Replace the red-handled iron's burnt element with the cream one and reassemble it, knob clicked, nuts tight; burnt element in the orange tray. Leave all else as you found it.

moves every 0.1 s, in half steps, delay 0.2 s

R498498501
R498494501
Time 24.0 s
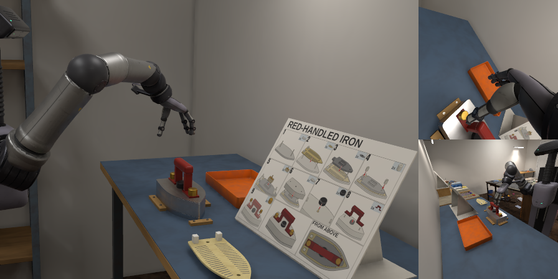C511 R476565604500600500583500556081t513490603i518589604m503590605r489590602e432518519

R498480501e500482500
R498460501e500464500
R498444501e500450500
R498442501e498448499
R498446499e498450499
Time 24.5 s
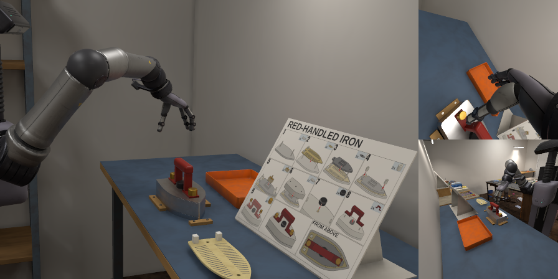C511 R476561604500600500583500556081t513490603i518589604m503590605r489590602e432515519

R498458499e500452500
Re502468501
R499492502
hold
hold
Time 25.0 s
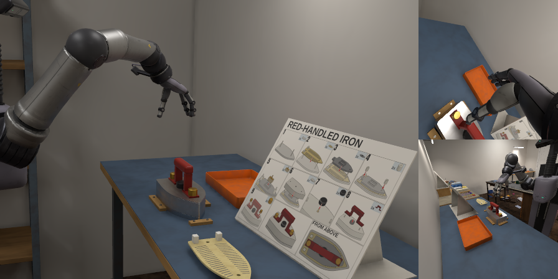C511 R476551604500600500583500556081t513490603i518589604m503590605r489590602e432504519

hold
hold
B500504496
B501516485
B503531471
B505544459
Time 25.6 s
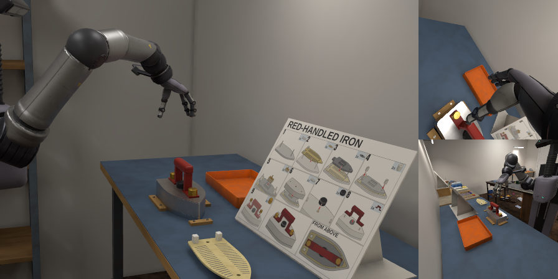C511 R476551604500600500583500555081t513490603i518589604m503590605r489590602e432504519

B506551453
B506551453
B506545458
B504534468
B502518483
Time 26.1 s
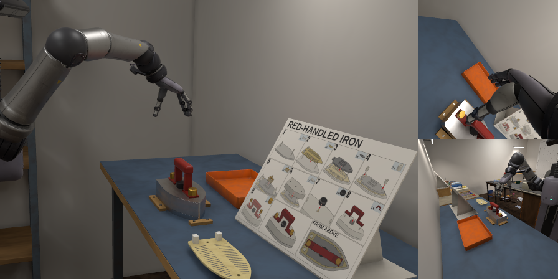C511 R472551607500600500591500541081t513490603i518589604m503590605r489590602e414504531

hold
hold
hold
hold
hold
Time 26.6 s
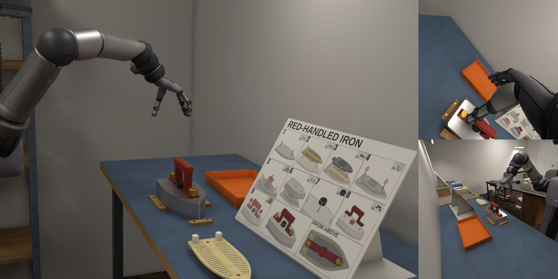C511 R473551607500600500593500537081t513490603i518589604m503590605r489590602e412504533

hold
hold
hold
Ri499500500m500493500r500498500
Ri497500500m500474495r500479500
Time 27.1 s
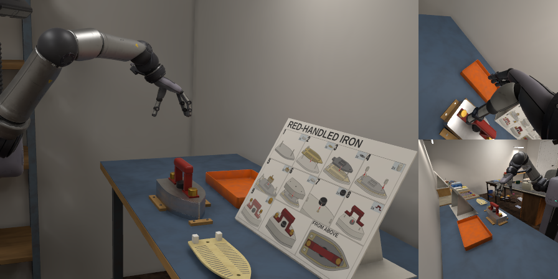C511 R472551607500600500593500537081t513490603i518589604m503590605r489590602e412504533

Ri496500500m501456478r501454487
Ri496500500m502457461r502451465
Rm501475464r502468455
Rm501492480r501490470
Rm500499493r501499487
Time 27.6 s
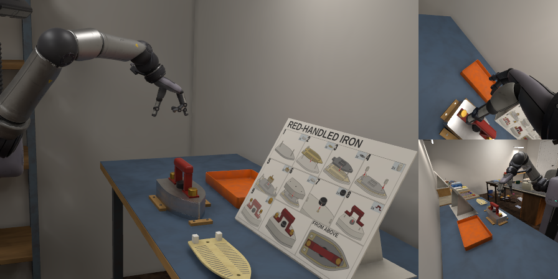C511 R472551607500600500593500537062t513490603i513589604m504540575r491538578e412504533

Rm500500498r500500496
R498502499500504500500t500504501i500492501
R499514496498516499500
R500526492494528500500t500505501r500500499
R501534490492536500500t500507501i500495501
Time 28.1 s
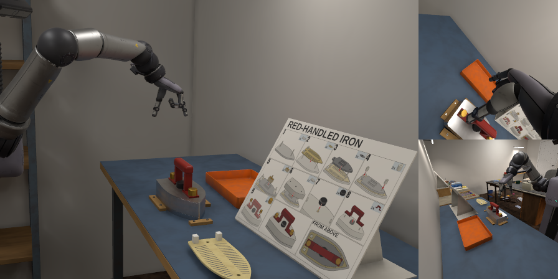C511 R473552606500600500594500534054t513492604i513582605m505537563r491534556e411504534

R501536488492540500500t500514502i500488502m500500498r500500498
R502538486494542500500t500502500i500501500m500500499r500499500
R502538486494542500500r500500501
R502538486492542500500m500500501r500500501e501498542
R504538487492542500500
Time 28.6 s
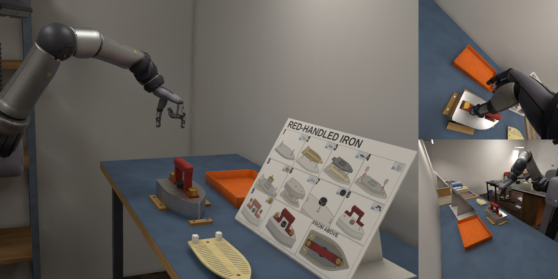C511 R473560603499600495600502507043t513501605i513576606m505537561r492533555e409501540

R504538487492540500500
R504538487492540500500
R501538488492540500500
R501536488494542500500
R501532488494540500500
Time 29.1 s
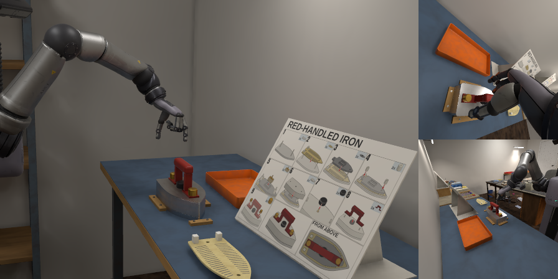C511 R474569600496599490597501474048t513498605i513581605m505537562r492534556e410501550

R501530490494534500500
R500540494496520501500e516518523
R499544496e517518513
R499534498
hold
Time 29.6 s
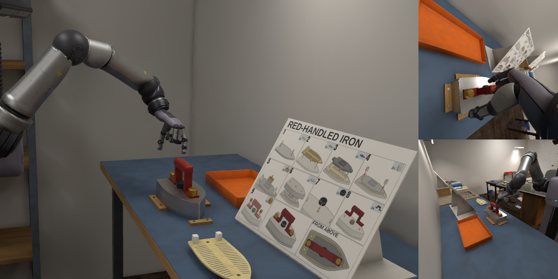C511 R474578597492599487587500450048t513498605i513581605m505537562r492534556e412505560

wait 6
R498498501
hold
hold
Rr500498493
hold
hold
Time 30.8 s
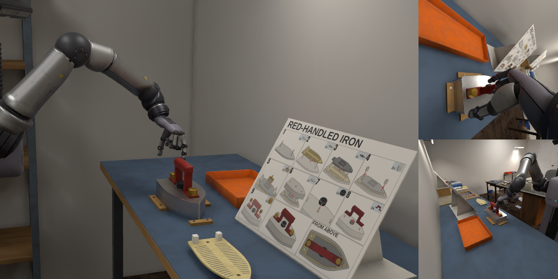C511 R474581597492599487587500450048t513498605i513581605m505537562r492534556e413506560

hold
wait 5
R495516496
R490534493500502500500
R488548492
R490550493
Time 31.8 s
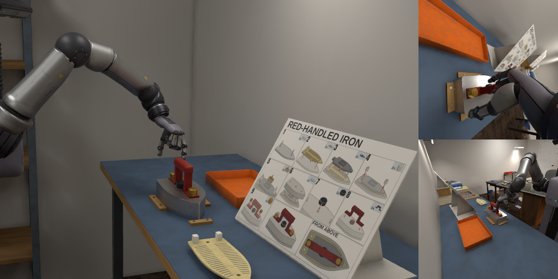C511 R474581597492599487587500450048t513498605i513581605m505537562r492532549e413506560

R493544496
R494538498
R498524501
hold
hold
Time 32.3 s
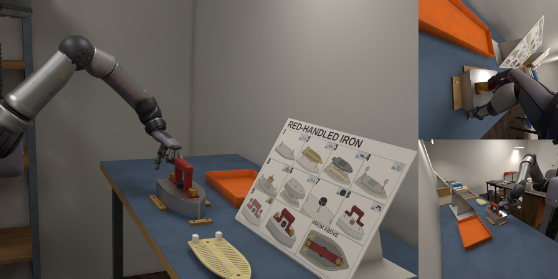C511 R473592595492599487586500450048t513498605i513581605m505537562r492532549e415508563

hold
R493500509e504502499
R487502517
R485502531
R482500541
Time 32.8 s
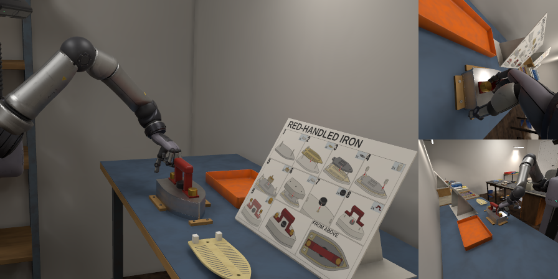C511 R472594596492599487586500450049t513498605i513581605m505537562r492532549e415509563

R477498539
R470498527
R466496497
R469498470
R481498455e491480466
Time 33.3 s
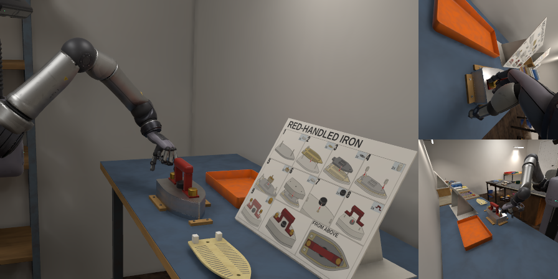C511 R467594603492599487586500450049t513498605i513582605m505537562r492532549e414509568

R496498453e499488466
R513498460
R526498474
R532500505
R529500531
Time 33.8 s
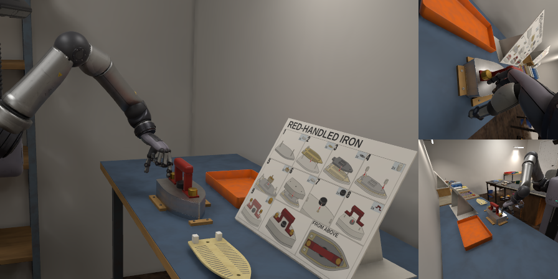C511 R466594594492599487586500450048t513498605i512579605m505537562r492532549e413506561

R516500546
R502500551
R483498545
R471498529
R466498497e490488493
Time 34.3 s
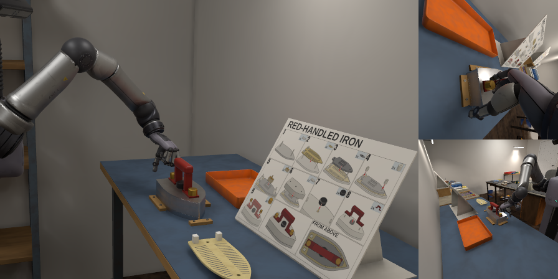C511 R470594601492599487586500449052t513498605i512588603m505537562r492532549e415509566

R469498470e488480476
R483498458e492480469
R496498453e496486470
R513498462
R526500474
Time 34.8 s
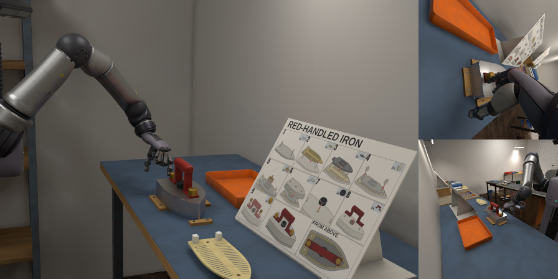C511 R464594598492599487587500450046t513498605i514576606m505537562r492532549e412507565

R532500503
R529500529
R516498546
R502498551
R485498546
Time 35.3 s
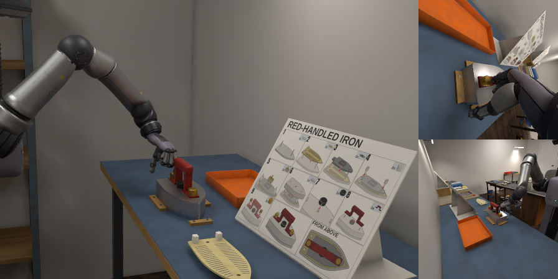C511 R470594596492599487586500449051t513498605i510585604m505537562r492532549e414508563

R471498529
R465498499
R469498470e488480476
R483498458e493482467
R496500453e498488468
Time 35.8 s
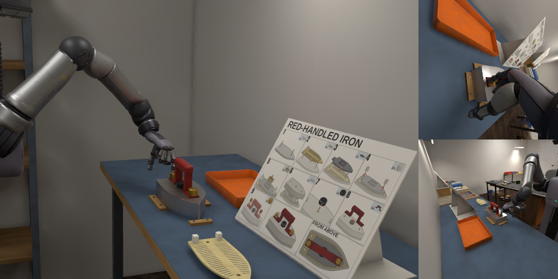C511 R466594602492599487587500450048t513498605i514581605m505537562r492532549e413508567

R513498462e505496476
R526498474
R532500503
R532500526
R528500520
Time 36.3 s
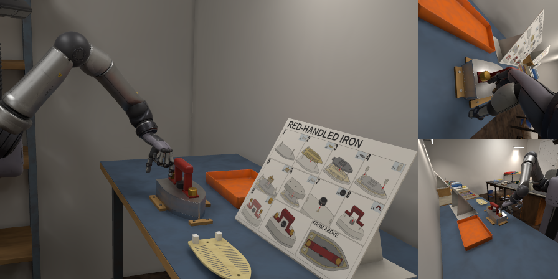C511 R468593594492599487586500450048t513498605i512580605m505537562r492532549e413506561

R524498505
R514498494
hold
hold
hold
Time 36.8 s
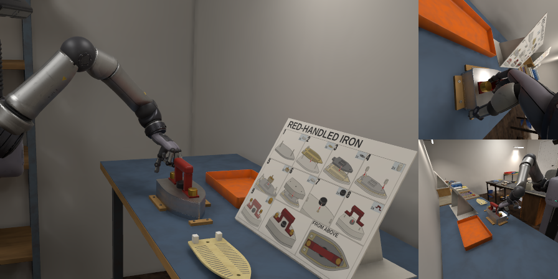C511 R473593596492599487586500450049t513498605i513581605m505537562r492532549e415509563

hold
R491500510
R486502521
R482502534498498499500
R480500542
R474498541e497504520
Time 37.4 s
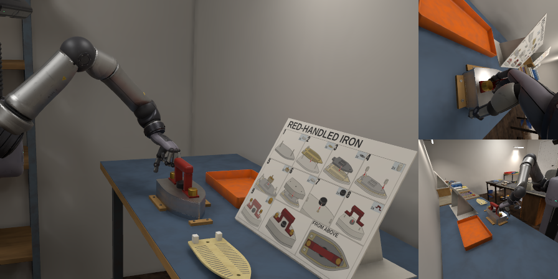C511 R471594597492599487586500450050t513498605i512584604m505537562r492532549e415509564

R468498526
R468498497
R471498471
R483498458
R496498455
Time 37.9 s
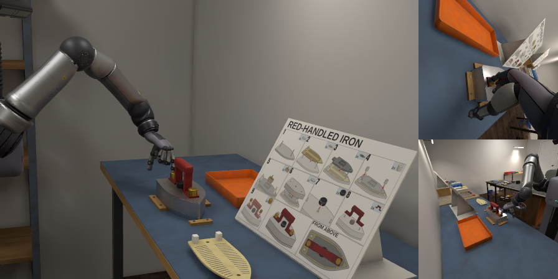C511 R466594602493599486587500451049t513498605i513581605m505537562r492532549e413509567

R513498462
R526500474
R532500503
R531500530
R520500547e516524523
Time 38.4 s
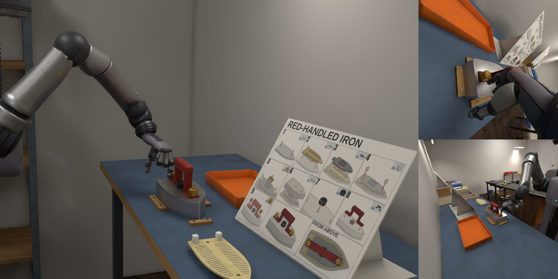C511 R466594594493599486587500450046t513498605i512576606m505537562r492532549e412506562

R505500555502498501500
R487500548
R471498529
R466496497
R471498471
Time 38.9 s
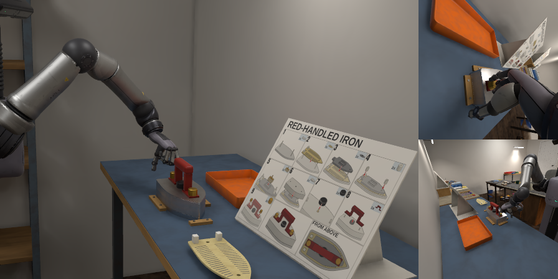C511 R469594603492599487587500450050t513498605i513584605m505537562r492532549e415510567

R483500458
R498500456
R513498462
R525498476
R532500503e519514499
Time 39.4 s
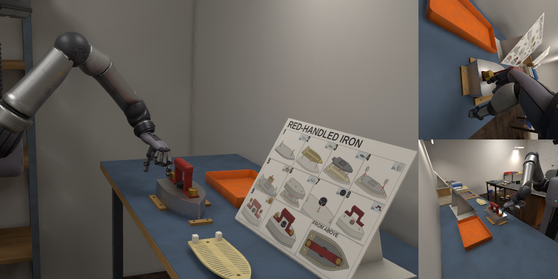C511 R464594597492599487587500450046t513498605i513576606m505537562r492532549e412506564

R531500530e520522516
R520500547e515522527
R505500555e506518531
R486500550e497508524
R470500531e492500514
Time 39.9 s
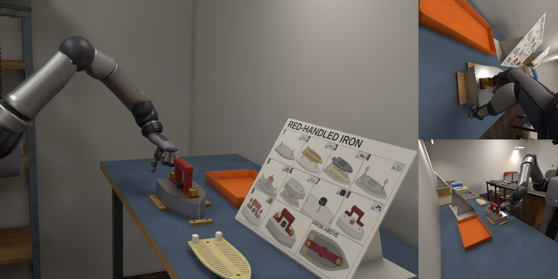C511 R470594598492599487586500449053t513498605i510589602m505537562r492532549e414508564

R466498497e487488496
R471496471e485480479
R485498458e490480470
R498498456e495486472
R512498464e504494478
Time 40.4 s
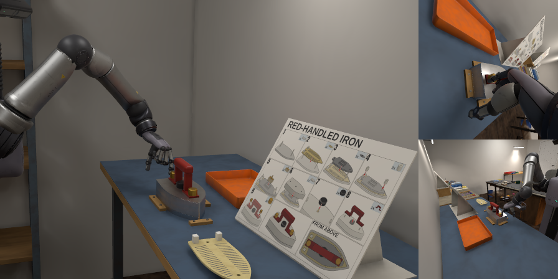C511 R464594600492599487587500450048t513498605i513579606m505537562r492532549e413508566

R525500476e510502486
R532500503e515514504
R531500530e517522519
R520500547
R505500555
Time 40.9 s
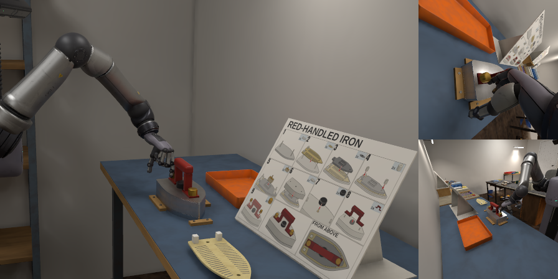C511 R468593595492599487586500449048t513498605i510579605m505537562r492532549e413506562

R486500550
R470500531
R466498497
R471498471
R483498458
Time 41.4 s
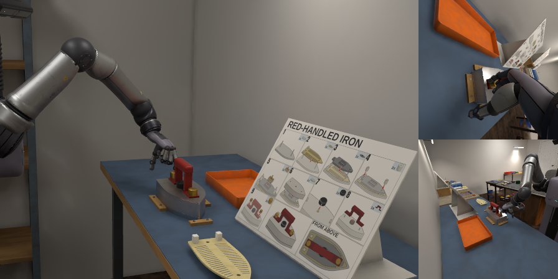C511 R467594603492599487587500450049t513498605i513582605m505537562r492532549e414509568

R496498455e498488468
R512498464
R525500476
R532500503
R533500530
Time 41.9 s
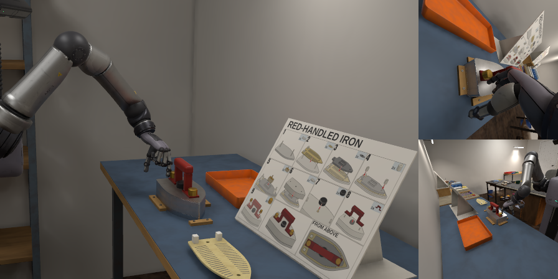C511 R465593595492599487587500450046t513498605i512576606m505537562r492532549e412506562

R520500547
R505500555
R485500548
R470498531
R465498499e491488493
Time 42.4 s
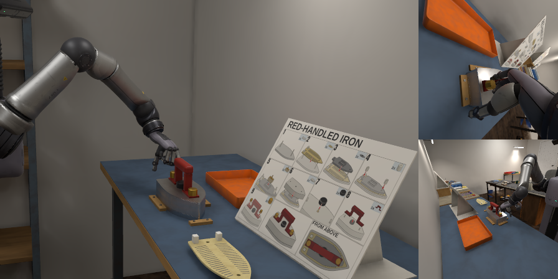C511 R470593601492599487586500450053t513498605i512589603m505537562r492532549e414509566

R471498471
R485498458
R498498456
R512498464
R525500476
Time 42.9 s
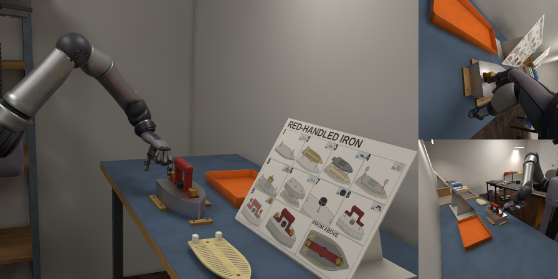C511 R464593598492599487587500451047t513498605i514577606m505537562r492532549e412506565

R532500503
R534500526
R531500521
R525500507
R514500496
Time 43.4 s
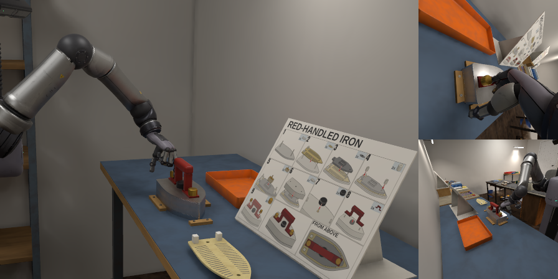C511 R470593596492599487586500450051t513498605i510585604m505537562r492532549e414507563

R504498493
hold
hold
hold
R507498498495498503500t500508500i500491500r500502507
R512496493491494504500t500511500i500487500
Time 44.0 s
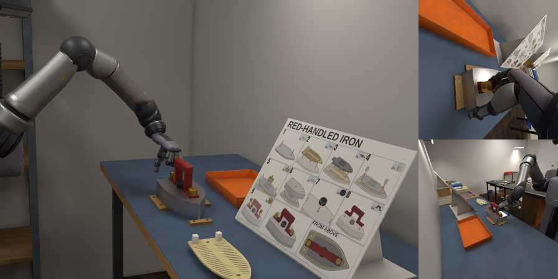C511 R472593596492599487587500450049t513498605i513581605m505537562r492532549e415508563

R514498494488492507500t500511500i500488500r500502505e513514499
R509498496486492506500t500510500i500495500e512514501
R509498498486492506500t500507500i500495500
R507500498486490506500t500501500i500496500
R506500500486490506500t500502500
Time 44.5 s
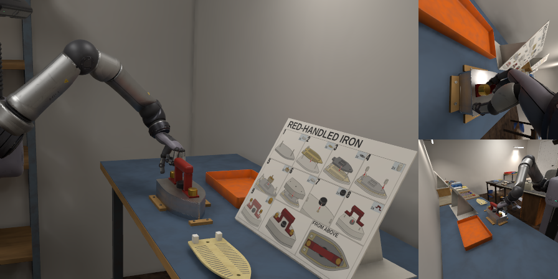C511 R475593594489597479589500454028t513511605i513568605m505537562r492534555e417510563

R506500500486492506500t500504499i500495499
R506500500486492506500t501516497i502484497m500500498r500500498
R504500501486492506500t500504500i500495500m501500500r500500499
R501500502486492506500t499496501i499505501m500500501r500500501
R499500502486492504500t499492501i498509501m500500501r500500501
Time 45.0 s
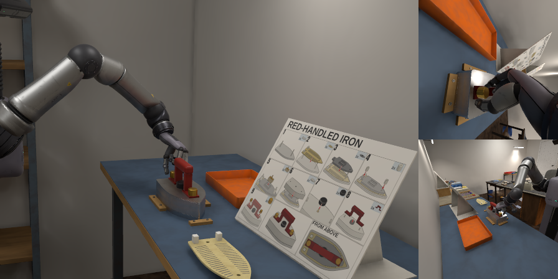C511 R477593594486593467592500461013t513522603i514557604m505537561r492534554e419513566

R499498502491494504500i500506500
Ri500501500
hold
hold
Rt500506500i500495500
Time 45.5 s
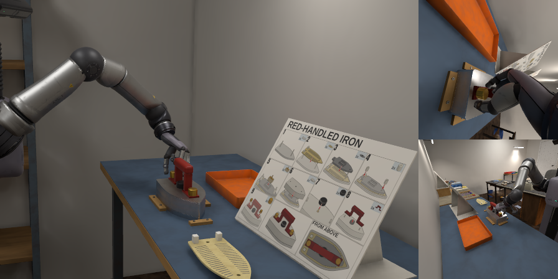C511 R477593594484590459594501465023t512515604i513564605m505537562r492534555e419515569

Rt500505500
Rt500505500i500495500
Rt500504500i500495500
Rt500504500i500495500
Rt500504500i500495500
Rt500504500i500499500
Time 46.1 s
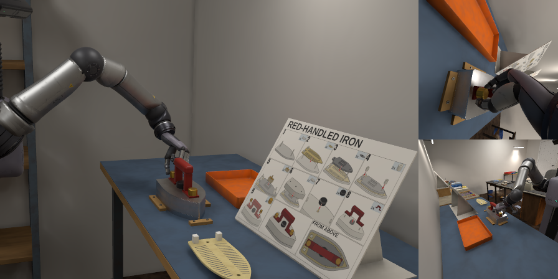C511 R477593594484590459594500465013t512522604i513557605m505537562r492534555e419515569

Rt501500500i500498500
Rt501505498i501493498m500500499
Rt501510497i502487496m500500497r500500497
Rt501514496i502485495
Rm500500497
Rm500500497r500500498
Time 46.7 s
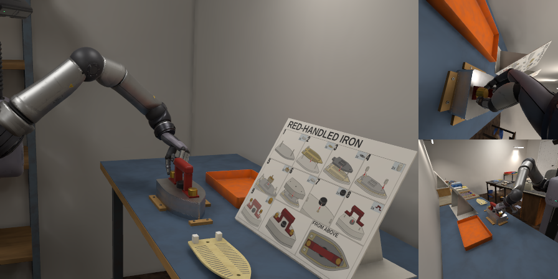C511 R477593594484590459594500465010t513524604i513555605m505537560r492534554e419515569

Rr500500498
Rm500500497r500500498
hold
R496498501501492498500m500500498r500500498
R496498501501476498500m500500498
R494498500500462500500
R494496500498456499500m500501498r500501498
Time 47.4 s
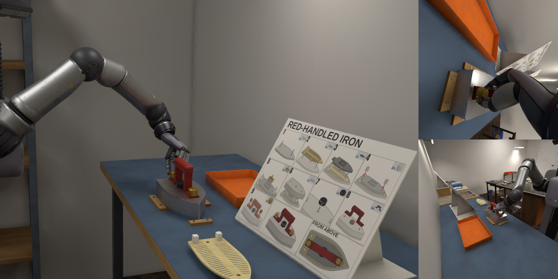C511 R477593594485590459594500466009t513524604i513555605m505537555r492534550e419515568

R494494500500454500500e490476468
R493492502500454500500
R493484502500464500500
R495470505500480500500r500501499
R488468521
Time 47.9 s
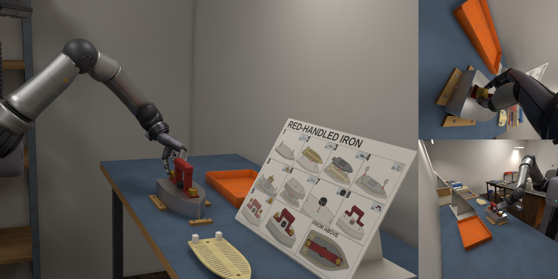C511 R477593594499590456600500499010t513524604i513555605m505538553r492535547e416509562

R474476549
R461498572e492508543
R455524585e498522560
R456550581e502534567
R461568572e503542569
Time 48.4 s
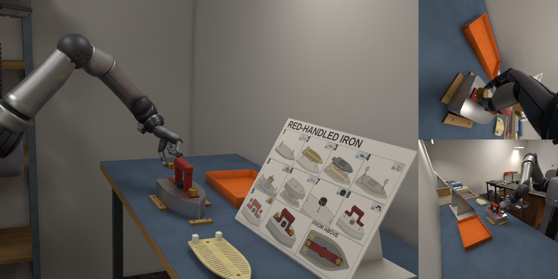C511 R473588601503590457600500508010t513524604i513555605m505538553r492536546e413507564

R470572554e506542560
R483566531e509536542
R493548510
R498526501
hold
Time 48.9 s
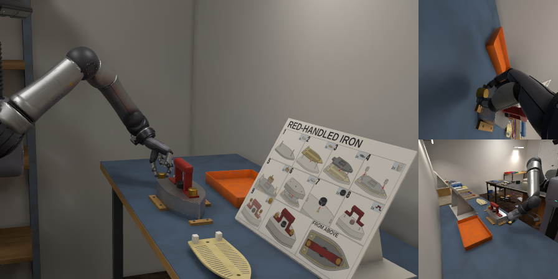C511 R465602615503590456600500507010t513524604i513555605m505538553r492536546e414516578

hold
hold
R498508499
R498518499
R498516499
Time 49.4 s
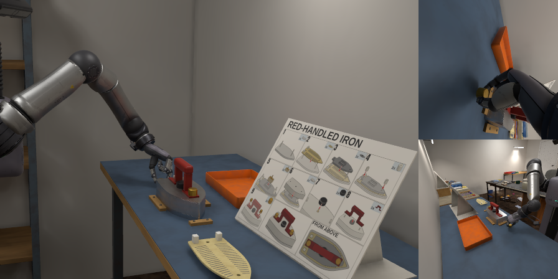C511 R465606616503590457600500507010t513524604i513555605m505538553r492536546e415518580

hold
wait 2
Rt500507498i501493498
Rt501500500i500499500
Rt500498500i500502500
Rt500498500i500503500
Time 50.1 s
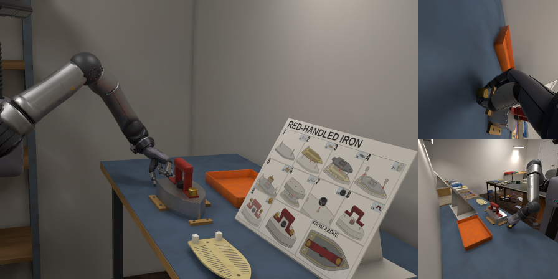C511 R465608615503590457600500507010t513524604i513555605m505538553r492536546e415519581

Rt500497500i500504500
Rt500492500i500507500m500499502r500499502
Rt500484500i500515500m500499506r500499504
Rt500479500i500520500m500498506r500499504
Ri500516500m500500506r500499505
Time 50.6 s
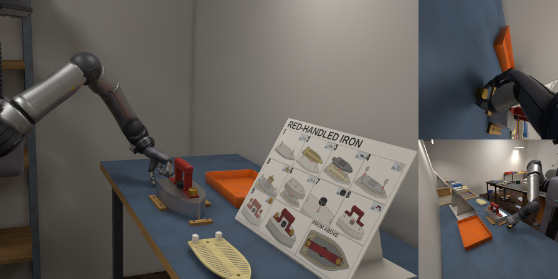C511 R465608615503590457600500507017t513519604i512560605m505538553r492535547e415519581

Rm500500504r500499505
hold
hold
R499486502m500500501r500500501
R499458504
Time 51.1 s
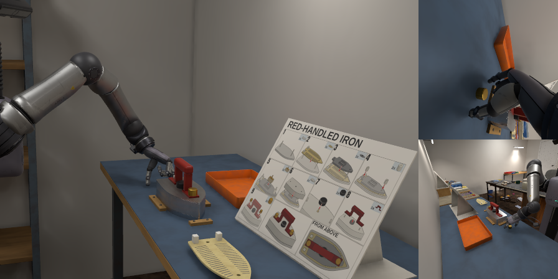C511 R465608615503590457600500507047t513498604i512580605m505536561r492534554e415519580

R499428504
R499408502e484460467
R503398490504498501500e485454450
R510392472508496502500e485448427
R512390456513494504500e484446408
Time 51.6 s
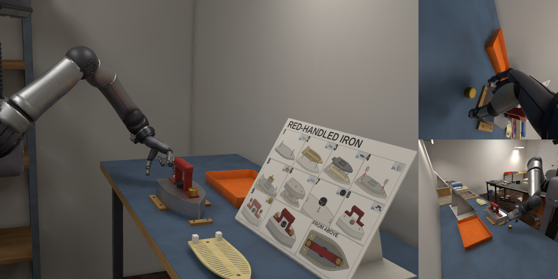C511 R465598616503590457600500507048t513498604i512581605m505536562r492534555e413514577

R515390446515492504500e484452400
R518398436515492504500e487460392
R523410423518492503500e489472383
R530432409522490504500e493488369
R535456396529488506500e497506354
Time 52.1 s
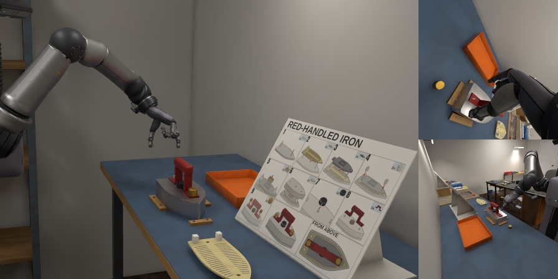C511 R469573607503594466599501512048t513498604i512581605m505536562r492534555e410502557

R538478386533486509500e499528346
R539492382533484509500e499546346
R536500386533484507500e499564356
R533504395533484507500e497576368
R532516401531486507500e496584387
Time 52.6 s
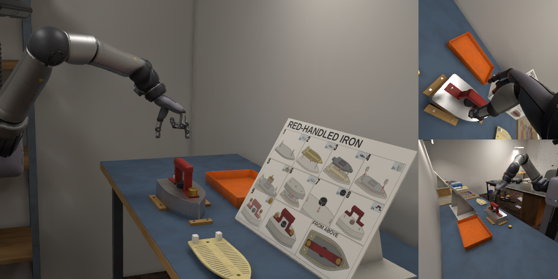C511 R477564583500599488597503523048t513498604i512581605m505536562r492534555e409505524

R534532401526488505500e498592404
R533548405522490504500e501608413
R528558414519490505500e504618426
R523562434517492505500e502602447
R514562458e500568469
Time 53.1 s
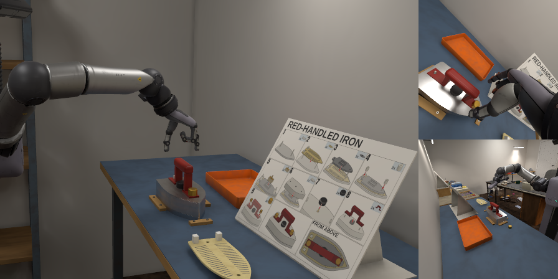C511 R485569560495599511594501534048t513498604i512581605m505536562r492534555e408525498

R505550481
hold
hold
hold
hold
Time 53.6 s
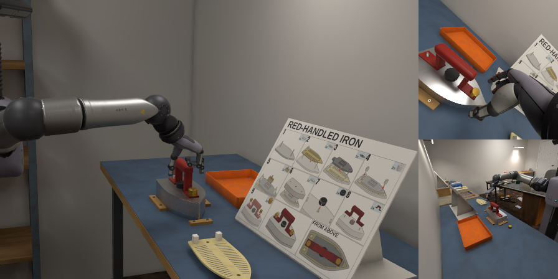C511 R488581551493598519593500537048t513498604i512581605m505536562r492534555e409540490

Rr500498494
hold
hold
hold
hold
hold
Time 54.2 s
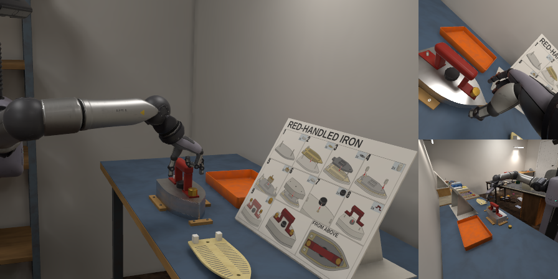C511 R488581551493598518593500537048t513498604i512581605m505536562r492532549e409540490

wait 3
R498518506
R495536509500502500500
R495550509
R496548507
R496544505
R499536504
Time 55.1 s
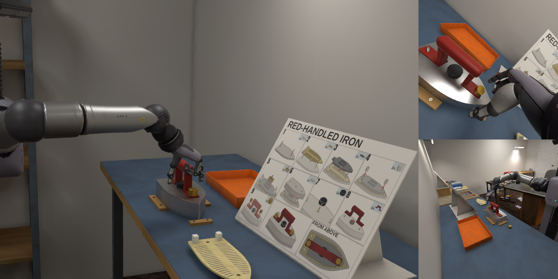C511 R487588552493598518593500537048t513498604i512581605m505536562r492532549e409540490

R499524502
hold
hold
R498498501
hold
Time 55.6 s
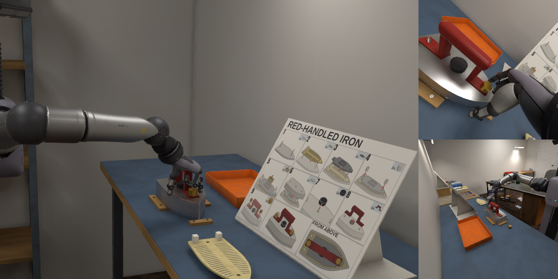C511 R487594552493598519593500536048t513498604i512581605m505536562r492532549e410542490

R497498503
R491498504
R481498507498500499500
R468498512
R458498515e485534481
R456498508e480550476
R462498494e478558475
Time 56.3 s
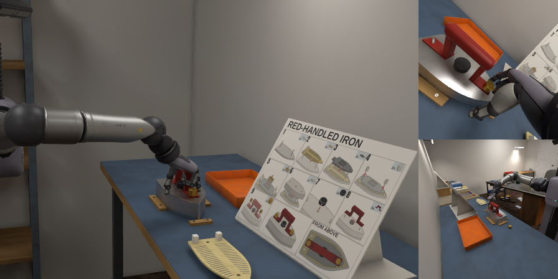C511 R485594553493598518593500536050t513498604i512584604m505536562r492532549e408543489

R485498473e481554480
R505498460
R523498461
R534500468
R539500486
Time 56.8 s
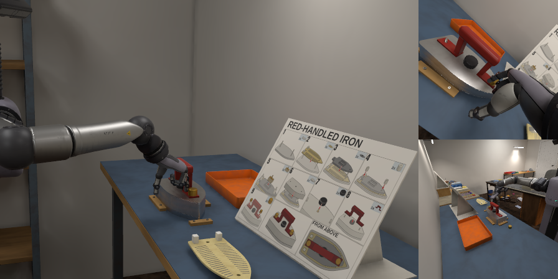C511 R479594551493598518593500537047t513498604i515579606m505536562r492532549e404554484

R536500506500500500500
R517498530
R494498544
R476498543
R463498535
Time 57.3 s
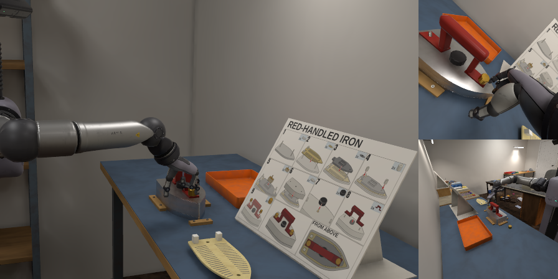C511 R486594548493598518593500537048t513498604i512580605m505536562r492532549e407549487

R458496517
R462498496
R483498472
R504498462
R523498463
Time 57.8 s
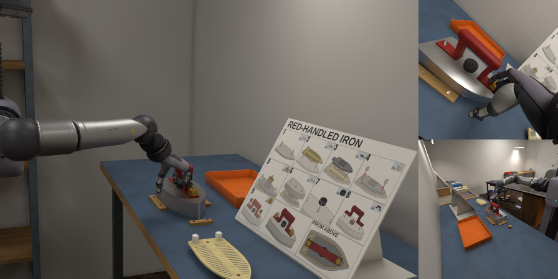C511 R479594554493598518593500537049t513498604i513582605m505536562r492532549e406551486

R533498470
R539500488
R536500506e526468520
R517498530
R494498542
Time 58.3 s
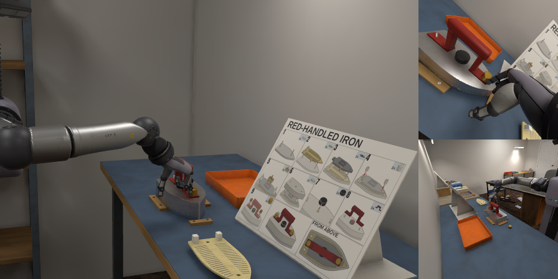C511 R483594547493598518593500537046t513498604i513576606m505536562r492532549e405552485

R474496541
R463498535
R457496519
R461498497
R483498472
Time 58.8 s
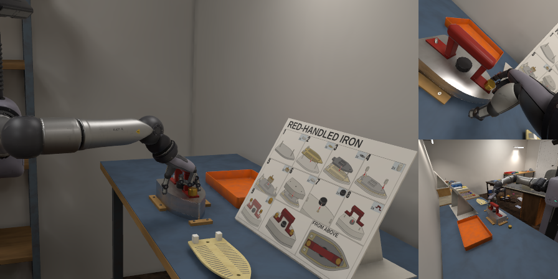C511 R483594554493598518593500537052t513498604i511589603m505536562r492532549e408548487

R505500460
R523498463
R533498470
R539498488
R536500506
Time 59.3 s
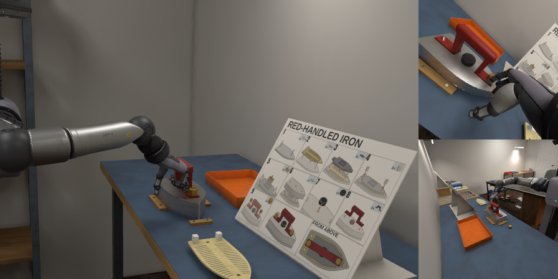C511 R480594549493598518593500537046t513498604i514576606m505536562r492532549e404555484

R517500530
R499498541
R500498535
R512498522
R514498510
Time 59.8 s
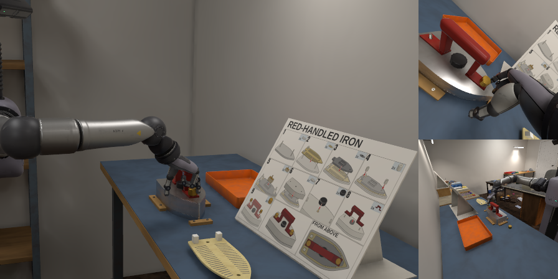C511 R486594550493598518593500536049t513498604i510583605m505536562r492532549e408548488

hold
hold
hold
hold
R489498501
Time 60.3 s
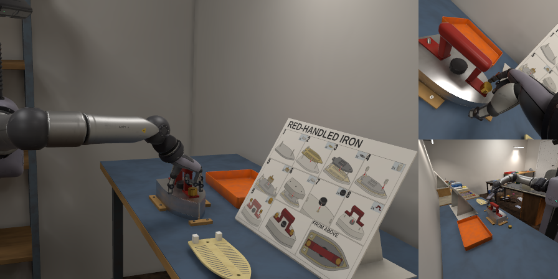C511 R488594553493598518593500537048t513498604i512581605m505536562r492532549e410545490

R481500503
R467500507
R459500511
R456498508
R460498495
R480498474
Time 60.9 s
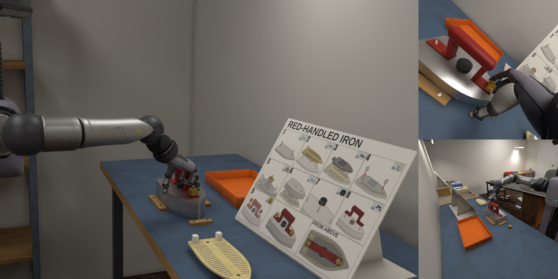C511 R483594554493598518593500537051t513498604i512587604m505536562r492532549e408547488

R503500459
R523500463
R535500470
R539498488
R536498506
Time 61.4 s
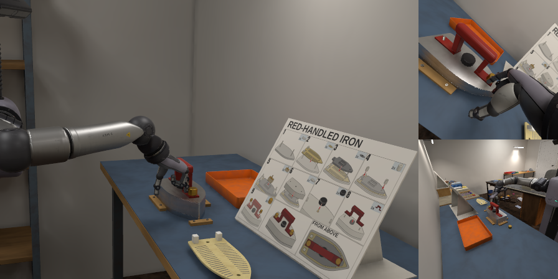C511 R480594549493598518593500537046t513498604i514576606m505536562r492532549e404555484

R517498528
R494498542
R474498541
R463498535
R458498517
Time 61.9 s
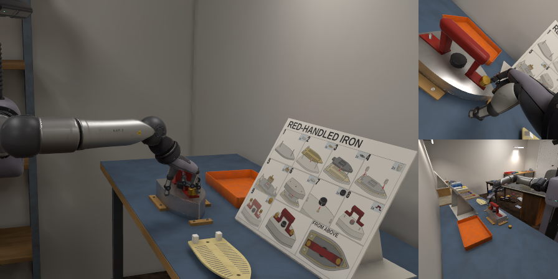C511 R486594550493598518593500536049t513498604i510583605m505536562r492532549e408547488

R461498497
R480498474
R505500460
R523500461
R536500468
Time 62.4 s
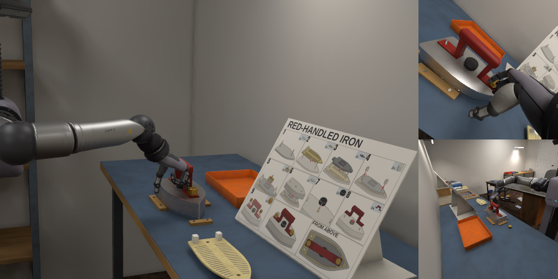C511 R478593553493598518593500537048t513498604i514582605m505536562r492532549e405552485

R539500486
R536498506
R515500529
R493498542
R476498541
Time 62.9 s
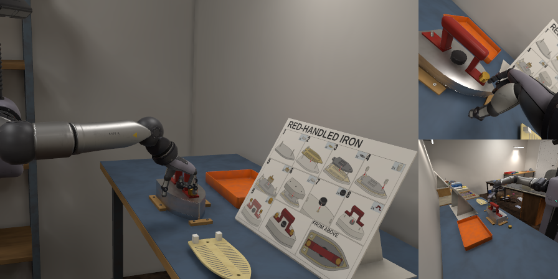C511 R485594547492598518593500537048t513498604i512580605m505536562r492532549e406550486

R464498533
R458498517
R461498497
R480498474
R503498459
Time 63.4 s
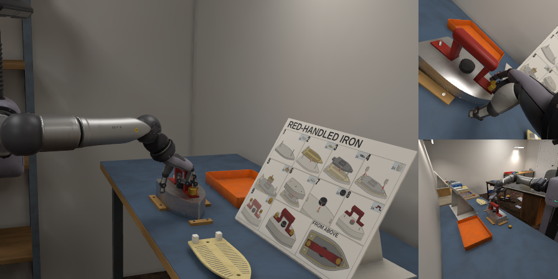C511 R481593554493598518593500537052t513498604i513588603m505536562r492532549e407548487

R523500461e496522493
R536500468e507498504
R539502488
R535498508
R515498529
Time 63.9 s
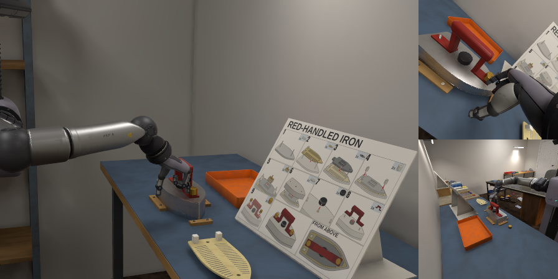C511 R481593547493598518593500537045t513498604i514574606m505536562r492532549e404554485

R493498542
R474498541
R464498533
R458496517
R461498497
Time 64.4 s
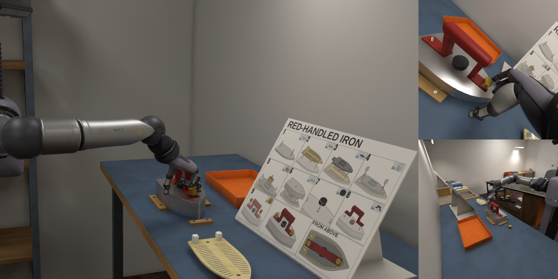C511 R484594553493598518593500536052t513498604i510589603m505536562r492532549e408548487

R480498474
R503500459
R523498461
R535500470
R539500488
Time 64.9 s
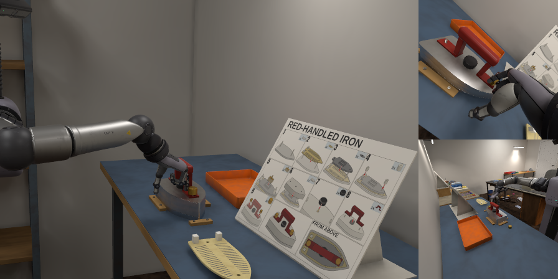C511 R479593551493598518593500537047t513498604i515578606m505536562r492532549e404554484

R535500508
R515498529
R493498542
R474498541
R464498533
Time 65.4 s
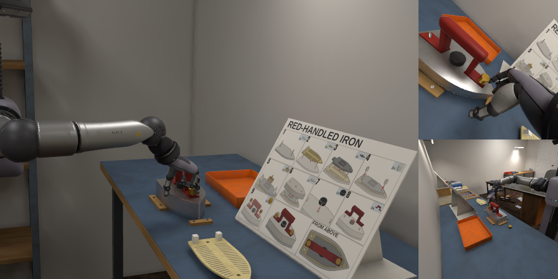C511 R486593548493598518593500537048t513498604i512581605m505536562r492532549e407549487

R458496517
R461498497
R480500474
R505500460
R523498461
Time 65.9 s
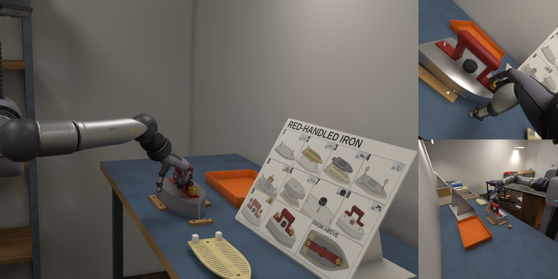C511 R479593554493598518593500537049t513498604i513583605m505536562r492532549e406551486

R536500468
R539500486
R533500507
R513498529
R497498541
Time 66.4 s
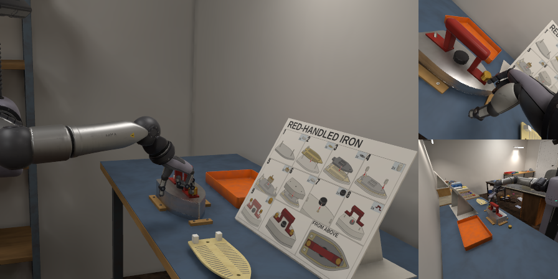C511 R483593547493598519593500537047t513498604i512579606m505536562r492532549e405552485

R501498534
R513498520
R517498507
hold
hold
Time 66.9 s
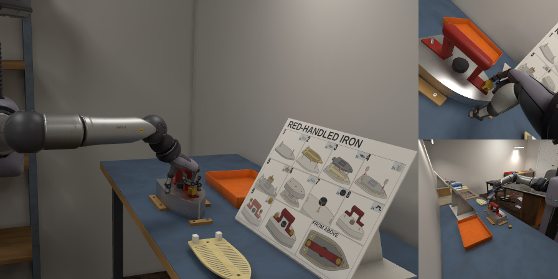C511 R486593553493598518593500537049t513498604i512582605m505536562r492532549e409545489

hold
hold
R503498505t499509500i500491500r500502506
R509498507502500501500t499513500i500488500
R510498507t500512500i500488500
R509500505504500501500t500502500i500498500
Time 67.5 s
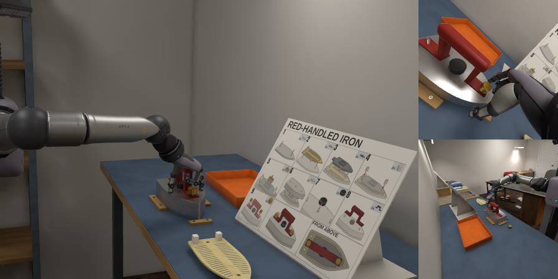C511 R488593553493598518593500537045t513500604i512579605m505536562r492532551e410544490

R507498504t501513499i501487499m500500499r500501500
R507498504t500501500i500497500m499500500r500500501
R507500504502500501500t500503500i500497500
R507500506m500500501
R505498504504500501500
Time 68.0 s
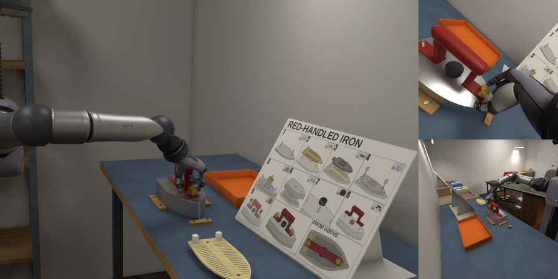C511 R490593554492598520593500537022t513515604i513564605m505536562r492534555e412543492

R505498504
hold
R499498502502500501500
hold
hold
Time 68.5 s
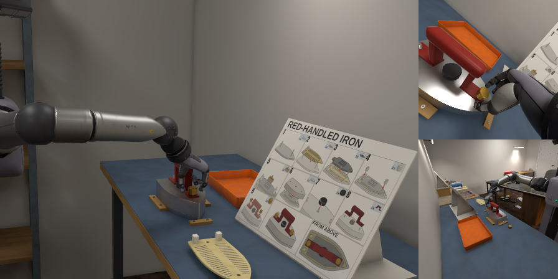C511 R492593554491597522593500537024t512514604i513564605m505536563r492534556e413542493

hold
Rt500505500i500495500
hold
Rt500505500i500495500
Rt500504500i500495500
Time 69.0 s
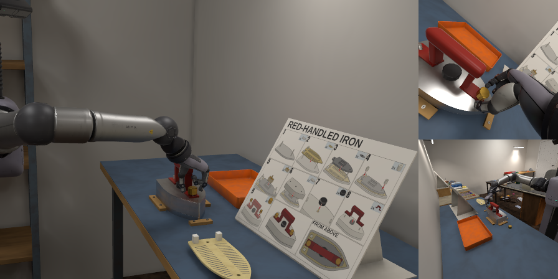C511 R492593554491597523593500537020t512516605i513562605m505536563r492534556e413542493

Rt500504500i500495500
Rt500504500i500495500
Rt500505500i500499500
Rt500504500
Rt500501499i500495499
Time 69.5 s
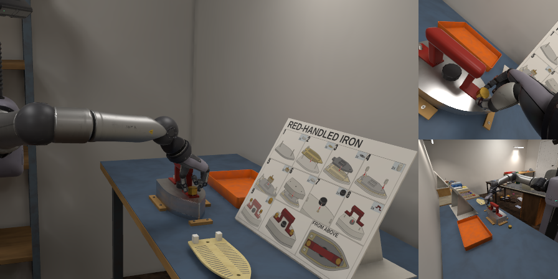C511 R492593554491597523593500537012t513522605i513556606m505536563r492534556e413542493

Rt500506498i501489497m500500498r500500498
R499500502t501511497i502484496m500500497
Rt501513496i503484495r500500497
Rm500500497
Rt501513496m500500497r500500498
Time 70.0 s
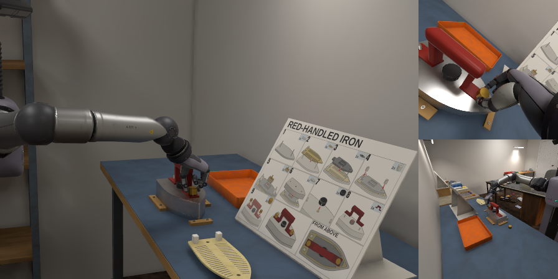C511 R492593555491597523593500537009t513524604i513555605m505536560r492534554e413542493

Rr500500498
Rm500500497r500500498
R498498501500492500500
R498498501500476500500m500500497r500500498
R499498502500462500500
R499496502500456500500
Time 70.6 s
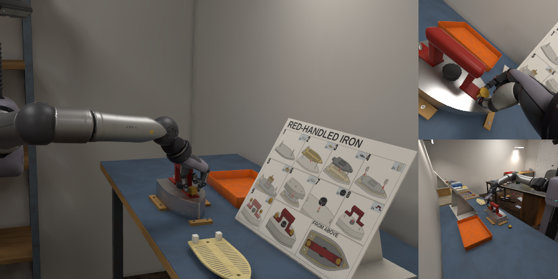C511 R492593554491597523593500538009t512524604i513555605m505536556r492534551e413542493

R499494502500456500500t502513496m500501499r500501498
R499492504500454500500
R499482502500462500500
R501470496
R505466483500500500500m500501499r500501499
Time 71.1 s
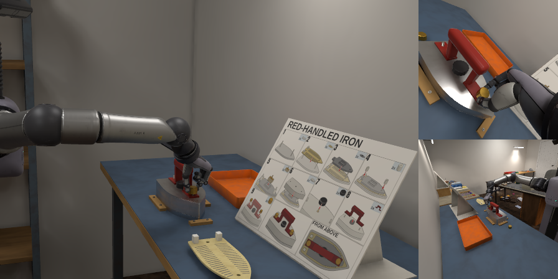C511 R492593555484597519576500566009t512524604i513555605m505537553r492534548e417543496

R513474460500520500500
R521488439500532500500
R528502423500540500500
R533518414498540499500
R534536410498538499500
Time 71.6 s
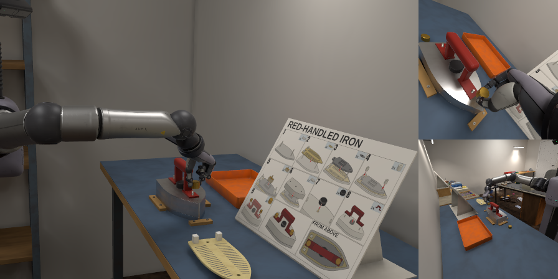C511 R495588546484597520578500562010t513524604i513554605m505538552r492536547e416543495

R532552415500532500500
R527560425500528500500
R519562445498520499500
R511558470e502524499
R503544488499504498500e504520499
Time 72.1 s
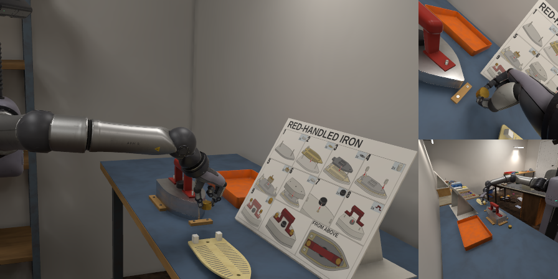C511 R502596529489597523591501541010t513524604i513554605m505538552r492536547e414547493

R501524498
hold
hold
hold
R498498501
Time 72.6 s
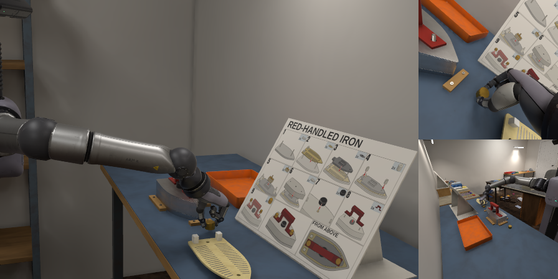C511 R504606525491597523593500536010t513524604i513554605m505538552r492536547e415550493

R498500501
R498510501
R498518501
R498516501
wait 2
Rt502513496r500501500
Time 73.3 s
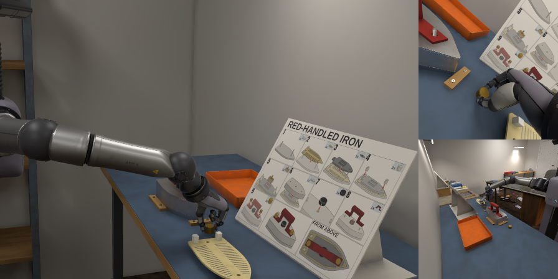C511 R504608525491597523593500537010t513524604i513554605m505538552r492536547e415551493

hold
Rt502510498i501489497
Rt500503499i500496499r500499500
Rt499499500i500501500
Rt499498500i500502500
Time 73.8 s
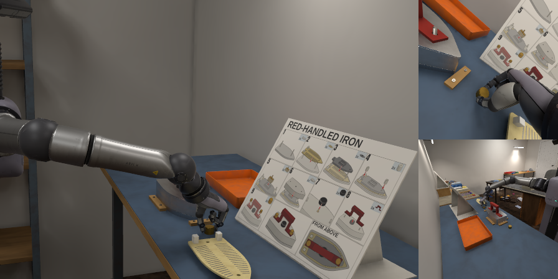C511 R504609525491597523593500537010t514524604i513554605m505538552r492536547e415551493

Rt500497500i501503500
Rt500496500i501504500
Rt500494500i500507500m500499504r500499504
Ri499506500m500499505
Rm500500505r500499505
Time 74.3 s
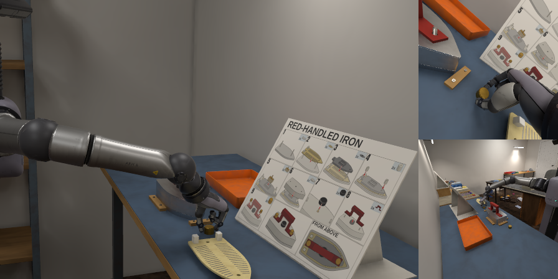C511 R504608525491597523593500537017t513519604i514559606m505538553r492535547e415551493

Rm500500505r500499505
R499496502m500500504
R500480500m500499504r500500503
R500460500
R501440498
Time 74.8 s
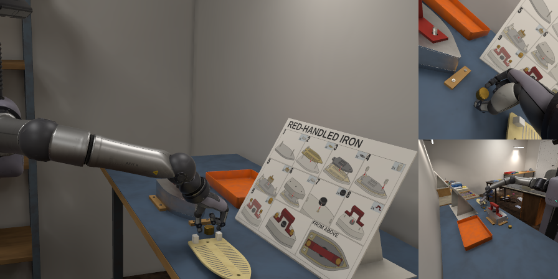C511 R504608525491597523593500537023t513515604i513564605m505537560r492533554e415551493

R499430498
R499434498
R501446498
R500466500
hold
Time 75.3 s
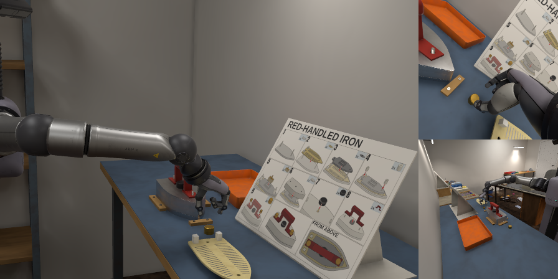C511 R504596524491597523593500536023t513515604i513564605m505536562r492534556e414548492

hold
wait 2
Rt500497501i500504501m500500504
Rt499489501i502512501m499504519
Rt500481500i504520499m499521535
Rt500479498i506520498m499541536
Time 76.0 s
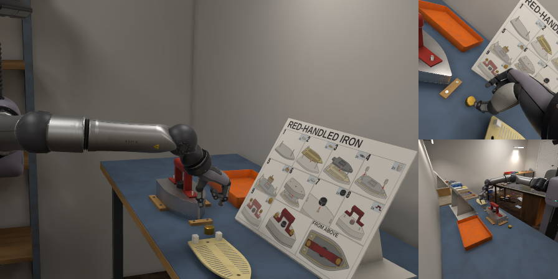C511 R504592524491597523593500537024t513514605i513565606m505536563r492534556e414547492

Rt500485498i505513498m500543523
Rm501531507
Rt500497499m501518500
hold
hold
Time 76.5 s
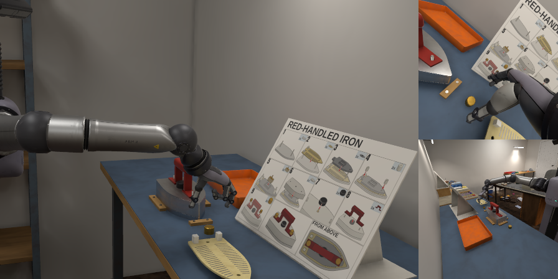C511 R504592524491597523593500537081t512490603i519589604m504581606r492534556e414547492

hold
R494474513t500509501i500496501m500495500
R489446524498500499500t500517501i500488501m500488500
R483418537494500498500t500516501i500487500m500488500
R480404548492500498500t500514500i500489499m500488500
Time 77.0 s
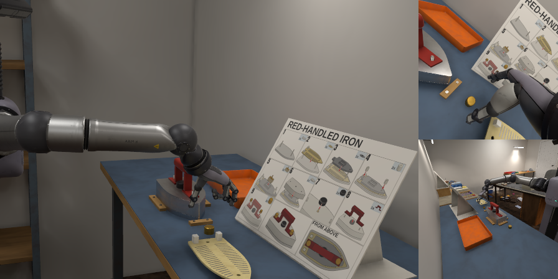C511 R504591524491597523593500536081t513492603i519588605m505589605r492534556e414546492

R475406561492500498500t500507500i501489500m500488500
R469416574493500496500t500505500i501494500m500490500e496468507
R463440589489500495500i500495500m500495500e499470510
R459462603485498494500t500505500i500499500m500499500e502468515
R455482610485498494500t501514498i499494500m500496499r500500498
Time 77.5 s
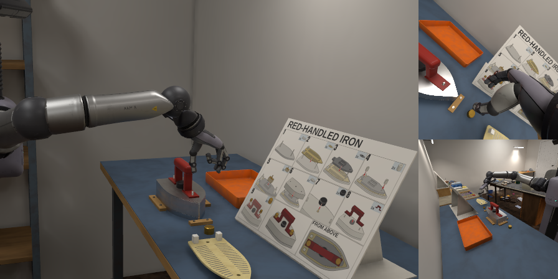C511 R499572536493598518593500536046t513511604i520569605m505569605r492534556e412539493

R454492614485500494500t500504500i500497500m500497500r500500499
R454498612485500496500t500496500i500500501m500499500r500500501
R456500606487500496500i500502500r500500501
R462502591489498495500
R469500572493500496500e511472534
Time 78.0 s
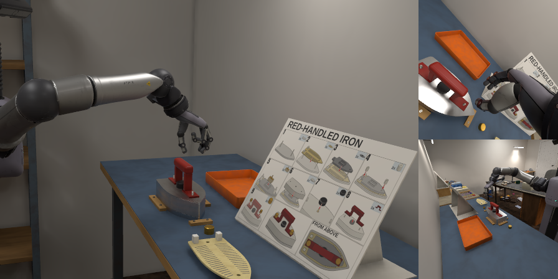C511 R490567560497600506593500537035t513518604i520565605m505565605r492534555e413529499

R482500543
R490500520498500499500
hold
hold
hold
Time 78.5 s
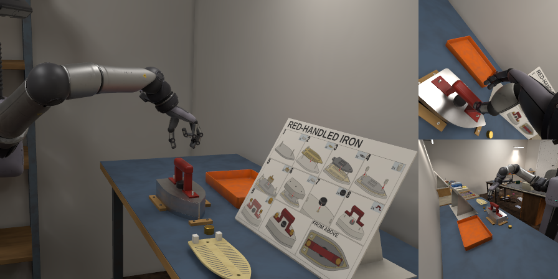C511 R484568574500600500593500537041t513513604i520566605m505566605r492534555e415523506

R499518502
R499540502
R499554502
R500554500
R498546501
R498536501
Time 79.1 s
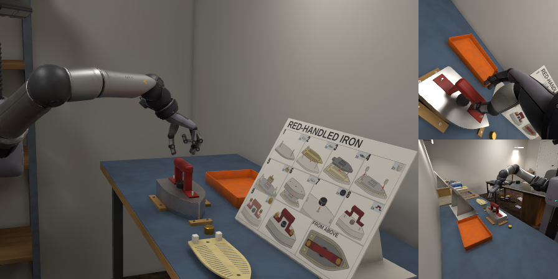C511 R484574574500600500593500537041t513513604i520566605m505566605r492534555e416524506

R498522501
hold
hold
hold
Rt500504500i500496500m500496500
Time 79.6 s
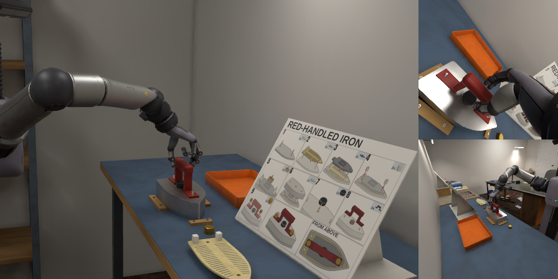C511 R484581574500600500593500537041t513513604i520566605m505566605r492534555e417526506

Rt500505500i500495500
Ri500495500m500496500
Rt500504500i500495500m500496500
Rt500503500i500495500m500496500
Rt500503500i500495500m500496500
Rt500503500i500495500m500496500
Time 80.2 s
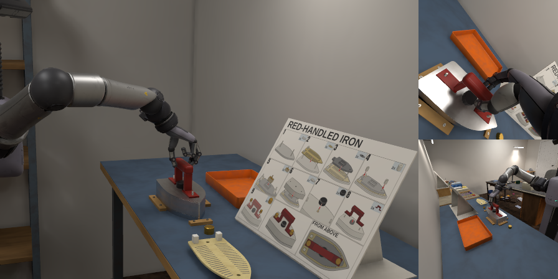C511 R484581574500600500593500537031t513518604i520560605m505561605r492534555e417526506

Rt500503500i500495500m500496500
Rt500499500i500501500m501496500
Rt500503499i500498499m500499499
Rt501512497i499494498m500496498r500500498
Rt502520494i499490497m500493497
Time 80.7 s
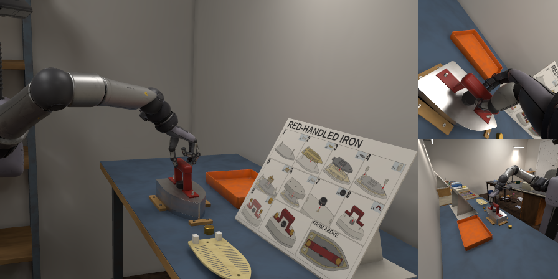C511 R484581574500600500593500537024t513519604i520556606m505556605r492534555e417526506

Rt502521494i499489497m500491497r500500497
hold
Rr500500498
Rr500500498
Rr500500498
hold
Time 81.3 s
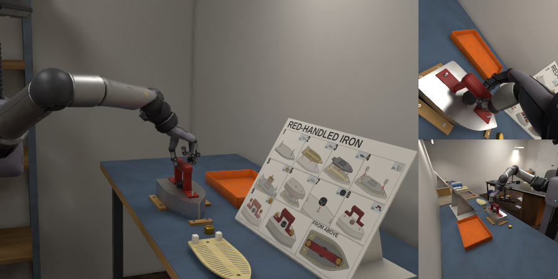C511 R484581574500600500593500537021t513522604i520555605m506555605r492534552e417526506

R499494502r500500498
R499474502
R498454501
R492438506r500501498
R484436514e491486504
R460454539
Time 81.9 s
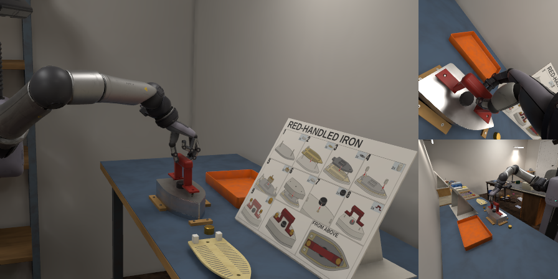C511 R484577574500600500593500537021t513522604i520555605m506555605r492534549e416525506

R433476562
R413490580r500501500
R407496586e496460538
R405498588e496460545
R405498588e496458553
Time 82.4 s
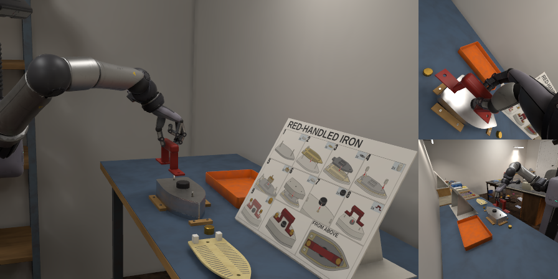C511 R472569585500600500593500537021t513522604i520555605m506555605r492535547e414519510

R405498588e493456562
R405498588
R407500586
R411506581
R430530564e496478567
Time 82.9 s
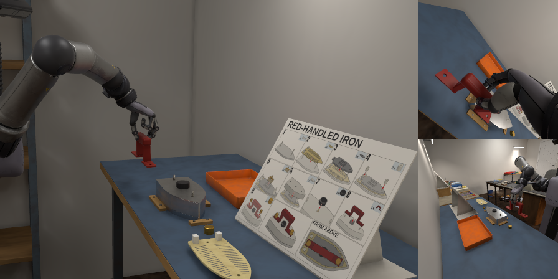C511 R450569605500600500593500537021t513522604i520555605m506555605r492536547e413508523

R455558541e509494557
R480576519e517506544
R494580507e521512537
R498574501
R498566501
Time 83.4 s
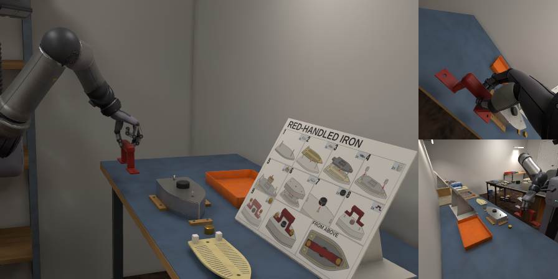C511 R439580616500600500593500537021t513522604i520555605m506555605r492536547e412504538

R498542501
hold
R498502499
hold
hold
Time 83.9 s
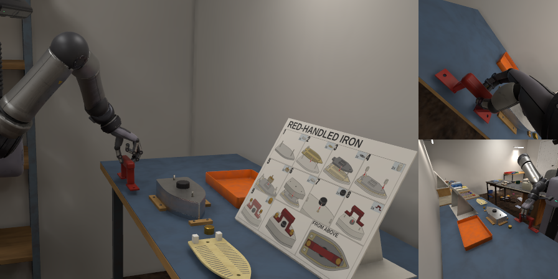C511 R439591616500600500593500537021t513522604i520555605m506555605r492536547e416506543

R499506502
R501514502499500502500
R501518502
R501514502
R499508502t503519494m499491496
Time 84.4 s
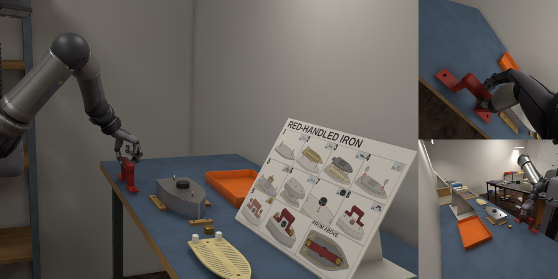C511 R439593616499600500593501537021t513522604i520555605m506555605r492536547e416507544

hold
hold
hold
R498500499t501510498i499494499m500496499
Rt499500500i500499500m501500500
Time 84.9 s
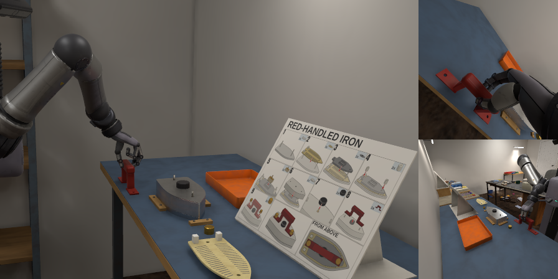C511 R439594617499600500593501537021t514521604i520555605m505555605r492536547e417507545

Rt500498500i500501500m500501500
Rt500498500i500503500m500503500
Rt500497500i500504500m499504500
Rt500493500i500509500m500508500r500499502
Rt499487500i500515500m500514500r500499504
Rr500499504
Rr500499505
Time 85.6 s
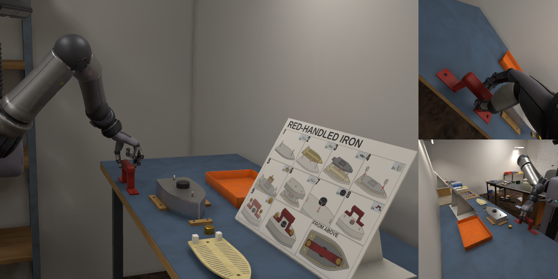C511 R439595616499600500593501537031t514517604i521561606m505561605r492535548e417507545

Rm500503500r500499504
hold
Rr500500502
R499484502i499500500
R498460501
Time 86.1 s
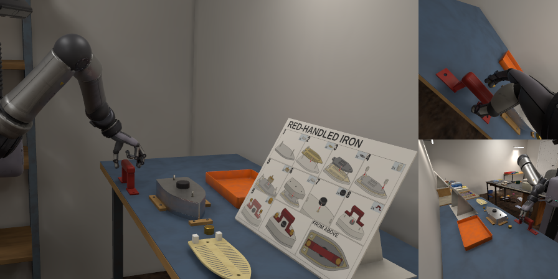C511 R439594616499600500593501537055t513506604i521573606m505573605r492534554e417507545

R506444493
R523440477e490496447
R543452458e498508433
R563470439e503518424
R574488429e505526423
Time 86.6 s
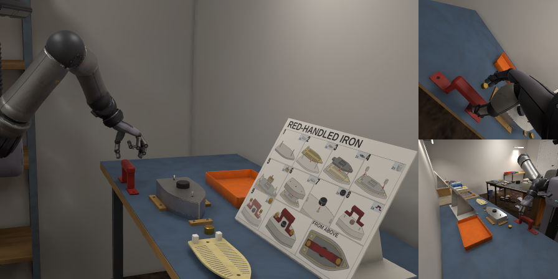C511 R441585614499600500593501537055t513506604i520573606m505573605r492534555e415505540

R579494425e506532425
R579496425e503534430
R579496425e501534436
R579496426499500498500e500536442
R579496426e501536446
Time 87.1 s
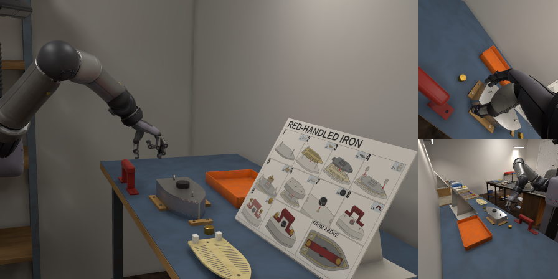C511 R459582597499600500593501537055t513506604i520573606m505573605r492534555e416511522

R579496426e499536452
R577496424501502498500e500536456
R571496431
R562496441
R543496458
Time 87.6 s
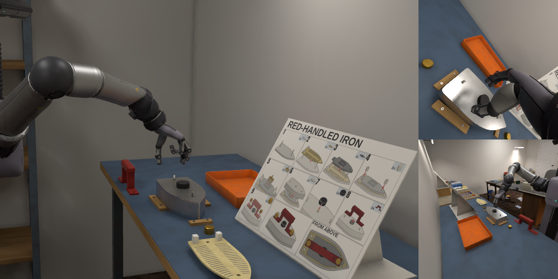C511 R477581580500600500593500537055t513506604i520573606m505573605r492534555e416520510

R522496479
hold
R499498502
hold
hold
hold
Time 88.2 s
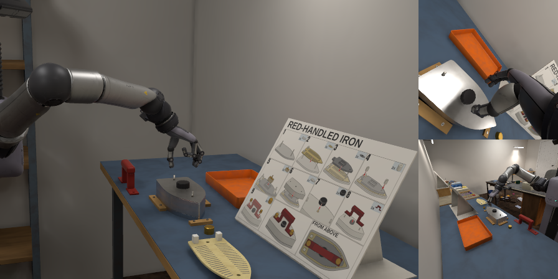C511 R485581573500600500593500536055t513506604i520573606m505573605r492534555e416523507

hold
R499498504
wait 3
R498520501
R498540501
R496556501
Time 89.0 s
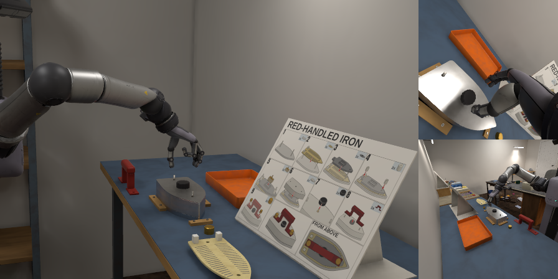C511 R485581573500600500593500536055t513506604i520573606m505573605r492534555e416523507

R498556501500498500500e513518499
R498546501
R498538499
R498522499
hold
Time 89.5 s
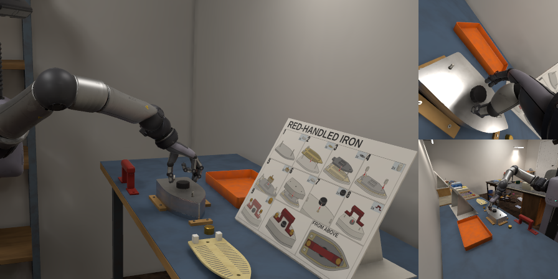C511 R484593573500600500593500537055t513506604i520573606m505573605r492534555e418526507

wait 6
R500498500
hold
hold
hold
Rt500505500i500497500m500496500
Rt500506500i500496500m500495500
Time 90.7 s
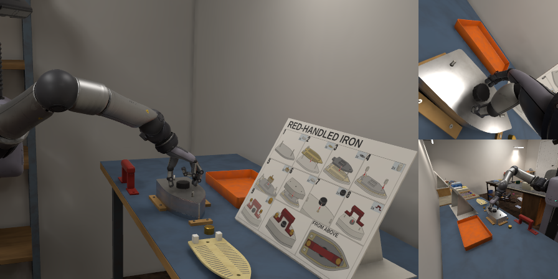C511 R485595573500600500593500537055t513506604i520573606m505573605r492534555e419527507

Rm500495500
Rt500505500i500496500m500495500
Rt500504500i500496500m500495500
Rt500504500i500495500m500495500
Rt500504500i500495500m500495500
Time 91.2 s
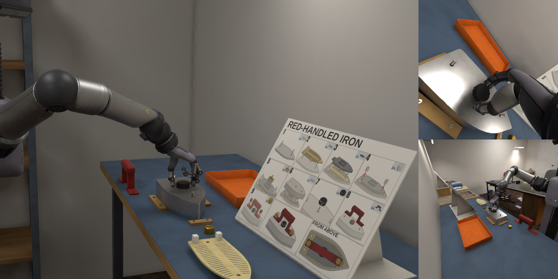C511 R485595573500600500593500537042t513512604i520568606m505566605r492534555e419527507

Rt500504500i500494500m500495500
Rt500504500i500494500m500495500
Rt500499500i500499500m500499500
Rt501512497i500494498m500495498r500500499
Rt502526493i499488497m499489496r500500497
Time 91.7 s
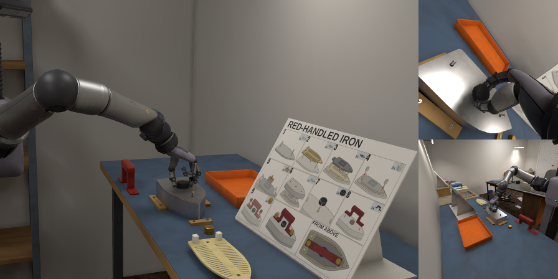C511 R485595573500600500593500537032t513516605i520562606m505560605r492534555e419527507

Rt504534487i498483495m499485494
Ri498482495
Rt504529489m500485494r500500498
Rt504530489i498481495r500500498
Rt504529489i497482495r500500498
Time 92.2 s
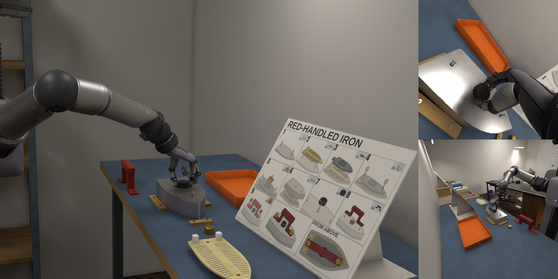C511 R485595573500600500593500537027t512520604i520561605m505558605r492534553e419527507

Rt503523493i498485496m500489496r500500498
R498492501r500500498
R498472501r500500498
R498448501r500501498
R497430503t504525492m499488496
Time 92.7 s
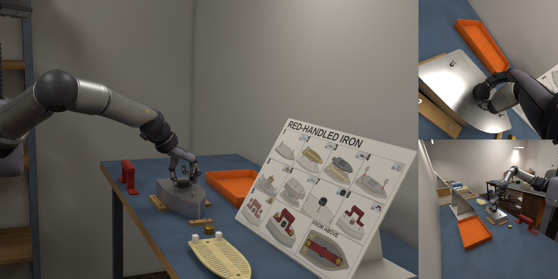C511 R485594573500600500593500537028t512519604i521561605m506558605r492534549e419527507

R498420501t504529489i497483495m499487495
R497416503t504532488i497482495m499486495r500501499e487486496
R495418509t504533486i497481494m500485494
R480438540
R464460575r500501500
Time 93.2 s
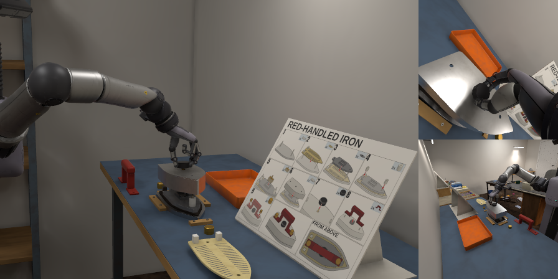C511 R484577573500600500593500537027t513519604i520561605m505557605r492535547e415522507

R451480602502500501500
R445490615e512464570
R442496617504498501500
R442498619
R444496619
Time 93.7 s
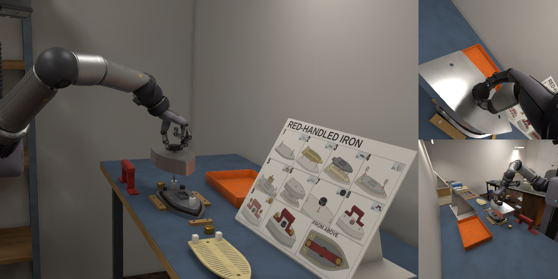C511 R476572592500600501593500537027t514520604i521561605m506558605r492536547e416515517

R444496619e505474593
R442496619504498501500e503482592
R442496617e499488593
R442496617e493490598
R444496617502500499500e491496599
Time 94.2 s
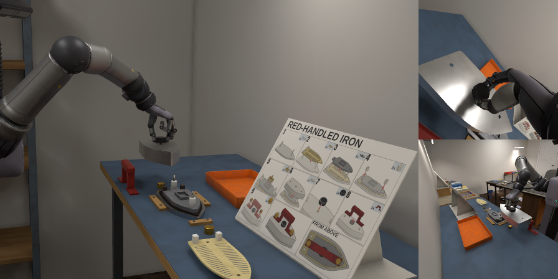C511 R463573619499600503592500538027t514520604i521561605m506558605r492536547e418508538

R444496619504500499500e489502599
R442496617504498499500e485510600
R442498617e481516598
R443502613504498501500
R452522597
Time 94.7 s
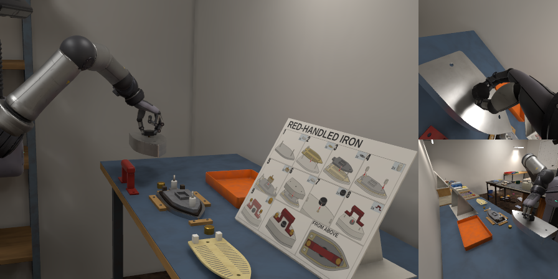C511 R451573646499600504592499539027t514520604i521561605m506558605r492536547e415508561

R462546575
R477568544
R490576520t502532487i497480494e503530534
R497574503e506526522
R498564499e506522516
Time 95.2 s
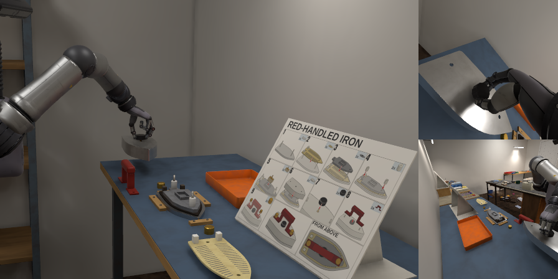C511 R442582664498600505592500539027t514520604i521561605m506558605r492536547e411514580

R499540498e503512511
R498516499e501504504
hold
hold
hold
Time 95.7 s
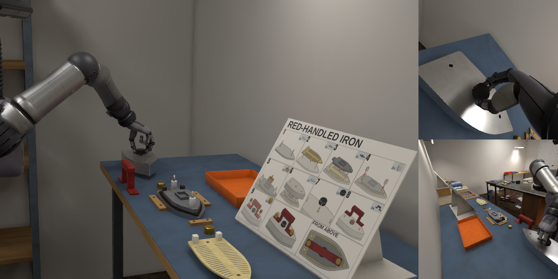C511 R442594665498600506592499540027t513520604i520561605m506558605r492536547e412519584

hold
hold
hold
R497496497
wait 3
R498506499502500499500
R499516498
R499522498
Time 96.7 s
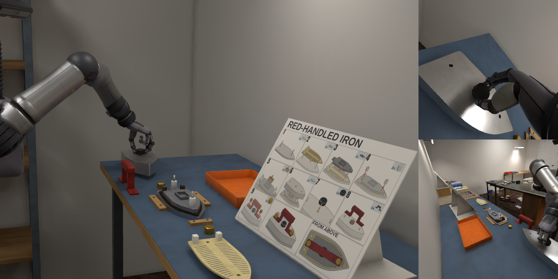C511 R442594664498600506592499540027t513520604i520561605m506558605r492536547e412518584

R499518498
hold
hold
hold
hold
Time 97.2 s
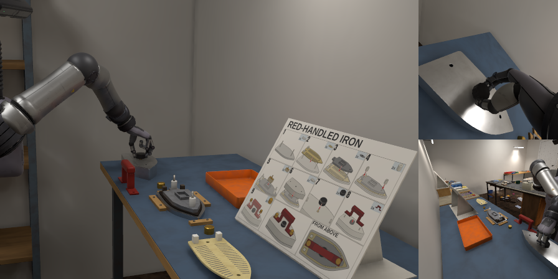C511 R442597664499600507592498540027t513520604i520561605m506558605r492536547e412519585

R498502499t502517495i499490498m499492497
Rt500499500i500499500m500499500
Rt500499500i500501500m500501500
Rt500498500i500503500m501503500
Rt500498500i500504500m500504500
Rt500493500i500508500m500508500r500499502
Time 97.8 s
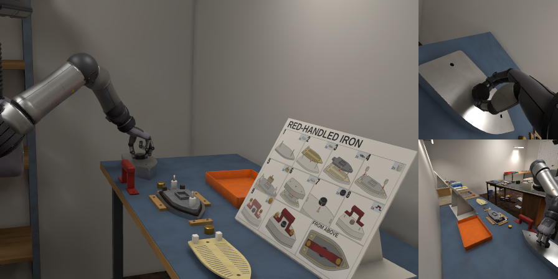C511 R442598664499600507592498540031t513516604i521562605m505558605r492536547e412519585

Rt500488500i499512500m500513500r500498505
Rt500491500i499507500m500510500r500498506
Rr500499505
Rt500499500r500499503
R499486502r500500502
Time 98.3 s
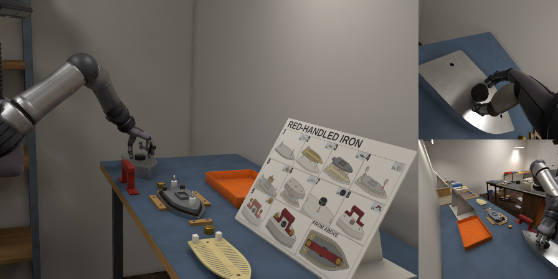C511 R442598664499600507592498540054t513506604i520574606m506572605r492534552e412519585

R499466502
R498446499
R498440499e500482479
R499450498e503486482
R498472499
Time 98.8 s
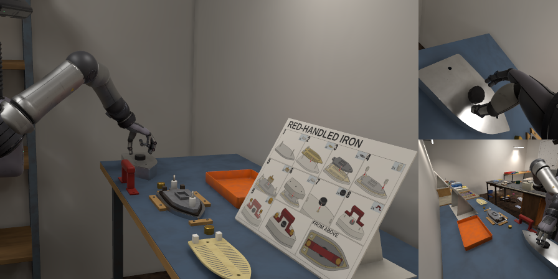C511 R442592664499600507592498540055t513505604i520573606m506573605r492534555e412517583

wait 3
R500498500
hold
Rm500499500
Rt500496500i499504500m499491498
Rt500491500i496510500m498472483
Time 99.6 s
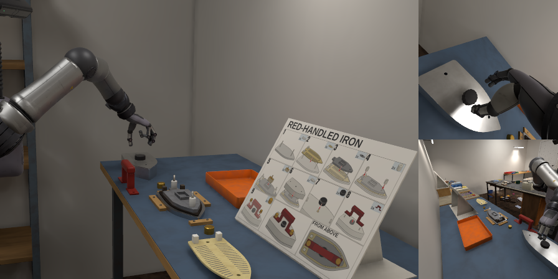C511 R442587664499600507592498540055t513505604i520573606m506573605r492534555e412516581

Rt500486500i494514499m499467467
Rt500488499i495511498m501476465
Rm501491478
hold
Ri499500500m500499495
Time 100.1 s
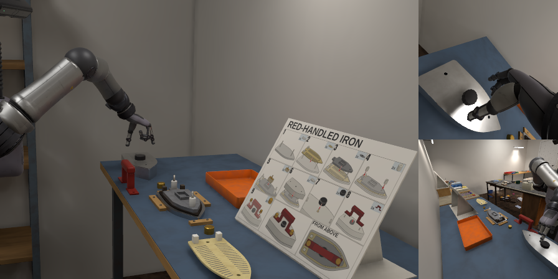C511 R442587664499600507592498540058t513492604i514588604m505538574r492534555e412516581

Rm500500496
R504498487t500507501i499492501
R517498463t500510498i500488497
R529498433t500512493i500488492
R539498411498500499500t500512488i500488487e520476429
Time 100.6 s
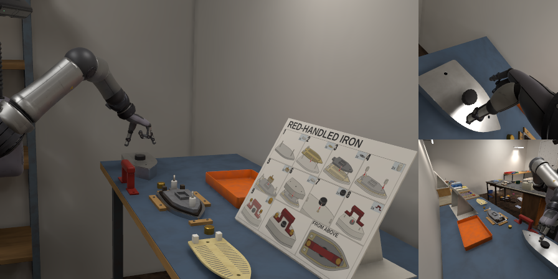C511 R442587663499600507592498540054t513494604i512584605m505536563r492534555e412515579

R548498397t500511488i500491490e521476417
R549498391498502499500t500510499i501492499m500500499e520480412
R549498391498502499500t499500499i500499499m501500500e516482413
R549498393496502499500t500506497i501494497m500500499e514488414
R549500393t501518492i503483491m500500498r500500498e512494414
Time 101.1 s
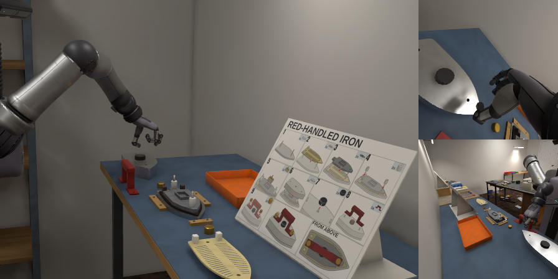C511 R451586644499600506592498539028t513511593i513567593m505536562r492534555e416510565

R549500393t500499497i500502499m500500501r500500501e508498413
R549500391496500501500t500494500m500500501e506502412
R549498391496502501500e504506412
R549500393e501512413
R549500393496502499500e498516416
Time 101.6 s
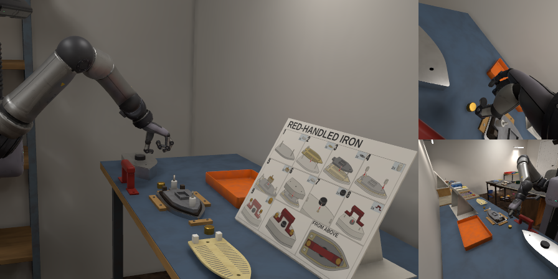C511 R463586619500600504592498539022t513515590i514563590m505536562r492534555e418509545

R548502395e496520418
R548502397496502499500e495524422
R547506399
R546506401
R542508410498500499500
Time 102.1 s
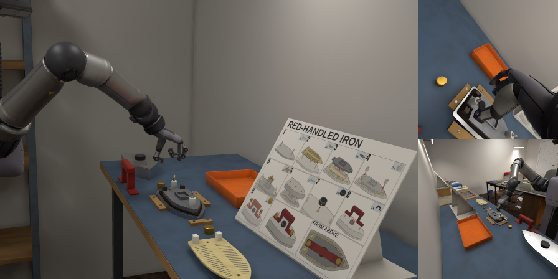C511 R475587594500600502593499538027t513512591i513567591m505536562r492534556e418512525

R534508424496500499500
R523506448
R512502472
hold
hold
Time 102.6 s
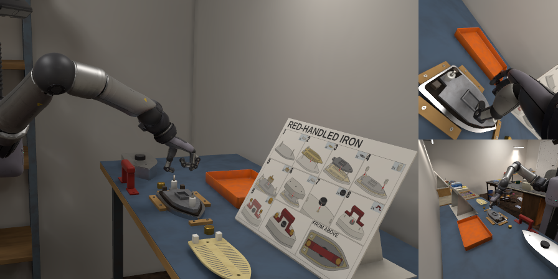C511 R484589575500600501593499537027t513512591i513567591m505536562r492534556e416518512

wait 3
R497498503
hold
R499498504
hold
hold
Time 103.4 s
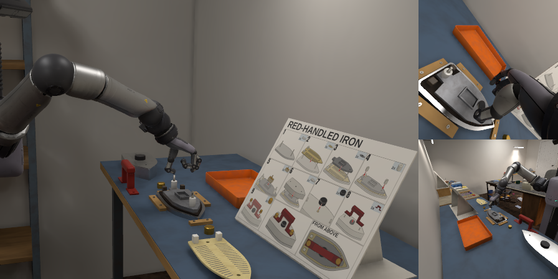C511 R484589574500600500593499537027t513512591i513567591m505536562r492534556e416518512

hold
R498526501e508510500
R498552501500502500500e517516507
R496572501499502502500e523520513
R498572501e523518515
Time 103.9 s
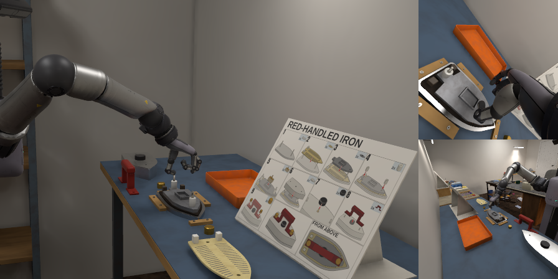C511 R484591574501600500593499537027t513512591i513567591m505536562r492534556e416519512

R498562501e521518512
R498546501
R498526501
hold
R498502501
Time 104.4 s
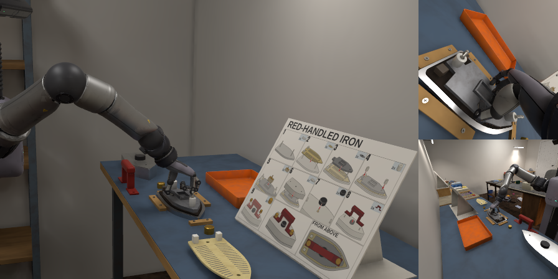C511 R484606574500600500593500537027t513512591i513567591m505536562r492534556e421523515

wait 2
Rt501504500i500496501
Rt501505500
Ri501495501
Ri500495500
Ri501495500
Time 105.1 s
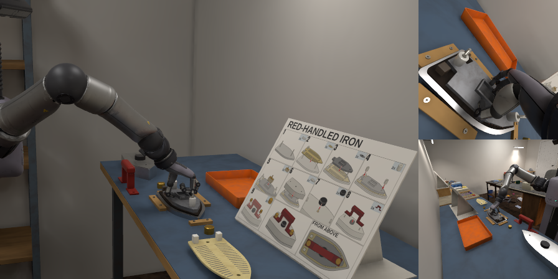C511 R484606574500600500593500537023t513515591i513565591m505536562r492534556e422523515

Rt500501500i501495500
Rt500502500i500501500
Rt500503500
Rt501504500
hold
Rt500503499i500495499r500500499
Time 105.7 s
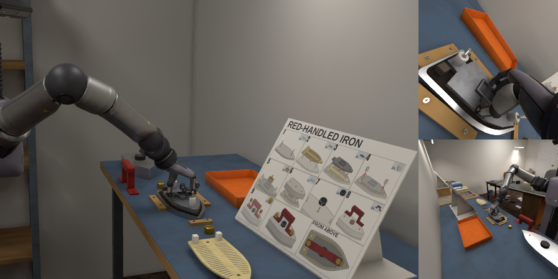C511 R484606574500600500593500537018t514519591i514562591m505536562r492534556e422523515

Rt501513495i502485495m500500498r500500497
Rt502521490i504478489m500500497
Rt503524488i505477487
Rt502525488i503476487m500500497r500500498
Rr500500498
Rm500500497r500500498
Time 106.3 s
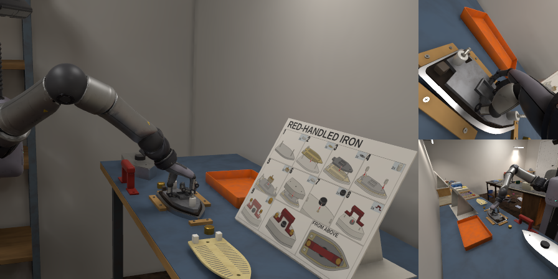C511 R484606574500600500593500536015t514521590i516561591m505537559r492534553e422523515

Rr500500498
hold
Rt504524487i504476486m500500498r500500498
R500498500
R500496500
R500494500m500501498r500501498
R500492500
R500486500
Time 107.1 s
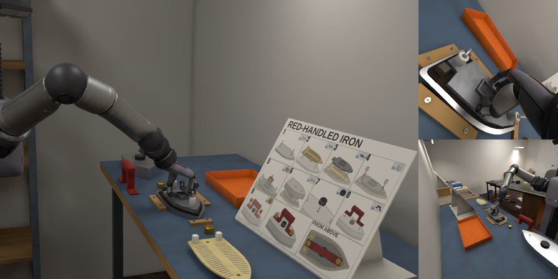C511 R484606574499600500593501537015t514521591i515561591m505537555r492534549e422523515

R500468500
R499448502t503525486r499501500
R497428503
R497422503
R498412501
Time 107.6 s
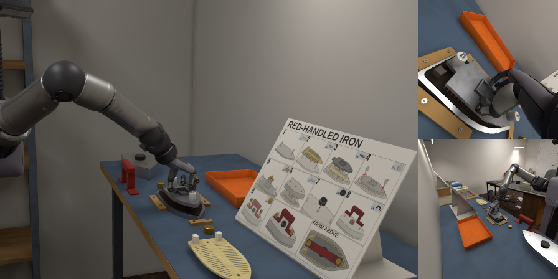C511 R484602574499600500593501537016t514521592i515560592m505538553r491536547e420522515

R498416508e480486488
R496432530
R492454558
R491472583
R490484597
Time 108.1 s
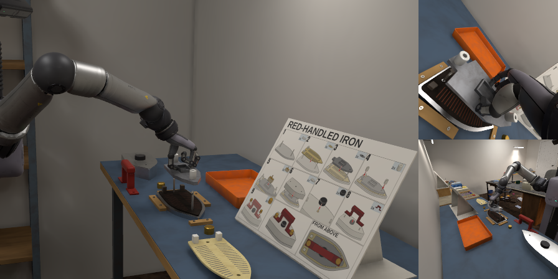C511 R484586577500600500593500537016t515521592i515560592m505538553r491536547e416517513

R488490601e524486579
R488492601e521492581
R488492601e519496580
R488492601e516498583
R488492603e514502583
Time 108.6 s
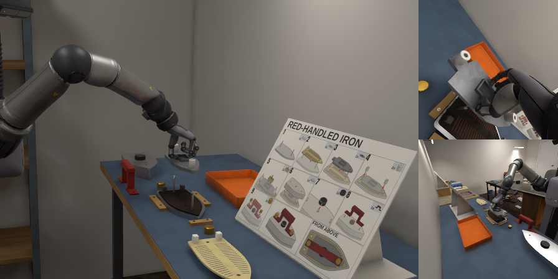C511 R483584598499600500593501536015t515521592i515560592m505538553r491536547e420513530

R488492601e512508584
R488492601e508512583
R488494601e506518583
R488506594
R489522582
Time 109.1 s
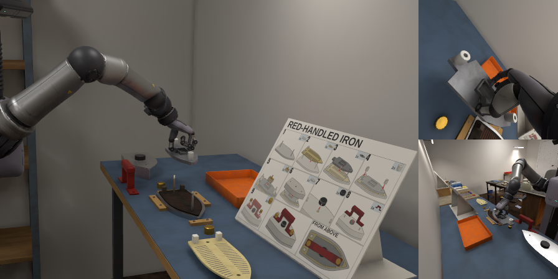C511 R481584624499600500593501536015t515521592i515560592m505538553r491536547e424515553

R492544558
R495560534
R497570512e512530530
R498570501e512530522
R496562499e512528518
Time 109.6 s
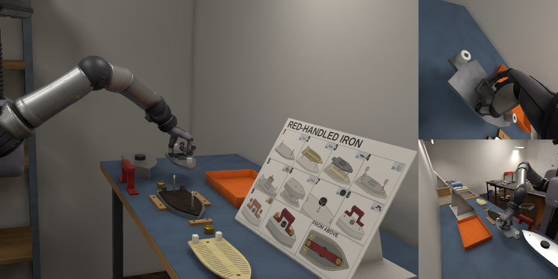C511 R479596637499600500593501537015t515521592i515560592m505538553r491536547e425522566

R496550499
R496526499
R496506499
hold
hold
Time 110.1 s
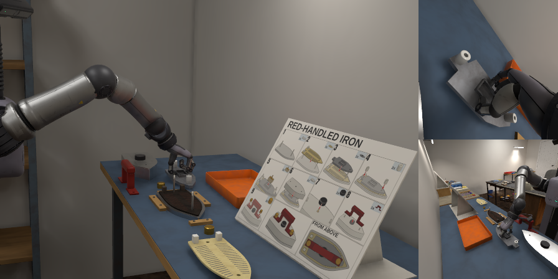C511 R479607637499600500593501537015t515521592i515560592m505538553r491536547e427526569

R498492499
hold
hold
hold
R497490497
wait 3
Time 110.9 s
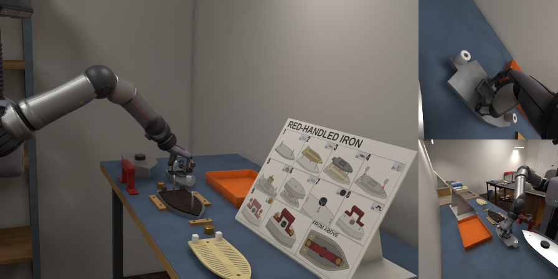C511 R479607636499600500593500537015t515521592i515560592m505538553r491536547e427526569

Rt502525484i504476486
hold
R498498501496500499500
R498508501490500499500
R497512503488500499500
R496506501492500500500
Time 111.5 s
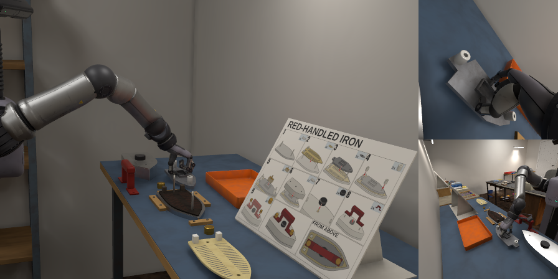C511 R479607636500600499593501537015t515521592i516561592m505538553r491536547e427526569

hold
hold
hold
R496500499t501514493i501486494
Rt500500499i500499500
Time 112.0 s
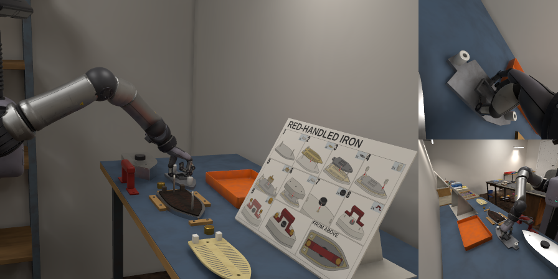C511 R479610636500600494593502536015t515521592i516561592m505538553r491536547e427528572

Rt500498500i500501500
Rt500497500i500503500
Rt500496500i500504500
Rt499492500i499506500m500499502r500499502
Rt499493499i498506499m500500505r500499504
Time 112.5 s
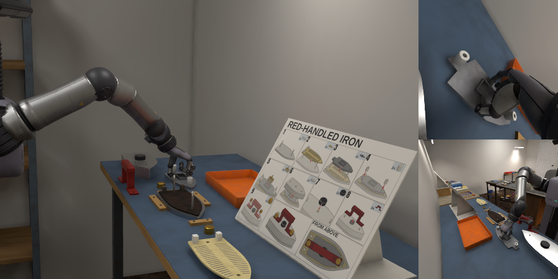C511 R479610636500600494593502537019t515519592i515563592m505538553r491536547e427528572

Rt499496499i498505499m500500505r500499504
Rt499499499i497503499m500500505r501499505
Ri499500500m500500504r501499504
R498486501i500498500m500499504r500499503
R498466501
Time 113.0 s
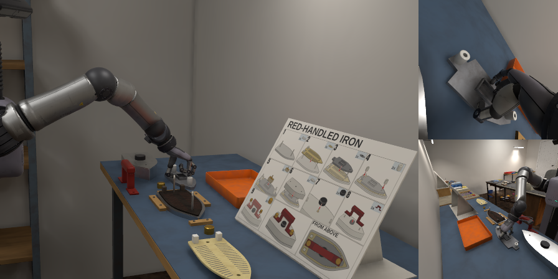C511 R479610636500600494593502536029t514512591i513570591m505537558r491535552e427528572

R498446501i500497500m500500501r500500501
R498432499i500498500
R498430501499500502500i500499500
R498436501
R498452501
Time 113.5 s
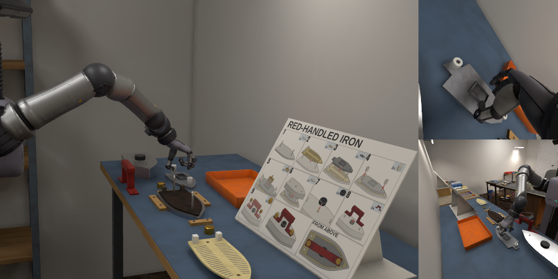C511 R479602636500600494593502536027t513512591i513567591m505536562r492534555e426525570

R500472500
hold
hold
hold
hold
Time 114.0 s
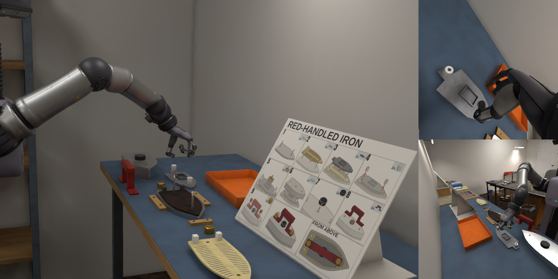C511 R479593636499600494593503536027t513512591i513567591m505537562r492534555e424521568

hold
hold
R498500501
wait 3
Rt500499501i500501502
Rt501496506i499505508
Rt502489512i499514512
Rt502482512i500517510
Rt499482506i501513504
Rt498490501i501507500
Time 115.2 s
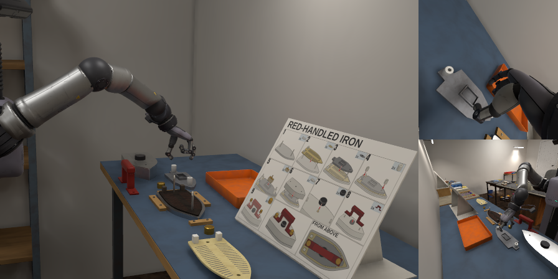C511 R479593637499600494593503536040t515504600i512578602m505537562r492534555e424522568

Rt498495499
hold
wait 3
R496482486499514498500t500511501i500489501e493486494
R492466469500530494500t500517501i500483501e481470493
R488454455498540491500i500485501e472456490
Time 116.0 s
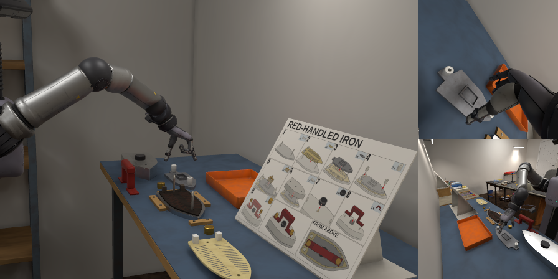C511 R479593636499600494593503536061t513489603i513589604m505537562r492534555e424522568

R484454448498544491500t500512500i500487500
R485462448498544493500t500514500i500487500
R487474451498544493500t500514500i500488500
R489486457498544493500t501513499i501489499m500500499r500500499
R489492464498546493500t500499500i500498500m500500501r500500501
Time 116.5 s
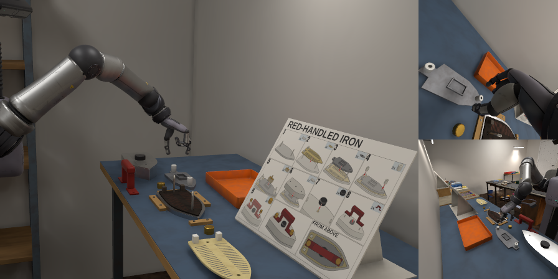C511 R477585627502600493600498508028t513511604i513566605m505537562r492534555e419513566

R491494466498546493500t499500500i500499500m500500501r500500501
R490496462498544493500t501517495i502482494m500500499r500500499
R489498457498544493500t500502500i499500500m499500500r500500499e489496511
R487498457498544493500t501509498i501492498m500500499e492498508
R487500457498546493500t500492502i499510503m500500501r500500501e493500510
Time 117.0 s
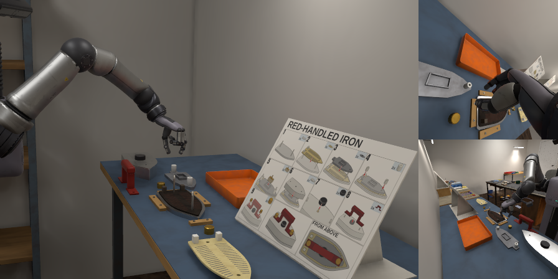C511 R475583618505599491596493473010t513522604i513554604m505537562r492534556e413509569

R489500457498546491500e492500512
R490500462496544491500e494502515
R491500466496544493500
R489504464498544493500
R489510459498544493500
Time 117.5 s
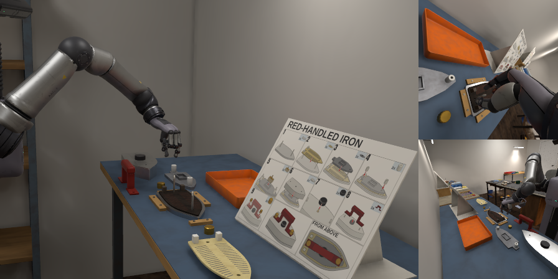C511 R473583608507599487580487441013t513521604i513557605m505537563r492534556e411509571

R489518451498544493500
R487526449498544493500
R487530449498544493500
R489530457498540493500e514514502
R493520473499526496500
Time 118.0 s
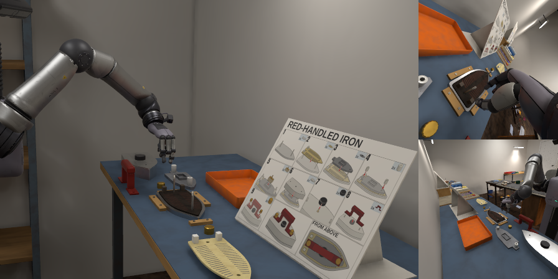C511 R471586598507598483554482417015t513520604i513558606m505537563r492534556e411510574

R495508488499512498500
R497500497
hold
hold
R499516502502500501500
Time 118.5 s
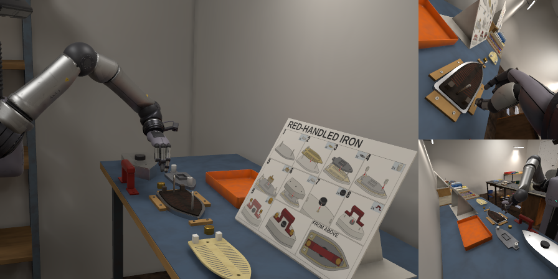C511 R469590592507598481537480409015t513520604i513558606m505537563r492534556e413512574

R499532502
R499544502
R499544502
R499540502
R500532500
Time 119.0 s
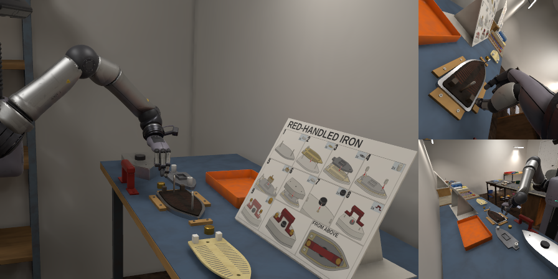C511 R469595592507598482536480409015t513520604i513558606m505537563r492534556e415514576

R500528500e510514501
R498524499e511512499
hold
R498506501
hold
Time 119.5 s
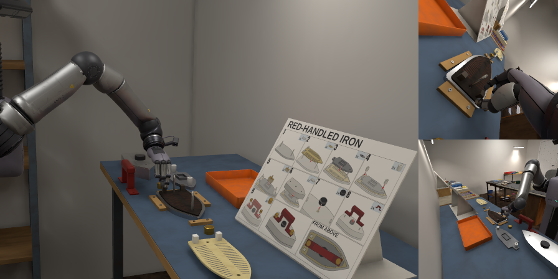C511 R470603592507598482537480409015t513520604i513558606m505537563r492534556e417519577

hold
hold
Rt500504500i500495500
Rt500505500i500494500
Ri500494500
Rt499504500i500494500
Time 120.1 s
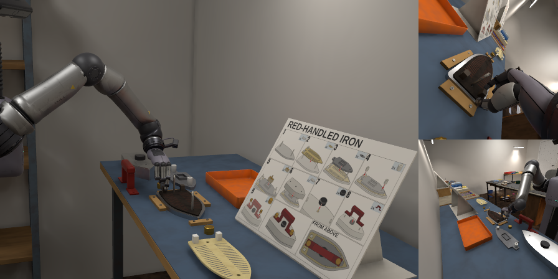C511 R470604592507598482537480409010t513523604i513555606m505537563r492534556e418519578

Rt499504500i500499499
Rt500504500i500500499
Rt500504500
Rt500501500
Rt501508497i502489497m500500499r500500499
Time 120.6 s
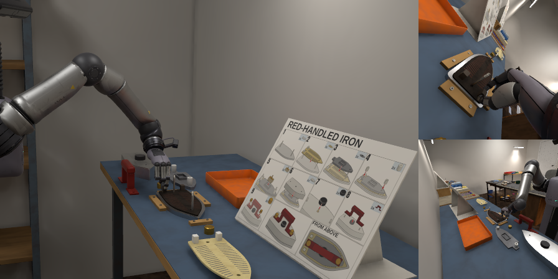C511 R470604592507598482537481409004t513528605i513553605m505537563r492534556e418519578

Rt502518493i504480492m500500497r500500497
Rt503524489i505474488
Rm500500497
Rm500500497r500500498
Rr500500498
Rm500500497r500500498
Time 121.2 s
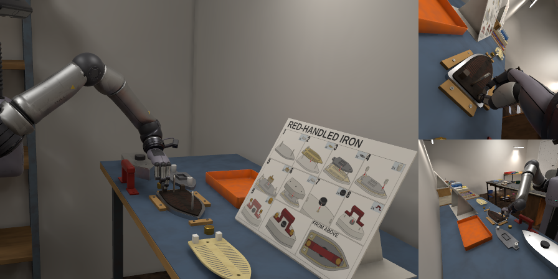C511 R470604592507598482537481409001t513530604i513551605m505537559r492534553e418519578

R498496499502500494500
R496492499501500490500m500500498r500500498
R496488501499500487500m500500498
R496484501499500487500
R496482501500500485500m500500498r500501498
R496480501500500485500
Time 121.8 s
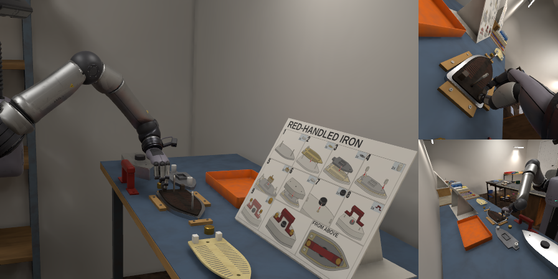C511 R470603592511598482536479409001t512530604i513551605m505537555r492534549e416518578

R496484501
R498490501499500496500
Rm500501499r500501499
hold
hold
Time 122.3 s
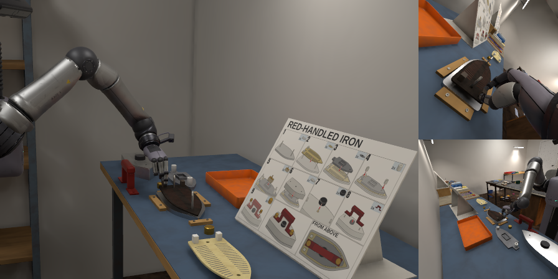C511 R470600592519597483534477409001t512531603i513552605m505537553r492535548e413515579

Rt504521491r500497501
hold
Rr500498502
Rr500498502
Rr500499501
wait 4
R498504501498500506500
R498512501498500514500
R499516502499500518500
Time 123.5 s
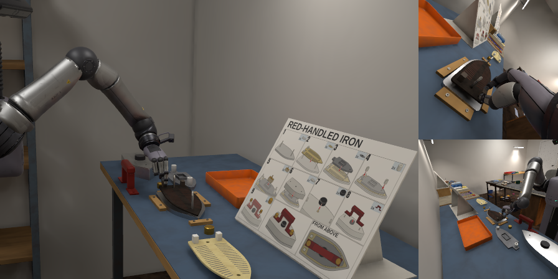C511 R470600592519597482534477409001t512531603i513552605m505538552r492532549e413515579

R500516500499500518500
R498510499
hold
R498500501
hold
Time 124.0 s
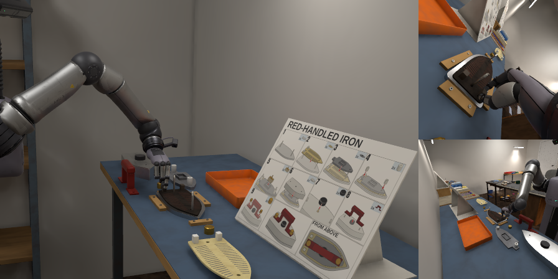C511 R470604592508598482537480409002t513530604i513551605m505538552r492532549e417518578

hold
Rt502517494i503481492
Rt501506498i501493498
Rt500499500i500501500
Rt500498500i500502500
Rt500497500i500503500
Rt500496500i500503500
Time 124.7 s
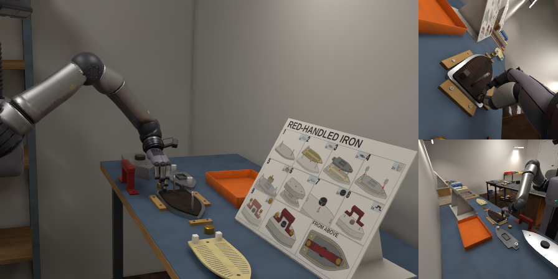C511 R470604592508598482537480409004t512529604i513553606m505538552r492532549e417519578

Rt500493500i500505500m500499504r500501503
Ri500503500m500499505r500501504
Ri500502500m500500506r500501504
Rm500500505r500501503
Rm500500504r500501502
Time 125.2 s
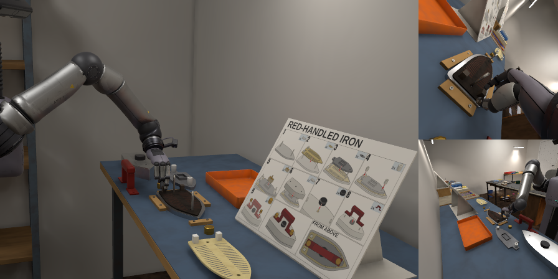C511 R469604592508598482537480409014t512521604i513558605m505537557r492533553e417519578

Rm500499503r500501502
Rm500500502
R498500499
R498502499
hold
hold
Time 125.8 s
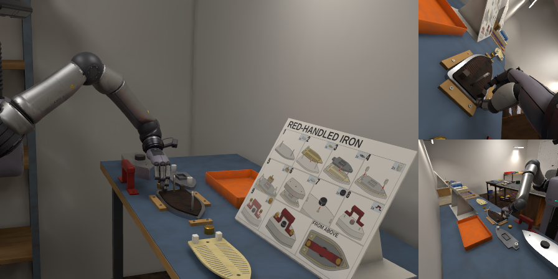C511 R469604592508598482537480409014t512521604i513558606m505537562r492534555e417519578

hold
Rt500503501i500495500
hold
Rt500504500i500494500
Rt500506500i500494500
Rt500506500i500494500
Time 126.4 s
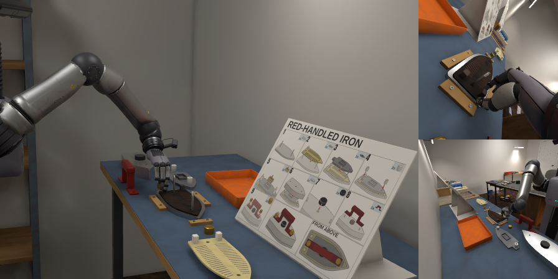C511 R469604592508598482537480409010t512523605i513554606m505537562r492534555e417519578

Rt500505500i500499500
Rt500505500i500500499
Rt501510497i502487496r500500499
Rt502518492i504477491m500500497r500500497
Rt503525488i506470486
Rt503525488
Rm500500497r500500498
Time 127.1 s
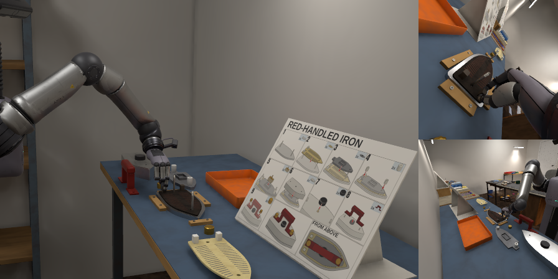C511 R469604592508598482537480409002t513529604i514550606m505537561r492534554e417519578

Rr500500498
Rm500500497r500500498
hold
R498496501499500496500m500500498r500500498
R498492501498500491500
R496488501499500487500m500500498r500501498
R496484501500500485500
R496482501500500485500
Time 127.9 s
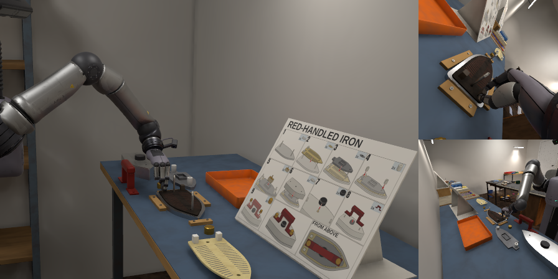C511 R470604592510598481536479409001t513530604i513550606m506537555r492534549e416518579

R496480501499500487500m500501498r500501499
R496484501498500491500e492492498
hold
hold
hold
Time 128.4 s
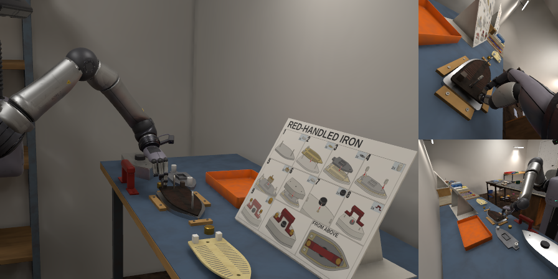C511 R469601592519596481534475409001t512531604i513551606m506538553r492536548e413516580

Rr500497501
hold
Rr500497501
Rr500498501
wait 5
R499506502500500506500
R499514502501500513500
R501518502501500519500
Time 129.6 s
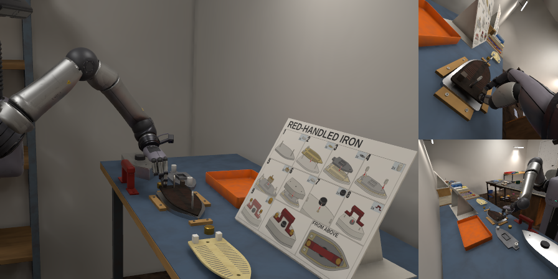C511 R469600592520596481534475409001t512531604i513551606m506538552r492532549e413516579

R499518502501500519500
R499510502501500513500
R498504501
hold
hold
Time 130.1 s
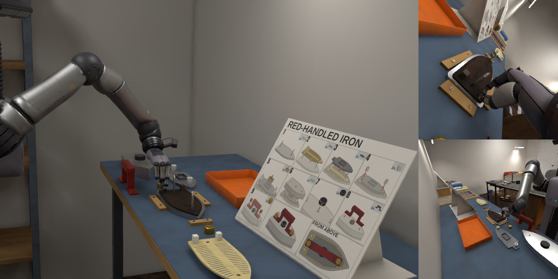C511 R470604592508598482537480409001t512530604i513551606m506538552r492532549e417519578

Rt501513496i502485495
Rt499500500i500499500
Rt500499500i500501500
Rt500498500i500502500
R498500499t500497499i500503499
Rt500492500i499507499m500500502r500500502
Rm500498504r500501504
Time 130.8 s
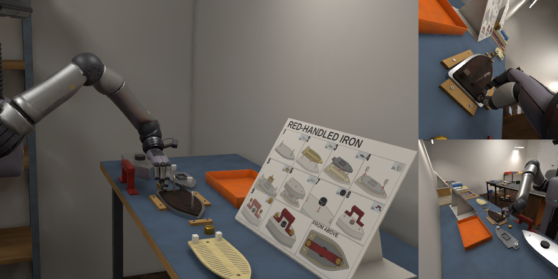C511 R469604592507598482537480409006t512527604i513554606m506538552r492532549e417519578

Ri500504500m500499505r500502505
Ri501500500m500499506
Rm500500505r500501502
Ri500499500m500500502
Rm500500502r500500501
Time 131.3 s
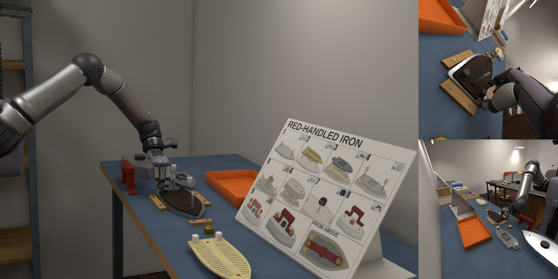C511 R469604592507598482537480409015t512521604i513559606m506536559r492533554e417519578

hold
R498502501m500500502
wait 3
Rt500504500i500494500
Rt500505500
Ri500493500
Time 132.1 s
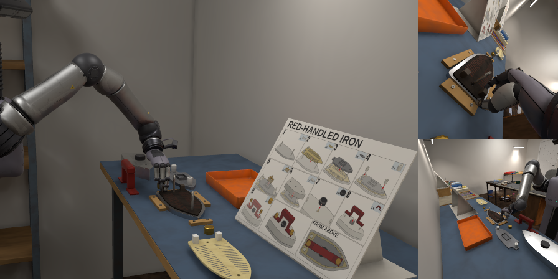C511 R469605592508598482537480409015t512520604i513559606m506536562r492533555e417519578

Rt501504500i501493500
Rt500504500i500498499
Rt500504500i500499499
Rt500504500
Rt500501500i500497500
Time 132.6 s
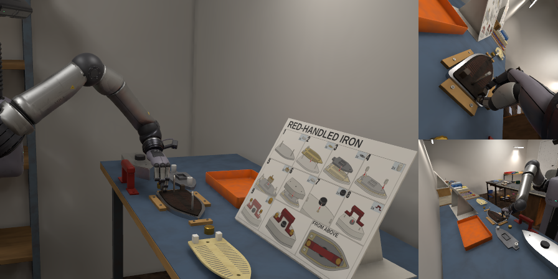C511 R469605592508598482537480409005t513527604i513552606m506536562r492533555e417519578

Rt501510497i502487496m500500499r500501499
Rt502519492i504478491m500500497r500500498
Rt503525488i505473486r500500497
Ri505474487m500500497
R499498502i505473487m500500497r500500498
Rr500500498
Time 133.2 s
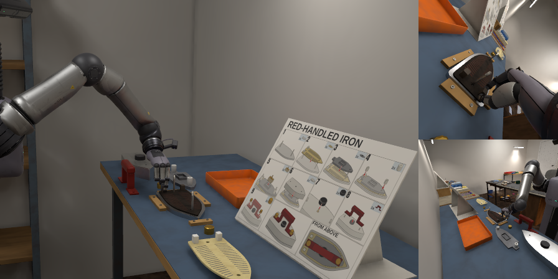C511 R469605592507598482537480409001t513530604i514551605m506537560r492534553e417519578

Rm500500497r500500498
R498496501499500496500
R498492501499500489500t503523490m500500497r500500498
R498488501499500487500
R496484501500500485500
R496482501500500485500m500501498r500501498
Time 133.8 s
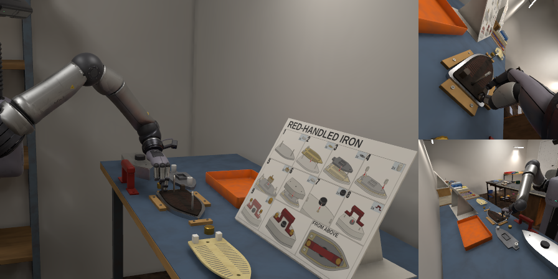C511 R469604592510598482536479409001t513531604i513551605m506537555r492534550e416519579

R496480501499500487500
R496484501498500491500
hold
Rt503522490r500501500
hold
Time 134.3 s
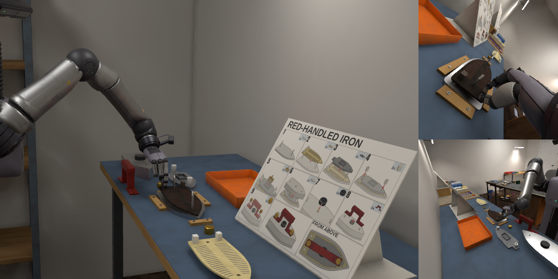C511 R469601592519596482534476409001t513531604i513552606m506538552r492535547e413516580

hold
Rr500497501
hold
Rr500497501
hold
Rr500499501
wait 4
R498496506491500495500
R498496508483502493500
R498496508485502494500
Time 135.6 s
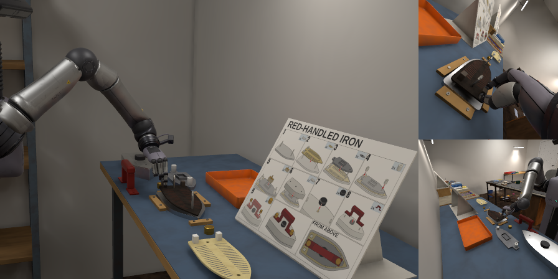C511 R469601592520596481534475409001t512531603i513552606m506538552r492531549e413516580

R497498503491500495500
hold
hold
hold
R498486499504500501500e502488484
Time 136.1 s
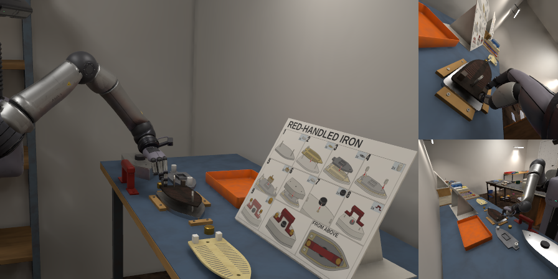C511 R469601593523594474533467411001t512531603i513552606m506538552r492531549e412518584

R498472499508500502500
R498456499
R498446499
R498440501500500500500
R498438501
R498438501e485474481
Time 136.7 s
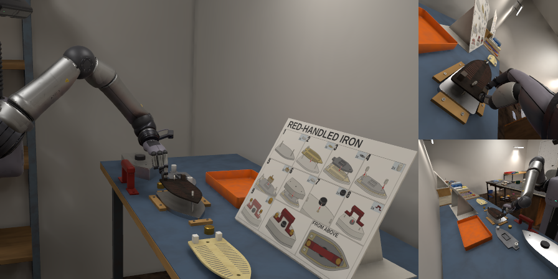C511 R470594592522595477533471410001t512531603i513552606m506538552r492531549e411514580

R498442501e487478480
R498460499
hold
hold
hold
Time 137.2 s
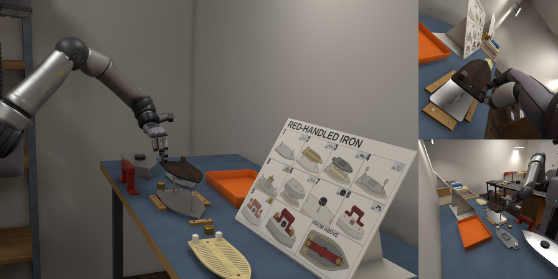C511 R469582592522595477533471410001t512531603i513552606m506538552r492531549e407509576

B501500501
B505499511
B514499527
B522499544
B528500555
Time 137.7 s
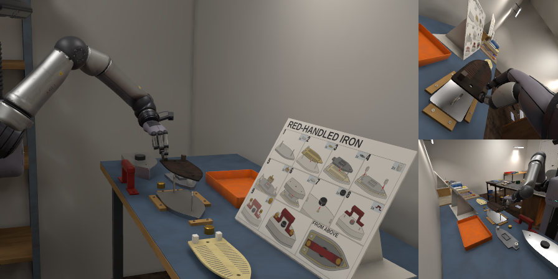C511 R470581594522595478534471411001t512531603i513552606m506538552r492531549e408508577

B530500558
B527499553
B520499541
B511500523
hold
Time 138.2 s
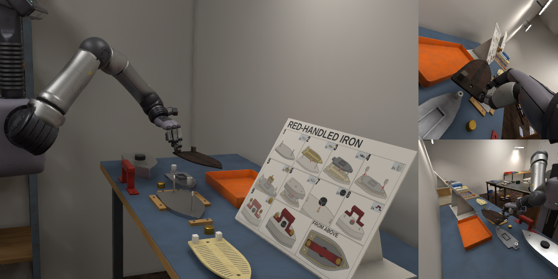C511 R477582625526595482551471419001t512531603i513552606m506538552r492531549e419508596

R494494498
hold
hold
hold
hold
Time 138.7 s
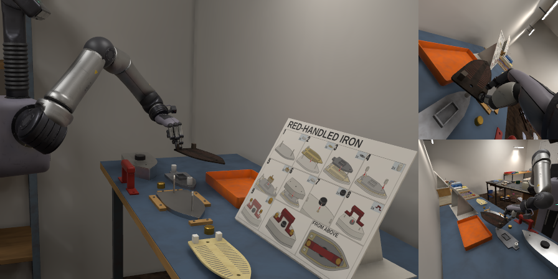C511 R477581631527595483554471421001t512531603i513552606m506538552r492531549e421508600

hold
R518498497
R541498493501502498500
R565498489501502496500
R580498487501502496500
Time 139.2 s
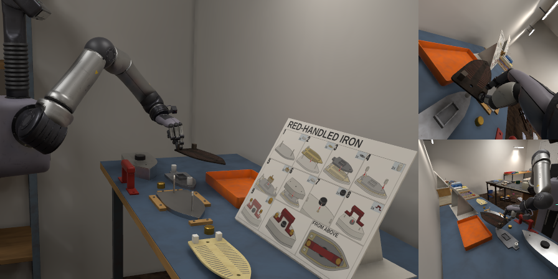C511 R478581631527595483554471421001t512531603i513552606m506538552r492531549e421509600

R587498485501502496500
R589498486501502496500
R587500485502502494500e547536495
R585506486504502495500
R574520488
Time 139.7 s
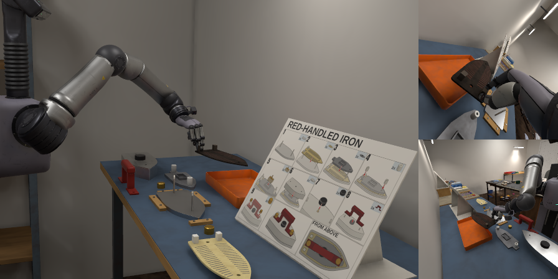C511 R496581628528595483552471420001t512531603i513552606m506538552r492531549e429514600

R561534490
R543542493
R531540494501500496500
R516524496
R504510499
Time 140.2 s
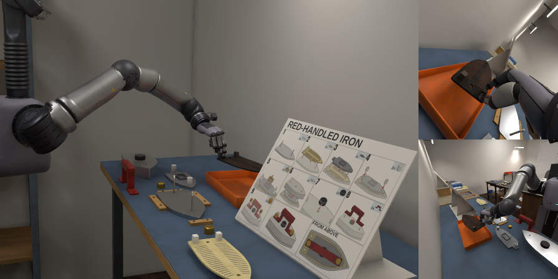C511 R513587626529594485550471418001t512531603i513552606m506538552r492531549e439525601

hold
R498498501
hold
R498500499498500499500
R500516500496500501500
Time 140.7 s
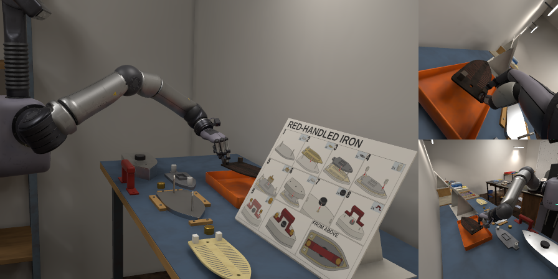C511 R515591625530594485550471418001t512531603i513552606m506538552r492531549e440527601

R504534499491500502500
R504546499493500502500
R502550501
R500546500
R498542499
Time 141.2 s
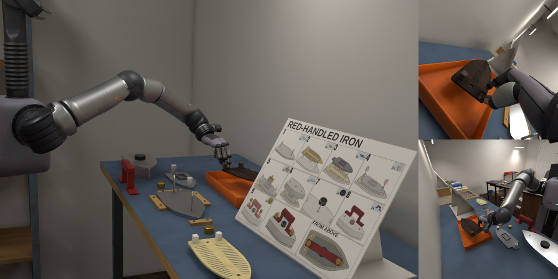C511 R516596625529594482550469419001t512531603i513552606m506538552r492531549e442532603

R498534499
R498526501
R498514501
hold
hold
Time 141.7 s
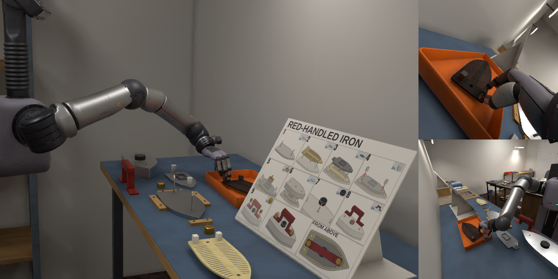C511 R517606625529594481550469419001t512531603i513552606m506538552r492531549e443538605

hold
hold
hold
R496498499t502511496i503485495
Rt499500500i500499500
Rt500498500i500501500
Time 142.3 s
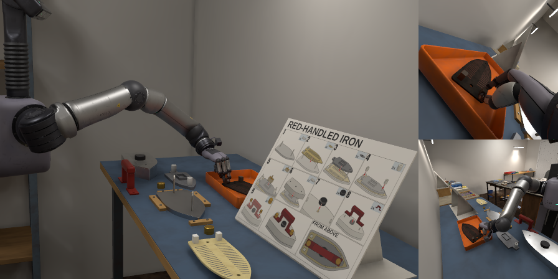C511 R517607625529594482550469420001t512531603i513552606m506538552r492531549e443539605

Rt500497500i499502499
Rt500496500i499503499
Rt500492500i500507499m500500502r500500502
Rt500487501i500508500m500499506r500501504
Rt500486501i500505500m500498506
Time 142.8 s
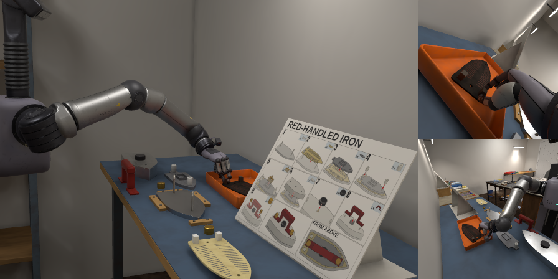C511 R516607625529594481550469420008t513527603i512557605m506538553r492531550e443539605

Rt500493501m499499506r500502503
Rt500498500m499500504r500501503
R498486499m500501503r500501502
R500464500m500500502
R498440499i500499500m500500501e497468487
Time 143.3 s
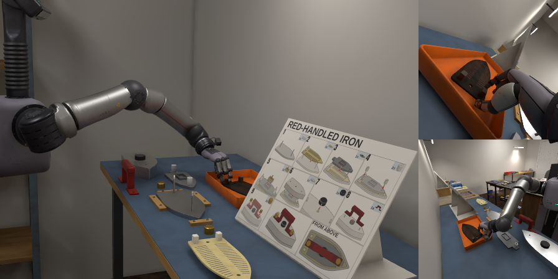C511 R516606625529594481550469420020t513517604i512562605m505536561r492533555e443539605

R496428499m500500501
R488422497
R476420491
R466424488
R462434487
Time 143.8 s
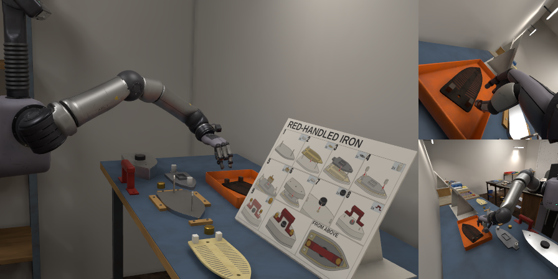C511 R516593625529594482550469420020t513517604i512562605m505536562r492534555e441531603

R470452489
R481474495
hold
hold
hold
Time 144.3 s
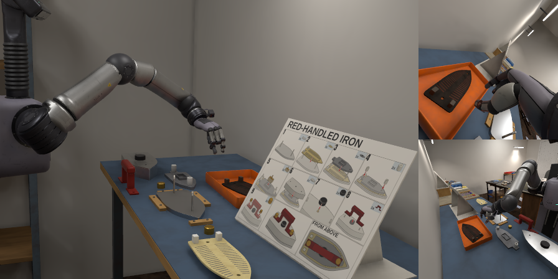C511 R509582622529594482550469420020t513517604i512562605m505536562r492534555e436519599

B497500495
R498498499 B490502482
B482503465
R493494496500500500500t500501500 B474505450
B470506442
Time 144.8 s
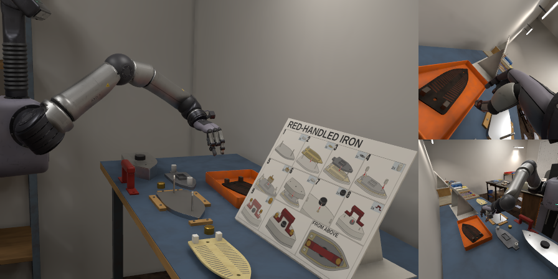C511 R509582616528594480547469418020t513517604i512562605m505536562r492534555e434519596

B470506443
B474504451
B482503464
B491502482
hold
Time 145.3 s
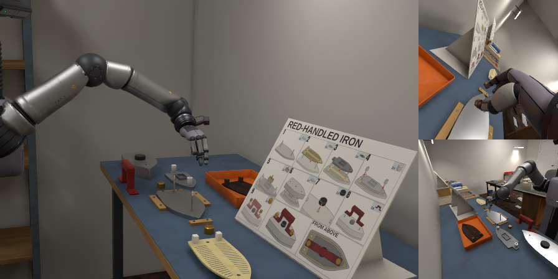C511 R497581578523594475530469410019t513517604i512562605m505536562r492534555e421519575

hold
hold
hold
hold
hold
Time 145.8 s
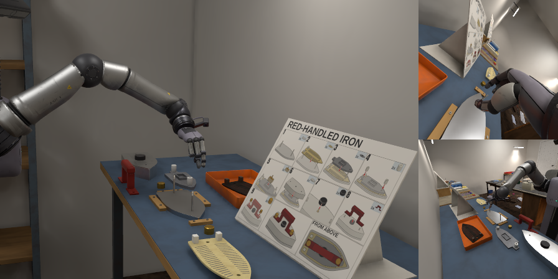C511 R496582576523594475529469410019t513517604i512562605m505536562r492534555e419519572

hold
R497502472501500502500i500499500
R498504441t501510498i502488497m500500499r500500499
R498506412503498505500t500502500i500497500m500501500r500501500
R496508397502498507500t500510498i501490498m500500499
R495510391502498507500t502521493i503480492m500500498r500500498e500474432
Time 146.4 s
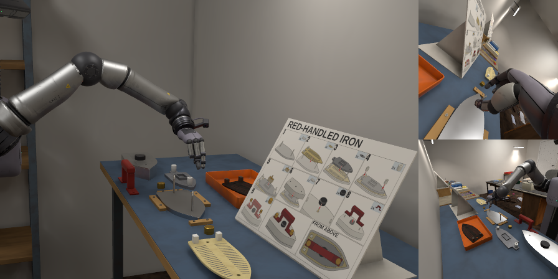C511 R496582569522594475529469409011t513522603i514555604m505536562r492534555e419516567

R496510389502500507500t499497501i499504501m500500501r500499500e501480430
R496510389502500507500t499490503e499484429
R496512389504498507500
R496510389502498507500
R498510389502498507500i500501500
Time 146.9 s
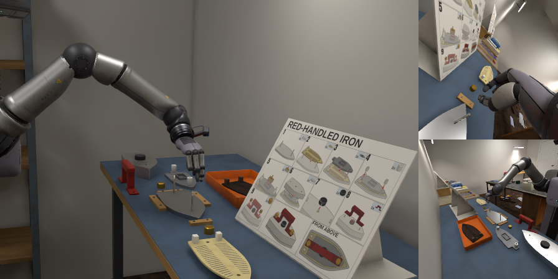C511 R496585546517596477532473409007t513526603i513554605m505537562r492533555e419512554

R498510389502498507500e498500433
R498510389502498507500e497504431
R496510389502498507500e496508432
R495510393502500507500e496510439
R495508405502500507500e497510445
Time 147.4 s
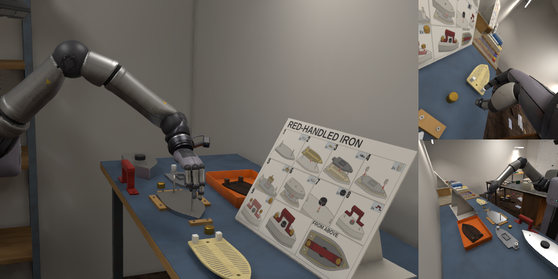C511 R495588521512597480535477409015t512520605i513558605m505537563r492533555e418511539

R496506424e498510456
R498502454e499508475
hold
R499498498500500500500
hold
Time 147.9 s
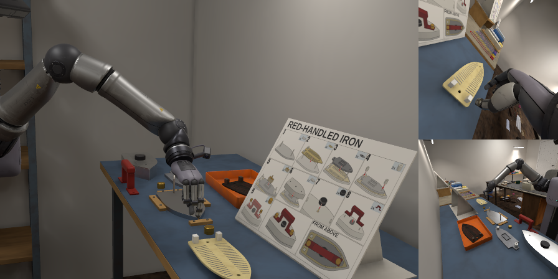C511 R495590501507598482536480409015t512520605i513558605m505537563r492533555e417513527

hold
R499516502
R499532502
R501544502
R501544502
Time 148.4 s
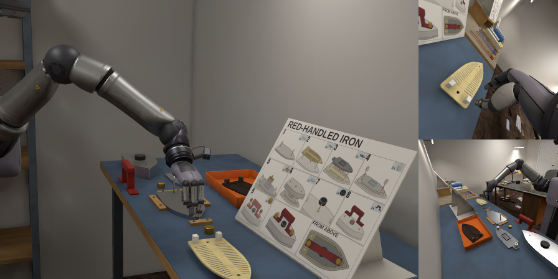C511 R495591500507598482536481409015t512520605i513558605m505537563r492533555e417514527

R499538502
R499532502
R498526501
R498522501
R498514501
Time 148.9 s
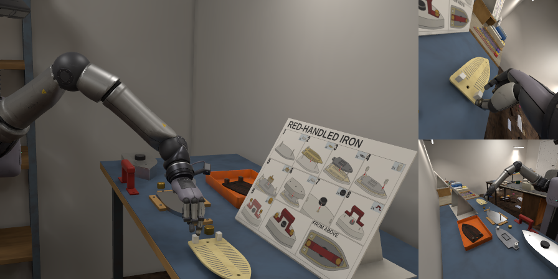C511 R495601500507598482536480409015t512520605i513558605m505537563r492533555e422518529

hold
hold
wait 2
Rt500506500i500496500
Rt500507500i500495500
Ri500495500
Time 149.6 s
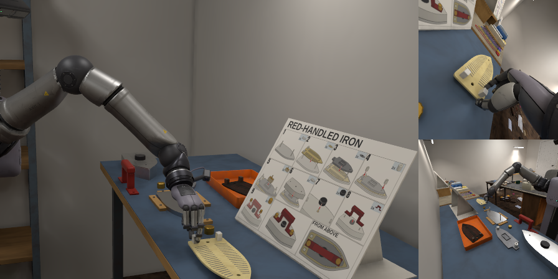C511 R495604500507598482536480409015t512520605i513558605m505537563r492533555e423519530

Rt500506500i500494500
Rt500505500i500500499
Rt500505500i500501500
Rt501506498i501492498m500500499
Rt502514494i503481494m500500497r500501498
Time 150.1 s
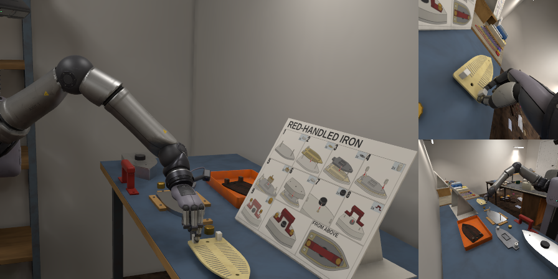C511 R495604500507598482536481409004t512528605i513553605m505537563r492533555e423519530

Rt503522489i505473488r500500497
Rt503525488i505473487m500500497
Rm500500497r500500498
Rr500500498
Rm500500497r500500498
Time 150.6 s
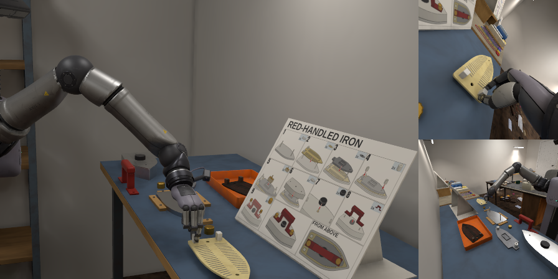C511 R495604500507598482536481409001t513530604i513550605m506537559r492533552e423519530

Rr500500498
hold
R498496501498500493500m500500498r500501498
R498492501497500487500e495492503
R498488501497500482500
R496484501497500481500m500501498r500501499
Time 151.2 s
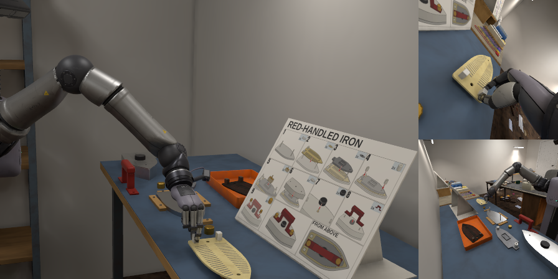C511 R495604500509598481535479409001t513530604i514551605m506537555r492534549e423519530

R496480501495500480500
R495476503497498482500
R496470501497500487500
R498464501498500493500t505523489r500501499
R498462501
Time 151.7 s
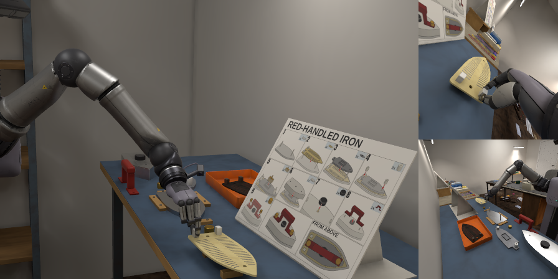C511 R495600500523595479532472410001t511531604i514551606m506538553r492535548e421516533

R499464502
R498474501
hold
hold
R499498502
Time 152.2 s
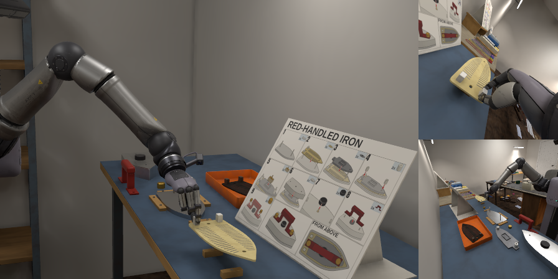C511 R495593500525595479532471410001t512531604i514551606m506538553r492536547e417512533

hold
Rr500497501
hold
Rr500497501
Rr500498502
hold
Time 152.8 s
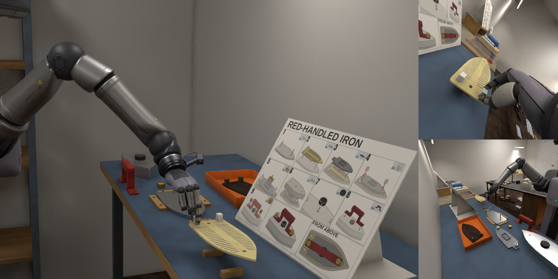C511 R495593500525595479532471410001t512531604i514551606m506538553r492534548e417512533

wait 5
R492488523
R485478546501502498500
R479468569501504498500e481476524
R476464578
R475464582500504500500
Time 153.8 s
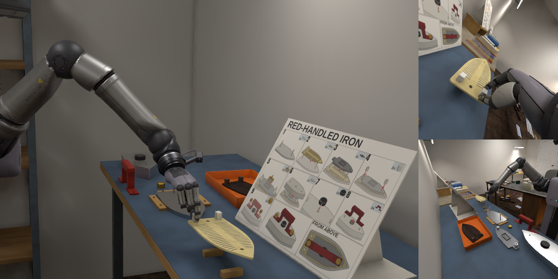C511 R494592503525595479531471409001t512531604i514551606m506538553r492532549e416510535

R476466587500504500500
R474472594502504501500e483482539
R472480600e485486539
R469488603500502500500e488490544
R468494607500502500500e490494551
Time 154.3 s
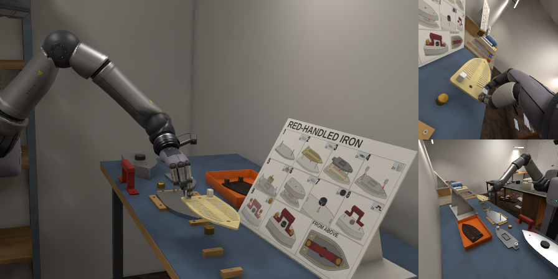C511 R489585523525595479528472408001t512531604i514551606m506538553r492532549e412505543

R467498609e493498554
R467500611e493500554
R467498611e493504554
R467498611e493506556
R467498609501502498500e493510556
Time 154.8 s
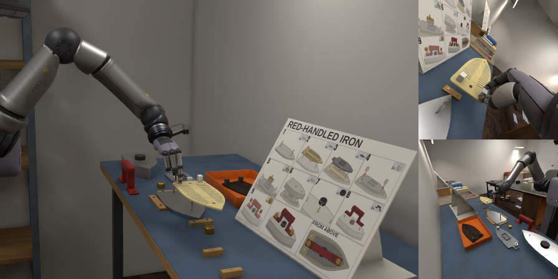C511 R482584547524595479527472408001t512531604i514551606m506538553r492532549e409503554

R469498610e493512556
R469498610e493516556
R467498609e493518556
R468498605
R471500596
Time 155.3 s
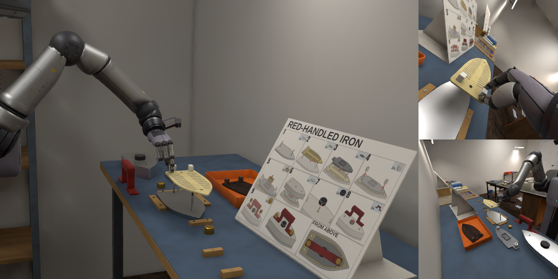C511 R475583572525595479526472408001t512531604i514551606m506538553r492532549e407506567

R478510571
R486520544
R492518521
hold
hold
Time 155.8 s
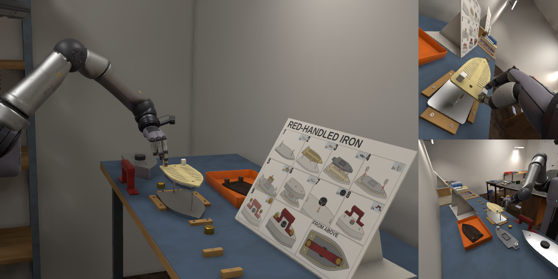C511 R470585591524595479526472408001t512531604i514551606m506538553r492532549e406510578

hold
R499508498500500500500
R499516498
R499520498498500501500
R500516500
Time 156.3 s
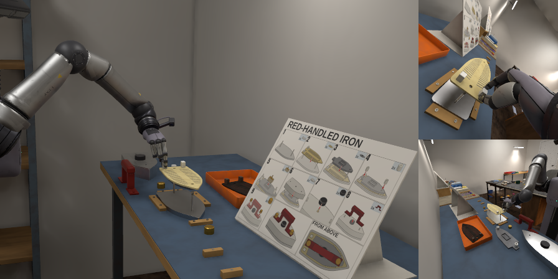C511 R469587592524595479526473407001t512531604i514551606m506538553r492532549e406511579

R499514502498498499500
R498512501
hold
R498502499
hold
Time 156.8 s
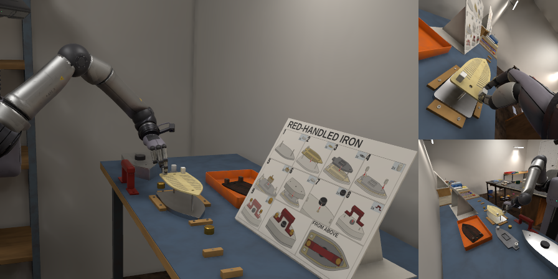C511 R470591592524595478527472408001t512531604i514551606m506538553r492532549e408513581

hold
hold
R498512501e509506498
R498526501
R498536501
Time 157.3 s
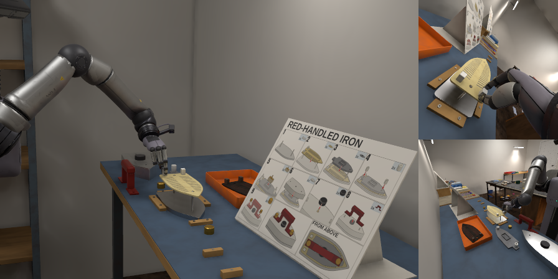C511 R470592592524595478527472408001t512531604i514551606m506538553r492532549e408514581

R498538501
R498538501
R498536501
R498530499
R498520499
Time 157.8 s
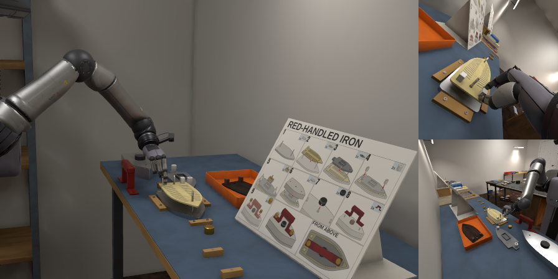C511 R469600592524595478527472408001t512531604i514551606m506538553r492532549e410517583

R498510499
hold
hold
R498498501
hold
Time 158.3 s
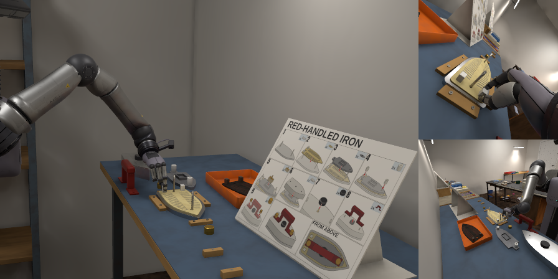C511 R469605592524595478527472408001t512531604i514551606m506538553r492532549e412520584

Rt503518492i503479491
Rt501506498i501493498
Rt500499500i500501500
Rt500498500i500502500
Rt500497500i500503500
Rt500496500i500503500
Rt501493500i500505499m500499504r500501503
R500500500i499503500m500500505r500501504
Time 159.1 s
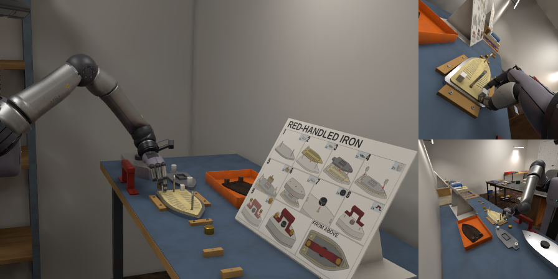C511 R469604592524595478527472408006t512528604i514554606m506538553r492532549e411520584

Rt500495501i499502500m500500505r500501504
Rt500498501m500500505r500501503
R498494499m500500502r500501502
R498472499m500500502
R498444499e489470480
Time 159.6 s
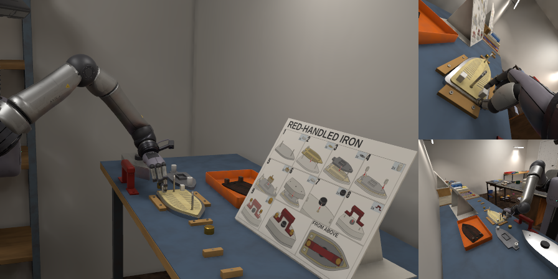C511 R469605592524595478527472408015t512520604i513558606m506537559r492533554e412520584

R498424501e482462474
R498416499m500500501e480460474
R498420499
R498430499
R498454499m500499501
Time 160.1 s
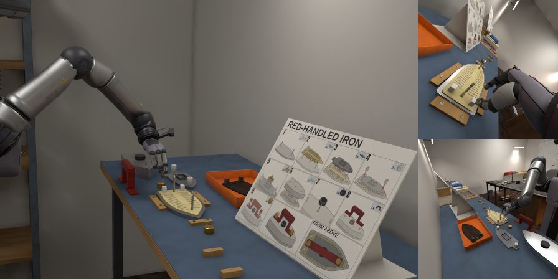C511 R469593592524595478527472408015t512520605i513558606m506537561r492534555e409514580

hold
hold
hold
hold
Rt500497501i499504501
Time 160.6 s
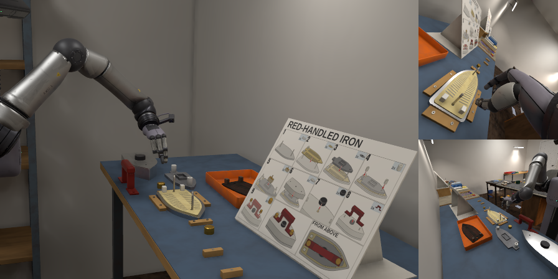C511 R469583592524595478527472408015t512520605i513558606m506536562r492534555e406510578

Rt500487501i499514501
Rt500477500i500524499
Rt501474498i501525497
Rt500481497
hold
Rt500496499
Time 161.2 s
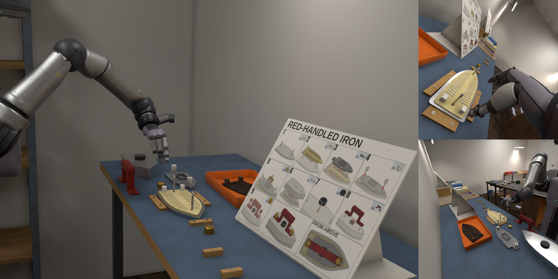C511 R469583592524595478527472408052t513496605i513585605m506536562r492534555e406510578

hold
hold
hold
R502500515501486502500t500502501i500495501
R505504528500472506500t500509501i499488497
R506506537500462508500t500512496i500484489
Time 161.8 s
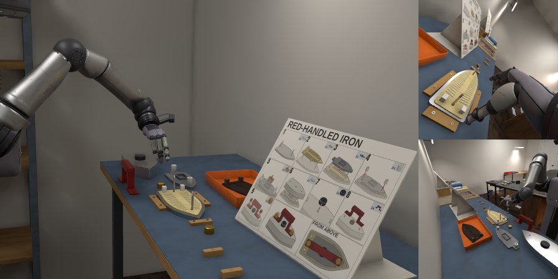C511 R469583592524595478528472408060t513489603i513589604m506536562r492534555e406510578

R508506540499458510500t500511494i500487487e502498494
R507506541499458510500i501492491e503498490
R508508540499458510500t501500495e505498491
R508508540500458508500t500498491i500498499e504498493
R509508542500458508500t499502488
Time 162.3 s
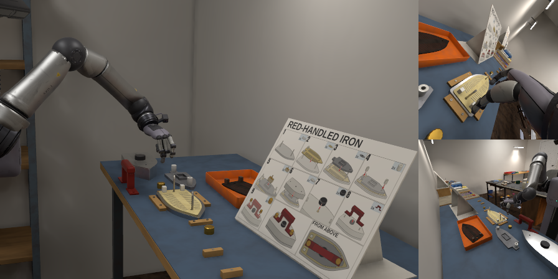C511 R471585601523596485556475421033t513507606i513568592m506536562r492534555e405509577

R509508542500458508500t500507496i500496499
R510508540499458510500t501515500i502487496m500500498r500500499
R508506540499458510500t500502496i500501500m499500500r500500501
R508506540499458510500r500500501
R509506542502458509500m500500501
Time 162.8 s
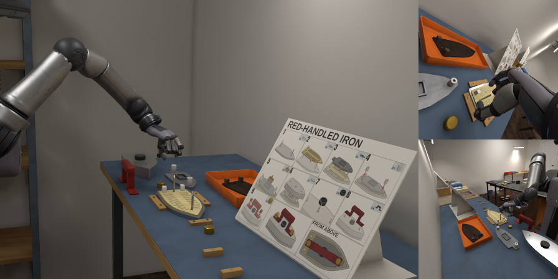C511 R474587610519598491580479444021t513515596i514559589m506536561r492534555e407509576

R510506540502458509500t500499499e519506483
R510508540500458508500t500501500e524508482
R510508540499458510500
R509508542499458510500
R509508542500458508500
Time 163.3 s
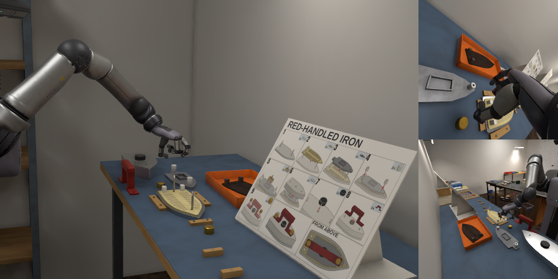C511 R476589620514599497596486474027t513512591i513567591m505536562r492534556e410510573

R509506542500458508500
R510506540502458509500
R509506542501458511500
R510508540499458510500
R508508540499460510500
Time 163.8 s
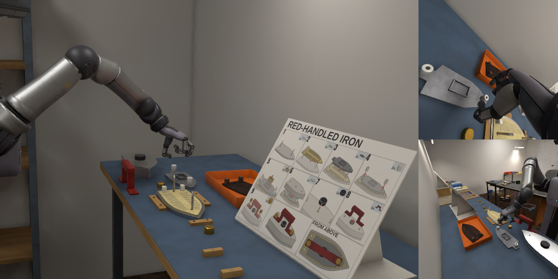C511 R478591629506600500600494507027t513512591i513567591m505536562r492534556e416514570

R509506536500464508500
R506504524501476504500
hold
hold
hold
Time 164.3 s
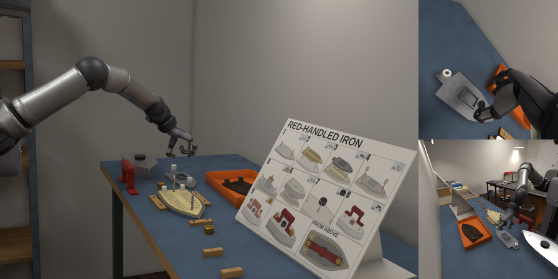C511 R480593637500600500594500533027t513512591i513567591m505536562r492534556e422521568

hold
R496524499500498500500e507512498
R496550499500494500500
R496570499500494500500
R498570499500494500500
R496562499
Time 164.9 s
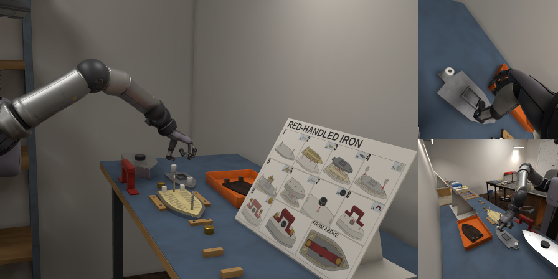C511 R479597637500600500594500535027t513512591i513567591m505536562r492534556e423523568

R498546499
R498528499
hold
hold
hold
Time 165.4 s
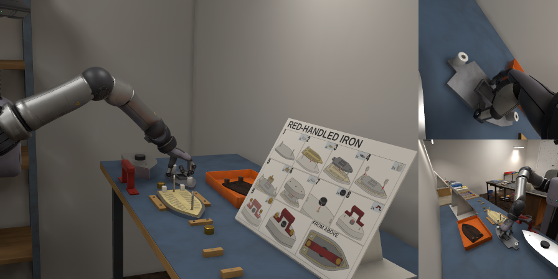C511 R479610637500600500593500538027t513512591i513567591m505536562r492534556e425528571

Rt501505500i501495501
hold
Ri500495500
Ri500495500
Ri500495500
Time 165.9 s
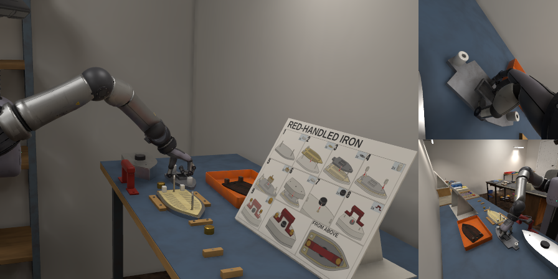C511 R479610637500600500593500537021t514516591i514563592m505536562r492534556e425528571

Rt500499500i500501500
Rt500506498i502491497m500500499r500500499
Rt501516495i503482492m500500497r500500497
Rt502523491i505476487
Rm500500497
Rt503524490i505475486m500500497r500500498
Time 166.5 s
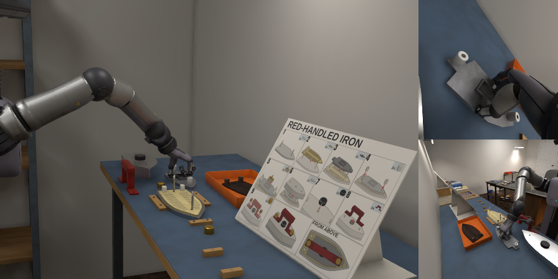C511 R480610637500600500593500538016t514519590i514560591m505536560r492534554e425528571

Rt503524489r500500498
Rm500500497r500500498
R496500501i505475485r500500498
hold
R496498501m500500498r500500498
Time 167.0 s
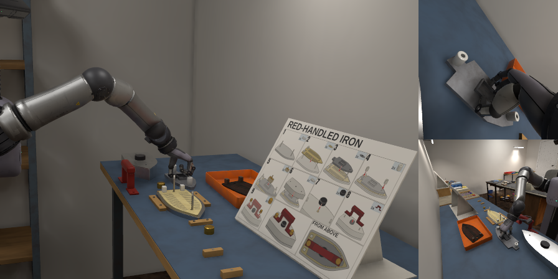C511 R480610637500600500593500537016t514520591i514560592m505536555r492534550e425528571

hold
R496496499
R496494499i506474484m500501499r500501499
R498492499
R496478501
R498456501r500501499
R498428501e496474478
R500410500e493470473
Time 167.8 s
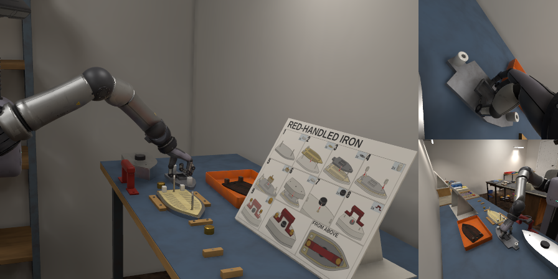C511 R479610636499600500593501538016t514520592i514560592m505537553r492535548e425528571

R497402495e492468471
R499402487t501524486e491468466
R500416465
R502444434
R504468410
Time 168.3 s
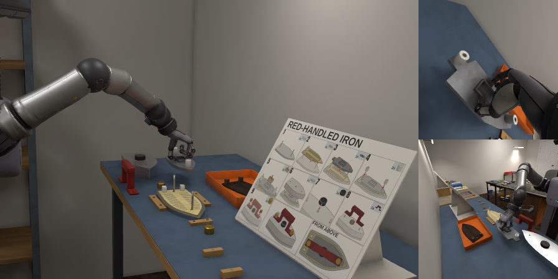C511 R480591635500600500593500537016t515519592i514559592m505537553r492536547e423520563

R506484398
R504490395e495482415
R504492395e493490413
R504492395e491494412
R504492395e487498413
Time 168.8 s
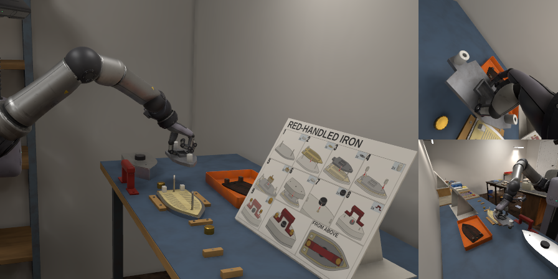C511 R481586617500600501593500537016t515519592i514559592m505537553r492536547e421514548

R502492395e484502415
R502492395e481508414
R504492397e478514417
R505492402e477520419
R503498416e482520433
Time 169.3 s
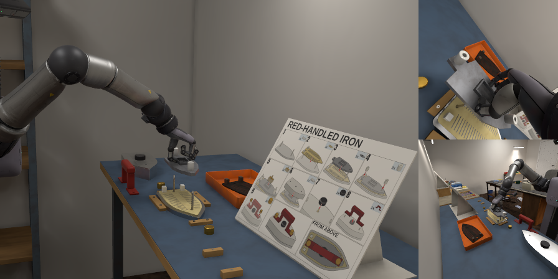C511 R483586592500600501593500537016t515519592i514558592m505537553r492536547e418514528

R501506438e488518453
R498510464e494512476
R497504487498502499500e498506491
hold
hold
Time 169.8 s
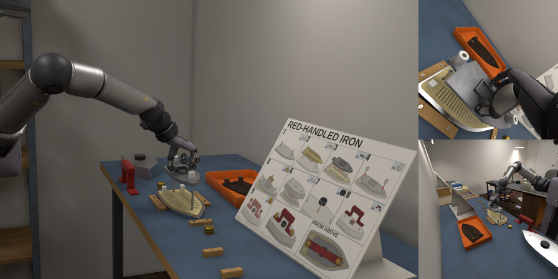C511 R484588574500600501593500538016t515519592i514558592m505537553r492536547e414518514

hold
hold
hold
hold
R495490503t500525486
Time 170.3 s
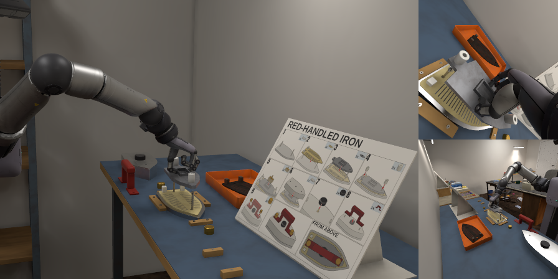C511 R484589574500600500593500537016t515519592i514558592m505537553r492536547e414518514

hold
hold
hold
Rr500496502
hold
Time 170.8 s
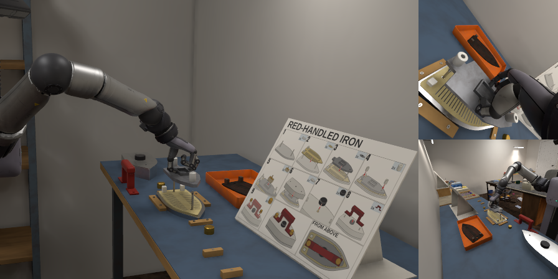C511 R484589574500600500593500537016t514519592i514559592m505537553r492536547e414518514

hold
hold
hold
hold
hold
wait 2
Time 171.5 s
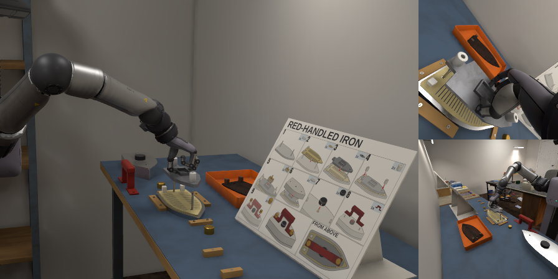C511 R484589574500600500593500537016t514519592i514559592m505537553r492532549e414518514

R496500501
R498508501498498501500
R498514501497498503500
R498512499
R498510501
R496508501
hold
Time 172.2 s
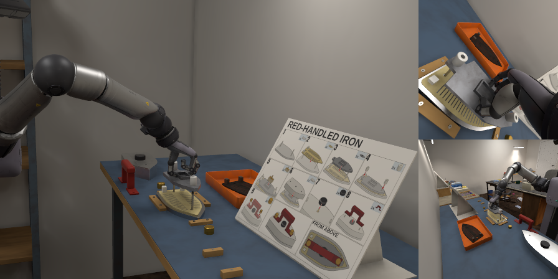C511 R484592574498600499593502538016t514519592i514559592m505537553r492532549e415519515

hold
R498492501498500499500
hold
hold
R496492501
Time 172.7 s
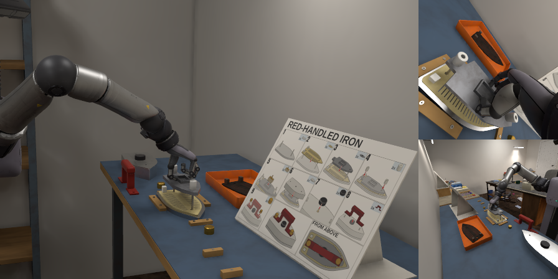C511 R484594574498600499593502537016t514519592i514559592m505537553r492532549e416519515

hold
R496494501
R496500501502502499500
R496504501
R496506501
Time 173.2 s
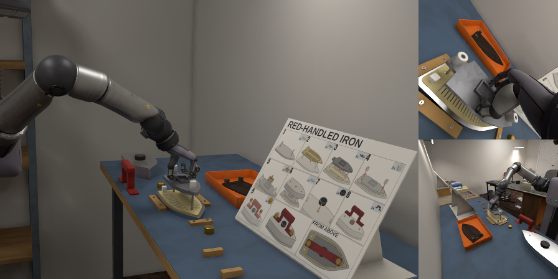C511 R484594574498600498593503537016t514519592i514559592m505537553r492532549e416519515

R498508501
R498514501
R498524501
R498532501
R496532501
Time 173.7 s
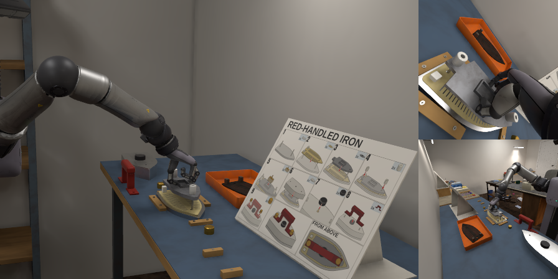C511 R484598574498600499593502537016t514519592i514559592m505537553r492532549e417520516

R496526501
R496516501
hold
hold
hold
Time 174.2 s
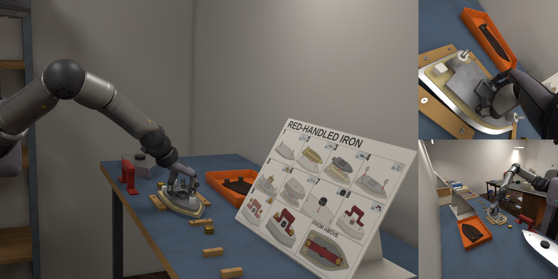C511 R484606574498600499593502537016t514519592i514559592m505537553r492532549e420521519

R498500501t501514494i503486493
Rt501500500i500499500e502508494
Rt500498500i500501500
Rt499497500i499503500
Rt499496500i499504500
Rt499493499i499508499m500499502r500500502
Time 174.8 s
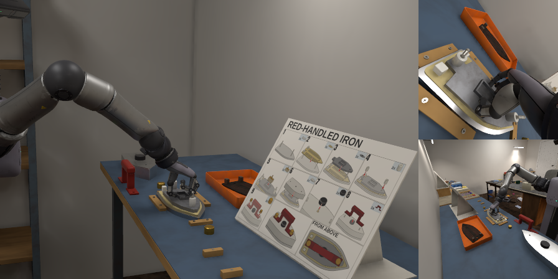C511 R484606574499600499593501537018t514518592i514560593m505537553r492532549e420522518

Rt500495499i499508499m500500505r500501504
R498500499m500499506
Rt500500499i500503499m500500505r500501503
Ri500501499m500500504r500501503
R498486501i500499500m500500503
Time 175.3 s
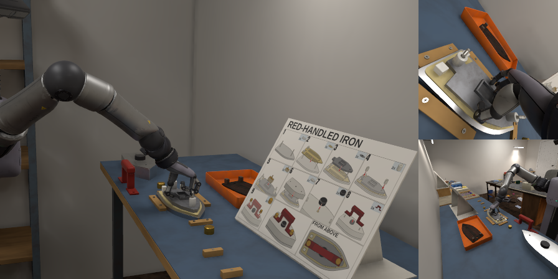C511 R484606574498600499593502537029t513511591i513569591m505536558r492533553e420522518

R498464501i500498500
R498440501
R499426502i500498500m500500501
R499426502
R499430502
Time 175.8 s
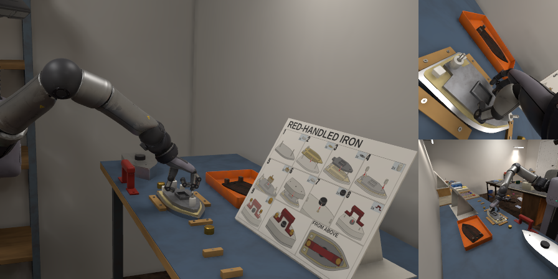C511 R484601574498600499593502537028t513512590i513568591m505536562r492533555e418520517

R498448501
R498470501
hold
hold
hold
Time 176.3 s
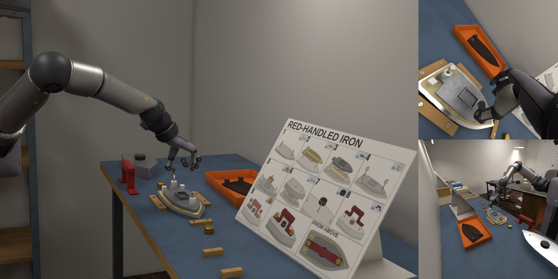C511 R484588574499600499593502537027t513512590i513567591m505536562r492533555e414517515

hold
hold
R499500502
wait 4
Rt501499503i500503504m500500503
Rt503494509i501510511m499504519
Rt501486513i502517513m498521536
Rt500481509i504518507m499541536
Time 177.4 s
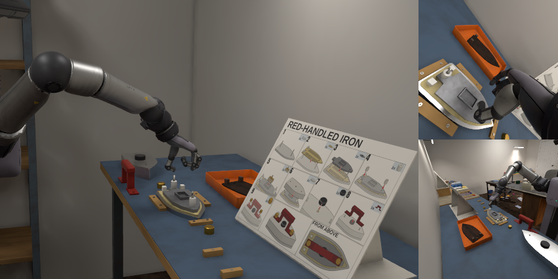C511 R484588574498600499593502537029t513511592i513569594m505536565r492533555e414517515

Rt499485504i505508503m500543523
Rt499493500i505504500m502531506
Rt499497499m502518500
hold
Rm500504500
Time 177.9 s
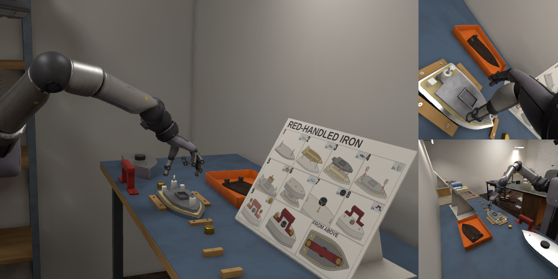C511 R484588574498600499593502537081t514491604i518588605m504581606r492533555e414517515

Rt499499500
R498498506t499509502i500496501m500495500
R486498527t500511502i500488501m500488500e505494512
R474498555t500514501i500487501m500488500e506484531
R460496582t500505500i500490500m500489500e506474554
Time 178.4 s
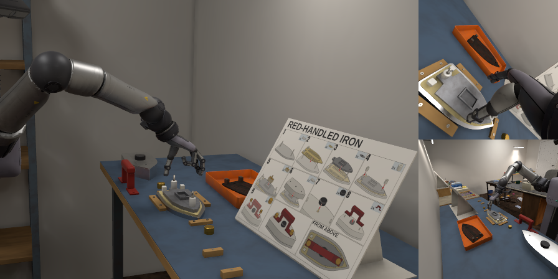C511 R484588574498600499593502537080t512494604i520586605m505586605r492533555e414517515

R454496599t500503500i500497500m500495500e505468570
R448496606t500502500i500501500m500499500e503468578
R447496608t500512500i500497500m500496500r500501499e502472582
R447496608t500502500i500498500m500498500r500501500e500478583
R449496608t501512499i500494500m500493499r500500499e497482584
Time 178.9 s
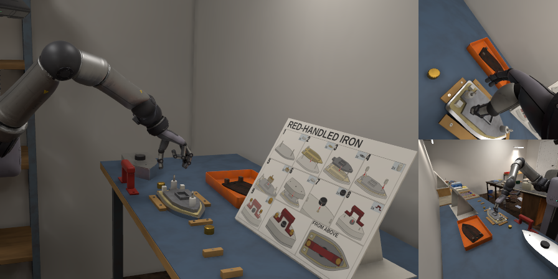C511 R475587594498600499593502537058t513504605i520575606m505575605r492533555e415511527

R449496606501500498500t500496500i500500499m500501500r500500501e497486584
R449496606i500501500e495490586
R447496608e491496585
R447498608m500501500e488502586
R447496608e486506586
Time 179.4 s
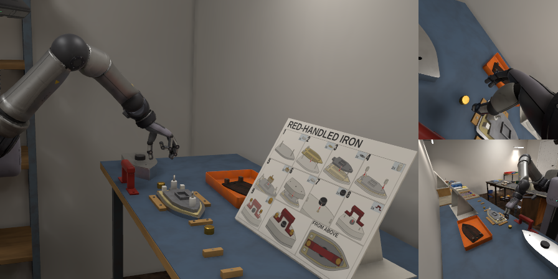C511 R464586618499600499593501536053t513507605i520573605m505573605r492534556e415507547

R448496606e485510583
R448496606e485514583
R448496606e483520583
R449496606502502499500e479526583
R450498604e477532581
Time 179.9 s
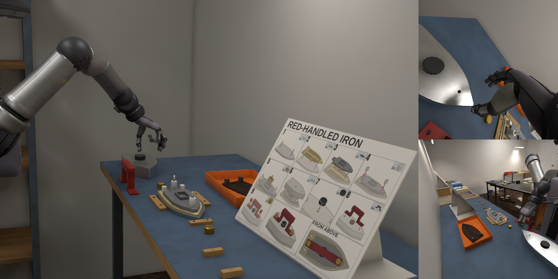C511 R452586643499600499593501536055t513506605i520573606m505573605r492534556e412509567

R456498591
R462498575
R475498545
R488498520
hold
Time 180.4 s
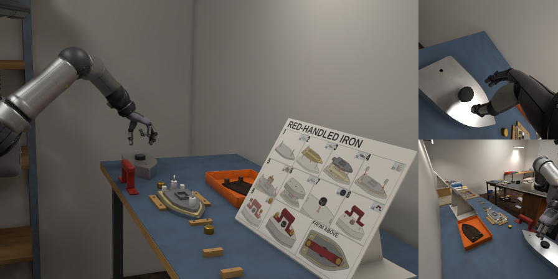C511 R442586664500600500594501535055t513506605i520573606m505573605r492534556e407515584

hold
hold
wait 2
R501498498
hold
hold
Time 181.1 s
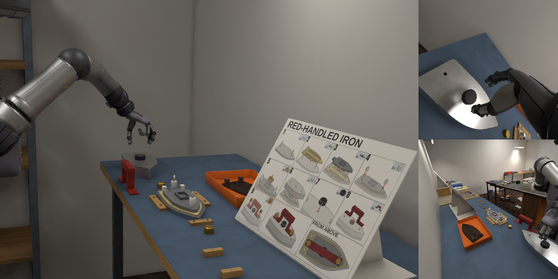C511 R441585665500600500593500536055t513506605i520573606m505573605r492534556e406516586

hold
R498518499
R498540499
R498554499
R501552498e516524511
R498546499e519526505
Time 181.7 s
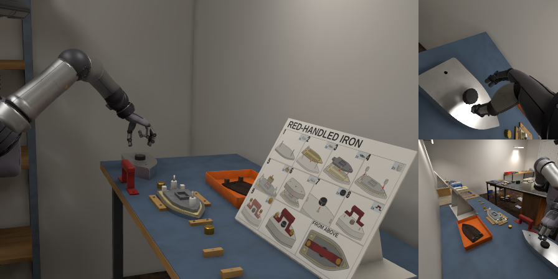C511 R441588665500600500593500536055t513506605i520573606m505573605r492534556e406517587

R501536498e518522503
R498522499e510514503
R498508499
hold
hold
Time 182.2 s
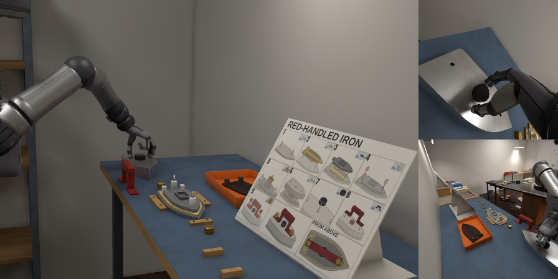C511 R441598665500600500593500536055t513506605i520573606m505573605r492534556e409522588

Rt500503500i500497500m500495500
hold
Rt500503500i500497500m500495500
Rt500503500i500496500m500495500
Rt500503500i500496500m500495500
Rt500504500i500496500m500495500
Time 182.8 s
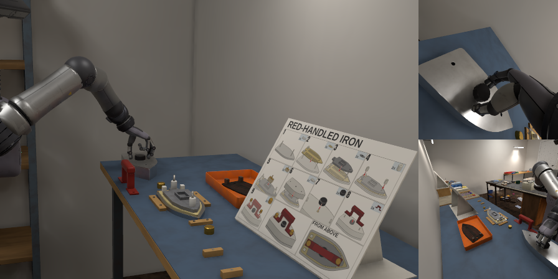C511 R441599665500600500593500536049t513508605i520570606m505568605r492534556e409522588

Rt500504500i500495500m500495500
Rt500504500i500495500m500495500
Rt500504500i500494500m500495500
Rt500504500i500494500m500495500
Rt500505500i500498500m500501500
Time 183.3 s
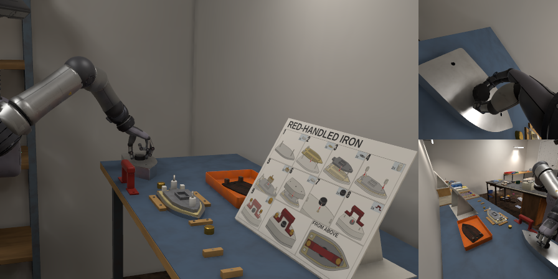C511 R441599665500600500593500536036t513513605i520563606m505561605r492534556e409522588

Rt500507499i500495499m500497499
Rt501520495i499489497m500490496r500500498
Rt503531489i498482494m499484493
Rt504534487i498481494m499483493r500500497
Rt503531488
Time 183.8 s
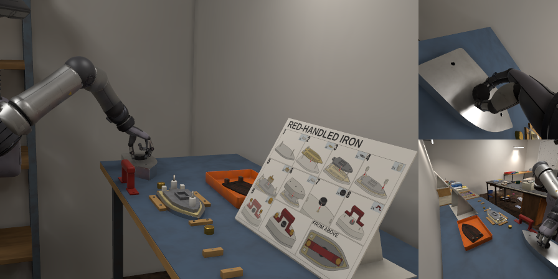C511 R441599665500600500593500536029t512518605i520560606m505558605r492534555e409522588

Rt502524492i498485496m500488496r500500498
Rr500500498
Rr500500498
R498496499r500500498
R498482499
R498456499r500500498
R498432499
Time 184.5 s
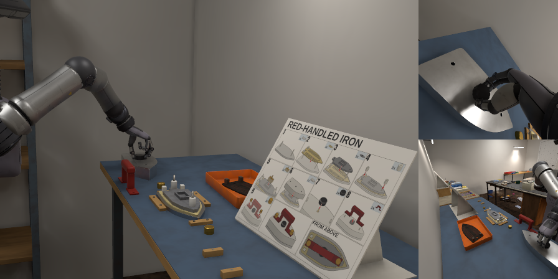C511 R441599665500600500593500536028t513518604i520560605m504557605r492534550e409522588

R500416500t503526491i498484495r500501498
R501408498t503530490i498482495m500486495
R501406496t504533488i498480494m500484494e498476477
R509416476t504534487m500484493r500501499
R524436442t504534486
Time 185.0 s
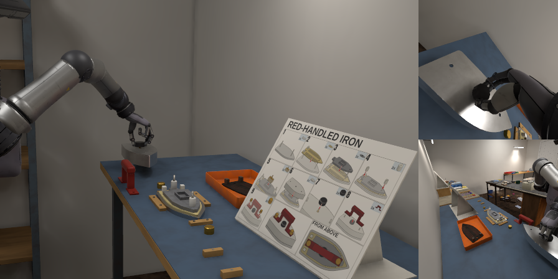C511 R442585665500600500593500535027t513518604i520560605m504557605r492535548e408517585

R539458411500498500500
R549478391502498501500e526468399
R551490384e528476394
R551496384502498501500e526484391
R553496384502498501500e519492393
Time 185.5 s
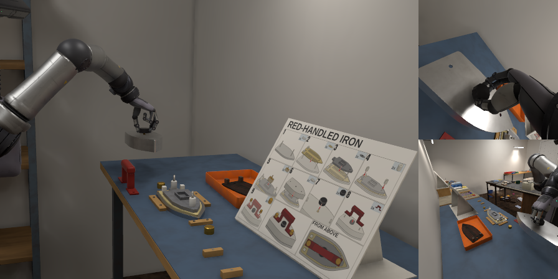C511 R448572651500600500593500536027t513518604i521559606m504556605r492536547e411509570

R553496384i496480493e516500392
R553496384502498501500e511506393
R551496384e507512394
R551496384502500501500e504518395
R551496384502500501500e499526398
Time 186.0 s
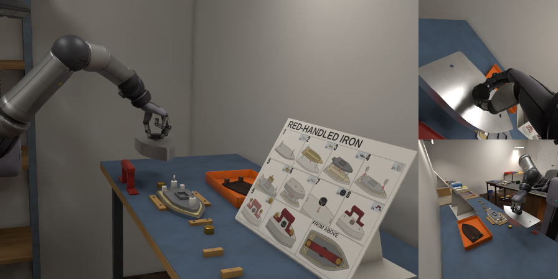C511 R461572624499600502593500538027t513518604i519560606m504556605r492536547e415508545

R553496384e496532401
R553496384502498501500e493538405
R551494384e492542410
R551494384502498499500
R547502393
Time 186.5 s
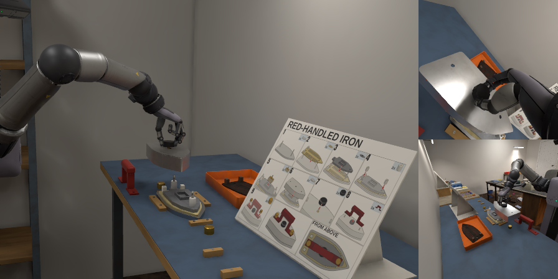C511 R474572597499600504592499538027t514518604i519560606m504556605r492536547e415514522

R540514409t502534486
R528528435500500500500
R515540467
R505546489
R498548499e509518496
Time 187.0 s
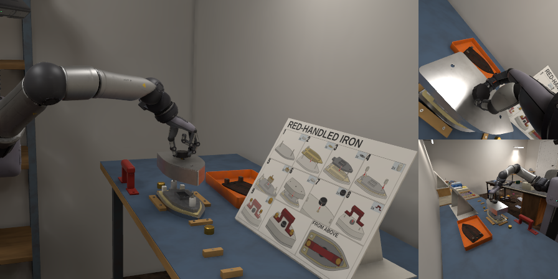C511 R484575574499600506592499539027t513518604i519560606m504556605r492536547e413524506

R497538503
R498520501
R498504501t501534487
hold
hold
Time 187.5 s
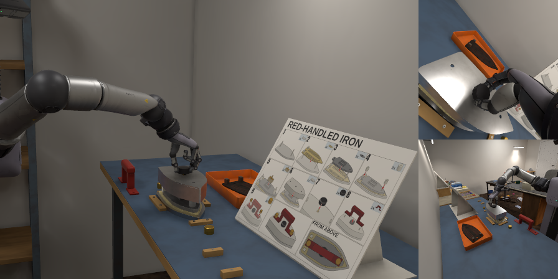C511 R485585573499600505592499539027t513518604i519560606m504556605r492536547e415527506

hold
hold
R497494503
hold
hold
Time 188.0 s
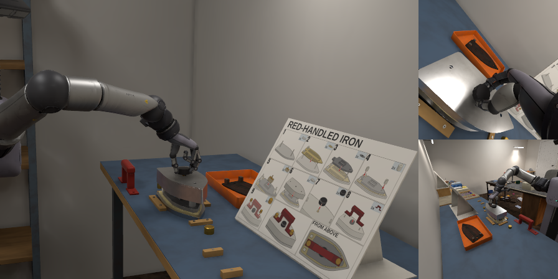C511 R485585573499600506592499539027t511518604i519559606m504556605r492536547e415527506

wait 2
Rr500497502
hold
Rr500497502
Rr500498501
hold
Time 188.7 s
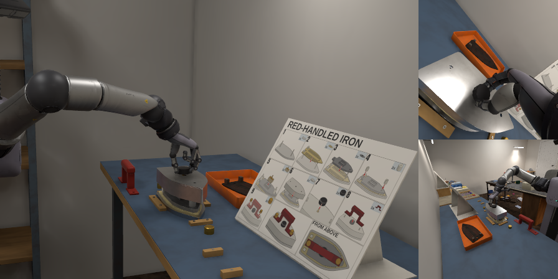C511 R485585573499600506592499539027t511518604i519559606m504556605r492534548e415527506

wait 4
R494502500502502501500
R490508499504504501500
R490510499
R494508500
R498504501
hold
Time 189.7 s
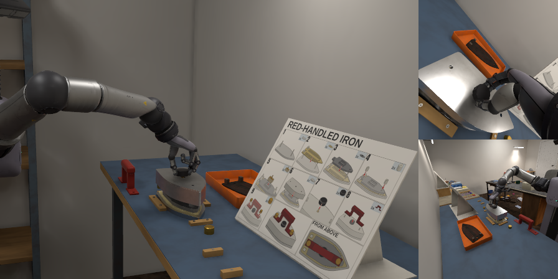C511 R484587573498600507593499538027t511518604i519559606m504556605r492532549e415527505

hold
hold
R498500501
R498506501
R498510499498502499500
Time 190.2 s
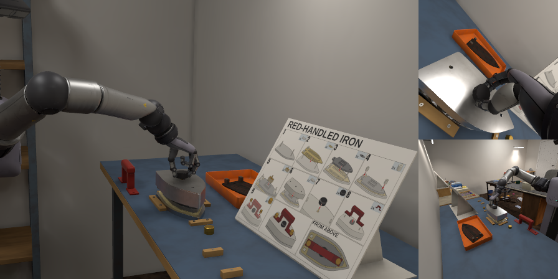C511 R484588573499600507593499538027t511518604i519559606m504556605r492532549e415528505

R498510499
R498508501
R498508501
R498504501
hold
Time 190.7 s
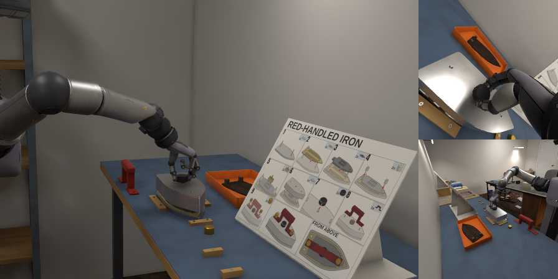C511 R484591573499600506593499537027t511518604i519559606m504556605r492532549e415528506

hold
hold
R501494504503494513500
R506494508504490524500
R509498507505490526500
R507502506505494520500
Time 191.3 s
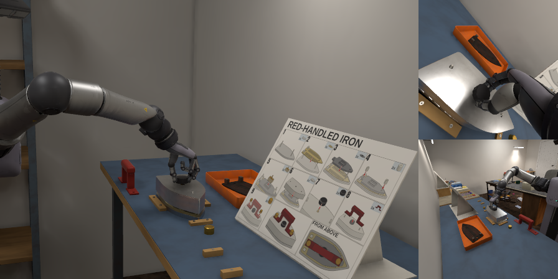C511 R484591573494600507592503539027t511518604i519559606m504556605r492532549e417529507

R501502502503498511500
R499500502
R500500500
R505500497
R507500496
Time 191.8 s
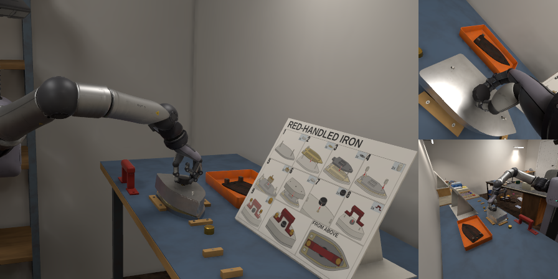C511 R485592573482598509590513542027t510518604i519559606m504556605r492532549e419530509

R512500495
R512498495
R509498496500498500500
R507496498500486500500
R506498500500476500500
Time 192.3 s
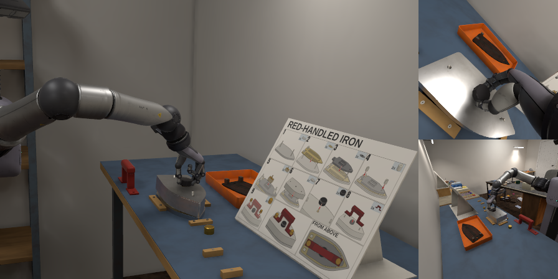C511 R487593573482598509590513542027t511518604i519559605m504556605r492532549e420531509

R506498500500480500500
R504498499501492498500
R504498499501510498500
R503498497501526498500
R504498495498534499500
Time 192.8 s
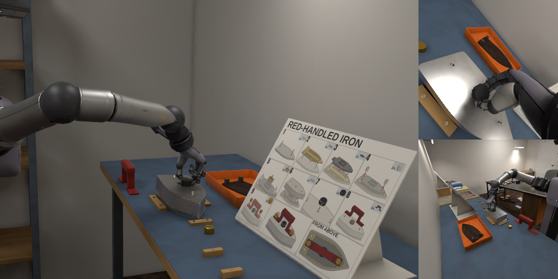C511 R488593572480598507584513552027t513517605i519559605m504554605r492532549e421533509

R504498495500536500500e495482505
R504498495500526500500
R503498497499512498500
R501498498498492491500
R498498501496478484500
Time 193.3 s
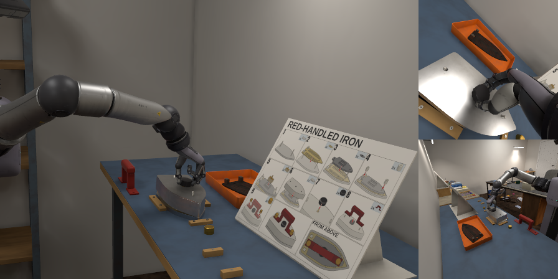C511 R487593572482598511593514533027t510517604i519558605m504555605r492532549e420530510

R493500502496480478500
R487500503496488478500
R484502504499496481500
R484502506500500485500
R486502504
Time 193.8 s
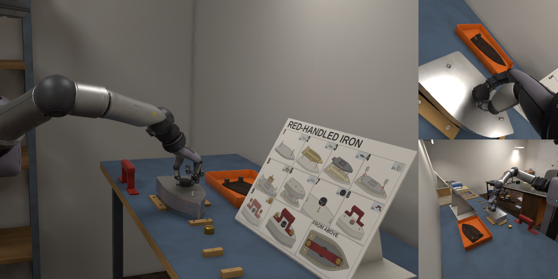C511 R486594572492599507591504541027t511517605i519558605m504555605r492532549e418529508

R491502504
hold
hold
hold
R495502503499494502500
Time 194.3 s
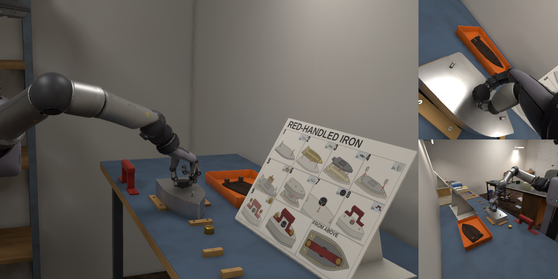C511 R485594573499600507591498541027t511517604i519558605m503555605r492532549e416528506

R495502503499492502500
R495504503500500500500
R493506502500510500500
R493504504498508499500
R495504503499500502500
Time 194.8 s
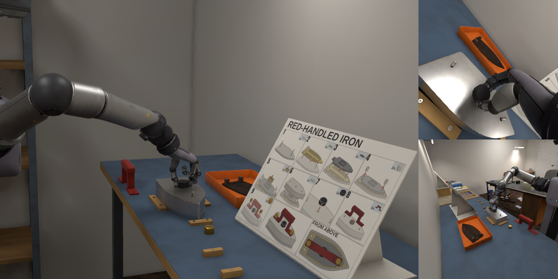C511 R485595573499600507591498542027t510517604i519558605m503555605r492532549e417528506

R495504503499496502500
R495504503499496502500
R495504503
hold
hold
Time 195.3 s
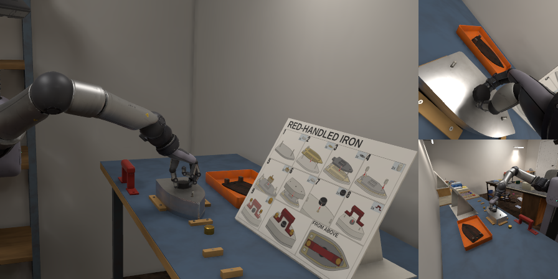C511 R485595573499600507591498541027t509518604i519558605m503556605r492532549e417528507

R495506503t502519495i499490497m501492497
Rt501500500i500499500m500499500
Rt500498500i500501500m500501500
Rt500497500i500502500m500502500
Rt500497500i500503500m500503500
Rt501493500i500507500m500508500r500500502
Rt502488500i500513500m501516500r500501504
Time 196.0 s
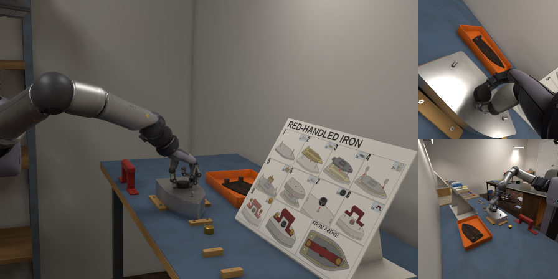C511 R485596573499600507591498542033t509515604i519561605m503559605r492532549e417528507

Rt503489500i501509500m502517500
Rt503494500m502514499r500502503
Rt501500500m502509499r500501503
R498486501t500502500m502503499r500501502
R498462501t500510500i500497500m500495500e492500492
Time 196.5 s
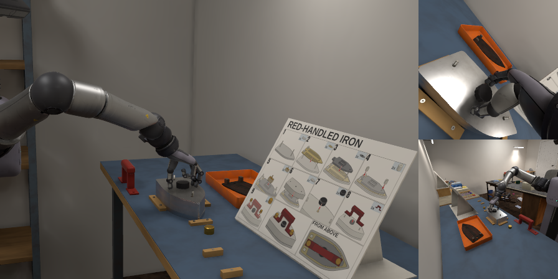C511 R484596573499600507591498542060t513503604i520572606m505578605r492533554e417528507

R499442502t501521498i500491499m499487500r500501498
R499434502t502531494i499485498m499482498r500500497
R499444502t500493500i500504500m500499501r500500501
R498468501
R498488501
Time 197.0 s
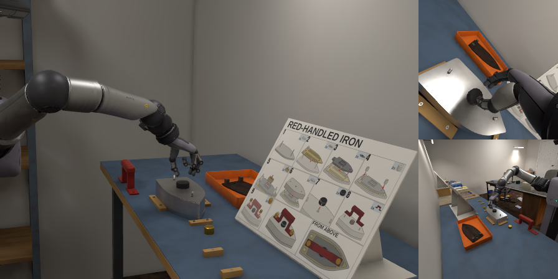C511 R484586573499600507591498542023t514527602i519561604m505565603r492534553e415527506

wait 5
R499500502
hold
hold
hold
R480498519t500506500i500495500m500495500
R458496540498500499500
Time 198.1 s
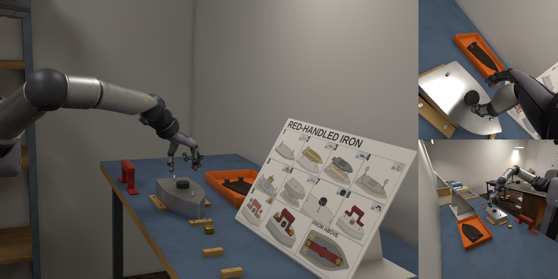C511 R484584573499600507591499542054t513506604i520573605m506573605r492534556e414526506

R436494559496500499500i500495500m500495500e496470522
R425494568496502499500t500505500i500498500e496464530
R419496573496502499500t501516498i500493499m500493498r500500498e496460538
R419496575496502501500t500505500i500497500m500497500r500500499e495458546
R416496576496502501500t500496500i500501500m500501500r500500501e496458553
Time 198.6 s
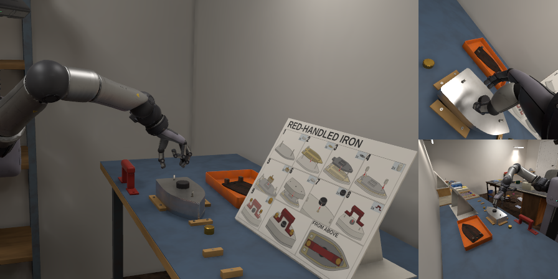C511 R475584582499600505591499541042t513512604i520567605m506567605r492534556e414521509

R416494576r500500501
R416494576498502499500
R418494577496502499500
R419496575
R421496574496500501500e492470573
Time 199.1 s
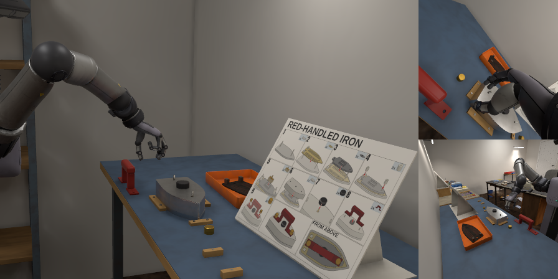C511 R456583599499600502592500540040t513513604i520566605m506566605r492534556e412511522

R430496565498500501500e492478564
R442496552e491484554
R464498532e493490533
R484498514500500500500e496496515
Re501500504
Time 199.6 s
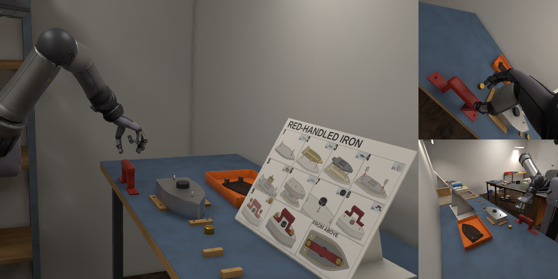C511 R440582615499600500592501539041t513513604i520566605m506566605r492534556e410504538

hold
hold
R502520501500502500500
R504540501500504500500
R504552501
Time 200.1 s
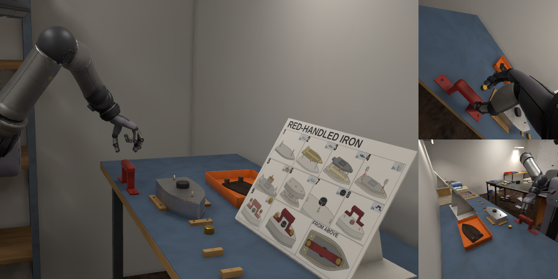C511 R438582616499600500592501539041t513513604i520566605m506566605r492534556e410503540

R504550501500504500500
R502544501
R500536500
hold
R498508501
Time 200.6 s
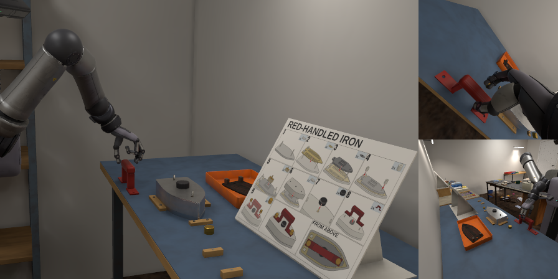C511 R439592616499600500593501536041t513513604i520566605m506566605r492534556e412505545

hold
hold
hold
Rt500505500i500495500m500495500
hold
Rt500505500i500495500m500495500
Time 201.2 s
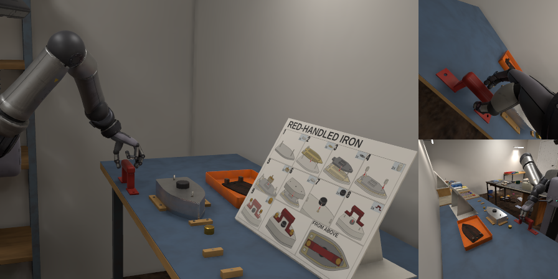C511 R439595616499600500593501536041t513513604i520566605m506566605r492534556e413505547

Rt500504500i500495500m500495500
Rt500503500i500495500m500495500
Rt500503500i500495500m500495500
Rt500503500i500495500m500495500
Rt500504500i500495500m500498500
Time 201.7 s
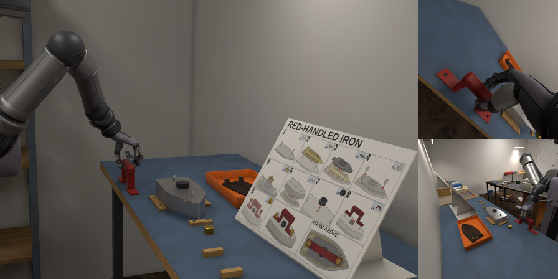C511 R439595616499600500593501536026t513519604i520558605m506558605r492534556e413505547

Rt500504499i500499499
Rt501512497i499496498m499495498r500500498
Rt501519494i499492497m499491496
Rt502520494i499490497m499490496r500500497
Ri499489497m500490496
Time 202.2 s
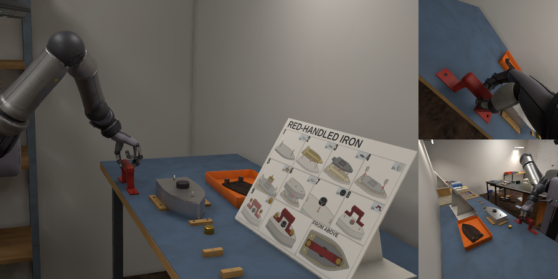C511 R439595616499600500593501536022t513522604i520556605m505556605r492534554e413505547

Rr500500498
Rm500490496r500500498
Rr500500498
hold
R499498502r500500498
R499484502
R499462502e491492481
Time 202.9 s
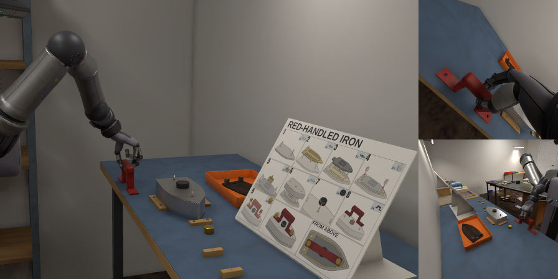C511 R439595616499600500593501536021t513522604i520555605m506555605r492534550e413505547

R499438502t502520493r500501498e483488470
R498424499e479486465
R504420495e478488461
R514420485e484494454
R534436468t501520494r500501499e493504444
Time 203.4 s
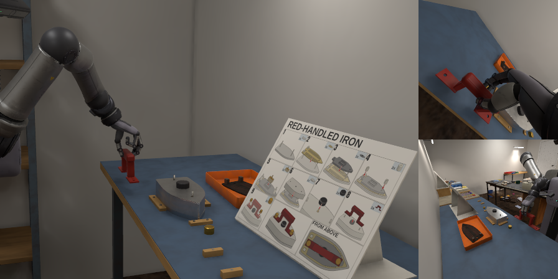C511 R439584616499600500593501536021t513522604i520555605m506555605r492535547e410504542

R559460446e504516435
R576482430e510528428
R584494422e514536427
R585498420e513538431
R585498420e510540436
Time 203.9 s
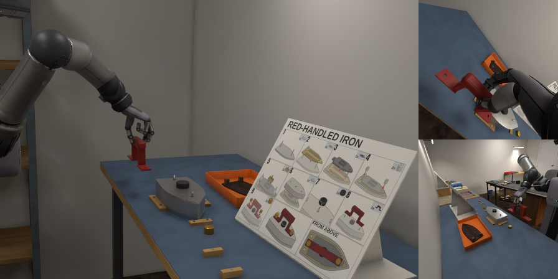C511 R450573606499600500593501536021t513522604i520555605m506555605r492536546e409505529

R585498420e508540442
R585498420e506540448
R585498420499500498500e508540457
R582498421
R571500431
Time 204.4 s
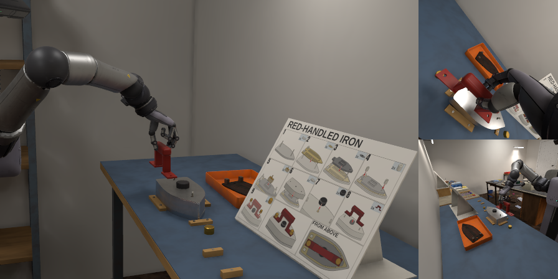C511 R470573587499600500593501536021t513522604i520555605m506555605r492536546e412515515

R554506447
R534506468
R516504486
hold
hold
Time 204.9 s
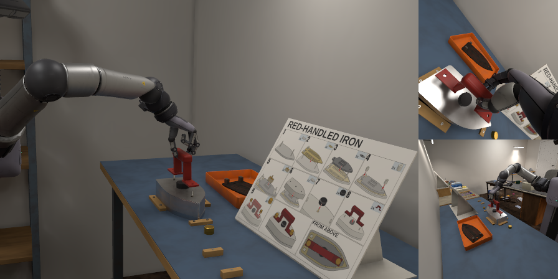C511 R484575574500600500593500536021t513522604i520555605m506555605r492536546e413521509

hold
Rt503520493
R498496501500498500500
R497496503
hold
hold
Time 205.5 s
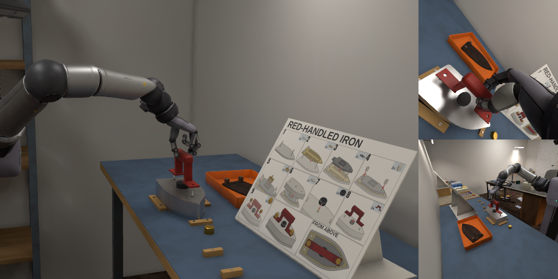C511 R484575574500600500593500537021t513522604i520555605m506555605r492536546e413522509

hold
Rt502520494r500498501
hold
Rr500498501
Rr500498502
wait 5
R498504499499500502500
R498510499500500506500
R500514500
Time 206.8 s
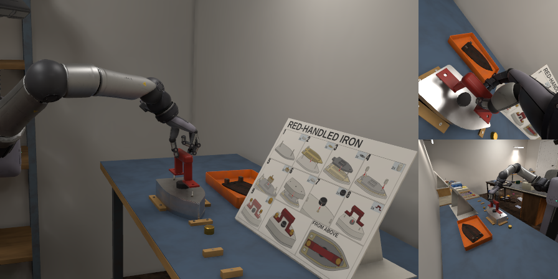C511 R484575574500600500593500537021t513522604i520555605m506555605r492532549e413522509

R499512502
R498512501
R498510501
R498506501
hold
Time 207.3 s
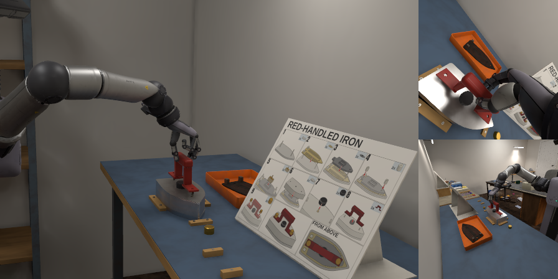C511 R484578574497600500593503537021t513522604i520555605m506555605r492532549e414522509

hold
hold
R498502501
R498508501
R498512501
R498512501
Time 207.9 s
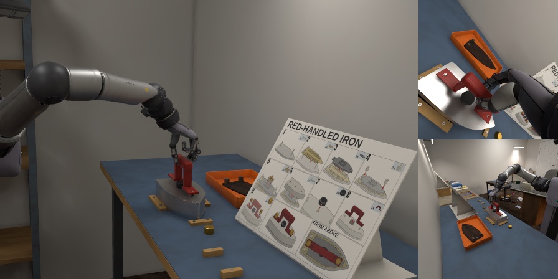C511 R484579574497600500593503537021t513522604i520555605m506555605r492532549e414523509

R498508501
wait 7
R498500499t501510497i499495498m500495498
Rt500499500i500499500m500499500
Rt500498500i500501500m500501500
Rt500498500i500503500m500503500
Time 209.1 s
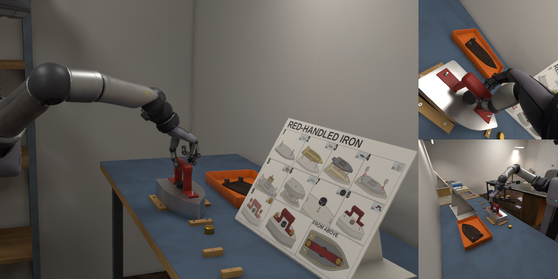C511 R484582574497600500593503537021t513522604i520555605m506555605r492532549e415523509

Rt500497500i500504500m500504500
R499500502t500493500i500508500m500508500r500500502
Rt500488500i500513500m500513500r500501504
Rt499490500
Rr500501504
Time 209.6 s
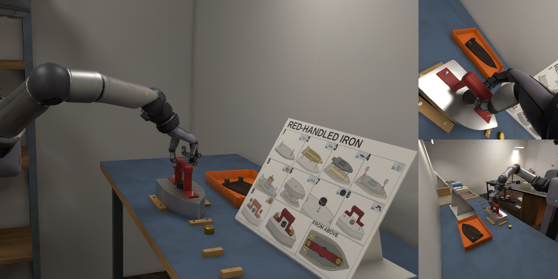C511 R484582573497600500593503537031t513517604i520561605m506561605r492532550e415523509

R498498501
hold
hold
R498486501
R498464501e497498497
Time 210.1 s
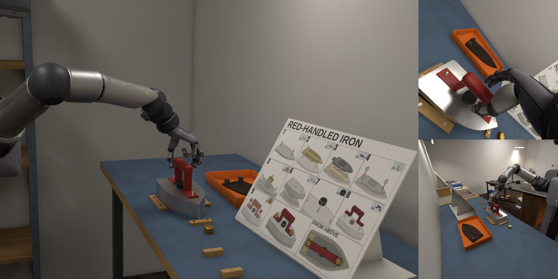C511 R484582573497600500593503537052t512507604i520571605m506571605r492533555e415523509

R499446502e495496496
R499438502
R498450501
R498470501
hold
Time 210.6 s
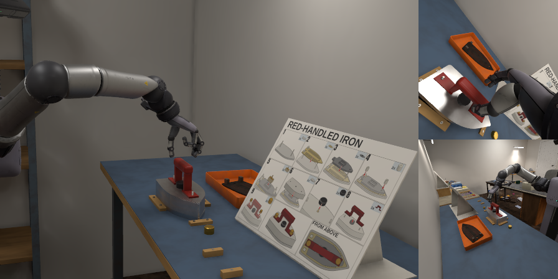C511 R484573574497600500593503537052t512507604i520571605m506571605r492533555e414522509

hold
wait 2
Rt500498501i499503501m499496499
Rt500493501i497509501m498482492
Rt500487500i494513500m499471477
Rt500486498i494513498m500472464
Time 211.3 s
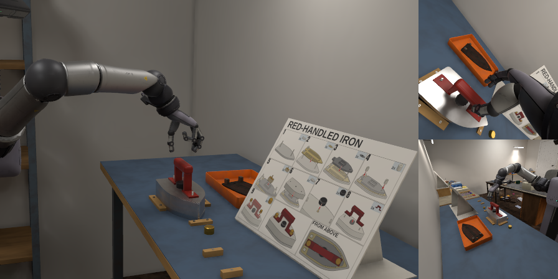C511 R484570573497600500593503537053t512506605i520572605m506571605r492533555e413521509

Rm503484471
Rm501496483
Rm500499493
Rm500499496
hold
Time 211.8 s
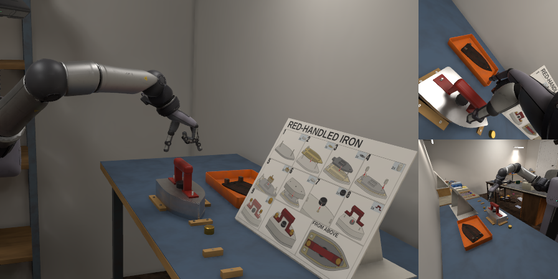C511 R484570573497600500593503537060t512490603i513588604m505537566r492533555e413521509

hold
R509498476502498501500t500505501i499498501m500500499
R521498446506498502500t500516501i499490501
R534498414510500503500t500516501i500489501
R539498397513502504500t500513500i500487500
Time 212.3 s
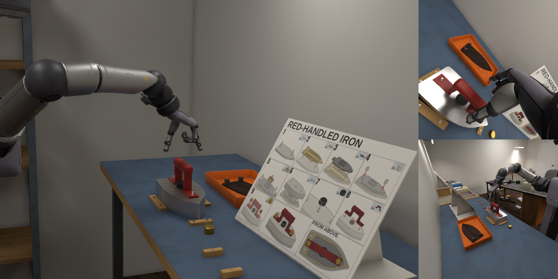C511 R485570573497600500593503538059t512491603i513588604m505536563r492533555e413522508

R543498390515502504500t500512500i500488500
R544498388515500504500t500507500i500488500
R544504388515500504500t501508500i501495500e501548473
R543516390515500504500t502524495i502480496m500500498r500501499e503546480
R539540397513500504500t500503500i500494500m499500500r500500501e508542488
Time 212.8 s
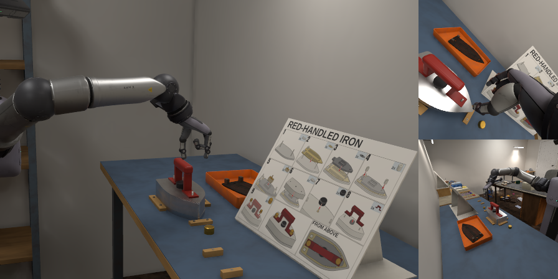C511 R494570550494599511593502538028t512512604i512568605m505536562r492533555e411531498

R537562406510500503500t501518495i502479495m500500498r500500499e512538495
R530582421508500502500t499489502i499509502m500500501r500500501e513540497
R526594437506502502500e516542500
R516588459
R508574477
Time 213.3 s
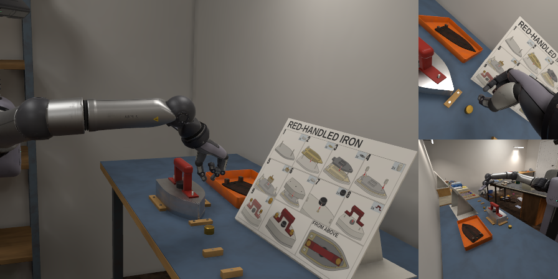C511 R503581527491597521593501538003t513528602i514551603m505536561r492534555e413541496

R502544492501500498500
hold
hold
R498498501
hold
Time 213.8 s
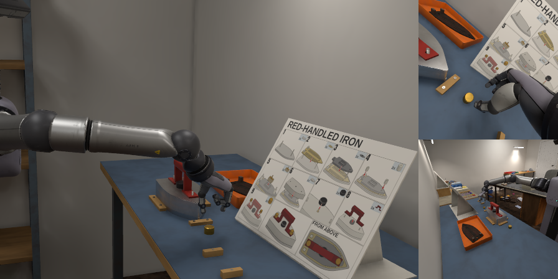C511 R505595521491597523593500537023t512515605i513564606m505536562r492534555e415547496

R498502501
R494518507
R490536512
R490546514500502500500
R490548514
R490546512
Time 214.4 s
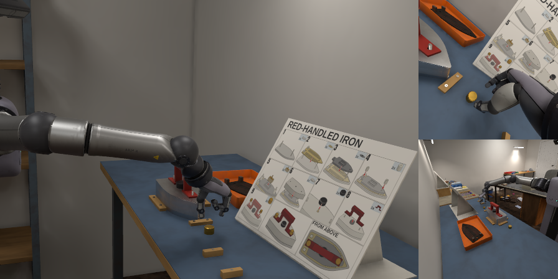C511 R505600522491597523593500537023t512515605i513564606m505536562r492534555e415548495

R493538510
R494524507
hold
hold
hold
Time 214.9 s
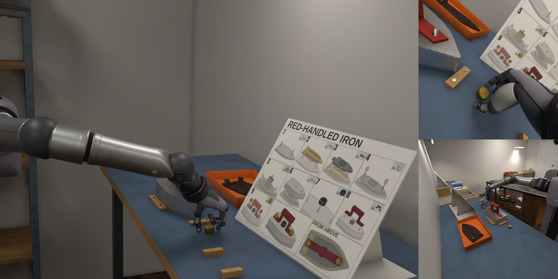C511 R503608525491597523593500537023t512515605i513564606m505536562r492534555e414550495

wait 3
R499498502
hold
hold
Rt500506500i500494500
hold
Rt500506500i500493500
Rt500505500i500493500
Rt500505500i500493500
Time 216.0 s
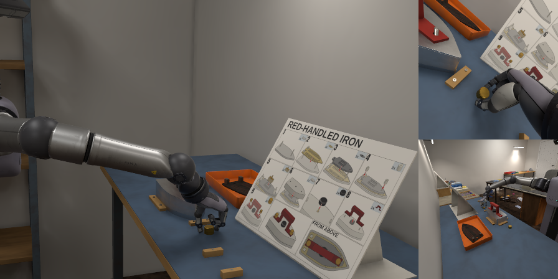C511 R503608525491597523593500537016t512520605i513559606m505536562r492534555e415550495

Rt500505500i500498500
Rt500503499i500494498
Rt501508498i502489497m500500499r500500498
Rt501513496i502484495m500500497
Rt502515495i503484495r500500497
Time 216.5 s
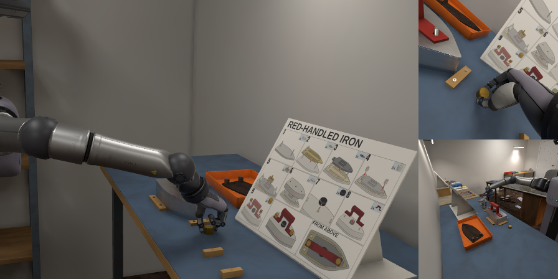C511 R503608525491597523593500537010t512523605i513554606m505536562r492534555e415550495

Rt501516495m500500497
Rm500500497r500500498
Rt502515496i502484495r500500498
Rm500500497r500500498
R499484502
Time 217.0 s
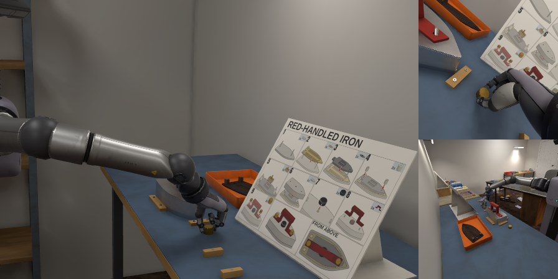C511 R503609525491597523593500537009t512524604i514554606m505537558r492534552e415550495

R498460501m500500498r500500498
R490436512m500500498r500500498
R476422527
R460420545
R448422558m500501499r500501499
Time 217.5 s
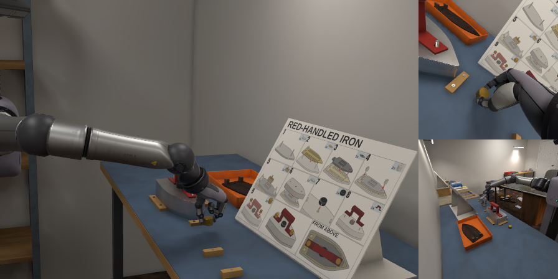C511 R503601526491597523593500537009t513523605i514554606m505537554r492534549e413548494

R449434571
R458450582
R475470591e509478513
R488486596r499501499e522472525
R494504581
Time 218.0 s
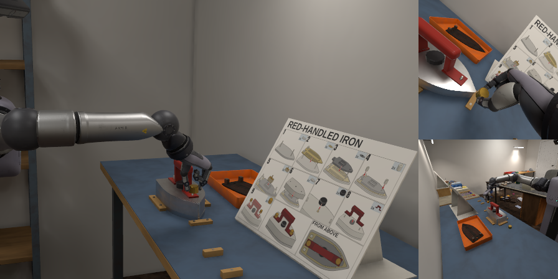C511 R493587540491597523593500537010t513523605i514554606m505538553r492535548e407545490

R497522555
R498528529
hold
hold
hold
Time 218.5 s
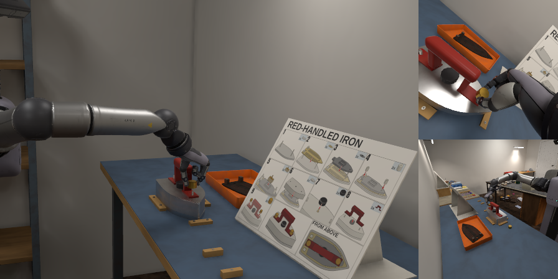C511 R492589554491597523593500537010t513523605i514554606m505538553r491536547e412540495

hold
R499502502
R501508502
R501510502
R499510502
R498510499
R498510499
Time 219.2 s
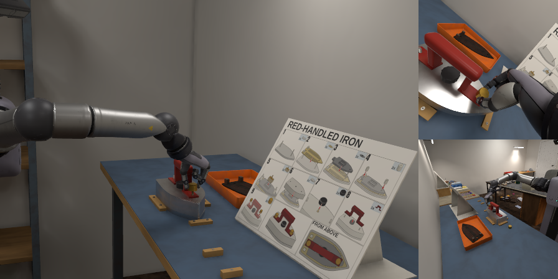C511 R492591554491597523593500537010t513523605i514554606m505538553r491536547e412541495

hold
hold
R498498501
hold
hold
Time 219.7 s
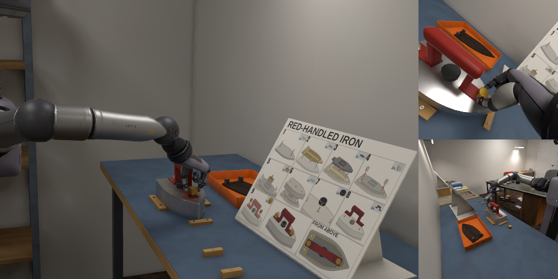C511 R492593554491597523593500537010t513524605i514554606m505538553r491536547e412541495

Rt501508498i501492498
R496498499t500499500i500499500
R496498499498500499500t500498500i500501500
R496498499t500497500i500502500
R494498500t500496500i500503500
R492498500498500499500t500493500i500508499m500499502r500499502
R490498497t500486500i500516498m500500505r500499504
R490498497496500499500t500479500i500523498m500500505r501499504
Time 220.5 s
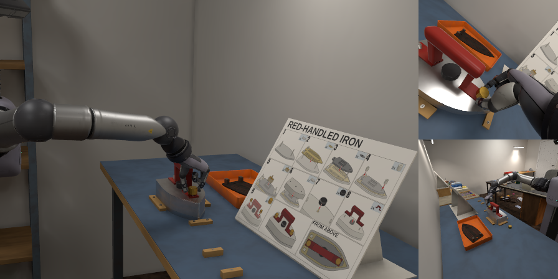C511 R492593554491597522593500537015t513520605i513558606m505538553r491536547e412541495

R490498497i500517500m500500505r501499505
R490498499i500508500m500500504r500499504
R490498499498500499500m500499504r500499504
R490498499
R490498499498500499500i499500500m500500501
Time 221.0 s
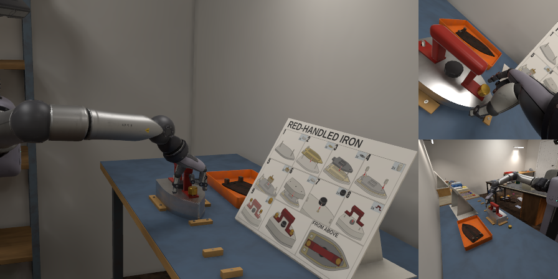C511 R490593553492598520593500537048t513499605i513582605m505537560r492534553e411541493

R490500499498500499500
R490498497
R490498497498500499500
hold
hold
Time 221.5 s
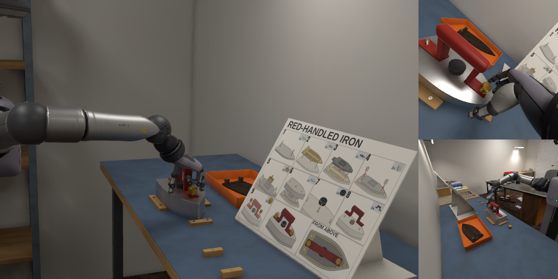C511 R488593553492598519593500537049t513497605i512581605m505537562r492533555e409542492

hold
Rr500498494
hold
hold
hold
hold
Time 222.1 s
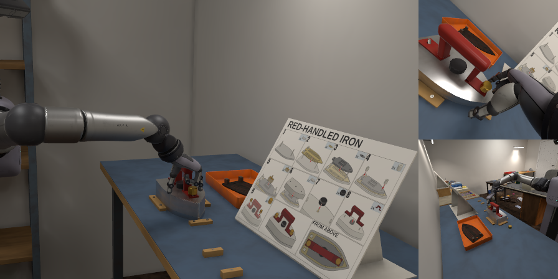C511 R487593552492598519593500537049t513497605i512581605m505537562r492532551e409543492

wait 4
R491500495
R485500487
R480500476499500498500
R478498467
R471498471
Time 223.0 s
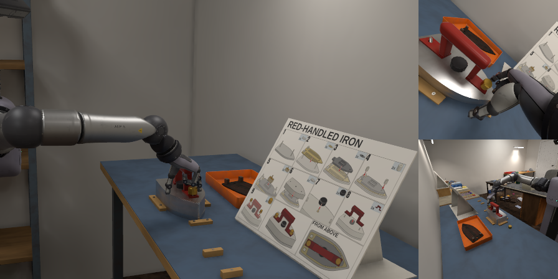C511 R486593551492598519593500537050t513497605i512584605m505537562r492531549e408544490

R467498485i501495501
R470500510
R476500535
R489500547
R501500548
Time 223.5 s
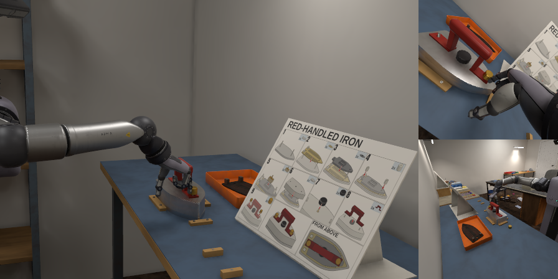C511 R480593547493598518593500537048t513498605i512580605m505537562r492531549e402552485

R518500538
R530500521
R529498492
R524498467
R510498455
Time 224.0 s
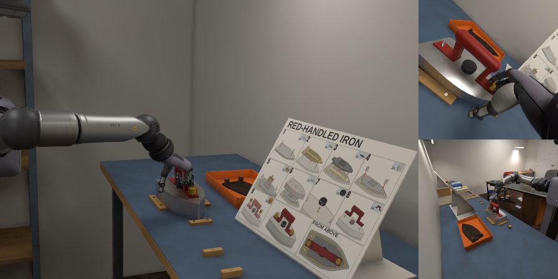C511 R482593555493598518593500537048t513498605i513579605m505537562r492531549e406545489

R497500451
R480500459
R469498479
R468496512500500500500
R475498537
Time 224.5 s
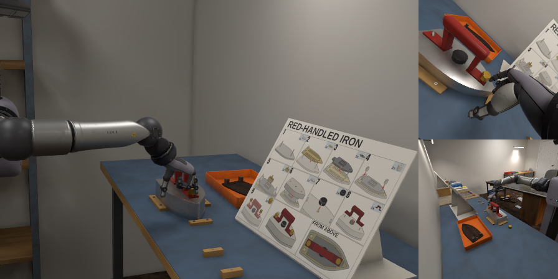C511 R483594546493598518593500537050t513498605i513583605m505537562r492531549e404549487

R489500547
R501502548
R518500538
R529500523e525470523
R529500492
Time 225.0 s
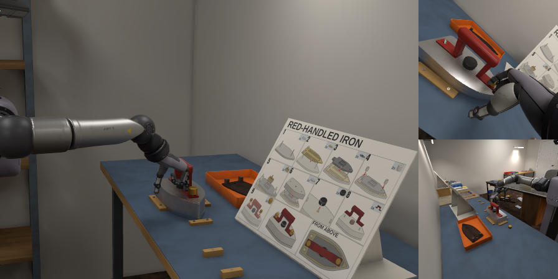C511 R479593553493598518593500537047t513498605i513577606m505537562r492531549e404548487

R522500467
R509498455
R497500451
R480500461
R469498479
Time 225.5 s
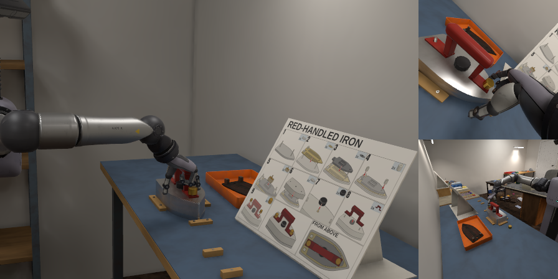C511 R485593550493598518593500538053t513498605i515589603m505537562r492531549e406546489

R468498512
R476500535
R489500547
R501498548
R518498538
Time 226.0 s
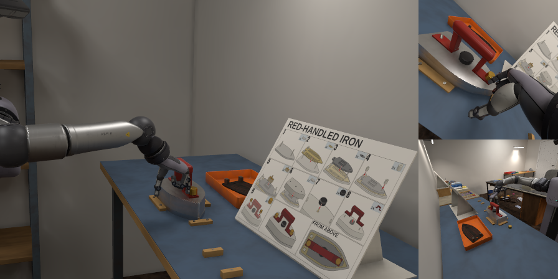C511 R479594550493598518593500537047t513498605i511577606m505537562r492531549e403551486

R529500523
R529500492
R522500467
R509500455
R497500451
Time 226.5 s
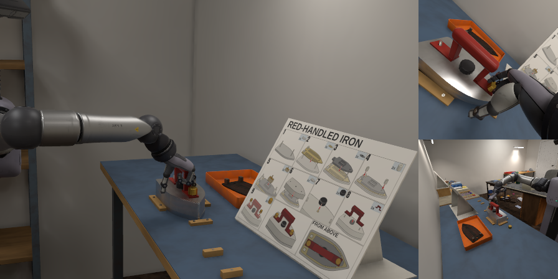C511 R483594554493598518593500537049t513498605i515581605m505537562r492531549e407544490

R480500461
R468498481
R468496512
R476498535
R489500547
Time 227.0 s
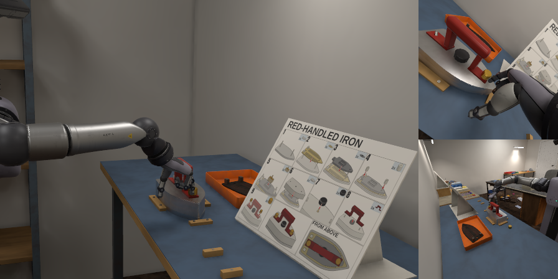C511 R481594546493598518593500537049t513498605i513581605m505537562r492531549e402551486

R501502548
R518500538
R529500523
R529500494
R524500467
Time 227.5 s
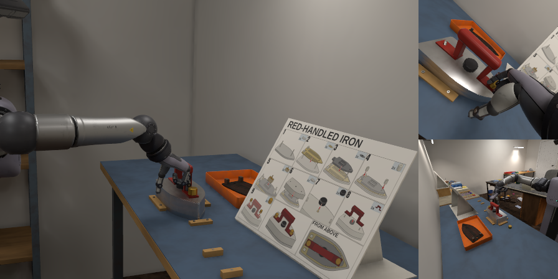C511 R481594555493598518593500537047t513498605i513578606m505537562r492531549e405547488

R510498455
R497500451
R480500461
R466498480
R468496512
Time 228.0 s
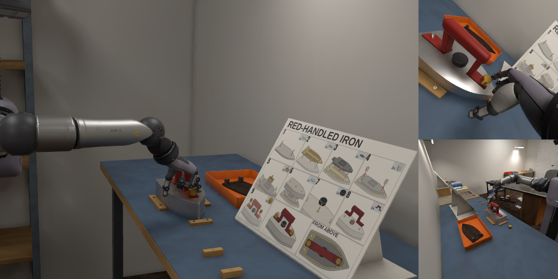C511 R484594548493598518593500537052t513498605i513587604m505537562r492531549e405547488

R475500537
R489500547
R501502548
R518500538
R529500523
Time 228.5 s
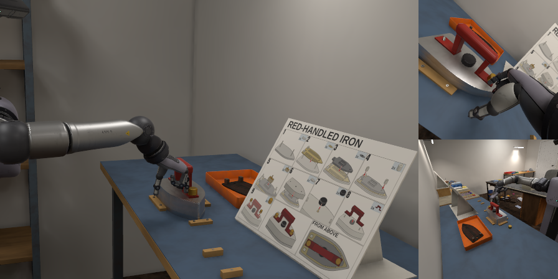C511 R479594551493598518593500537046t513498605i512576606m505537562r492531549e403551486

R529500494
R525500472
R523498477
R525500492
R517498505
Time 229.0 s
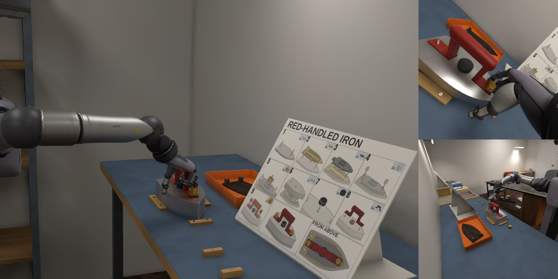C511 R484594553493598518593500538050t513498605i516584605m505537562r492531549e407544490

hold
hold
hold
hold
R491498493
R486496484
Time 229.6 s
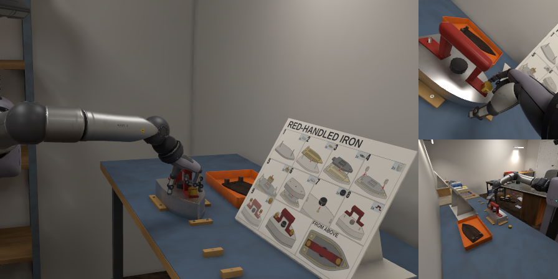C511 R487594553493598518593500537049t513498605i513581605m505537562r492531549e409542492

R481496472
R477498464
R471500469
R466500482
R470498512500500500500
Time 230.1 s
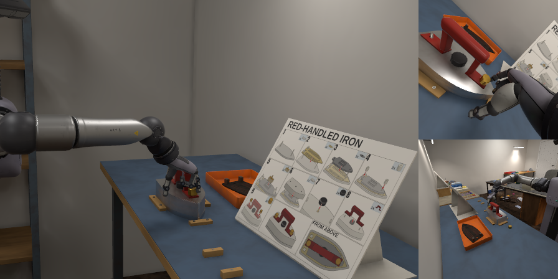C511 R484594547493598518593500537050t513498605i512584604m505537562r492531549e405547488

R476498535
R489500547
R501500548e522466519
R518500538
R529500523
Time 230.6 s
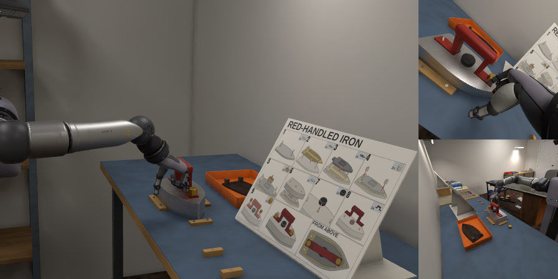C511 R479594551493598518593500537046t513498605i512576606m505537562r492531549e403550486

R531500494
R524500467
R510498455
R498498449
R480500459
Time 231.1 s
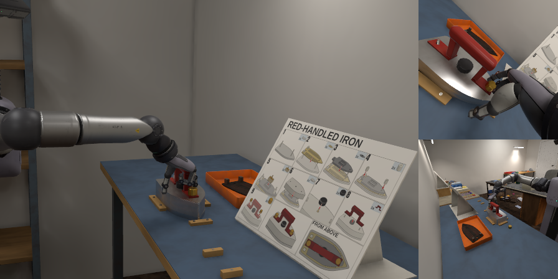C511 R484594553493598518593500538051t513498605i517585604m505537562r492531549e407545490

R469498479
R468498512
R475498537
R489500547
R503500549
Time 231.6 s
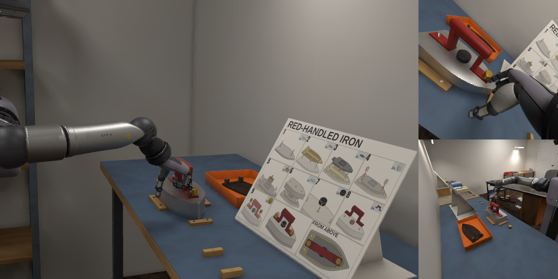C511 R480594547493598518593500537049t513498605i512581605m505537562r492531549e402553485

R518500538
R529500523
R529500492
R524500467
R511500453
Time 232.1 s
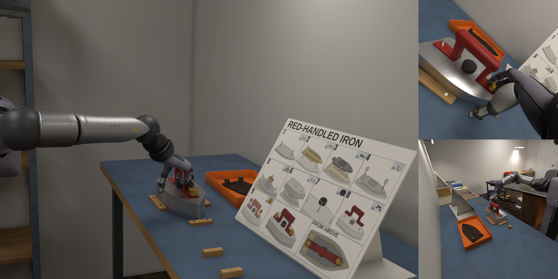C511 R482594555493598518593500537048t513498605i513579605m505537562r492531549e406545489

R498500449
R480500459
R468498481
R470496512
R475498537
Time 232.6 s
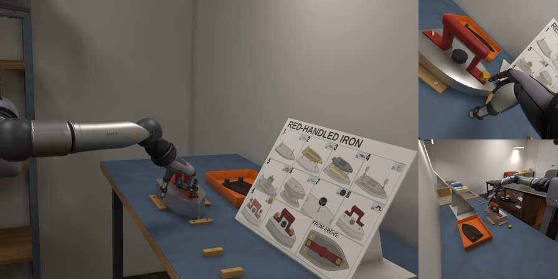C511 R483594546493598519593500537049t513498605i513582605m505537562r492531549e404549487

R489500547
R501502550
R518502540
R529500523
R529500492
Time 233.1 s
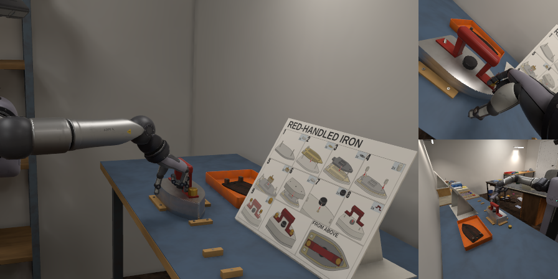C511 R479594553493598518593500537047t513498605i513577606m505537562r492531549e404549487

R522498467
R511498453
R498500449
R480500459
R468498481
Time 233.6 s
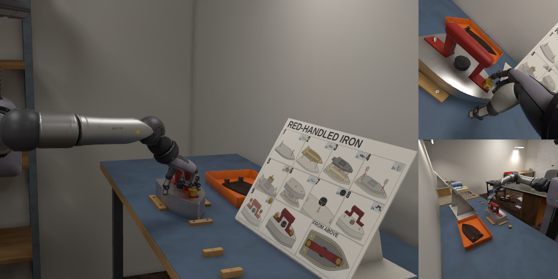C511 R485594550493598518593500538053t513498605i515589603m505537562r492531549e406545489

R470496512
R475500537
R489500547
R501500548
R518498540e528462525
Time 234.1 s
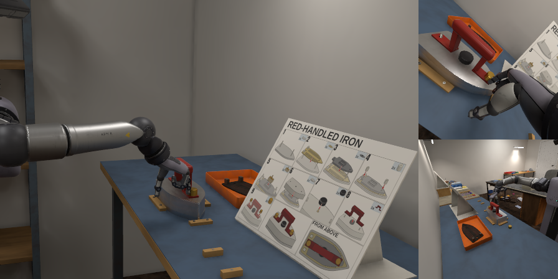C511 R479594549493598518593500536047t513498605i511578605m505537562r492531549e402552485

R529500523e527470524
R529502494
R525498470
R525488470
R525480478
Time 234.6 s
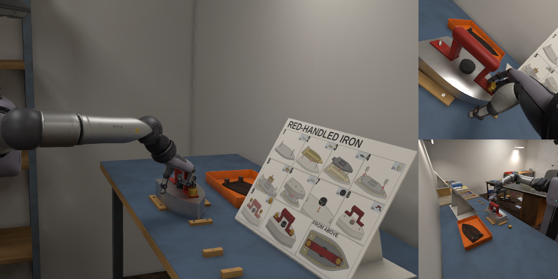C511 R483594554493598518593500537049t513498605i515581605m505537562r492531549e407545490

R515474492
R506474500
R501480502
R499490502
hold
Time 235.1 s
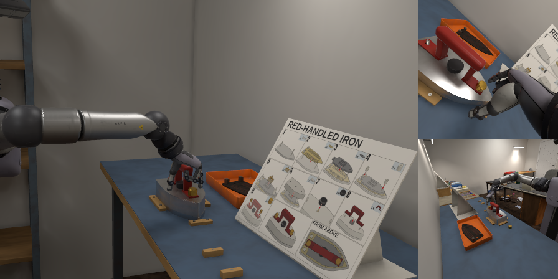C511 R487590550493598518593500537049t513498605i513581605m505537562r492531549e408543491

hold
R504498507502486501500t500504500i500495500r500502506
R511500513501472502500t500511500i500487500
R518500516503462503500t500511500i500487500
R518502516503460503500t500510500i500489500
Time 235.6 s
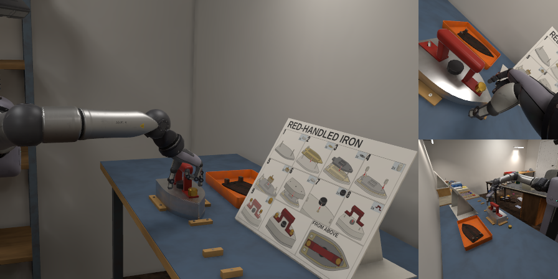C511 R488589551491598518591500541045t513500605i513578605m505537562r492532553e408543491

R517504515504458501500t500508500i500495500
R513510514504458501500t500504500i500494500
R509518511504462501500t501521496i502477495m500500498r500501498
R504526507504466501500t500500499i500498500m500500501r500501500
R501520504502478501500t500498500i500507501m500500501r500500501
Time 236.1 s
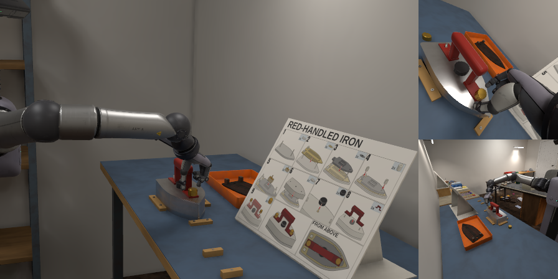C511 R492591554484597517573501568023t513513605i513562605m505537562r492533555e415542498

Rt499492501i499512502
R498502499
Ri500501500
hold
hold
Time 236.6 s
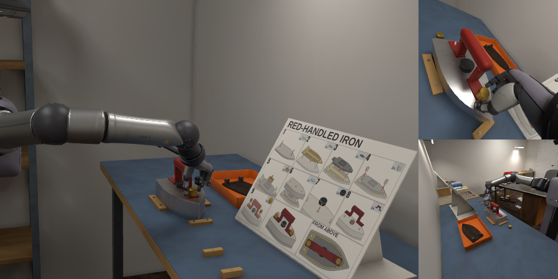C511 R492594554481597516564500577024t513515604i513565606m505537563r492534556e419544501

hold
Rt500505500i500495500
hold
Rt500505500i500495500
Rt500504500i500494500
Rt500504500i500494500
Ri500494500
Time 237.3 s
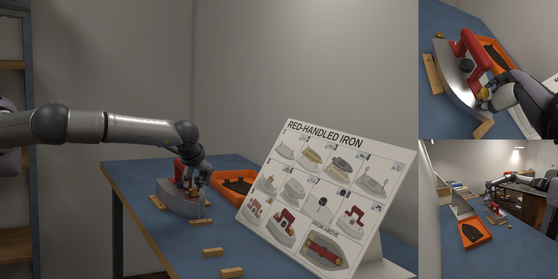C511 R492594554481597516564500577016t513519604i513559606m505537563r492534556e419544501

Rt500504500i500499499
Rt500504500i500500499
Rt500502500
Rt501510497i502485496m500500499r500500499
Rt502522491i504472489m500500497r500500497
Rt504531485i507465482
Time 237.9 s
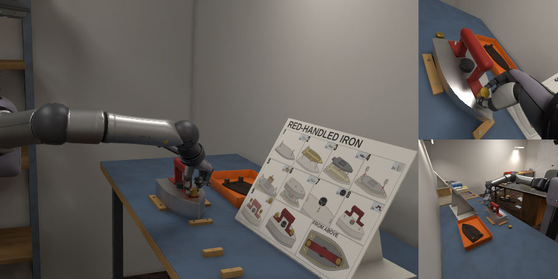C511 R492594554481597516564500577011t513524605i513557605m505537563r492534556e419544501

Ri505467483m500500497
Rm500500497r500500498
R498498499500508500500r500500498
R498498499500524500500m500500497r500500498
R496498499500538500500
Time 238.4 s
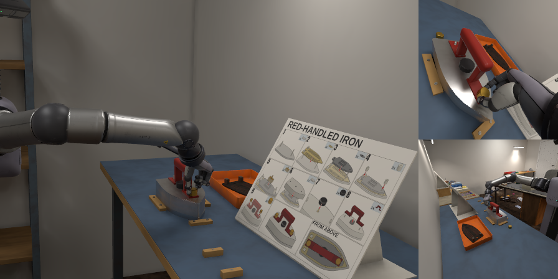C511 R492594555481597516564500577008t512525604i514554605m505537558r492534552e419544501

R496498499500544500500m500500497r500500498
R496498499500546500500
R496498499500546500500e482492484
R496498499500546500500m500501498r500501498
R496498499500546500500
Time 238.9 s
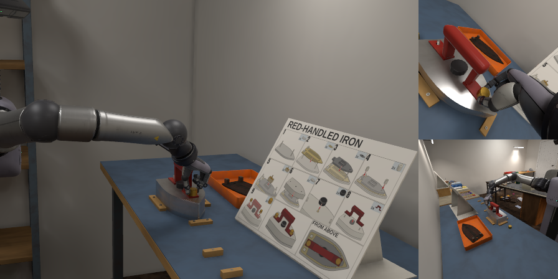C511 R492594554486597521584500554007t512526604i514555605m506537554r492534549e415542497

R496498499500548500500
R496498499500548500500
R496498499500548500500t506530486r500501499e494472507
R496498499498546499500
R496498499498546499500
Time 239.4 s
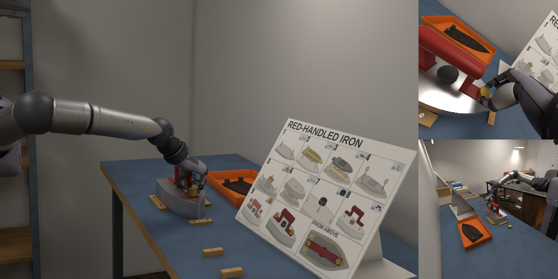C511 R492594554495597525598500520008t512526604i514555605m506538553r492535548e411537496

R496498501500546500500
R498498501500538500500
R498498499500524500500
hold
hold
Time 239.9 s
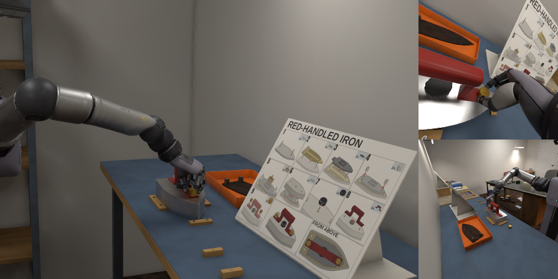C511 R492594554504597525599500486008t513525604i514554605m506538553r492536547e411530499

hold
Rt503524490i503475489
Rt501508498i501491498
Rt500499500i500501500
Rt500498500i499502500
R498498501t500497500i500503500
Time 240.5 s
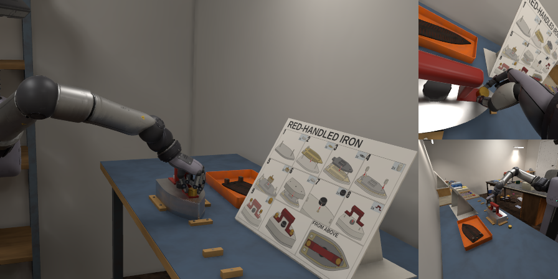C511 R492594554504597525599500484010t514524604i515555606m506538553r492536547e412530500

Rt500497500i500503500
Rt499491500i499508500m500499504r500499504
Rt499493500i498506500m500498506
Rm500499507r500500505
Rm500500505r500499505
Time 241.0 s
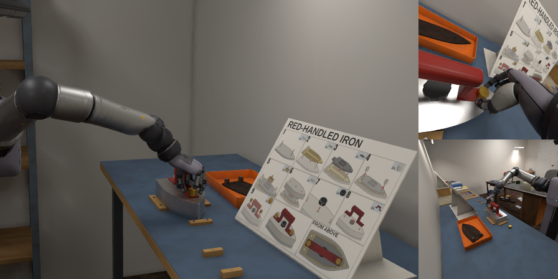C511 R492594554504597525599500484020t513517604i514562606m506537555r492535549e411530500

R499498502500496500500m500500504
R499498502500484500500m500500502
R499498502500468500500r500500501
R500498500500458500500
R502498501500454500500m500500501
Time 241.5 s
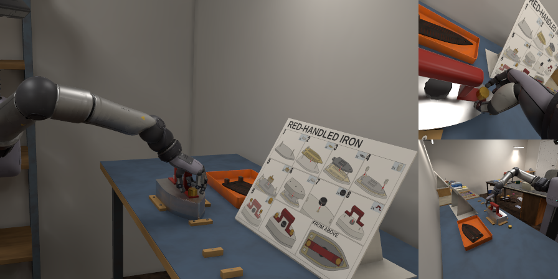C511 R492594554503597525599500490023t513514604i512564606m506536562r492534555e411530500

R501500502500454500500
R499500502500454500500
R499498502500454500500
R500498500501452498500
R502498501501452498500
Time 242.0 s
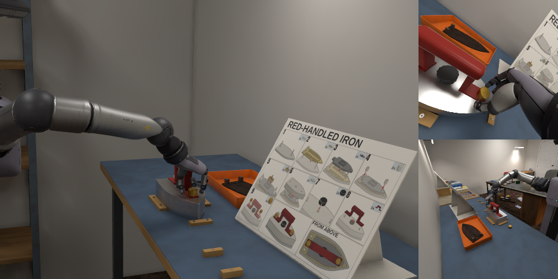C511 R492594554493597524597500525023t513514604i512564606m506536563r492534555e411536496

R501498502500452500500
R499498502500454500500
R499498504498454499500
R499498504501454498500
R499498504501456498500
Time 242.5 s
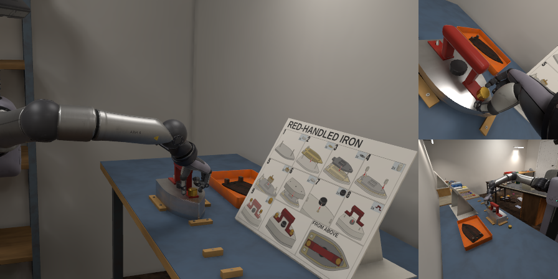C511 R492594554485597520581500559023t513514604i512564606m506536563r492534555e415541497

R499500502500470500500
R499498502500484500500
hold
hold
hold
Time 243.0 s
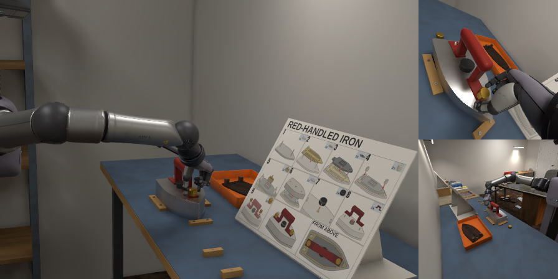C511 R492594554481597516564500577023t513514604i512564606m506536563r492534555e419543501

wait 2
Rt500505500i500494500
hold
Ri500494500
Rt500504500i500494500
Ri500494500
Rt500503500i500498499
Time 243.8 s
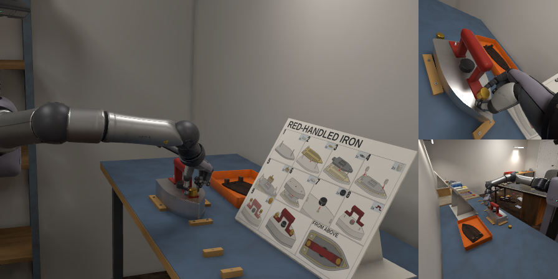C511 R492594554481597516564500577016t513519604i513559606m506536563r492534555e419543501

Rt500504500i500499499
Rt500504500
Rt500499500
Rt500511497i502486496m500500498r500500499
Rt502523491i505474490m500500497r500500498
Rt504532485i507467484
Rm500500497r500500498
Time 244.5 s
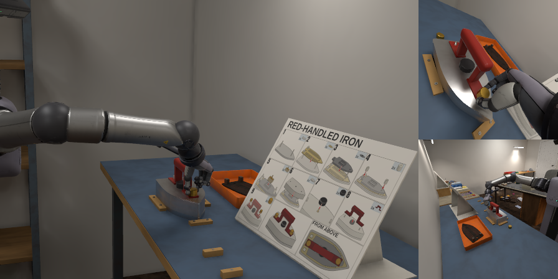C511 R492594555481597516564500577011t513523604i512556605m506536562r492534555e419543501

Rt503531485m500500497r500500498
R498498501498508499500r500500498
R498498499498524499500m500500497r500500498
R496498499500538500500e477498477
R496498499500546500500m500500497r500500498
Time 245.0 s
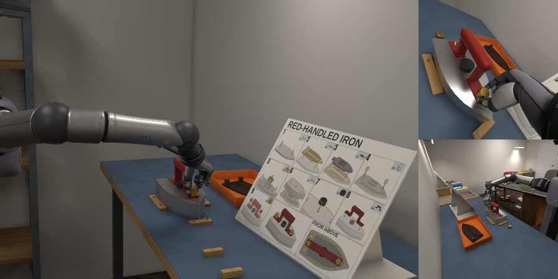C511 R492594554481597516565500576008t514525604i513555605m506536558r492534552e419543501

R496498499500546500500
R498498499500546500500m500501498r500501498
R498498499500546500500
R498498499500548500500e483478493
R496498499500548500500t506530486m500501499r500501499
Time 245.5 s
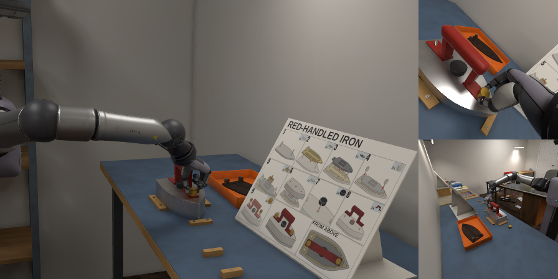C511 R492594555487597521586500551008t511526604i513555605m506537554r492534549e414541497

R497498497500548500500
R497498497500546500500
R496498499500546500500e496466513
R496498499498548499500
R496498499498548499500
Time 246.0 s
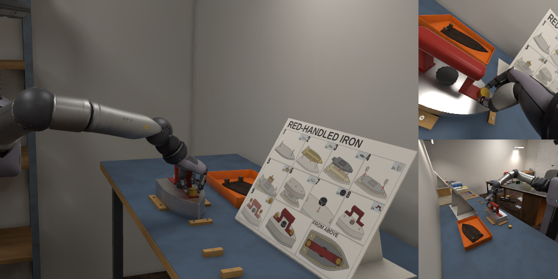C511 R492594555496597525599500516008t511526604i513555605m506538553r492536548e411534497

R496498499498540499500
R499498498
Rt508530486r500501499
hold
Rt509530485
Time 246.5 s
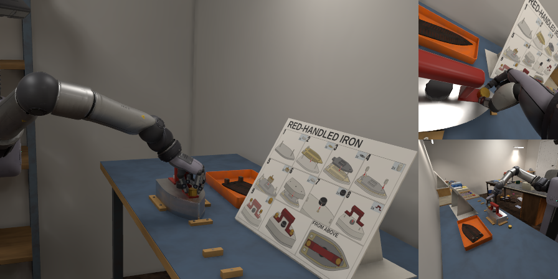C511 R492594555504597525599499485008t509526603i513554605m506538552r492536547e411527501

hold
Rt505516495i503483494
Rt499500500i500500501
Rt500499500i500502500
Rt499498500i499502500
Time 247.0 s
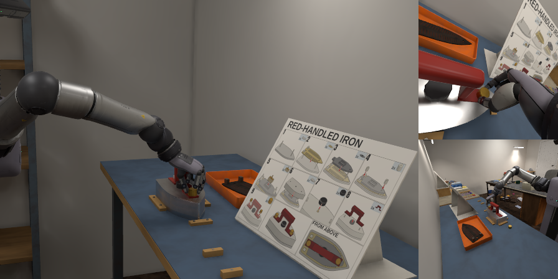C511 R492594555504597524599499485009t510525604i513554605m506538552r492537547e411527501

Rt500497499i500503499
Rt500491500i499508500m500499502r500499502
Rt502491500i500507500m500499506r500498505
Rt502494501i500504500m500498506r500497505
Rm500499506r500498505
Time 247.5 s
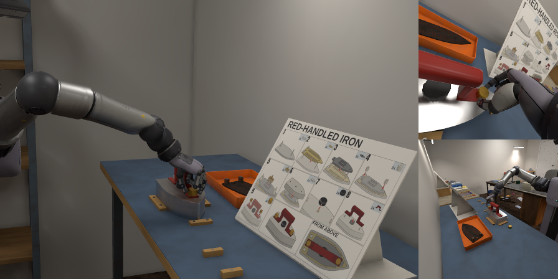C511 R492594554504597524599500484016t510520604i513560605m506538553r492536547e411527501

Rm499500504r500499504
R496484499r500500503
R496460493t501501500m500500502e485502486
R482438491m500500501
R457428496496498501500
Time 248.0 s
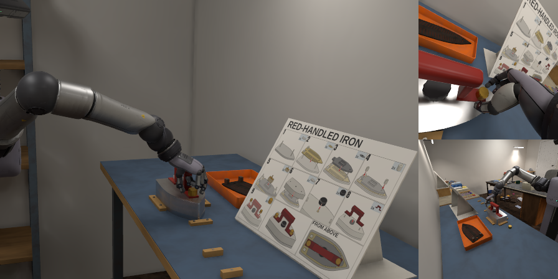C511 R492594554504597524599500484024t512514604i513564605m505536561r492533554e411527501

R426432506489496501500e455496467
R401444520483496501500e461518460
R387454533481494501500e475534462
R386462545481494501500e490530476
R397468565477494502500e513494512
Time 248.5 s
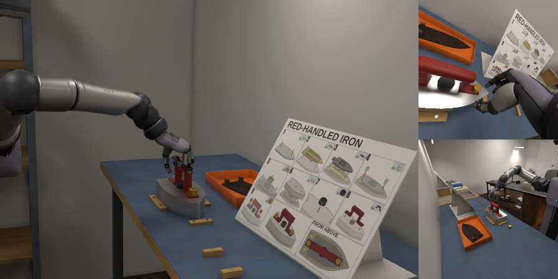C511 R480580554504598519599499486023t513515604i513564605m505536562r492534555e403527494

R414478586468492502500e534452555
R430488609464488502500e549418599
R443496623463488504500e548404632
R452500628463488504500e544410656
R459506630462488502500e536426670
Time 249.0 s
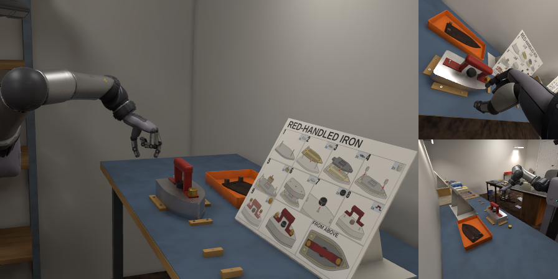C511 R459573569503600499600497492023t513515604i513564605m505536562r492534555e406523500

R474516630466488503500e528452674
R495532627470488502500e521476670
R521546618477490502500e525506656
R542558609481492501500e529532641
R555564599485494500500e531552625
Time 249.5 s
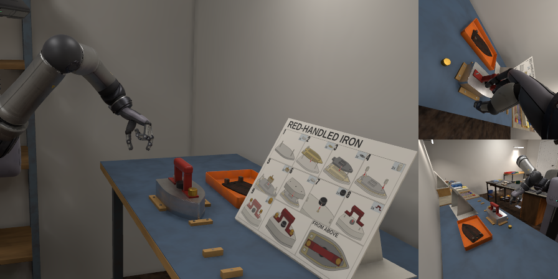C511 R451576597502595470600499502023t513515604i513564605m505536562r492534555e414508539

R560564590485494500500e526564613
R551562570488494499500e520564591
R533562545
R517550521
R509528507
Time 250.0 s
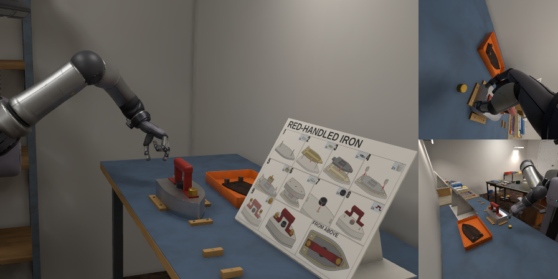C511 R462590619502590457600501507023t513515604i513564605m505536562r492534555e420519568

R504508499501500498500
R501500498
hold
hold
hold
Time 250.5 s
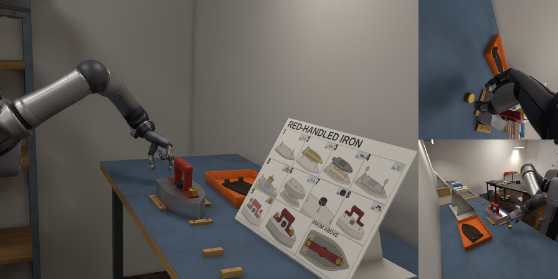C511 R465597621503590457600500508023t513515604i513564605m505536562r492534555e422523572

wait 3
R499516489
R499534481
R498546477
R500546477
R500542479e515516492
R499536481
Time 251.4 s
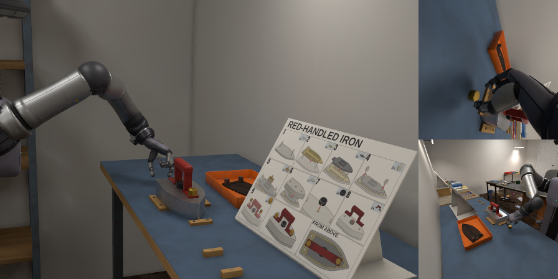C511 R465603618503590457600500508023t513515604i513564605m505536562r492534555e423524571

R499522489
hold
R498500499
hold
hold
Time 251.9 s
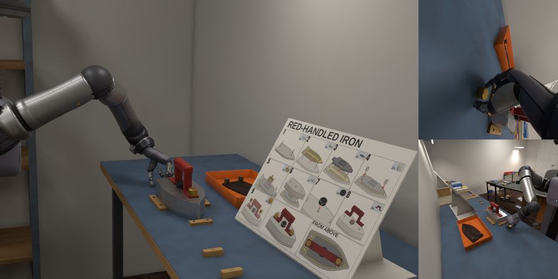C511 R465609615503590457600500508023t513515604i513564605m505536562r492534555e425527570

Rt500504500i500496500
Rt500505500i500495500
hold
Rt500504500i500495500
Rt500504500i500496500
Rt500504500i500495500
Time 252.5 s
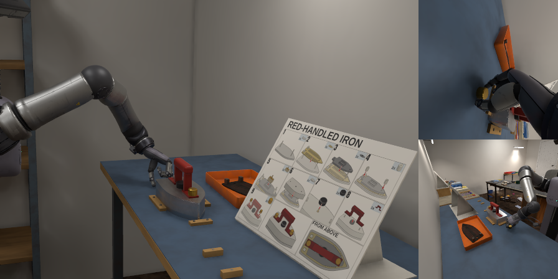C511 R465609615503590457600500508016t513519604i513559605m505536562r492534555e425527570

Rt500504500i500495500
Rt500504500i499500500
Rt500502499i500497499
Rt500507498i501491498m500500499r500500499
Rt501512496i502485495m500500497r500500497
Rt501514496
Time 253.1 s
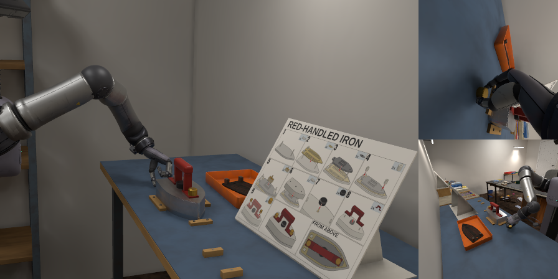C511 R465609615503590457600500508011t513523605i513556606m505536562r492534555e425527570

Rt501514496i502486496m500500497
Rt501515496m500500497r500500498
Rr500500498
Rm500500497r500500498
R498494499
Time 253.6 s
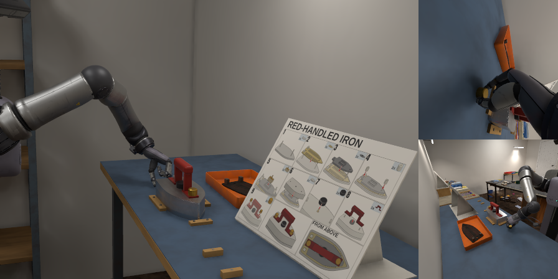C511 R465609615503590457600500508009t513523604i513554605m505537558r492534551e425527570

R498478499m500500498r500500498
R499456498t501514496m500500498
R499436487
R501424473m500501498r500501499e489460457
R502420455e490458441
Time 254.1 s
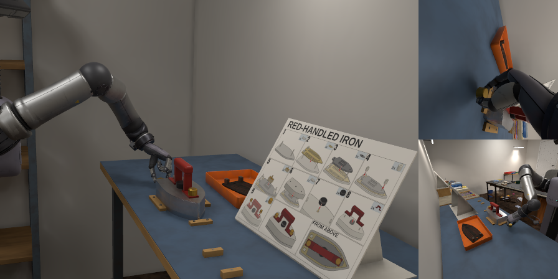C511 R465604615503590457600500508009t513524604i513554605m505537554r492534549e424525569

R508424440
R519436433
R532454432r500501499
R546476438
R552494446e510510457
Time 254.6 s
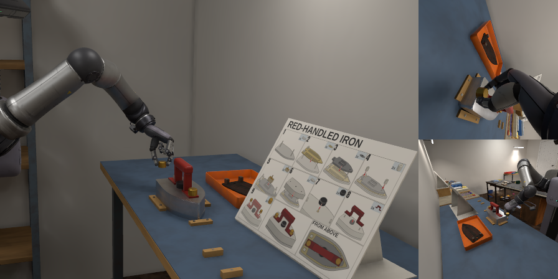C511 R468588603504590457600500508010t513524604i513554605m505538553r492535548e421515556

R542514462
R522528479
R506522493
hold
R498502501
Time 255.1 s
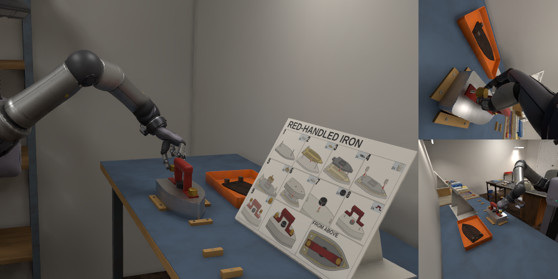C511 R477589593503590457600500508010t513524604i513554605m505538553r492536547e423516547

hold
hold
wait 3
R497498503
hold
hold
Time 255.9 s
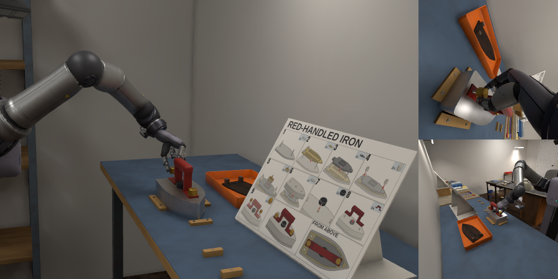C511 R477590593503590457600500508010t513524604i513554605m505538553r492536547e423517548

hold
R500502500
R501506498
R501508498
R500508500
R498508501
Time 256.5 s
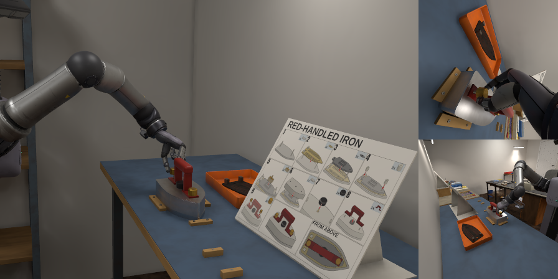C511 R477591593503590457600500508010t513524604i513554605m505538553r492536547e423517548

R498508501
R498506501
hold
hold
hold
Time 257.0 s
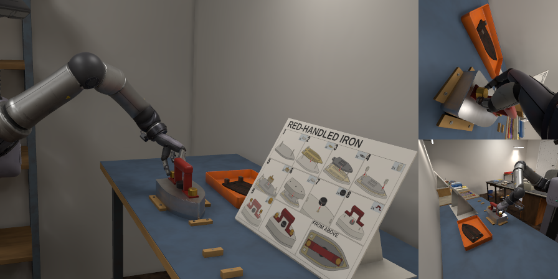C511 R477593593503590457600500508010t513524604i513554605m505538553r492536547e424518549

R498498499504508501500t500507498i501493498
R496496499508518502500t500499500i500499500
R496496499510524501500t500498500i500501500
R496496499510524501500t500497500i500502500
R494496500511524499500t500496500i500503500
R492498500511524499500t500492500i500508499m500499502r500499502e505504497
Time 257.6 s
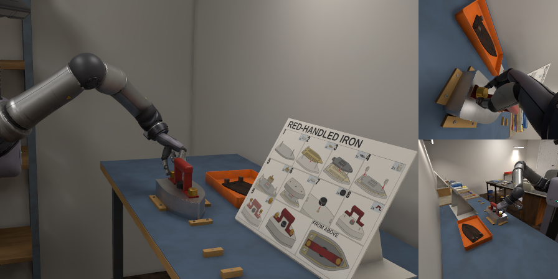C511 R477593593498592461600500497012t512522604i512557606m505538553r492536547e424518549

R491498502511522497500t500485500i500517499m500499506r500499504
R491498502511522497500t500479500i501525498m500499507r500499504
R491498502511524497500i500517500r500499505
R489498501511524497500i500506500m500500504r500499505
R491496504511524497500
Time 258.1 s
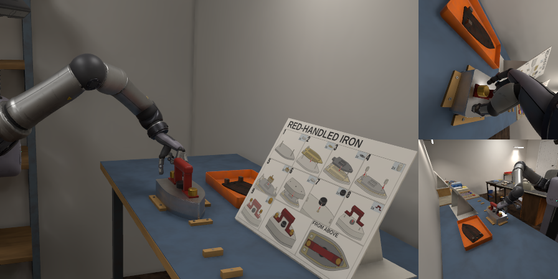C511 R475593593493595470598500479042t512504605i513579605m505536559r492534551e425519549

R491496504511524497500
R490498506512522495500m500500501
R490498506510522494500
R490498506510522494500
R492498506510522494500e501504502
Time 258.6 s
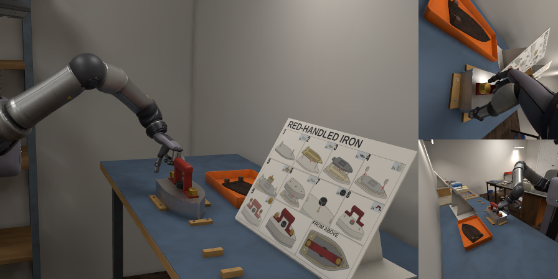C511 R473593594491598481592500461049t512497604i512581605m505536562r492533555e424518549

R493498504507516498500
hold
R498498501
hold
hold
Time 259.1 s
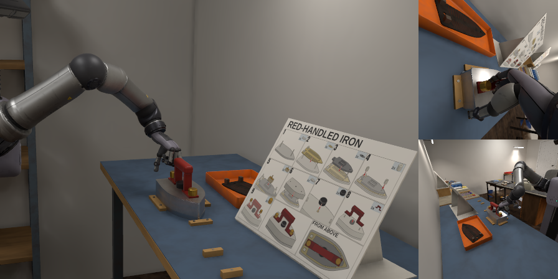C511 R472593595492599487586501450049t512497604i512581605m505536562r492533555e424519550

Rr500498494
hold
hold
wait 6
R491500502501500498500
R482502503
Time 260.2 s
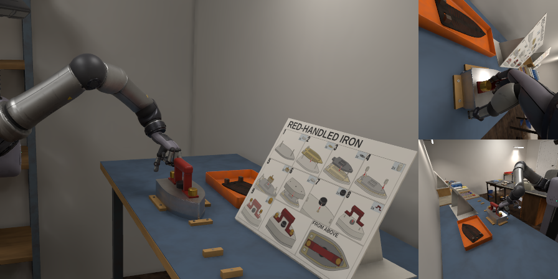C511 R472593595492599487587501450049t512497604i512581605m505536562r492531549e425519550

R469500500
R459500497
R456498502
R461498514
R483500533
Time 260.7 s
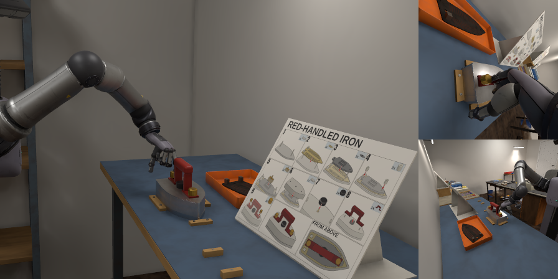C511 R467593595493599487586500450051t512497604i512587604m505536562r492531549e423517549

R507500541e507514533
R529500537e512520530
R539500525e512520522
R540500507e510516509
R532500490
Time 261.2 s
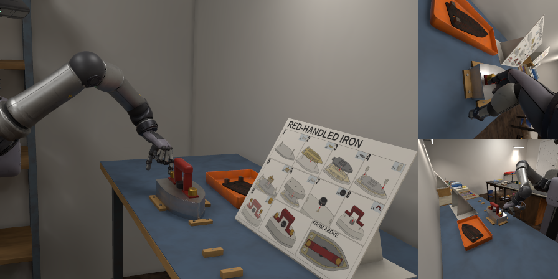C511 R466593601492599487586500450046t512497604i512576606m505536562r492531549e423518554

R512500472
R488498461
R470498460
R459498470
R455498490
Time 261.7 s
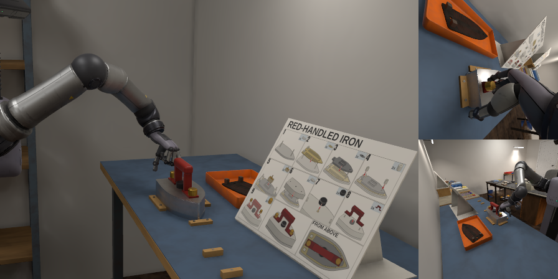C511 R471594598493599487587500451050t512497604i516585605m505536562r492531549e424519552

R459498511
R485500533e502506521
R509500542e509516534
R529500537e512520532
R538500527e509518525
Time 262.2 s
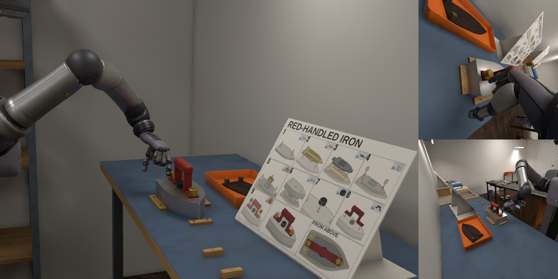C511 R464593598492599487586500450048t512497604i511580605m505536562r492531549e422516551

R539500509e509514511
R532500490e507508496
R510500472e502498478
R488498461e496488463
R469498462e491484464
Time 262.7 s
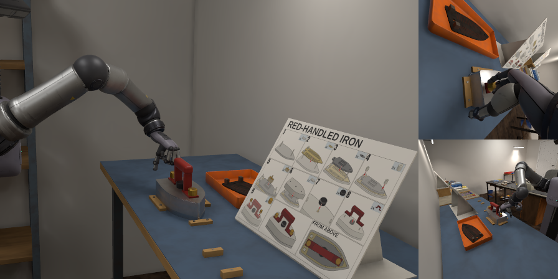C511 R471594601492599487586500450048t512497604i513580605m505536562r492531549e425520555

R459498470e489484472
R455498490e491486489
R461498512e494492507
R485498533e501502525
R509500542e504512537
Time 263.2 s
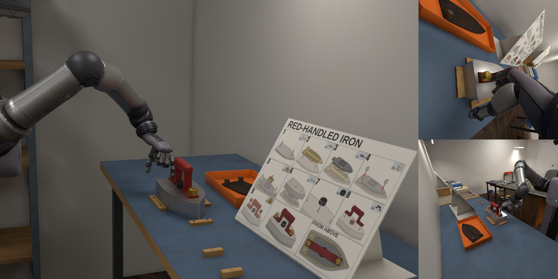C511 R465593595493599488587500450051t512497604i512585604m505536562r492531549e423517549

R529500539e509518536
R538500527
R539500509
R532500490
R510500472
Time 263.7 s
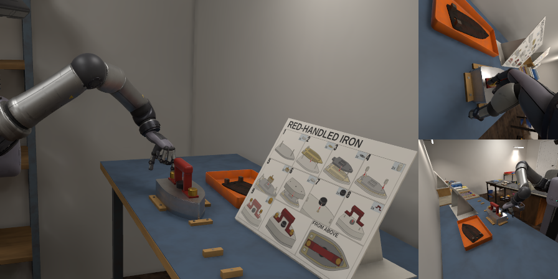C511 R468594602492599487586500450046t512497604i512576606m505536562r492531549e424519555

R488498461
R468498464
R458498472e492486471
R455498491
R461498512
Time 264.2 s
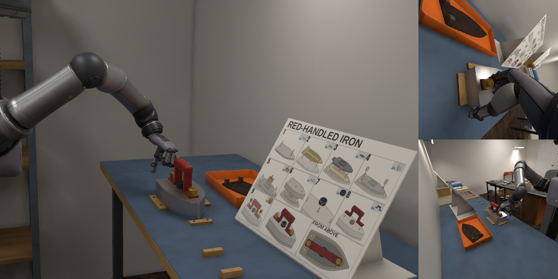C511 R469594596493599487587500450052t512497604i515589603m505536562r492531549e424518551

R485498533
R509500542
R529500539
R538500527
R539500509
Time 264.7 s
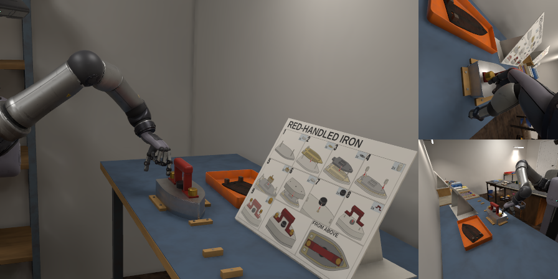C511 R465594600492599487586500449047t512497604i510577605m505536562r492531549e423517552

R532500490
R510500472e505502474
R488498461e499492460
R468498464e494486463
R458498472e491484473
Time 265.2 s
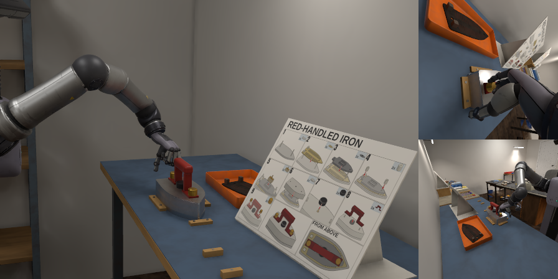C511 R471594599492599487587500450049t512497604i514581605m505536562r492531549e425519554

R455498491
R461498512
R485498533
R509500542
R529500539
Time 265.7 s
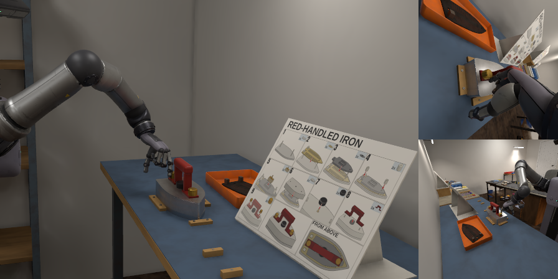C511 R464594596493599487587500450049t512497604i512582605m505536562r492531549e423517549

R538500529
R541500509
R532500490
R510500472e505500474
R490498462e500492463
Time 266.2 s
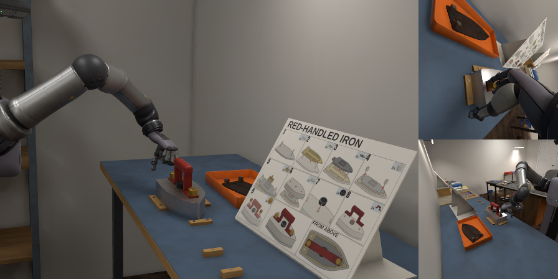C511 R470594602492599487586500450048t512497604i512579605m505536562r492531549e424519556

R497498468e500494469
R508498477e502502484
R513496491
R509498498
hold
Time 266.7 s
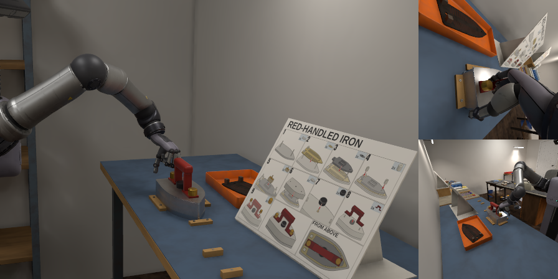C511 R472594596492599487587500450049t512497604i513582605m505536562r492531549e425519550

hold
hold
R485498502
R475498501
R461496499
R455496496
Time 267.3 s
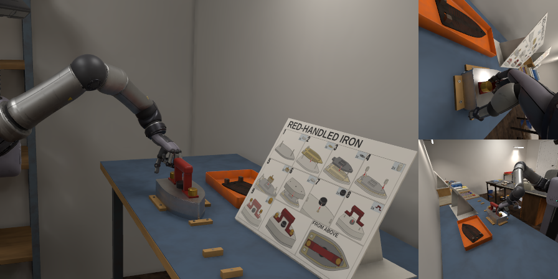C511 R472594596492599487587500450049t512497604i512581605m505536562r492531549e425519550

R454498502
R461498514
R485498533498498499500
R510500540e507514533
R527500537e512522530
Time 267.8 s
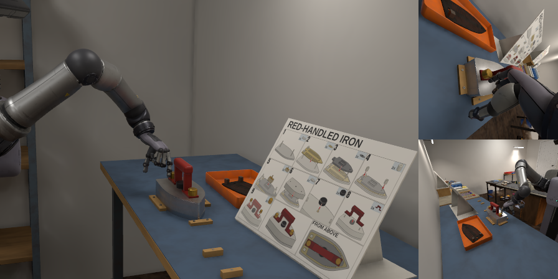C511 R463594596493599487587500450049t512497604i512582605m505536562r492531549e423516549

R539500525
R539500509
R534500491
R512500472
R489498459
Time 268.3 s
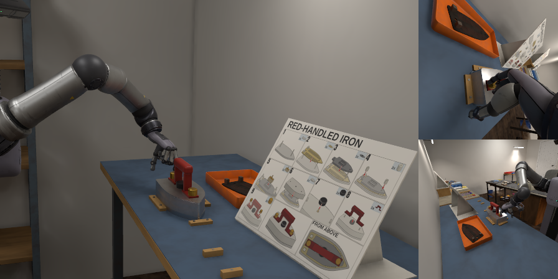C511 R470594602493599486587500450047t512497604i512578606m505536562r492531549e424519556

R470498460
R459498470500502500500
R455498490
R459498511
R483500533e502506521
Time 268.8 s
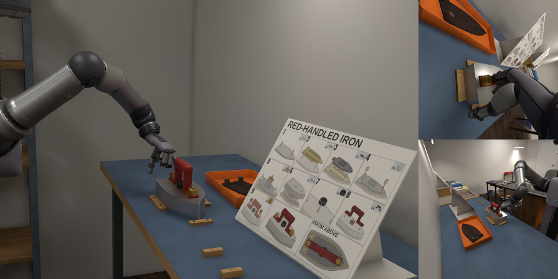C511 R467594595493599487587500451053t512497604i513589603m505536562r492531549e423517550

R509500542e508516531
R529500537e512520532
R538498527e509518525
R539500509
R532500490
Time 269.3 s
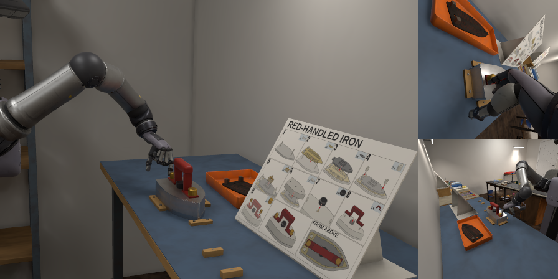C511 R466594601493599487587500450046t512497604i511576606m505536562r492531549e424518554

R510498472
R486498461
R469498462
R459498470
R455498490
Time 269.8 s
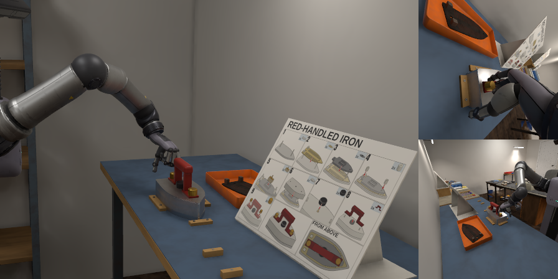C511 R470594598493599487587500451051t512497604i516585605m505536562r492531549e424519553

R459498511e497496503
R485500533
R509500542
R529500539
R538500529
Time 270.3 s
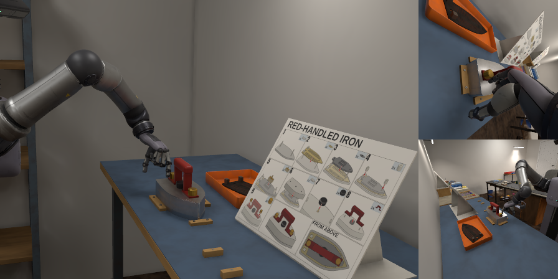C511 R464594598493599487587500450048t512497604i511580605m505536562r492531549e423517550

R539500509
R532500490
R510498472
R488498461e499490460
R469498462
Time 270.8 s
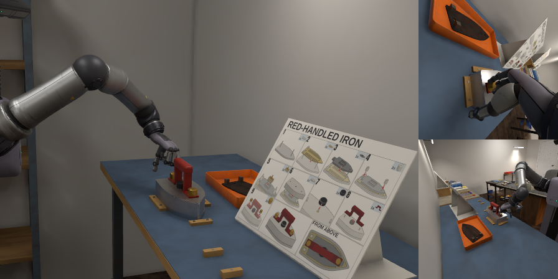C511 R471594601492599487587500450048t512497604i513580605m505536562r492531549e424520556

R459498470
R455498490
R458496509
R471490515
R485482508
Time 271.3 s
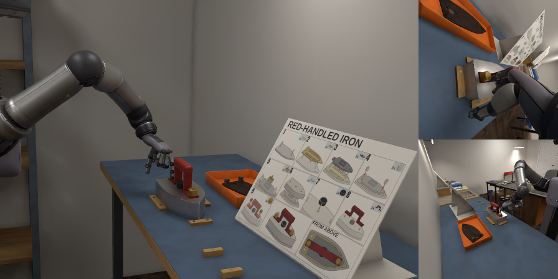C511 R465594595493599487587500450050t512497604i512584604m505536562r492531549e423517549

R494476500
R496474499
R498482501
R498490501
hold
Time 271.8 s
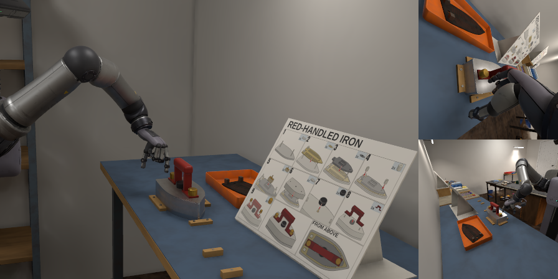C511 R462590596493599487587500450049t512497604i512581605m505536562r492531549e421514549

hold
hold
R506500500496484499500t500509500i500491500r500502506e504504493
R515500500492470500500t500513500i500487500
R521500498490460499500t500512500i500488500
R521498498488458499500t500510500i500495500
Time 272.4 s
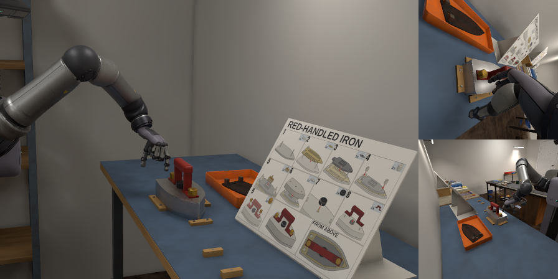C511 R463589596493599486588499452046t512499604i512579605m505536562r492532551e421514548

R521498498488456497500t500503500i500495500
R521498498488456499500t500502500e502504478
R521498498490456499500t500502500e503506474
R521500498490456499500t501510499i501489499m500500499r500500499e503506474
R521498498490456497500t500502500i500499500m500501500r500501500e501504473
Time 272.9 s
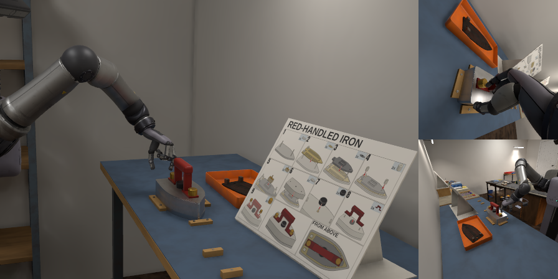C511 R468590595500597476599496484026t512512605i512565605m505536562r492533555e421514545

R519498497488458499500i500502500e501504473
R518500497488458499500m500500501r500500501
R515502498488458499500t500498500
R511504499490456499500
R509506498490456499500
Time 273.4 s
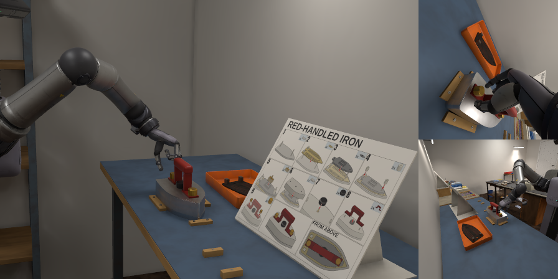C511 R473589594511595469598495519022t513515604i513564605m505537562r492534555e422515539

R506512500490456499500
R502516501488458497500
R498520501490458497500
R498518501490462499500e503512476
R498510501494474500500
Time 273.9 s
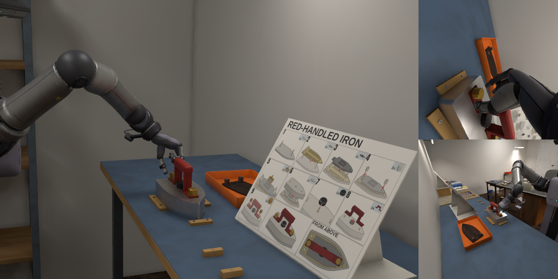C511 R476592594523592467585498552023t513514604i513564605m505536563r492534556e422516533

hold
R498500501
hold
hold
Rt500505500i500495500
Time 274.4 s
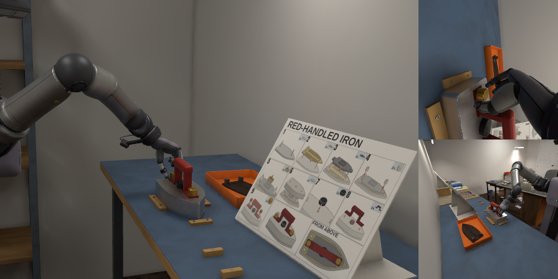C511 R476594593529590467575500566023t513514604i513564605m505536563r492534556e422518530

hold
Rt500505500
Rt500504500i500496500
Rt500504500i500496500
Rt500504500i500496500
Rt500504500i500495500
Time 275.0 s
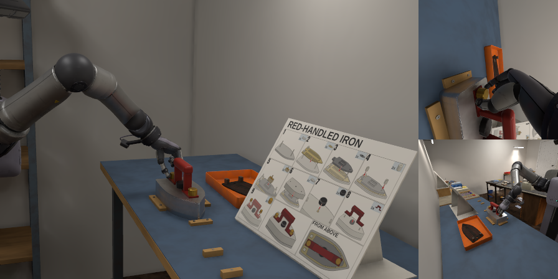C511 R476594593529590467575500566014t513521604i513558605m505536562r492534556e422518530

Rt500499500i500495500
Rt501506498i501494498
Rt502520493i503482493m500500498r500500498
Rt503531486i505472486m500500497
Rt504533485i506470485r500500497
Ri506470484m500500497
Rm500500497r500500498
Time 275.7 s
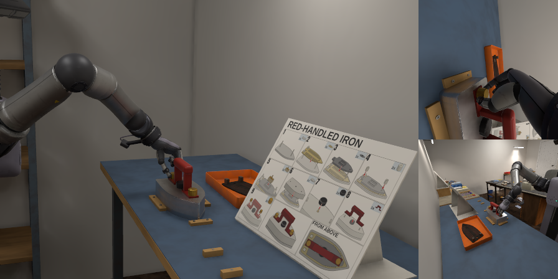C511 R476594593529590467575500566008t513524604i513554605m505536560r492534554e422518530

R499498502500508500500r500500498
R499498502500524500500m500500497r500500498
R501498504500538500500
R501498504498544499500i506470485m500500497r500500498
R501498502499546498500
R501498502501546498500
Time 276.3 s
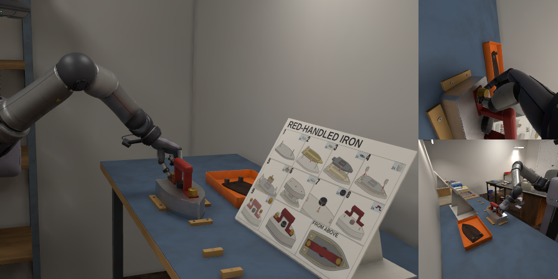C511 R476594594523590463584500554008t512524604i513554605m505537555r492534550e423517536

R501498502500546500500m500501499r500501498e508506544
R501498502500548500500
R501498502500548500500
R499498502500546500500
R500496500500546500500t507533484r499501499
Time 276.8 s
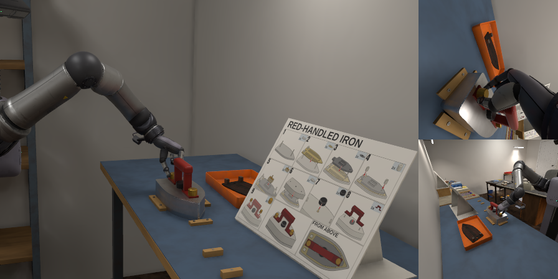C511 R477594594510590458597500523009t511524604i513553605m506537553r492535548e424518545

R500496500500546500500
R500496500498546499500e508520538
R500498500498546499500
R500498500500538500500
R498496499500522500500
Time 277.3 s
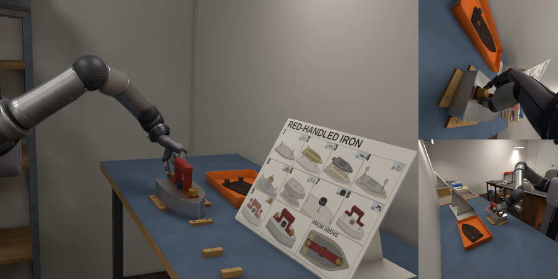C511 R477594594494590457599500487009t511524604i514553605m506537553r491536547e425520554

hold
R496496501
hold
Rt510533484i505471485r500501500
Rt505518494i502484494
Rt499500500i500499500r500499500
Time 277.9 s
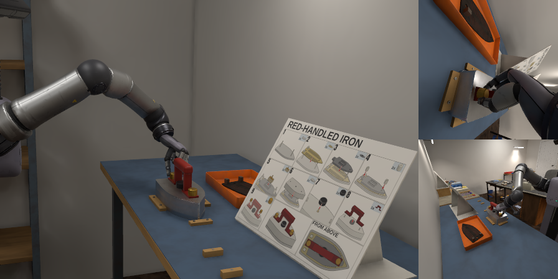C511 R477595594488590458596499470009t510524604i514553605m506537553r491536547e426523558

Rt500499500i500501500r500499500
Rt500497500i500502500
Rt500497500i500503500
Rt501491500i500507500m500499502r500499502
Rt502485500i500518500m500500505r500499504
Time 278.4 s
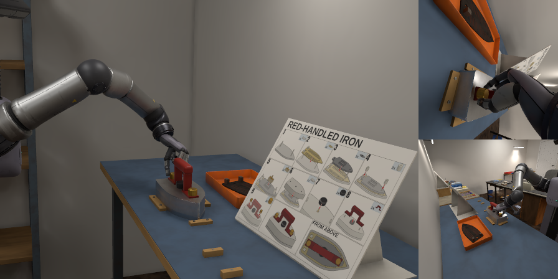C511 R477594594487590458595500470013t510522604i514557605m506537553r491535547e426522558

Rt502483500i499519500m500499506r501499504
Rt502488500i499512500m500500505r501499505
Rm500500504r500500505
Rm500500503r500500504
hold
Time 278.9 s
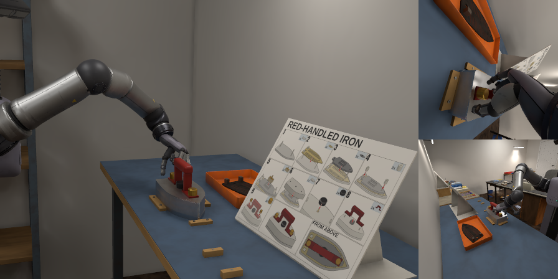C511 R477594594487590458595500470039t512504604i513576605m506536559r492534551e426523558

R500486506
R504464516
R495442526
R475428528
R450426523e474462497
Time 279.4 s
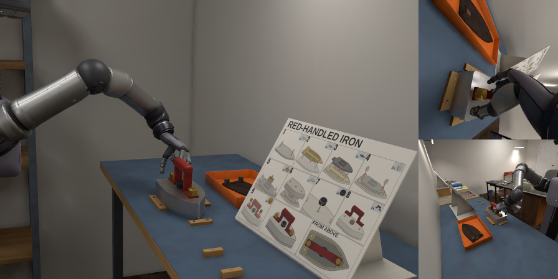C511 R477592595487590458595500470042t512502604i513577605m505536562r492534555e425522559

R425430516e469456485
R408436510e466452480
R400438509e461452483
R406442509e461458485
R419450506e466466488
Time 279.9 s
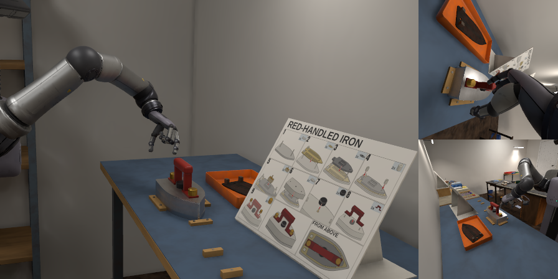C511 R466577599488590458596500470042t512502604i513577605m505536562r492534555e419513558

R443466505
R468482502
hold
R498498501
hold
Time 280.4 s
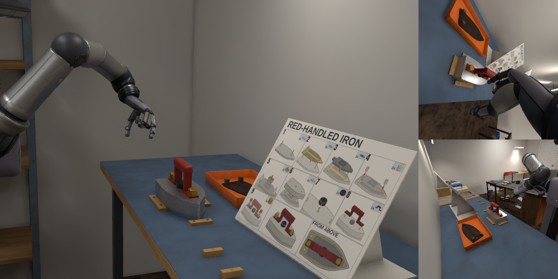C511 R449567601488590458596499470042t512502604i513577605m505536562r492534555e412506555

hold
hold
hold
hold
hold
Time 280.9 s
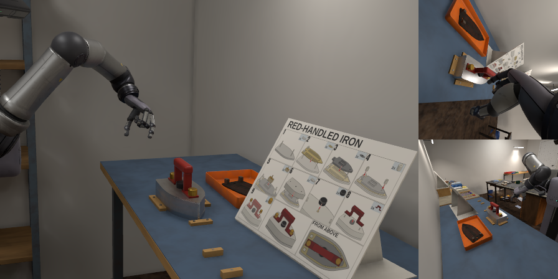C511 R449567601487590458595500470042t512502604i513577605m505536562r492534555e412506555

hold
hold
hold
hold
hold
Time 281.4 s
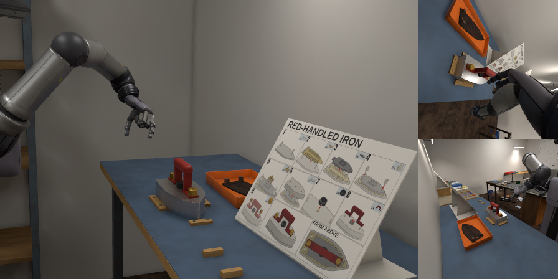C511 R449567601487590458595500470042t512502604i513577605m505536562r492534555e412506555

done
